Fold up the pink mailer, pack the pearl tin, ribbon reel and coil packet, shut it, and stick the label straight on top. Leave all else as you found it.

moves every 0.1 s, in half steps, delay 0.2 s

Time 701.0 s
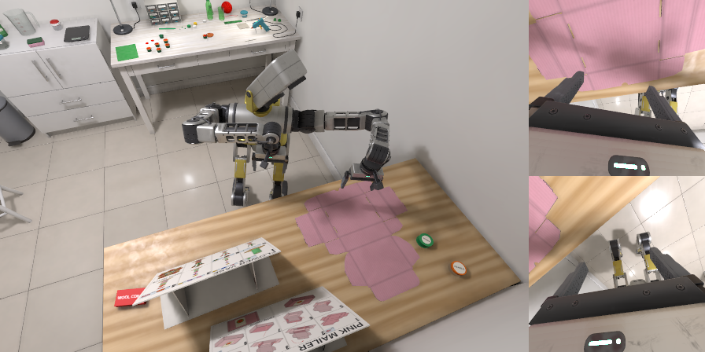C555 R512712405500600500400500508110e442670417 L603719389500600500400500508110e627686454

hold
R500496500 L500498500
R500488500e500488500 L500490500e500488500
R500478500e500476500 L500476500e500476500
R500468500e500466500 L500466500e500466500
R500458500e500460500 L500458500e500460500
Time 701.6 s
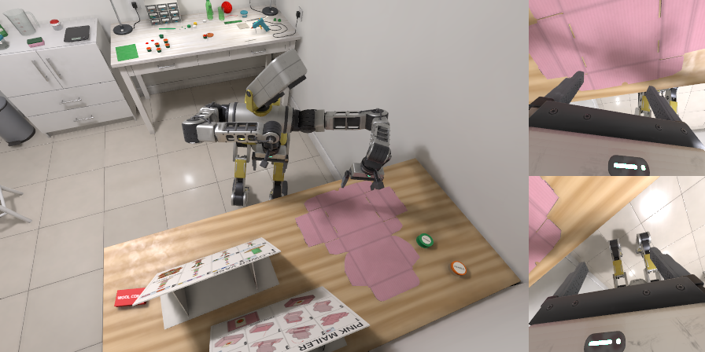C555 R512710405500600500400500508110e442667418 L603717389500600500400500508110e627684454

R500448500e502454500 L500450500e498454500
R500446500e502454502 L500448500e498452500
R500456500e500458500 L500456500e500458500
R500460500e500458500 L500458500e500458500
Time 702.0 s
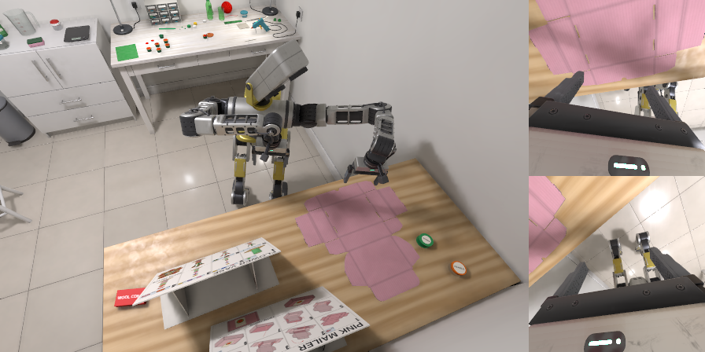C555 R512698405500600500400500508110e443658418 L603705389500600500400500508110e627674454

R500458500e500458500 L500458500e500458500
R500458500e500458500 L500458500e500458500
R500460500e500458500 L500458500e500458500
R500462500e500460500 L500460500e500460500
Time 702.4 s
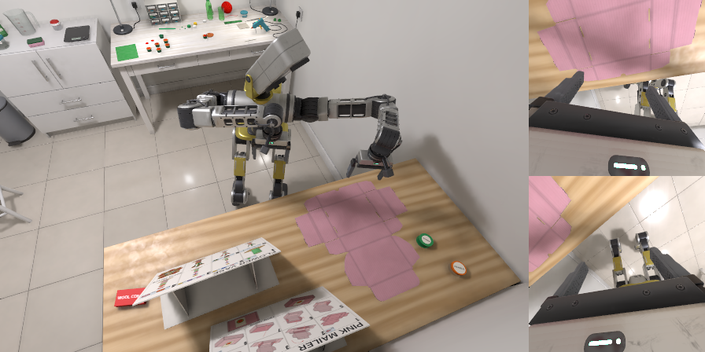C555 R512690405500600500400500508110e443649418 L603697389500600500400500508110e627665454

R500462500e500462500 L500462500e500462500
R500460500e500460500 L500462500e500462500
R500458500e500458500 L500458500e500460500
R500458500e500458500 L500458500e500458500
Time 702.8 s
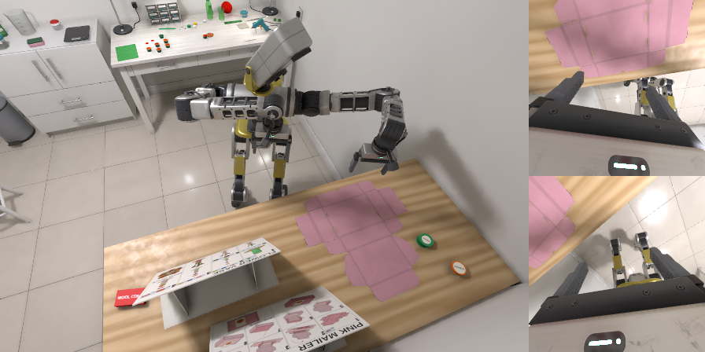C555 R512682405500600500400500508110e443641418 L603689389500600500400500508110e627657454

R500460500e500460500 L500460500e500458500
R500462500e500460500 L500462500e500460500
R500462500e500460500 L500460500e500460500
R500462500e500460500 L500462500e500460500
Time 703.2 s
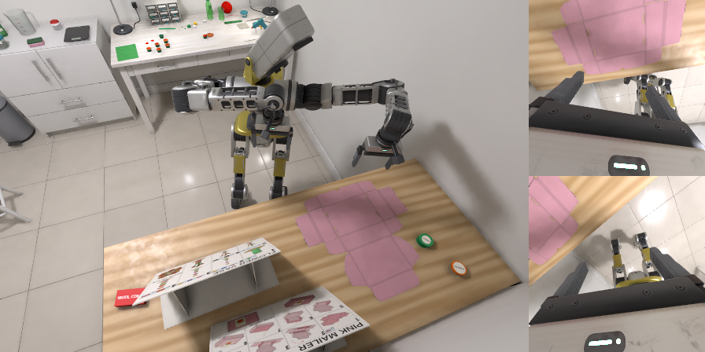C555 R512672405500600500400500508110e443632418 L603679389500600500400500508110e627648454

R500460500e500460500 L500460500e500460500
R500462500e500462498 L500462500e500462500
R500468500e498464498 L500468500e502464500
R500478500e498470498 L500480500e502472502
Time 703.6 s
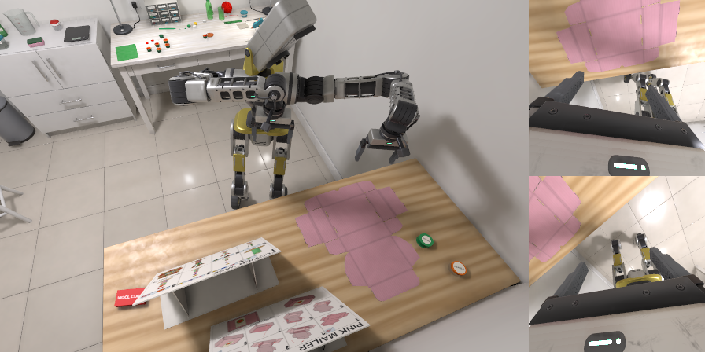C555 R512665405500600500400500508110e443623418 L603672389500600500400500508110e627640454

Re498484498 L500490500
hold
hold
R500498500
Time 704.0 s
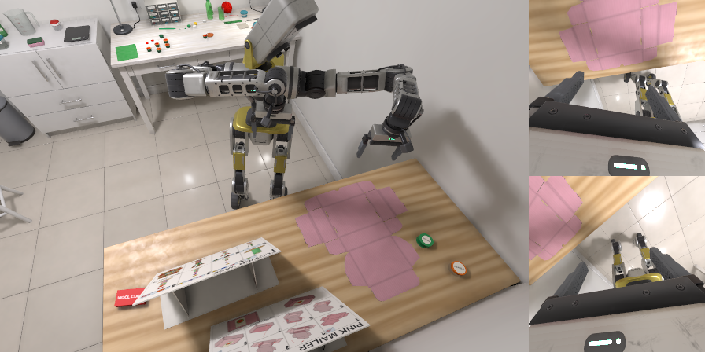C555 R512662405500600500400500508110e442619417 L603669389500600500400500508110e627636454

hold
hold
B500500506
B499500518
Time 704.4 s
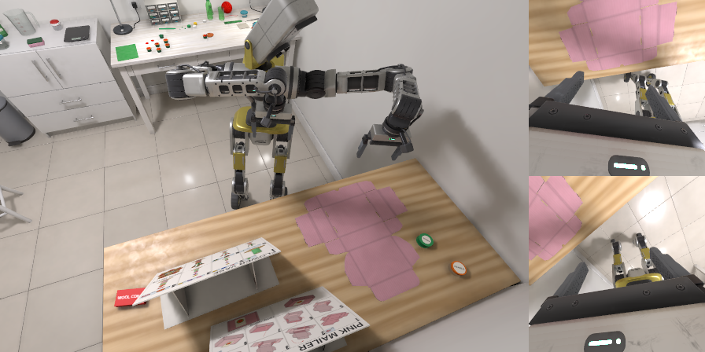C555 R512662405500600500400500508110e442619417 L603669389500600500400500508110e627636454

L502500500 B498500534
L503500503 B498500548
R503498503 B498500560
L502500502 B497500568
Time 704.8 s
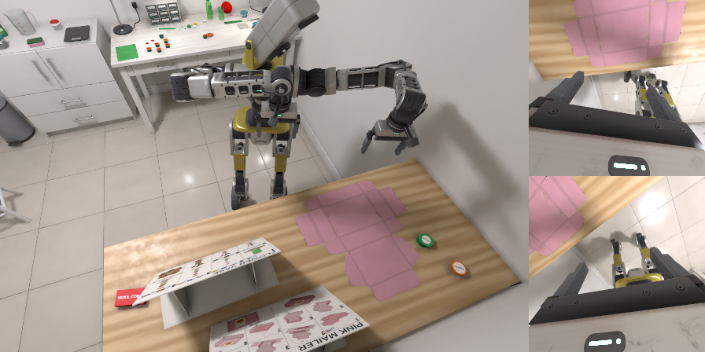C555 R520662406500600500400500499110e449619413 L612669399500600500400500499110e630636466

R502500500 B497500572
B497500572
B497499570
B497499563
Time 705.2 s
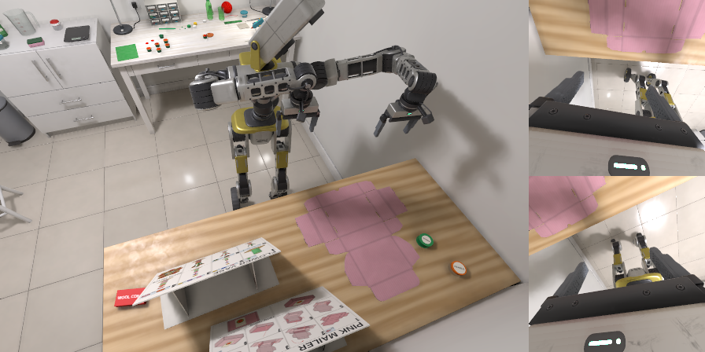C555 R537662413500600500402500478110e467619404 L629669425500600500402500478110e633636494

B498500553
B498500541
L500500498 B499500526
L498500498 B500500511
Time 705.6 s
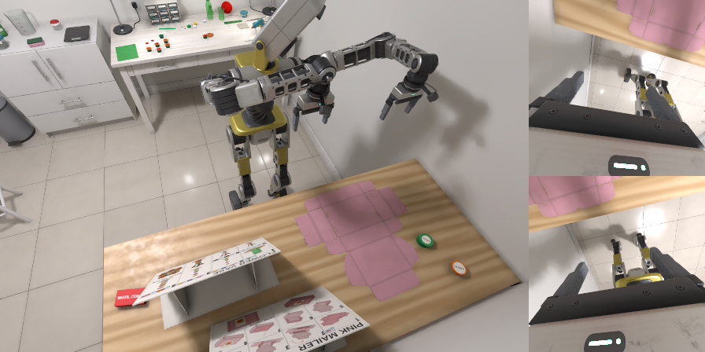C555 R549662420500600500407500463110e481619400 L637669447500600500407500463110e630636516

R497500497 L497498495
L499500496
hold
hold
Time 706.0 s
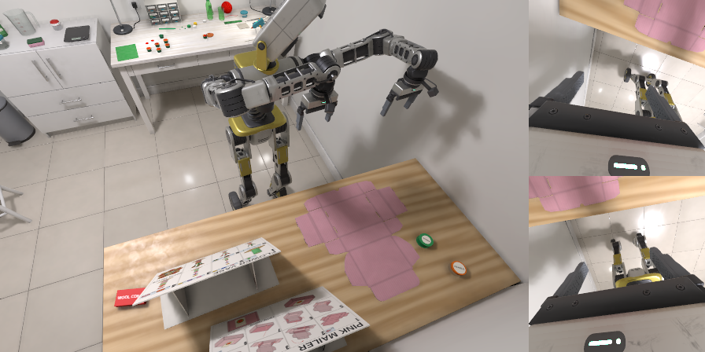C555 R550662421500600500408500461110e482619400 L638669449500600500408500461110e629636518

hold
hold
R507536459493500496500 L509532461493500496500e506510483
R517572418483502494460 L520564422483502494460e511522468
R520590396479502493460 L526580403479502491460e513526460
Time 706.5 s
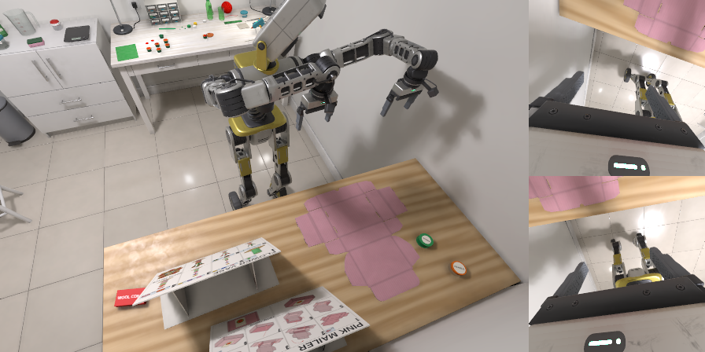C555 R551664418501600498408500461110e482621399 L638671447501600498408500461110e630636516

R521586398479502491460 L526578403479502491460e509516459
R518584402479502491460 L523578407477502491460
R519586400479502491460 L524578405477502491460
R521586400479500491460 L526578403477502491470
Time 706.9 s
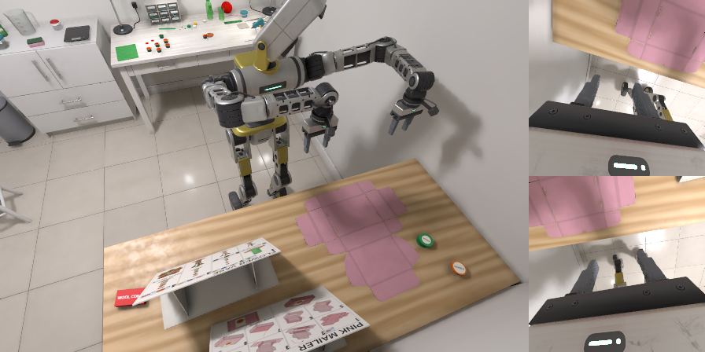C555 R555681399506599485407500462055e480629394 L643686429506599486407500462042e632640507

R521586400479502491500e503540488 L526578403477502493500
R519586400477502491500 L524578405477502493500e500524434
R521586400477502491500 L524578405477502491500e497528432
R521586400479500491500 L524578403477502491500e494536429
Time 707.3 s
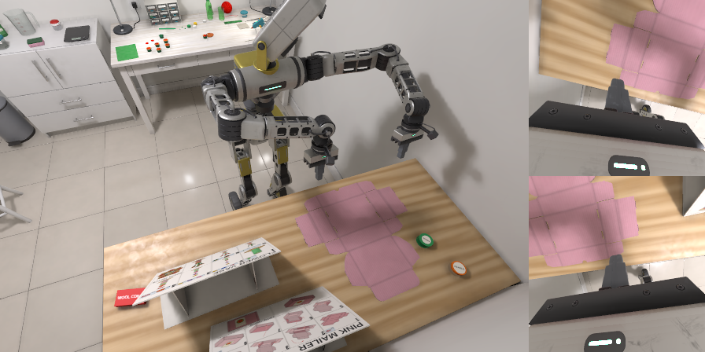C555 R559699378511595471407500464000e481639391 L648702409511595471407499463000e632643495

R521584400479502491500 L526576403477502491500e488538426
R521584398477502491500 L526578405477502491500
R521586400477502491500 L524578405477502491500
R521586400479502491500 L524578403479502491500
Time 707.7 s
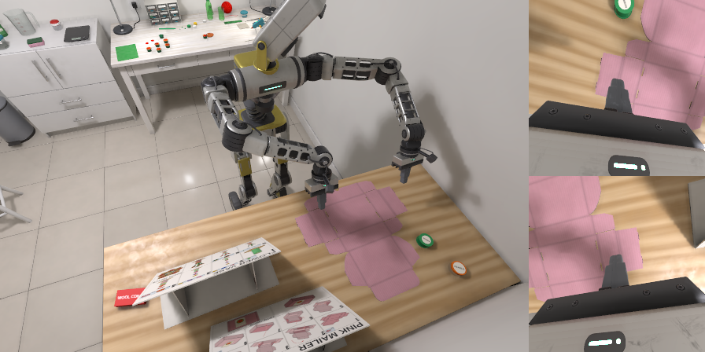C555 R563717357516589457406500465000e486651391 L653719389516589456406500465000e630651479

R519580406479500491500 L523570409479500491500
R511550441 L515546442487500495500
R505516479495500497500
hold
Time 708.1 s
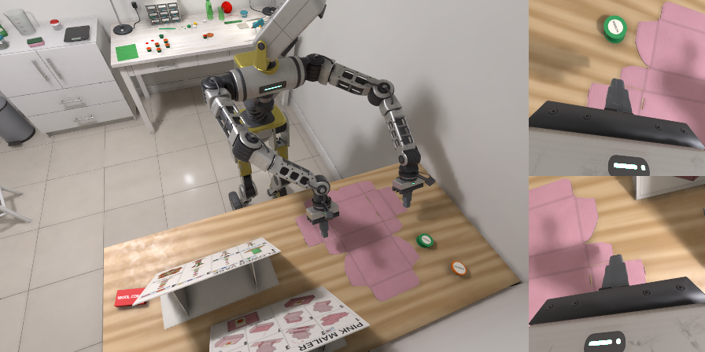C555 R566735337520581445406499465000e493667395 L658735370520581445406500466000e622666463

hold
R504542499 L505542497498500500500
R509578498498500500500 L509578498
R508576502 L506578501
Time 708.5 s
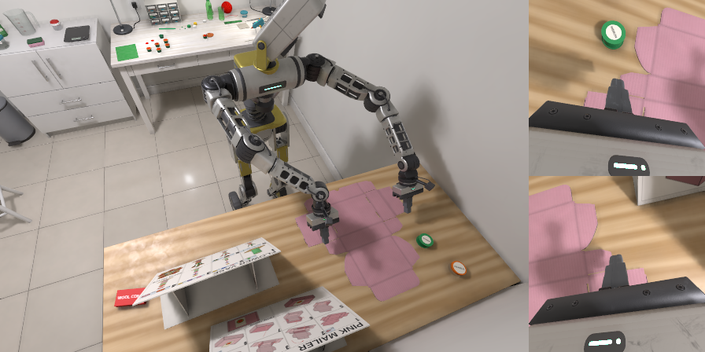C555 R567736336521580443406500465000e495669396 L659736369521580443406500466000e621668462

R504544501 L502544500
R500518500 L500518500498500498500
hold
hold
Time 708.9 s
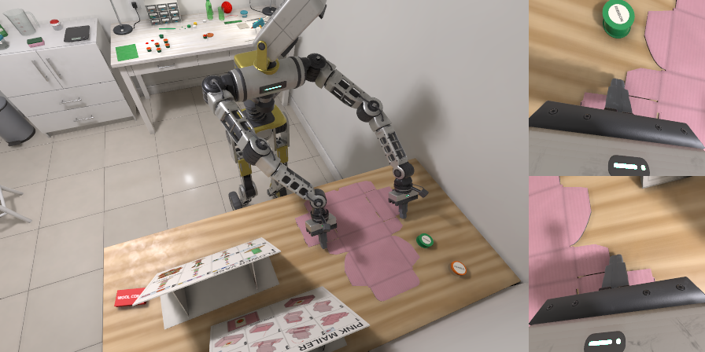C555 R568749336521579443406500465000e499678402 L659749369520580443406500466000e616677459

hold
R500502500 L500502500
R500506500 L500504500
hold
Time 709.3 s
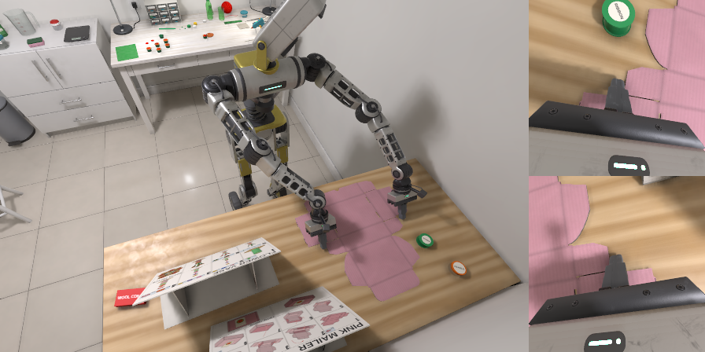C555 R568750336521579443406500465000e500678402 L660749369521579443406500466000e616678459

L500504500
hold
hold
R488504518506502501500e480480479 L479502510503500503500
R473502537509502504500 L459502519507500504500e531458526
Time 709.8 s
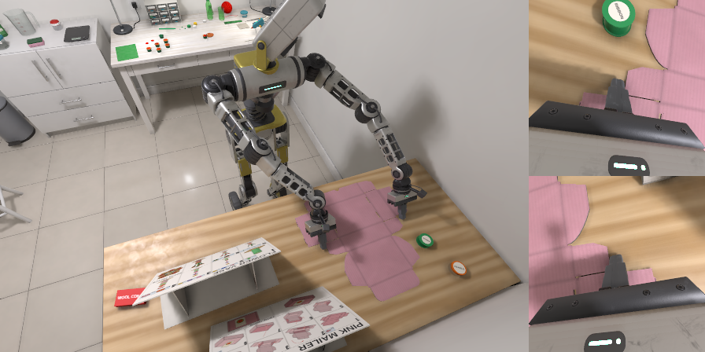C555 R568750336521579443406500465000e500678402 L660750369521579443406500466000e616678459

R446504547515502505500 L438504531513500505500e530446521
R428504547519500506500 L426504539519502506500e521444515
R418504545521500507500 L420504543521502507500
R418504545523502509500 L418506545521500509500e515468516
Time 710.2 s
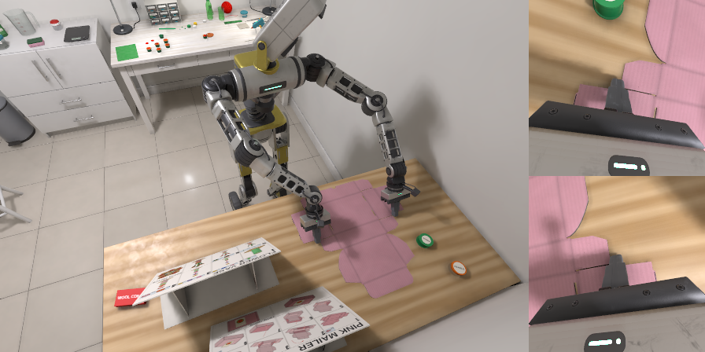C555 R556750346517586452406500466000e488670393 L646750376518586451406501467000e622668463

R420504545523502509500 L416504545523500509500e511480515
R422504546523502507500 L414504544523502509500e505480503
R420504545521502507500 L414504544523502509500
R420504545521500509500 L416504545523502509500
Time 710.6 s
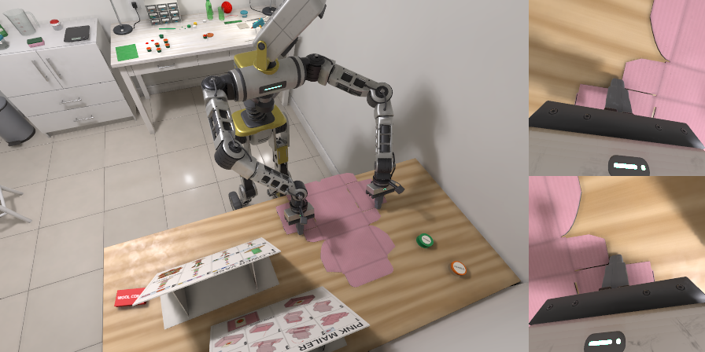C555 R541750354513592464406500467000e472665387 L631750384513592463406500467000e624661466

R420504543521500509500 L418506543523502507500
R427502541521502507500e444486495 L424506538521502507500e495504493
R453502526513502505500 L449506525513500505500e498512498
L481504510505500503500
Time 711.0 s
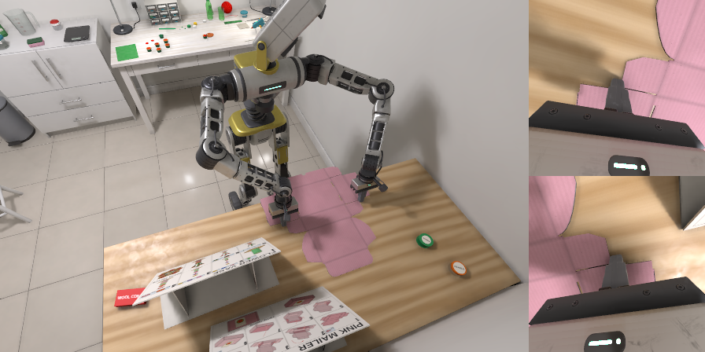C555 R525751363508597478405500468000e459662385 L614750393508597478405501468000e624659465

hold
hold
R501474494500498500500 L503486497
R501450494498494500500 L506468493
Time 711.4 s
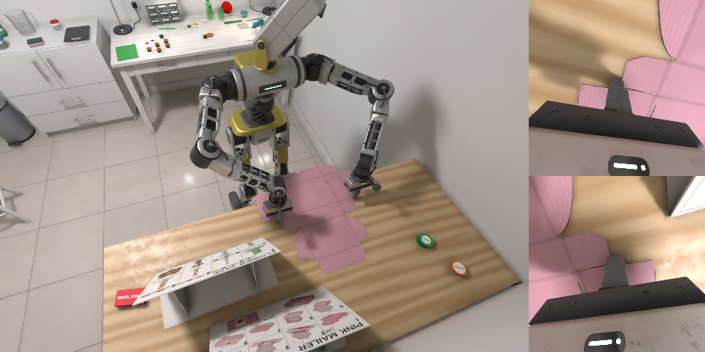C555 R522751365506598480405499468000e457661385 L612750395507598480405501468000e624659465

R504452517491478502500 L500458490
R510474547486462507540 L487464495500500500540
R513490569481450510540 L461480499502500500540
R515496577479442510540e522482501 L440496503502500500540
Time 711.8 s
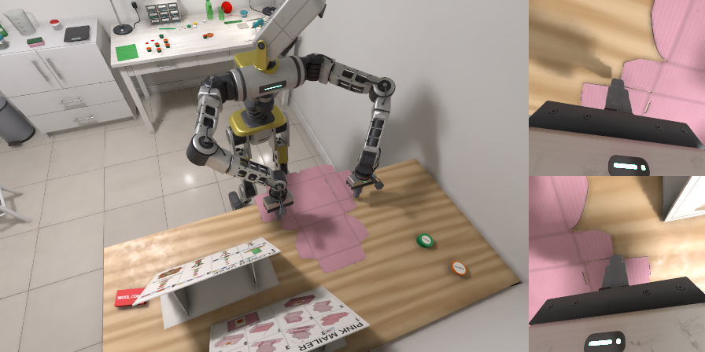C555 R523743369507597476411495454015e455656385 L611744394507598480405500468009e624656466

R514500581479440512518e533484501 L425504504502500500540e485496474
R516500582479440512500e541488501 L423504505502500502540e478490470
R518498582479440512500e545488502 L421502505502500502523
R516502584479440512500e552498506 L422508509
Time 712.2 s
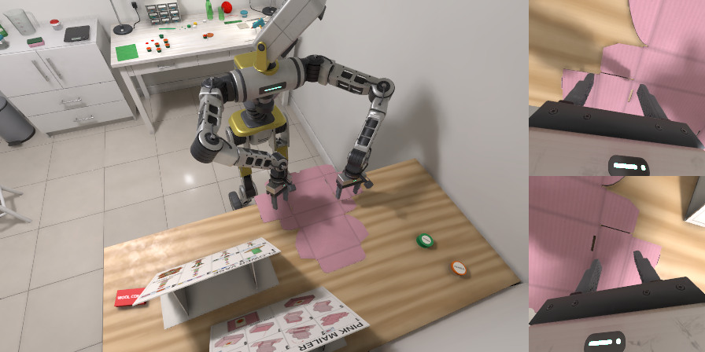C555 R527742386513593465439480423058e462653385 L596743394506598482405500468089e622655461

R516500582479440510500e556496508 L423504507502500500500
R514500583479440510500 L429506506
R514498581479440512500 L443512506
R516500582479440512500 L462522504502500500500
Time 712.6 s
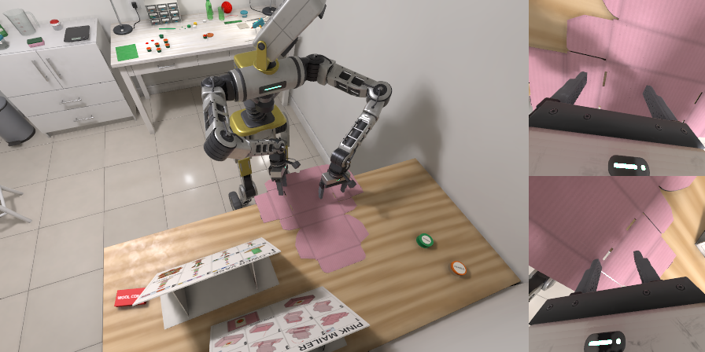C555 R530742403523588459480463409058e473652387 L580744396506598483405500468100e616655455

R516500582477440511500e578500526 L479530501
R513500577479444510500e577498532 L494532501
R509500549488466506500 L500520500
L500508500
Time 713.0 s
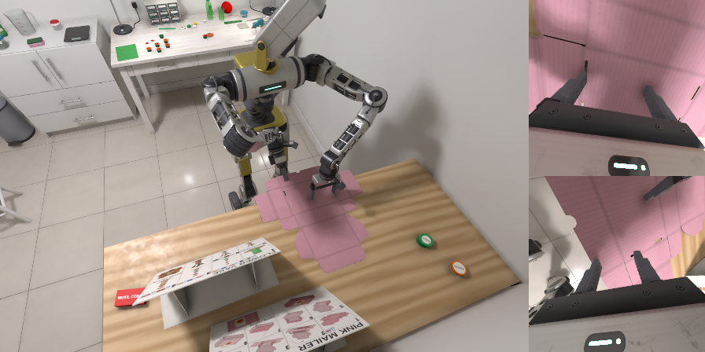C555 R533742421535583457522448417058e489652392 L575750396506599484405500468100e613659451

R500500498500498500500
hold
hold
hold
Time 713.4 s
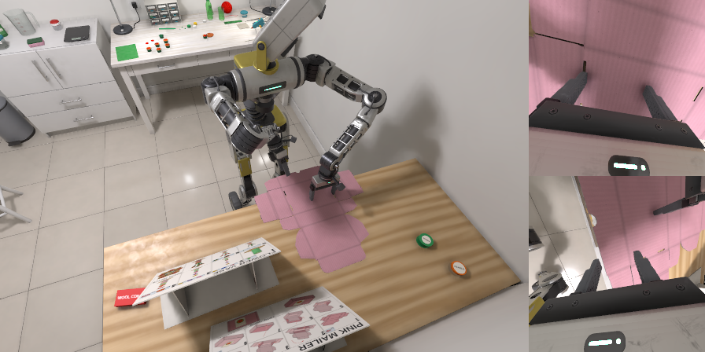C555 R533742423537583458527447420058e491652393 L575750396506598484405500468100e613659451

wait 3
R500500498
hold
hold
R506530491482500496500e524546512 Le498504502
R510556484467500491500e531598519
R514558476470500489500e506604512
R512542466479500491500e478578499
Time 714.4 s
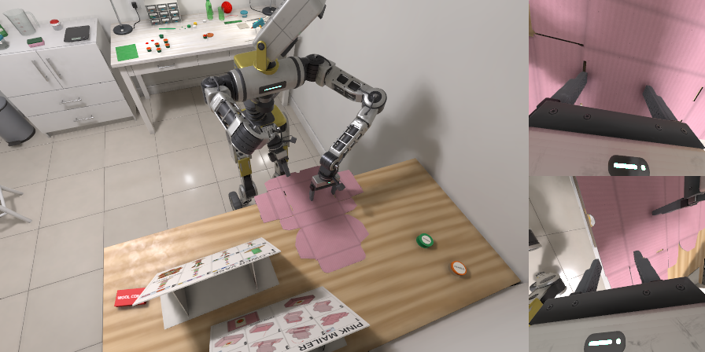C555 R534746421538578451526440424058e495661395 L575750396506598484405500468100e614660451

R508522473489500495500e478542497
R502510490
hold
hold
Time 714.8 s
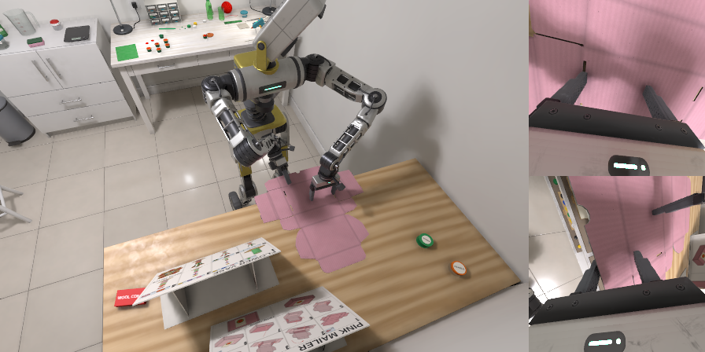C555 R536753416542569441522429433058e491672395 L575750396506598484405500468100e614660451

R503486497e485500493
R504472493e473498486
R501470494e478492487
R501474494500500500489
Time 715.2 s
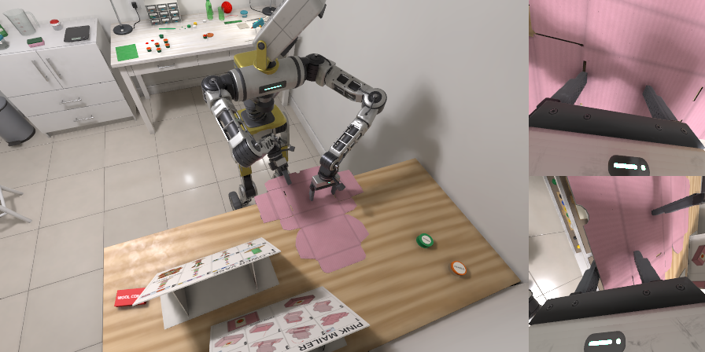C555 R536751416542569441523429433058e488672393 L575750396506598484405500468100e614660451

R502480498
R502484498500500500472
R502490498
R503494497498502498469
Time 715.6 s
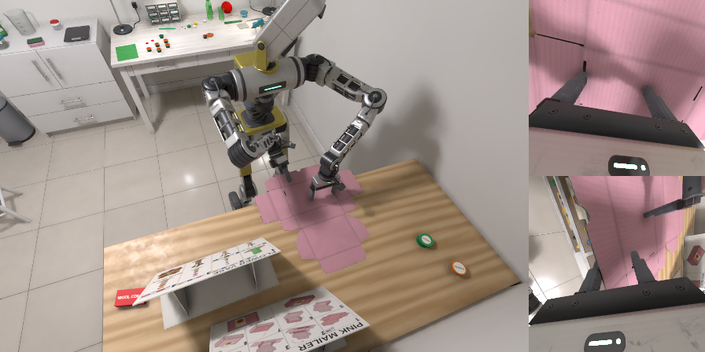C555 R536747416542570442523430433035e487670392 L575749396506598483405500467100e614660452

R502498498
hold
R502500502502500500500
hold
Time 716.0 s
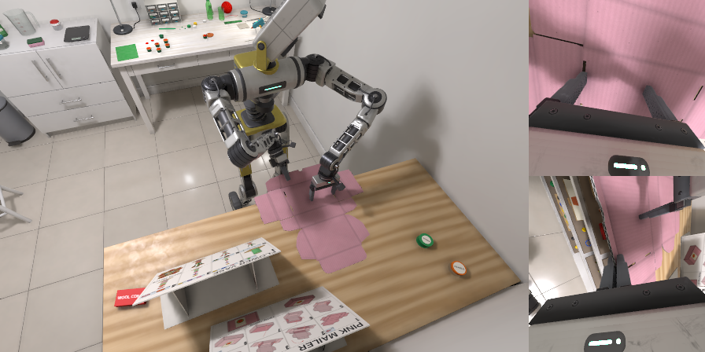C555 R536746415542569441523429434003e487670392 L575750396506598483405500468100e614660451

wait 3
R500500502
hold
hold
L505486497500502500500e503484503
R500500502 L512464492500508500500e509474506
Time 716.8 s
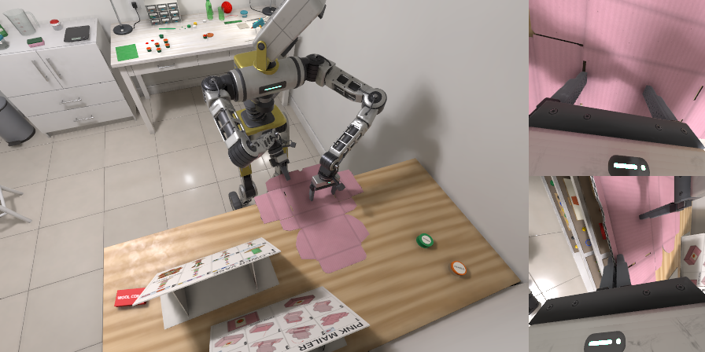C555 R536746416542569441523429433003e488670393 L575750396506598483405500468100e614660451

L527458490498526500500e518470520
L543470493498544502460
L553484493498556502460
R500500500504500501500 L557490492498560502460
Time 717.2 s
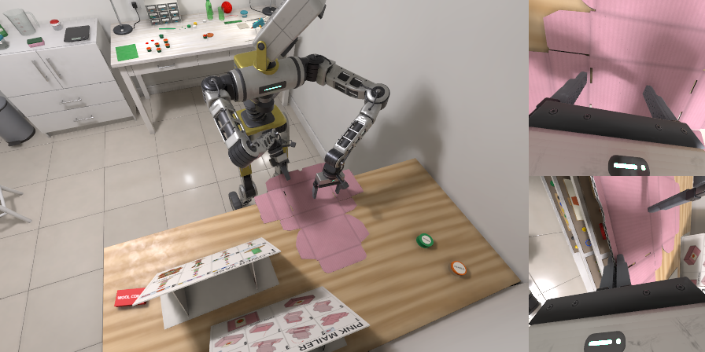C555 R536745416542569441523429434003e488670393 L582743394501598482400499491077e617655455

R501500496517500506500 L557494494498564502460
R501498494532500511500 L559492495498564502460
R502496490544500514500e445444473 L559492495498564502476
R500494490551500518500e438442476 L559492495496564501500
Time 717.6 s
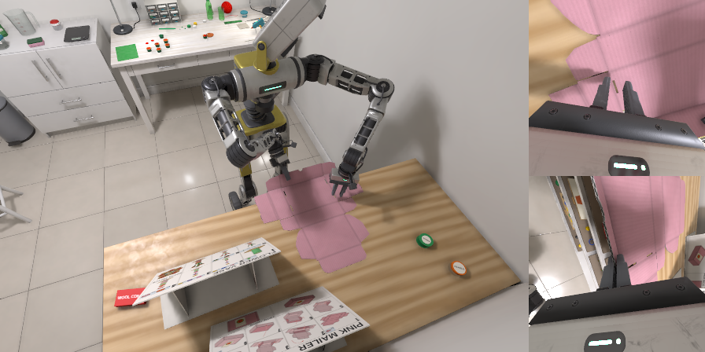C555 R537745415539576449526437426003e483666390 L592741394492598482405498530012e623656463

R501494488557502519500e439446480 L558494497496564501500
R501496488559502520500 L559494495496566501500
R503498488557502519500 L561496493496570501500
R502498490552502516500 L562502496495570503500
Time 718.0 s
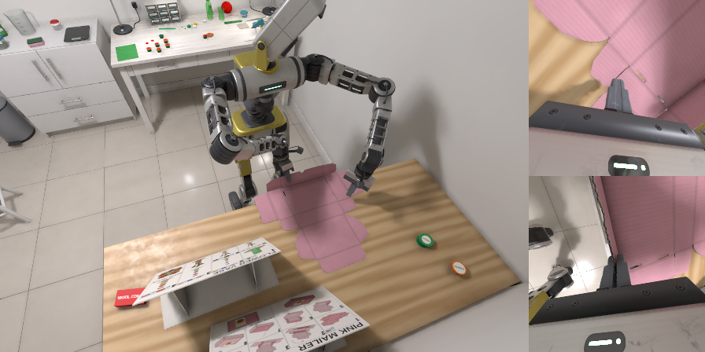C555 R537744413527595482532474409003e472655386 L605739393483597485429499570000e625659467

R500504498523502505500 L550510495495558505500
R499510506491502496500e512500503 L534524495494544509500
R495516511475500492500e522502503 L515544497493526515500e486538482
R495518511475500492500e520510502 L499558496492510519500
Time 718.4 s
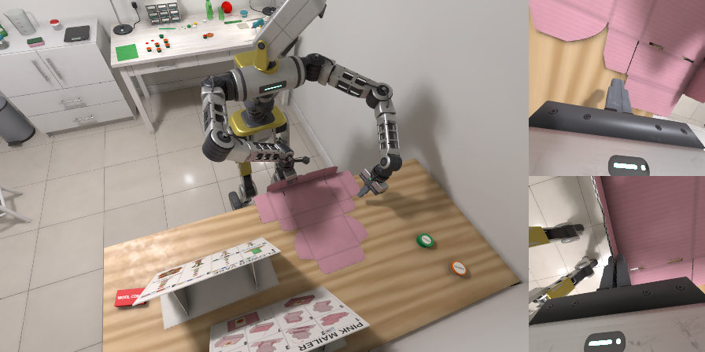C555 R537743411522597497531490406003e470652386 L615742392473596490463499593000e623665465

R496514509485498495500 L479542491
R497510505 L468516489497502503500
L476500490
hold
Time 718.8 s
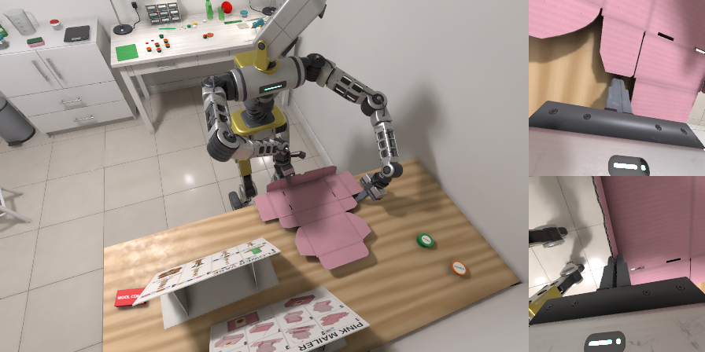C555 R537745412527595485531476408003e472653386 L612750390464593488468500595000e621671463

L496500499
R499506504502500500500
hold
hold
R500502500515500505500 L492492498
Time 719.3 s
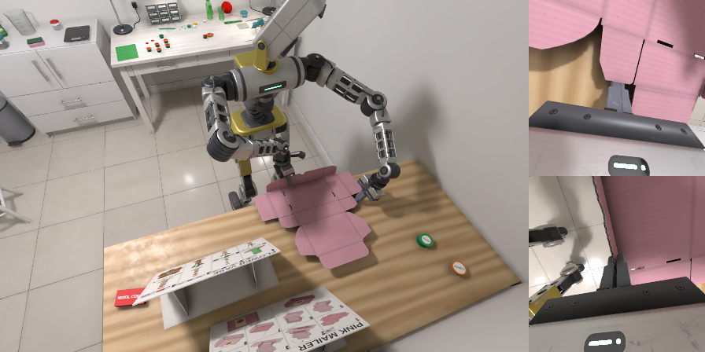C555 R537745413527595485531477408003e472653386 L611750390465593488468501595000e620671462

R500496498526500510500 L486482497
R501492494530500511500 L479476493
R503492495527498508500 L471476491502500500500
R503496497518498504500 L467472491503500497500
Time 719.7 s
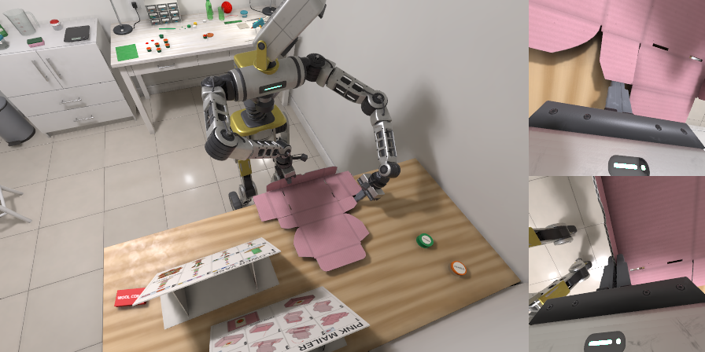C555 R537744412522598499531492405003e470651386 L609747389465593488468501595000e621670463

L463468490504500493500
L458472486504500491500
L456480486505500489500
L455490484506500483500e480476471
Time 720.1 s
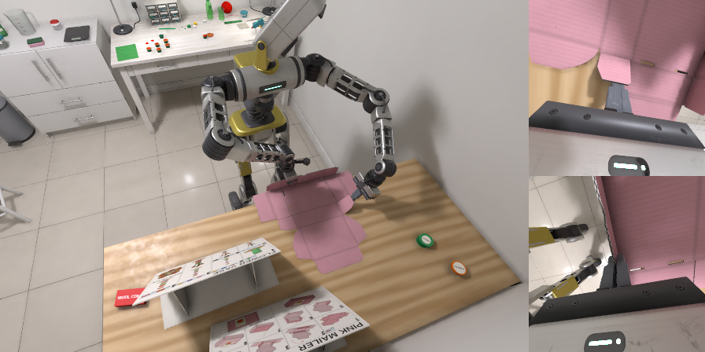C555 R537743411520598506531500405003e469651386 L602741387469595490468500595000e620665461

L455500484507500479500e472472463
L455510484507500477500
L458520486508500475500
L466528488508500475500
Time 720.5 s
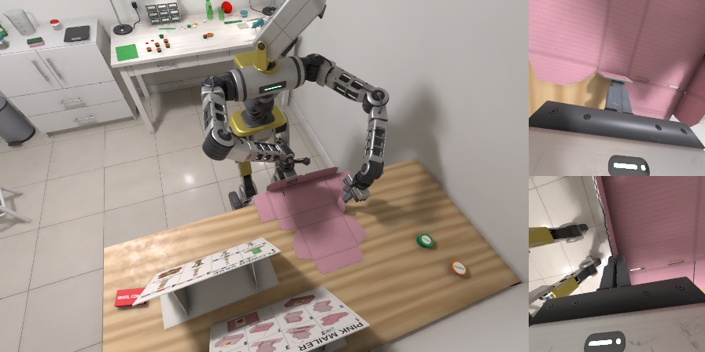C555 R537743411520598506531500405003e469651386 L592740383483598494468500595000e615661453

L474532490507500477500
L483532494505500485500
L490528498504500493500
L496518499
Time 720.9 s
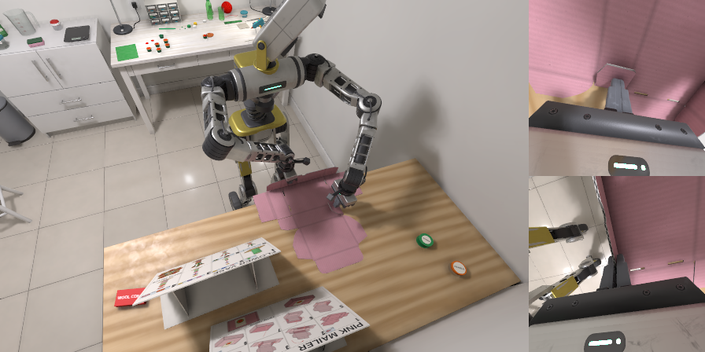C555 R537743411520598506531500405003e469651386 L586746381499600500468500595000e606662445

hold
hold
hold
L497456503
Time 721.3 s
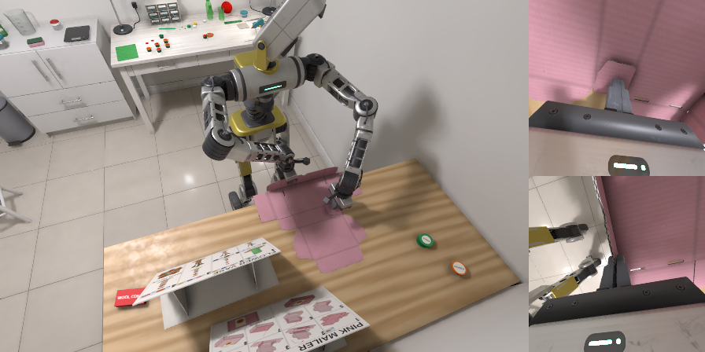C555 R537743411520598506531500405003e469651386 L586749381500600500468500595000e605664444

L495414511500502500510e525442516
L502404537498502500507e542428534
L509428568
L515458596502500500500
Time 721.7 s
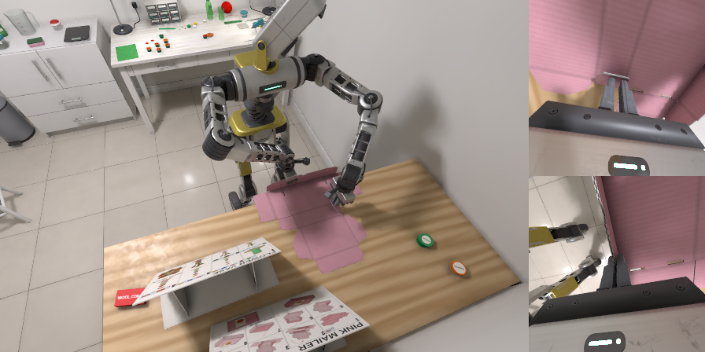C555 R537743411520598506532500405003e469651386 L585735384500600499469501595004e610654447

L514482610
L512496618e555480582
L512500618e550484587
L512502618e545492590
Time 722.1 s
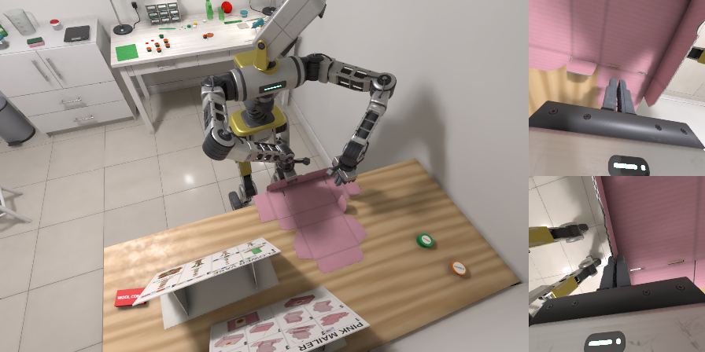C555 R537743411520598506532500405003e469651386 L588729406500600500469500595004e622647464

R500500500 L513504616e539500591
L511518597e529516578
L510538572e521538560
L510568539e511546525
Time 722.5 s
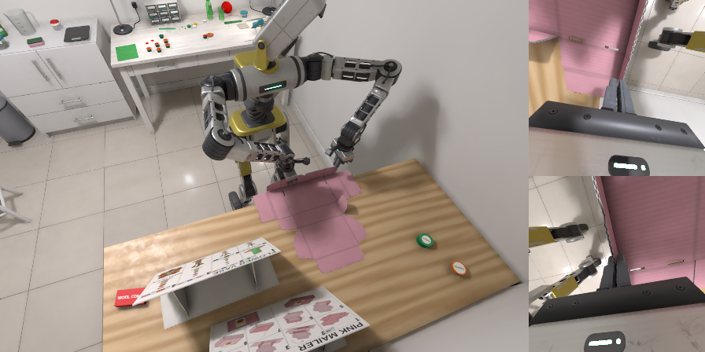C555 R537743411520598506532499405003e469651386 L591732432500600499469500595004e631647483

L509582512e500536490
L504558499e498522483
hold
L500502500
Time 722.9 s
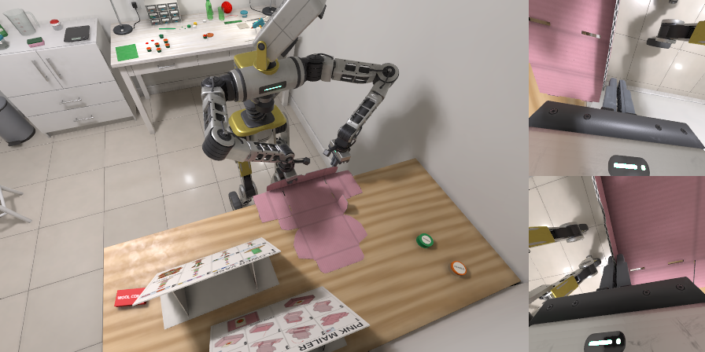C555 R537743411520598506532500405003e469651386 L592744435500600500469500595004e632655484

hold
L500500498
L503500486
L506500475500500500521
L496500472
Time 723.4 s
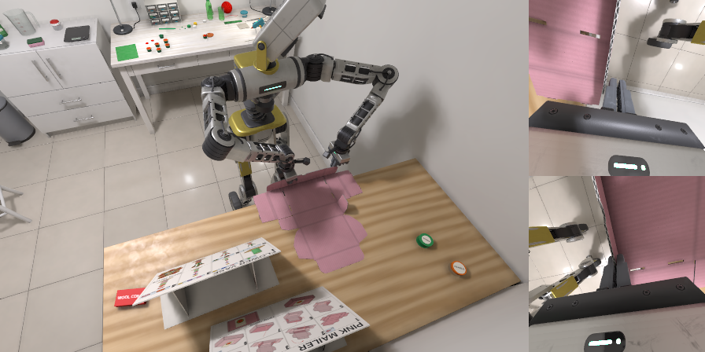C555 R537743411520598506532500405003e469651386 L592744433500600500469500595004e631655483

L481500473500500500535
L469500474
L463498473498500500510
L457500472
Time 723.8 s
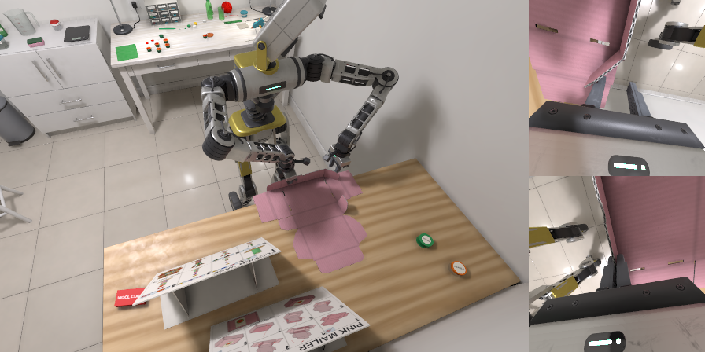C555 R537743411520598506531500405003e469651386 L590744428500600500469500595049e629655477

L455500471500500500513
L456500478
L458500484500500500488e480498463
L465500492e482494469
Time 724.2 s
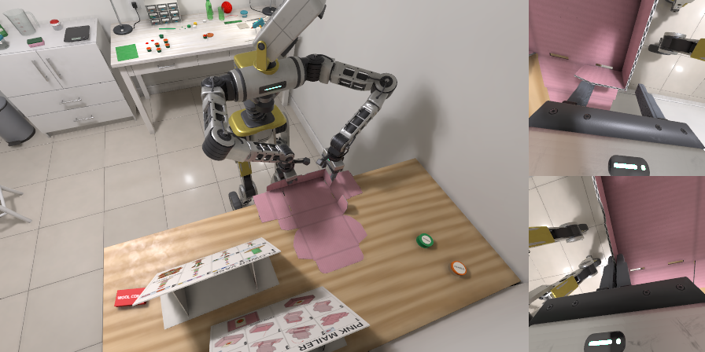C555 R537743411520598506532500405003e469651386 L581744423500600500469500595072e625656468

L470500495500502500473e488500479
L478500499e492502488
L483500502500500500482
L489500502
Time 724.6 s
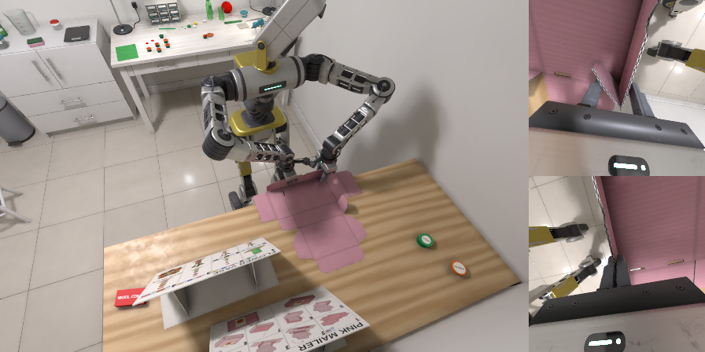C555 R537743411520598506532500405003e469651386 L574744421500600500469500595038e622656462

L488500499499500506493
L461504489492500525500
L429506478485500546500
L412510472481500557500
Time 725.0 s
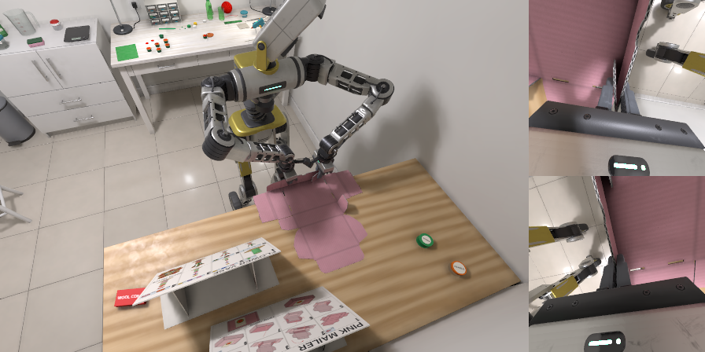C555 R537743411520598506532500405003e469651386 L571744421497600499469500595013e623658463

L412510472481500555500
L442506485487500538500e503532513
L472502496493500521487
hold
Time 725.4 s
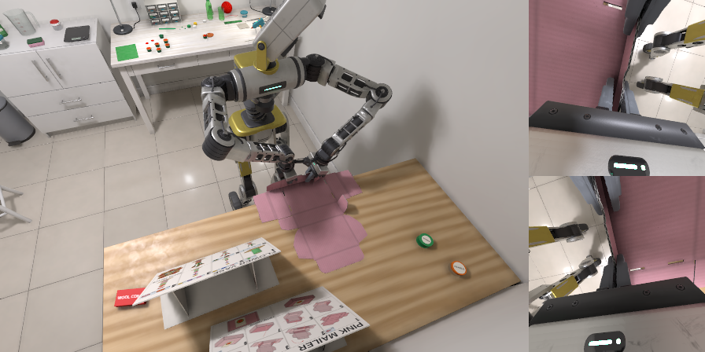C555 R537743411520598506532500405003e469651386 L553746415461591487469500595013e624667467

hold
hold
L500502500
hold
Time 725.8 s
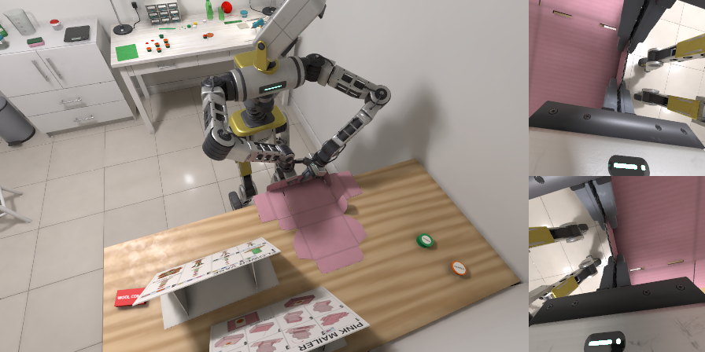C555 R537743411520598506531500405003e469651386 L551746415456588485469500595003e624667468

hold
hold
R500500502500498500515
hold
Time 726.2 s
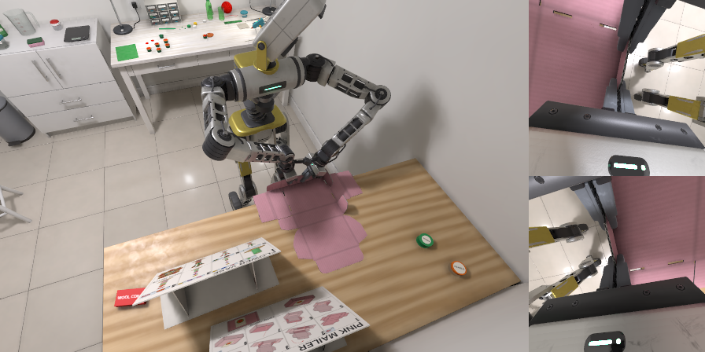C555 R537743411520598506531500405003e469651386 L551746415456588485469501595003e624667468

hold
hold
R495474497
R485430495e471452502
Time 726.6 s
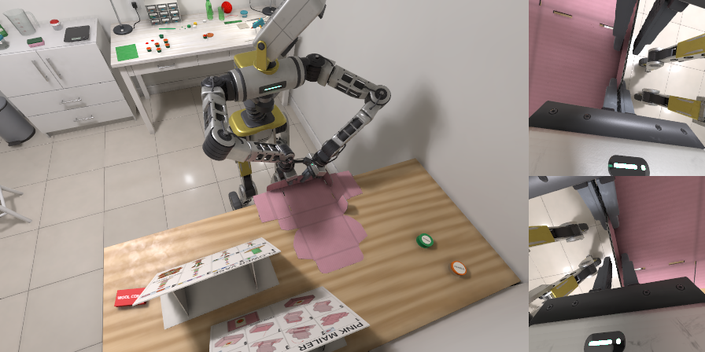C555 R537743412520598506532500405018e469651386 L552746415456588485469501595003e624667468

R458418495498502508500e460434505
R419448496495502521500
R400490496492502527489
R407518495492500525500
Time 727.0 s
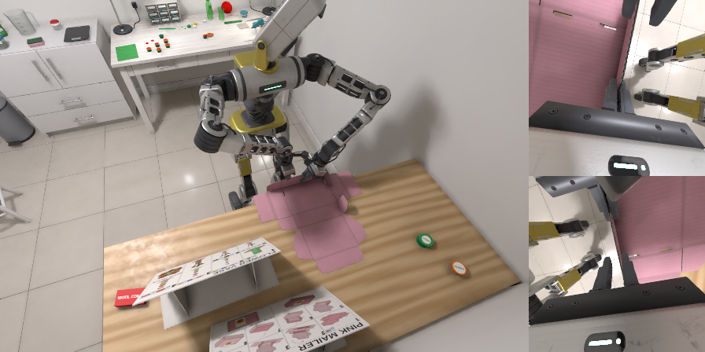C555 R528730411513599504531500405018e461640387 L552746415456588485469501595003e624667468

R431548495494500519500
R465578492e502560490
R489576493e503562488
R497540495e499534494
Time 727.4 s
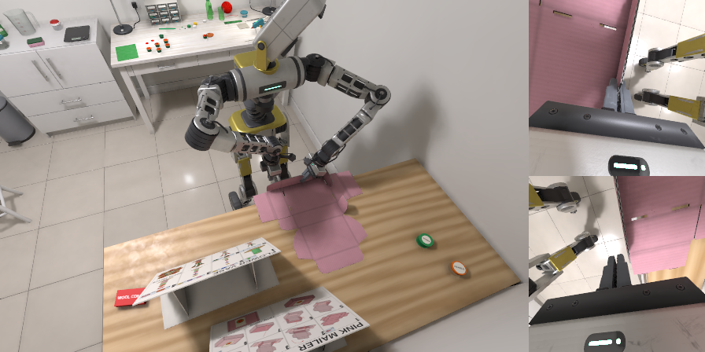C555 R514739409500600500531500405003e458644386 L552746415456588485469501595003e624668468

R500508500500500500500
hold
hold
R505500487
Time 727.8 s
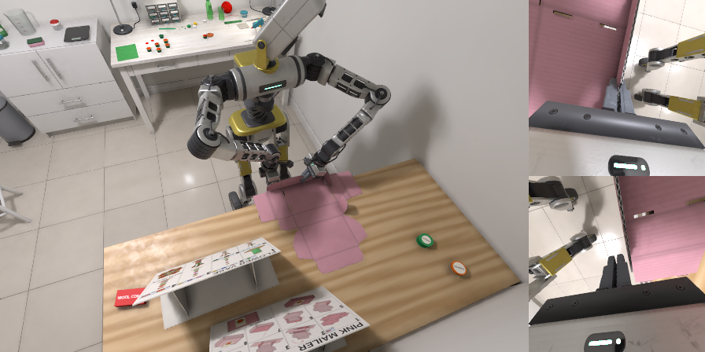C555 R513744409500600500531500405003e458649385 L552746415456588485469501595003e624667468

R512500476500500500522
R521500478
R531500489500500500532
R540498497
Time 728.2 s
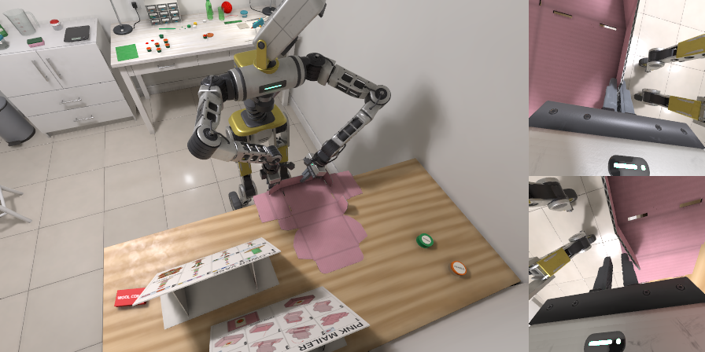C555 R515744405500600500531500405025e459649385 L552746415456588485469501595003e624667468

R545500500500500500510
R551500503
R552500504500500500513
R550500507
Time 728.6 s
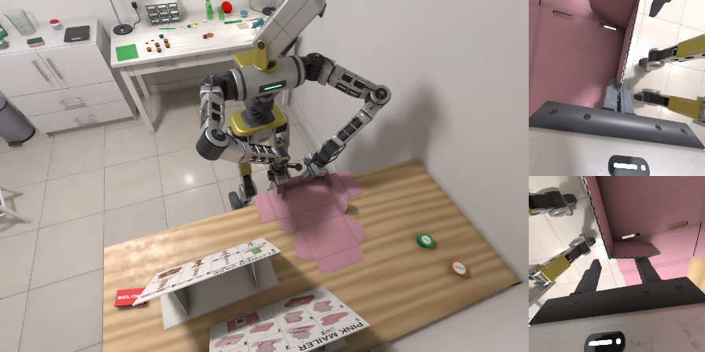C555 R525744405500600500531500405059e467651386 L552746415456588485469501595003e624667468

R542500512500500500488e543500510
R534500514e533502508
R527498514500500500478e525506506
R520498513e518504504
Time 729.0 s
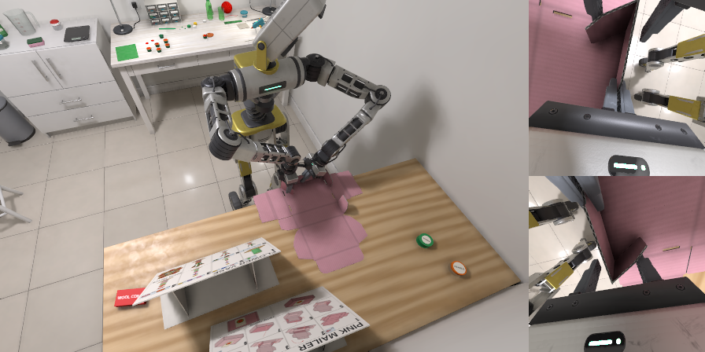C555 R534744408499600500531501405060e476652387 L552746415456588485469501595003e625668468

R511502513500498500482e517500506
R506502508e506500501
R503500505e504502501
Re502498500
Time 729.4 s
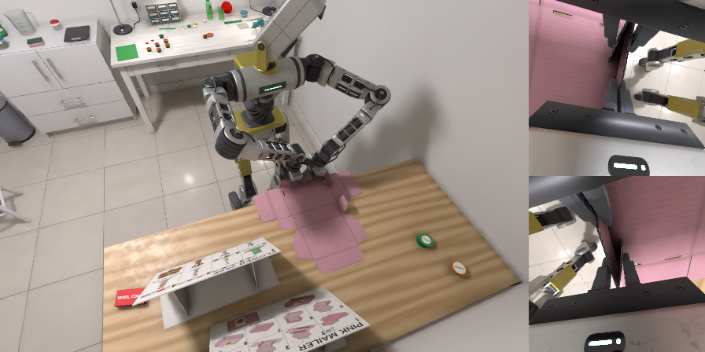C555 R537744410499600500531500405021e479653388 L552746416456588485469501595003e625668468

hold
hold
R500500500500500500491
hold
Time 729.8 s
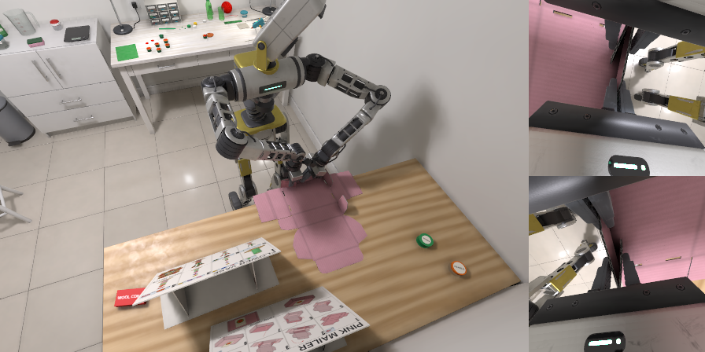C555 R537744410500600500531500405021e479653388 L551746415456588485469501595003e624667468

hold
hold
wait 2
R498456491
R493418478500502498509
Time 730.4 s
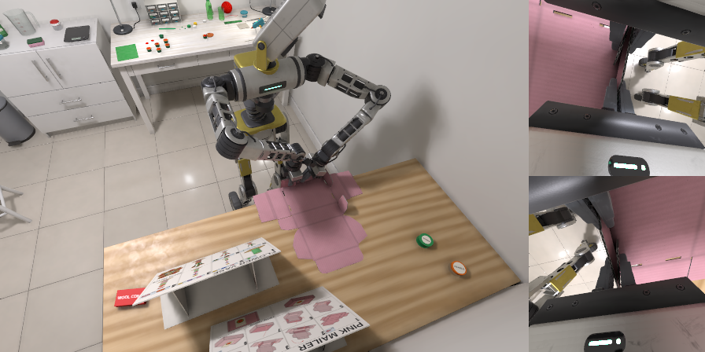C555 R537744410500600500531500405012e479653388 L551746415456588485469501595003e624667468

R482424453501502496500
R469456427501500494479
R462482407504500491500
R459494399505500489500e424504493
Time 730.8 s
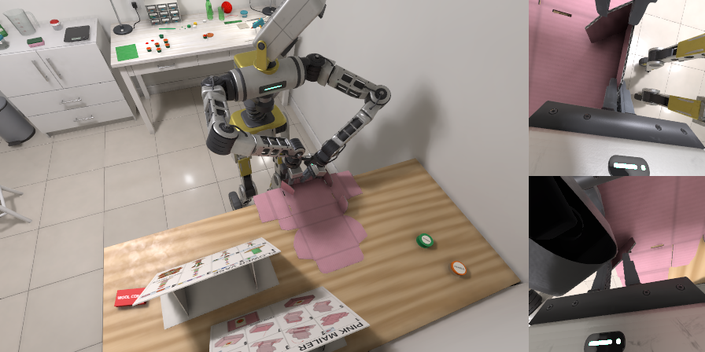C555 R533731401502600501531500405001e468646386 L552747415456589485469501595003e624667467

R458500394505500489500
R461504393503500488500
R462516395503500486500
R469528403504500484500 L500502500500500502500
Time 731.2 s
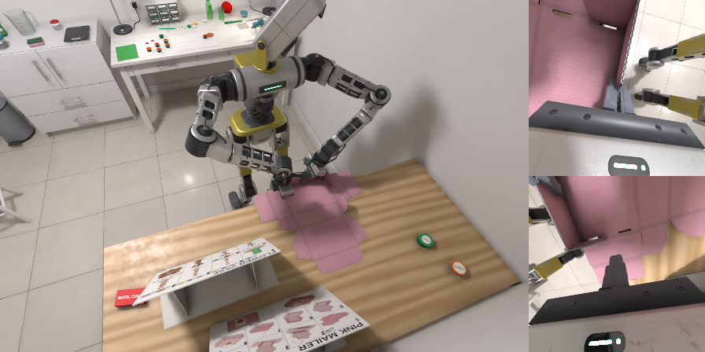C555 R525730379511599504531501405000e453648385 L552747415456589485469501595003e624667467

R477544419506500483500 L500506502488500497500
R487562438507500479500 L499512504477500495500
R498576465506500475500e489560504 L499516506473500494500
R509576488506500475500 L499516506475500494500
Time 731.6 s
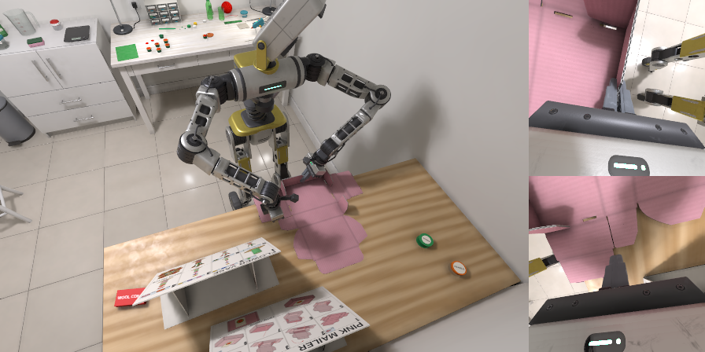C555 R520739361524597509531501405000e447659386 L552747416459588477469510595003e625668469

R524548503504500482500 L497512503484500496500
R535518510
R527500508
R511500505
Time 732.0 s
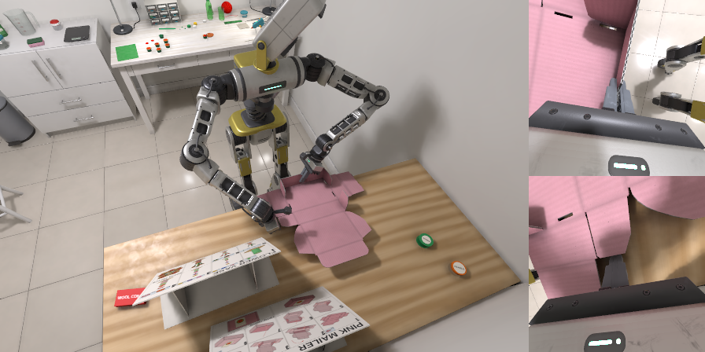C555 R524750360536593511530500405000e448668386 L551749416462586466470523592003e626671472

hold
hold
R509492506 L498498498513502505500
R515482507 L499492496524502510500
R523476509 L499490494529502509500
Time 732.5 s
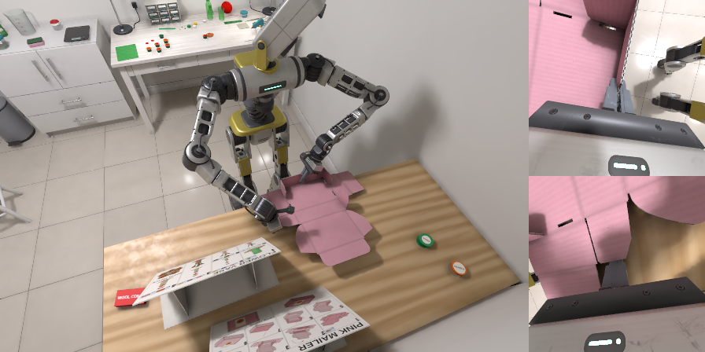C555 R525750360536593511530500405000e448668386 L551749416462586467469522592003e626670472

R530474513 L499490494527504508500
R534470512499500504500 L499494496517504506500
R536468512498500508500
R540470513497500512500e548470495
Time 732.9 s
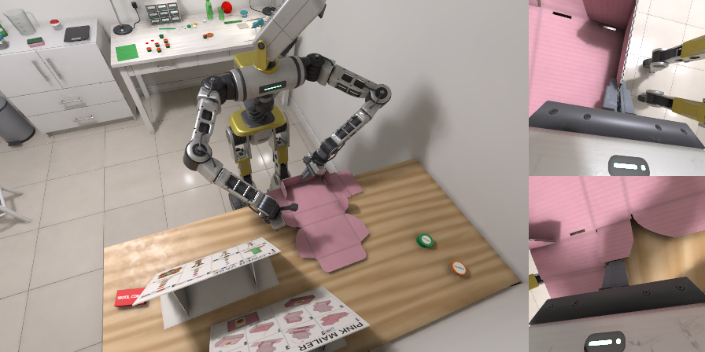C555 R529745362536593511530500405000e451665386 L552746416456588484468501595003e624666467

R544478514497500514500 Le497494493
R546490515494500517500
R546500515493500521500
R546512515492500525500
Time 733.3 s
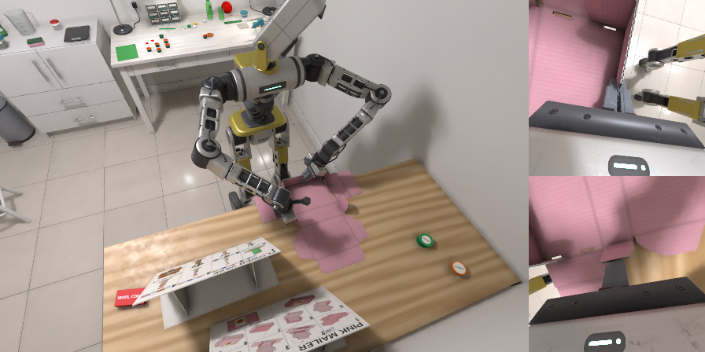C555 R538739365527596509530500405000e463660385 L552746415456588485469501595003e624665467

R542520514492500525500
R534530512492500525500
R527532508493500521500
R517532506495500515500
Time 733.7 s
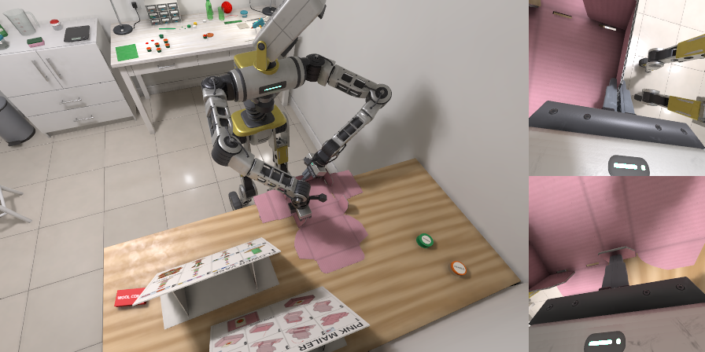C555 R547742368510599504530500405000e481661389 L552746415456588485469501595003e624665467

R510526502496500507500
R504516501
R502506500
hold
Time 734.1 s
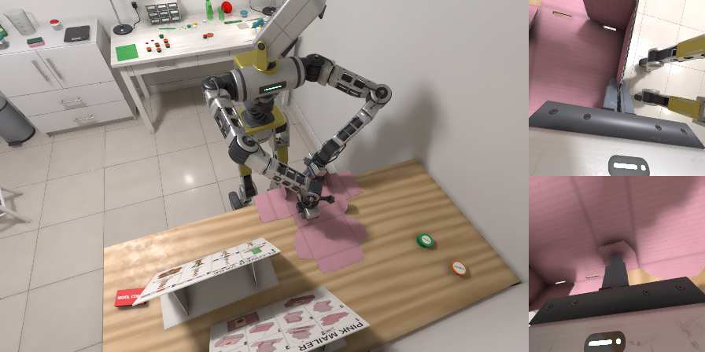C555 R551748369500600500530500405000e489665392 L552746415455588485469501595003e624665467

hold
hold
R504458501500498500500e499470496
R504418499500498500540e492442492
R490412491
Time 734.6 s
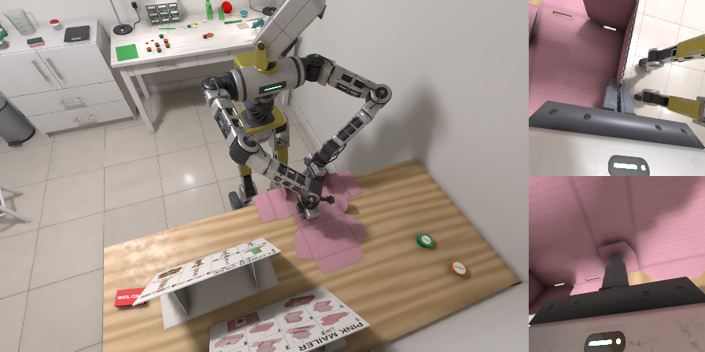C555 R551748369500600500530500405000e488663392 L552746415455588485469501595003e624665467

R468440487502500500540 L498500502502500500500
R455486480502500500540
R453534481500500500538
R470570489
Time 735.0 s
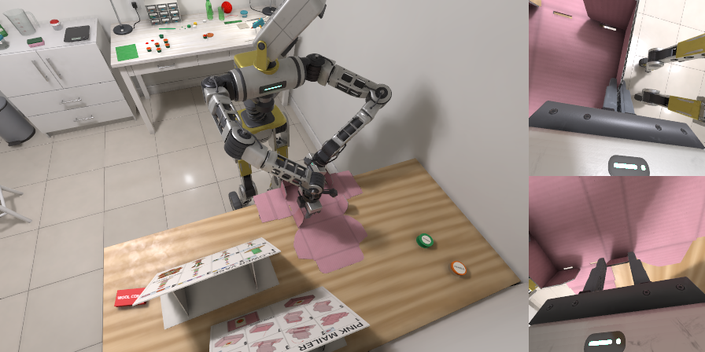C555 R547732367500600500531500405054e482654389 L551746415455588485469501595003e624665466

R489578495
R500554500
hold
hold
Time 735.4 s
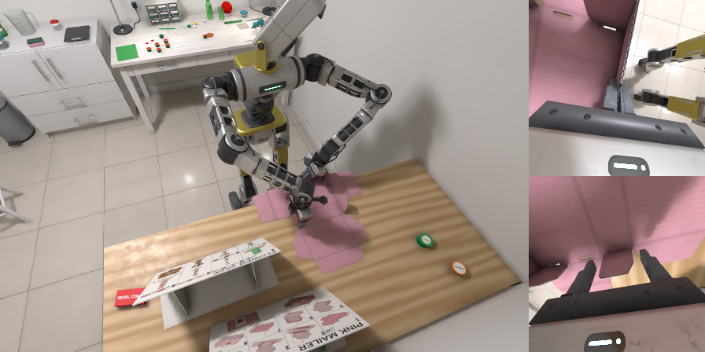C555 R542746365500600500531500405078e480662389 L551746415455588485469500595003e624665466

L500502500
hold
hold
R500500498
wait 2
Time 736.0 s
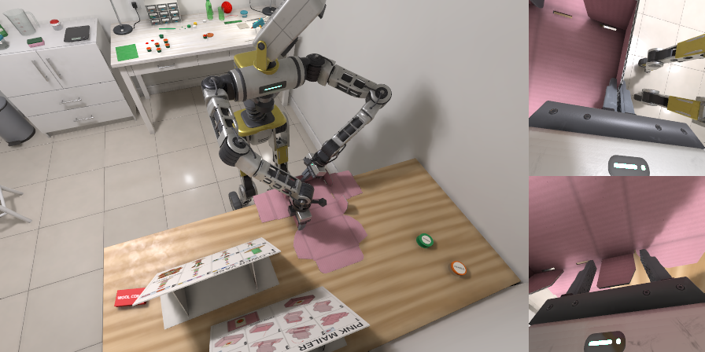C555 R542747365500600500531500405078e480662389 L551746415455588485469500595003e624665466

hold
hold
R500500500496500499472
R498494502477500495500e483462494
R495488505454500487500
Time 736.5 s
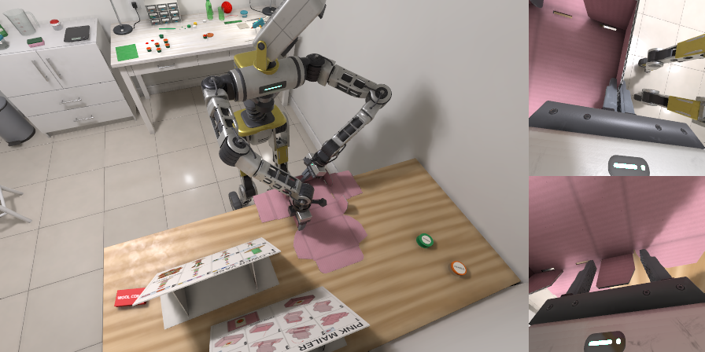C555 R542747365501600499531499405077e480662389 L551746415455588485469500595003e624665466

R495486511442500483500e473454492
R495486513443500481500
R495490513441498480500e494494499
R495490515439498480490e491532496
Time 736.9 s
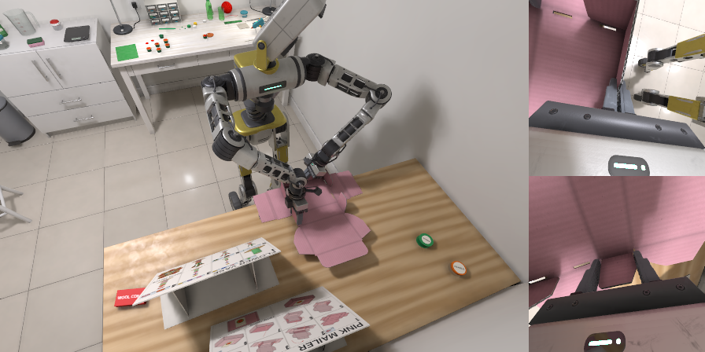C555 R541744367511592463528461412057e476652387 L551746416455588485469500595003e624665466

R492488527464498486500e477542493
R488482536500498498511e473516494
R487480540534500512500
R486476542559500521506
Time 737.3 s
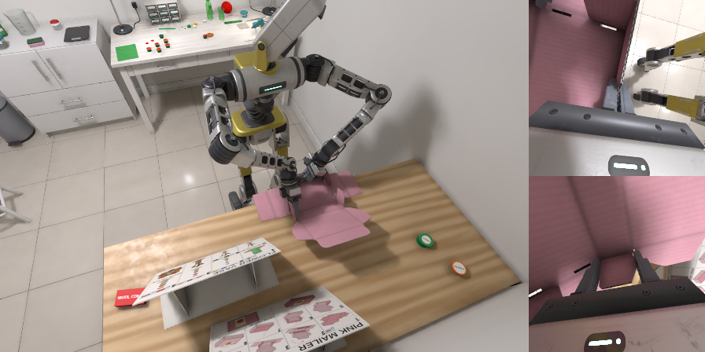C555 R539741372519578441524438425065e472657386 L551747416455588486470500595003e624666467

R488476536570500524500
R490474537571500522500
R491482541560498518500
R487494546542498512503
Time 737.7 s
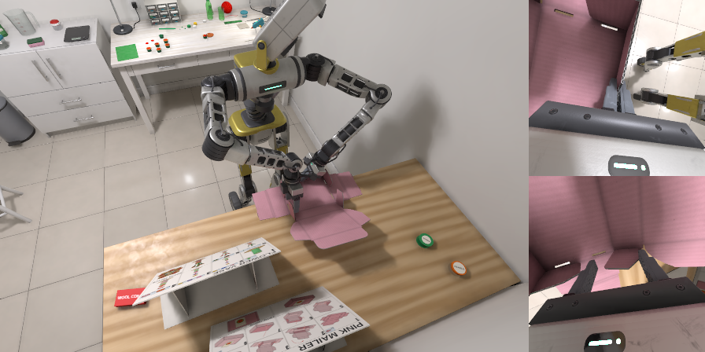C555 R537735379506598480530480407073e468651386 L551746416455588487471500596003e624665466

R485506550523500507500
R483516547511500505500
R487524538
R492528525505500503487
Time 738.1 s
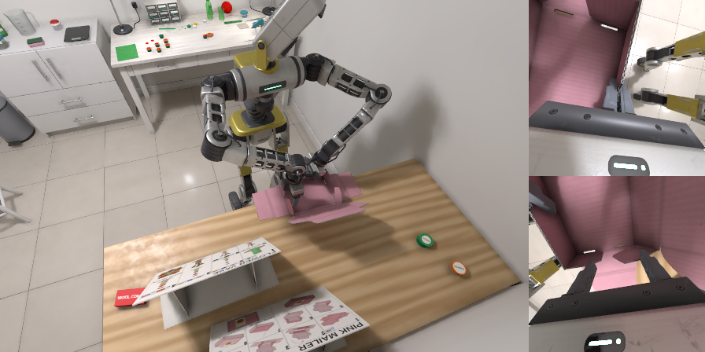C555 R535733388501600498532498405076e467652386 L551746416455588486471500596003e624665466

R497528512
R503526505
hold
hold
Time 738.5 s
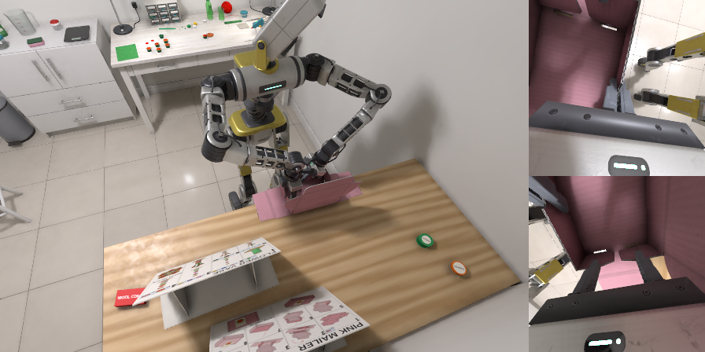C555 R534735391500600499532499405062e468654386 L551746416455588485470501595003e624665466

R498514498 L502500500502500500515
hold
hold
hold
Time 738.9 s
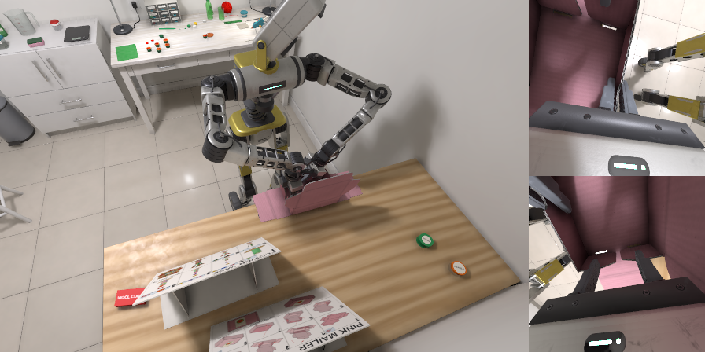C555 R534736392500600499532499405063e468654386 L551746416455588486470500595018e624665466

hold
L514470501
L531426507
L546416513502490500500
L551438518508474502482
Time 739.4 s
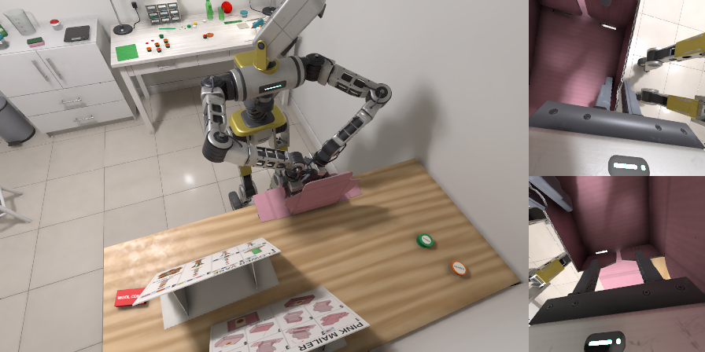C555 R534736392500600500532500405063e468654386 L555739417455588485469500595018e627661470

L557468519513458505500
L561488520517448506500
L563498522519442506500
L563500522521440507500e513492560
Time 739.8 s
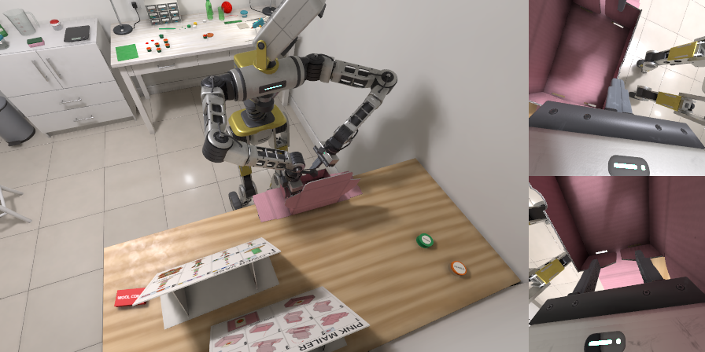C555 R534736392500600500532500405063e468654386 L565730420457588481449493586000e632657485

L563502522521440507500e511492560
L565502521520442504500e507496559
L565502523520442504500e505500559
L563500522519440506500e504500556
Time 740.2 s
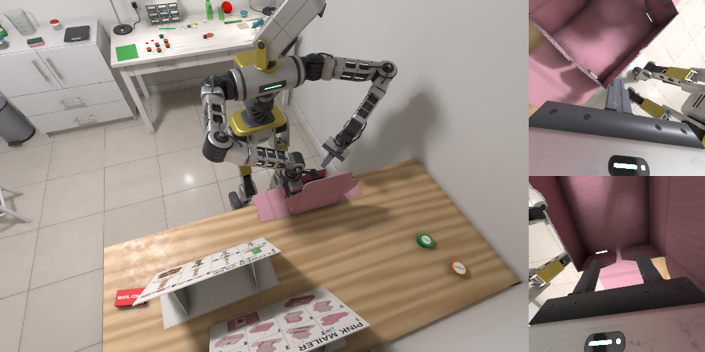C555 R534736392500600500532500405063e468654386 L578730425462589476418480554000e634656498

L565500523519438506500e500500553
L567500521519438506500
L569506520517442508500
L572516516511446513500
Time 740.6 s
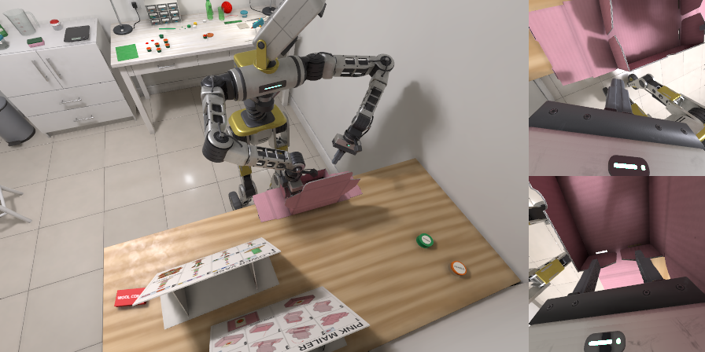C555 R534736392500600500532500405063e468654386 L594730431471592473405470504000e634656510

L573530512502458517500
L570542506491472521500
L566558500483482523500
L562572498476488523500
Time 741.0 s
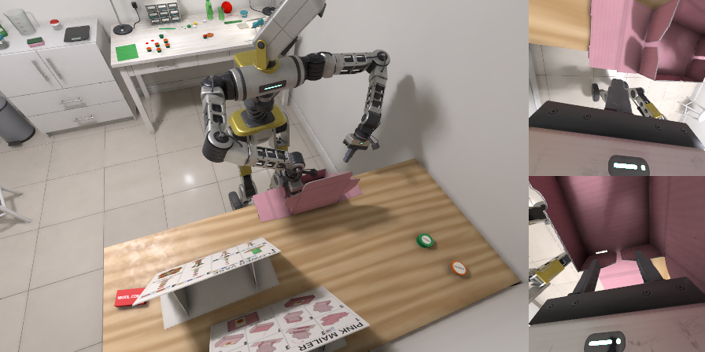C555 R534736392500600500532500405063e468654386 L607734434470590467411461475000e632658519

L549582493480492518500
L527588488487496511500
L494570480494500507500
L466540478497500503500
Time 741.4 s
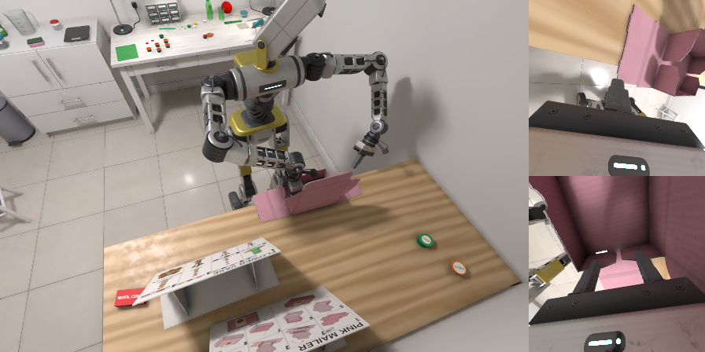C555 R534736392500600500532500405063e468654386 L618750434461579453421445474000e633663514

L466514480
L481504492
hold
hold
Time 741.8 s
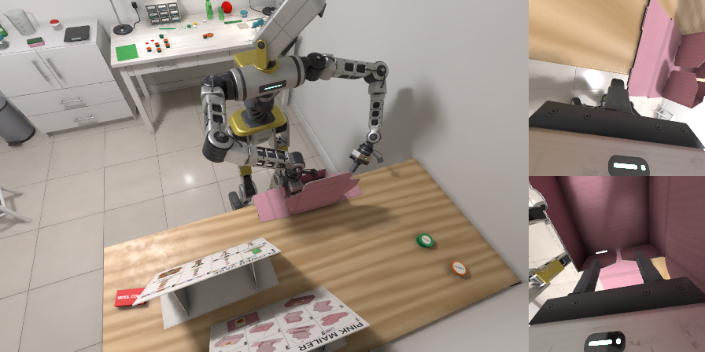C555 R534736392500600500532500405063e468654386 L613757430459577451422442476000e633666509

hold
hold
L498502498
L499502496
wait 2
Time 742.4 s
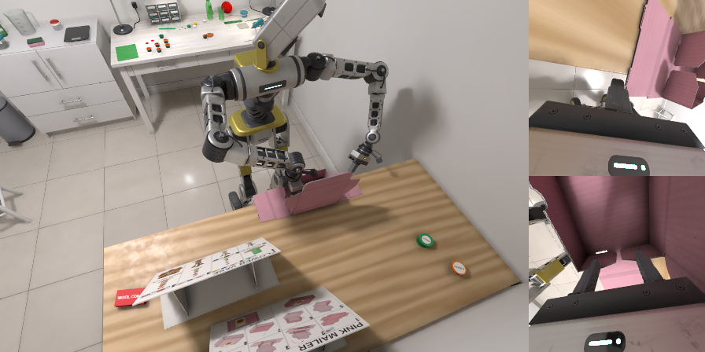C555 R534736392500600500532500405063e468654386 L613757430459577451422443476000e633666509

L500498498
L498480498
L495460497
L491440496
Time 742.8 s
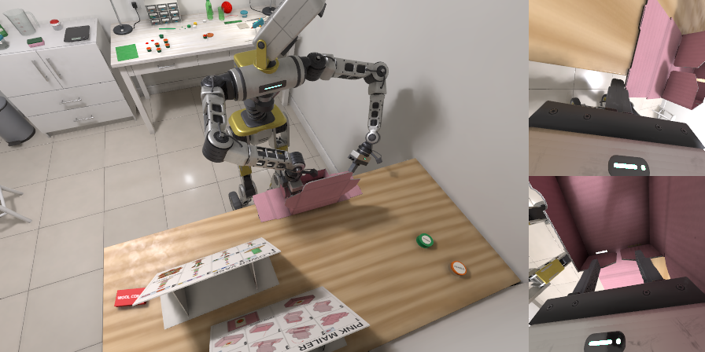C555 R534736392500600500532500405063e468654386 L613757430459577451422443476000e633665510

L485430495
L474424490
L462424485
L449430482
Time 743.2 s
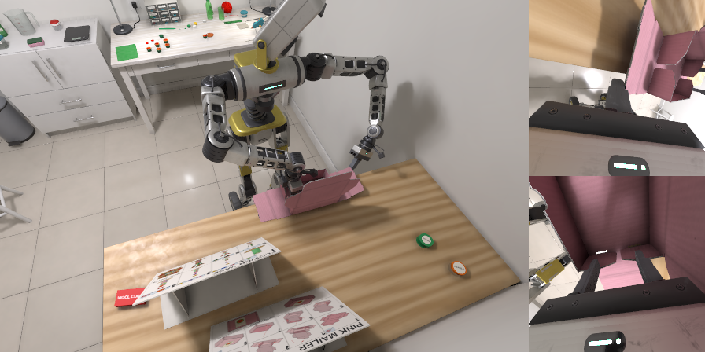C555 R534736392500600500531500405062e468654386 L611744429459577451422443475000e633660516

L451448483
L497500497498500500500
L549552511496498499500
L574578519496496499500
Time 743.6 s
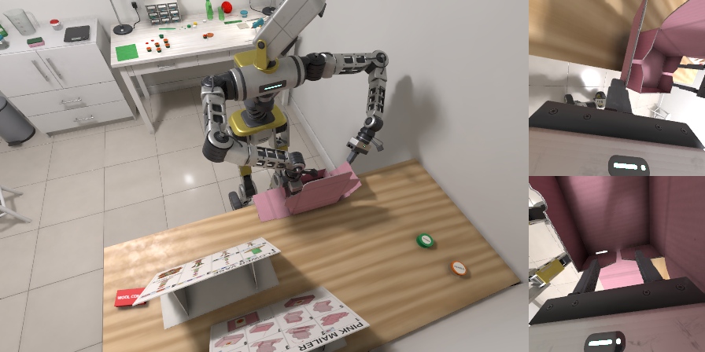C555 R535736392500600500532500405063e468654386 L602731426459577451422443476000e632659518

L572574508494494499500
L559552464488490497500e507514459
Re500502500 L547530420483488494500
L538510398481488492500
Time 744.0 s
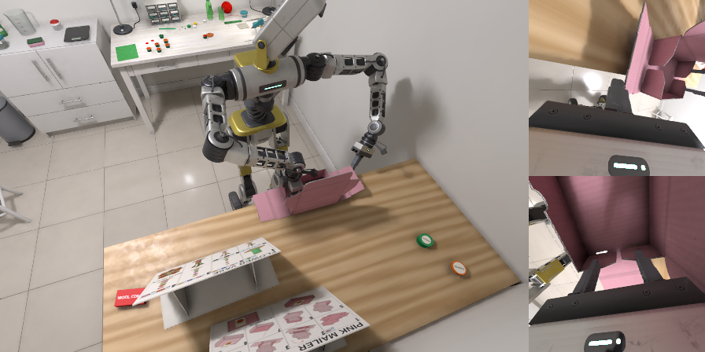C555 R535736392500600500532500405063e468654386 L616745428461575446422442475000e633662514

L522504404483488494500e498534446
L495488433e497520475
L471474467496496499500
L469454485498496498500
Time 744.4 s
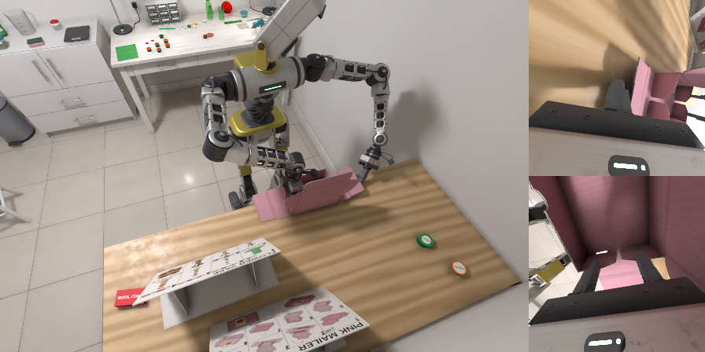C555 R535736392500600500532500405063e468653386 L622747409469569434422443476000e633668503

L473444492499496496525
L469446491497498493500
L461454489496498491540
L462468487498496491500e500454482
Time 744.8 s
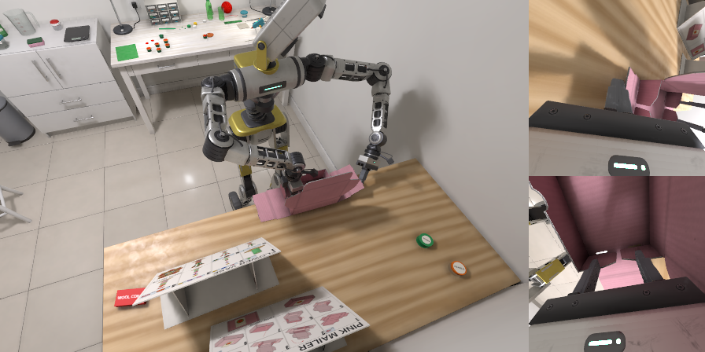C555 R535736392500600500532500405063e468653386 L615736405474569432420445475025e634660504

L461480489497498493500e499466477
L465488490497498493500e500492490
L461492489497500493517e502520498
Re500508498 L450496487498498491500e500542500
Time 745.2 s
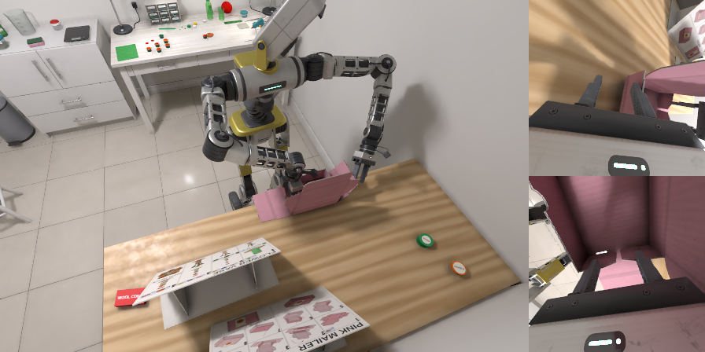C555 R535736392500600500532500405063e468653386 L609730404479568430418448474051e634653501

L443492481496496489500e498544489
L441496480496496491500
L445508479495498493500
L455524482497498493500
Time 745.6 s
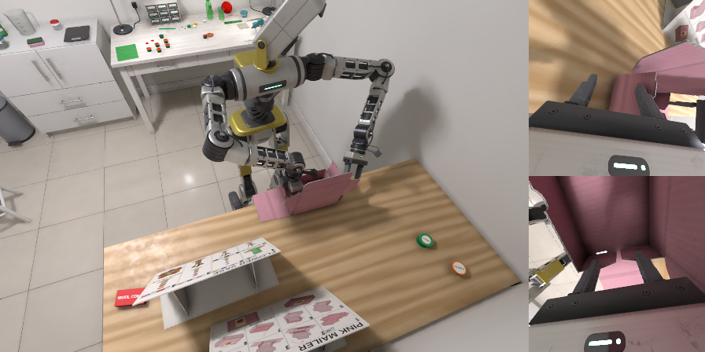C555 R535736391500600500532500405063e468653386 L597728400485568428415454474068e634661499

L458532484500498492500
L460532485504500484500
L464530488508502475480
L481536494512502464500
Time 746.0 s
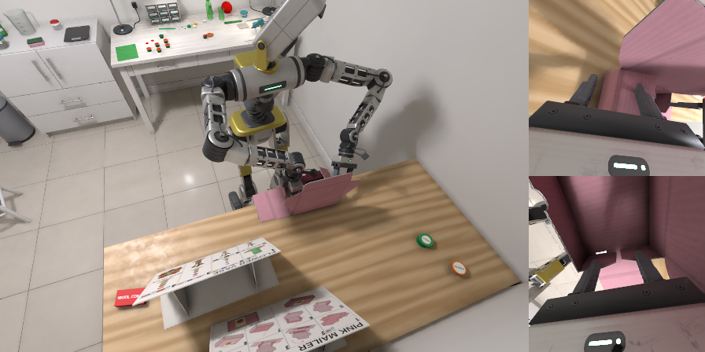C555 R535736391500600500532500405063e468653386 L589732397491567427414458472067e632668491

L502542498514500456488e481510438
L512538501515500454500e479508440
L514532501516500456496e476506441
L514530503515500462500e478508452
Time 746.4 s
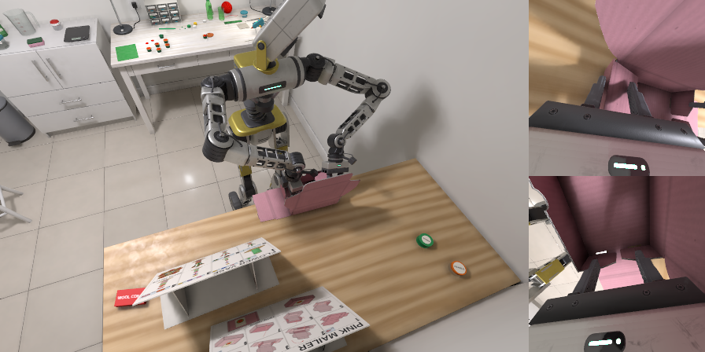C555 R535736391500600500532500405063e468653386 L586739396509573432406484471039e628671478

L516526504510498474494e484510470
L513520505504498491500e495506493
L513514505501500504481
L513510505499500512500
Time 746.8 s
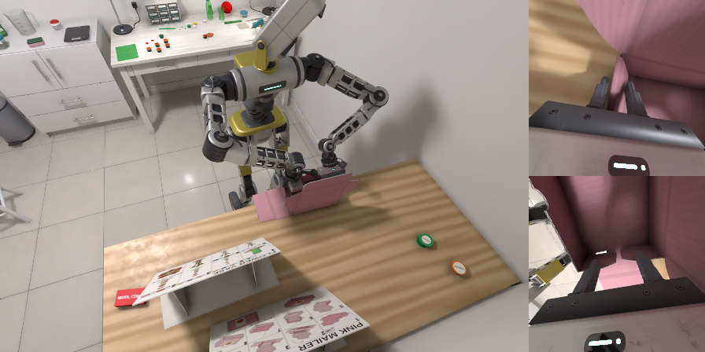C555 R535736391500600500532500405063e468653386 L587743396525573437405507471031e625673471

L516508504500498510490
L514508503503498503491
L512508503504498499491
L512508503503498497491
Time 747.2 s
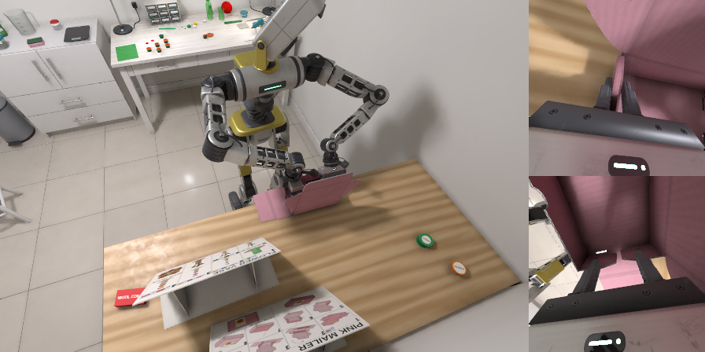C555 R535736391500600500532500405063e468653386 L588743396518574435404498471017e627672475

L512508503503498497492
L510508502503498497492
L510508502505498497493
hold
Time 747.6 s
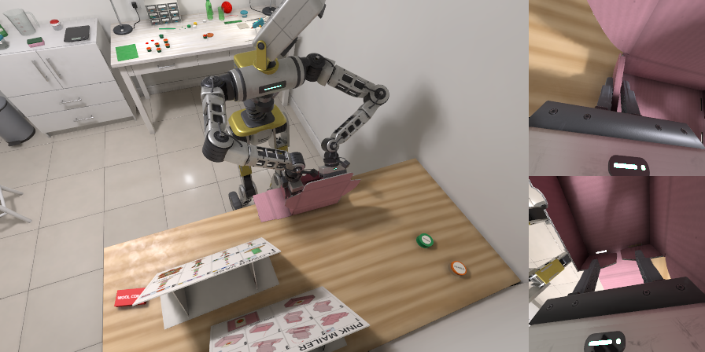C555 R535736391500600500532500405063e468653386 L588743396518573435404498471015e627672476

hold
L510508502503498497500
L510506502502498498500
L510504502501498504500
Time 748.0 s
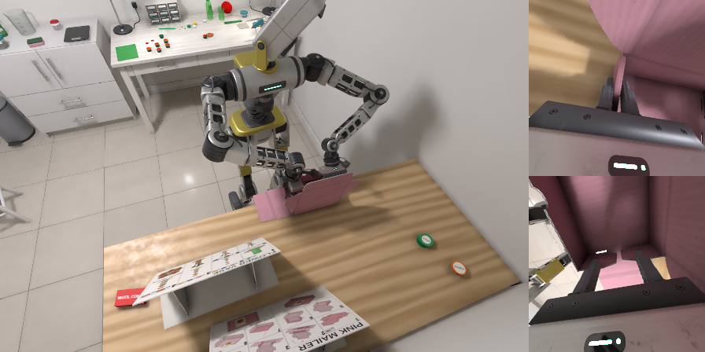C555 R535736391500600500532500405063e468653386 L588743396518574435404498471014e627672476

hold
L508506502503498497494
L508508502504498491494
L506508501504500493494
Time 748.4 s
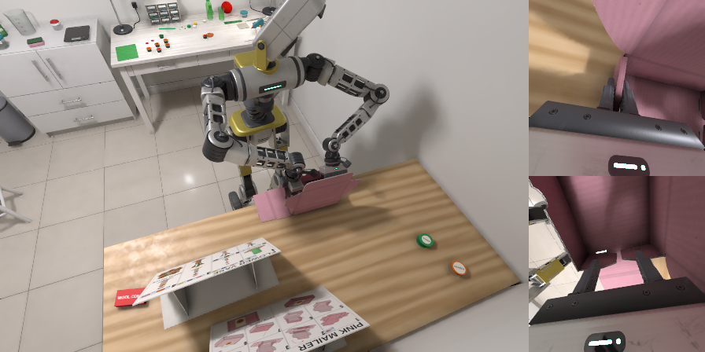C555 R535736391500600500532500405063e468653386 L588743397517574435404496471011e627672476

L506508501503500497495
L506508501502498498495
L506508501502498498495
hold
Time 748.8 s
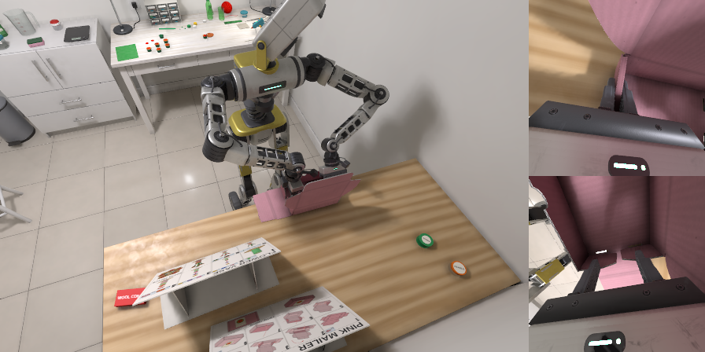C555 R535736391500600500532500405063e468653386 L589743397520574435404500471009e627673475

hold
L504514501
L504522501502500500504
L504532501
L504542501
L504542501
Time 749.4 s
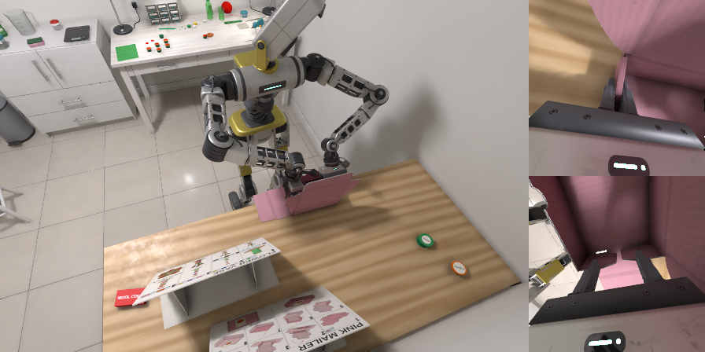C555 R535736391500600500532500405063e468653386 L589744397520574435404500471010e627673475

L506540501e494512492
L506536501
L506532501500498500490
L506518499
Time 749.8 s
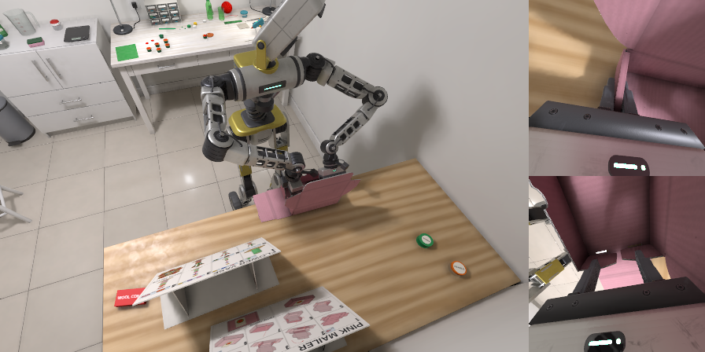C555 R535736391500600500532500405062e468654386 L588746397520574436404500471010e626674474

L506504499
L504500499
R498514498500502500500 L504500499
hold
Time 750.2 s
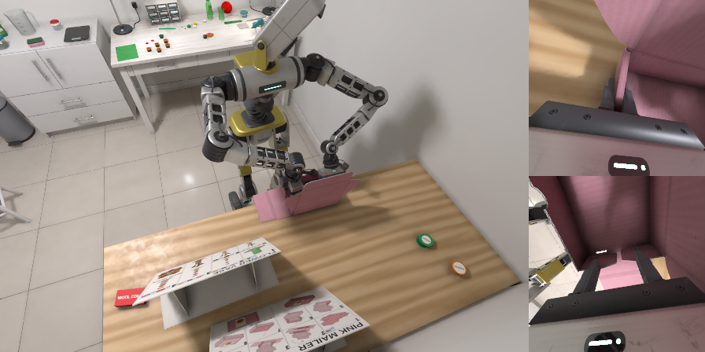C555 R535736391500600500532500405062e468654386 L588746397519574436404500471009e626674475

hold
R491492502502512498500
R482472506503526497460
R472470508504546493460
R463484508504562491460e447484498
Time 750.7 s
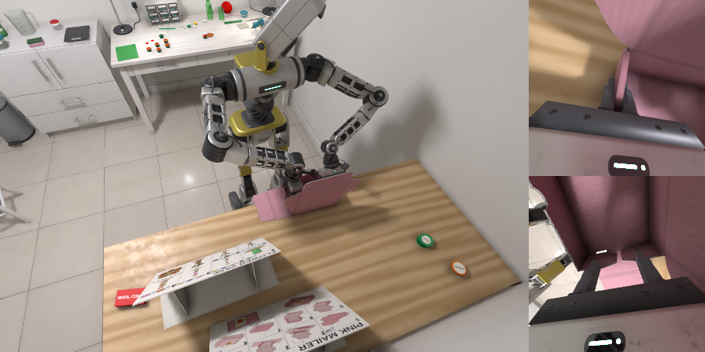C555 R533734392501600501526501403063e465652385 L589746397520574436405500470009e627674475

R461496508506568491486
R464496506507568489500
R464498506507566489500
R462498506506566491500
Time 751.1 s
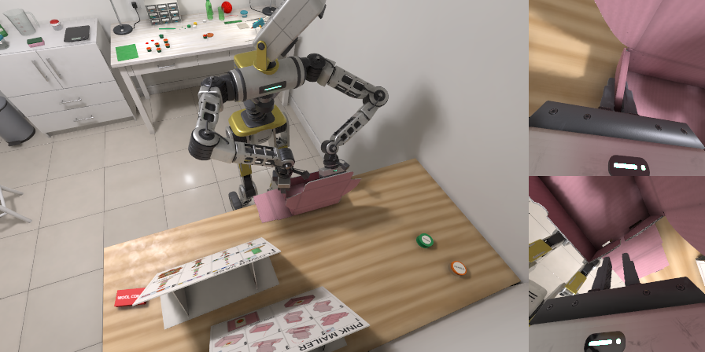C555 R526731394508600502483504402020e453650385 L589746397520574436405500470009e627674475

R459498507506570491500e442498510
R457498507507574489500e433500514
R454502506507576485500e422510519
R450506505506572481500e416518526
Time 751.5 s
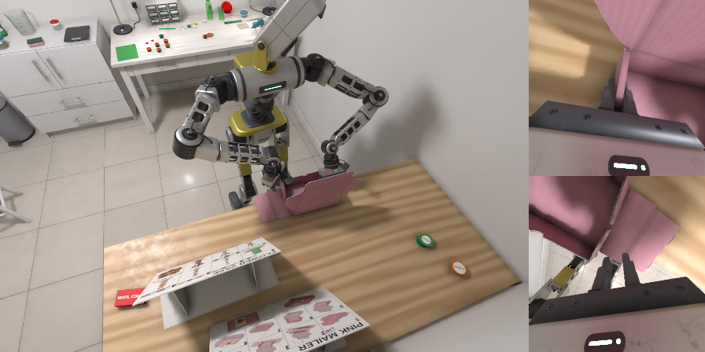C555 R517730395518598500433512427020e440650387 L589746397520574436405500470009e627674475

R448512503505562479500e417518532
R451520501503550478500e415526538
R451530497502534474500e411534550
R448540492499522469480
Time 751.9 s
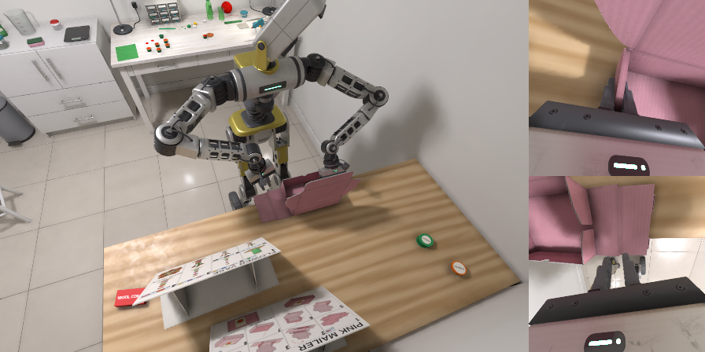C555 R507731396529595493411525461020e422655394 L589746397520574436405500470009e626673475

R441556487495514460500
R440574484493510457500
R457588482495506468500
R487588485498502481500
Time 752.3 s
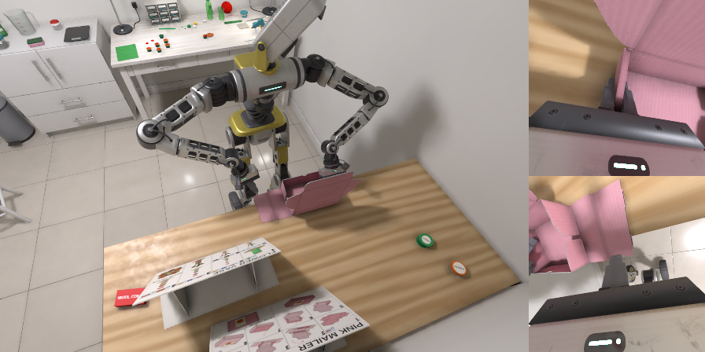C555 R496742394551585486415547475000e402663410 L589746397520574436405500470009e627674475

R524562493500500490500
R545532502
R534510504
R512502501
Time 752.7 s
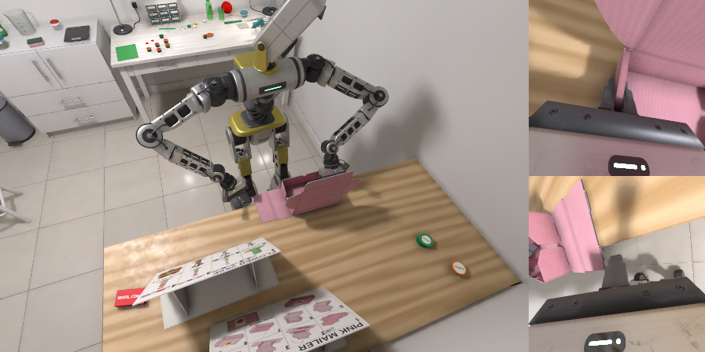C555 R495757392562577484422558476000e405672408 L589746397520574436405500470009e627674475

hold
R504498501
R504496501
R506478501
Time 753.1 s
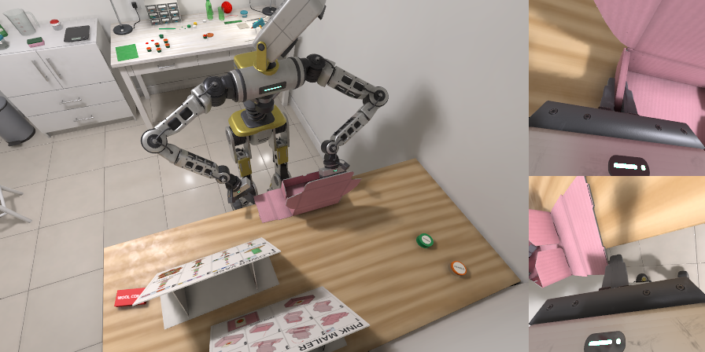C555 R498758392561577484422557476000e406673407 L589746397520574436405500470009e627674475

R508458502
R511448496497502497500e494472501
R513452487493504496500e498482502
R522470458488506497500
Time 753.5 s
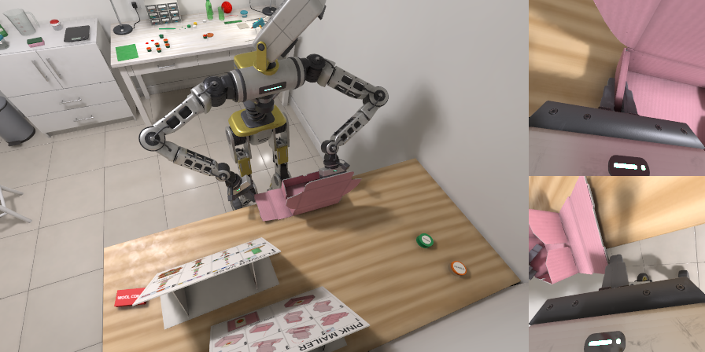C555 R499751392562577482422557476000e405669408 L589746397521574436405501470009e627674475

R528486430486510497500
R532490413485510495500
R533486417485510495500
R534460442484512496500
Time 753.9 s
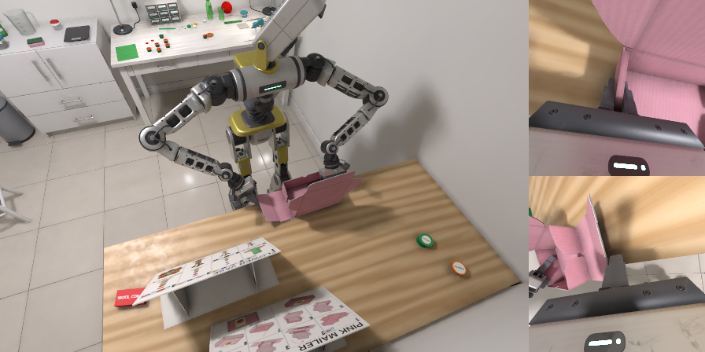C555 R503747380562573472422557476000e408670405 L591746397524575438406502466010e626674474

R535438473484512498525 L482504498497514505500
R540434497485508503500
R546444506487506505540e530496474
R551458510488506506528
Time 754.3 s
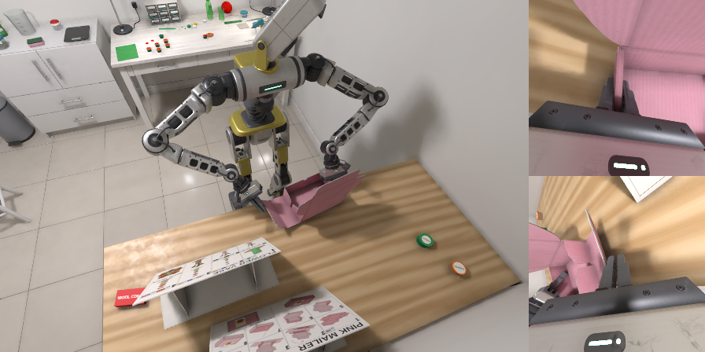C555 R510736373560569460420555475024e410671403 L591746397525575439406503465013e626673473

R559468513488504506524
R560476516490506506500
R564482517490506506500
R565494519490504506500
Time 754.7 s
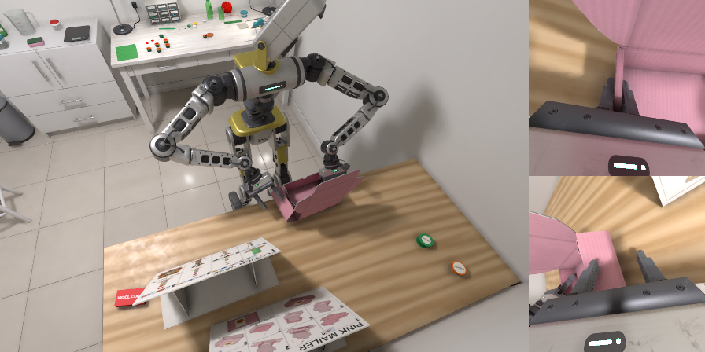C555 R520729376555568452417550474067e421672396 L589746396522575438405501468012e626673474

R562506518493502505500e578518473
R550520515493502505500
R541532509494502507500
R539534509493502513500
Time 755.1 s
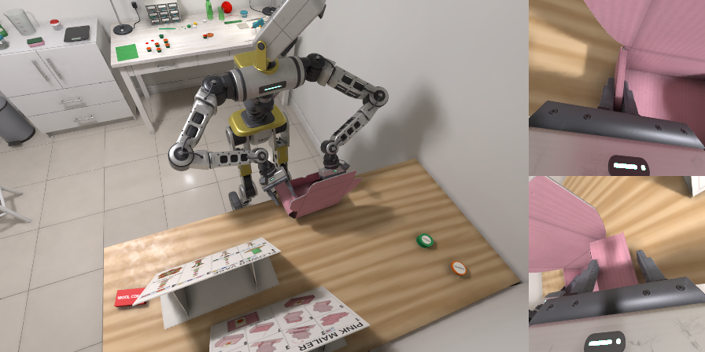C555 R533730379552567447415545473067e436677391 L589746397521575437405500469010e626673474

R537530510493500523479
R524544510492498533500
R507560504493498541490e575504494
R491570496493500548500
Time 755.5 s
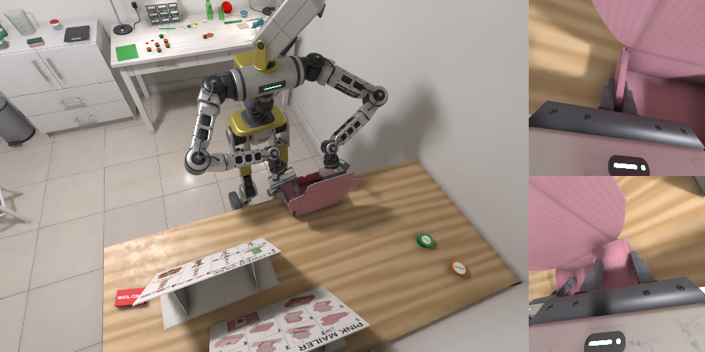C555 R540732381541569440409529471045e451679389 L590746397521575438405501468009e626673474

R485576495495502548500
R481582494501502541500
R505502495506498491500 L501504494502500500500
R511498498512496476496
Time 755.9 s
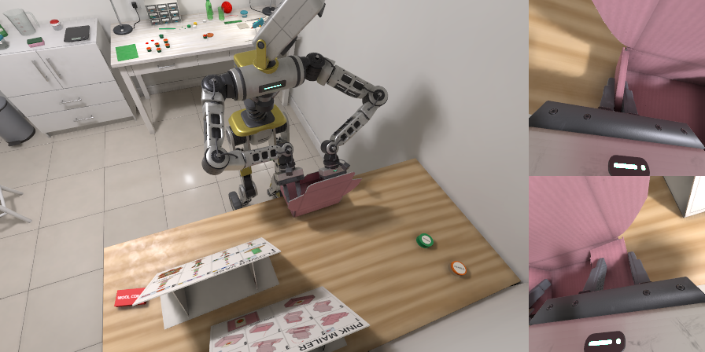C555 R539734381518570431404496471041e466677388 L590746397522575438405501468009e626673474

hold
hold
hold
hold
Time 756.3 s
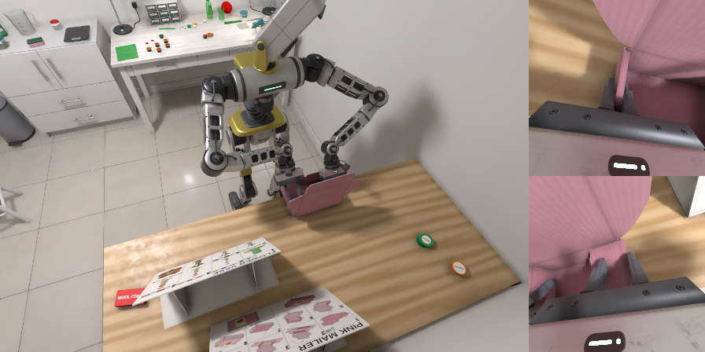C555 R540733380527570433405507470037e462678388 L590746396521576438405500468009e626673474

R496508499505500497500
R493512496512496484500e459498499
R490520491520492474511e430498501
R496532491522494476500
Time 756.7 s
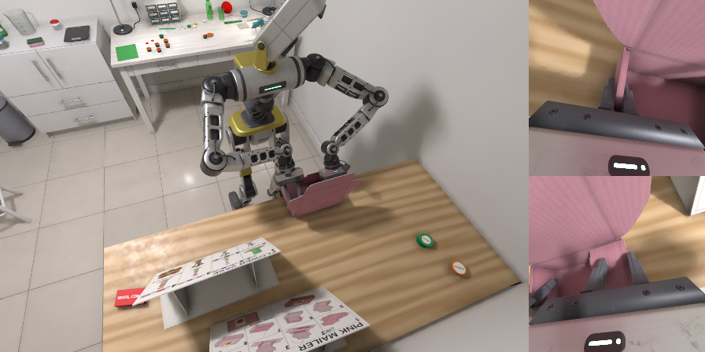C555 R540732380531570436406513469037e459678388 L590746396521576438405500468009e626673474

R504544491516498485500
R508548492512498492500
hold
L500504498
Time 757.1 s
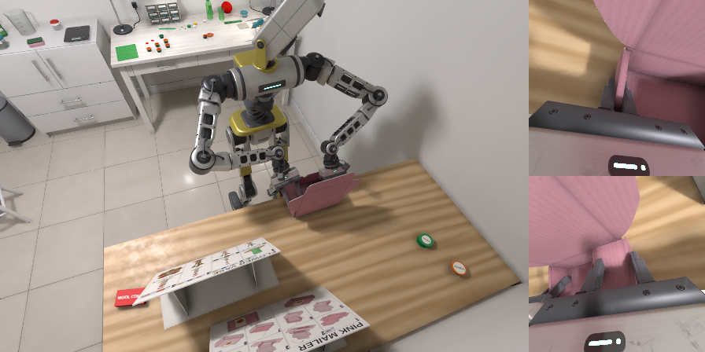C555 R541732380542570442410528468046e451678388 L590746397522576438406500467009e626673473

hold
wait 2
R499526494
R498506500508500500522
R502502502
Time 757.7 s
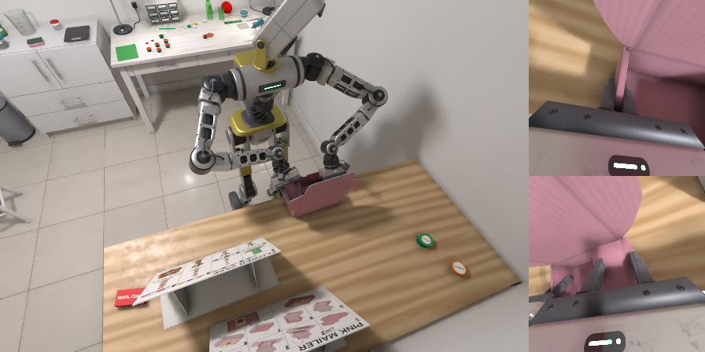C555 R540732380542571443409527468046e451678388 L590746397522576438406500467009e626674474

hold
L500504498500502500500
hold
hold
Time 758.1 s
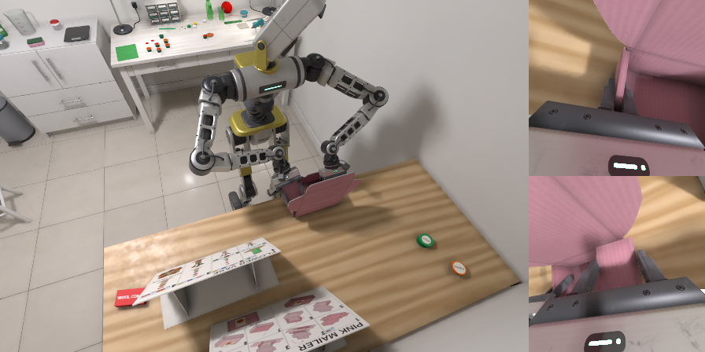C555 R541731380542572444409529469067e451677388 L590746397522576438406500467009e626673474

R481506494502500502500
R462508485502500502514
R455512482503500497500e447492507
R463518483505500489516e442496510
R476522486507500477500
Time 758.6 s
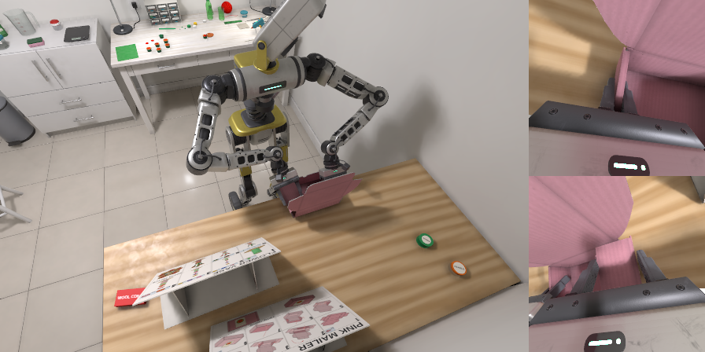C555 R536732379542572445409528469082e444677389 L590746397522576438405500467009e626673474

R492522492511500470500
R499512496509500477500
R500504498
hold
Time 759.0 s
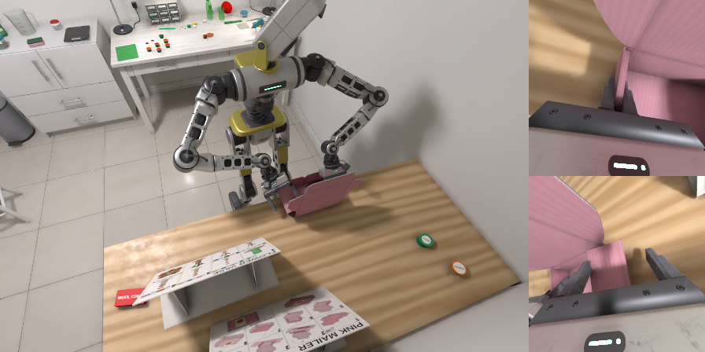C555 R532736376554567449416545471096e434679392 L590746397522576438405500467009e626673474

hold
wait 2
R500504498
R502504498
hold
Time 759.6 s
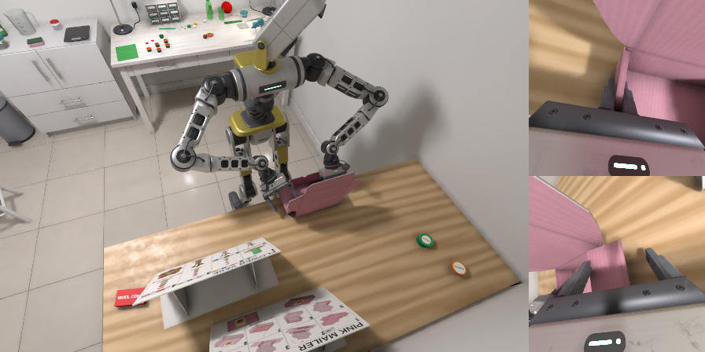C555 R532736376555567449416547471096e433679393 L590746397522576438405500467009e626673474

hold
hold
R510504500503500486481
R520504502506502475461
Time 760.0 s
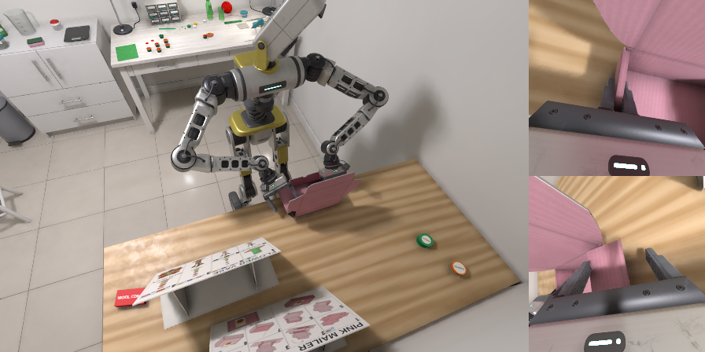C555 R532736376555567449416547471096e434680393 L590746397522576438405500467009e626673474

R524500503505502477500
R526494504503500486486
R529494507499500504500
R527496506494500519500e552486477
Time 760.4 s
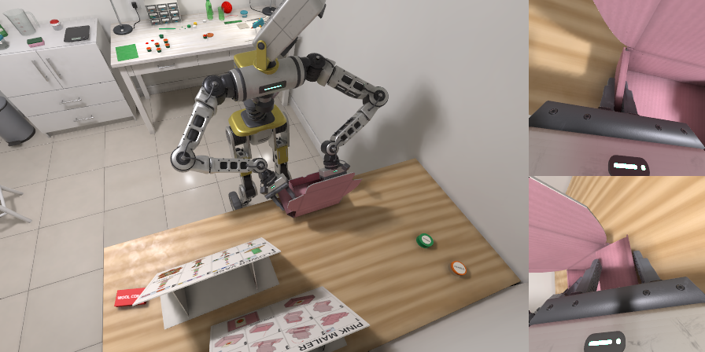C555 R537736377564559451424560474048e433684395 L590746397522576438405500467009e626673474

R520498504494500517500
hold
hold
hold
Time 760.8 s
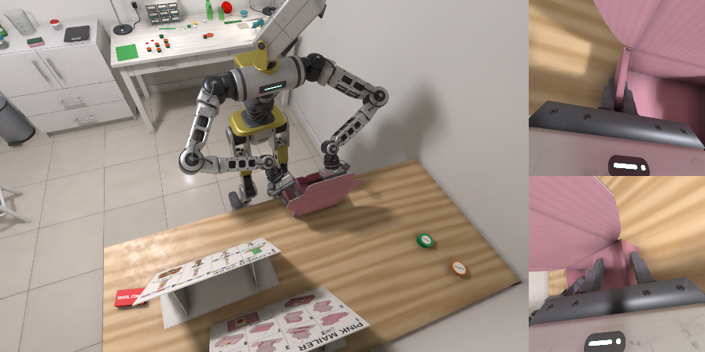C555 R541735378558564449419551472047e440682392 L590746396522576438405500468009e626673474

R504512501493500523500
R507520504486500544495
R506522501483500549500
R498522498483500547492e578486489
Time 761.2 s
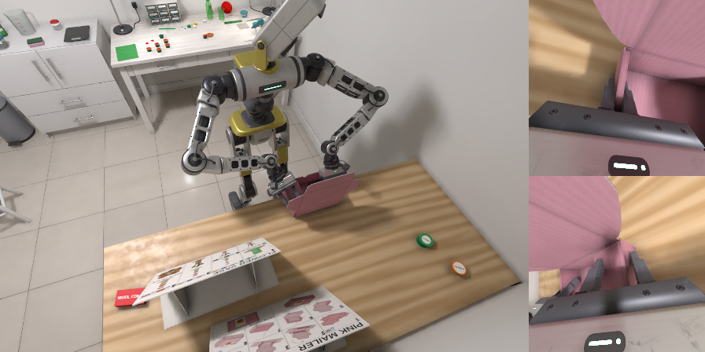C555 R541737379545570444411533469044e447681390 L590746397521576438405500468009e626673474

R497524497486500544500
R495526497488500542496
R489528495490500537500
R487526495491500529495
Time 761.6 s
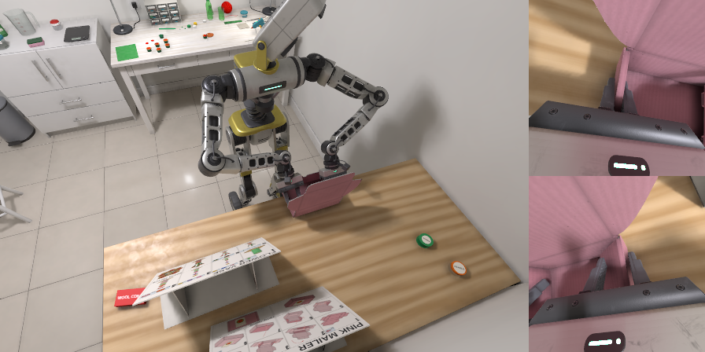C555 R541741378525574437406504467035e462679389 L590746397521576438405500468009e626673474

R489520495497500512500
R492512498503500497481
R493506496505502489500
R493504496505502489490
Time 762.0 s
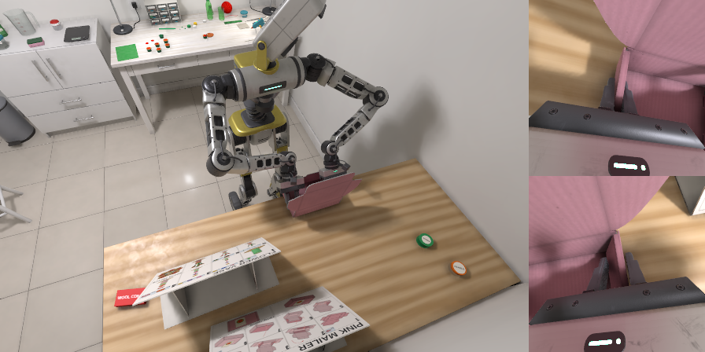C555 R539744378518574435406494467024e465680389 L589746396521576438405500468009e626673474

R497502497504502491490e484496498
R498498498504502493491
R498498498501500496492
R500498498500500500493
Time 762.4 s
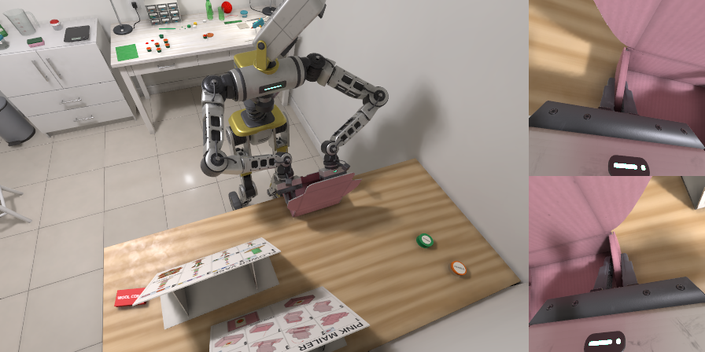C555 R538744377524574437406503467014e461680389 L589746396521576438405500468009e626673474

R500500500500500502494
R502500500500500500494
R502500500500500500494
hold
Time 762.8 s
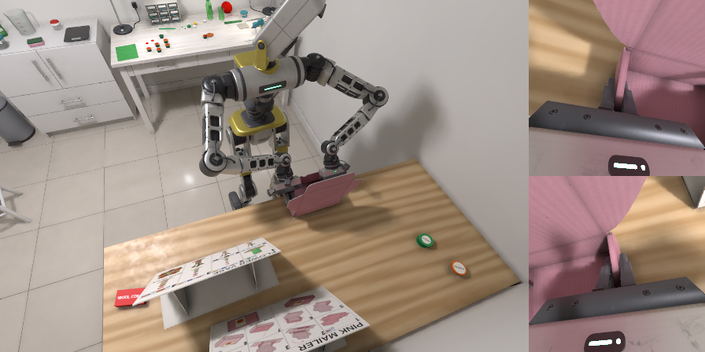C555 R538744377524574438406504467011e460680389 L590746396521576438405500468009e626673474

hold
hold
hold
R502502500500500502500
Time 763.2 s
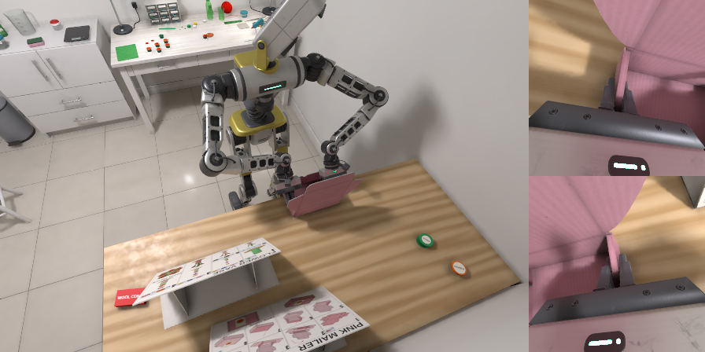C555 R538744377524574437405503467010e461680389 L590746396521576438405500468009e626673474

R502508500499500506500
R500512500
R500520500
R500530500500500502500
R500540500
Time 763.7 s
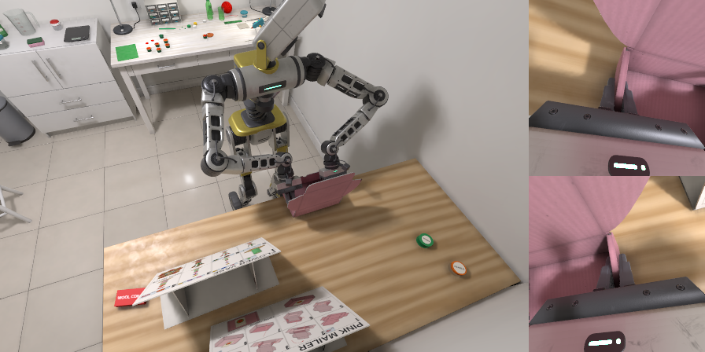C555 R538744377522574437405501467010e462680389 L590746397521576438405500468009e626673474

R502542500
R500538500504500501504
R500536500502500500492
R500532500 L500504498
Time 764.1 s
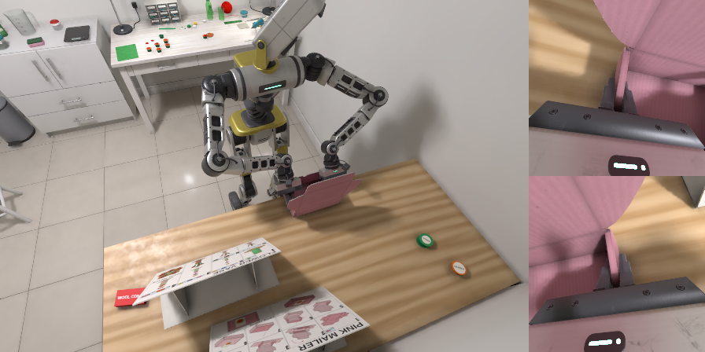C555 R538746377522574436405499467010e462682390 L590746397522576438405501468009e626673474

R500516498
R500504498e500498498
R500500498e500496498
Re502500500
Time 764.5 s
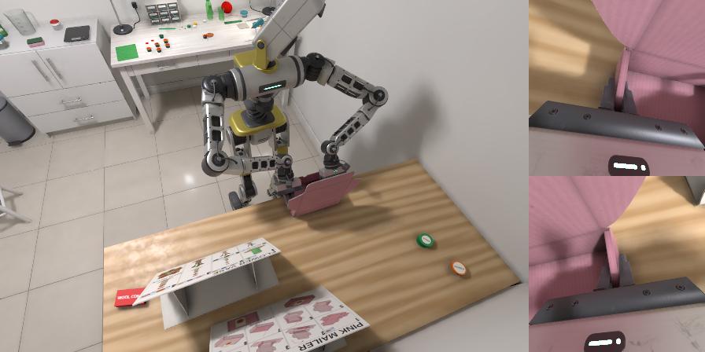C555 R538747377521575437405500467009e462681389 L590746397522576438405501467009e626673474

hold
hold
R511498468 L511502468
R522498437 L522502437
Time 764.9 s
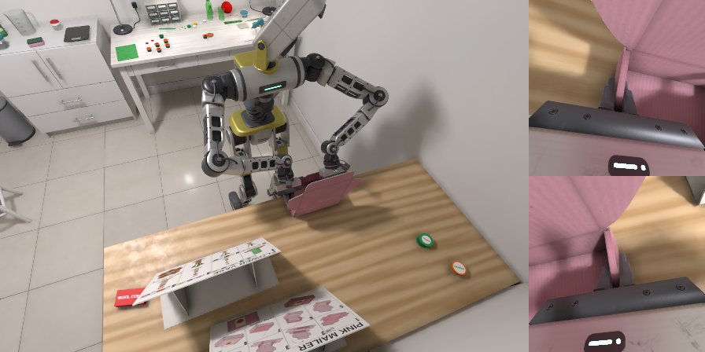C555 R538747377521575438405500467009e462681389 L590746397522576438405500467009e626673474

R527500424e515486497 L525502424
R527500428e517486498 L525502428
R524500432e521490499 L524502432
R522500437 L522504437
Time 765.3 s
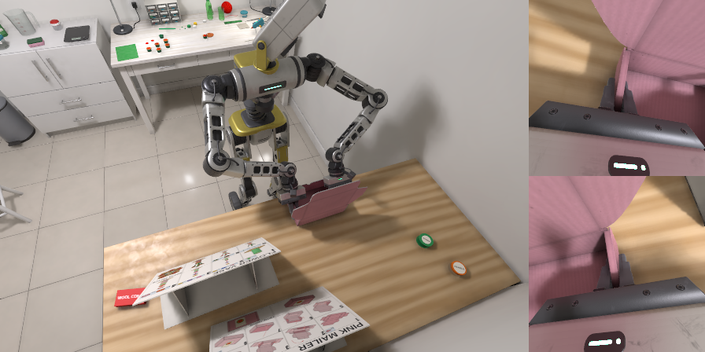C555 R543747363521575438406500467009e465679389 L595746383521576438405500467009e623673467

R515500460 L513504460
R505500485496500499517 L505504485500500500517
hold
hold
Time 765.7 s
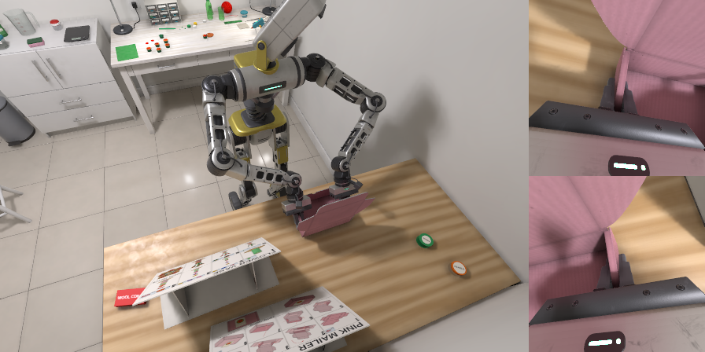C555 R546746355522575437406500467026e467678389 L598746374521576438405500467026e620672463

hold
hold
hold
R494460517 L495460515e514472511
R489422532502500500500 L489420530500500498500e524452522
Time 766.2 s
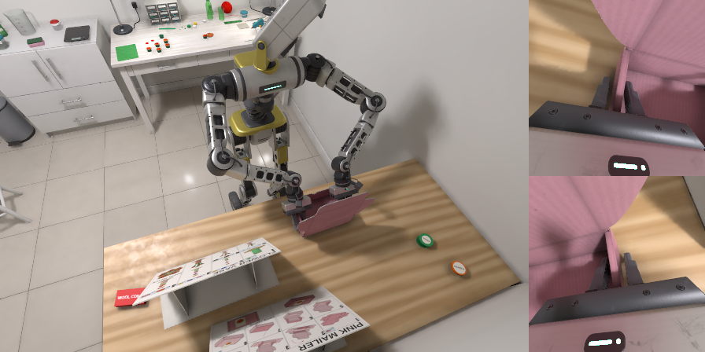C555 R546746355522574437406500467026e467678389 L598747374521576439405500468026e620672463

R489420532509502506500 L488414536514498501500e518438512
R492450525521504515500 L488442536534496504500e500442490
R496474516547506529500e531484501 L489470532556494507500
R498484516569506540500e560490507 L486486534570494508500
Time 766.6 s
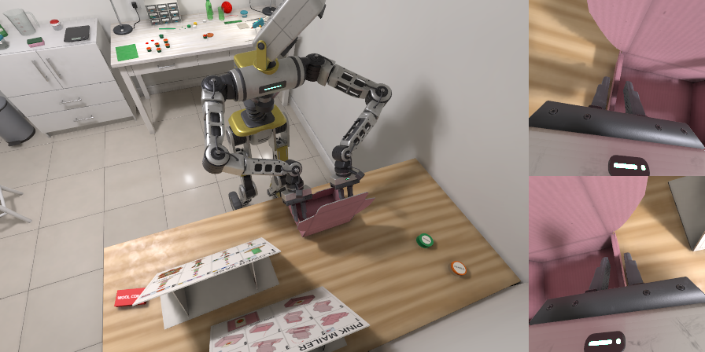C555 R544732361517580442405498468026e465670386 L595732381521583448406503467026e623661464

R500492518571506541500e579490514 L485492531572494510500
R502492517562504535500e583492521 L485492529566494509500
R501498513544504524500 L488496524550496507500
R499504506522502511500 L491502510
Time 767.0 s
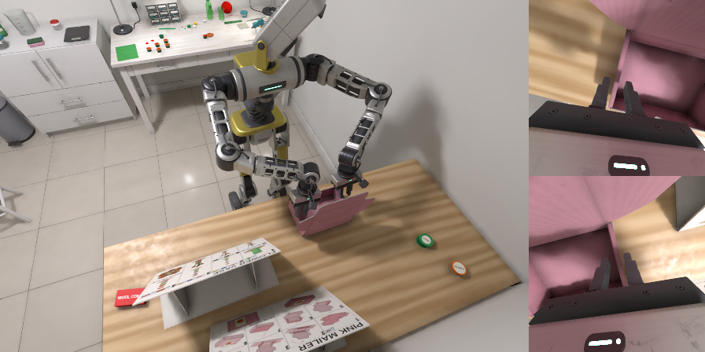C555 R544730364490598485406486468026e480668389 L592730388517598494407514467026e615656453

R498516502505500503474 L497516503506498501474
R500530500 L500530500
R500536500 L500536500500500500500
R500532500 L500532500
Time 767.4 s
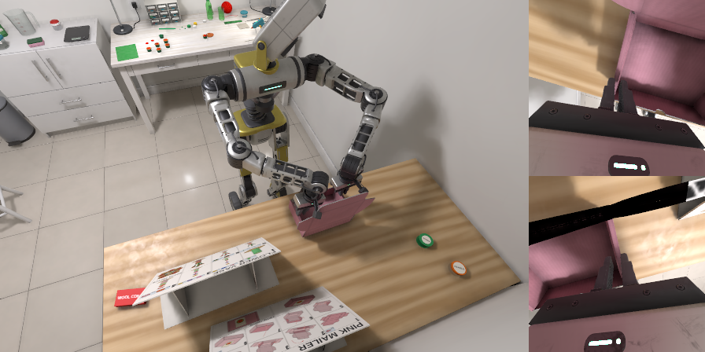C555 R544733365485599495407485467000e485670391 L591733389515599505407515467000e612658450

R500522498 L502524500
L502526500
R498504498 L502508500
R498474498 L502478500
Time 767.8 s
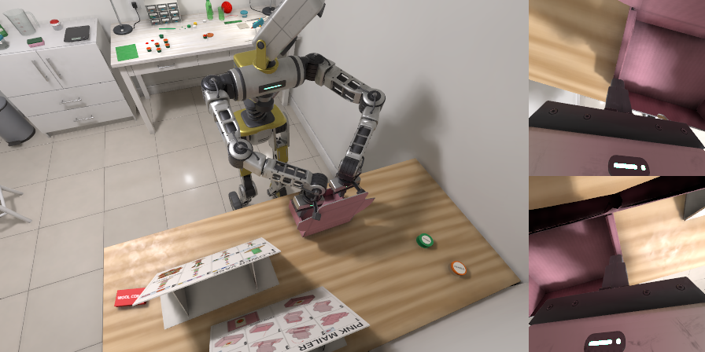C555 R544735365485599494407484467000e485671392 L591734389515599505407516467000e611659449

R498458498 L502464500
R498466500 L502468500
hold
hold
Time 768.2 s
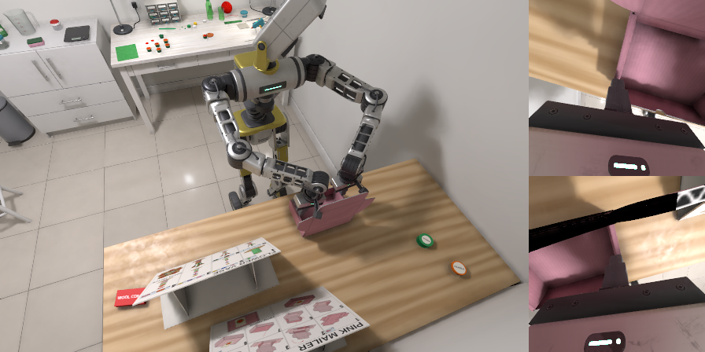C555 R544729365485599495407485467000e484669391 L591729389515599505407516467000e612657450

hold
hold
hold
R500500502 L500500502
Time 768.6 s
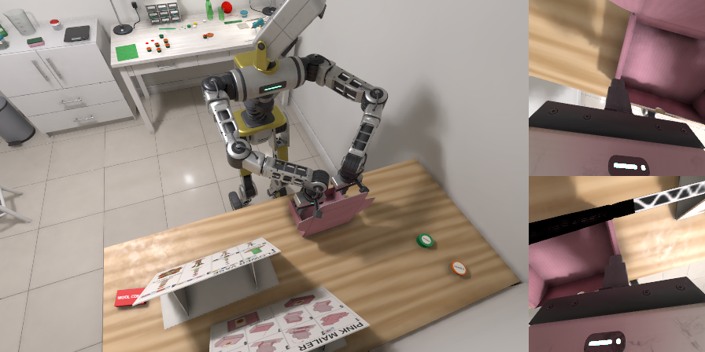C555 R544729365485599495407485467000e484669391 L591729389515599505407516467000e612657450

hold
hold
hold
R465496519498494498500 L502496537498500502500
R428492537499488494500e396496470 L506492575495502505500e552482561
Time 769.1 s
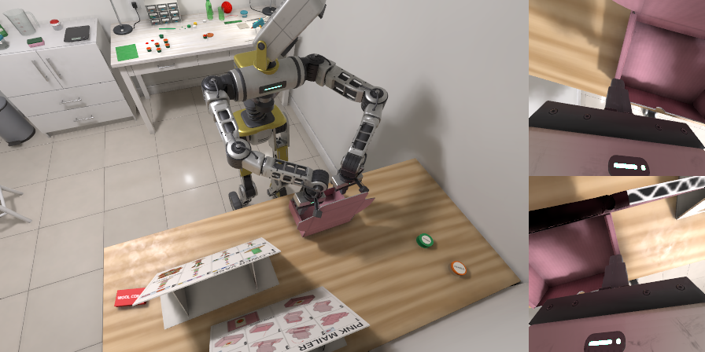C555 R544729365485599495407484467000e484669391 L591729390515599505407516467000e613657450

R405488548500486492500 L507488596495502505500
R398488553500484492500 L507488604494502507500
R391490555502482490500 L510488611494502507500
R389488557502482490500 L509486613494502507500
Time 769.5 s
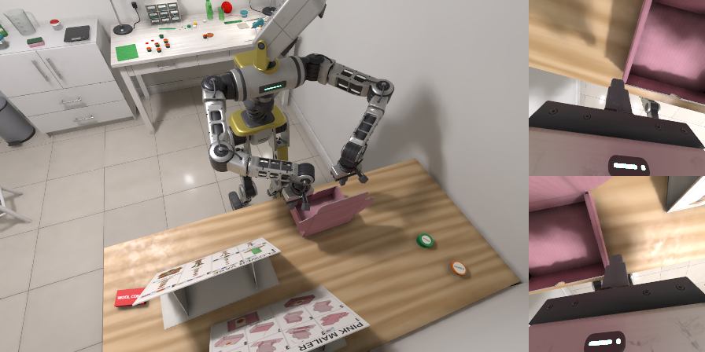C555 R529727373490599493409488459000e459668386 L592727405512599502406512468000e624654466

R388486559502482492500 L507486612494502507500
R388488559502482492500 L507488612494500507500
R390488559502482490500e370482550 L509488613494500507500
R390488559502482490500e370476565 L509488613494502507500
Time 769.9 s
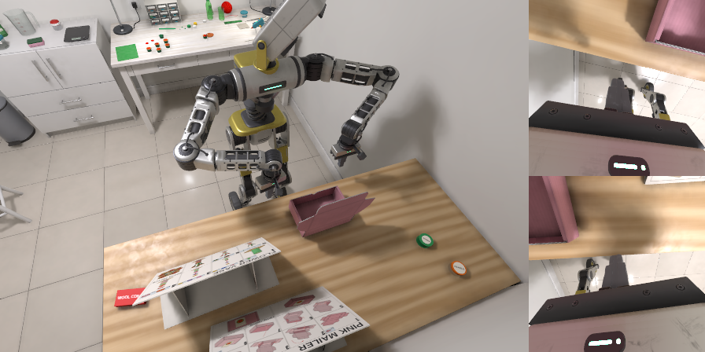C555 R506725384498600492415494448000e431668390 L594725429507600496405505469000e633654491

R414490546501486494500 L506490590495502505500
R458496523 L504496544
R491500504500498500500 L502500509
R500502498
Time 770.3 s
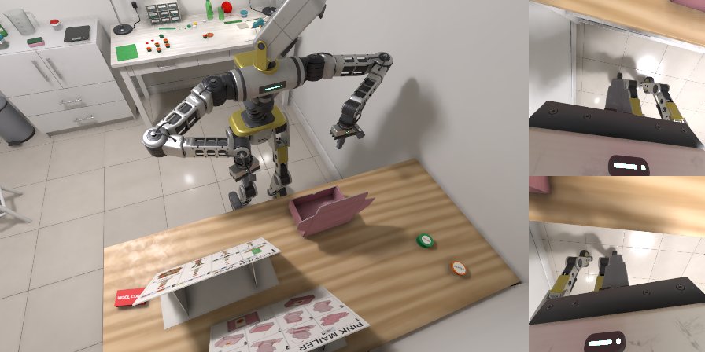C555 R486722395505600493421499439000e411664401 L595722450503600491405500469000e633656514

hold
B500500499
B500500495
B501500488
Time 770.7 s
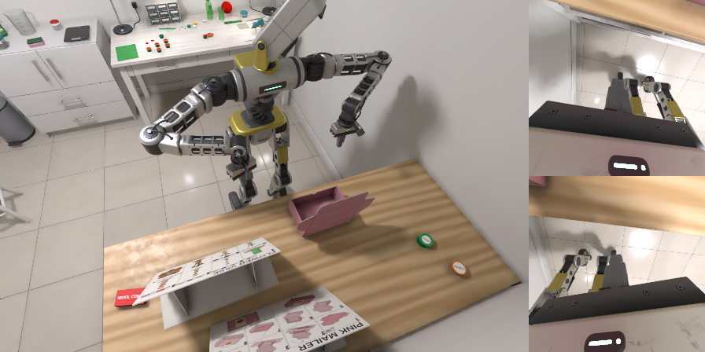C555 R486722395505600493421499438000e411664401 L596722449503600492405500469000e633656514

B502500481
B502500475
B502500469
B503500463
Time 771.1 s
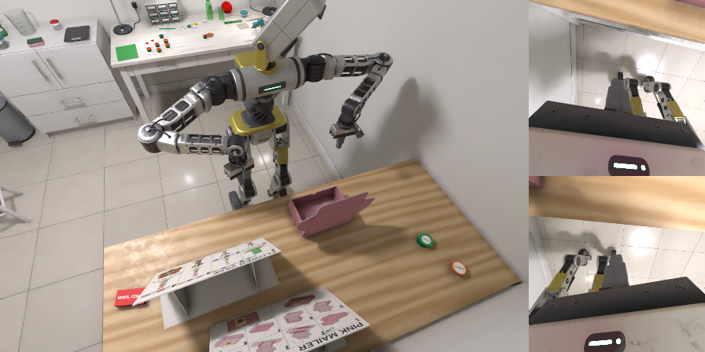C555 R482722395505600492419499442000e407664406 L594722445502600492404500473000e634656506

R498500500 B504500457
R498500500 L500500498 B504500452
B504500447
L498500500 B505500442
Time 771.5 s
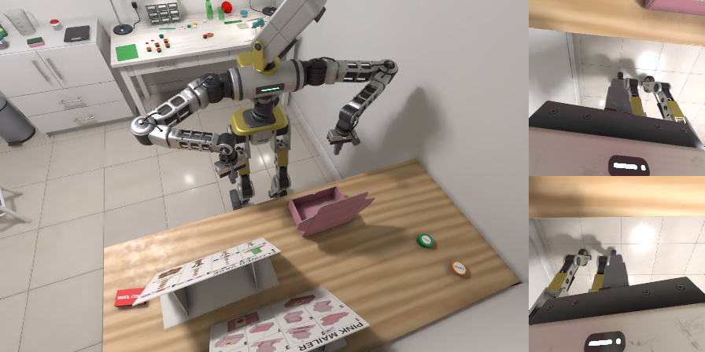C555 R471722397504600492413499451000e397664417 L589722434501600491401500484000e636656489

B505499437
B505499433
B506500429
R500500502 B506500425
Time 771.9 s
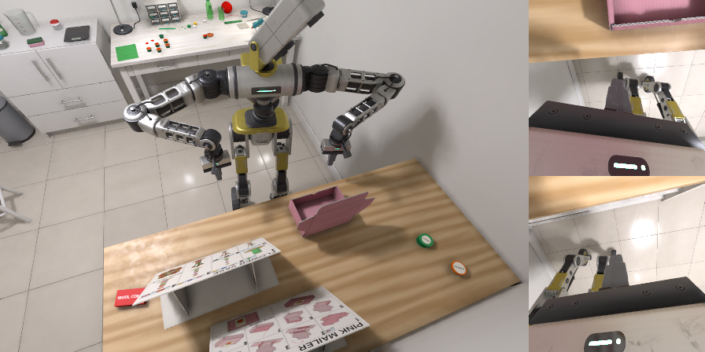C555 R453722403502600491405499470000e386664436 L575723415500600491400500505000e633656462

L500500498 B506500422
B506499420
R498500500500502500500 B507499418
B507499416
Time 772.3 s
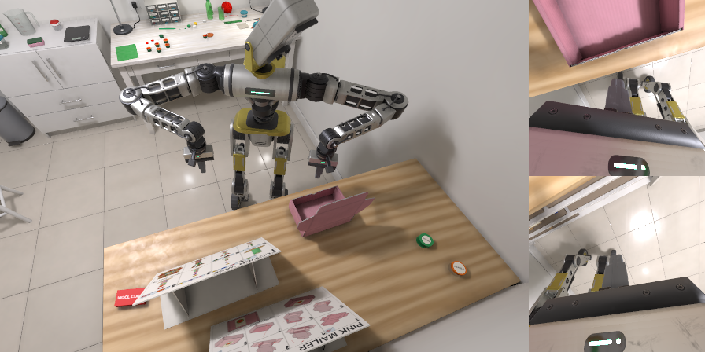C555 R437722413500600491401499490000e377664462 L559722400498600492403500524000e624656431

R500500500 B507500414
B507500413
B507500413
B507499413
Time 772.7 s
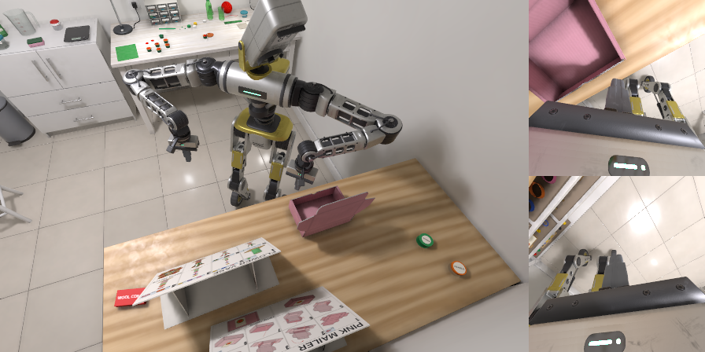C555 R420722429498600491401499516000e374664492 L535722387496600492412500548000e605656399

B507499414
B507499415
B507500417
B506500419
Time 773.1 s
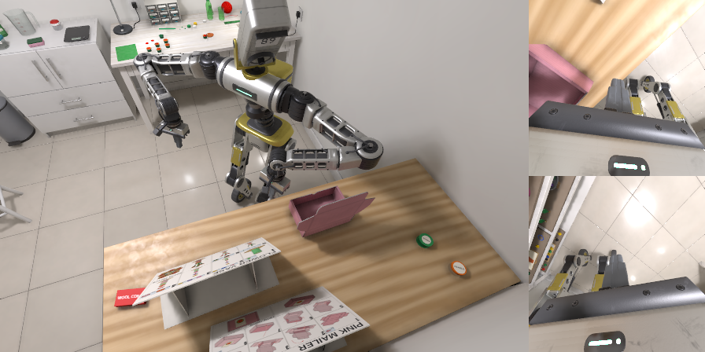C555 R408722450496600492409499540000e379664522 L508722379494600494427500569000e578656374

B506499421
B506499424
B506500427
B506500431
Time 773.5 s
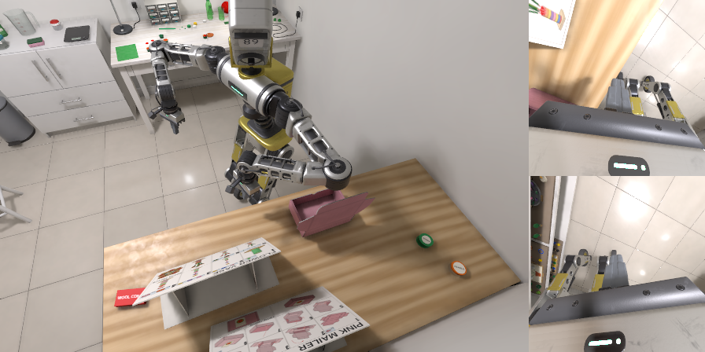C555 R400722474494600493423499563000e390664548 L478722379493600495448500586000e549656357

B505500435
B505500440
B504500445
L502500498 B504499450
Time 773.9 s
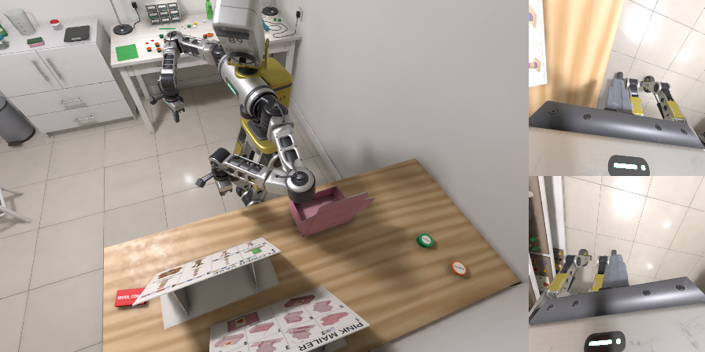C555 R399722490493600495435500576000e404664567 L460722383492600497464500593000e523656348

B504499455
B503500460
B503500466
R500500498 B502500472
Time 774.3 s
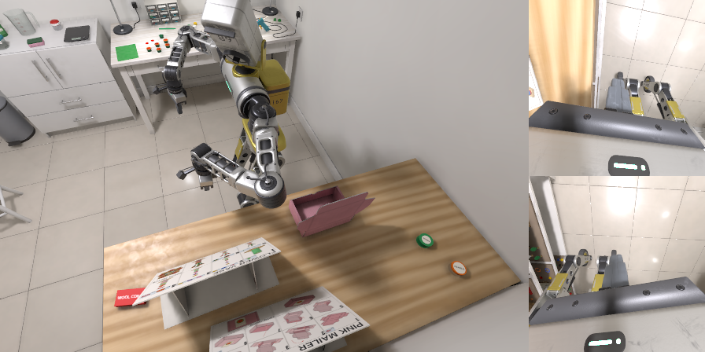C555 R401722504492600496446500584000e415664579 L445722389492600498478500598000e504656346

B502500479
B501500485
R500500498500498500500 L502500498 B501500492
B499500498
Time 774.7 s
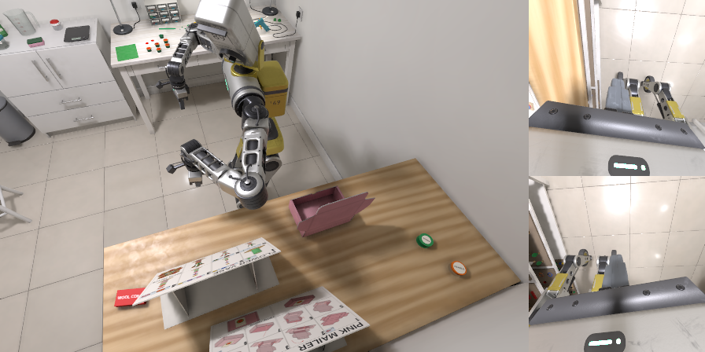C555 R402722511492600496453499588000e421664584 L437722393491600499485500599000e494656345

B492500506
B483500513
B472500521
R502498498 B463499529
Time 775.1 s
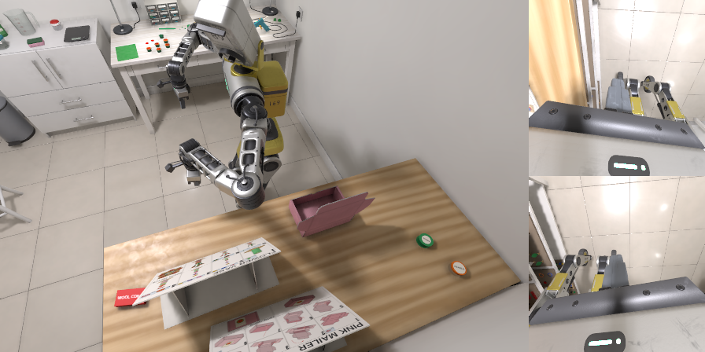C555 R404723511492600496452500588000e423664583 L439723393492600499485500599000e499656346

B454498536
B447498541
B440498545
B436497549
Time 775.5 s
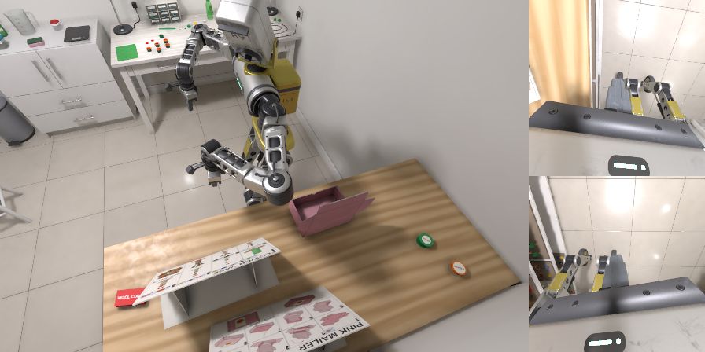C555 R417723506492600495444500583000e430664580 L463722393492600498476500597000e530656352

L502500500 B433497552
B431497554
B431496554
R500500500 B432496552
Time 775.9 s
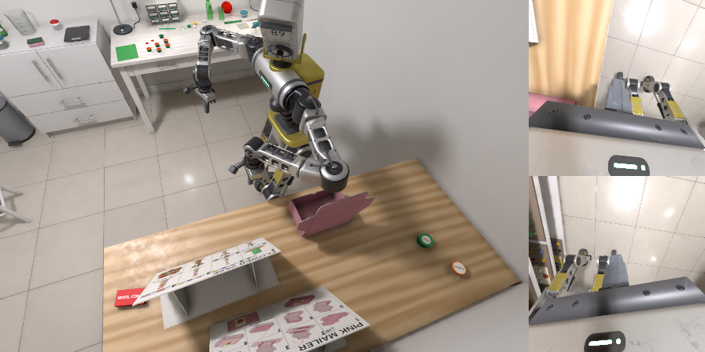C555 R440722503493600494433499574000e443664577 L503722397492600497462500593000e576656367

B435497550
B440498547
B446498542
B453498536
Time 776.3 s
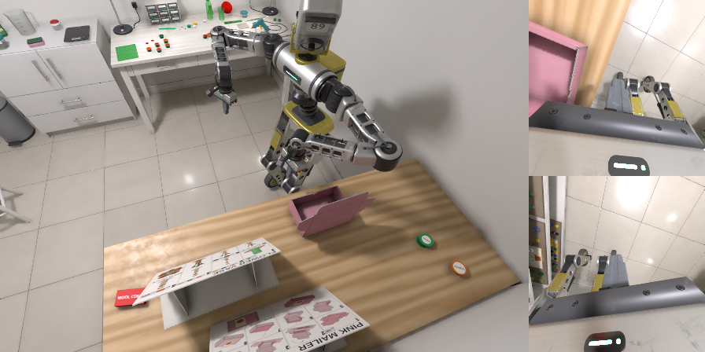C555 R464722503494600493422499563000e455664577 L543722408492600495448500586000e618656389

B461499530
B471499523
B481500516
R498502502 L496500499 B491500508
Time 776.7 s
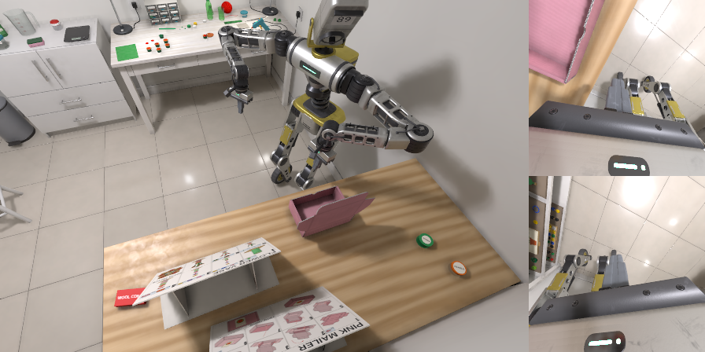C555 R480722505495600493416499554000e462664577 L568722419493600495440500580000e642656405

B501500507
R498500500 B512500517
B522501533
R499500496 L501502496 B531501548
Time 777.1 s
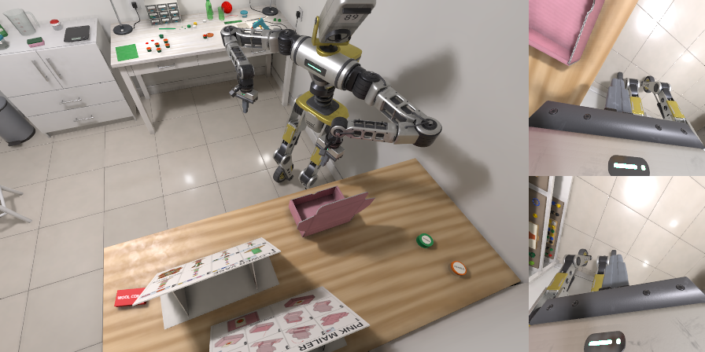C555 R483722504495600492414499552000e461664574 L573722420493600494437500578000e646656408

B538502560
B543503568
R501500496 B546503571
L502502500 B546503570
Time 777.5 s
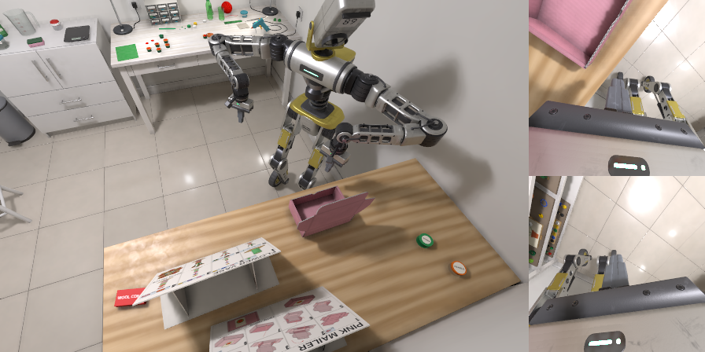C555 R477722479496600492408500538000e444664542 L579722410494600493426500568000e654656409

R500500500 B543503566
B537502558
B529501547
L500498502 B520501532
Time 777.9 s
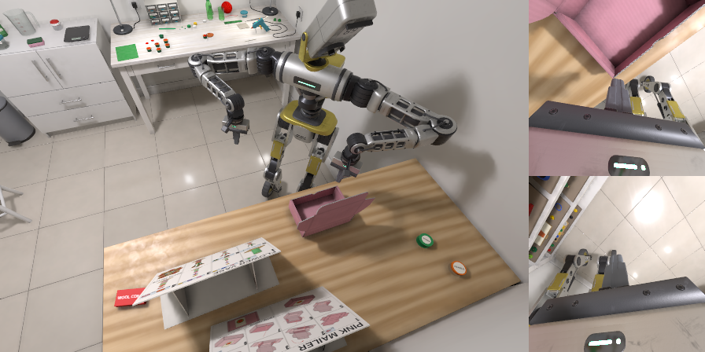C555 R476722444498600491402500519000e430664500 L589723397496600492414500552000e663656412

B510501516
R499500504 L498498500
hold
hold
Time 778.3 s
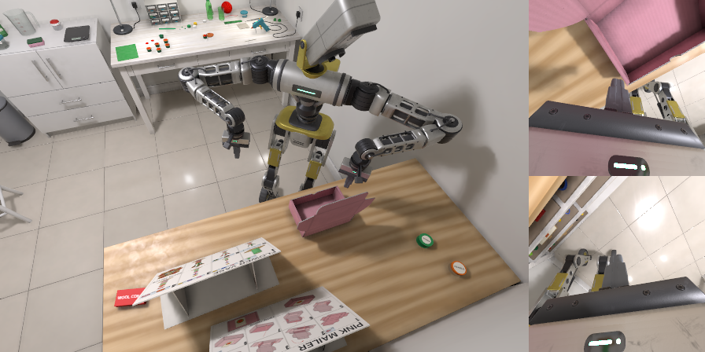C555 R477722430499600491401499511000e428664487 L594723393496600492410500544000e666656413

hold
hold
hold
L549506474487484501500
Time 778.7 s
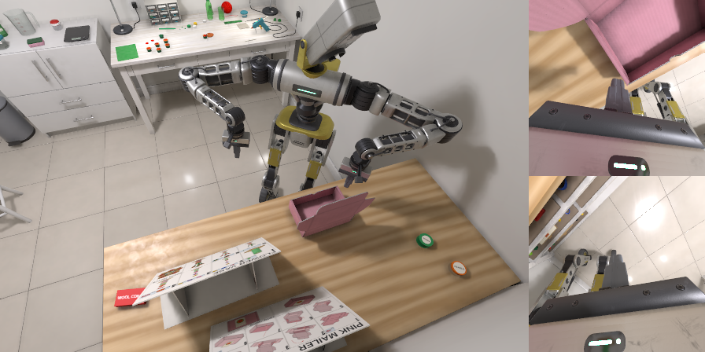C555 R477722431498600491401499511000e428664488 L594722393496600492410500545000e666656413

L600510447473468502540
L625512438469460503540
L623512436467460501540
L622514433467460501538e525508596
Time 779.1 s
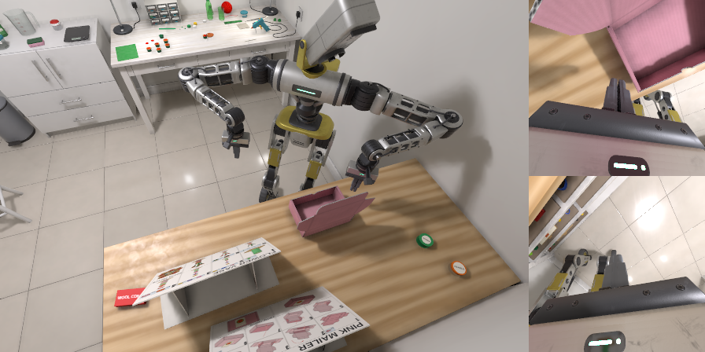C555 R477722431499600491401499511000e428664488 L607724386497598480405504530033e675658430

L621512435467460501500e518508582
L621512435469462501500e510510564
L620512433471464502500
L617510428473468502500
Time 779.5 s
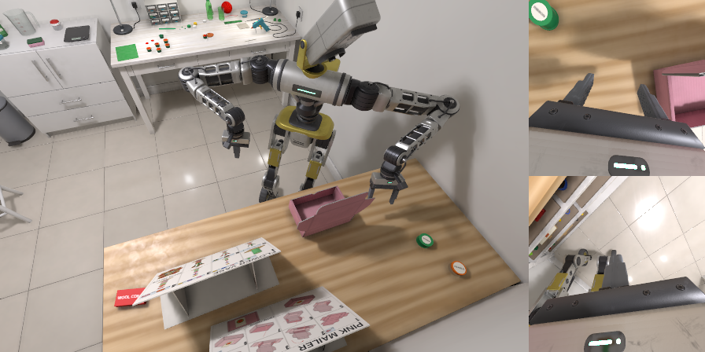C555 R477722431499600491401500511000e428664488 L633726372505590458400506500078e679660447

L613510425477474501500
L609508418484482500500e497506479
L606506413488486499500
L605506409490488500500
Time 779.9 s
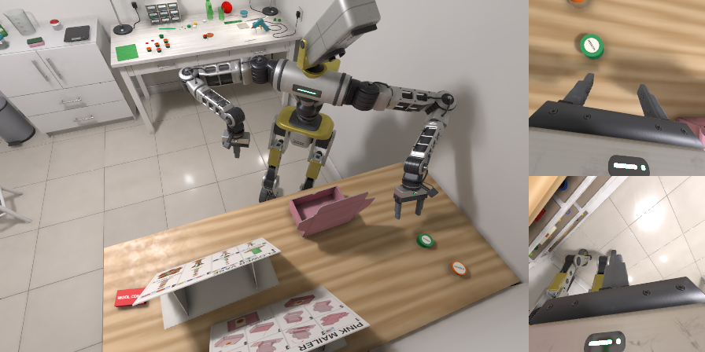C555 R477722431499600491401500511000e428664488 L658729357515582445402503478078e679660448

L603506408492490500500
L601504406494492501500
L594504413494492501500
L558502443
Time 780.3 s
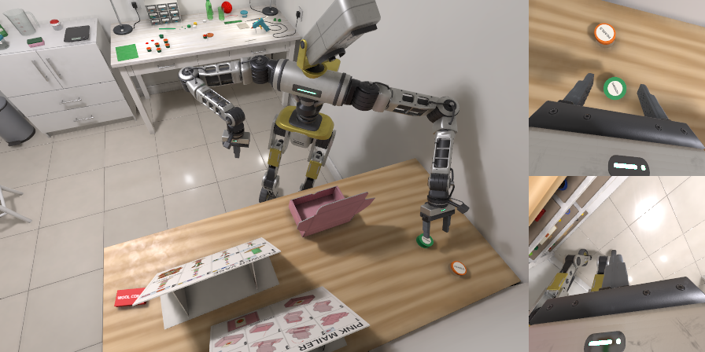C555 R477722431499600491401500511000e428664488 L681730339520578441405501470078e677659435

L519500478496498499500
L499498496498500500500
hold
hold
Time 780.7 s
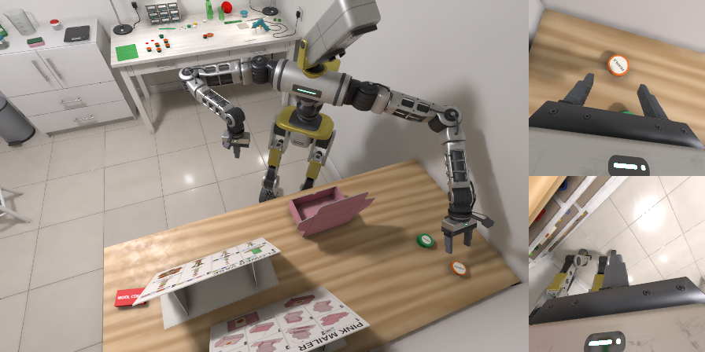C555 R477722431499600491401499511000e428664488 L691731329521576439406500467078e674659428

hold
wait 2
L497500497
hold
hold
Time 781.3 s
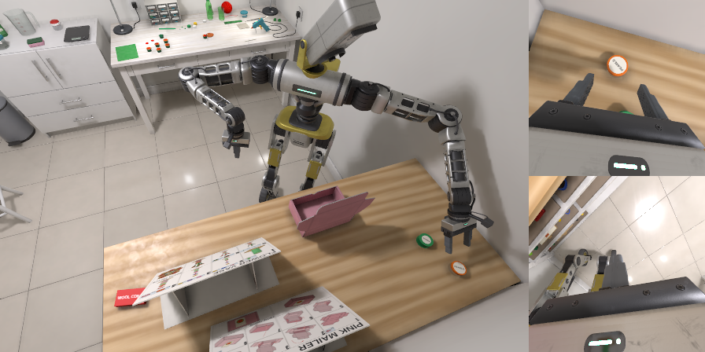C555 R477722431499600491401499511000e428664488 L691731329521577439406500467078e674659428

hold
L511530472
L519558443
L519566435
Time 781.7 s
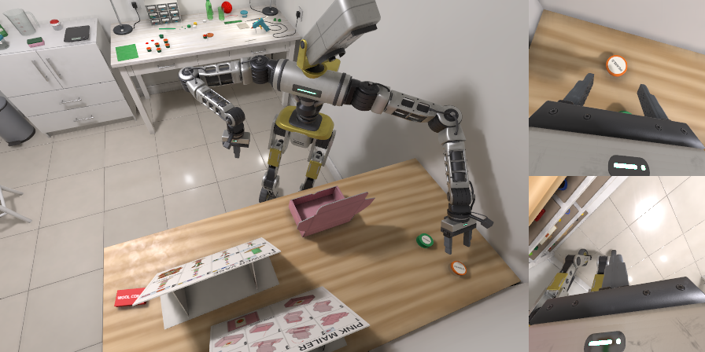C555 R477722431499600491401499511000e428664488 L691731328521577439406500467078e672659424

L519558445
L516546458
L510534474
L507520487
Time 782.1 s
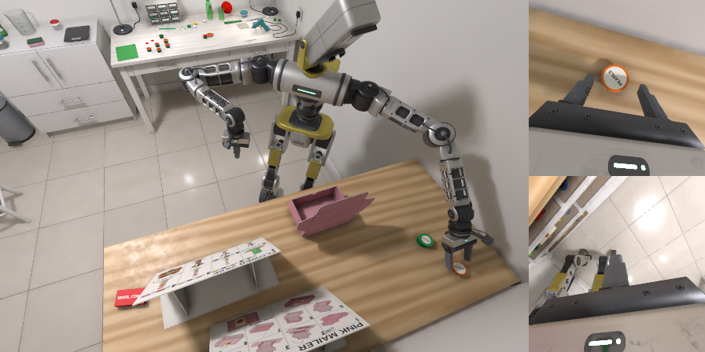C555 R477722431499600491401499511000e428664488 L695744316521577439405500467078e660669407

L503508497
hold
L500500500500500500471
hold
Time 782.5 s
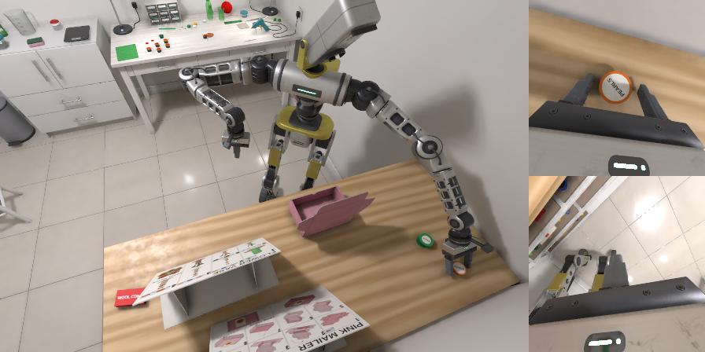C555 R477722431499600491401499511000e428664488 L696748313521577439405500467078e656673405

hold
hold
L500496500
L500460498500500500495
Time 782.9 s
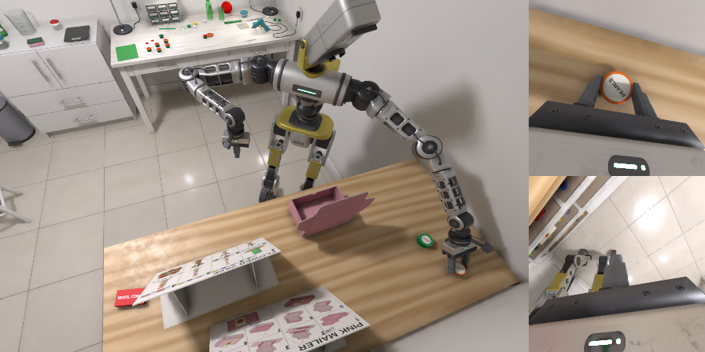C555 R477722431499600491401499511000e428664488 L696748313521577439405500467052e656673405

L500424498
L502436502
L499474504
hold
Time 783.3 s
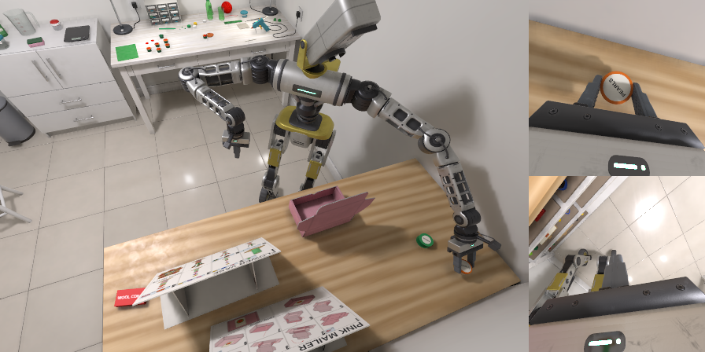C555 R477722431499600491401500511000e428664488 L696737313521577439406500467052e661665408

hold
L492464508
L479434522502502500500
L458448548504502501500
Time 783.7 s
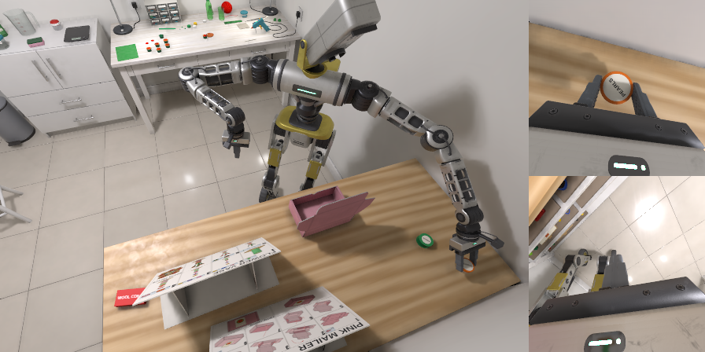C555 R477722431498600491401499511000e428664488 L695734314521577439405500467052e663662410

L439482570504504499500
L426498584504506499500
L415500594504508501500
L409502602506508501500
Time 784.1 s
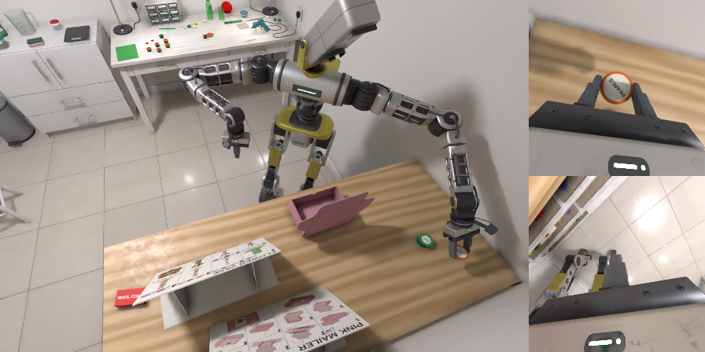C555 R477722431498600491401499511000e428664488 L684727327520578441405501470052e674659427

L407504604506508499500
L408506600508508500500
L409506596510510500500e508506553
L407502592513514499500
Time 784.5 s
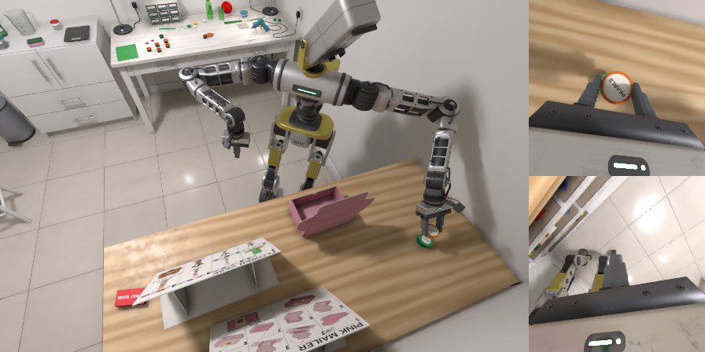C555 R477722431499600491401499511000e428664488 L664727348517580443403502475052e679659444

L403500585516518500500
L399498576521524499500
L394496568525530497500
L393494564529534498500
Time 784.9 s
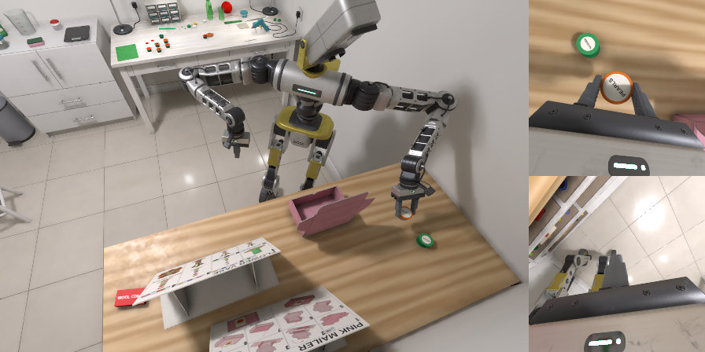C555 R477722431498600491401499511000e428664488 L644727366511585449401505488052e679659449

L394492560531536499500
L395492558531536499500
L393492556529534498500
L398492553527530498500
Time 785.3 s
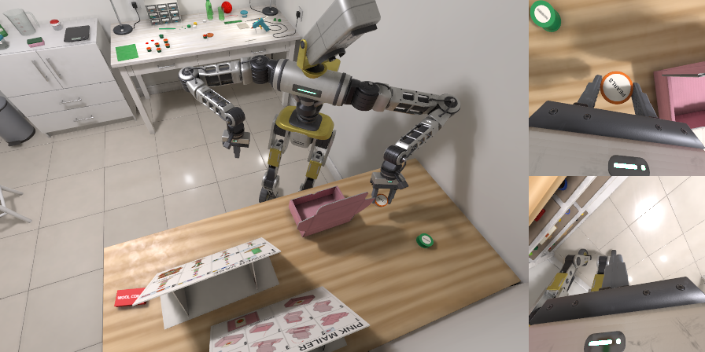C555 R477722431498600491401499511000e428664488 L619725380500595469402506517052e678658439

L406492544523526499500
L415492530
L423494513500500500500e455496418
L433496495487484501500e446494420
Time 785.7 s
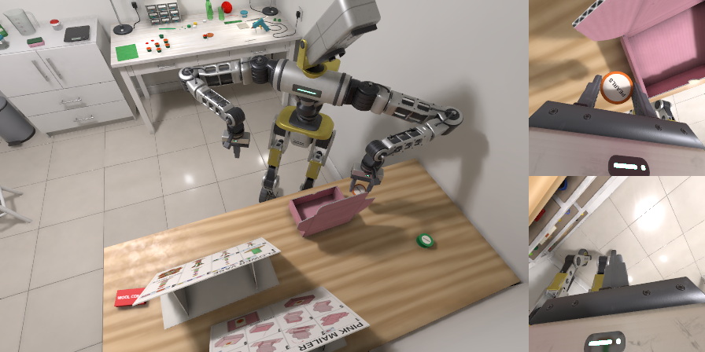C555 R477722431498600491401499511000e428664488 L601723387498598481405504532052e670658420

L442498477475468503500e441494425
L450500460465454502500
L458500450456444502500
L462502442452440503500
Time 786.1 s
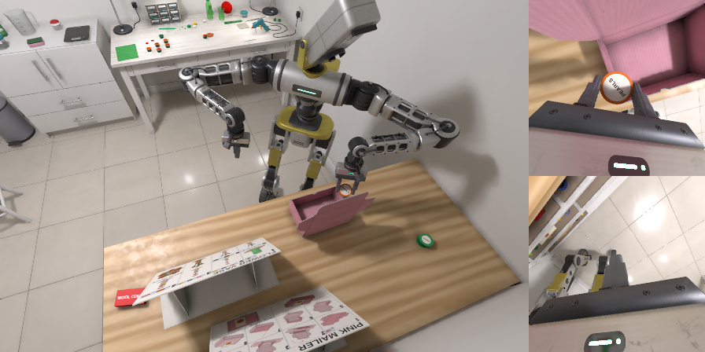C555 R477722431498600491401499511000e428664488 L588723383503594465401507510052e657657403

L464502441450440505500
L471500455460452503500
L486498478479476501500
hold
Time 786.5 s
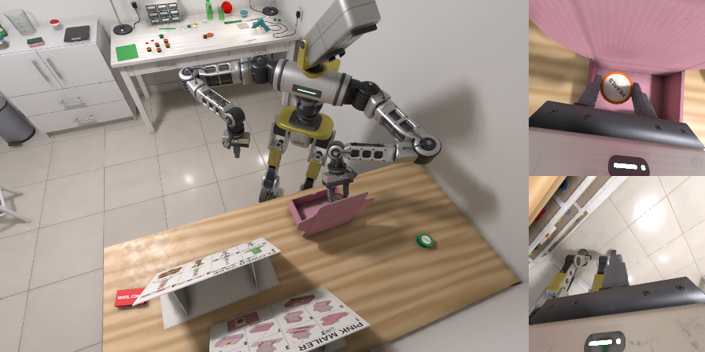C555 R477722431498600491401499511000e428664488 L581723372521578441405501468052e638662390

hold
hold
hold
hold
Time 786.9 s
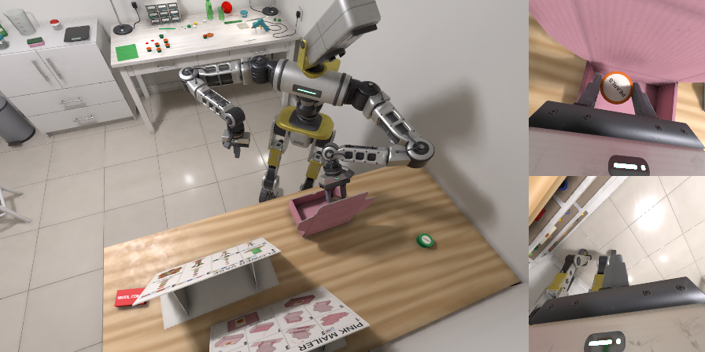C555 R477722431499600491401499511000e428664488 L581723371522576439406500466052e637663389

L502500500
hold
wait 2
L505530485
L510558474
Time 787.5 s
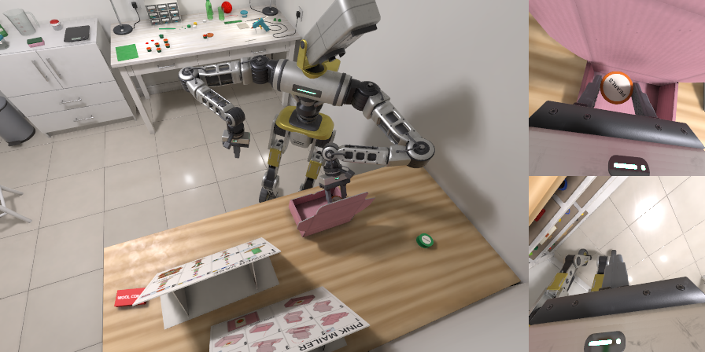C555 R477722431499600491401499511000e428664488 L581723371522576439406500466052e637663389

L509574479e498524502
L502576492e488530499
L500574500e486532499
L500568502e488530499
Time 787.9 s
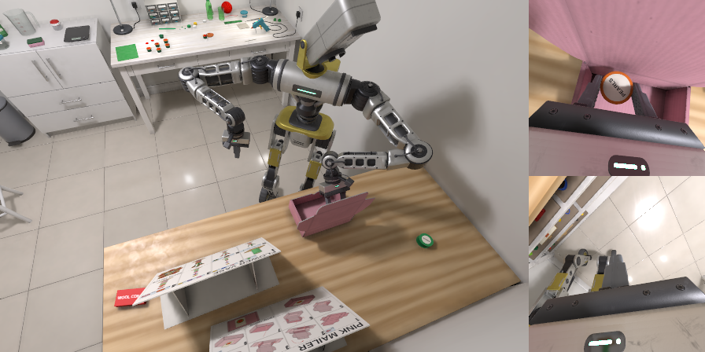C555 R477722431498600491401499511000e428664488 L582735367523576440406501466052e636668390

L500544502
L500520500500500500513
L500506500
hold
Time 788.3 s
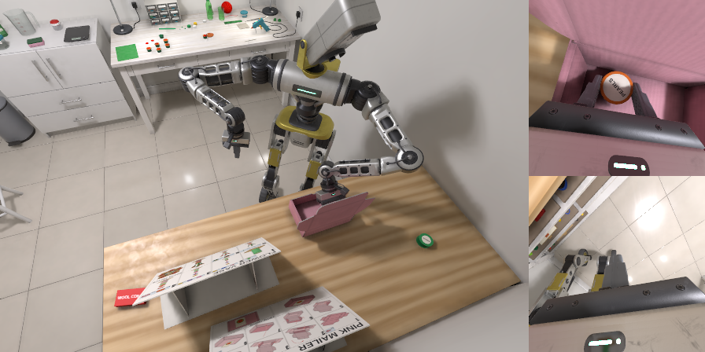C555 R477722431498600491401499511000e428664488 L582747367522576439406500466052e634673390

hold
hold
hold
L500456500
L500414502
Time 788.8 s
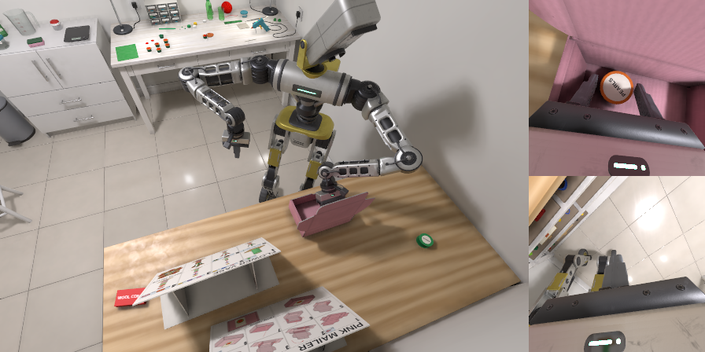C555 R477722431499600491401499511000e428664488 L582747367522576439406501466065e634673390

L500402508504504501500e524450503
L502414519508510500515e529450507
L513442534521526499500e554458525
L522470548533542497500e577462542
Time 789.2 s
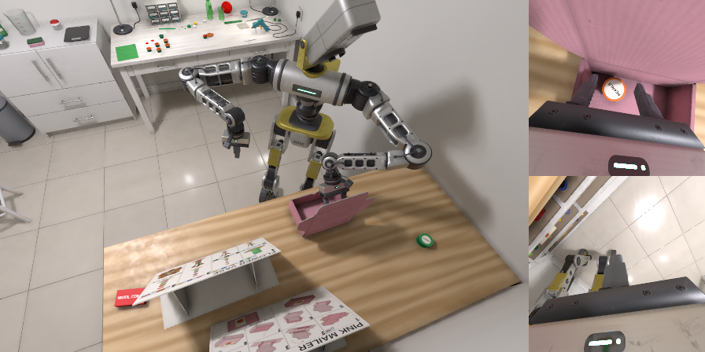C555 R477722431499600491401500511000e428664488 L582729369520578441405501469065e639664391

L529486554542550497500
L528492556542550497500
L533492553539550499500
L540494548537546498500
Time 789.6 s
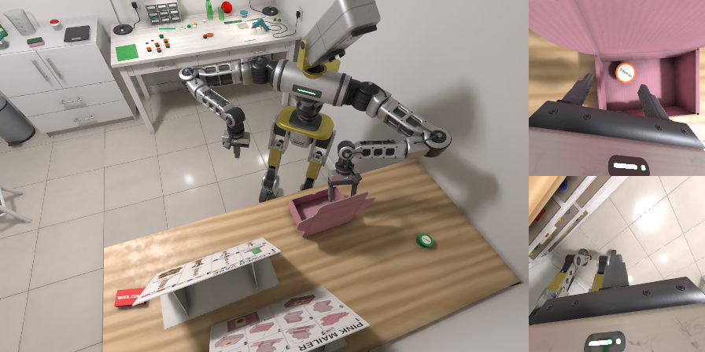C555 R477722431499600491401500511000e428664488 L588724380505592460400507503080e656658401

L550496534529536498500
L558498517519524498500
L566500499506510499500
L576504482496496499500
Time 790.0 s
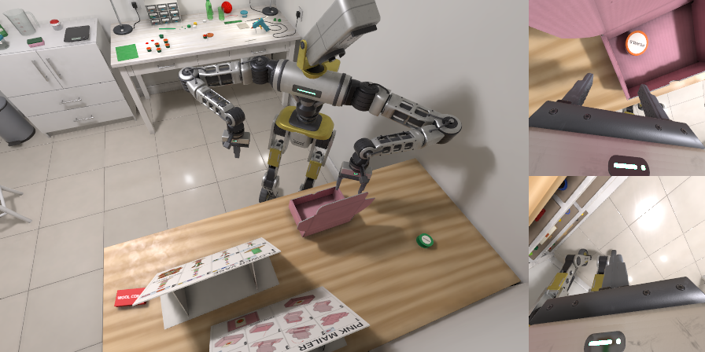C555 R477722431499600491401500511000e428664488 L598723388497598480405504531080e668657417

L592510463485480501500
L606512448475470501500
L616512440469464501500
L619512435469460501500e517506580
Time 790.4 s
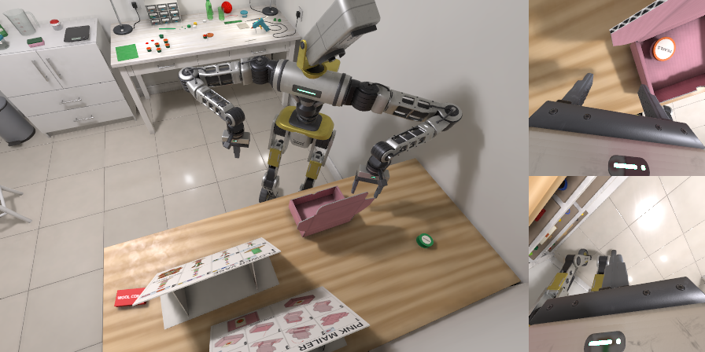C555 R477722431499600491401500511000e428664488 L617725381499596471402505519080e677659436

L626512432469458501500e510510564
L628512431471460502500
L626510434481464504500
L619506437493468505500
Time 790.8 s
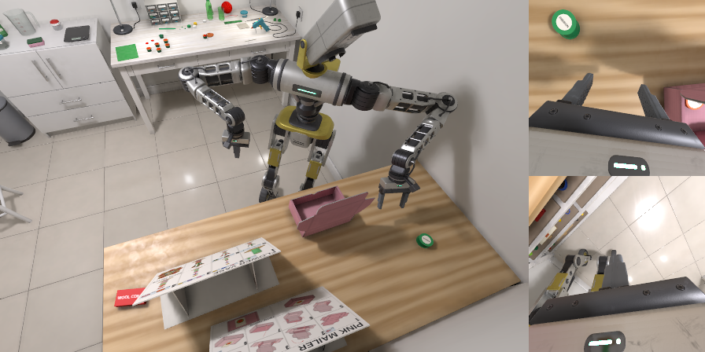C555 R477722431499600491401499511000e428664488 L647728365511586451401504486080e679660449

L615502438508472508500e495502466
L603498441518478510500e493502449
L564496463515488507500
L522498486
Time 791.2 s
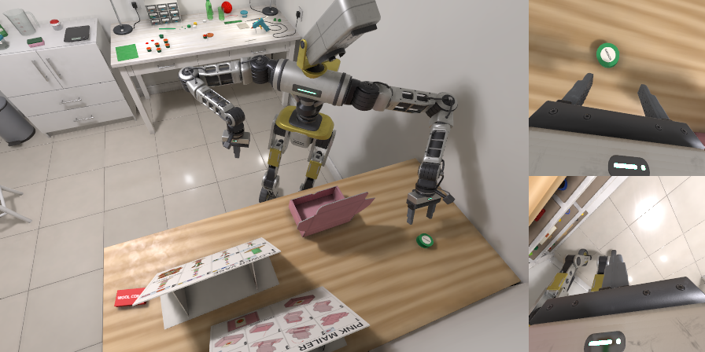C555 R477722431499600491401500511000e428664488 L668728354514589458405500469080e679660445

hold
hold
hold
hold
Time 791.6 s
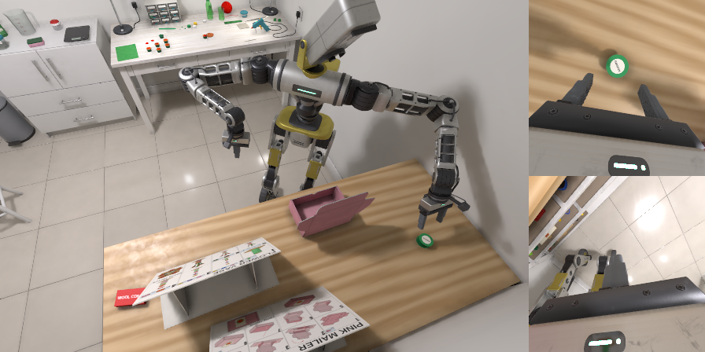C555 R477722431498600491401499511000e428664488 L671728352514591460405500467080e678660442

L506538481
L515576462
L516590455
L513578462
L508552475
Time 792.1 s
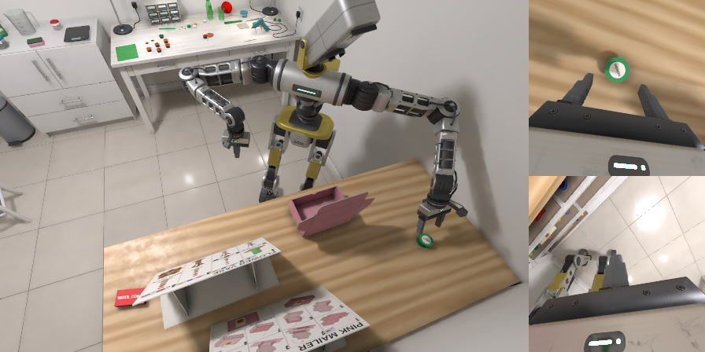C555 R477722431498600491401499511000e428664488 L673738347514591460405500467080e676659432

L505530487
L503512495
hold
hold
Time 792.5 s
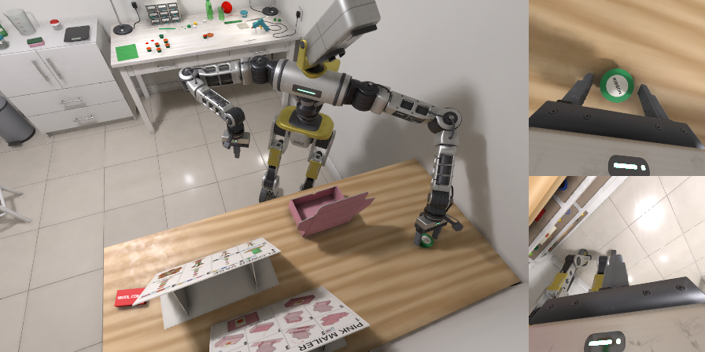C555 R477722431498600491401499511000e428664488 L675748342514591460405500467080e673660425

L500500500500500500471
hold
hold
hold
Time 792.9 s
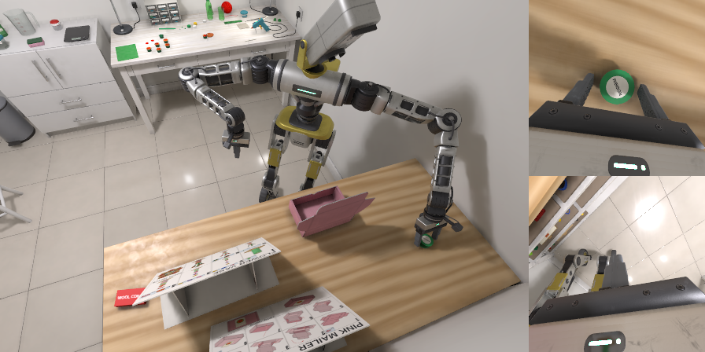C555 R477722431499600491401499511000e428664488 L675748342514591460405500467055e673660425

L500492502
L500456502500500500494
L500424500
L500440500
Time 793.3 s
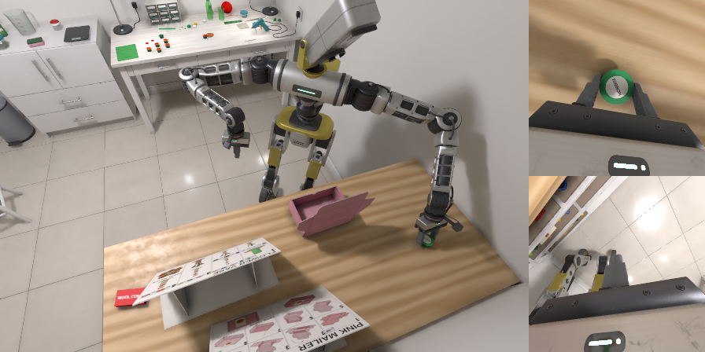C555 R477722431498600491401499511000e428664488 L675745342514591460405500467055e674659427

L500478500
hold
hold
L490464506498500500500
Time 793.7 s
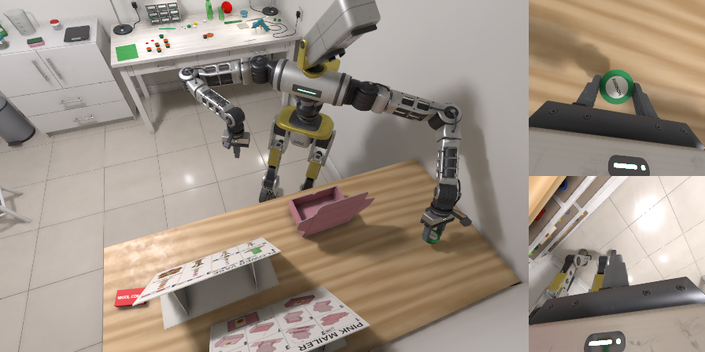C555 R477722431498600491401499511000e428664488 L675737342514591460405500467055e675659430

L477436519495504497500
L448448548489508495500e518510568
L422480571485512493500e517514578
L407498577487516493500e512510566
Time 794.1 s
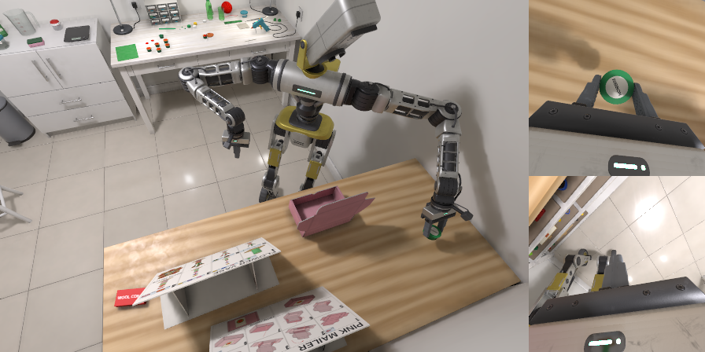C555 R477722431499600491401499511000e428664488 L669728347515589456405501470055e678659439

L403500574493520494500e507502549
L400500572503524497500e503500525
L396496569513528497500e501498504
L394494562521530499500
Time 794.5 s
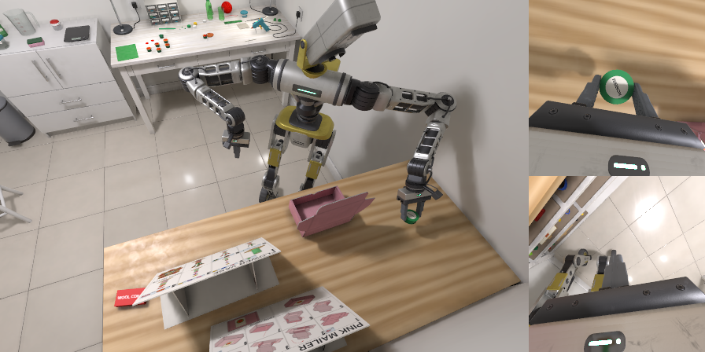C555 R477723431499600491401499511000e428664488 L649728363512585449401504483055e679661450

L393492558525534499500
L395492556529534498500
L397490555529534498500
L398490553527534498500
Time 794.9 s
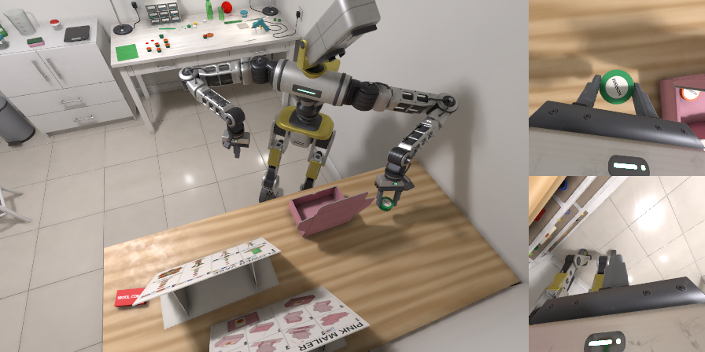C555 R477722431498600491401499511000e428664488 L627726376503592462401507508055e678659443

L402492552525532499500
L413492542520524501500
L424494528515514499500
L432496511502502500500
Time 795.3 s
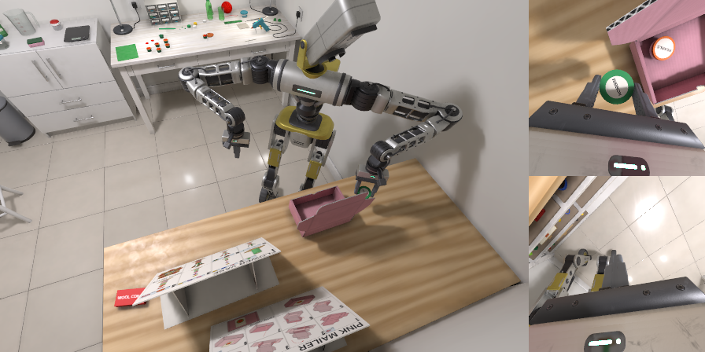C555 R477722431498600491401499511000e428664488 L606724386498598479405504530055e673658426

Re500500500 L439500498494490501500e456490431
L447502482483478502500e453490434
L454504467473468502500
L459508454465454502500
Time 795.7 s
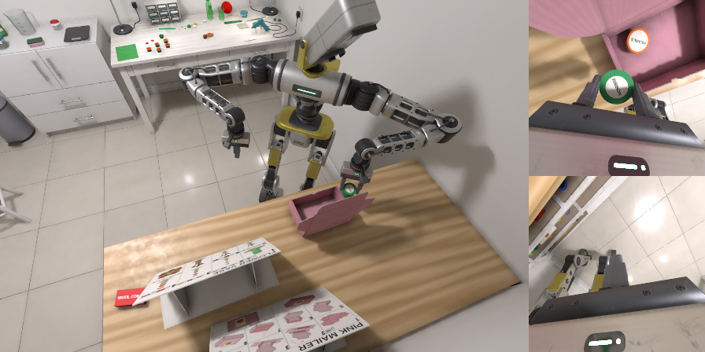C555 R477722431498600491401499511000e428664488 L593723386499597475403505525055e664656410

L463510446458446503500
L464508451460446503500
L465504465468454505500
L470500489480466506500
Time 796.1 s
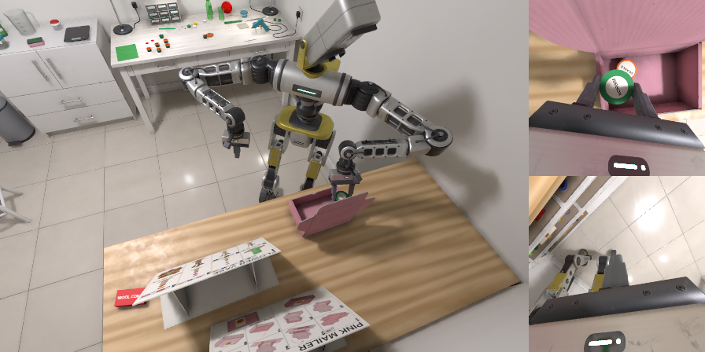C555 R477722431498600491401499511000e428664488 L585725376511587452401506487055e648659396

L472498514494480507500
L470492551515496507500e474494486
L468488577531508509500
L479488559523508507500
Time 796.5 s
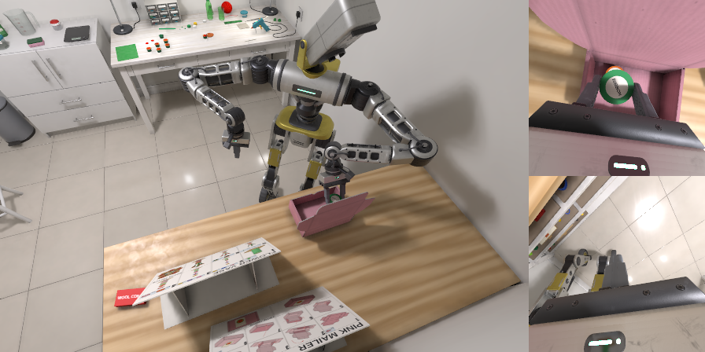C555 R477722431498600491401499511000e428664488 L578725379515585450404500472055e638661390

hold
L500500502502502500500
hold
L500500500
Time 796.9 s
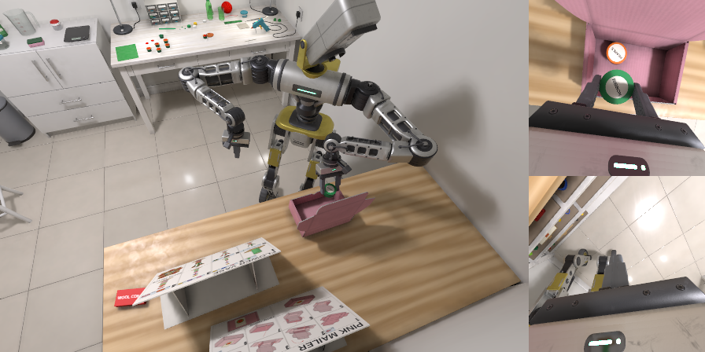C555 R477722431499600491401499511000e428664488 L575723386511590459403500476055e638660390

L500506498
L505530485
L510556474
L508572481
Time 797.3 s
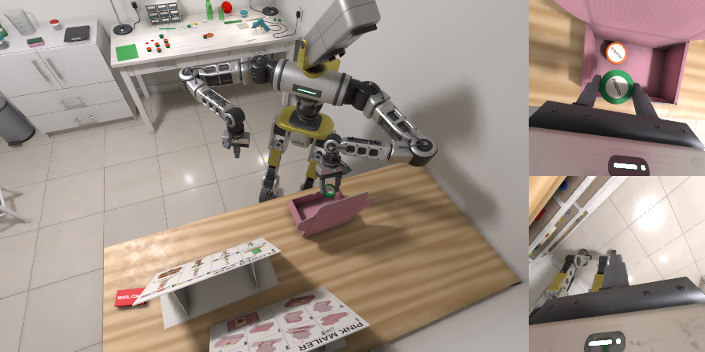C555 R477722431499600491401500511000e428664488 L576726385511590459403500476055e638662390

L504576493
L500574500e488532499
L500566500e488528499
L500544502e490516498
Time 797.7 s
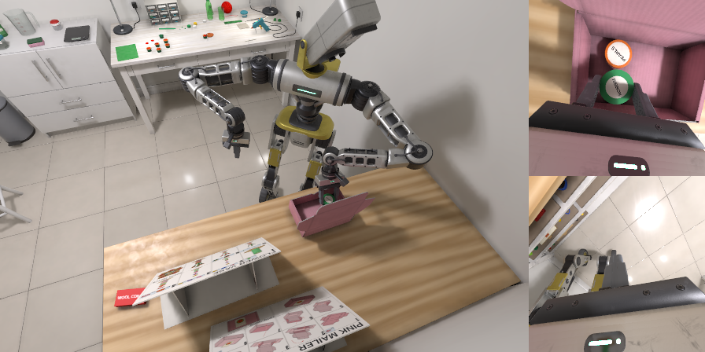C555 R477722431499600491401499511000e428664488 L577742383511590459403500476055e638669391

L500520500502500500512e496510501
L498504500e498500500
hold
L500500500
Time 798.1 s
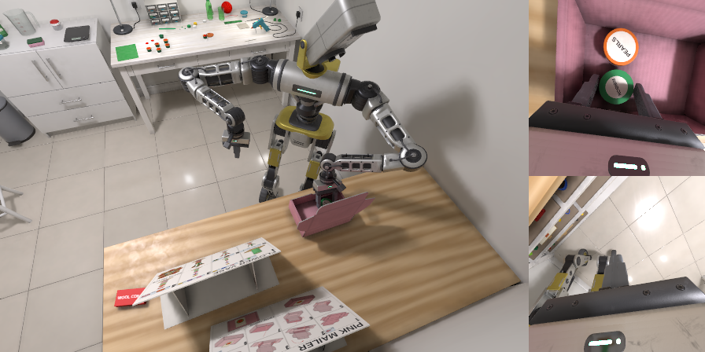C555 R477722431498600491401499511000e428664488 L577748383511591459403500476067e637671390

hold
hold
L500462500
L500422502
L499400504
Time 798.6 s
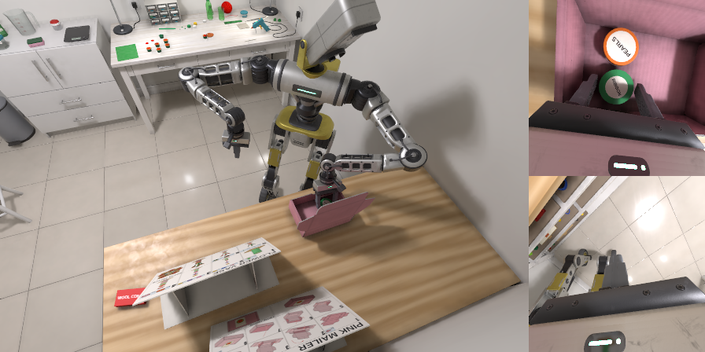C555 R477722431499600491401499511000e428664488 L577742383510591459403500476067e637670390

L499406506e510456500
L500440502e506468499
L500478500
hold
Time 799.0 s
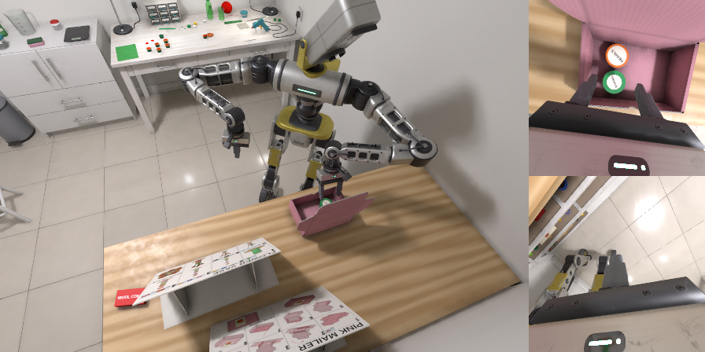C555 R477722431498600491401499511000e428664488 L577727383510591459403500476067e640662391

hold
B500500499
B500500494
B500500485
B500500473
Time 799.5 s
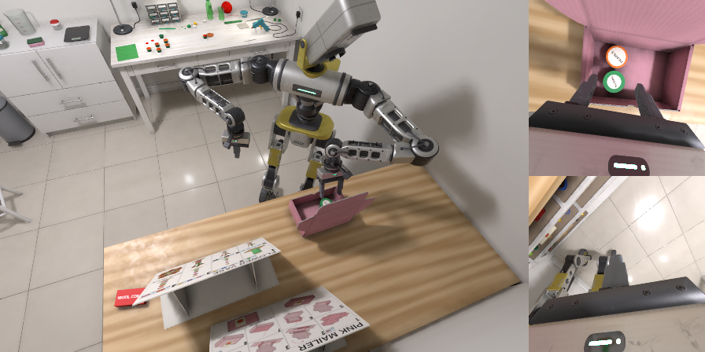C555 R477722431498600491401499511000e428664489 L576727383510591459403500476067e639661390

L498500502 B500500462
R500500502 B500500452
B500500444
L498500500 B500500436
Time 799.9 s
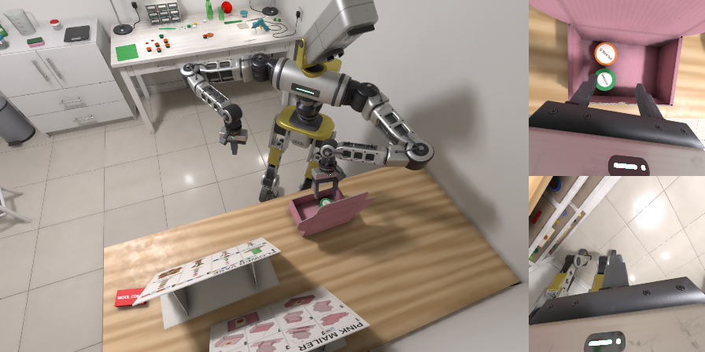C555 R471722440498600491402499522000e429664502 L565727382506591458401500487067e628662382

R498500502 B500500430
B500500425
B500500421
B500500419
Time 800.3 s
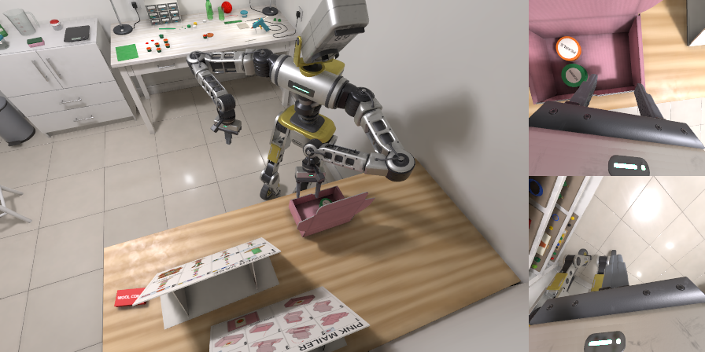C555 R464722456496600492408499538000e434664529 L546727382499591458400500504067e605662370

B500500420
B500500422
B500500425
B500500429
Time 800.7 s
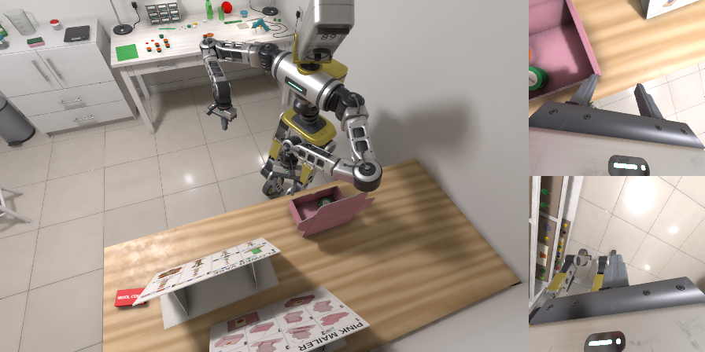C555 R459722479494600493419500559000e447664557 L521727388489591460404500528067e576662362

B500500435
B500500443
R500500498 B500500453
B500500462
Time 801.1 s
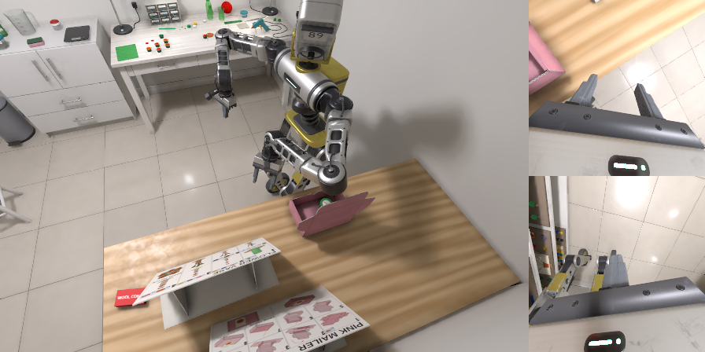C555 R459722500493600494433500574000e463664577 L502727398481591463412500547067e551662361

B500500472
L502500498 B500500484
R500500498
B506500500
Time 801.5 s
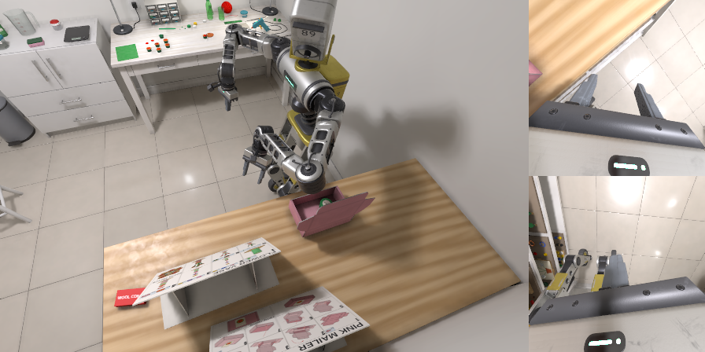C555 R461722510492600495441500581000e471664585 L492727404477591465417500556067e540662362

B515500500
B525500499
L496502499500500500500 B533500499
B541500499
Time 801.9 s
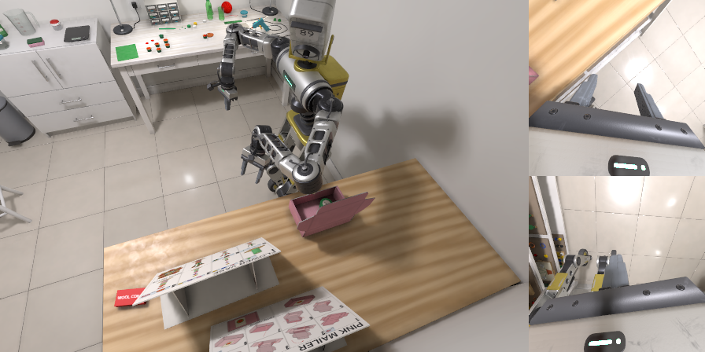C555 R458722509492600495442499581000e466664583 L489726403477591465417500556067e535662360

B549500499
B556500498
B561500498
B565500498
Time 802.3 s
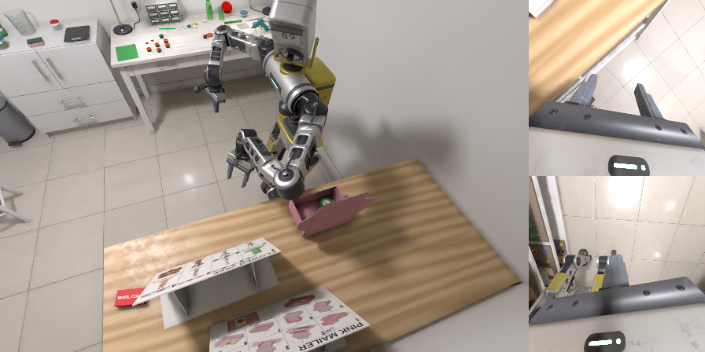C555 R440722503492600495442499581000e447664576 L471727397476591465417500556067e515662353

B568499499
B570499499
L500500500 B570500498
B570500498
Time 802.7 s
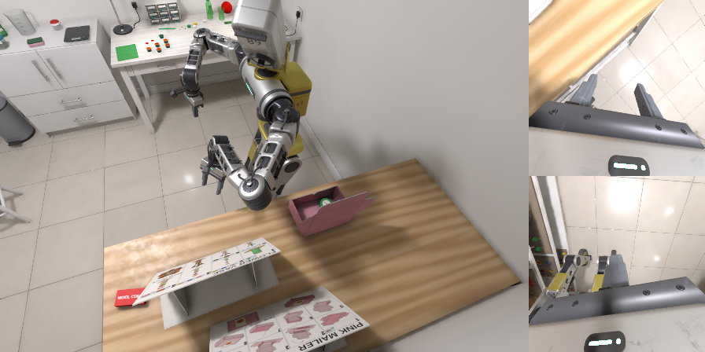C555 R414722493492600495442499582000e420664567 L444727387476591465418500557067e488662344

B568500498
B565500498
B561500498
B555500499
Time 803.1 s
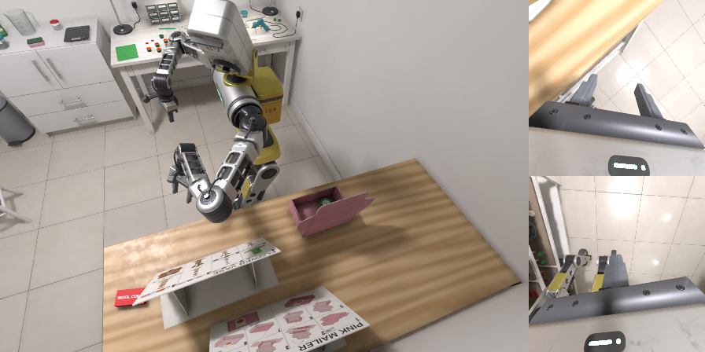C555 R383723483492600495443500582000e394664557 L413727377476591465418500557067e460662334

B548500499
B541500499
B533500499
B525500500
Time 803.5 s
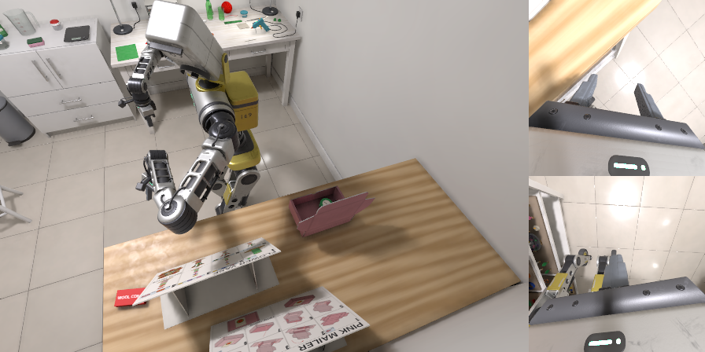C555 R365723476492600495443500582000e374664550 L394727370476591465418500557067e439662327

B515500500
B506500500
hold
hold
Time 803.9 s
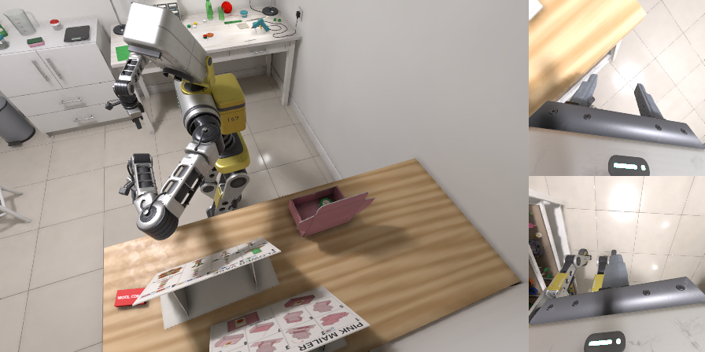C555 R356723473493600495443500582000e367664548 L385727367476591465418500557067e432662324

hold
hold
L497500450507514489500
L496500401513530480509
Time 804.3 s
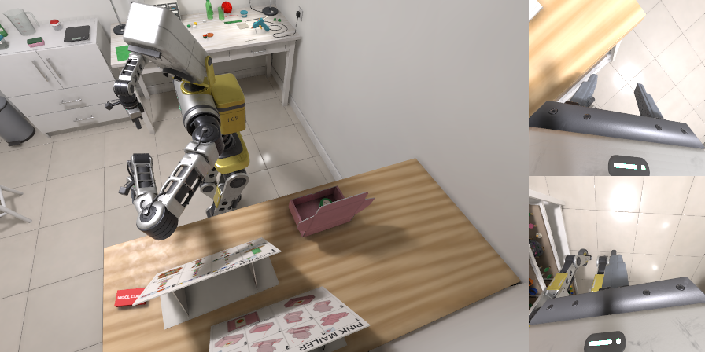C555 R356722473492600495443499582000e367664548 L386727367476591465418500558067e432662324

L496500374515536477500
L495502376514538476500
L493500377514538476500
L495500378514538476500
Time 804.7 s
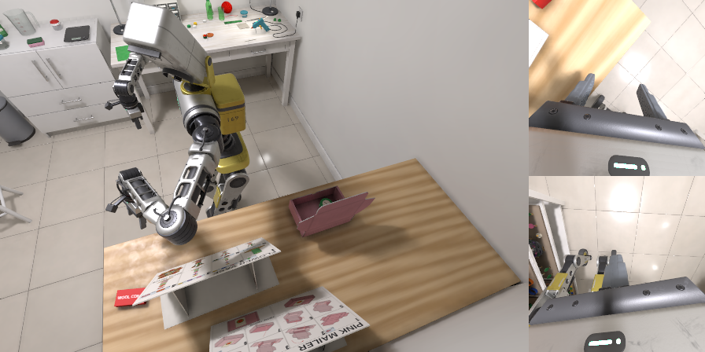C555 R356722473492600495443499582000e367664548 L385727347483596478432505573076e453658319

L495500378514538476500
L494502380514538474500e475492501
L493502377514538474500e454494502
L494500380514536476500e439498507
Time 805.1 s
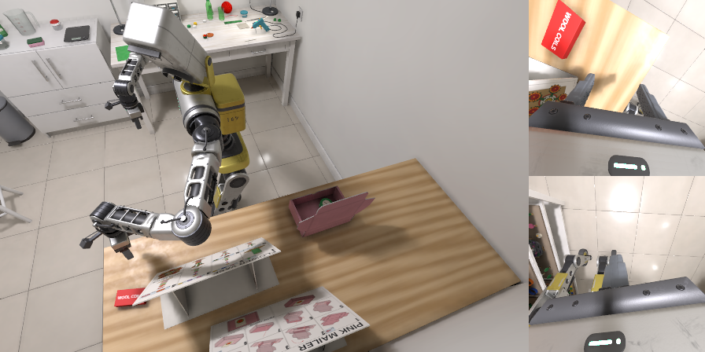C555 R356722473492600495443499582000e367664548 L384727321496600491455506589076e455657319

L495500394511532480500
L496500411508528481500
L497502423506524483500
L499502451504516491500
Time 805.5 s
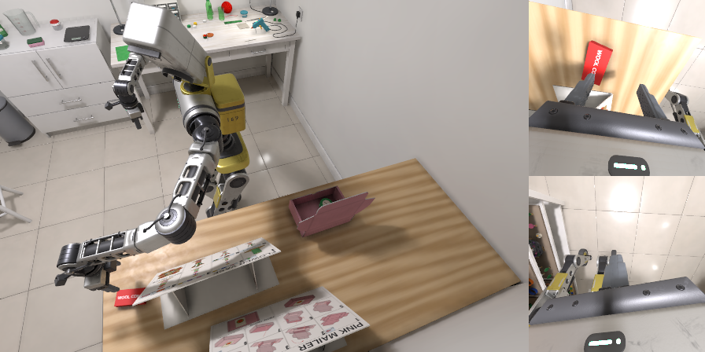C555 R356722473492600495443499582000e367664548 L382727295513599502481501598076e441658321

hold
hold
L500500500
L500504500
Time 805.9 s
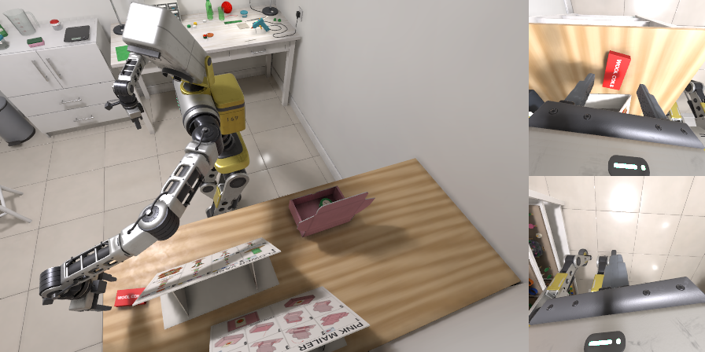C555 R356722473492600495443499582000e367664548 L382727289516599503488499599076e435659323

L506536499498504498500
L515576499498508498500
L516594500500506500500
L516588502
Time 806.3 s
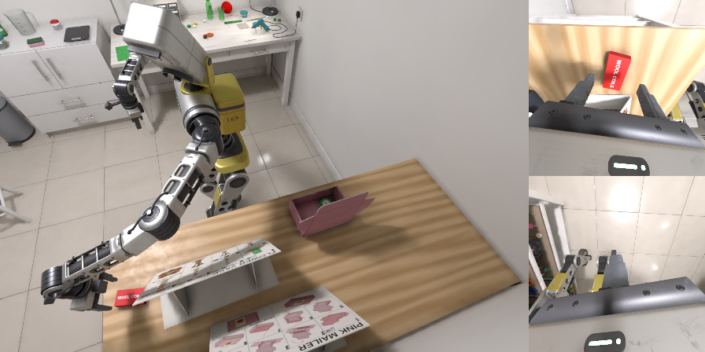C555 R356722473492600495443500582000e367664548 L383732289518598502490500599076e434662323

L512562503500502500500
L506534501
L502514498
L500504500
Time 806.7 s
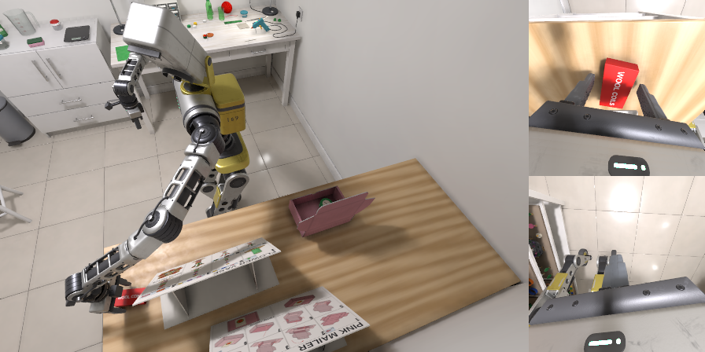C555 R356722473492600495443499582000e367664548 L386748290518598502492500600076e434669324

hold
L500500500500500502472
L500500500e498490498
L500500500500500500500e496490501
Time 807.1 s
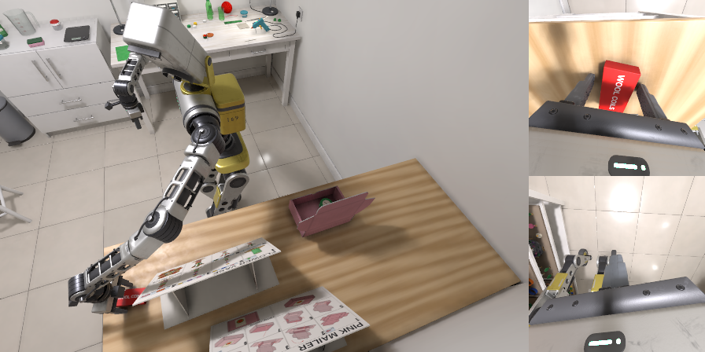C555 R356722473492600495443499582000e367664548 L386749289518598501492500600076e434669324

Le494496501
L500496500
L500460500500500500495
L500424500
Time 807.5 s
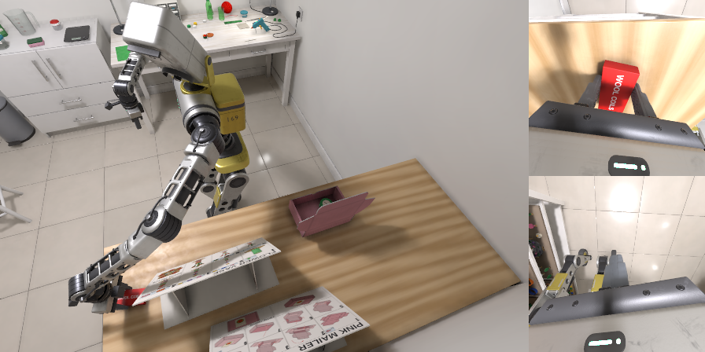C555 R356723473492600495443499582000e367664548 L386749289517598501492500600051e433668324

L500434500
hold
L500498500
hold
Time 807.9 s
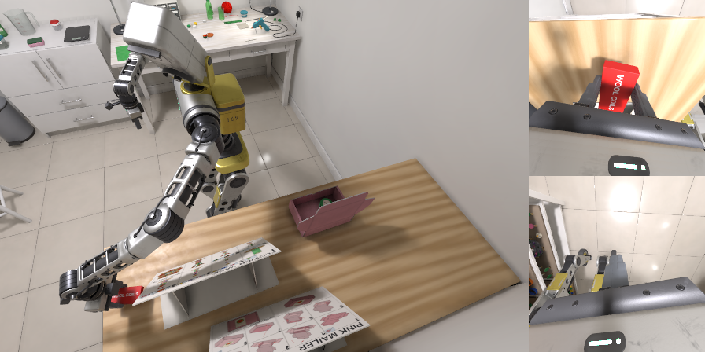C555 R356722473492600495443499582000e367664548 L386738290517599501492500600051e437662323

L500496502
L501466513500500502500
L502434527499500504500
L505438561500500508500
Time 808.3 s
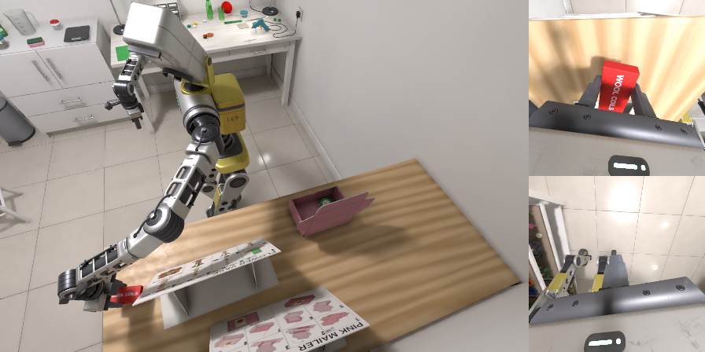C555 R356722473492600495443499582000e367664548 L386737290517598501492500600051e438661322

L505466595499500512500
L506484618500500516500
L507488631500500518500
L507490639499500520500
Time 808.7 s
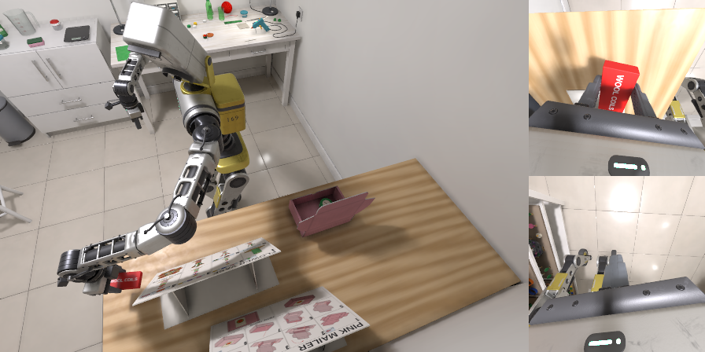C555 R356722473492600495443499582000e367664548 L387727305510600500492501600051e453657319

L507490641501500521500e533496497
L507490641502500519500e519496498
L507488641502500519500e502498498
L507492612501500515500e492500500
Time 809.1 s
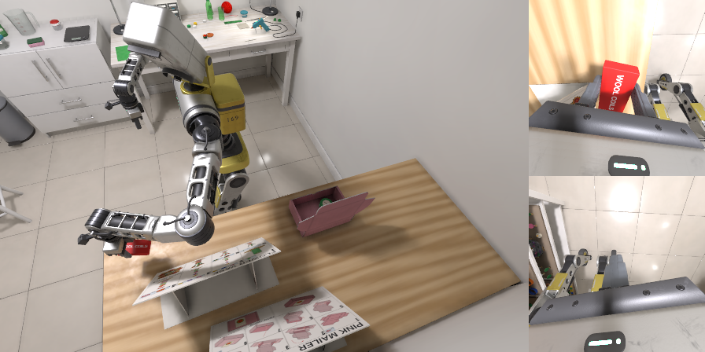C555 R356722473492600495443499582000e367664548 L388724334495600499492501600051e461656319

L504496556
L501500515502500502500
hold
hold
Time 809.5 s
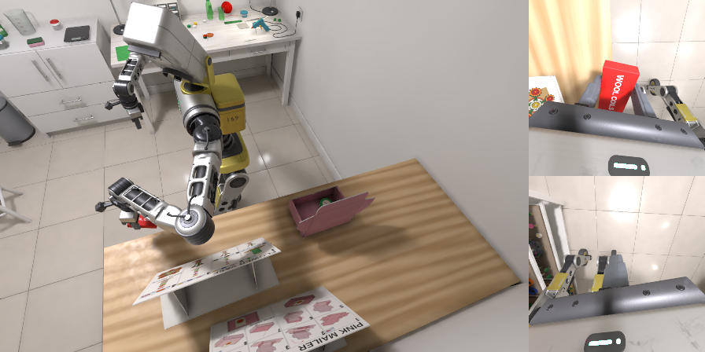C555 R356722473492600495443500582000e367664548 L389722352486599499492500600051e460656319

B497500503
B488500513
B475499527
R504498499 B462499541
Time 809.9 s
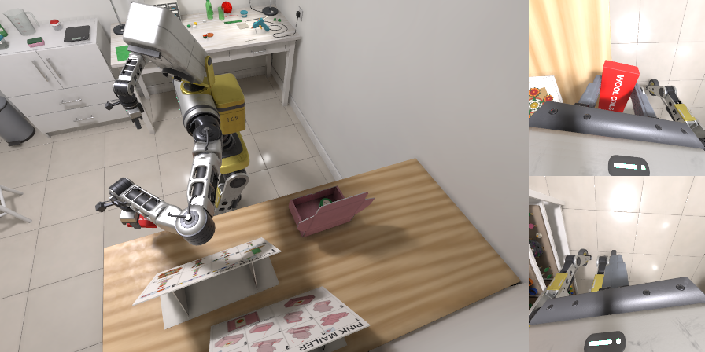C555 R356723473493600495443500582000e367664547 L390722352486599499491500600051e463656319

L504498499 B451498553
L504500499 B443497562
B438496568
R500500500 B436496570
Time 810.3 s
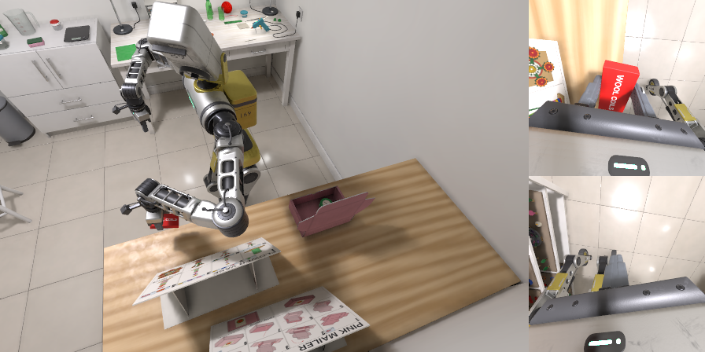C555 R370723467493600494432500574000e372664541 L420723351486599497479500598051e501656330

B437496570
R500500500 B440496567
B446496561
B454497551
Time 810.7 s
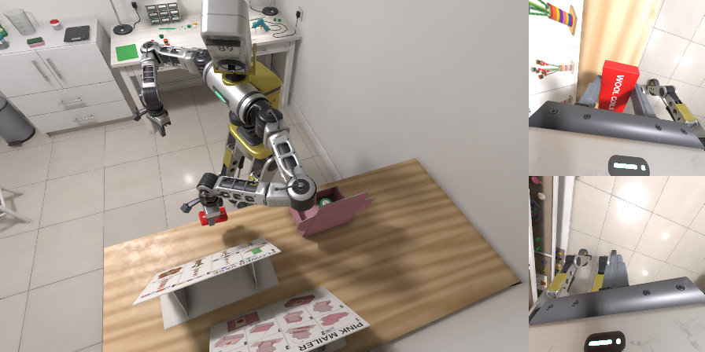C555 R393722461494600493419499558000e379664534 L466722358487599494459500591051e549656354

B465499539
B477500525
L497502497 B490500512
R496502501 L494500499 B499500506
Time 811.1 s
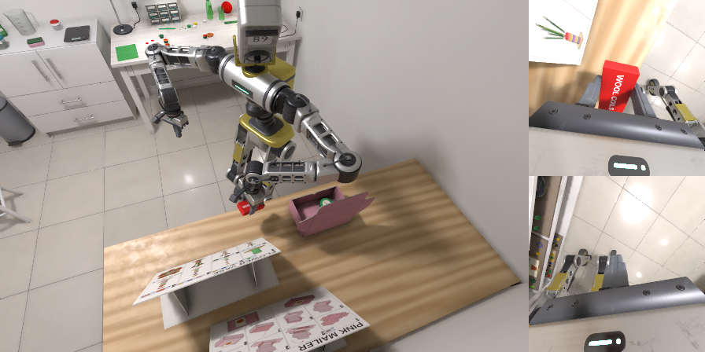C555 R409722460495600492411499546000e384664530 L495722369488599492446500584051e574656373

B502500511
R500500500 B501500521
B501500532
L502500500 B501500541
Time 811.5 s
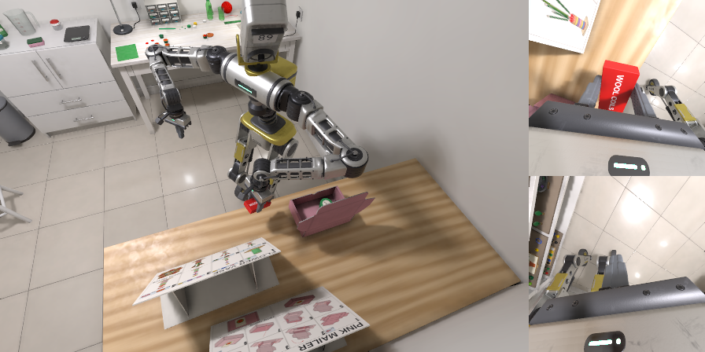C555 R410723458496600492410500543000e383664527 L499722369488599492444500583051e578656376

L502502498 B501500550
R500500498 B501500557
B502500564
R500500498 B502500570
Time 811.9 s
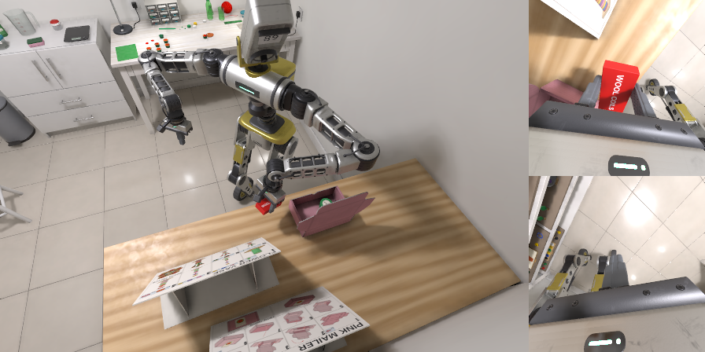C555 R414722445497600492405500531000e378664508 L514723368489599491434500575051e593656387

L500500500 B502500575
B502501578
B503501581
B503500582
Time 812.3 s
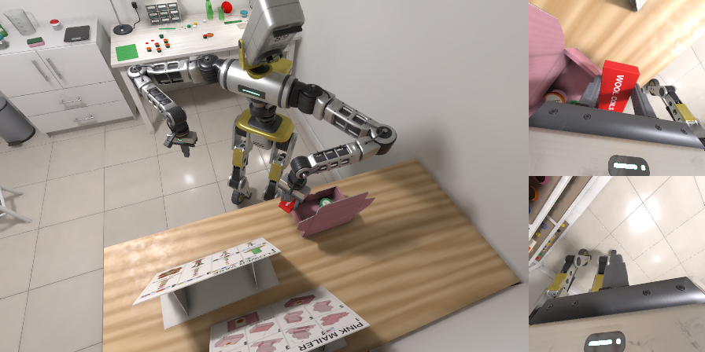C555 R424722426499600491401500511000e375664479 L538723372492599489419500559051e612656407

B503500583
B502500582
B502500580
B502500576
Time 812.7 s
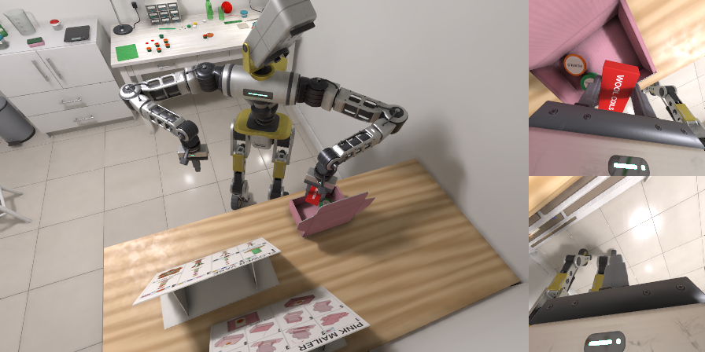C555 R441722407501600491401500486000e380664446 L564722382495599487407500538051e627656435

B503500572
B502500567
B502500561
B502500553
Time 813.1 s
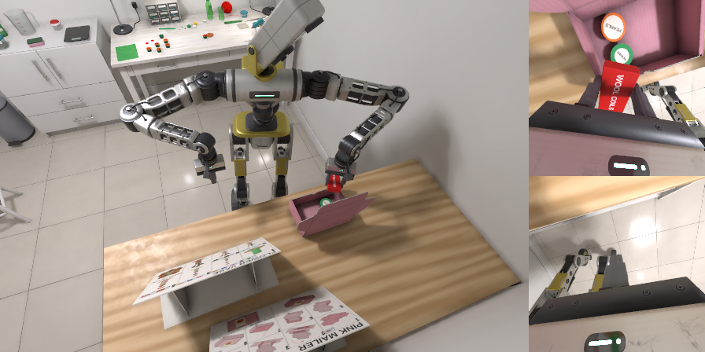C555 R459722394503600492407499465000e391664419 L585722397498599486401500516051e634656461

B502500545
B501500537
L498500500 B501500528
R498500502 B500500518
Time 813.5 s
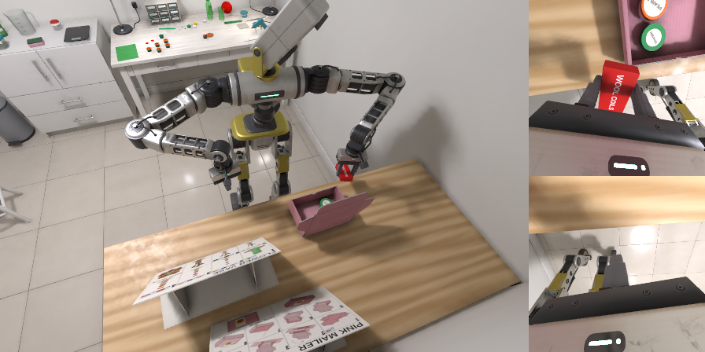C555 R474722387504600492414499450000e401664403 L598723411500599486400500500051e636656479

L498500498 B500500508
hold
hold
hold
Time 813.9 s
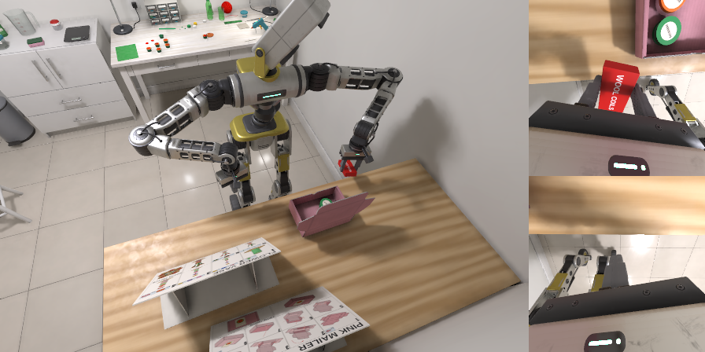C555 R477722386504600492415499447000e403664400 L600722414500599486400500496051e636656483

hold
L464502469507528495500
L428502437512556491500
L412502419515568489500
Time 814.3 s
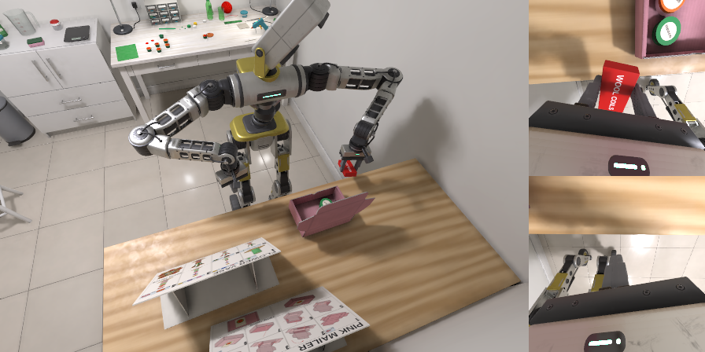C555 R477722386504600492415499447000e403664400 L599723413500599486400500498051e636656478

L413502421514568491500
L414502425514568491500e435492368
L412502425514568491500e420490373
L413502421513568489500
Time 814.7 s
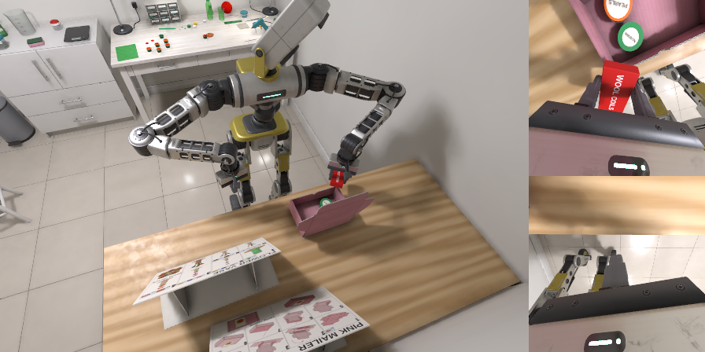C555 R477722386504600492415499447000e403664400 L581723397503600497411504546051e626656447

L413504423513568489500
L413504423514568491500
L418502428512564491500
L449500456507542495500
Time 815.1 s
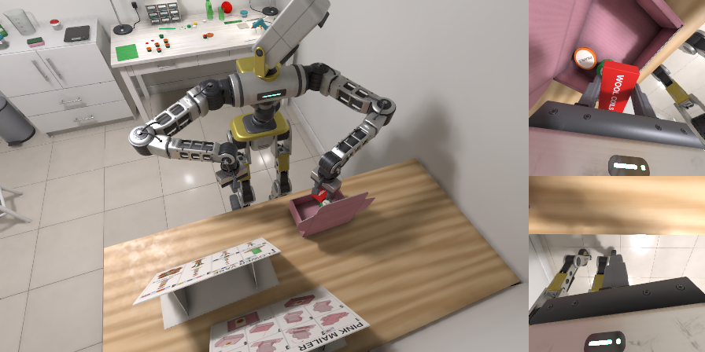C555 R477722386504600492415499447000e403664400 L563724380512599504445503584051e604656424

L483500484
hold
hold
L505528485
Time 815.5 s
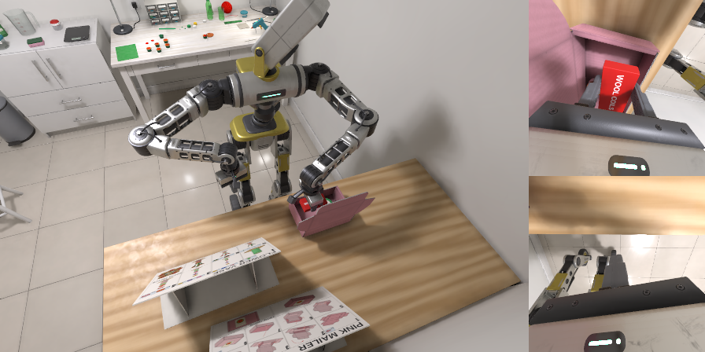C555 R477722386504600492415499447000e403664400 L554724372516599506467500595051e596657419

L512558474e480528489
L511576480e479534491
L504576491
L500574498
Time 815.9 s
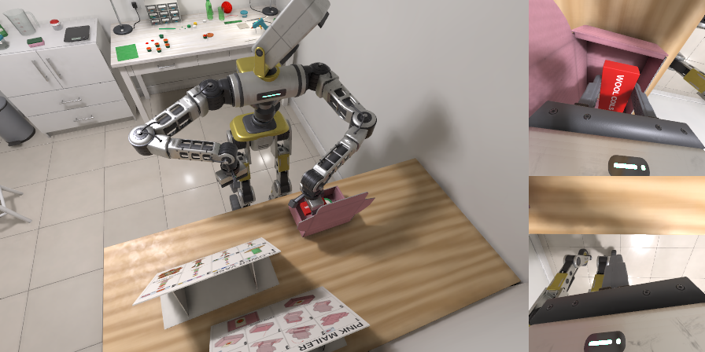C555 R477723386504600492415499447000e403664400 L556732369516598506467499594051e593661418

L500568502
L500544500
L500520500500500498512
hold
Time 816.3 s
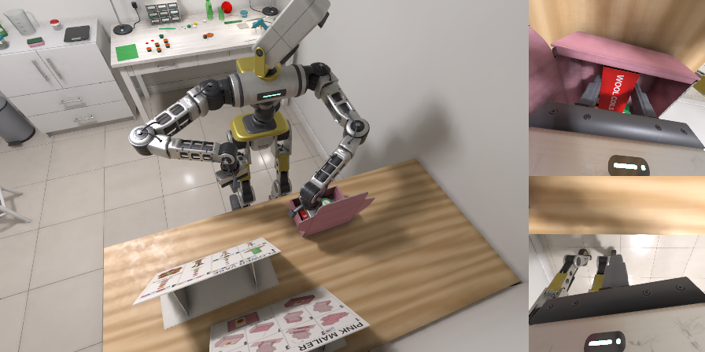C555 R477722386504600492415499447000e403664400 L556747369516599506467500594051e590669418

L500502500500500500500
L500500500
hold
hold
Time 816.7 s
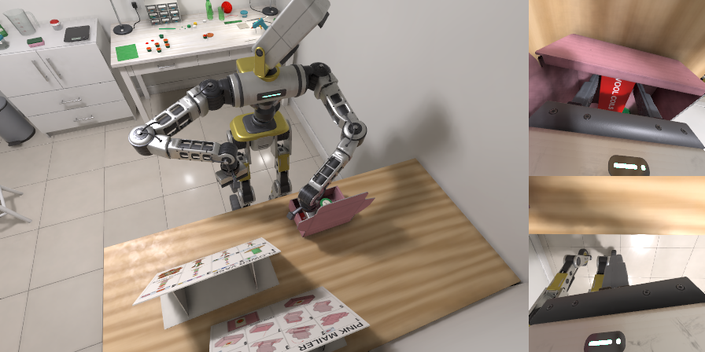C555 R477722386504600492415499447000e403664400 L556748368517598506467500594063e590670418

hold
R529486480496478489500 L500458500
R558470460494456480536 L502418500
R573464451491448475500 L506398501498500502500e528442504
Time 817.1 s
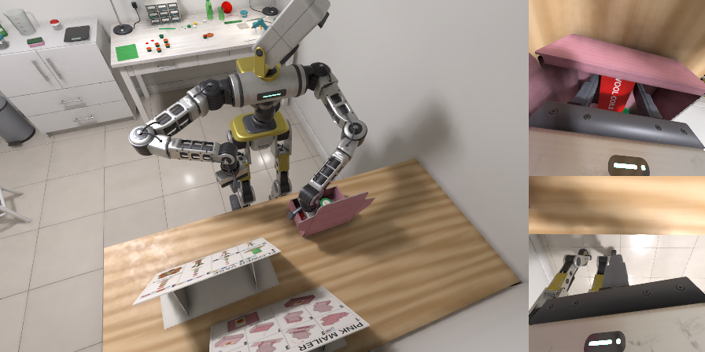C555 R479722384508599492419502442000e404664399 L556745369516598506467500594063e590668418

R573464451491446475500 L517402508499500506473e538442513
R571464450491446475500 L552418522496500518500e584456546
R571464450491446475500 L588438536491500529500e621476581
R573464451492446474500 L613452546490500535500
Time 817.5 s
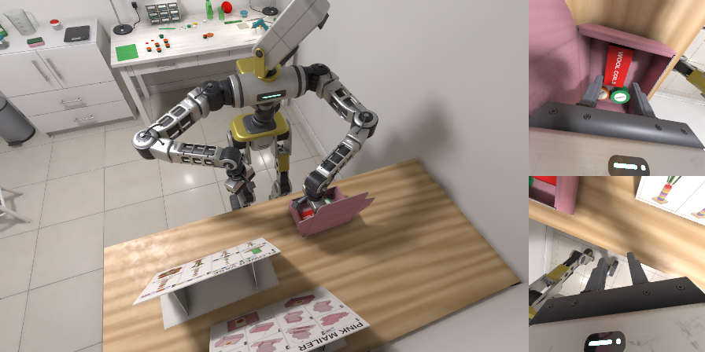C555 R496713372531595494453510413036e409664395 L563724372508600503467500594036e601657422

R573464451492446474500 L615452546490500537500
R571466450491448475500 L614450540487500540500
R571466450491448475500 L614448530486498542500e572502617
R572466453491446475500 L613444517485498546500e548502597
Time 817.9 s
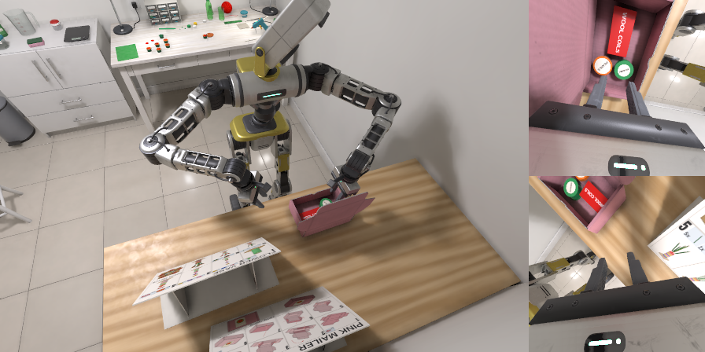C555 R512705362548587505491510401036e418665389 L587713381480598493467500595036e626656447

R569466450491448475500 L610440504485500548500e528506568
R563472447492456480500 L604444495485500548500
R556480443493466484500 L593452480486500544500
R545494438496480491500 L568472452489500528500
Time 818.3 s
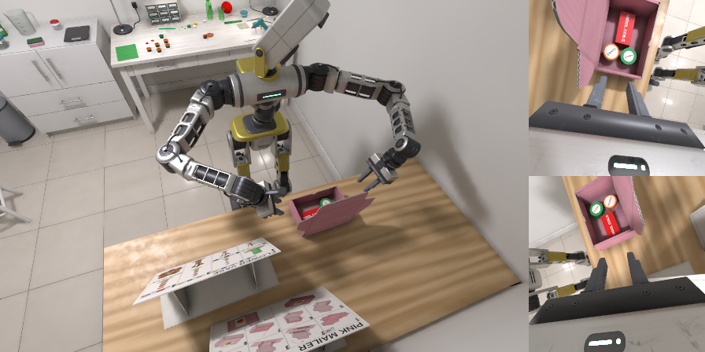C555 R526699351558579520527504404036e434667382 L610701381448584483467499594036e633657463

R533502436497494495500 L542492432495500511500
R516506456 L516504448500500502500
R504502482 L503502478
hold
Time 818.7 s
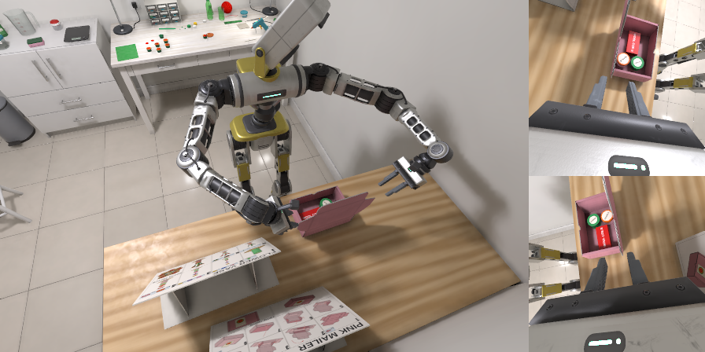C555 R532699341559578522533502406036e448666379 L618699371440577480467499594036e628659451

R500498500500500500500
hold
hold
R517524508 L480524496
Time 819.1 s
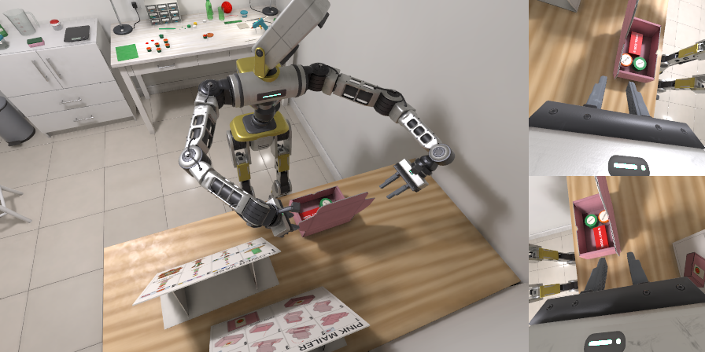C555 R532699341559578522533501406036e449666379 L618698371440578480467499594036e627659450

R536548514e516520504 L461548489
R545562518e522522503 L454562485e497520497
R542556516 L458556486
R530540513 L469540491
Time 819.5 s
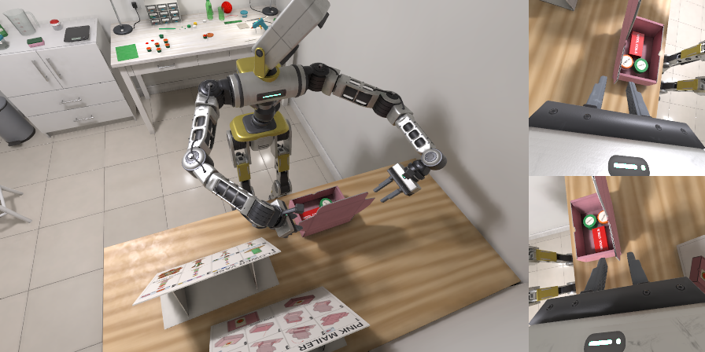C555 R538707343559578522533501406036e452669379 L612707369441578480467499594036e627662450

R517524506 L482522496
L492508498
hold
R500500500 L500500500
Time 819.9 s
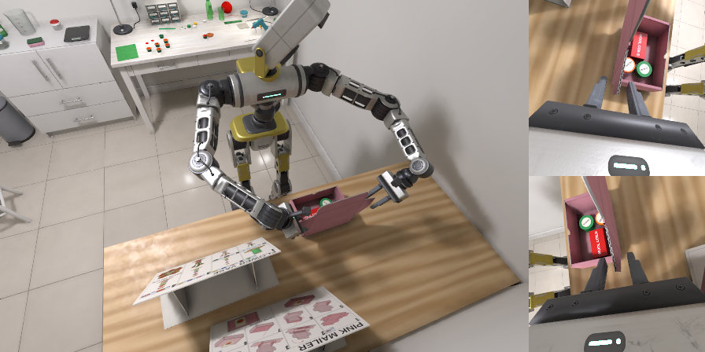C555 R542713345559578522533501406036e455672380 L607712368440578480467499594036e626664450

R500500500498500500464 L500500500500500500464
hold
hold
hold
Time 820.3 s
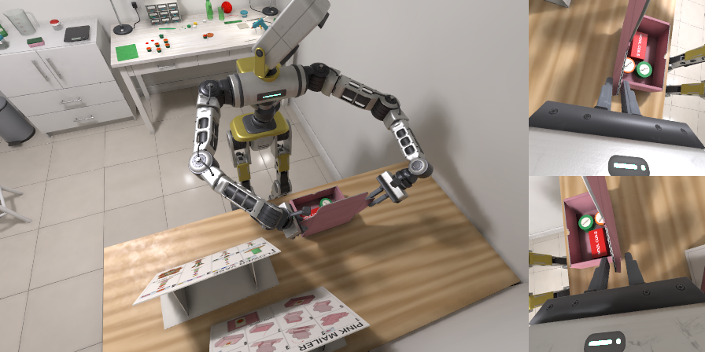C555 R542713345559578521533501406002e455672380 L607713368441578480467499594002e626664450

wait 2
R498502510498528500500 L496500507498474500500
R496502518496556499500 L492502517496446499500
R496502528494566499500 L488502524494434499500
R499502524497562497500 L487502520494438499500e528474584
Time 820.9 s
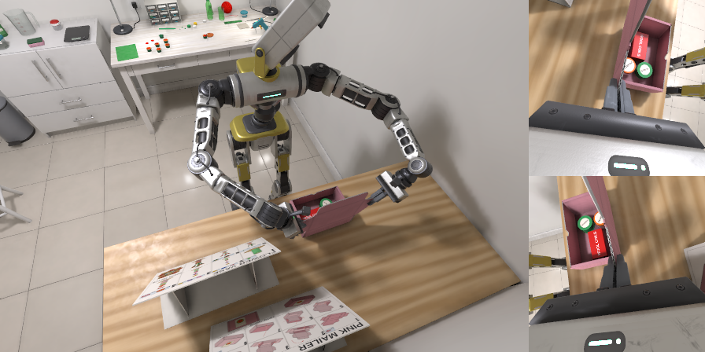C555 R542713346561578512520500402002e447673381 L607713368444578472455500589002e631664459

R501504523497558497500e470506507 L486502515496442501500
R503504521498556498500e488526509 L484504515498444502500
R505504522498556498500e506546512 L484504515498444502500
R506504518497554495500e520556513 L483504513495446503500
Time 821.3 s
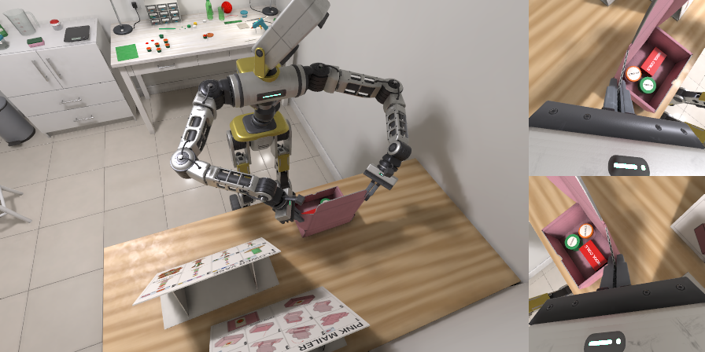C555 R542713351562576481476496403002e438674382 L604713373463576446421504561002e635660474

R509506516495554493500e530550511 L481506510493448503500e501514515
R509506514495552493500 L482506508491450502500e499528506
R511506517495552493500 L482506508491450504500e497538497
R510508519492552490500 L480508508489448504500
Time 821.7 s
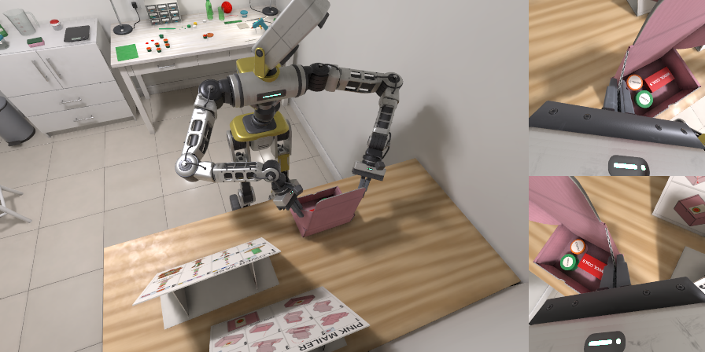C555 R543713355553572455440495421002e444684385 L600713375487572432403506525002e636661478

R510510521487552485500 L479512510483448504500
R510512521486552482500 L479514510478448505500
R511512523484552482500 L479514510476448505500
R507518522477540483500 L483518513471460502500
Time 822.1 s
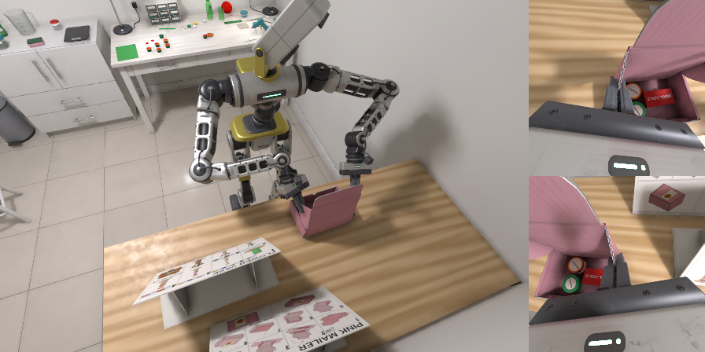C555 R545715360537563432414496449002e455693388 L596714378513564424401504486002e634670474

R499524524467518482500 L487524520462482494500
R492530525458504484500e489528520 L490530524458496486500
R490532524456500486500e490526518 L493532523456500484500
R494534519456500486500e495528521 L494534519456500486500
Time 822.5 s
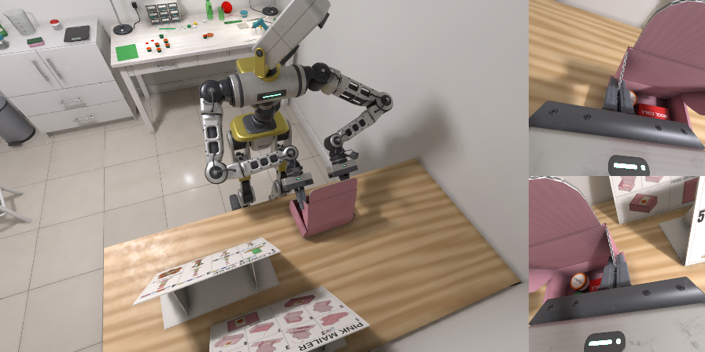C555 R545718364528543414405502470002e460701393 L593718381532543415407499464002e631681472

R494536517456500486500e503530525 L494536517456498486500
R495526513468500489500 L495526513468500489500
R499512506
L500502500498500500500
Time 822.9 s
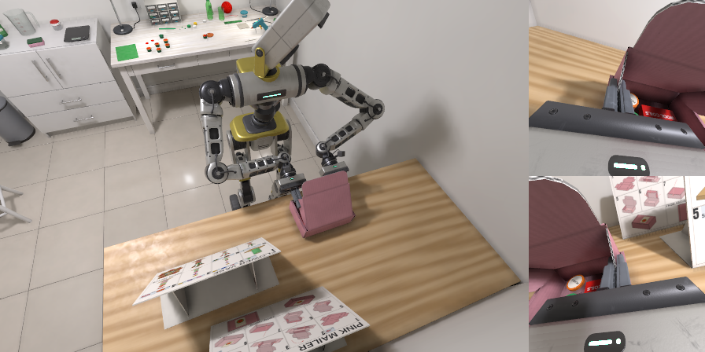C555 R544725369531510405405503469002e460706398 L591725385535510407407497464002e626691474

hold
L500500498500500500514
hold
hold
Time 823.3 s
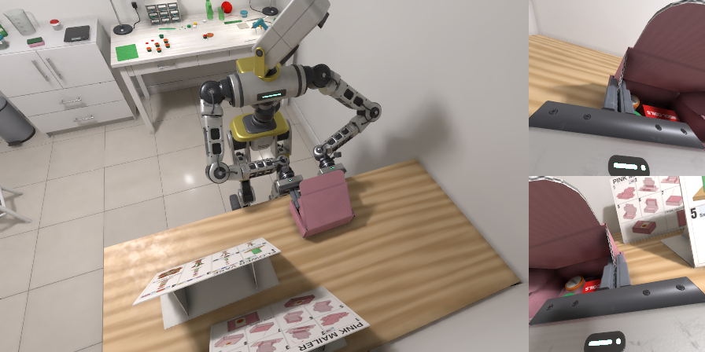C555 R544726369531507405405503469002e460707398 L591726386535507407406497465002e626692474

hold
hold
L492498525
L480494563500502498500e505496524
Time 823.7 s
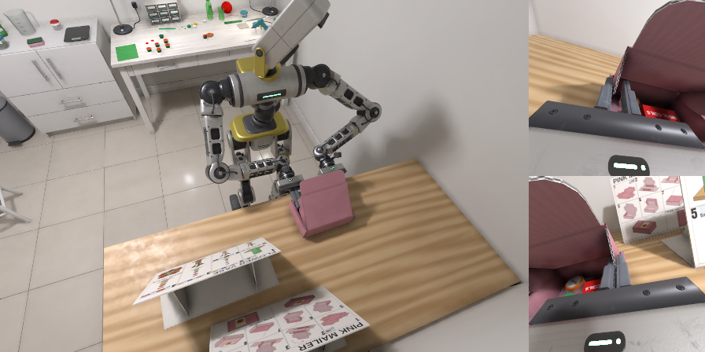C555 R544726369531508405405503469002e460706398 L591726386535507407406497465016e626692474

L493488574516514491500
L526482555537530482540
L542480530544538477540
L534482512544538479533
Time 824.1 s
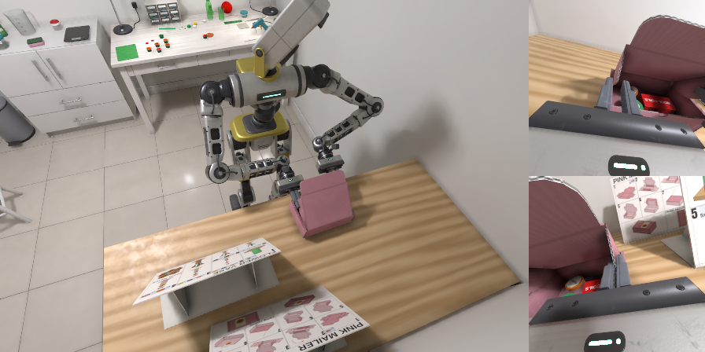C555 R544726369531508405405503469002e460706398 L591724398526517405403508475027e632681485

L525484499541534481500
L521484497539532482500
L519484496534530485500
L514484493530528486500
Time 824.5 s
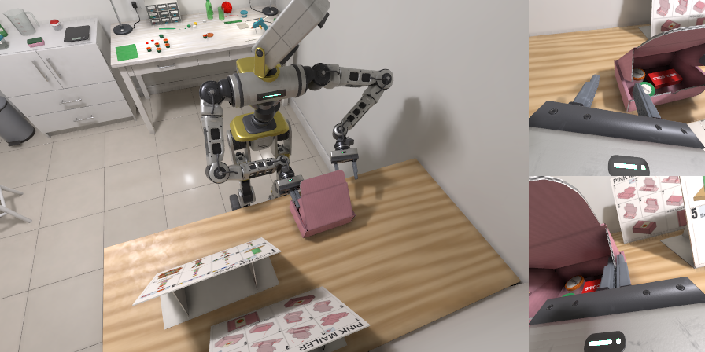C555 R544726369531508405405503469002e460707398 L598720399506544411403525506060e635663499

L512488492527524488500
L512490492525522487500
L512490494525522487500
L512490492528524486500
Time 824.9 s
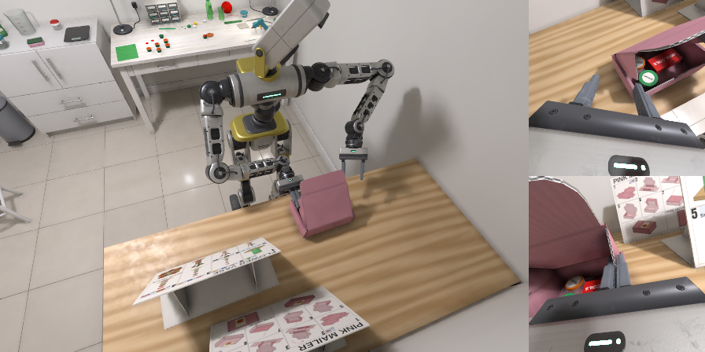C555 R544726369531508405405503469002e460707398 L601717398496561421409531528060e634659502

L509486490535530483500
L507480487541534483500
L505476487543538481540
L500466482548542478540
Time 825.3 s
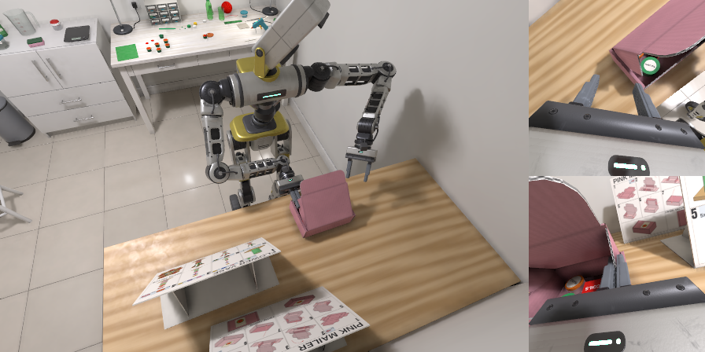C555 R544726369531508405405503469002e460707398 L603713395489582443423530557060e635660495

L494454474555548474533e497488368
L478446468558550472500
L461446464556548472500
L435460463542534479500
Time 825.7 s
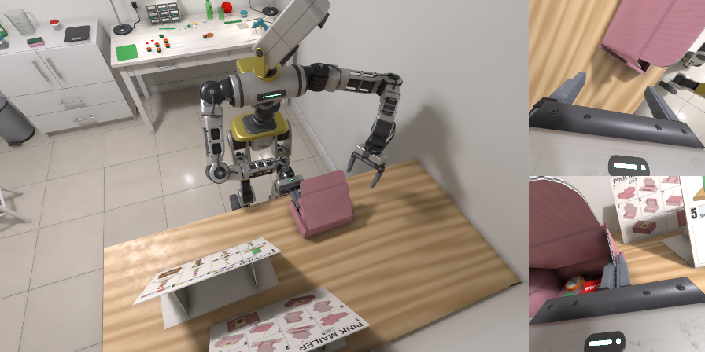C555 R544726369531508405405503469002e460707398 L602704390491597477449515585104e634657469

L410478461521518488500
L396492460510508494500
L390498459505504497500e439490415
L418500471502502498500
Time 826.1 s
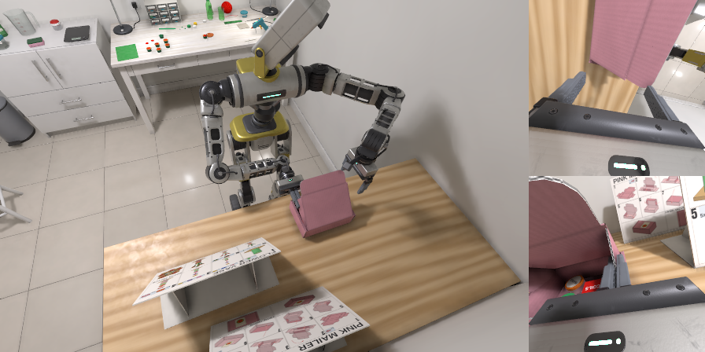C555 R544726369531508405405503469002e460707398 L584698382499600498466501594104e623654443

L464500488
R500502502498500500500 L496502499500500500500
hold
L500500500
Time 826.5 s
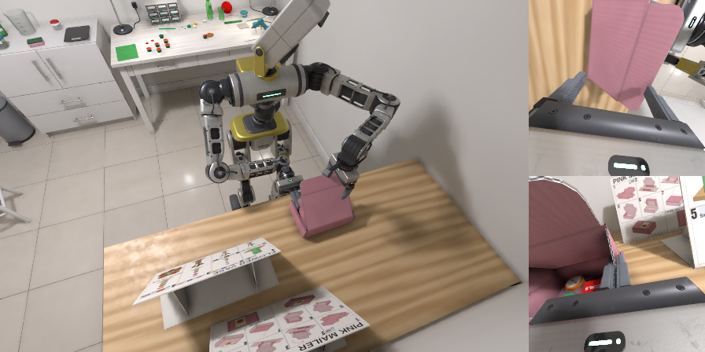C555 R544726369531507405405502469002e460706398 L574698378500600500467500594104e617652435

hold
L500516500
L500538502
L498550508
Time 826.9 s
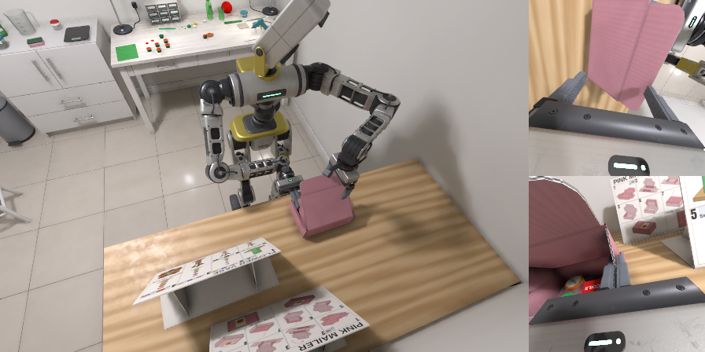C555 R544726369531507405405502469002e460706398 L574699378500600500467500594104e617653435

L497550512
L497550512
L497550512
L500548508
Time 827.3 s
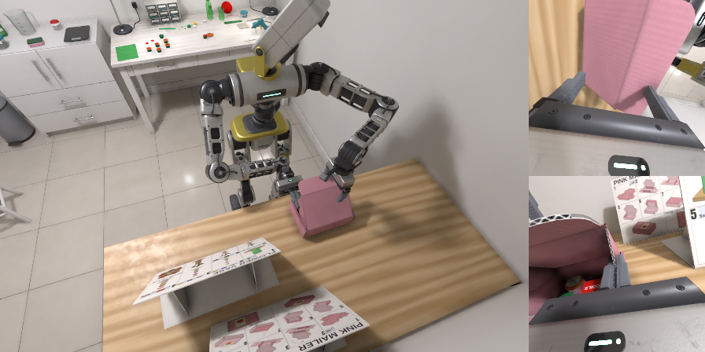C555 R543726369531506405405502469002e460706398 L573710381500600501467499594104e618658436

L501546504
L500542502
L500540500500500498494
L502538498e502508502
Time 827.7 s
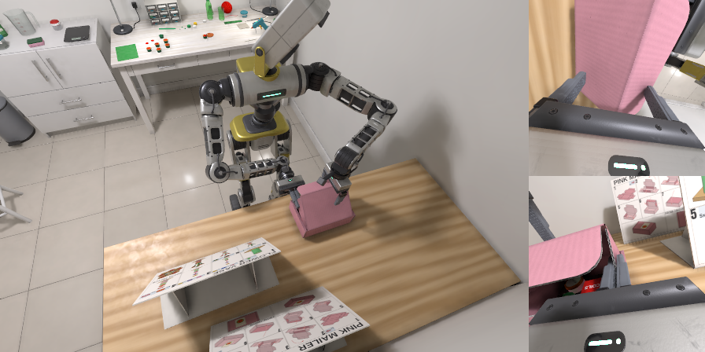C555 R544726369531506405405502469002e460706398 L573717381500600501467499594104e618662437

L502534498498500500500
L502522498
hold
hold
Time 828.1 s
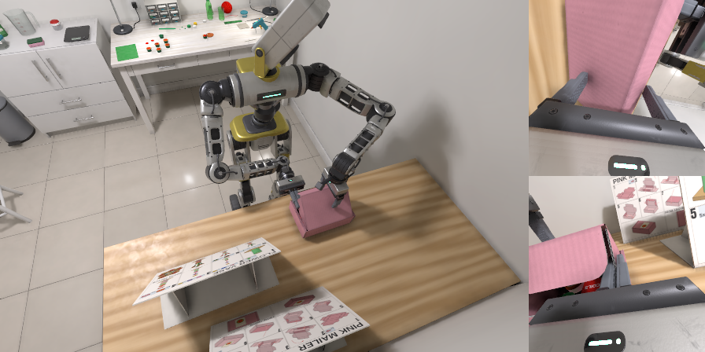C555 R543726369531508405405502470002e460707398 L573723381500600501467499594099e618663437

R502498500500500498511
hold
R500502502 L500504500
R490500526
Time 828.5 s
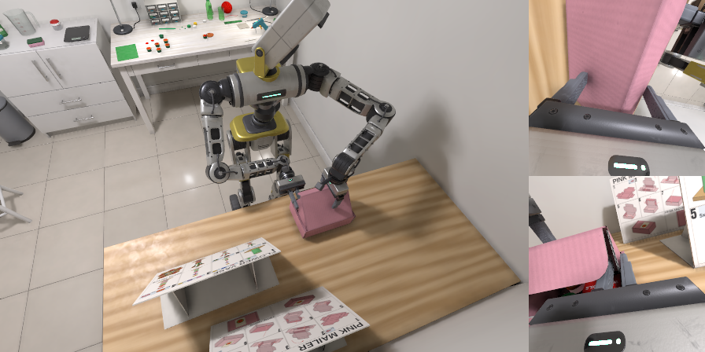C555 R544726369530508405405503470013e460707398 L573723381500600500467500594099e618663437

R478496561
R451492553e468508505
R423490513e435488489
R402490478e408472481
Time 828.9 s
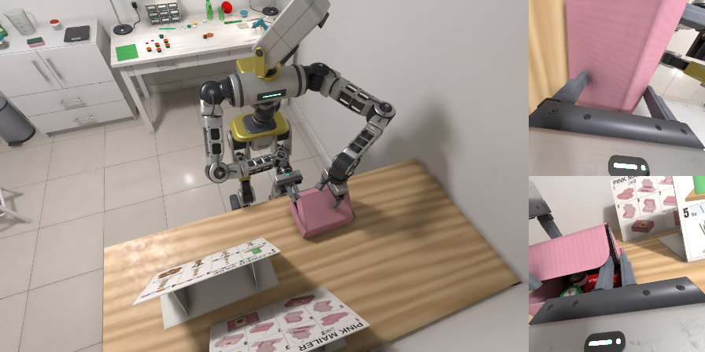C555 R539725378531508405405503469013e457709400 L573723381500600500467500594099e618664437

R397488464e395464484
R426490473e422470491 L500504500500500500500
R468496489
hold
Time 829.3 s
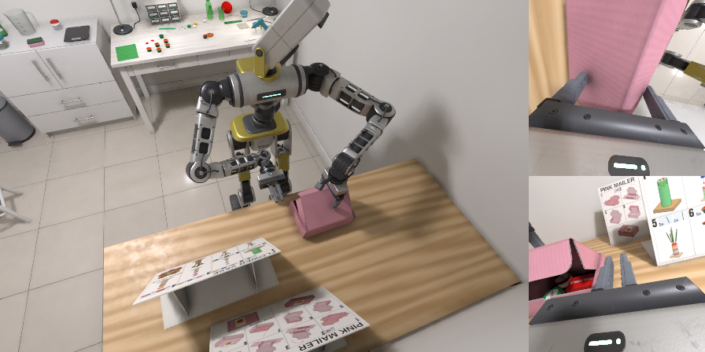C555 R519723373531508405405503469013e438702397 L573723381500600500467500594099e618664437

hold
R500500498
hold
L502504498
L505508495
L508512494502502500490
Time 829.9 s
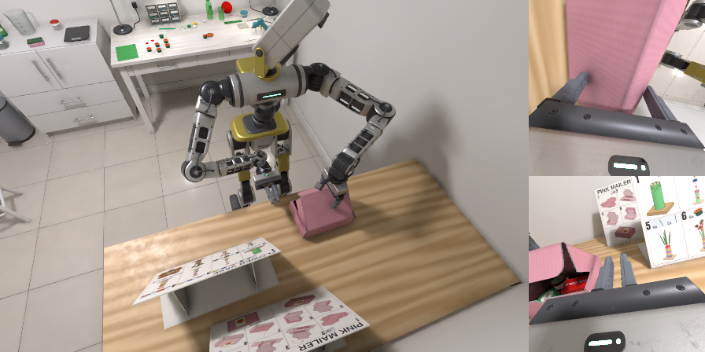C555 R519722373531507405405503469013e438702397 L573723381500600500467500594099e618664437

L506516493
L502522498504502501490
L502526498504500501490
L502530498506500501490
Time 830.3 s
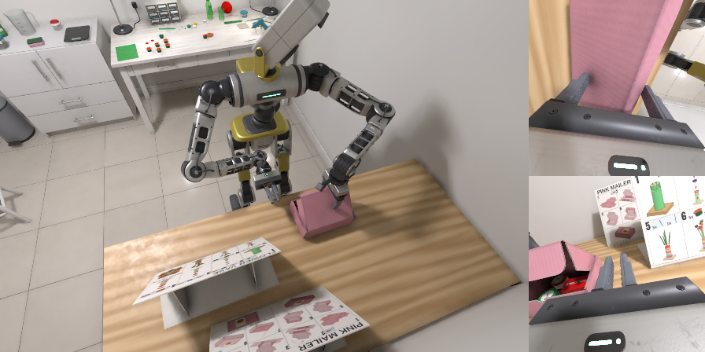C555 R519722373531507405405503470013e438702397 L574723379501600497468503595088e618664437

L502526500506500501493
L501526506
L500526510
L496528516
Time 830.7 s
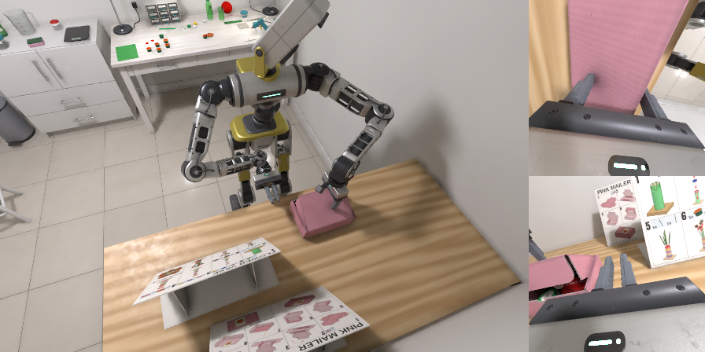C555 R519722373531507405405503470013e438702397 L574727379500600498468502595077e617666437

L495528521
L495530523506500501503
L495532521
L497530514
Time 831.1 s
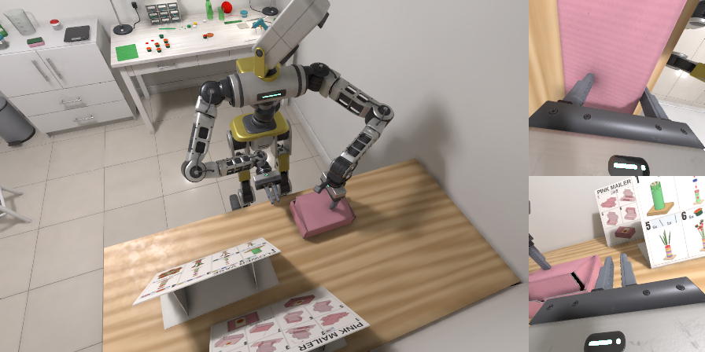C555 R519722373531507405405503470013e438702397 L573730382501600498468502595079e618667438

R500500500 L499522506
L499516504
hold
hold
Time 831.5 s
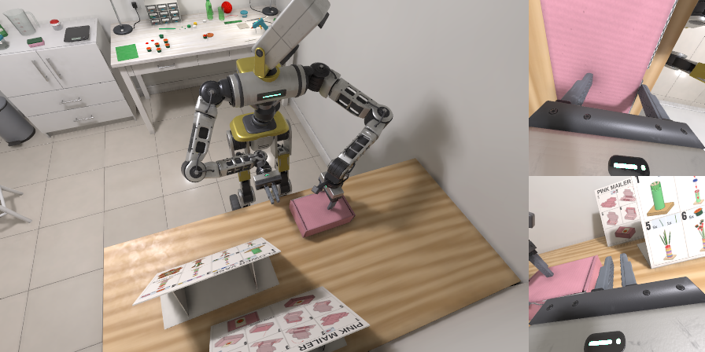C555 R519722373531507405405503470013e438702397 L572734383500600499468501595082e618669439

L499474506502500500503
L499442506
L500446502
L500478502
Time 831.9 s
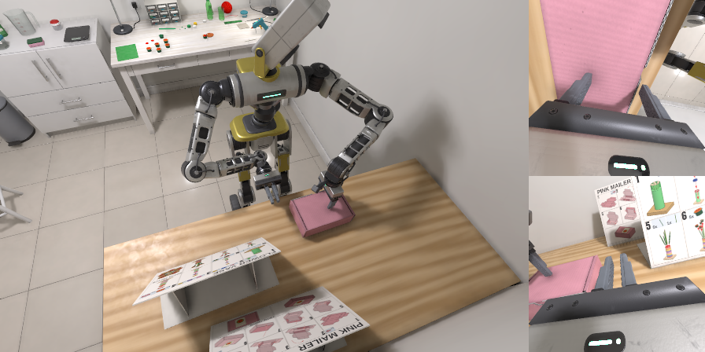C555 R519723373531508405405503470013e438702397 L572729384500600499468501595085e619667439

L502498500
hold
hold
hold
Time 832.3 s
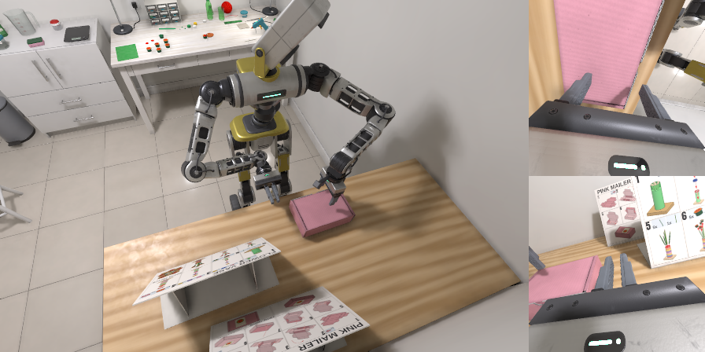C555 R519722373531507405405503470013e438702397 L572726384500600500468500595085e619666439

B500500502
B501500507
B501500516
B502500525
R502500500 B503500533
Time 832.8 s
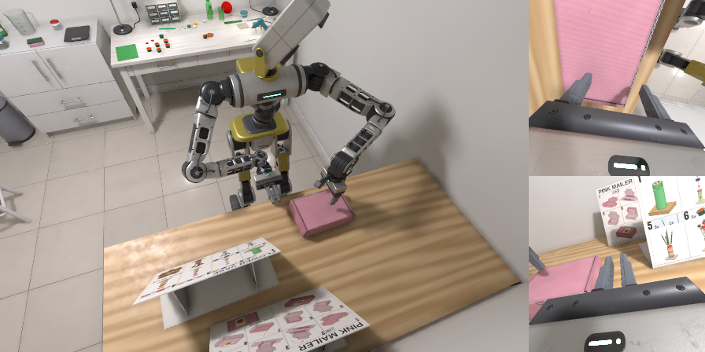C555 R521722373533507406405503467013e440702395 L574726386500600500466500594085e620666441

B504500541
B504500549
L502500502 B505500556
B506500561
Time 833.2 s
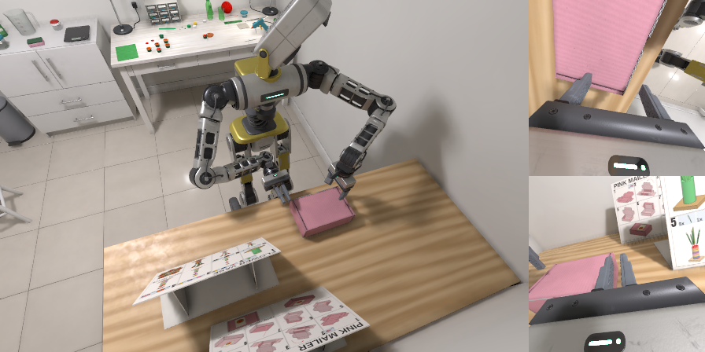C555 R534722374544508410410503457013e451702386 L586726393500600500455500589085e625666454

R502500500 B506501567
B506501572
R502500502498498500500 B507501576
B507500580
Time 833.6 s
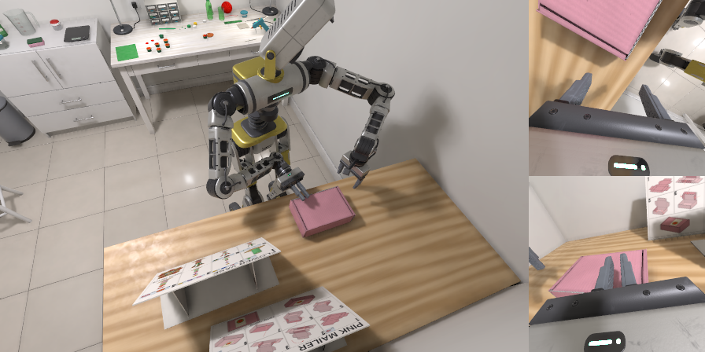C555 R559722381563507422422503437013e472702375 L605726411500600500436500577085e629666476

R500500498500500500500 B507500582
B507500584
B507501584
B508501584
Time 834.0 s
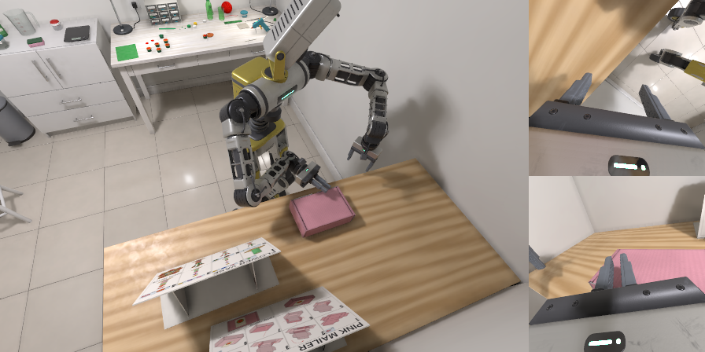C555 R580722392578507438437503422013e499702368 L618726431500600500421500562085e627666503

B508501583
B507500581
B506500578
R498500500 B506501574
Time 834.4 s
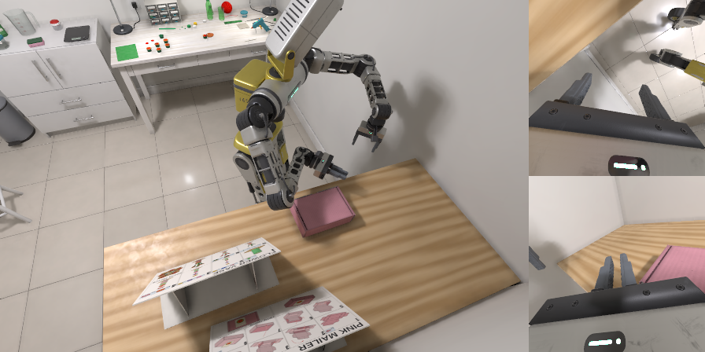C555 R603722413592507461461503408013e528702367 L629726461500600500408500538085e620666530

B506501569
B506500564
B505500558
B505500551
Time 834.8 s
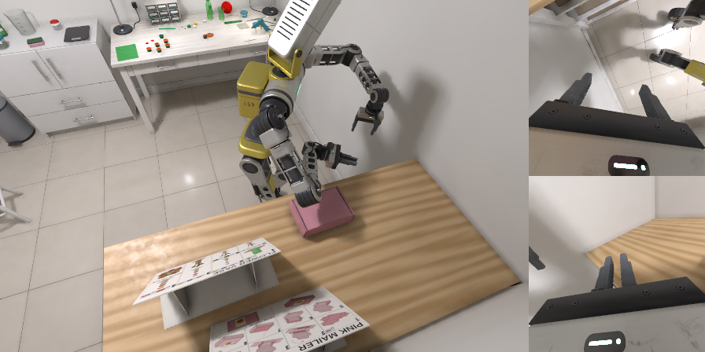C555 R615722430597507478478503402013e552702372 L631726482500600500402500521085e608666550

B504500544
B503500537
R498500498 L500500498 B502500529
B502500520
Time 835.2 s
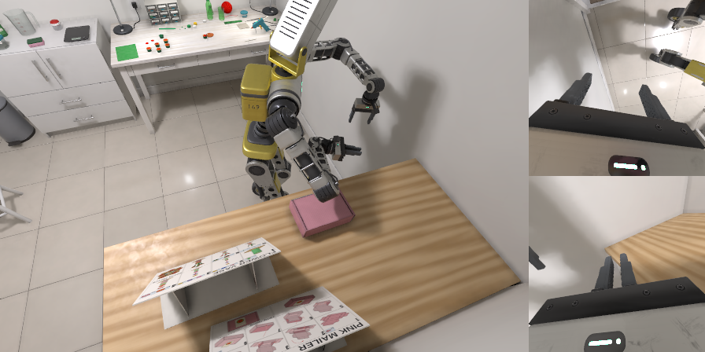C555 R621722443599507492492503400013e568702378 L631726497500600500400500507085e598666562

B501500511
L500500498 B499500506
B492500509
B482500518
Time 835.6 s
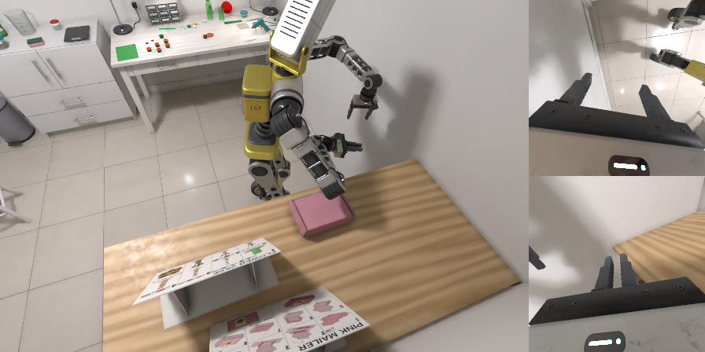C555 R623722448600507496496503400013e572702380 L630726502500600500400500503085e595666565

B470499530
B460499541
L498498502 B451498550
B444497558
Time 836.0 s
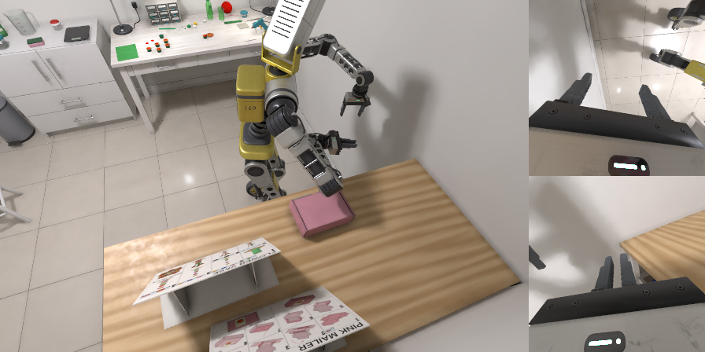C555 R611723459600507506506503400013e568702385 L613726513500600500400500493085e576666571

R498498502 L498500502 B438496564
B434496567
B432496569
R500500500 B432496569
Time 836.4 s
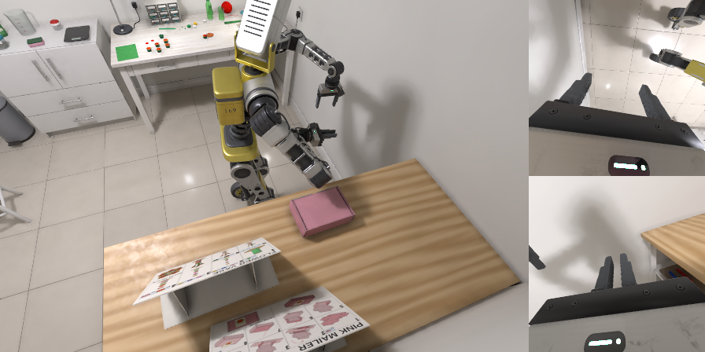C555 R588722474597507522522503403013e557702395 L581726528500600500403500477085e531666580

B435496568
B439496564
B444496558
B450497551
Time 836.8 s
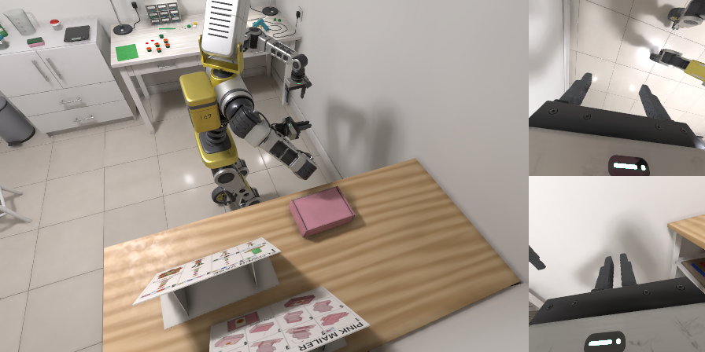C555 R558722488591507541541503409013e543702404 L540726539501600500409500458085e481666580

B459498542
R502502498 L502500500 B469499532
B480500521
L504500499 B491500510
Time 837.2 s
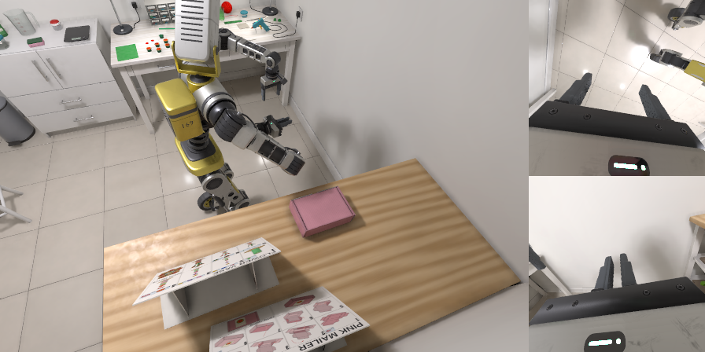C555 R537722492585507553553503415013e534702407 L513726541501600500416501446085e449666574

B495500500
B489500491
R500500498 B478501484
B467501477
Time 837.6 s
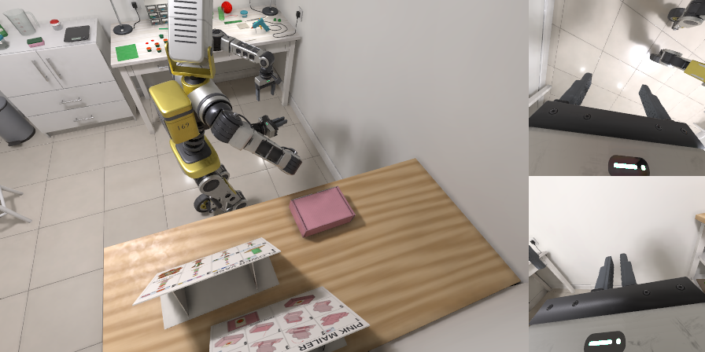C555 R534723491584507553553503416013e531702406 L510726540500600500416500446085e445666571

L498498498 B458501471
L500500498 B450501465
R498498498 B443502460
B438503456
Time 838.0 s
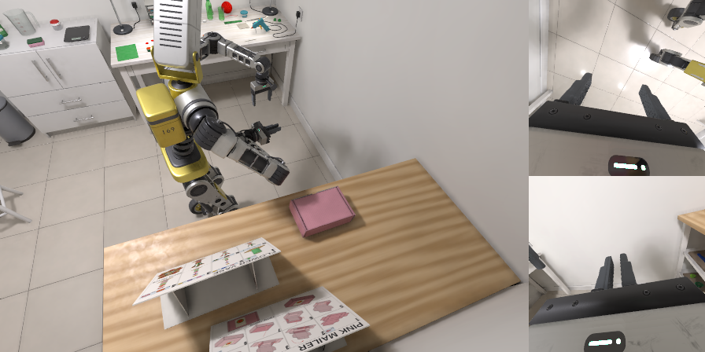C555 R523723474588507546546503411013e512702390 L502726525500600500412500453085e440666562

B434503453
R500500500 L500500500 B432503451
R500500500500502500500 B431503451
R500500500 B431503451
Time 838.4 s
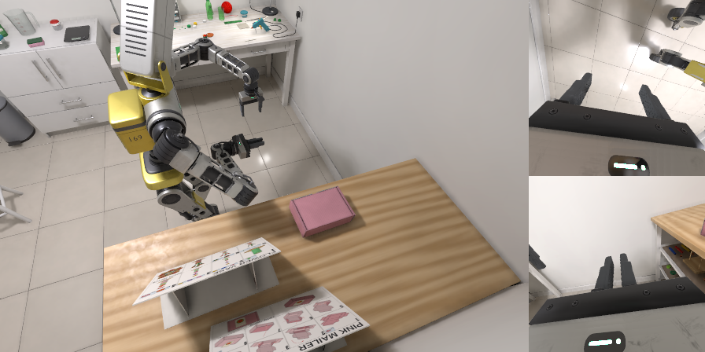C555 R500722448594507534534503406013e478702366 L487726501500600500406500465085e431666547

B433503452
B436503454
B441503458
B448502463
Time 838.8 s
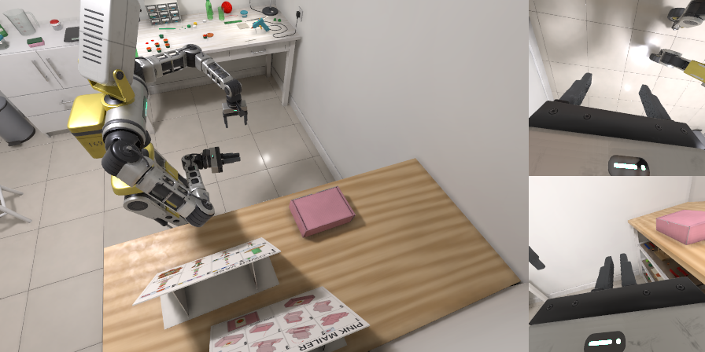C555 R474722425598507519519503402013e440702348 L468726480500600500402500479085e419666533

B455501468
B463501474
B473501480
R502500502 B483500487
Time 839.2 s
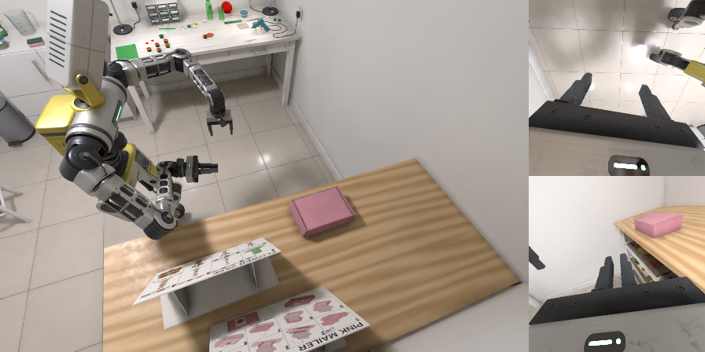C555 R453722412599507510509503400013e413702338 L453726467500600500401500489085e410666524

L502502502 B493500494
hold
hold
hold
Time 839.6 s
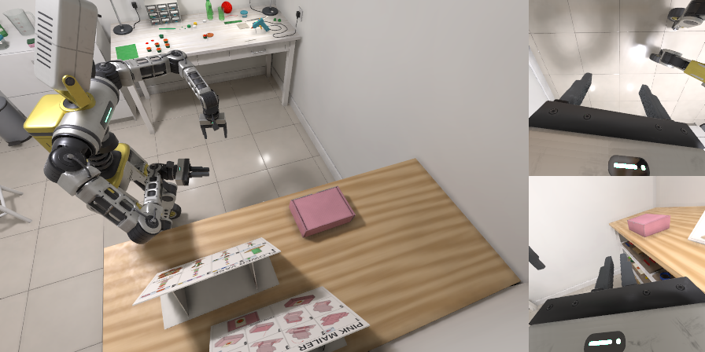C555 R449722409599507507507503400013e406702336 L450726464500600500400500491085e408666523

L500500500
hold
hold
R498498444481504504500
R495496386459508509517e479450411
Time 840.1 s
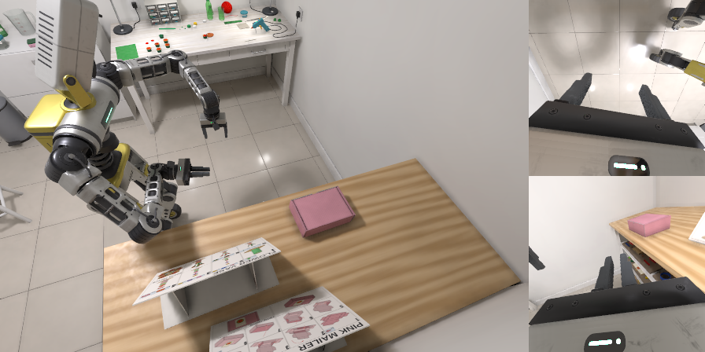C555 R449722410599507507507503400013e406702336 L450726464500600500400500491085e408666523

R493494359450508511500e469430394
R493494361450508511500e459426400
R494494361450510511500e447426408
R494494361450510511500e435426416
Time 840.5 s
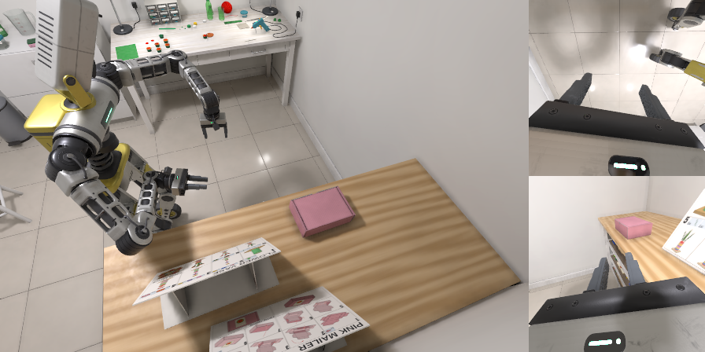C555 R448721387599514500503475403030e400689316 L450726464500600500400500491085e408666523

R493494361452510512500e425426426
R492494363452510512500e418428436
R487494366453510510500e411434447
R478494372455508510500e407438458
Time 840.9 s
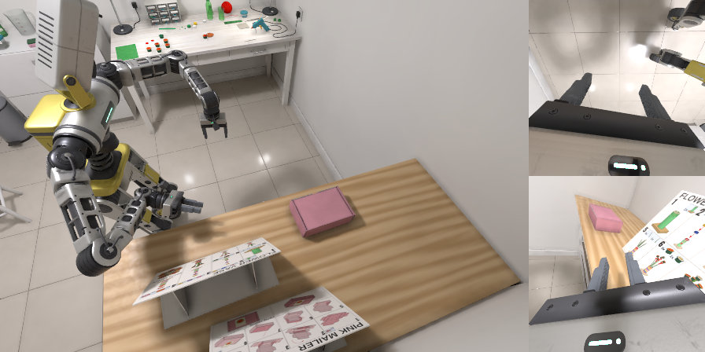C555 R446720357597520487501443418030e384673300 L450726464500600500400500491085e408666523

R458496386461508510500
R438496402468508507500
R412498417474506504500
R393500429479504503500
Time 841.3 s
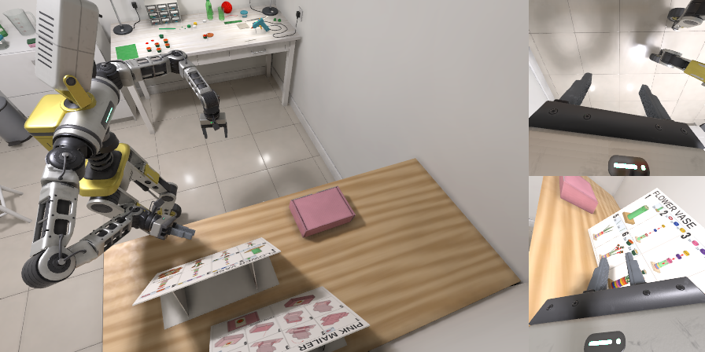C555 R440719332594521475502420440030e364662293 L450726464500600500400500491085e408666523

R381500438483504504500e434440501
R377500444483504504500e462442504
R377500444483502502500e485450505
R380502440485502503500e499466506
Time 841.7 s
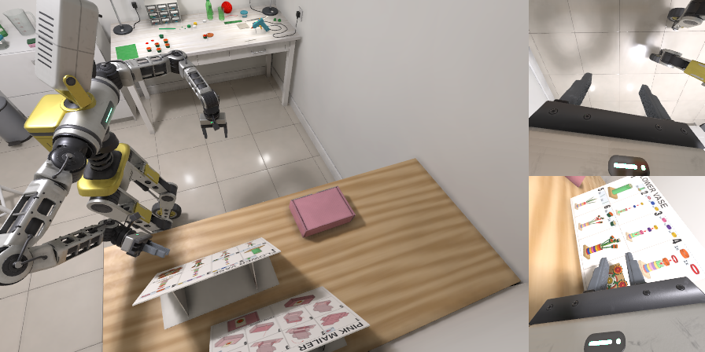C555 R416719317593520469503412453030e350649293 L450726464500600500400500491085e408666523

R395500437485504503500
R418500434485504503500
R458500425487504501500
R498500418489502502500
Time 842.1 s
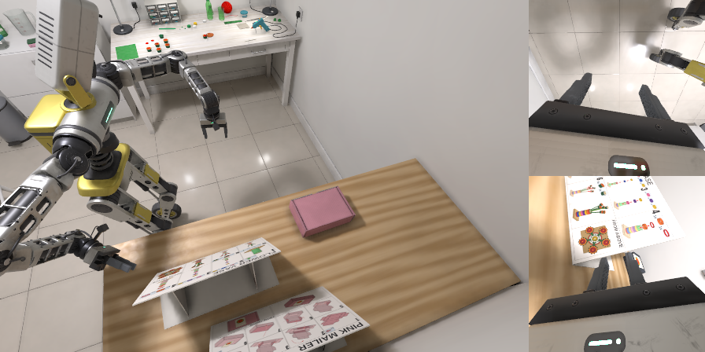C555 R393719304592518465505407463030e349643294 L450726464500600500400500491085e408666523

R545498410491502502500
R575498404491502502500
R590496401491504502500 L500500500
R594498400493504503500
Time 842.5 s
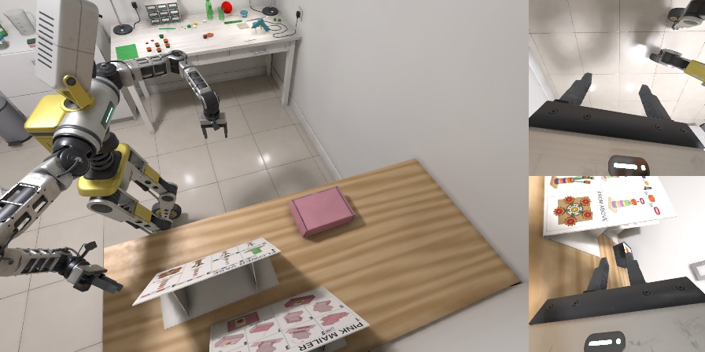C555 R396719286591517463505405471030e347638295 L450726464500600500400500491085e408666523

R596498401493502503500
R596498401493502503500
R598496401491502502500
R591498408493502503500
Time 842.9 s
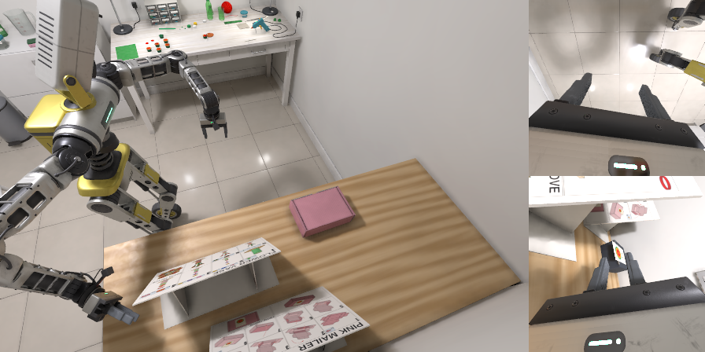C555 R415718265591516461506403476030e348641294 L450726464500600500400500491085e408666523

R558500441496502501500
hold
hold
hold
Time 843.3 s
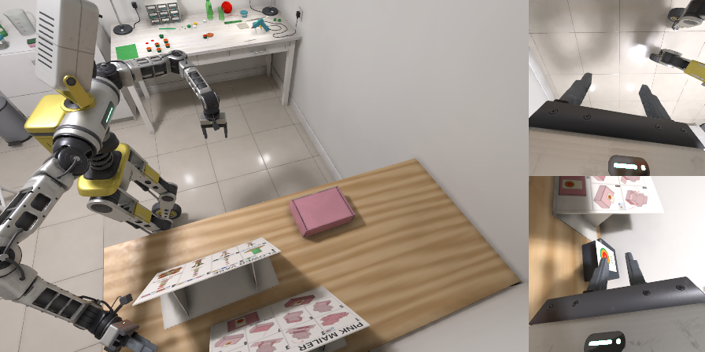C555 R430717249590515459507402481030e353646293 L450726464500600500400500491085e408666523

hold
hold
R502500500
R504502501
hold
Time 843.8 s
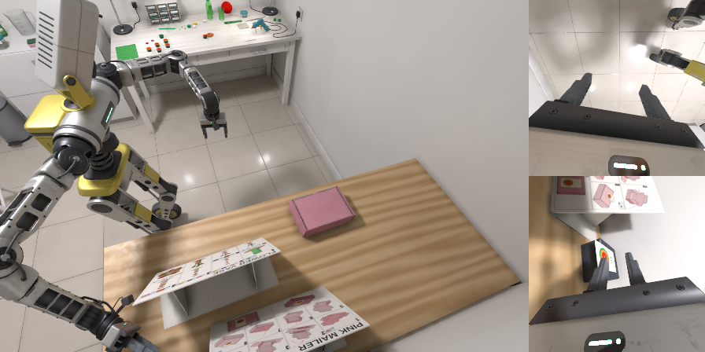C555 R430717249590515459507402481030e352646293 L450726464500600500400500491085e408666523

hold
hold
R510530494
R519558488
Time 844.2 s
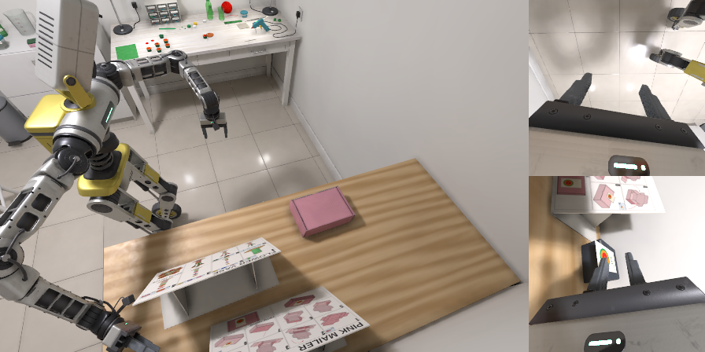C555 R431718249590515459507402481030e353647293 L450726464500600500400500491085e408666523

R526568485
R531556482
R539538480
R544520479
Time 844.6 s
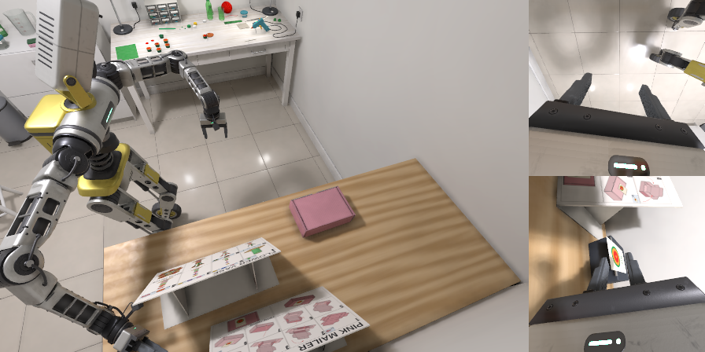C555 R436730246590514459507402481030e361659292 L450726464500600500400500491085e408666523

R532508485
R516502493
R507500497
hold
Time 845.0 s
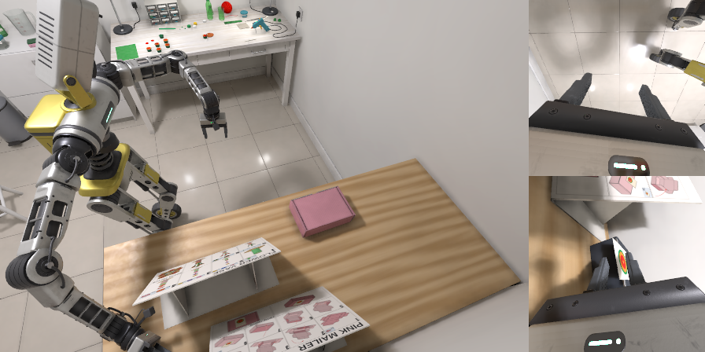C555 R443733243590515459507402481030e365664293 L450726464500600500400500491085e408666523

hold
R500500500500500500470
hold
hold
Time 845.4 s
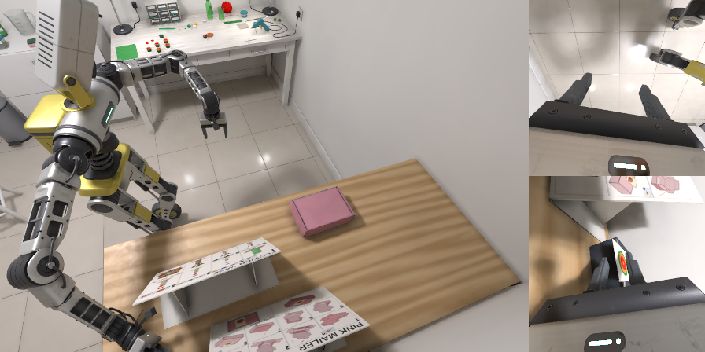C555 R443733243590515459507402481029e365664293 L450726464500600500400500491085e408666523

hold
R498506502
R488484508
R477454511
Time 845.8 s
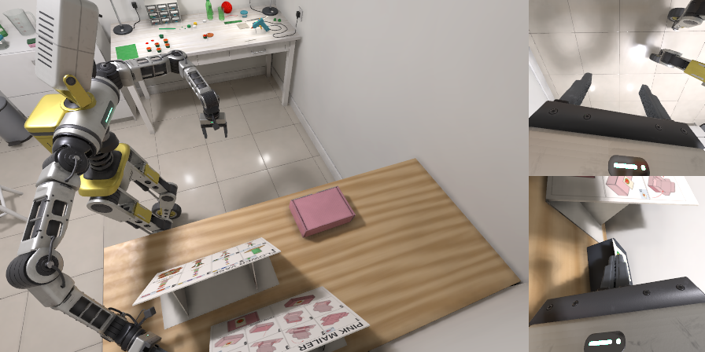C555 R443731243590513459506402482000e364664293 L450726464500600500400500491085e408666523

R463424518
R463412516
R479442512e456448504
hold
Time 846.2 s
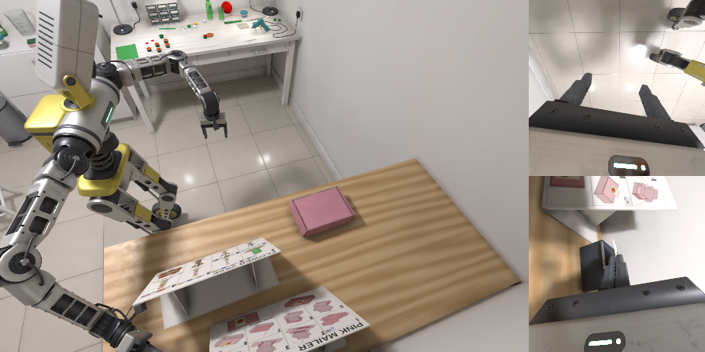C555 R437718246590515458507402481000e355650292 L450726464500600500400500491085e408666523

hold
R500502498500498500500
R500500500
hold
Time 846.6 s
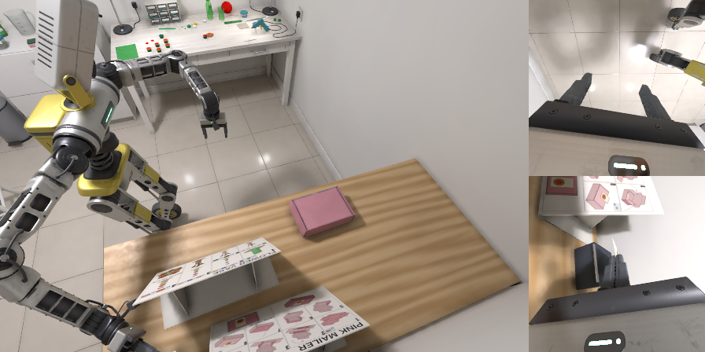C555 R436715246590515459507402481000e353648293 L450726464500600500400500491085e408666523

hold
Re492504500
Re484508500
hold
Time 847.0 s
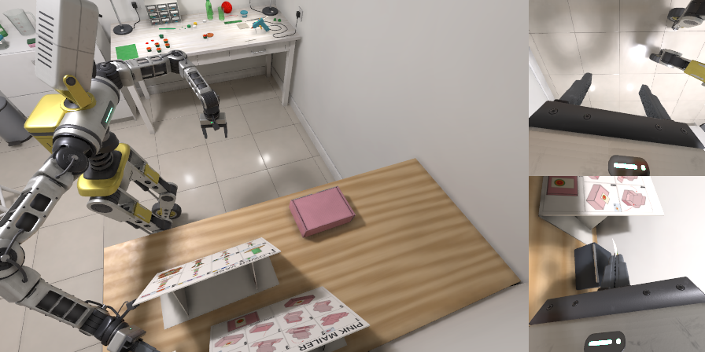C555 R436715246590515459507402480000e352648293 L450726464500600500400500491085e408666523

Re484510500
Re477514501
Re482516500
Re484514500
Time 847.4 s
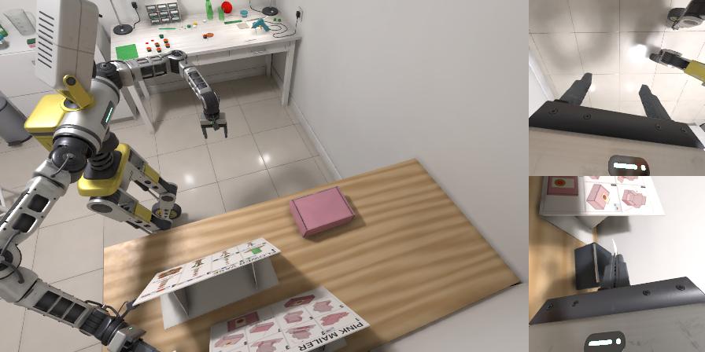C555 R436715246590515459507402481000e348651293 L450726464500600500400500491085e408666523

Re477518501
Re475518503
Re479518501
Re479518501
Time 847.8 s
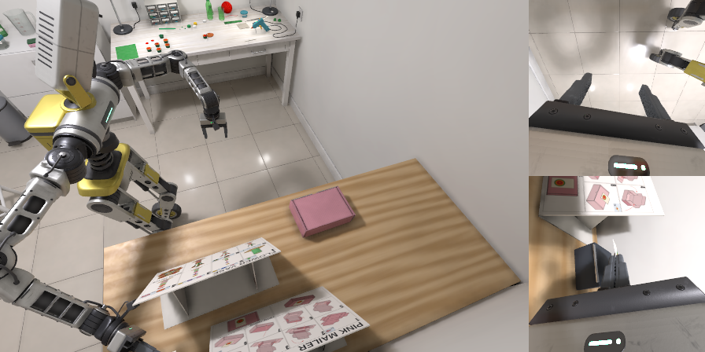C555 R436715246590515459507402481000e344654293 L450726464500600500400500491085e408666523

Re478522505 Le500500500
Re478526505
Re476530507
Re471532510
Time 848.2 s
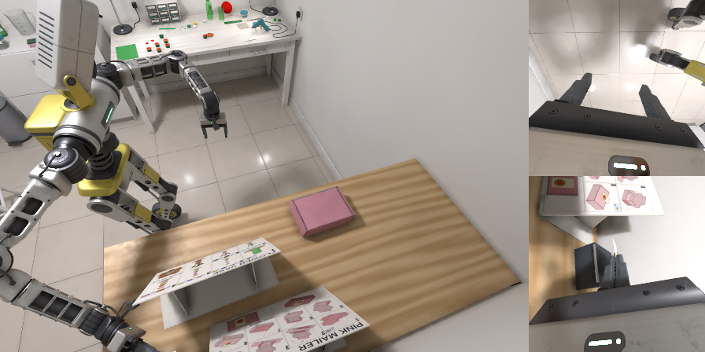C555 R436715246590515459507402481000e339659294 L450726464500600500400500491085e408666523

R500500500e473534510
Re479534510
Re479536512
R500494500500498500500e481532512
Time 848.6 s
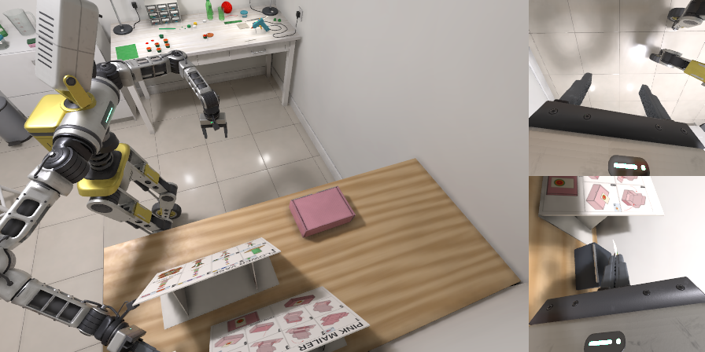C555 R436715246590515459507402481000e334666296 L450726464500600500400500491085e408666523

R494466507500486500500e483488504
R487434513500474500500e482438498
R485418519500468500500e489418495
R487412520500464498500e498418500
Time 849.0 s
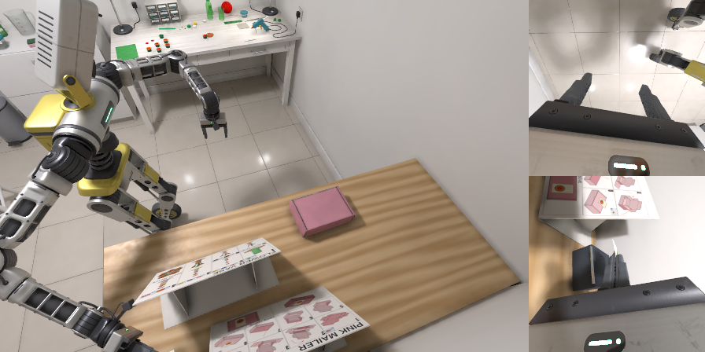C555 R435708247593515468509402482000e330664297 L450726464500600500400500491085e408666523

R487410522500462498500e506416501
R486410524502460500500e509424504
R492404537502460500500e511430507
R496398546500460500500e508436510
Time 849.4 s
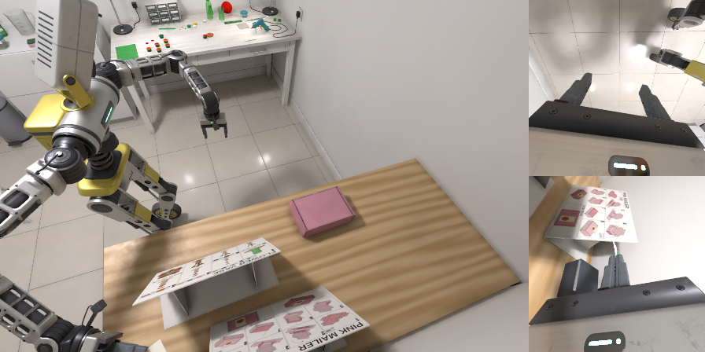C555 R432689252599515494514402485000e330646297 L450726464500600500400500491085e408666523

R506404563500464500500e501448513
R518412576500470500500
R531426591500478498500
R538438603500482498500
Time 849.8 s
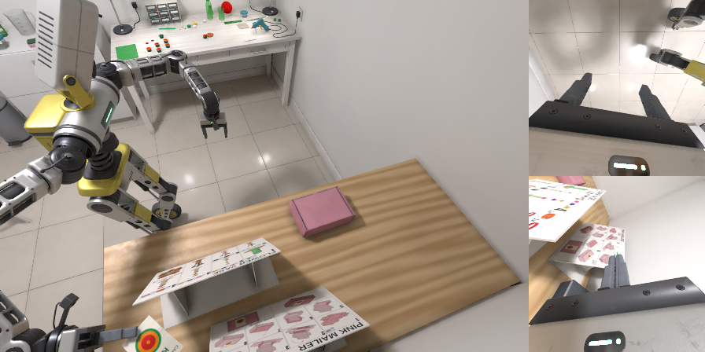C555 R433669265597515520518402488000e331634300 L450726464500600500400500491085e408666523

R544448613500486500500
R546456615500486500500
R543472616500484500500
R539488618500482498500
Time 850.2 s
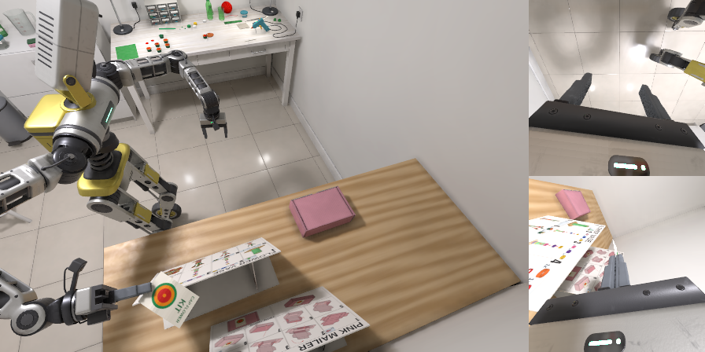C555 R442657288594515531519402491000e330626304 L450726464500600500400500491085e408666523

R535506619500480498500e522492495
R530522622500478500500e527504488
R527538623500474500500e536524477
R526546623500472500500e544540471
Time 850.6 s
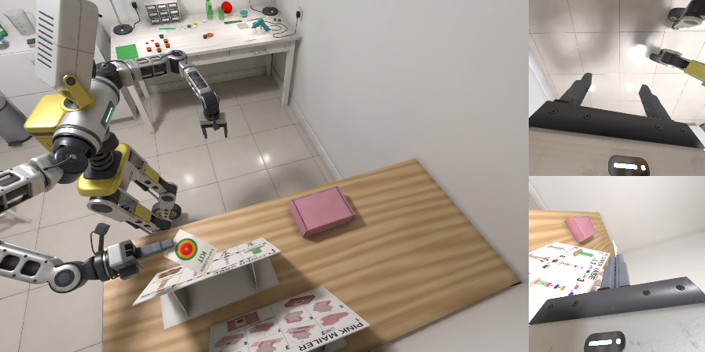C555 R449658314589515544520402493000e334625303 L450726464500600500400500491085e408666523

R524552620500472500500e554546469
R524554622500474500500e560554469
R523554624500478500500
R522552620500484500500
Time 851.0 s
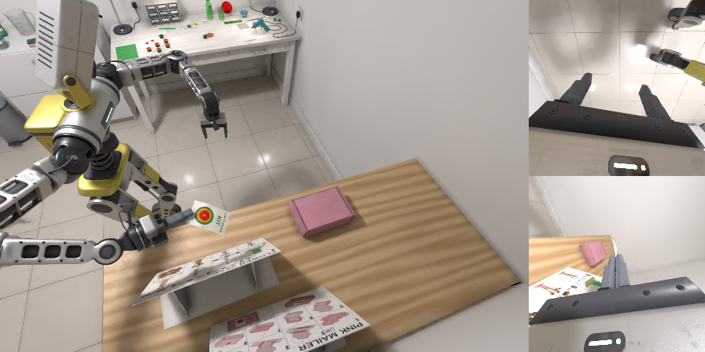C555 R455668340578515561521402497000e345635296 L450726464500600500400500491085e408666523

R517544598500490500500
R512534574
R511528562
R511526558502502500500
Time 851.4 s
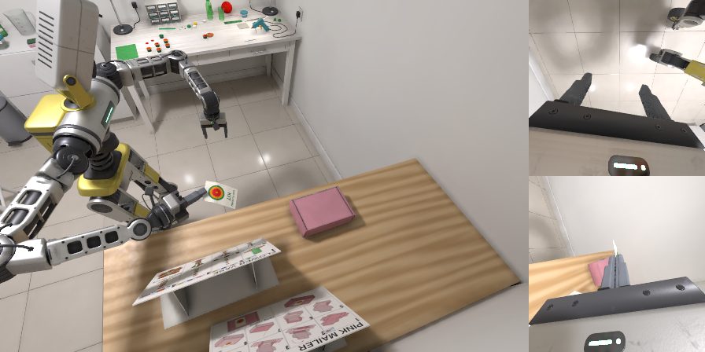C555 R459678361573515567521402499000e358648292 L450726464500600500400500491085e408666523

R508518545
R504512530500502500500
R502510519
R504508519
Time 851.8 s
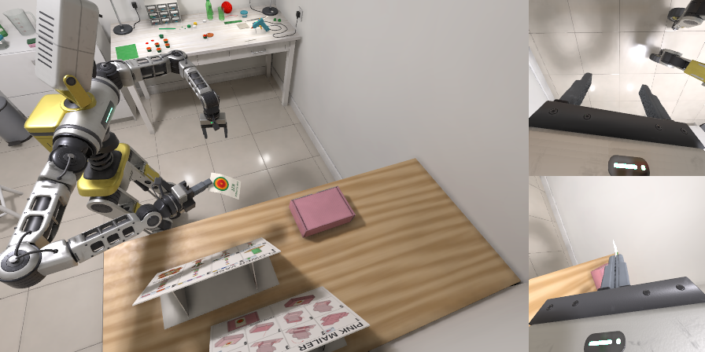C555 R460682371573514566521402498000e364657292 L450726464500600500400500491085e408666523

R504508519498504500500
R504508519e516510502 Le500500500
R504510519498504500500
R503510521500502500500
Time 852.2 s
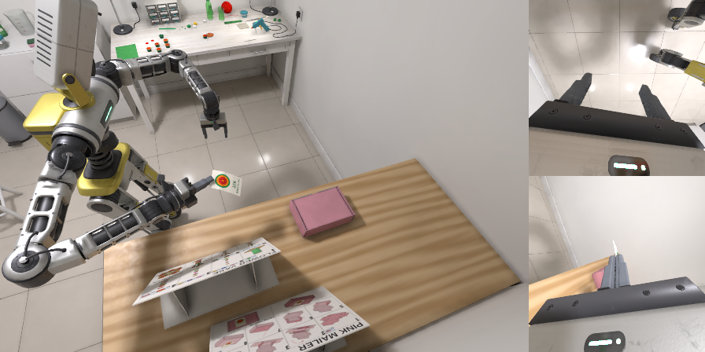C555 R461684375574514565521402498000e368658293 L450726464501600500400501491085e408665523

R504504517
R502510517500504500500
R504508517
R504508519
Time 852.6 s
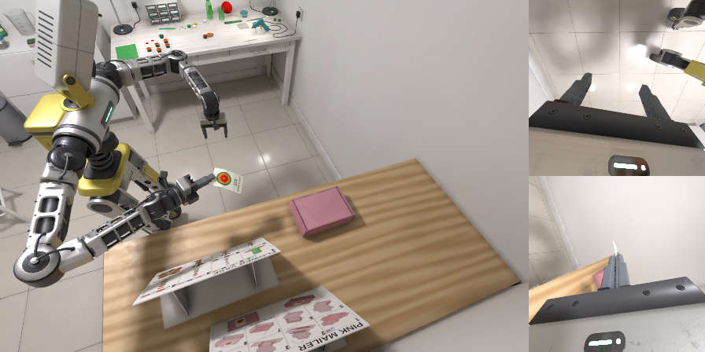C555 R462686379575514564521402497000e371661294 L450726464500600500400500491085e408666523

R505510524498502500500
R510526558500508500500
R517544598500512500500
R522556622500514500500e624566567
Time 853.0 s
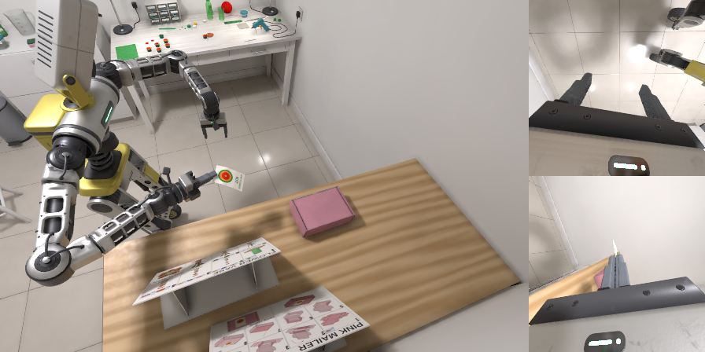C555 R463689386577514562520402497000e378665296 L450726464500600500400500491085e408666523

R521558624500514500500
R521556624500514500500
R519554617500514502500
R511534578
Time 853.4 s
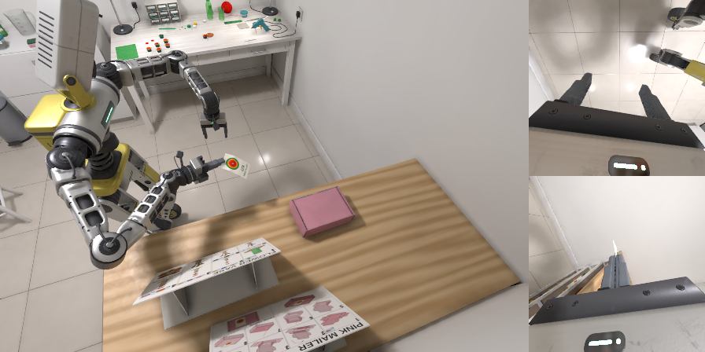C555 R468701412583514554520402495000e403681314 L450726464500600500400500491085e408666523

R504512530500504500500
hold
R500498498
hold
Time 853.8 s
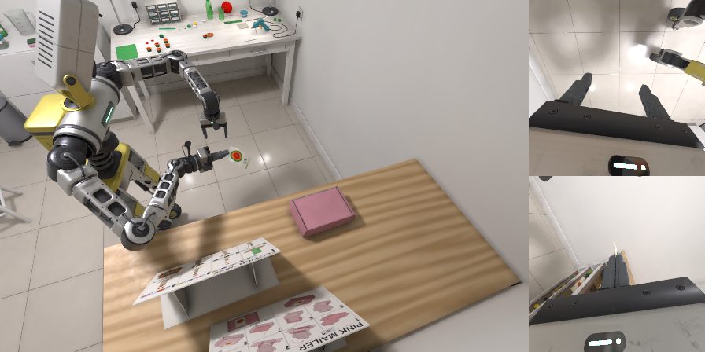C555 R469705422585515550520402494000e409687325 L450726464500600500400500491085e408666523

hold
hold
R500498498
hold
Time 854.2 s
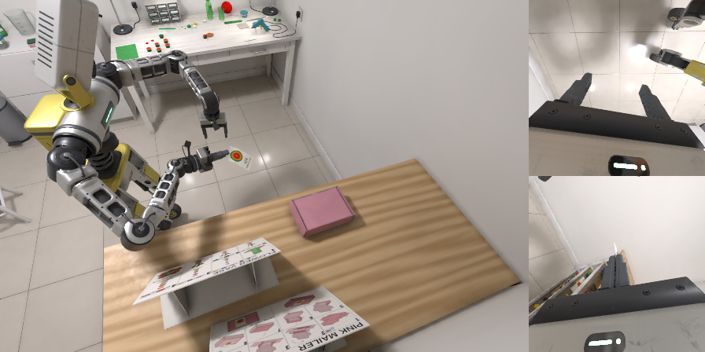C555 R469705422585515550520402494000e409687324 L450726464500600500400500491085e408666523

hold
hold
B503500503
B511500511
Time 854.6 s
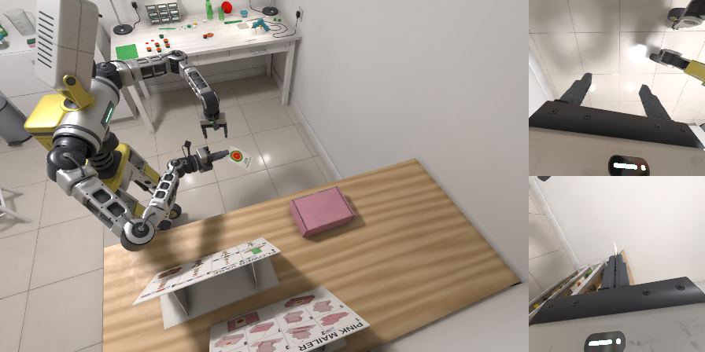C555 R469705422585515550520402494000e409687324 L450726464500600500400500491085e408666523

B523500524
R503502503 B536501537
L502502502 B547502548
B556503557
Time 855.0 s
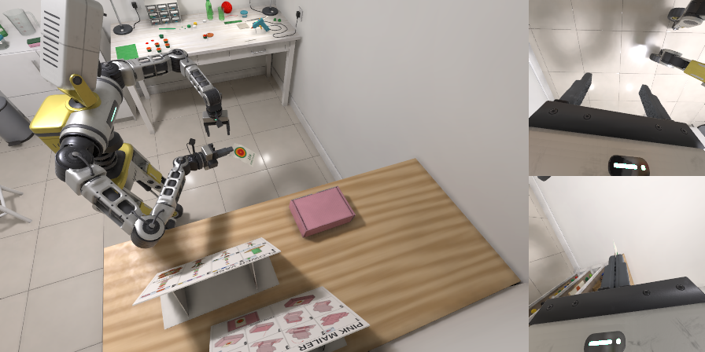C555 R477705431582515556520402496000e424687330 L455726472501600500401501485085e410666528

R502500502 B561504564
L502502502 B564504567
B564504567
R500500502 B561504564
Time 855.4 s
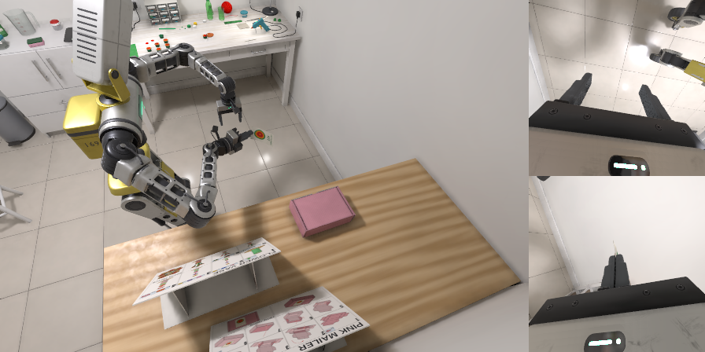C555 R499705460570515569521402499000e464687351 L469726496500600500406500467085e414666543

B556503558
B547502549
L498498498 B537501539
R499498496 B525501527
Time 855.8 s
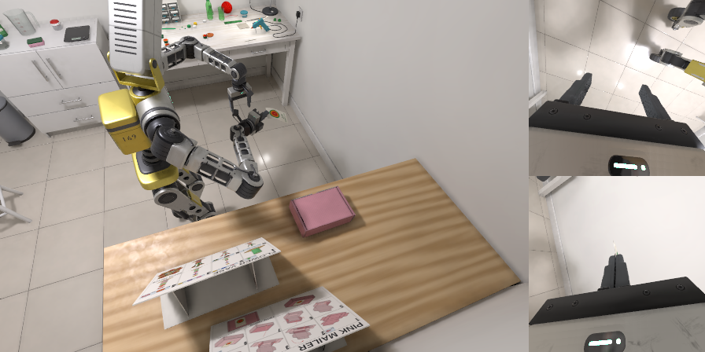C555 R514705491557515581521402503000e499687377 L478726521500600500413500451085e416666557

L498498498 B512501513
R499498496 L501498496 B506500499
R497498495 B511500487
B522499476
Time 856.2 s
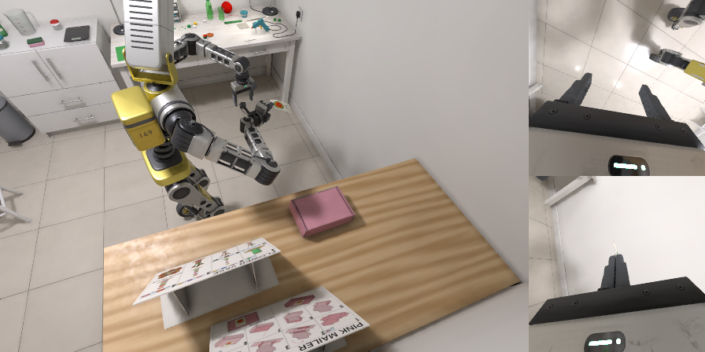C555 R517705500553515583520402504000e508687385 L480726528500600500415500447085e416666562

R506504501 B534499465
L504502501 B544498455
B553498447
B559497440
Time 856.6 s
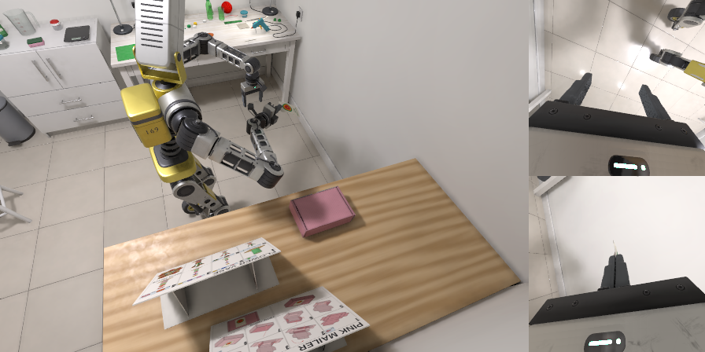C555 R533705494561515578521402502000e513687381 L500726526501600500410501456085e440666565

R502502498 B564496434
B567495430
B568495429
B568496429
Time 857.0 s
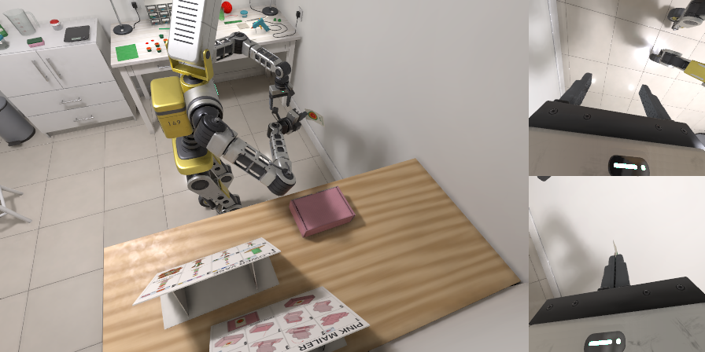C555 R566705479575515565521402498000e524687372 L539726517500600500404500474085e487666567

B566496431
L500500498 B562496435
L500500498 B556497441
B549498449
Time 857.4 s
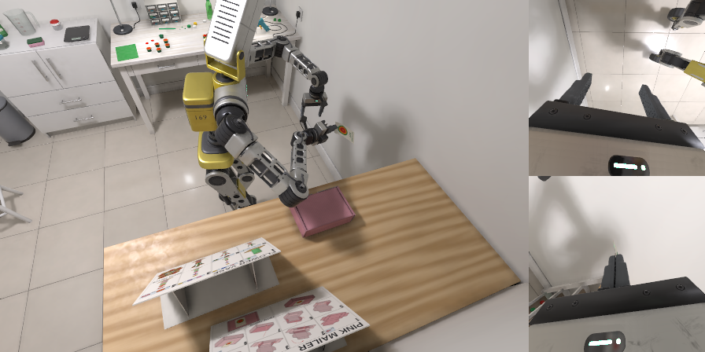C555 R596705456586515548520402494000e533687360 L578726499500600500400500494085e537666559

B540498458
R500498502 B530499468
L498498502 B520499479
R497498503 L497498503 B509500490
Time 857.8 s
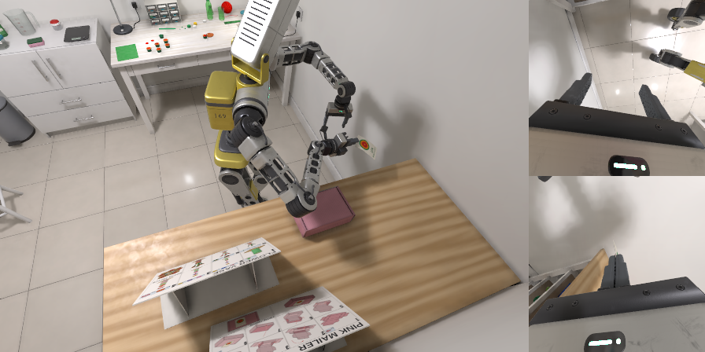C555 R613705439592515536519402491000e538687352 L600726483500600500400500507085e568666548

R497498503 B501500494
B497500488
B496500476
B495500465
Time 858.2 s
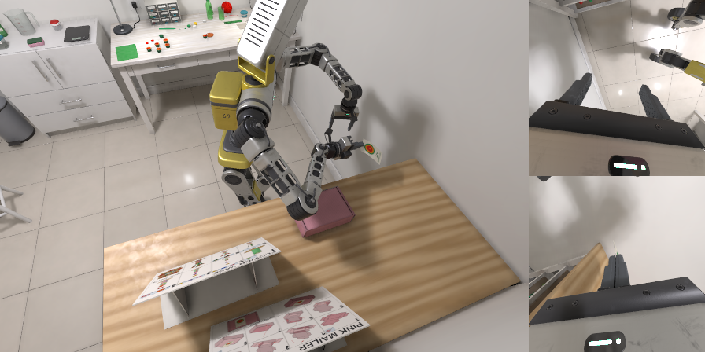C555 R614705435593515533519402491000e536687350 L602726480500600500401500510085e572666545

R500500498 B494501455
B492501446
R498500498 L500500498 B491501438
B490500431
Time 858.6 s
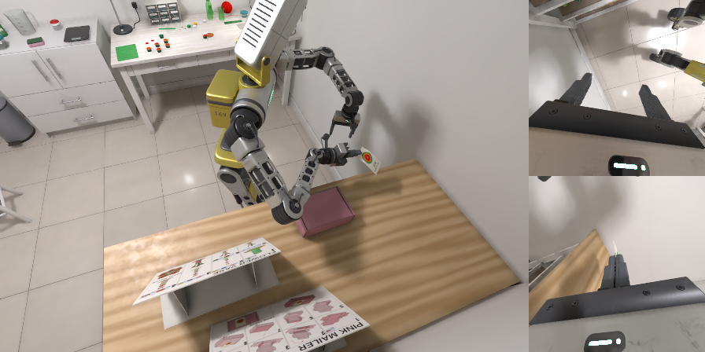C555 R607705420597515521518402488000e519687345 L602726466500600500403500523085e580666534

L498500498 B489501426
B489501422
B488501420
B488501419
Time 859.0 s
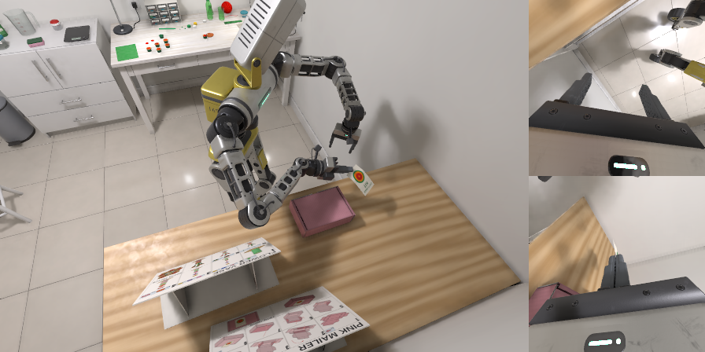C555 R589705392599515497514402485000e490687342 L595726438500600500411500546085e589666513

R500500498 B488501420
B488501422
B489500426
B490500431
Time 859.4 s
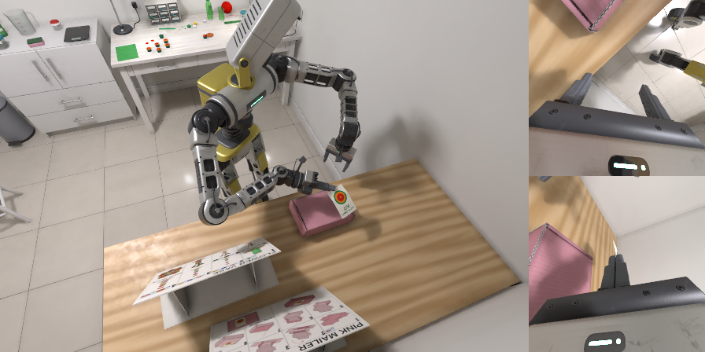C555 R568705374596515477511402482000e457687346 L584726417500600500422500563085e594666489

B491501438
B492501446
R502500502 B493500455
L502500500 B495500465
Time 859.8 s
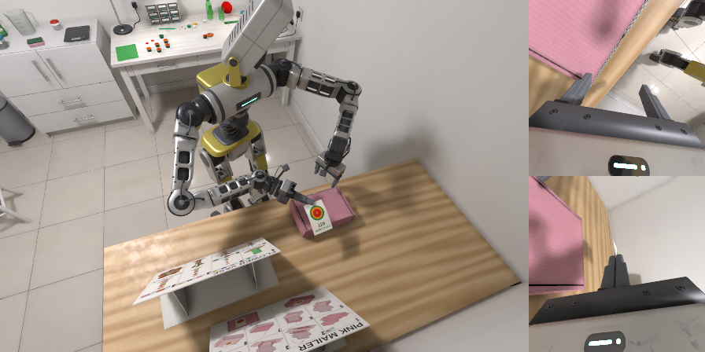C555 R545705360589515458507402480000e432687354 L569726399500600500437500578085e594666469

R502500500 B496500475
B498500486
R503500503 L502500502
R502500500
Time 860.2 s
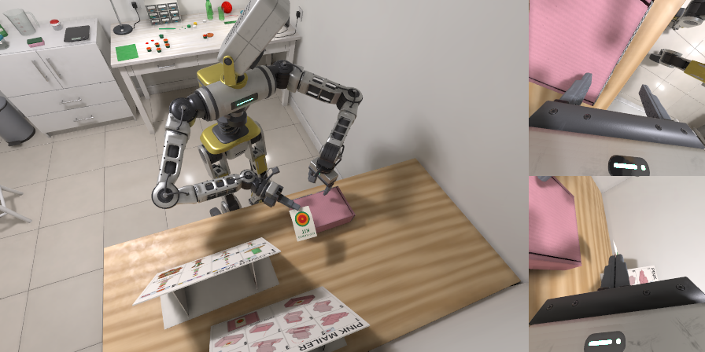C555 R537705356586515452505402480000e423687359 L564726394500600500442500582085e593666460

hold
hold
hold
R535514537500498500500 L532490468492482506500
R571530576500494500500 L566480437487462511460
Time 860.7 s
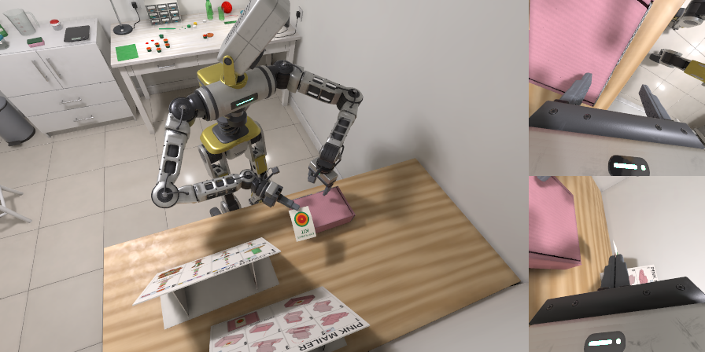C555 R538705357586515452505402480000e423687359 L564726395500600500442500581085e593666461

R589538594500492500500e603548525 L583476424484454515460
R586536591500492500500e601540533 L577474423482454514460
R584536593500492500500e597538541 L577472423482454514460
R577532585500494500500e588534547 L572474428483456513469
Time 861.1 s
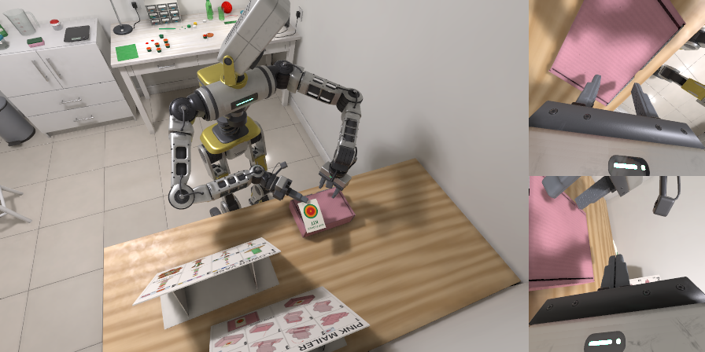C555 R552711371588514455506402480000e442696364 L577722382493599490423501564040e592666459

R549522554 L547486455490472508500
R516506520500498500500 L516494483
hold
R498500498
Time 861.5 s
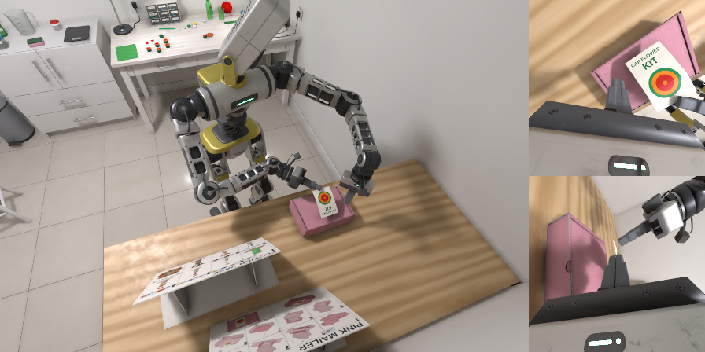C555 R565716386590514458507402480000e455701371 L589718371489597479409499543000e590666454

L498502500
L477508493
R498504500 L454516485
R493528503 L443522481
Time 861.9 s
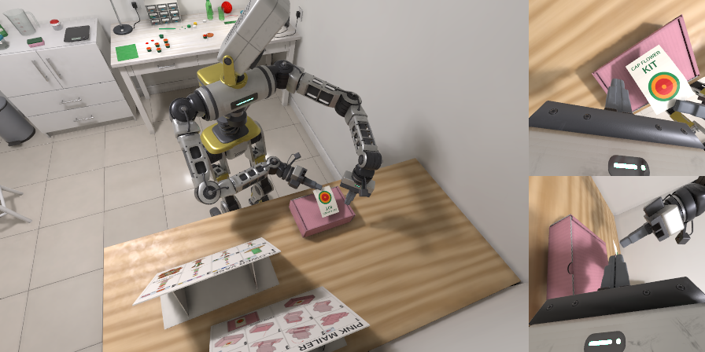C555 R565716386590514459507402480000e454701371 L589718370489597479409500542000e590666454

R490554506500502500500 L443522481
R493556505 L448524484498502500500
R497544503 L456526488
R500536500 L473536492e492508490
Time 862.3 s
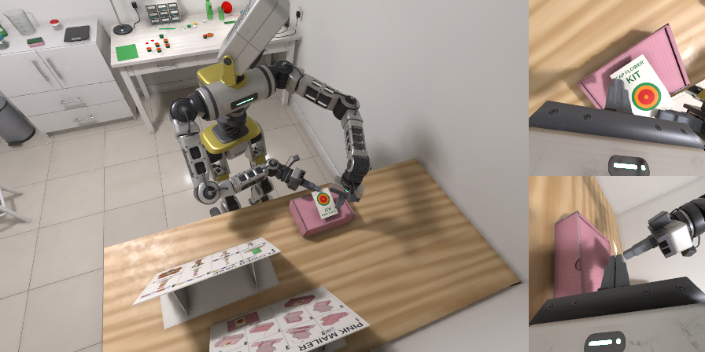C555 R564724386590515458507402480000e453705374 L577723366490597479410500543000e587669450

R500532500 L487544495e492514490
R500520500 L496544499
L500538502
R502500500 L502522500500500500500
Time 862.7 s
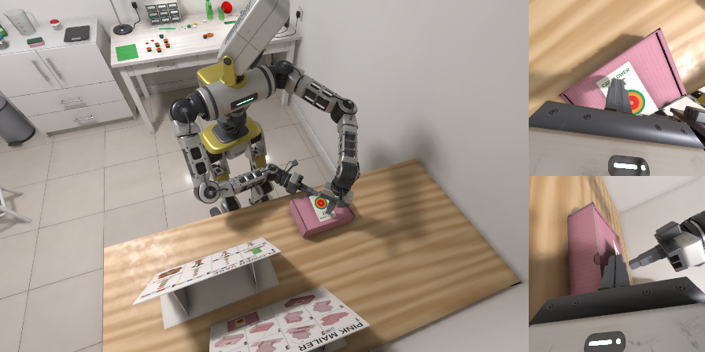C555 R564731386590514458507402480000e452708376 L572731365490597478410500543000e586672448

L500512500
hold
hold
hold
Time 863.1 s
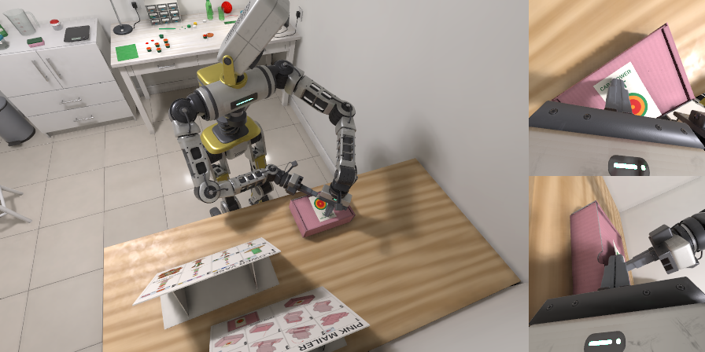C555 R564731386590514458507402480000e452708376 L572734365490597478410500543000e585673448

R500500500500500500510
R500500500500500500509
hold
hold
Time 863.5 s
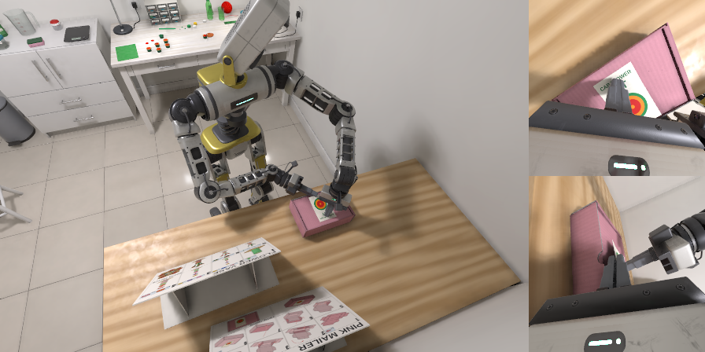C555 R564731386590514458506402481008e453708376 L572734365490597478410500543000e585673448

R499502504
R494502519e502500500
R484500535
R464496533
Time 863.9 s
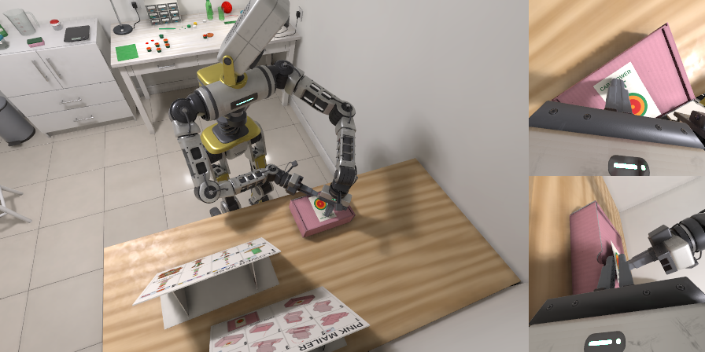C555 R564731387590514458506402481008e453708376 L572734365490597478410500543000e585673448

R441484515 L500506500
R414470489 L499492506
R394458468500500500521e402468453 L497478514
R386450458e390454452 L491478531
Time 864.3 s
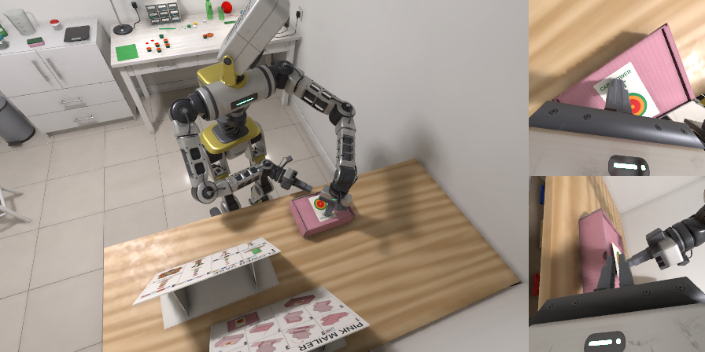C555 R554729392590515458507402480008e443708374 L572734365490597478410500543000e586673449

R392452461e391450465 L484494545
R432470476 L487520538
R476488490 L494532519
L499526506
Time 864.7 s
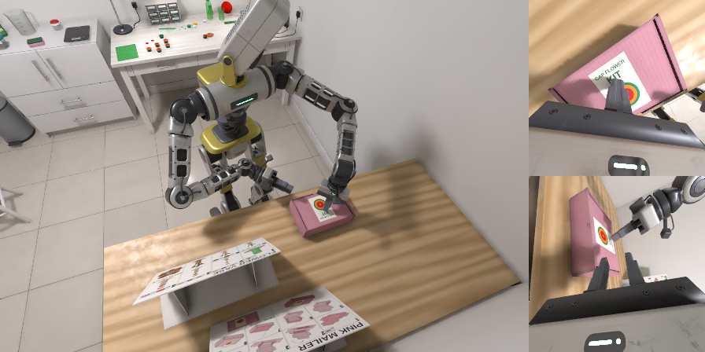C555 R531719385590515458507402480029e423699366 L569731372490597478410500543000e589672455

L500510502
L498492508
L496476518
L489476532
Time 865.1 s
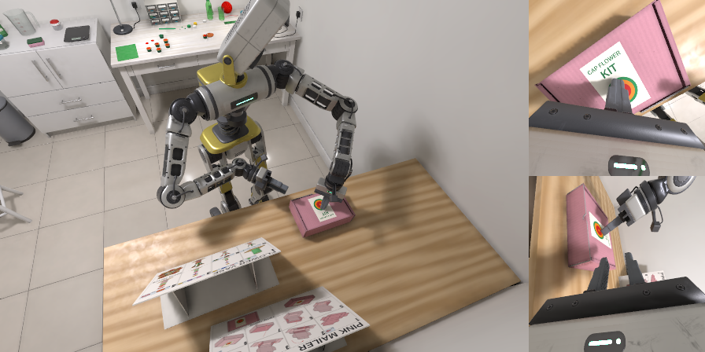C555 R530719384590515458507402480029e423699366 L569734373490597478410500543000e590673456

L483494547
L487518538
L494532519
L497526505
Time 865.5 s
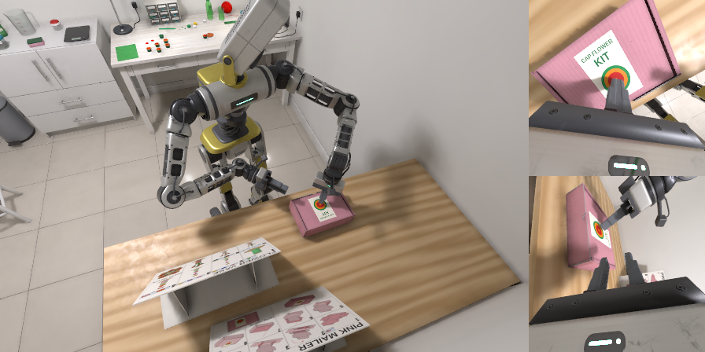C555 R530719384590514458507402480029e423699366 L566731381490597478410500543000e593673462

L500510502
L500510502
hold
hold
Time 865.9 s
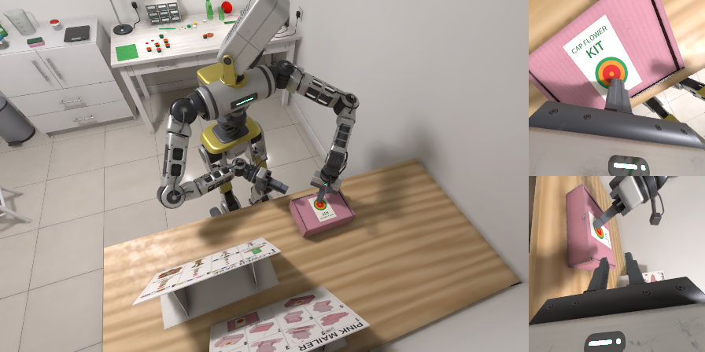C555 R530719384590514458507402481029e423699366 L566734382490597477410501543000e592674463

hold
hold
R500502500
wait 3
R492492492 L507468506e507478504
R483486484500500500540 L520432513502500500540e513464513
R478480481500500500540 L550424526500500500540e520460537
R478480481500500500540 L577446542500500500540
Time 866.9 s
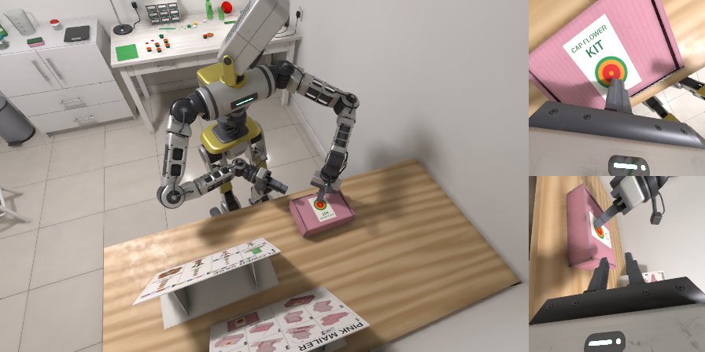C555 R529718383590515458507402480029e420698365 L567730383490597478410500543000e594670464

R478480481500500500540 L593460550500500500540
R478482481500500500536 L595462552500500500540
R477482483 L595462552500500500540
R477482483 L597462551500500500530
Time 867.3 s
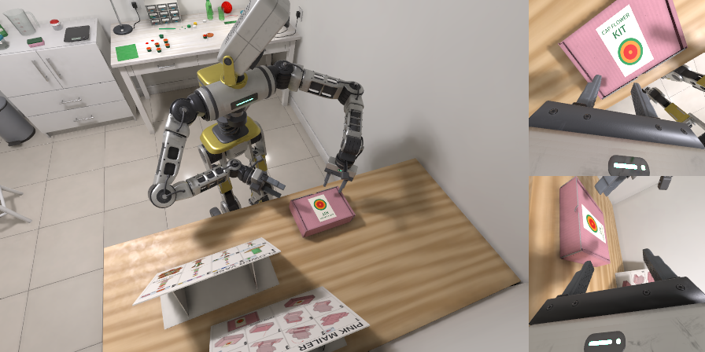C555 R524714379590515458507402480110e414693364 L583719392490597478410500543079e598665477

R478482481 L595464550
R479482483 L587466549
R486490489 L555478531
L520492511
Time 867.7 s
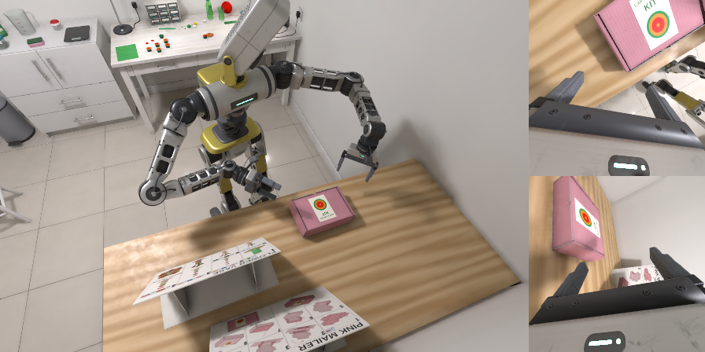C555 R519710375590515458507402480110e407688364 L603711403489597478410500543110e599662487

R500500498
hold
hold
hold
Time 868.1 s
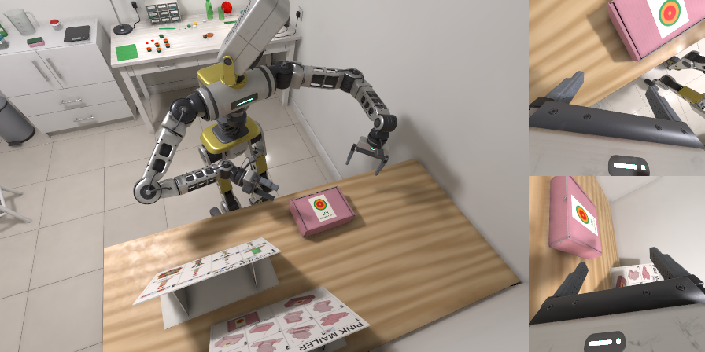C555 R518709374590515458507402480110e406687364 L608709406489597478410500543110e599662488

hold
hold
hold
hold
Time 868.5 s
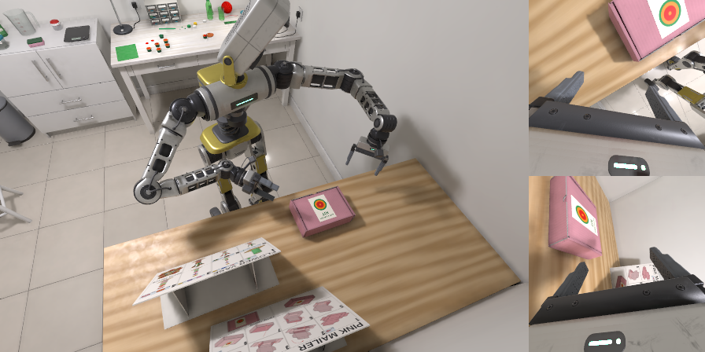C555 R518709374590515458507402480110e406687364 L608709406490597478410500543110e599662488

hold
hold
hold
hold
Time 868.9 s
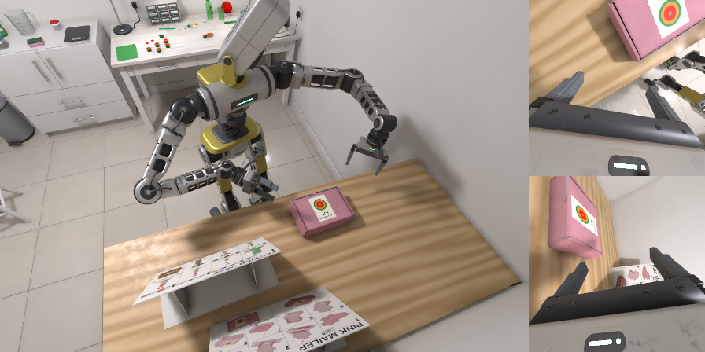C555 R518709374590515458507402480110e406687364 L608709405490597478410500543110e599662488

done
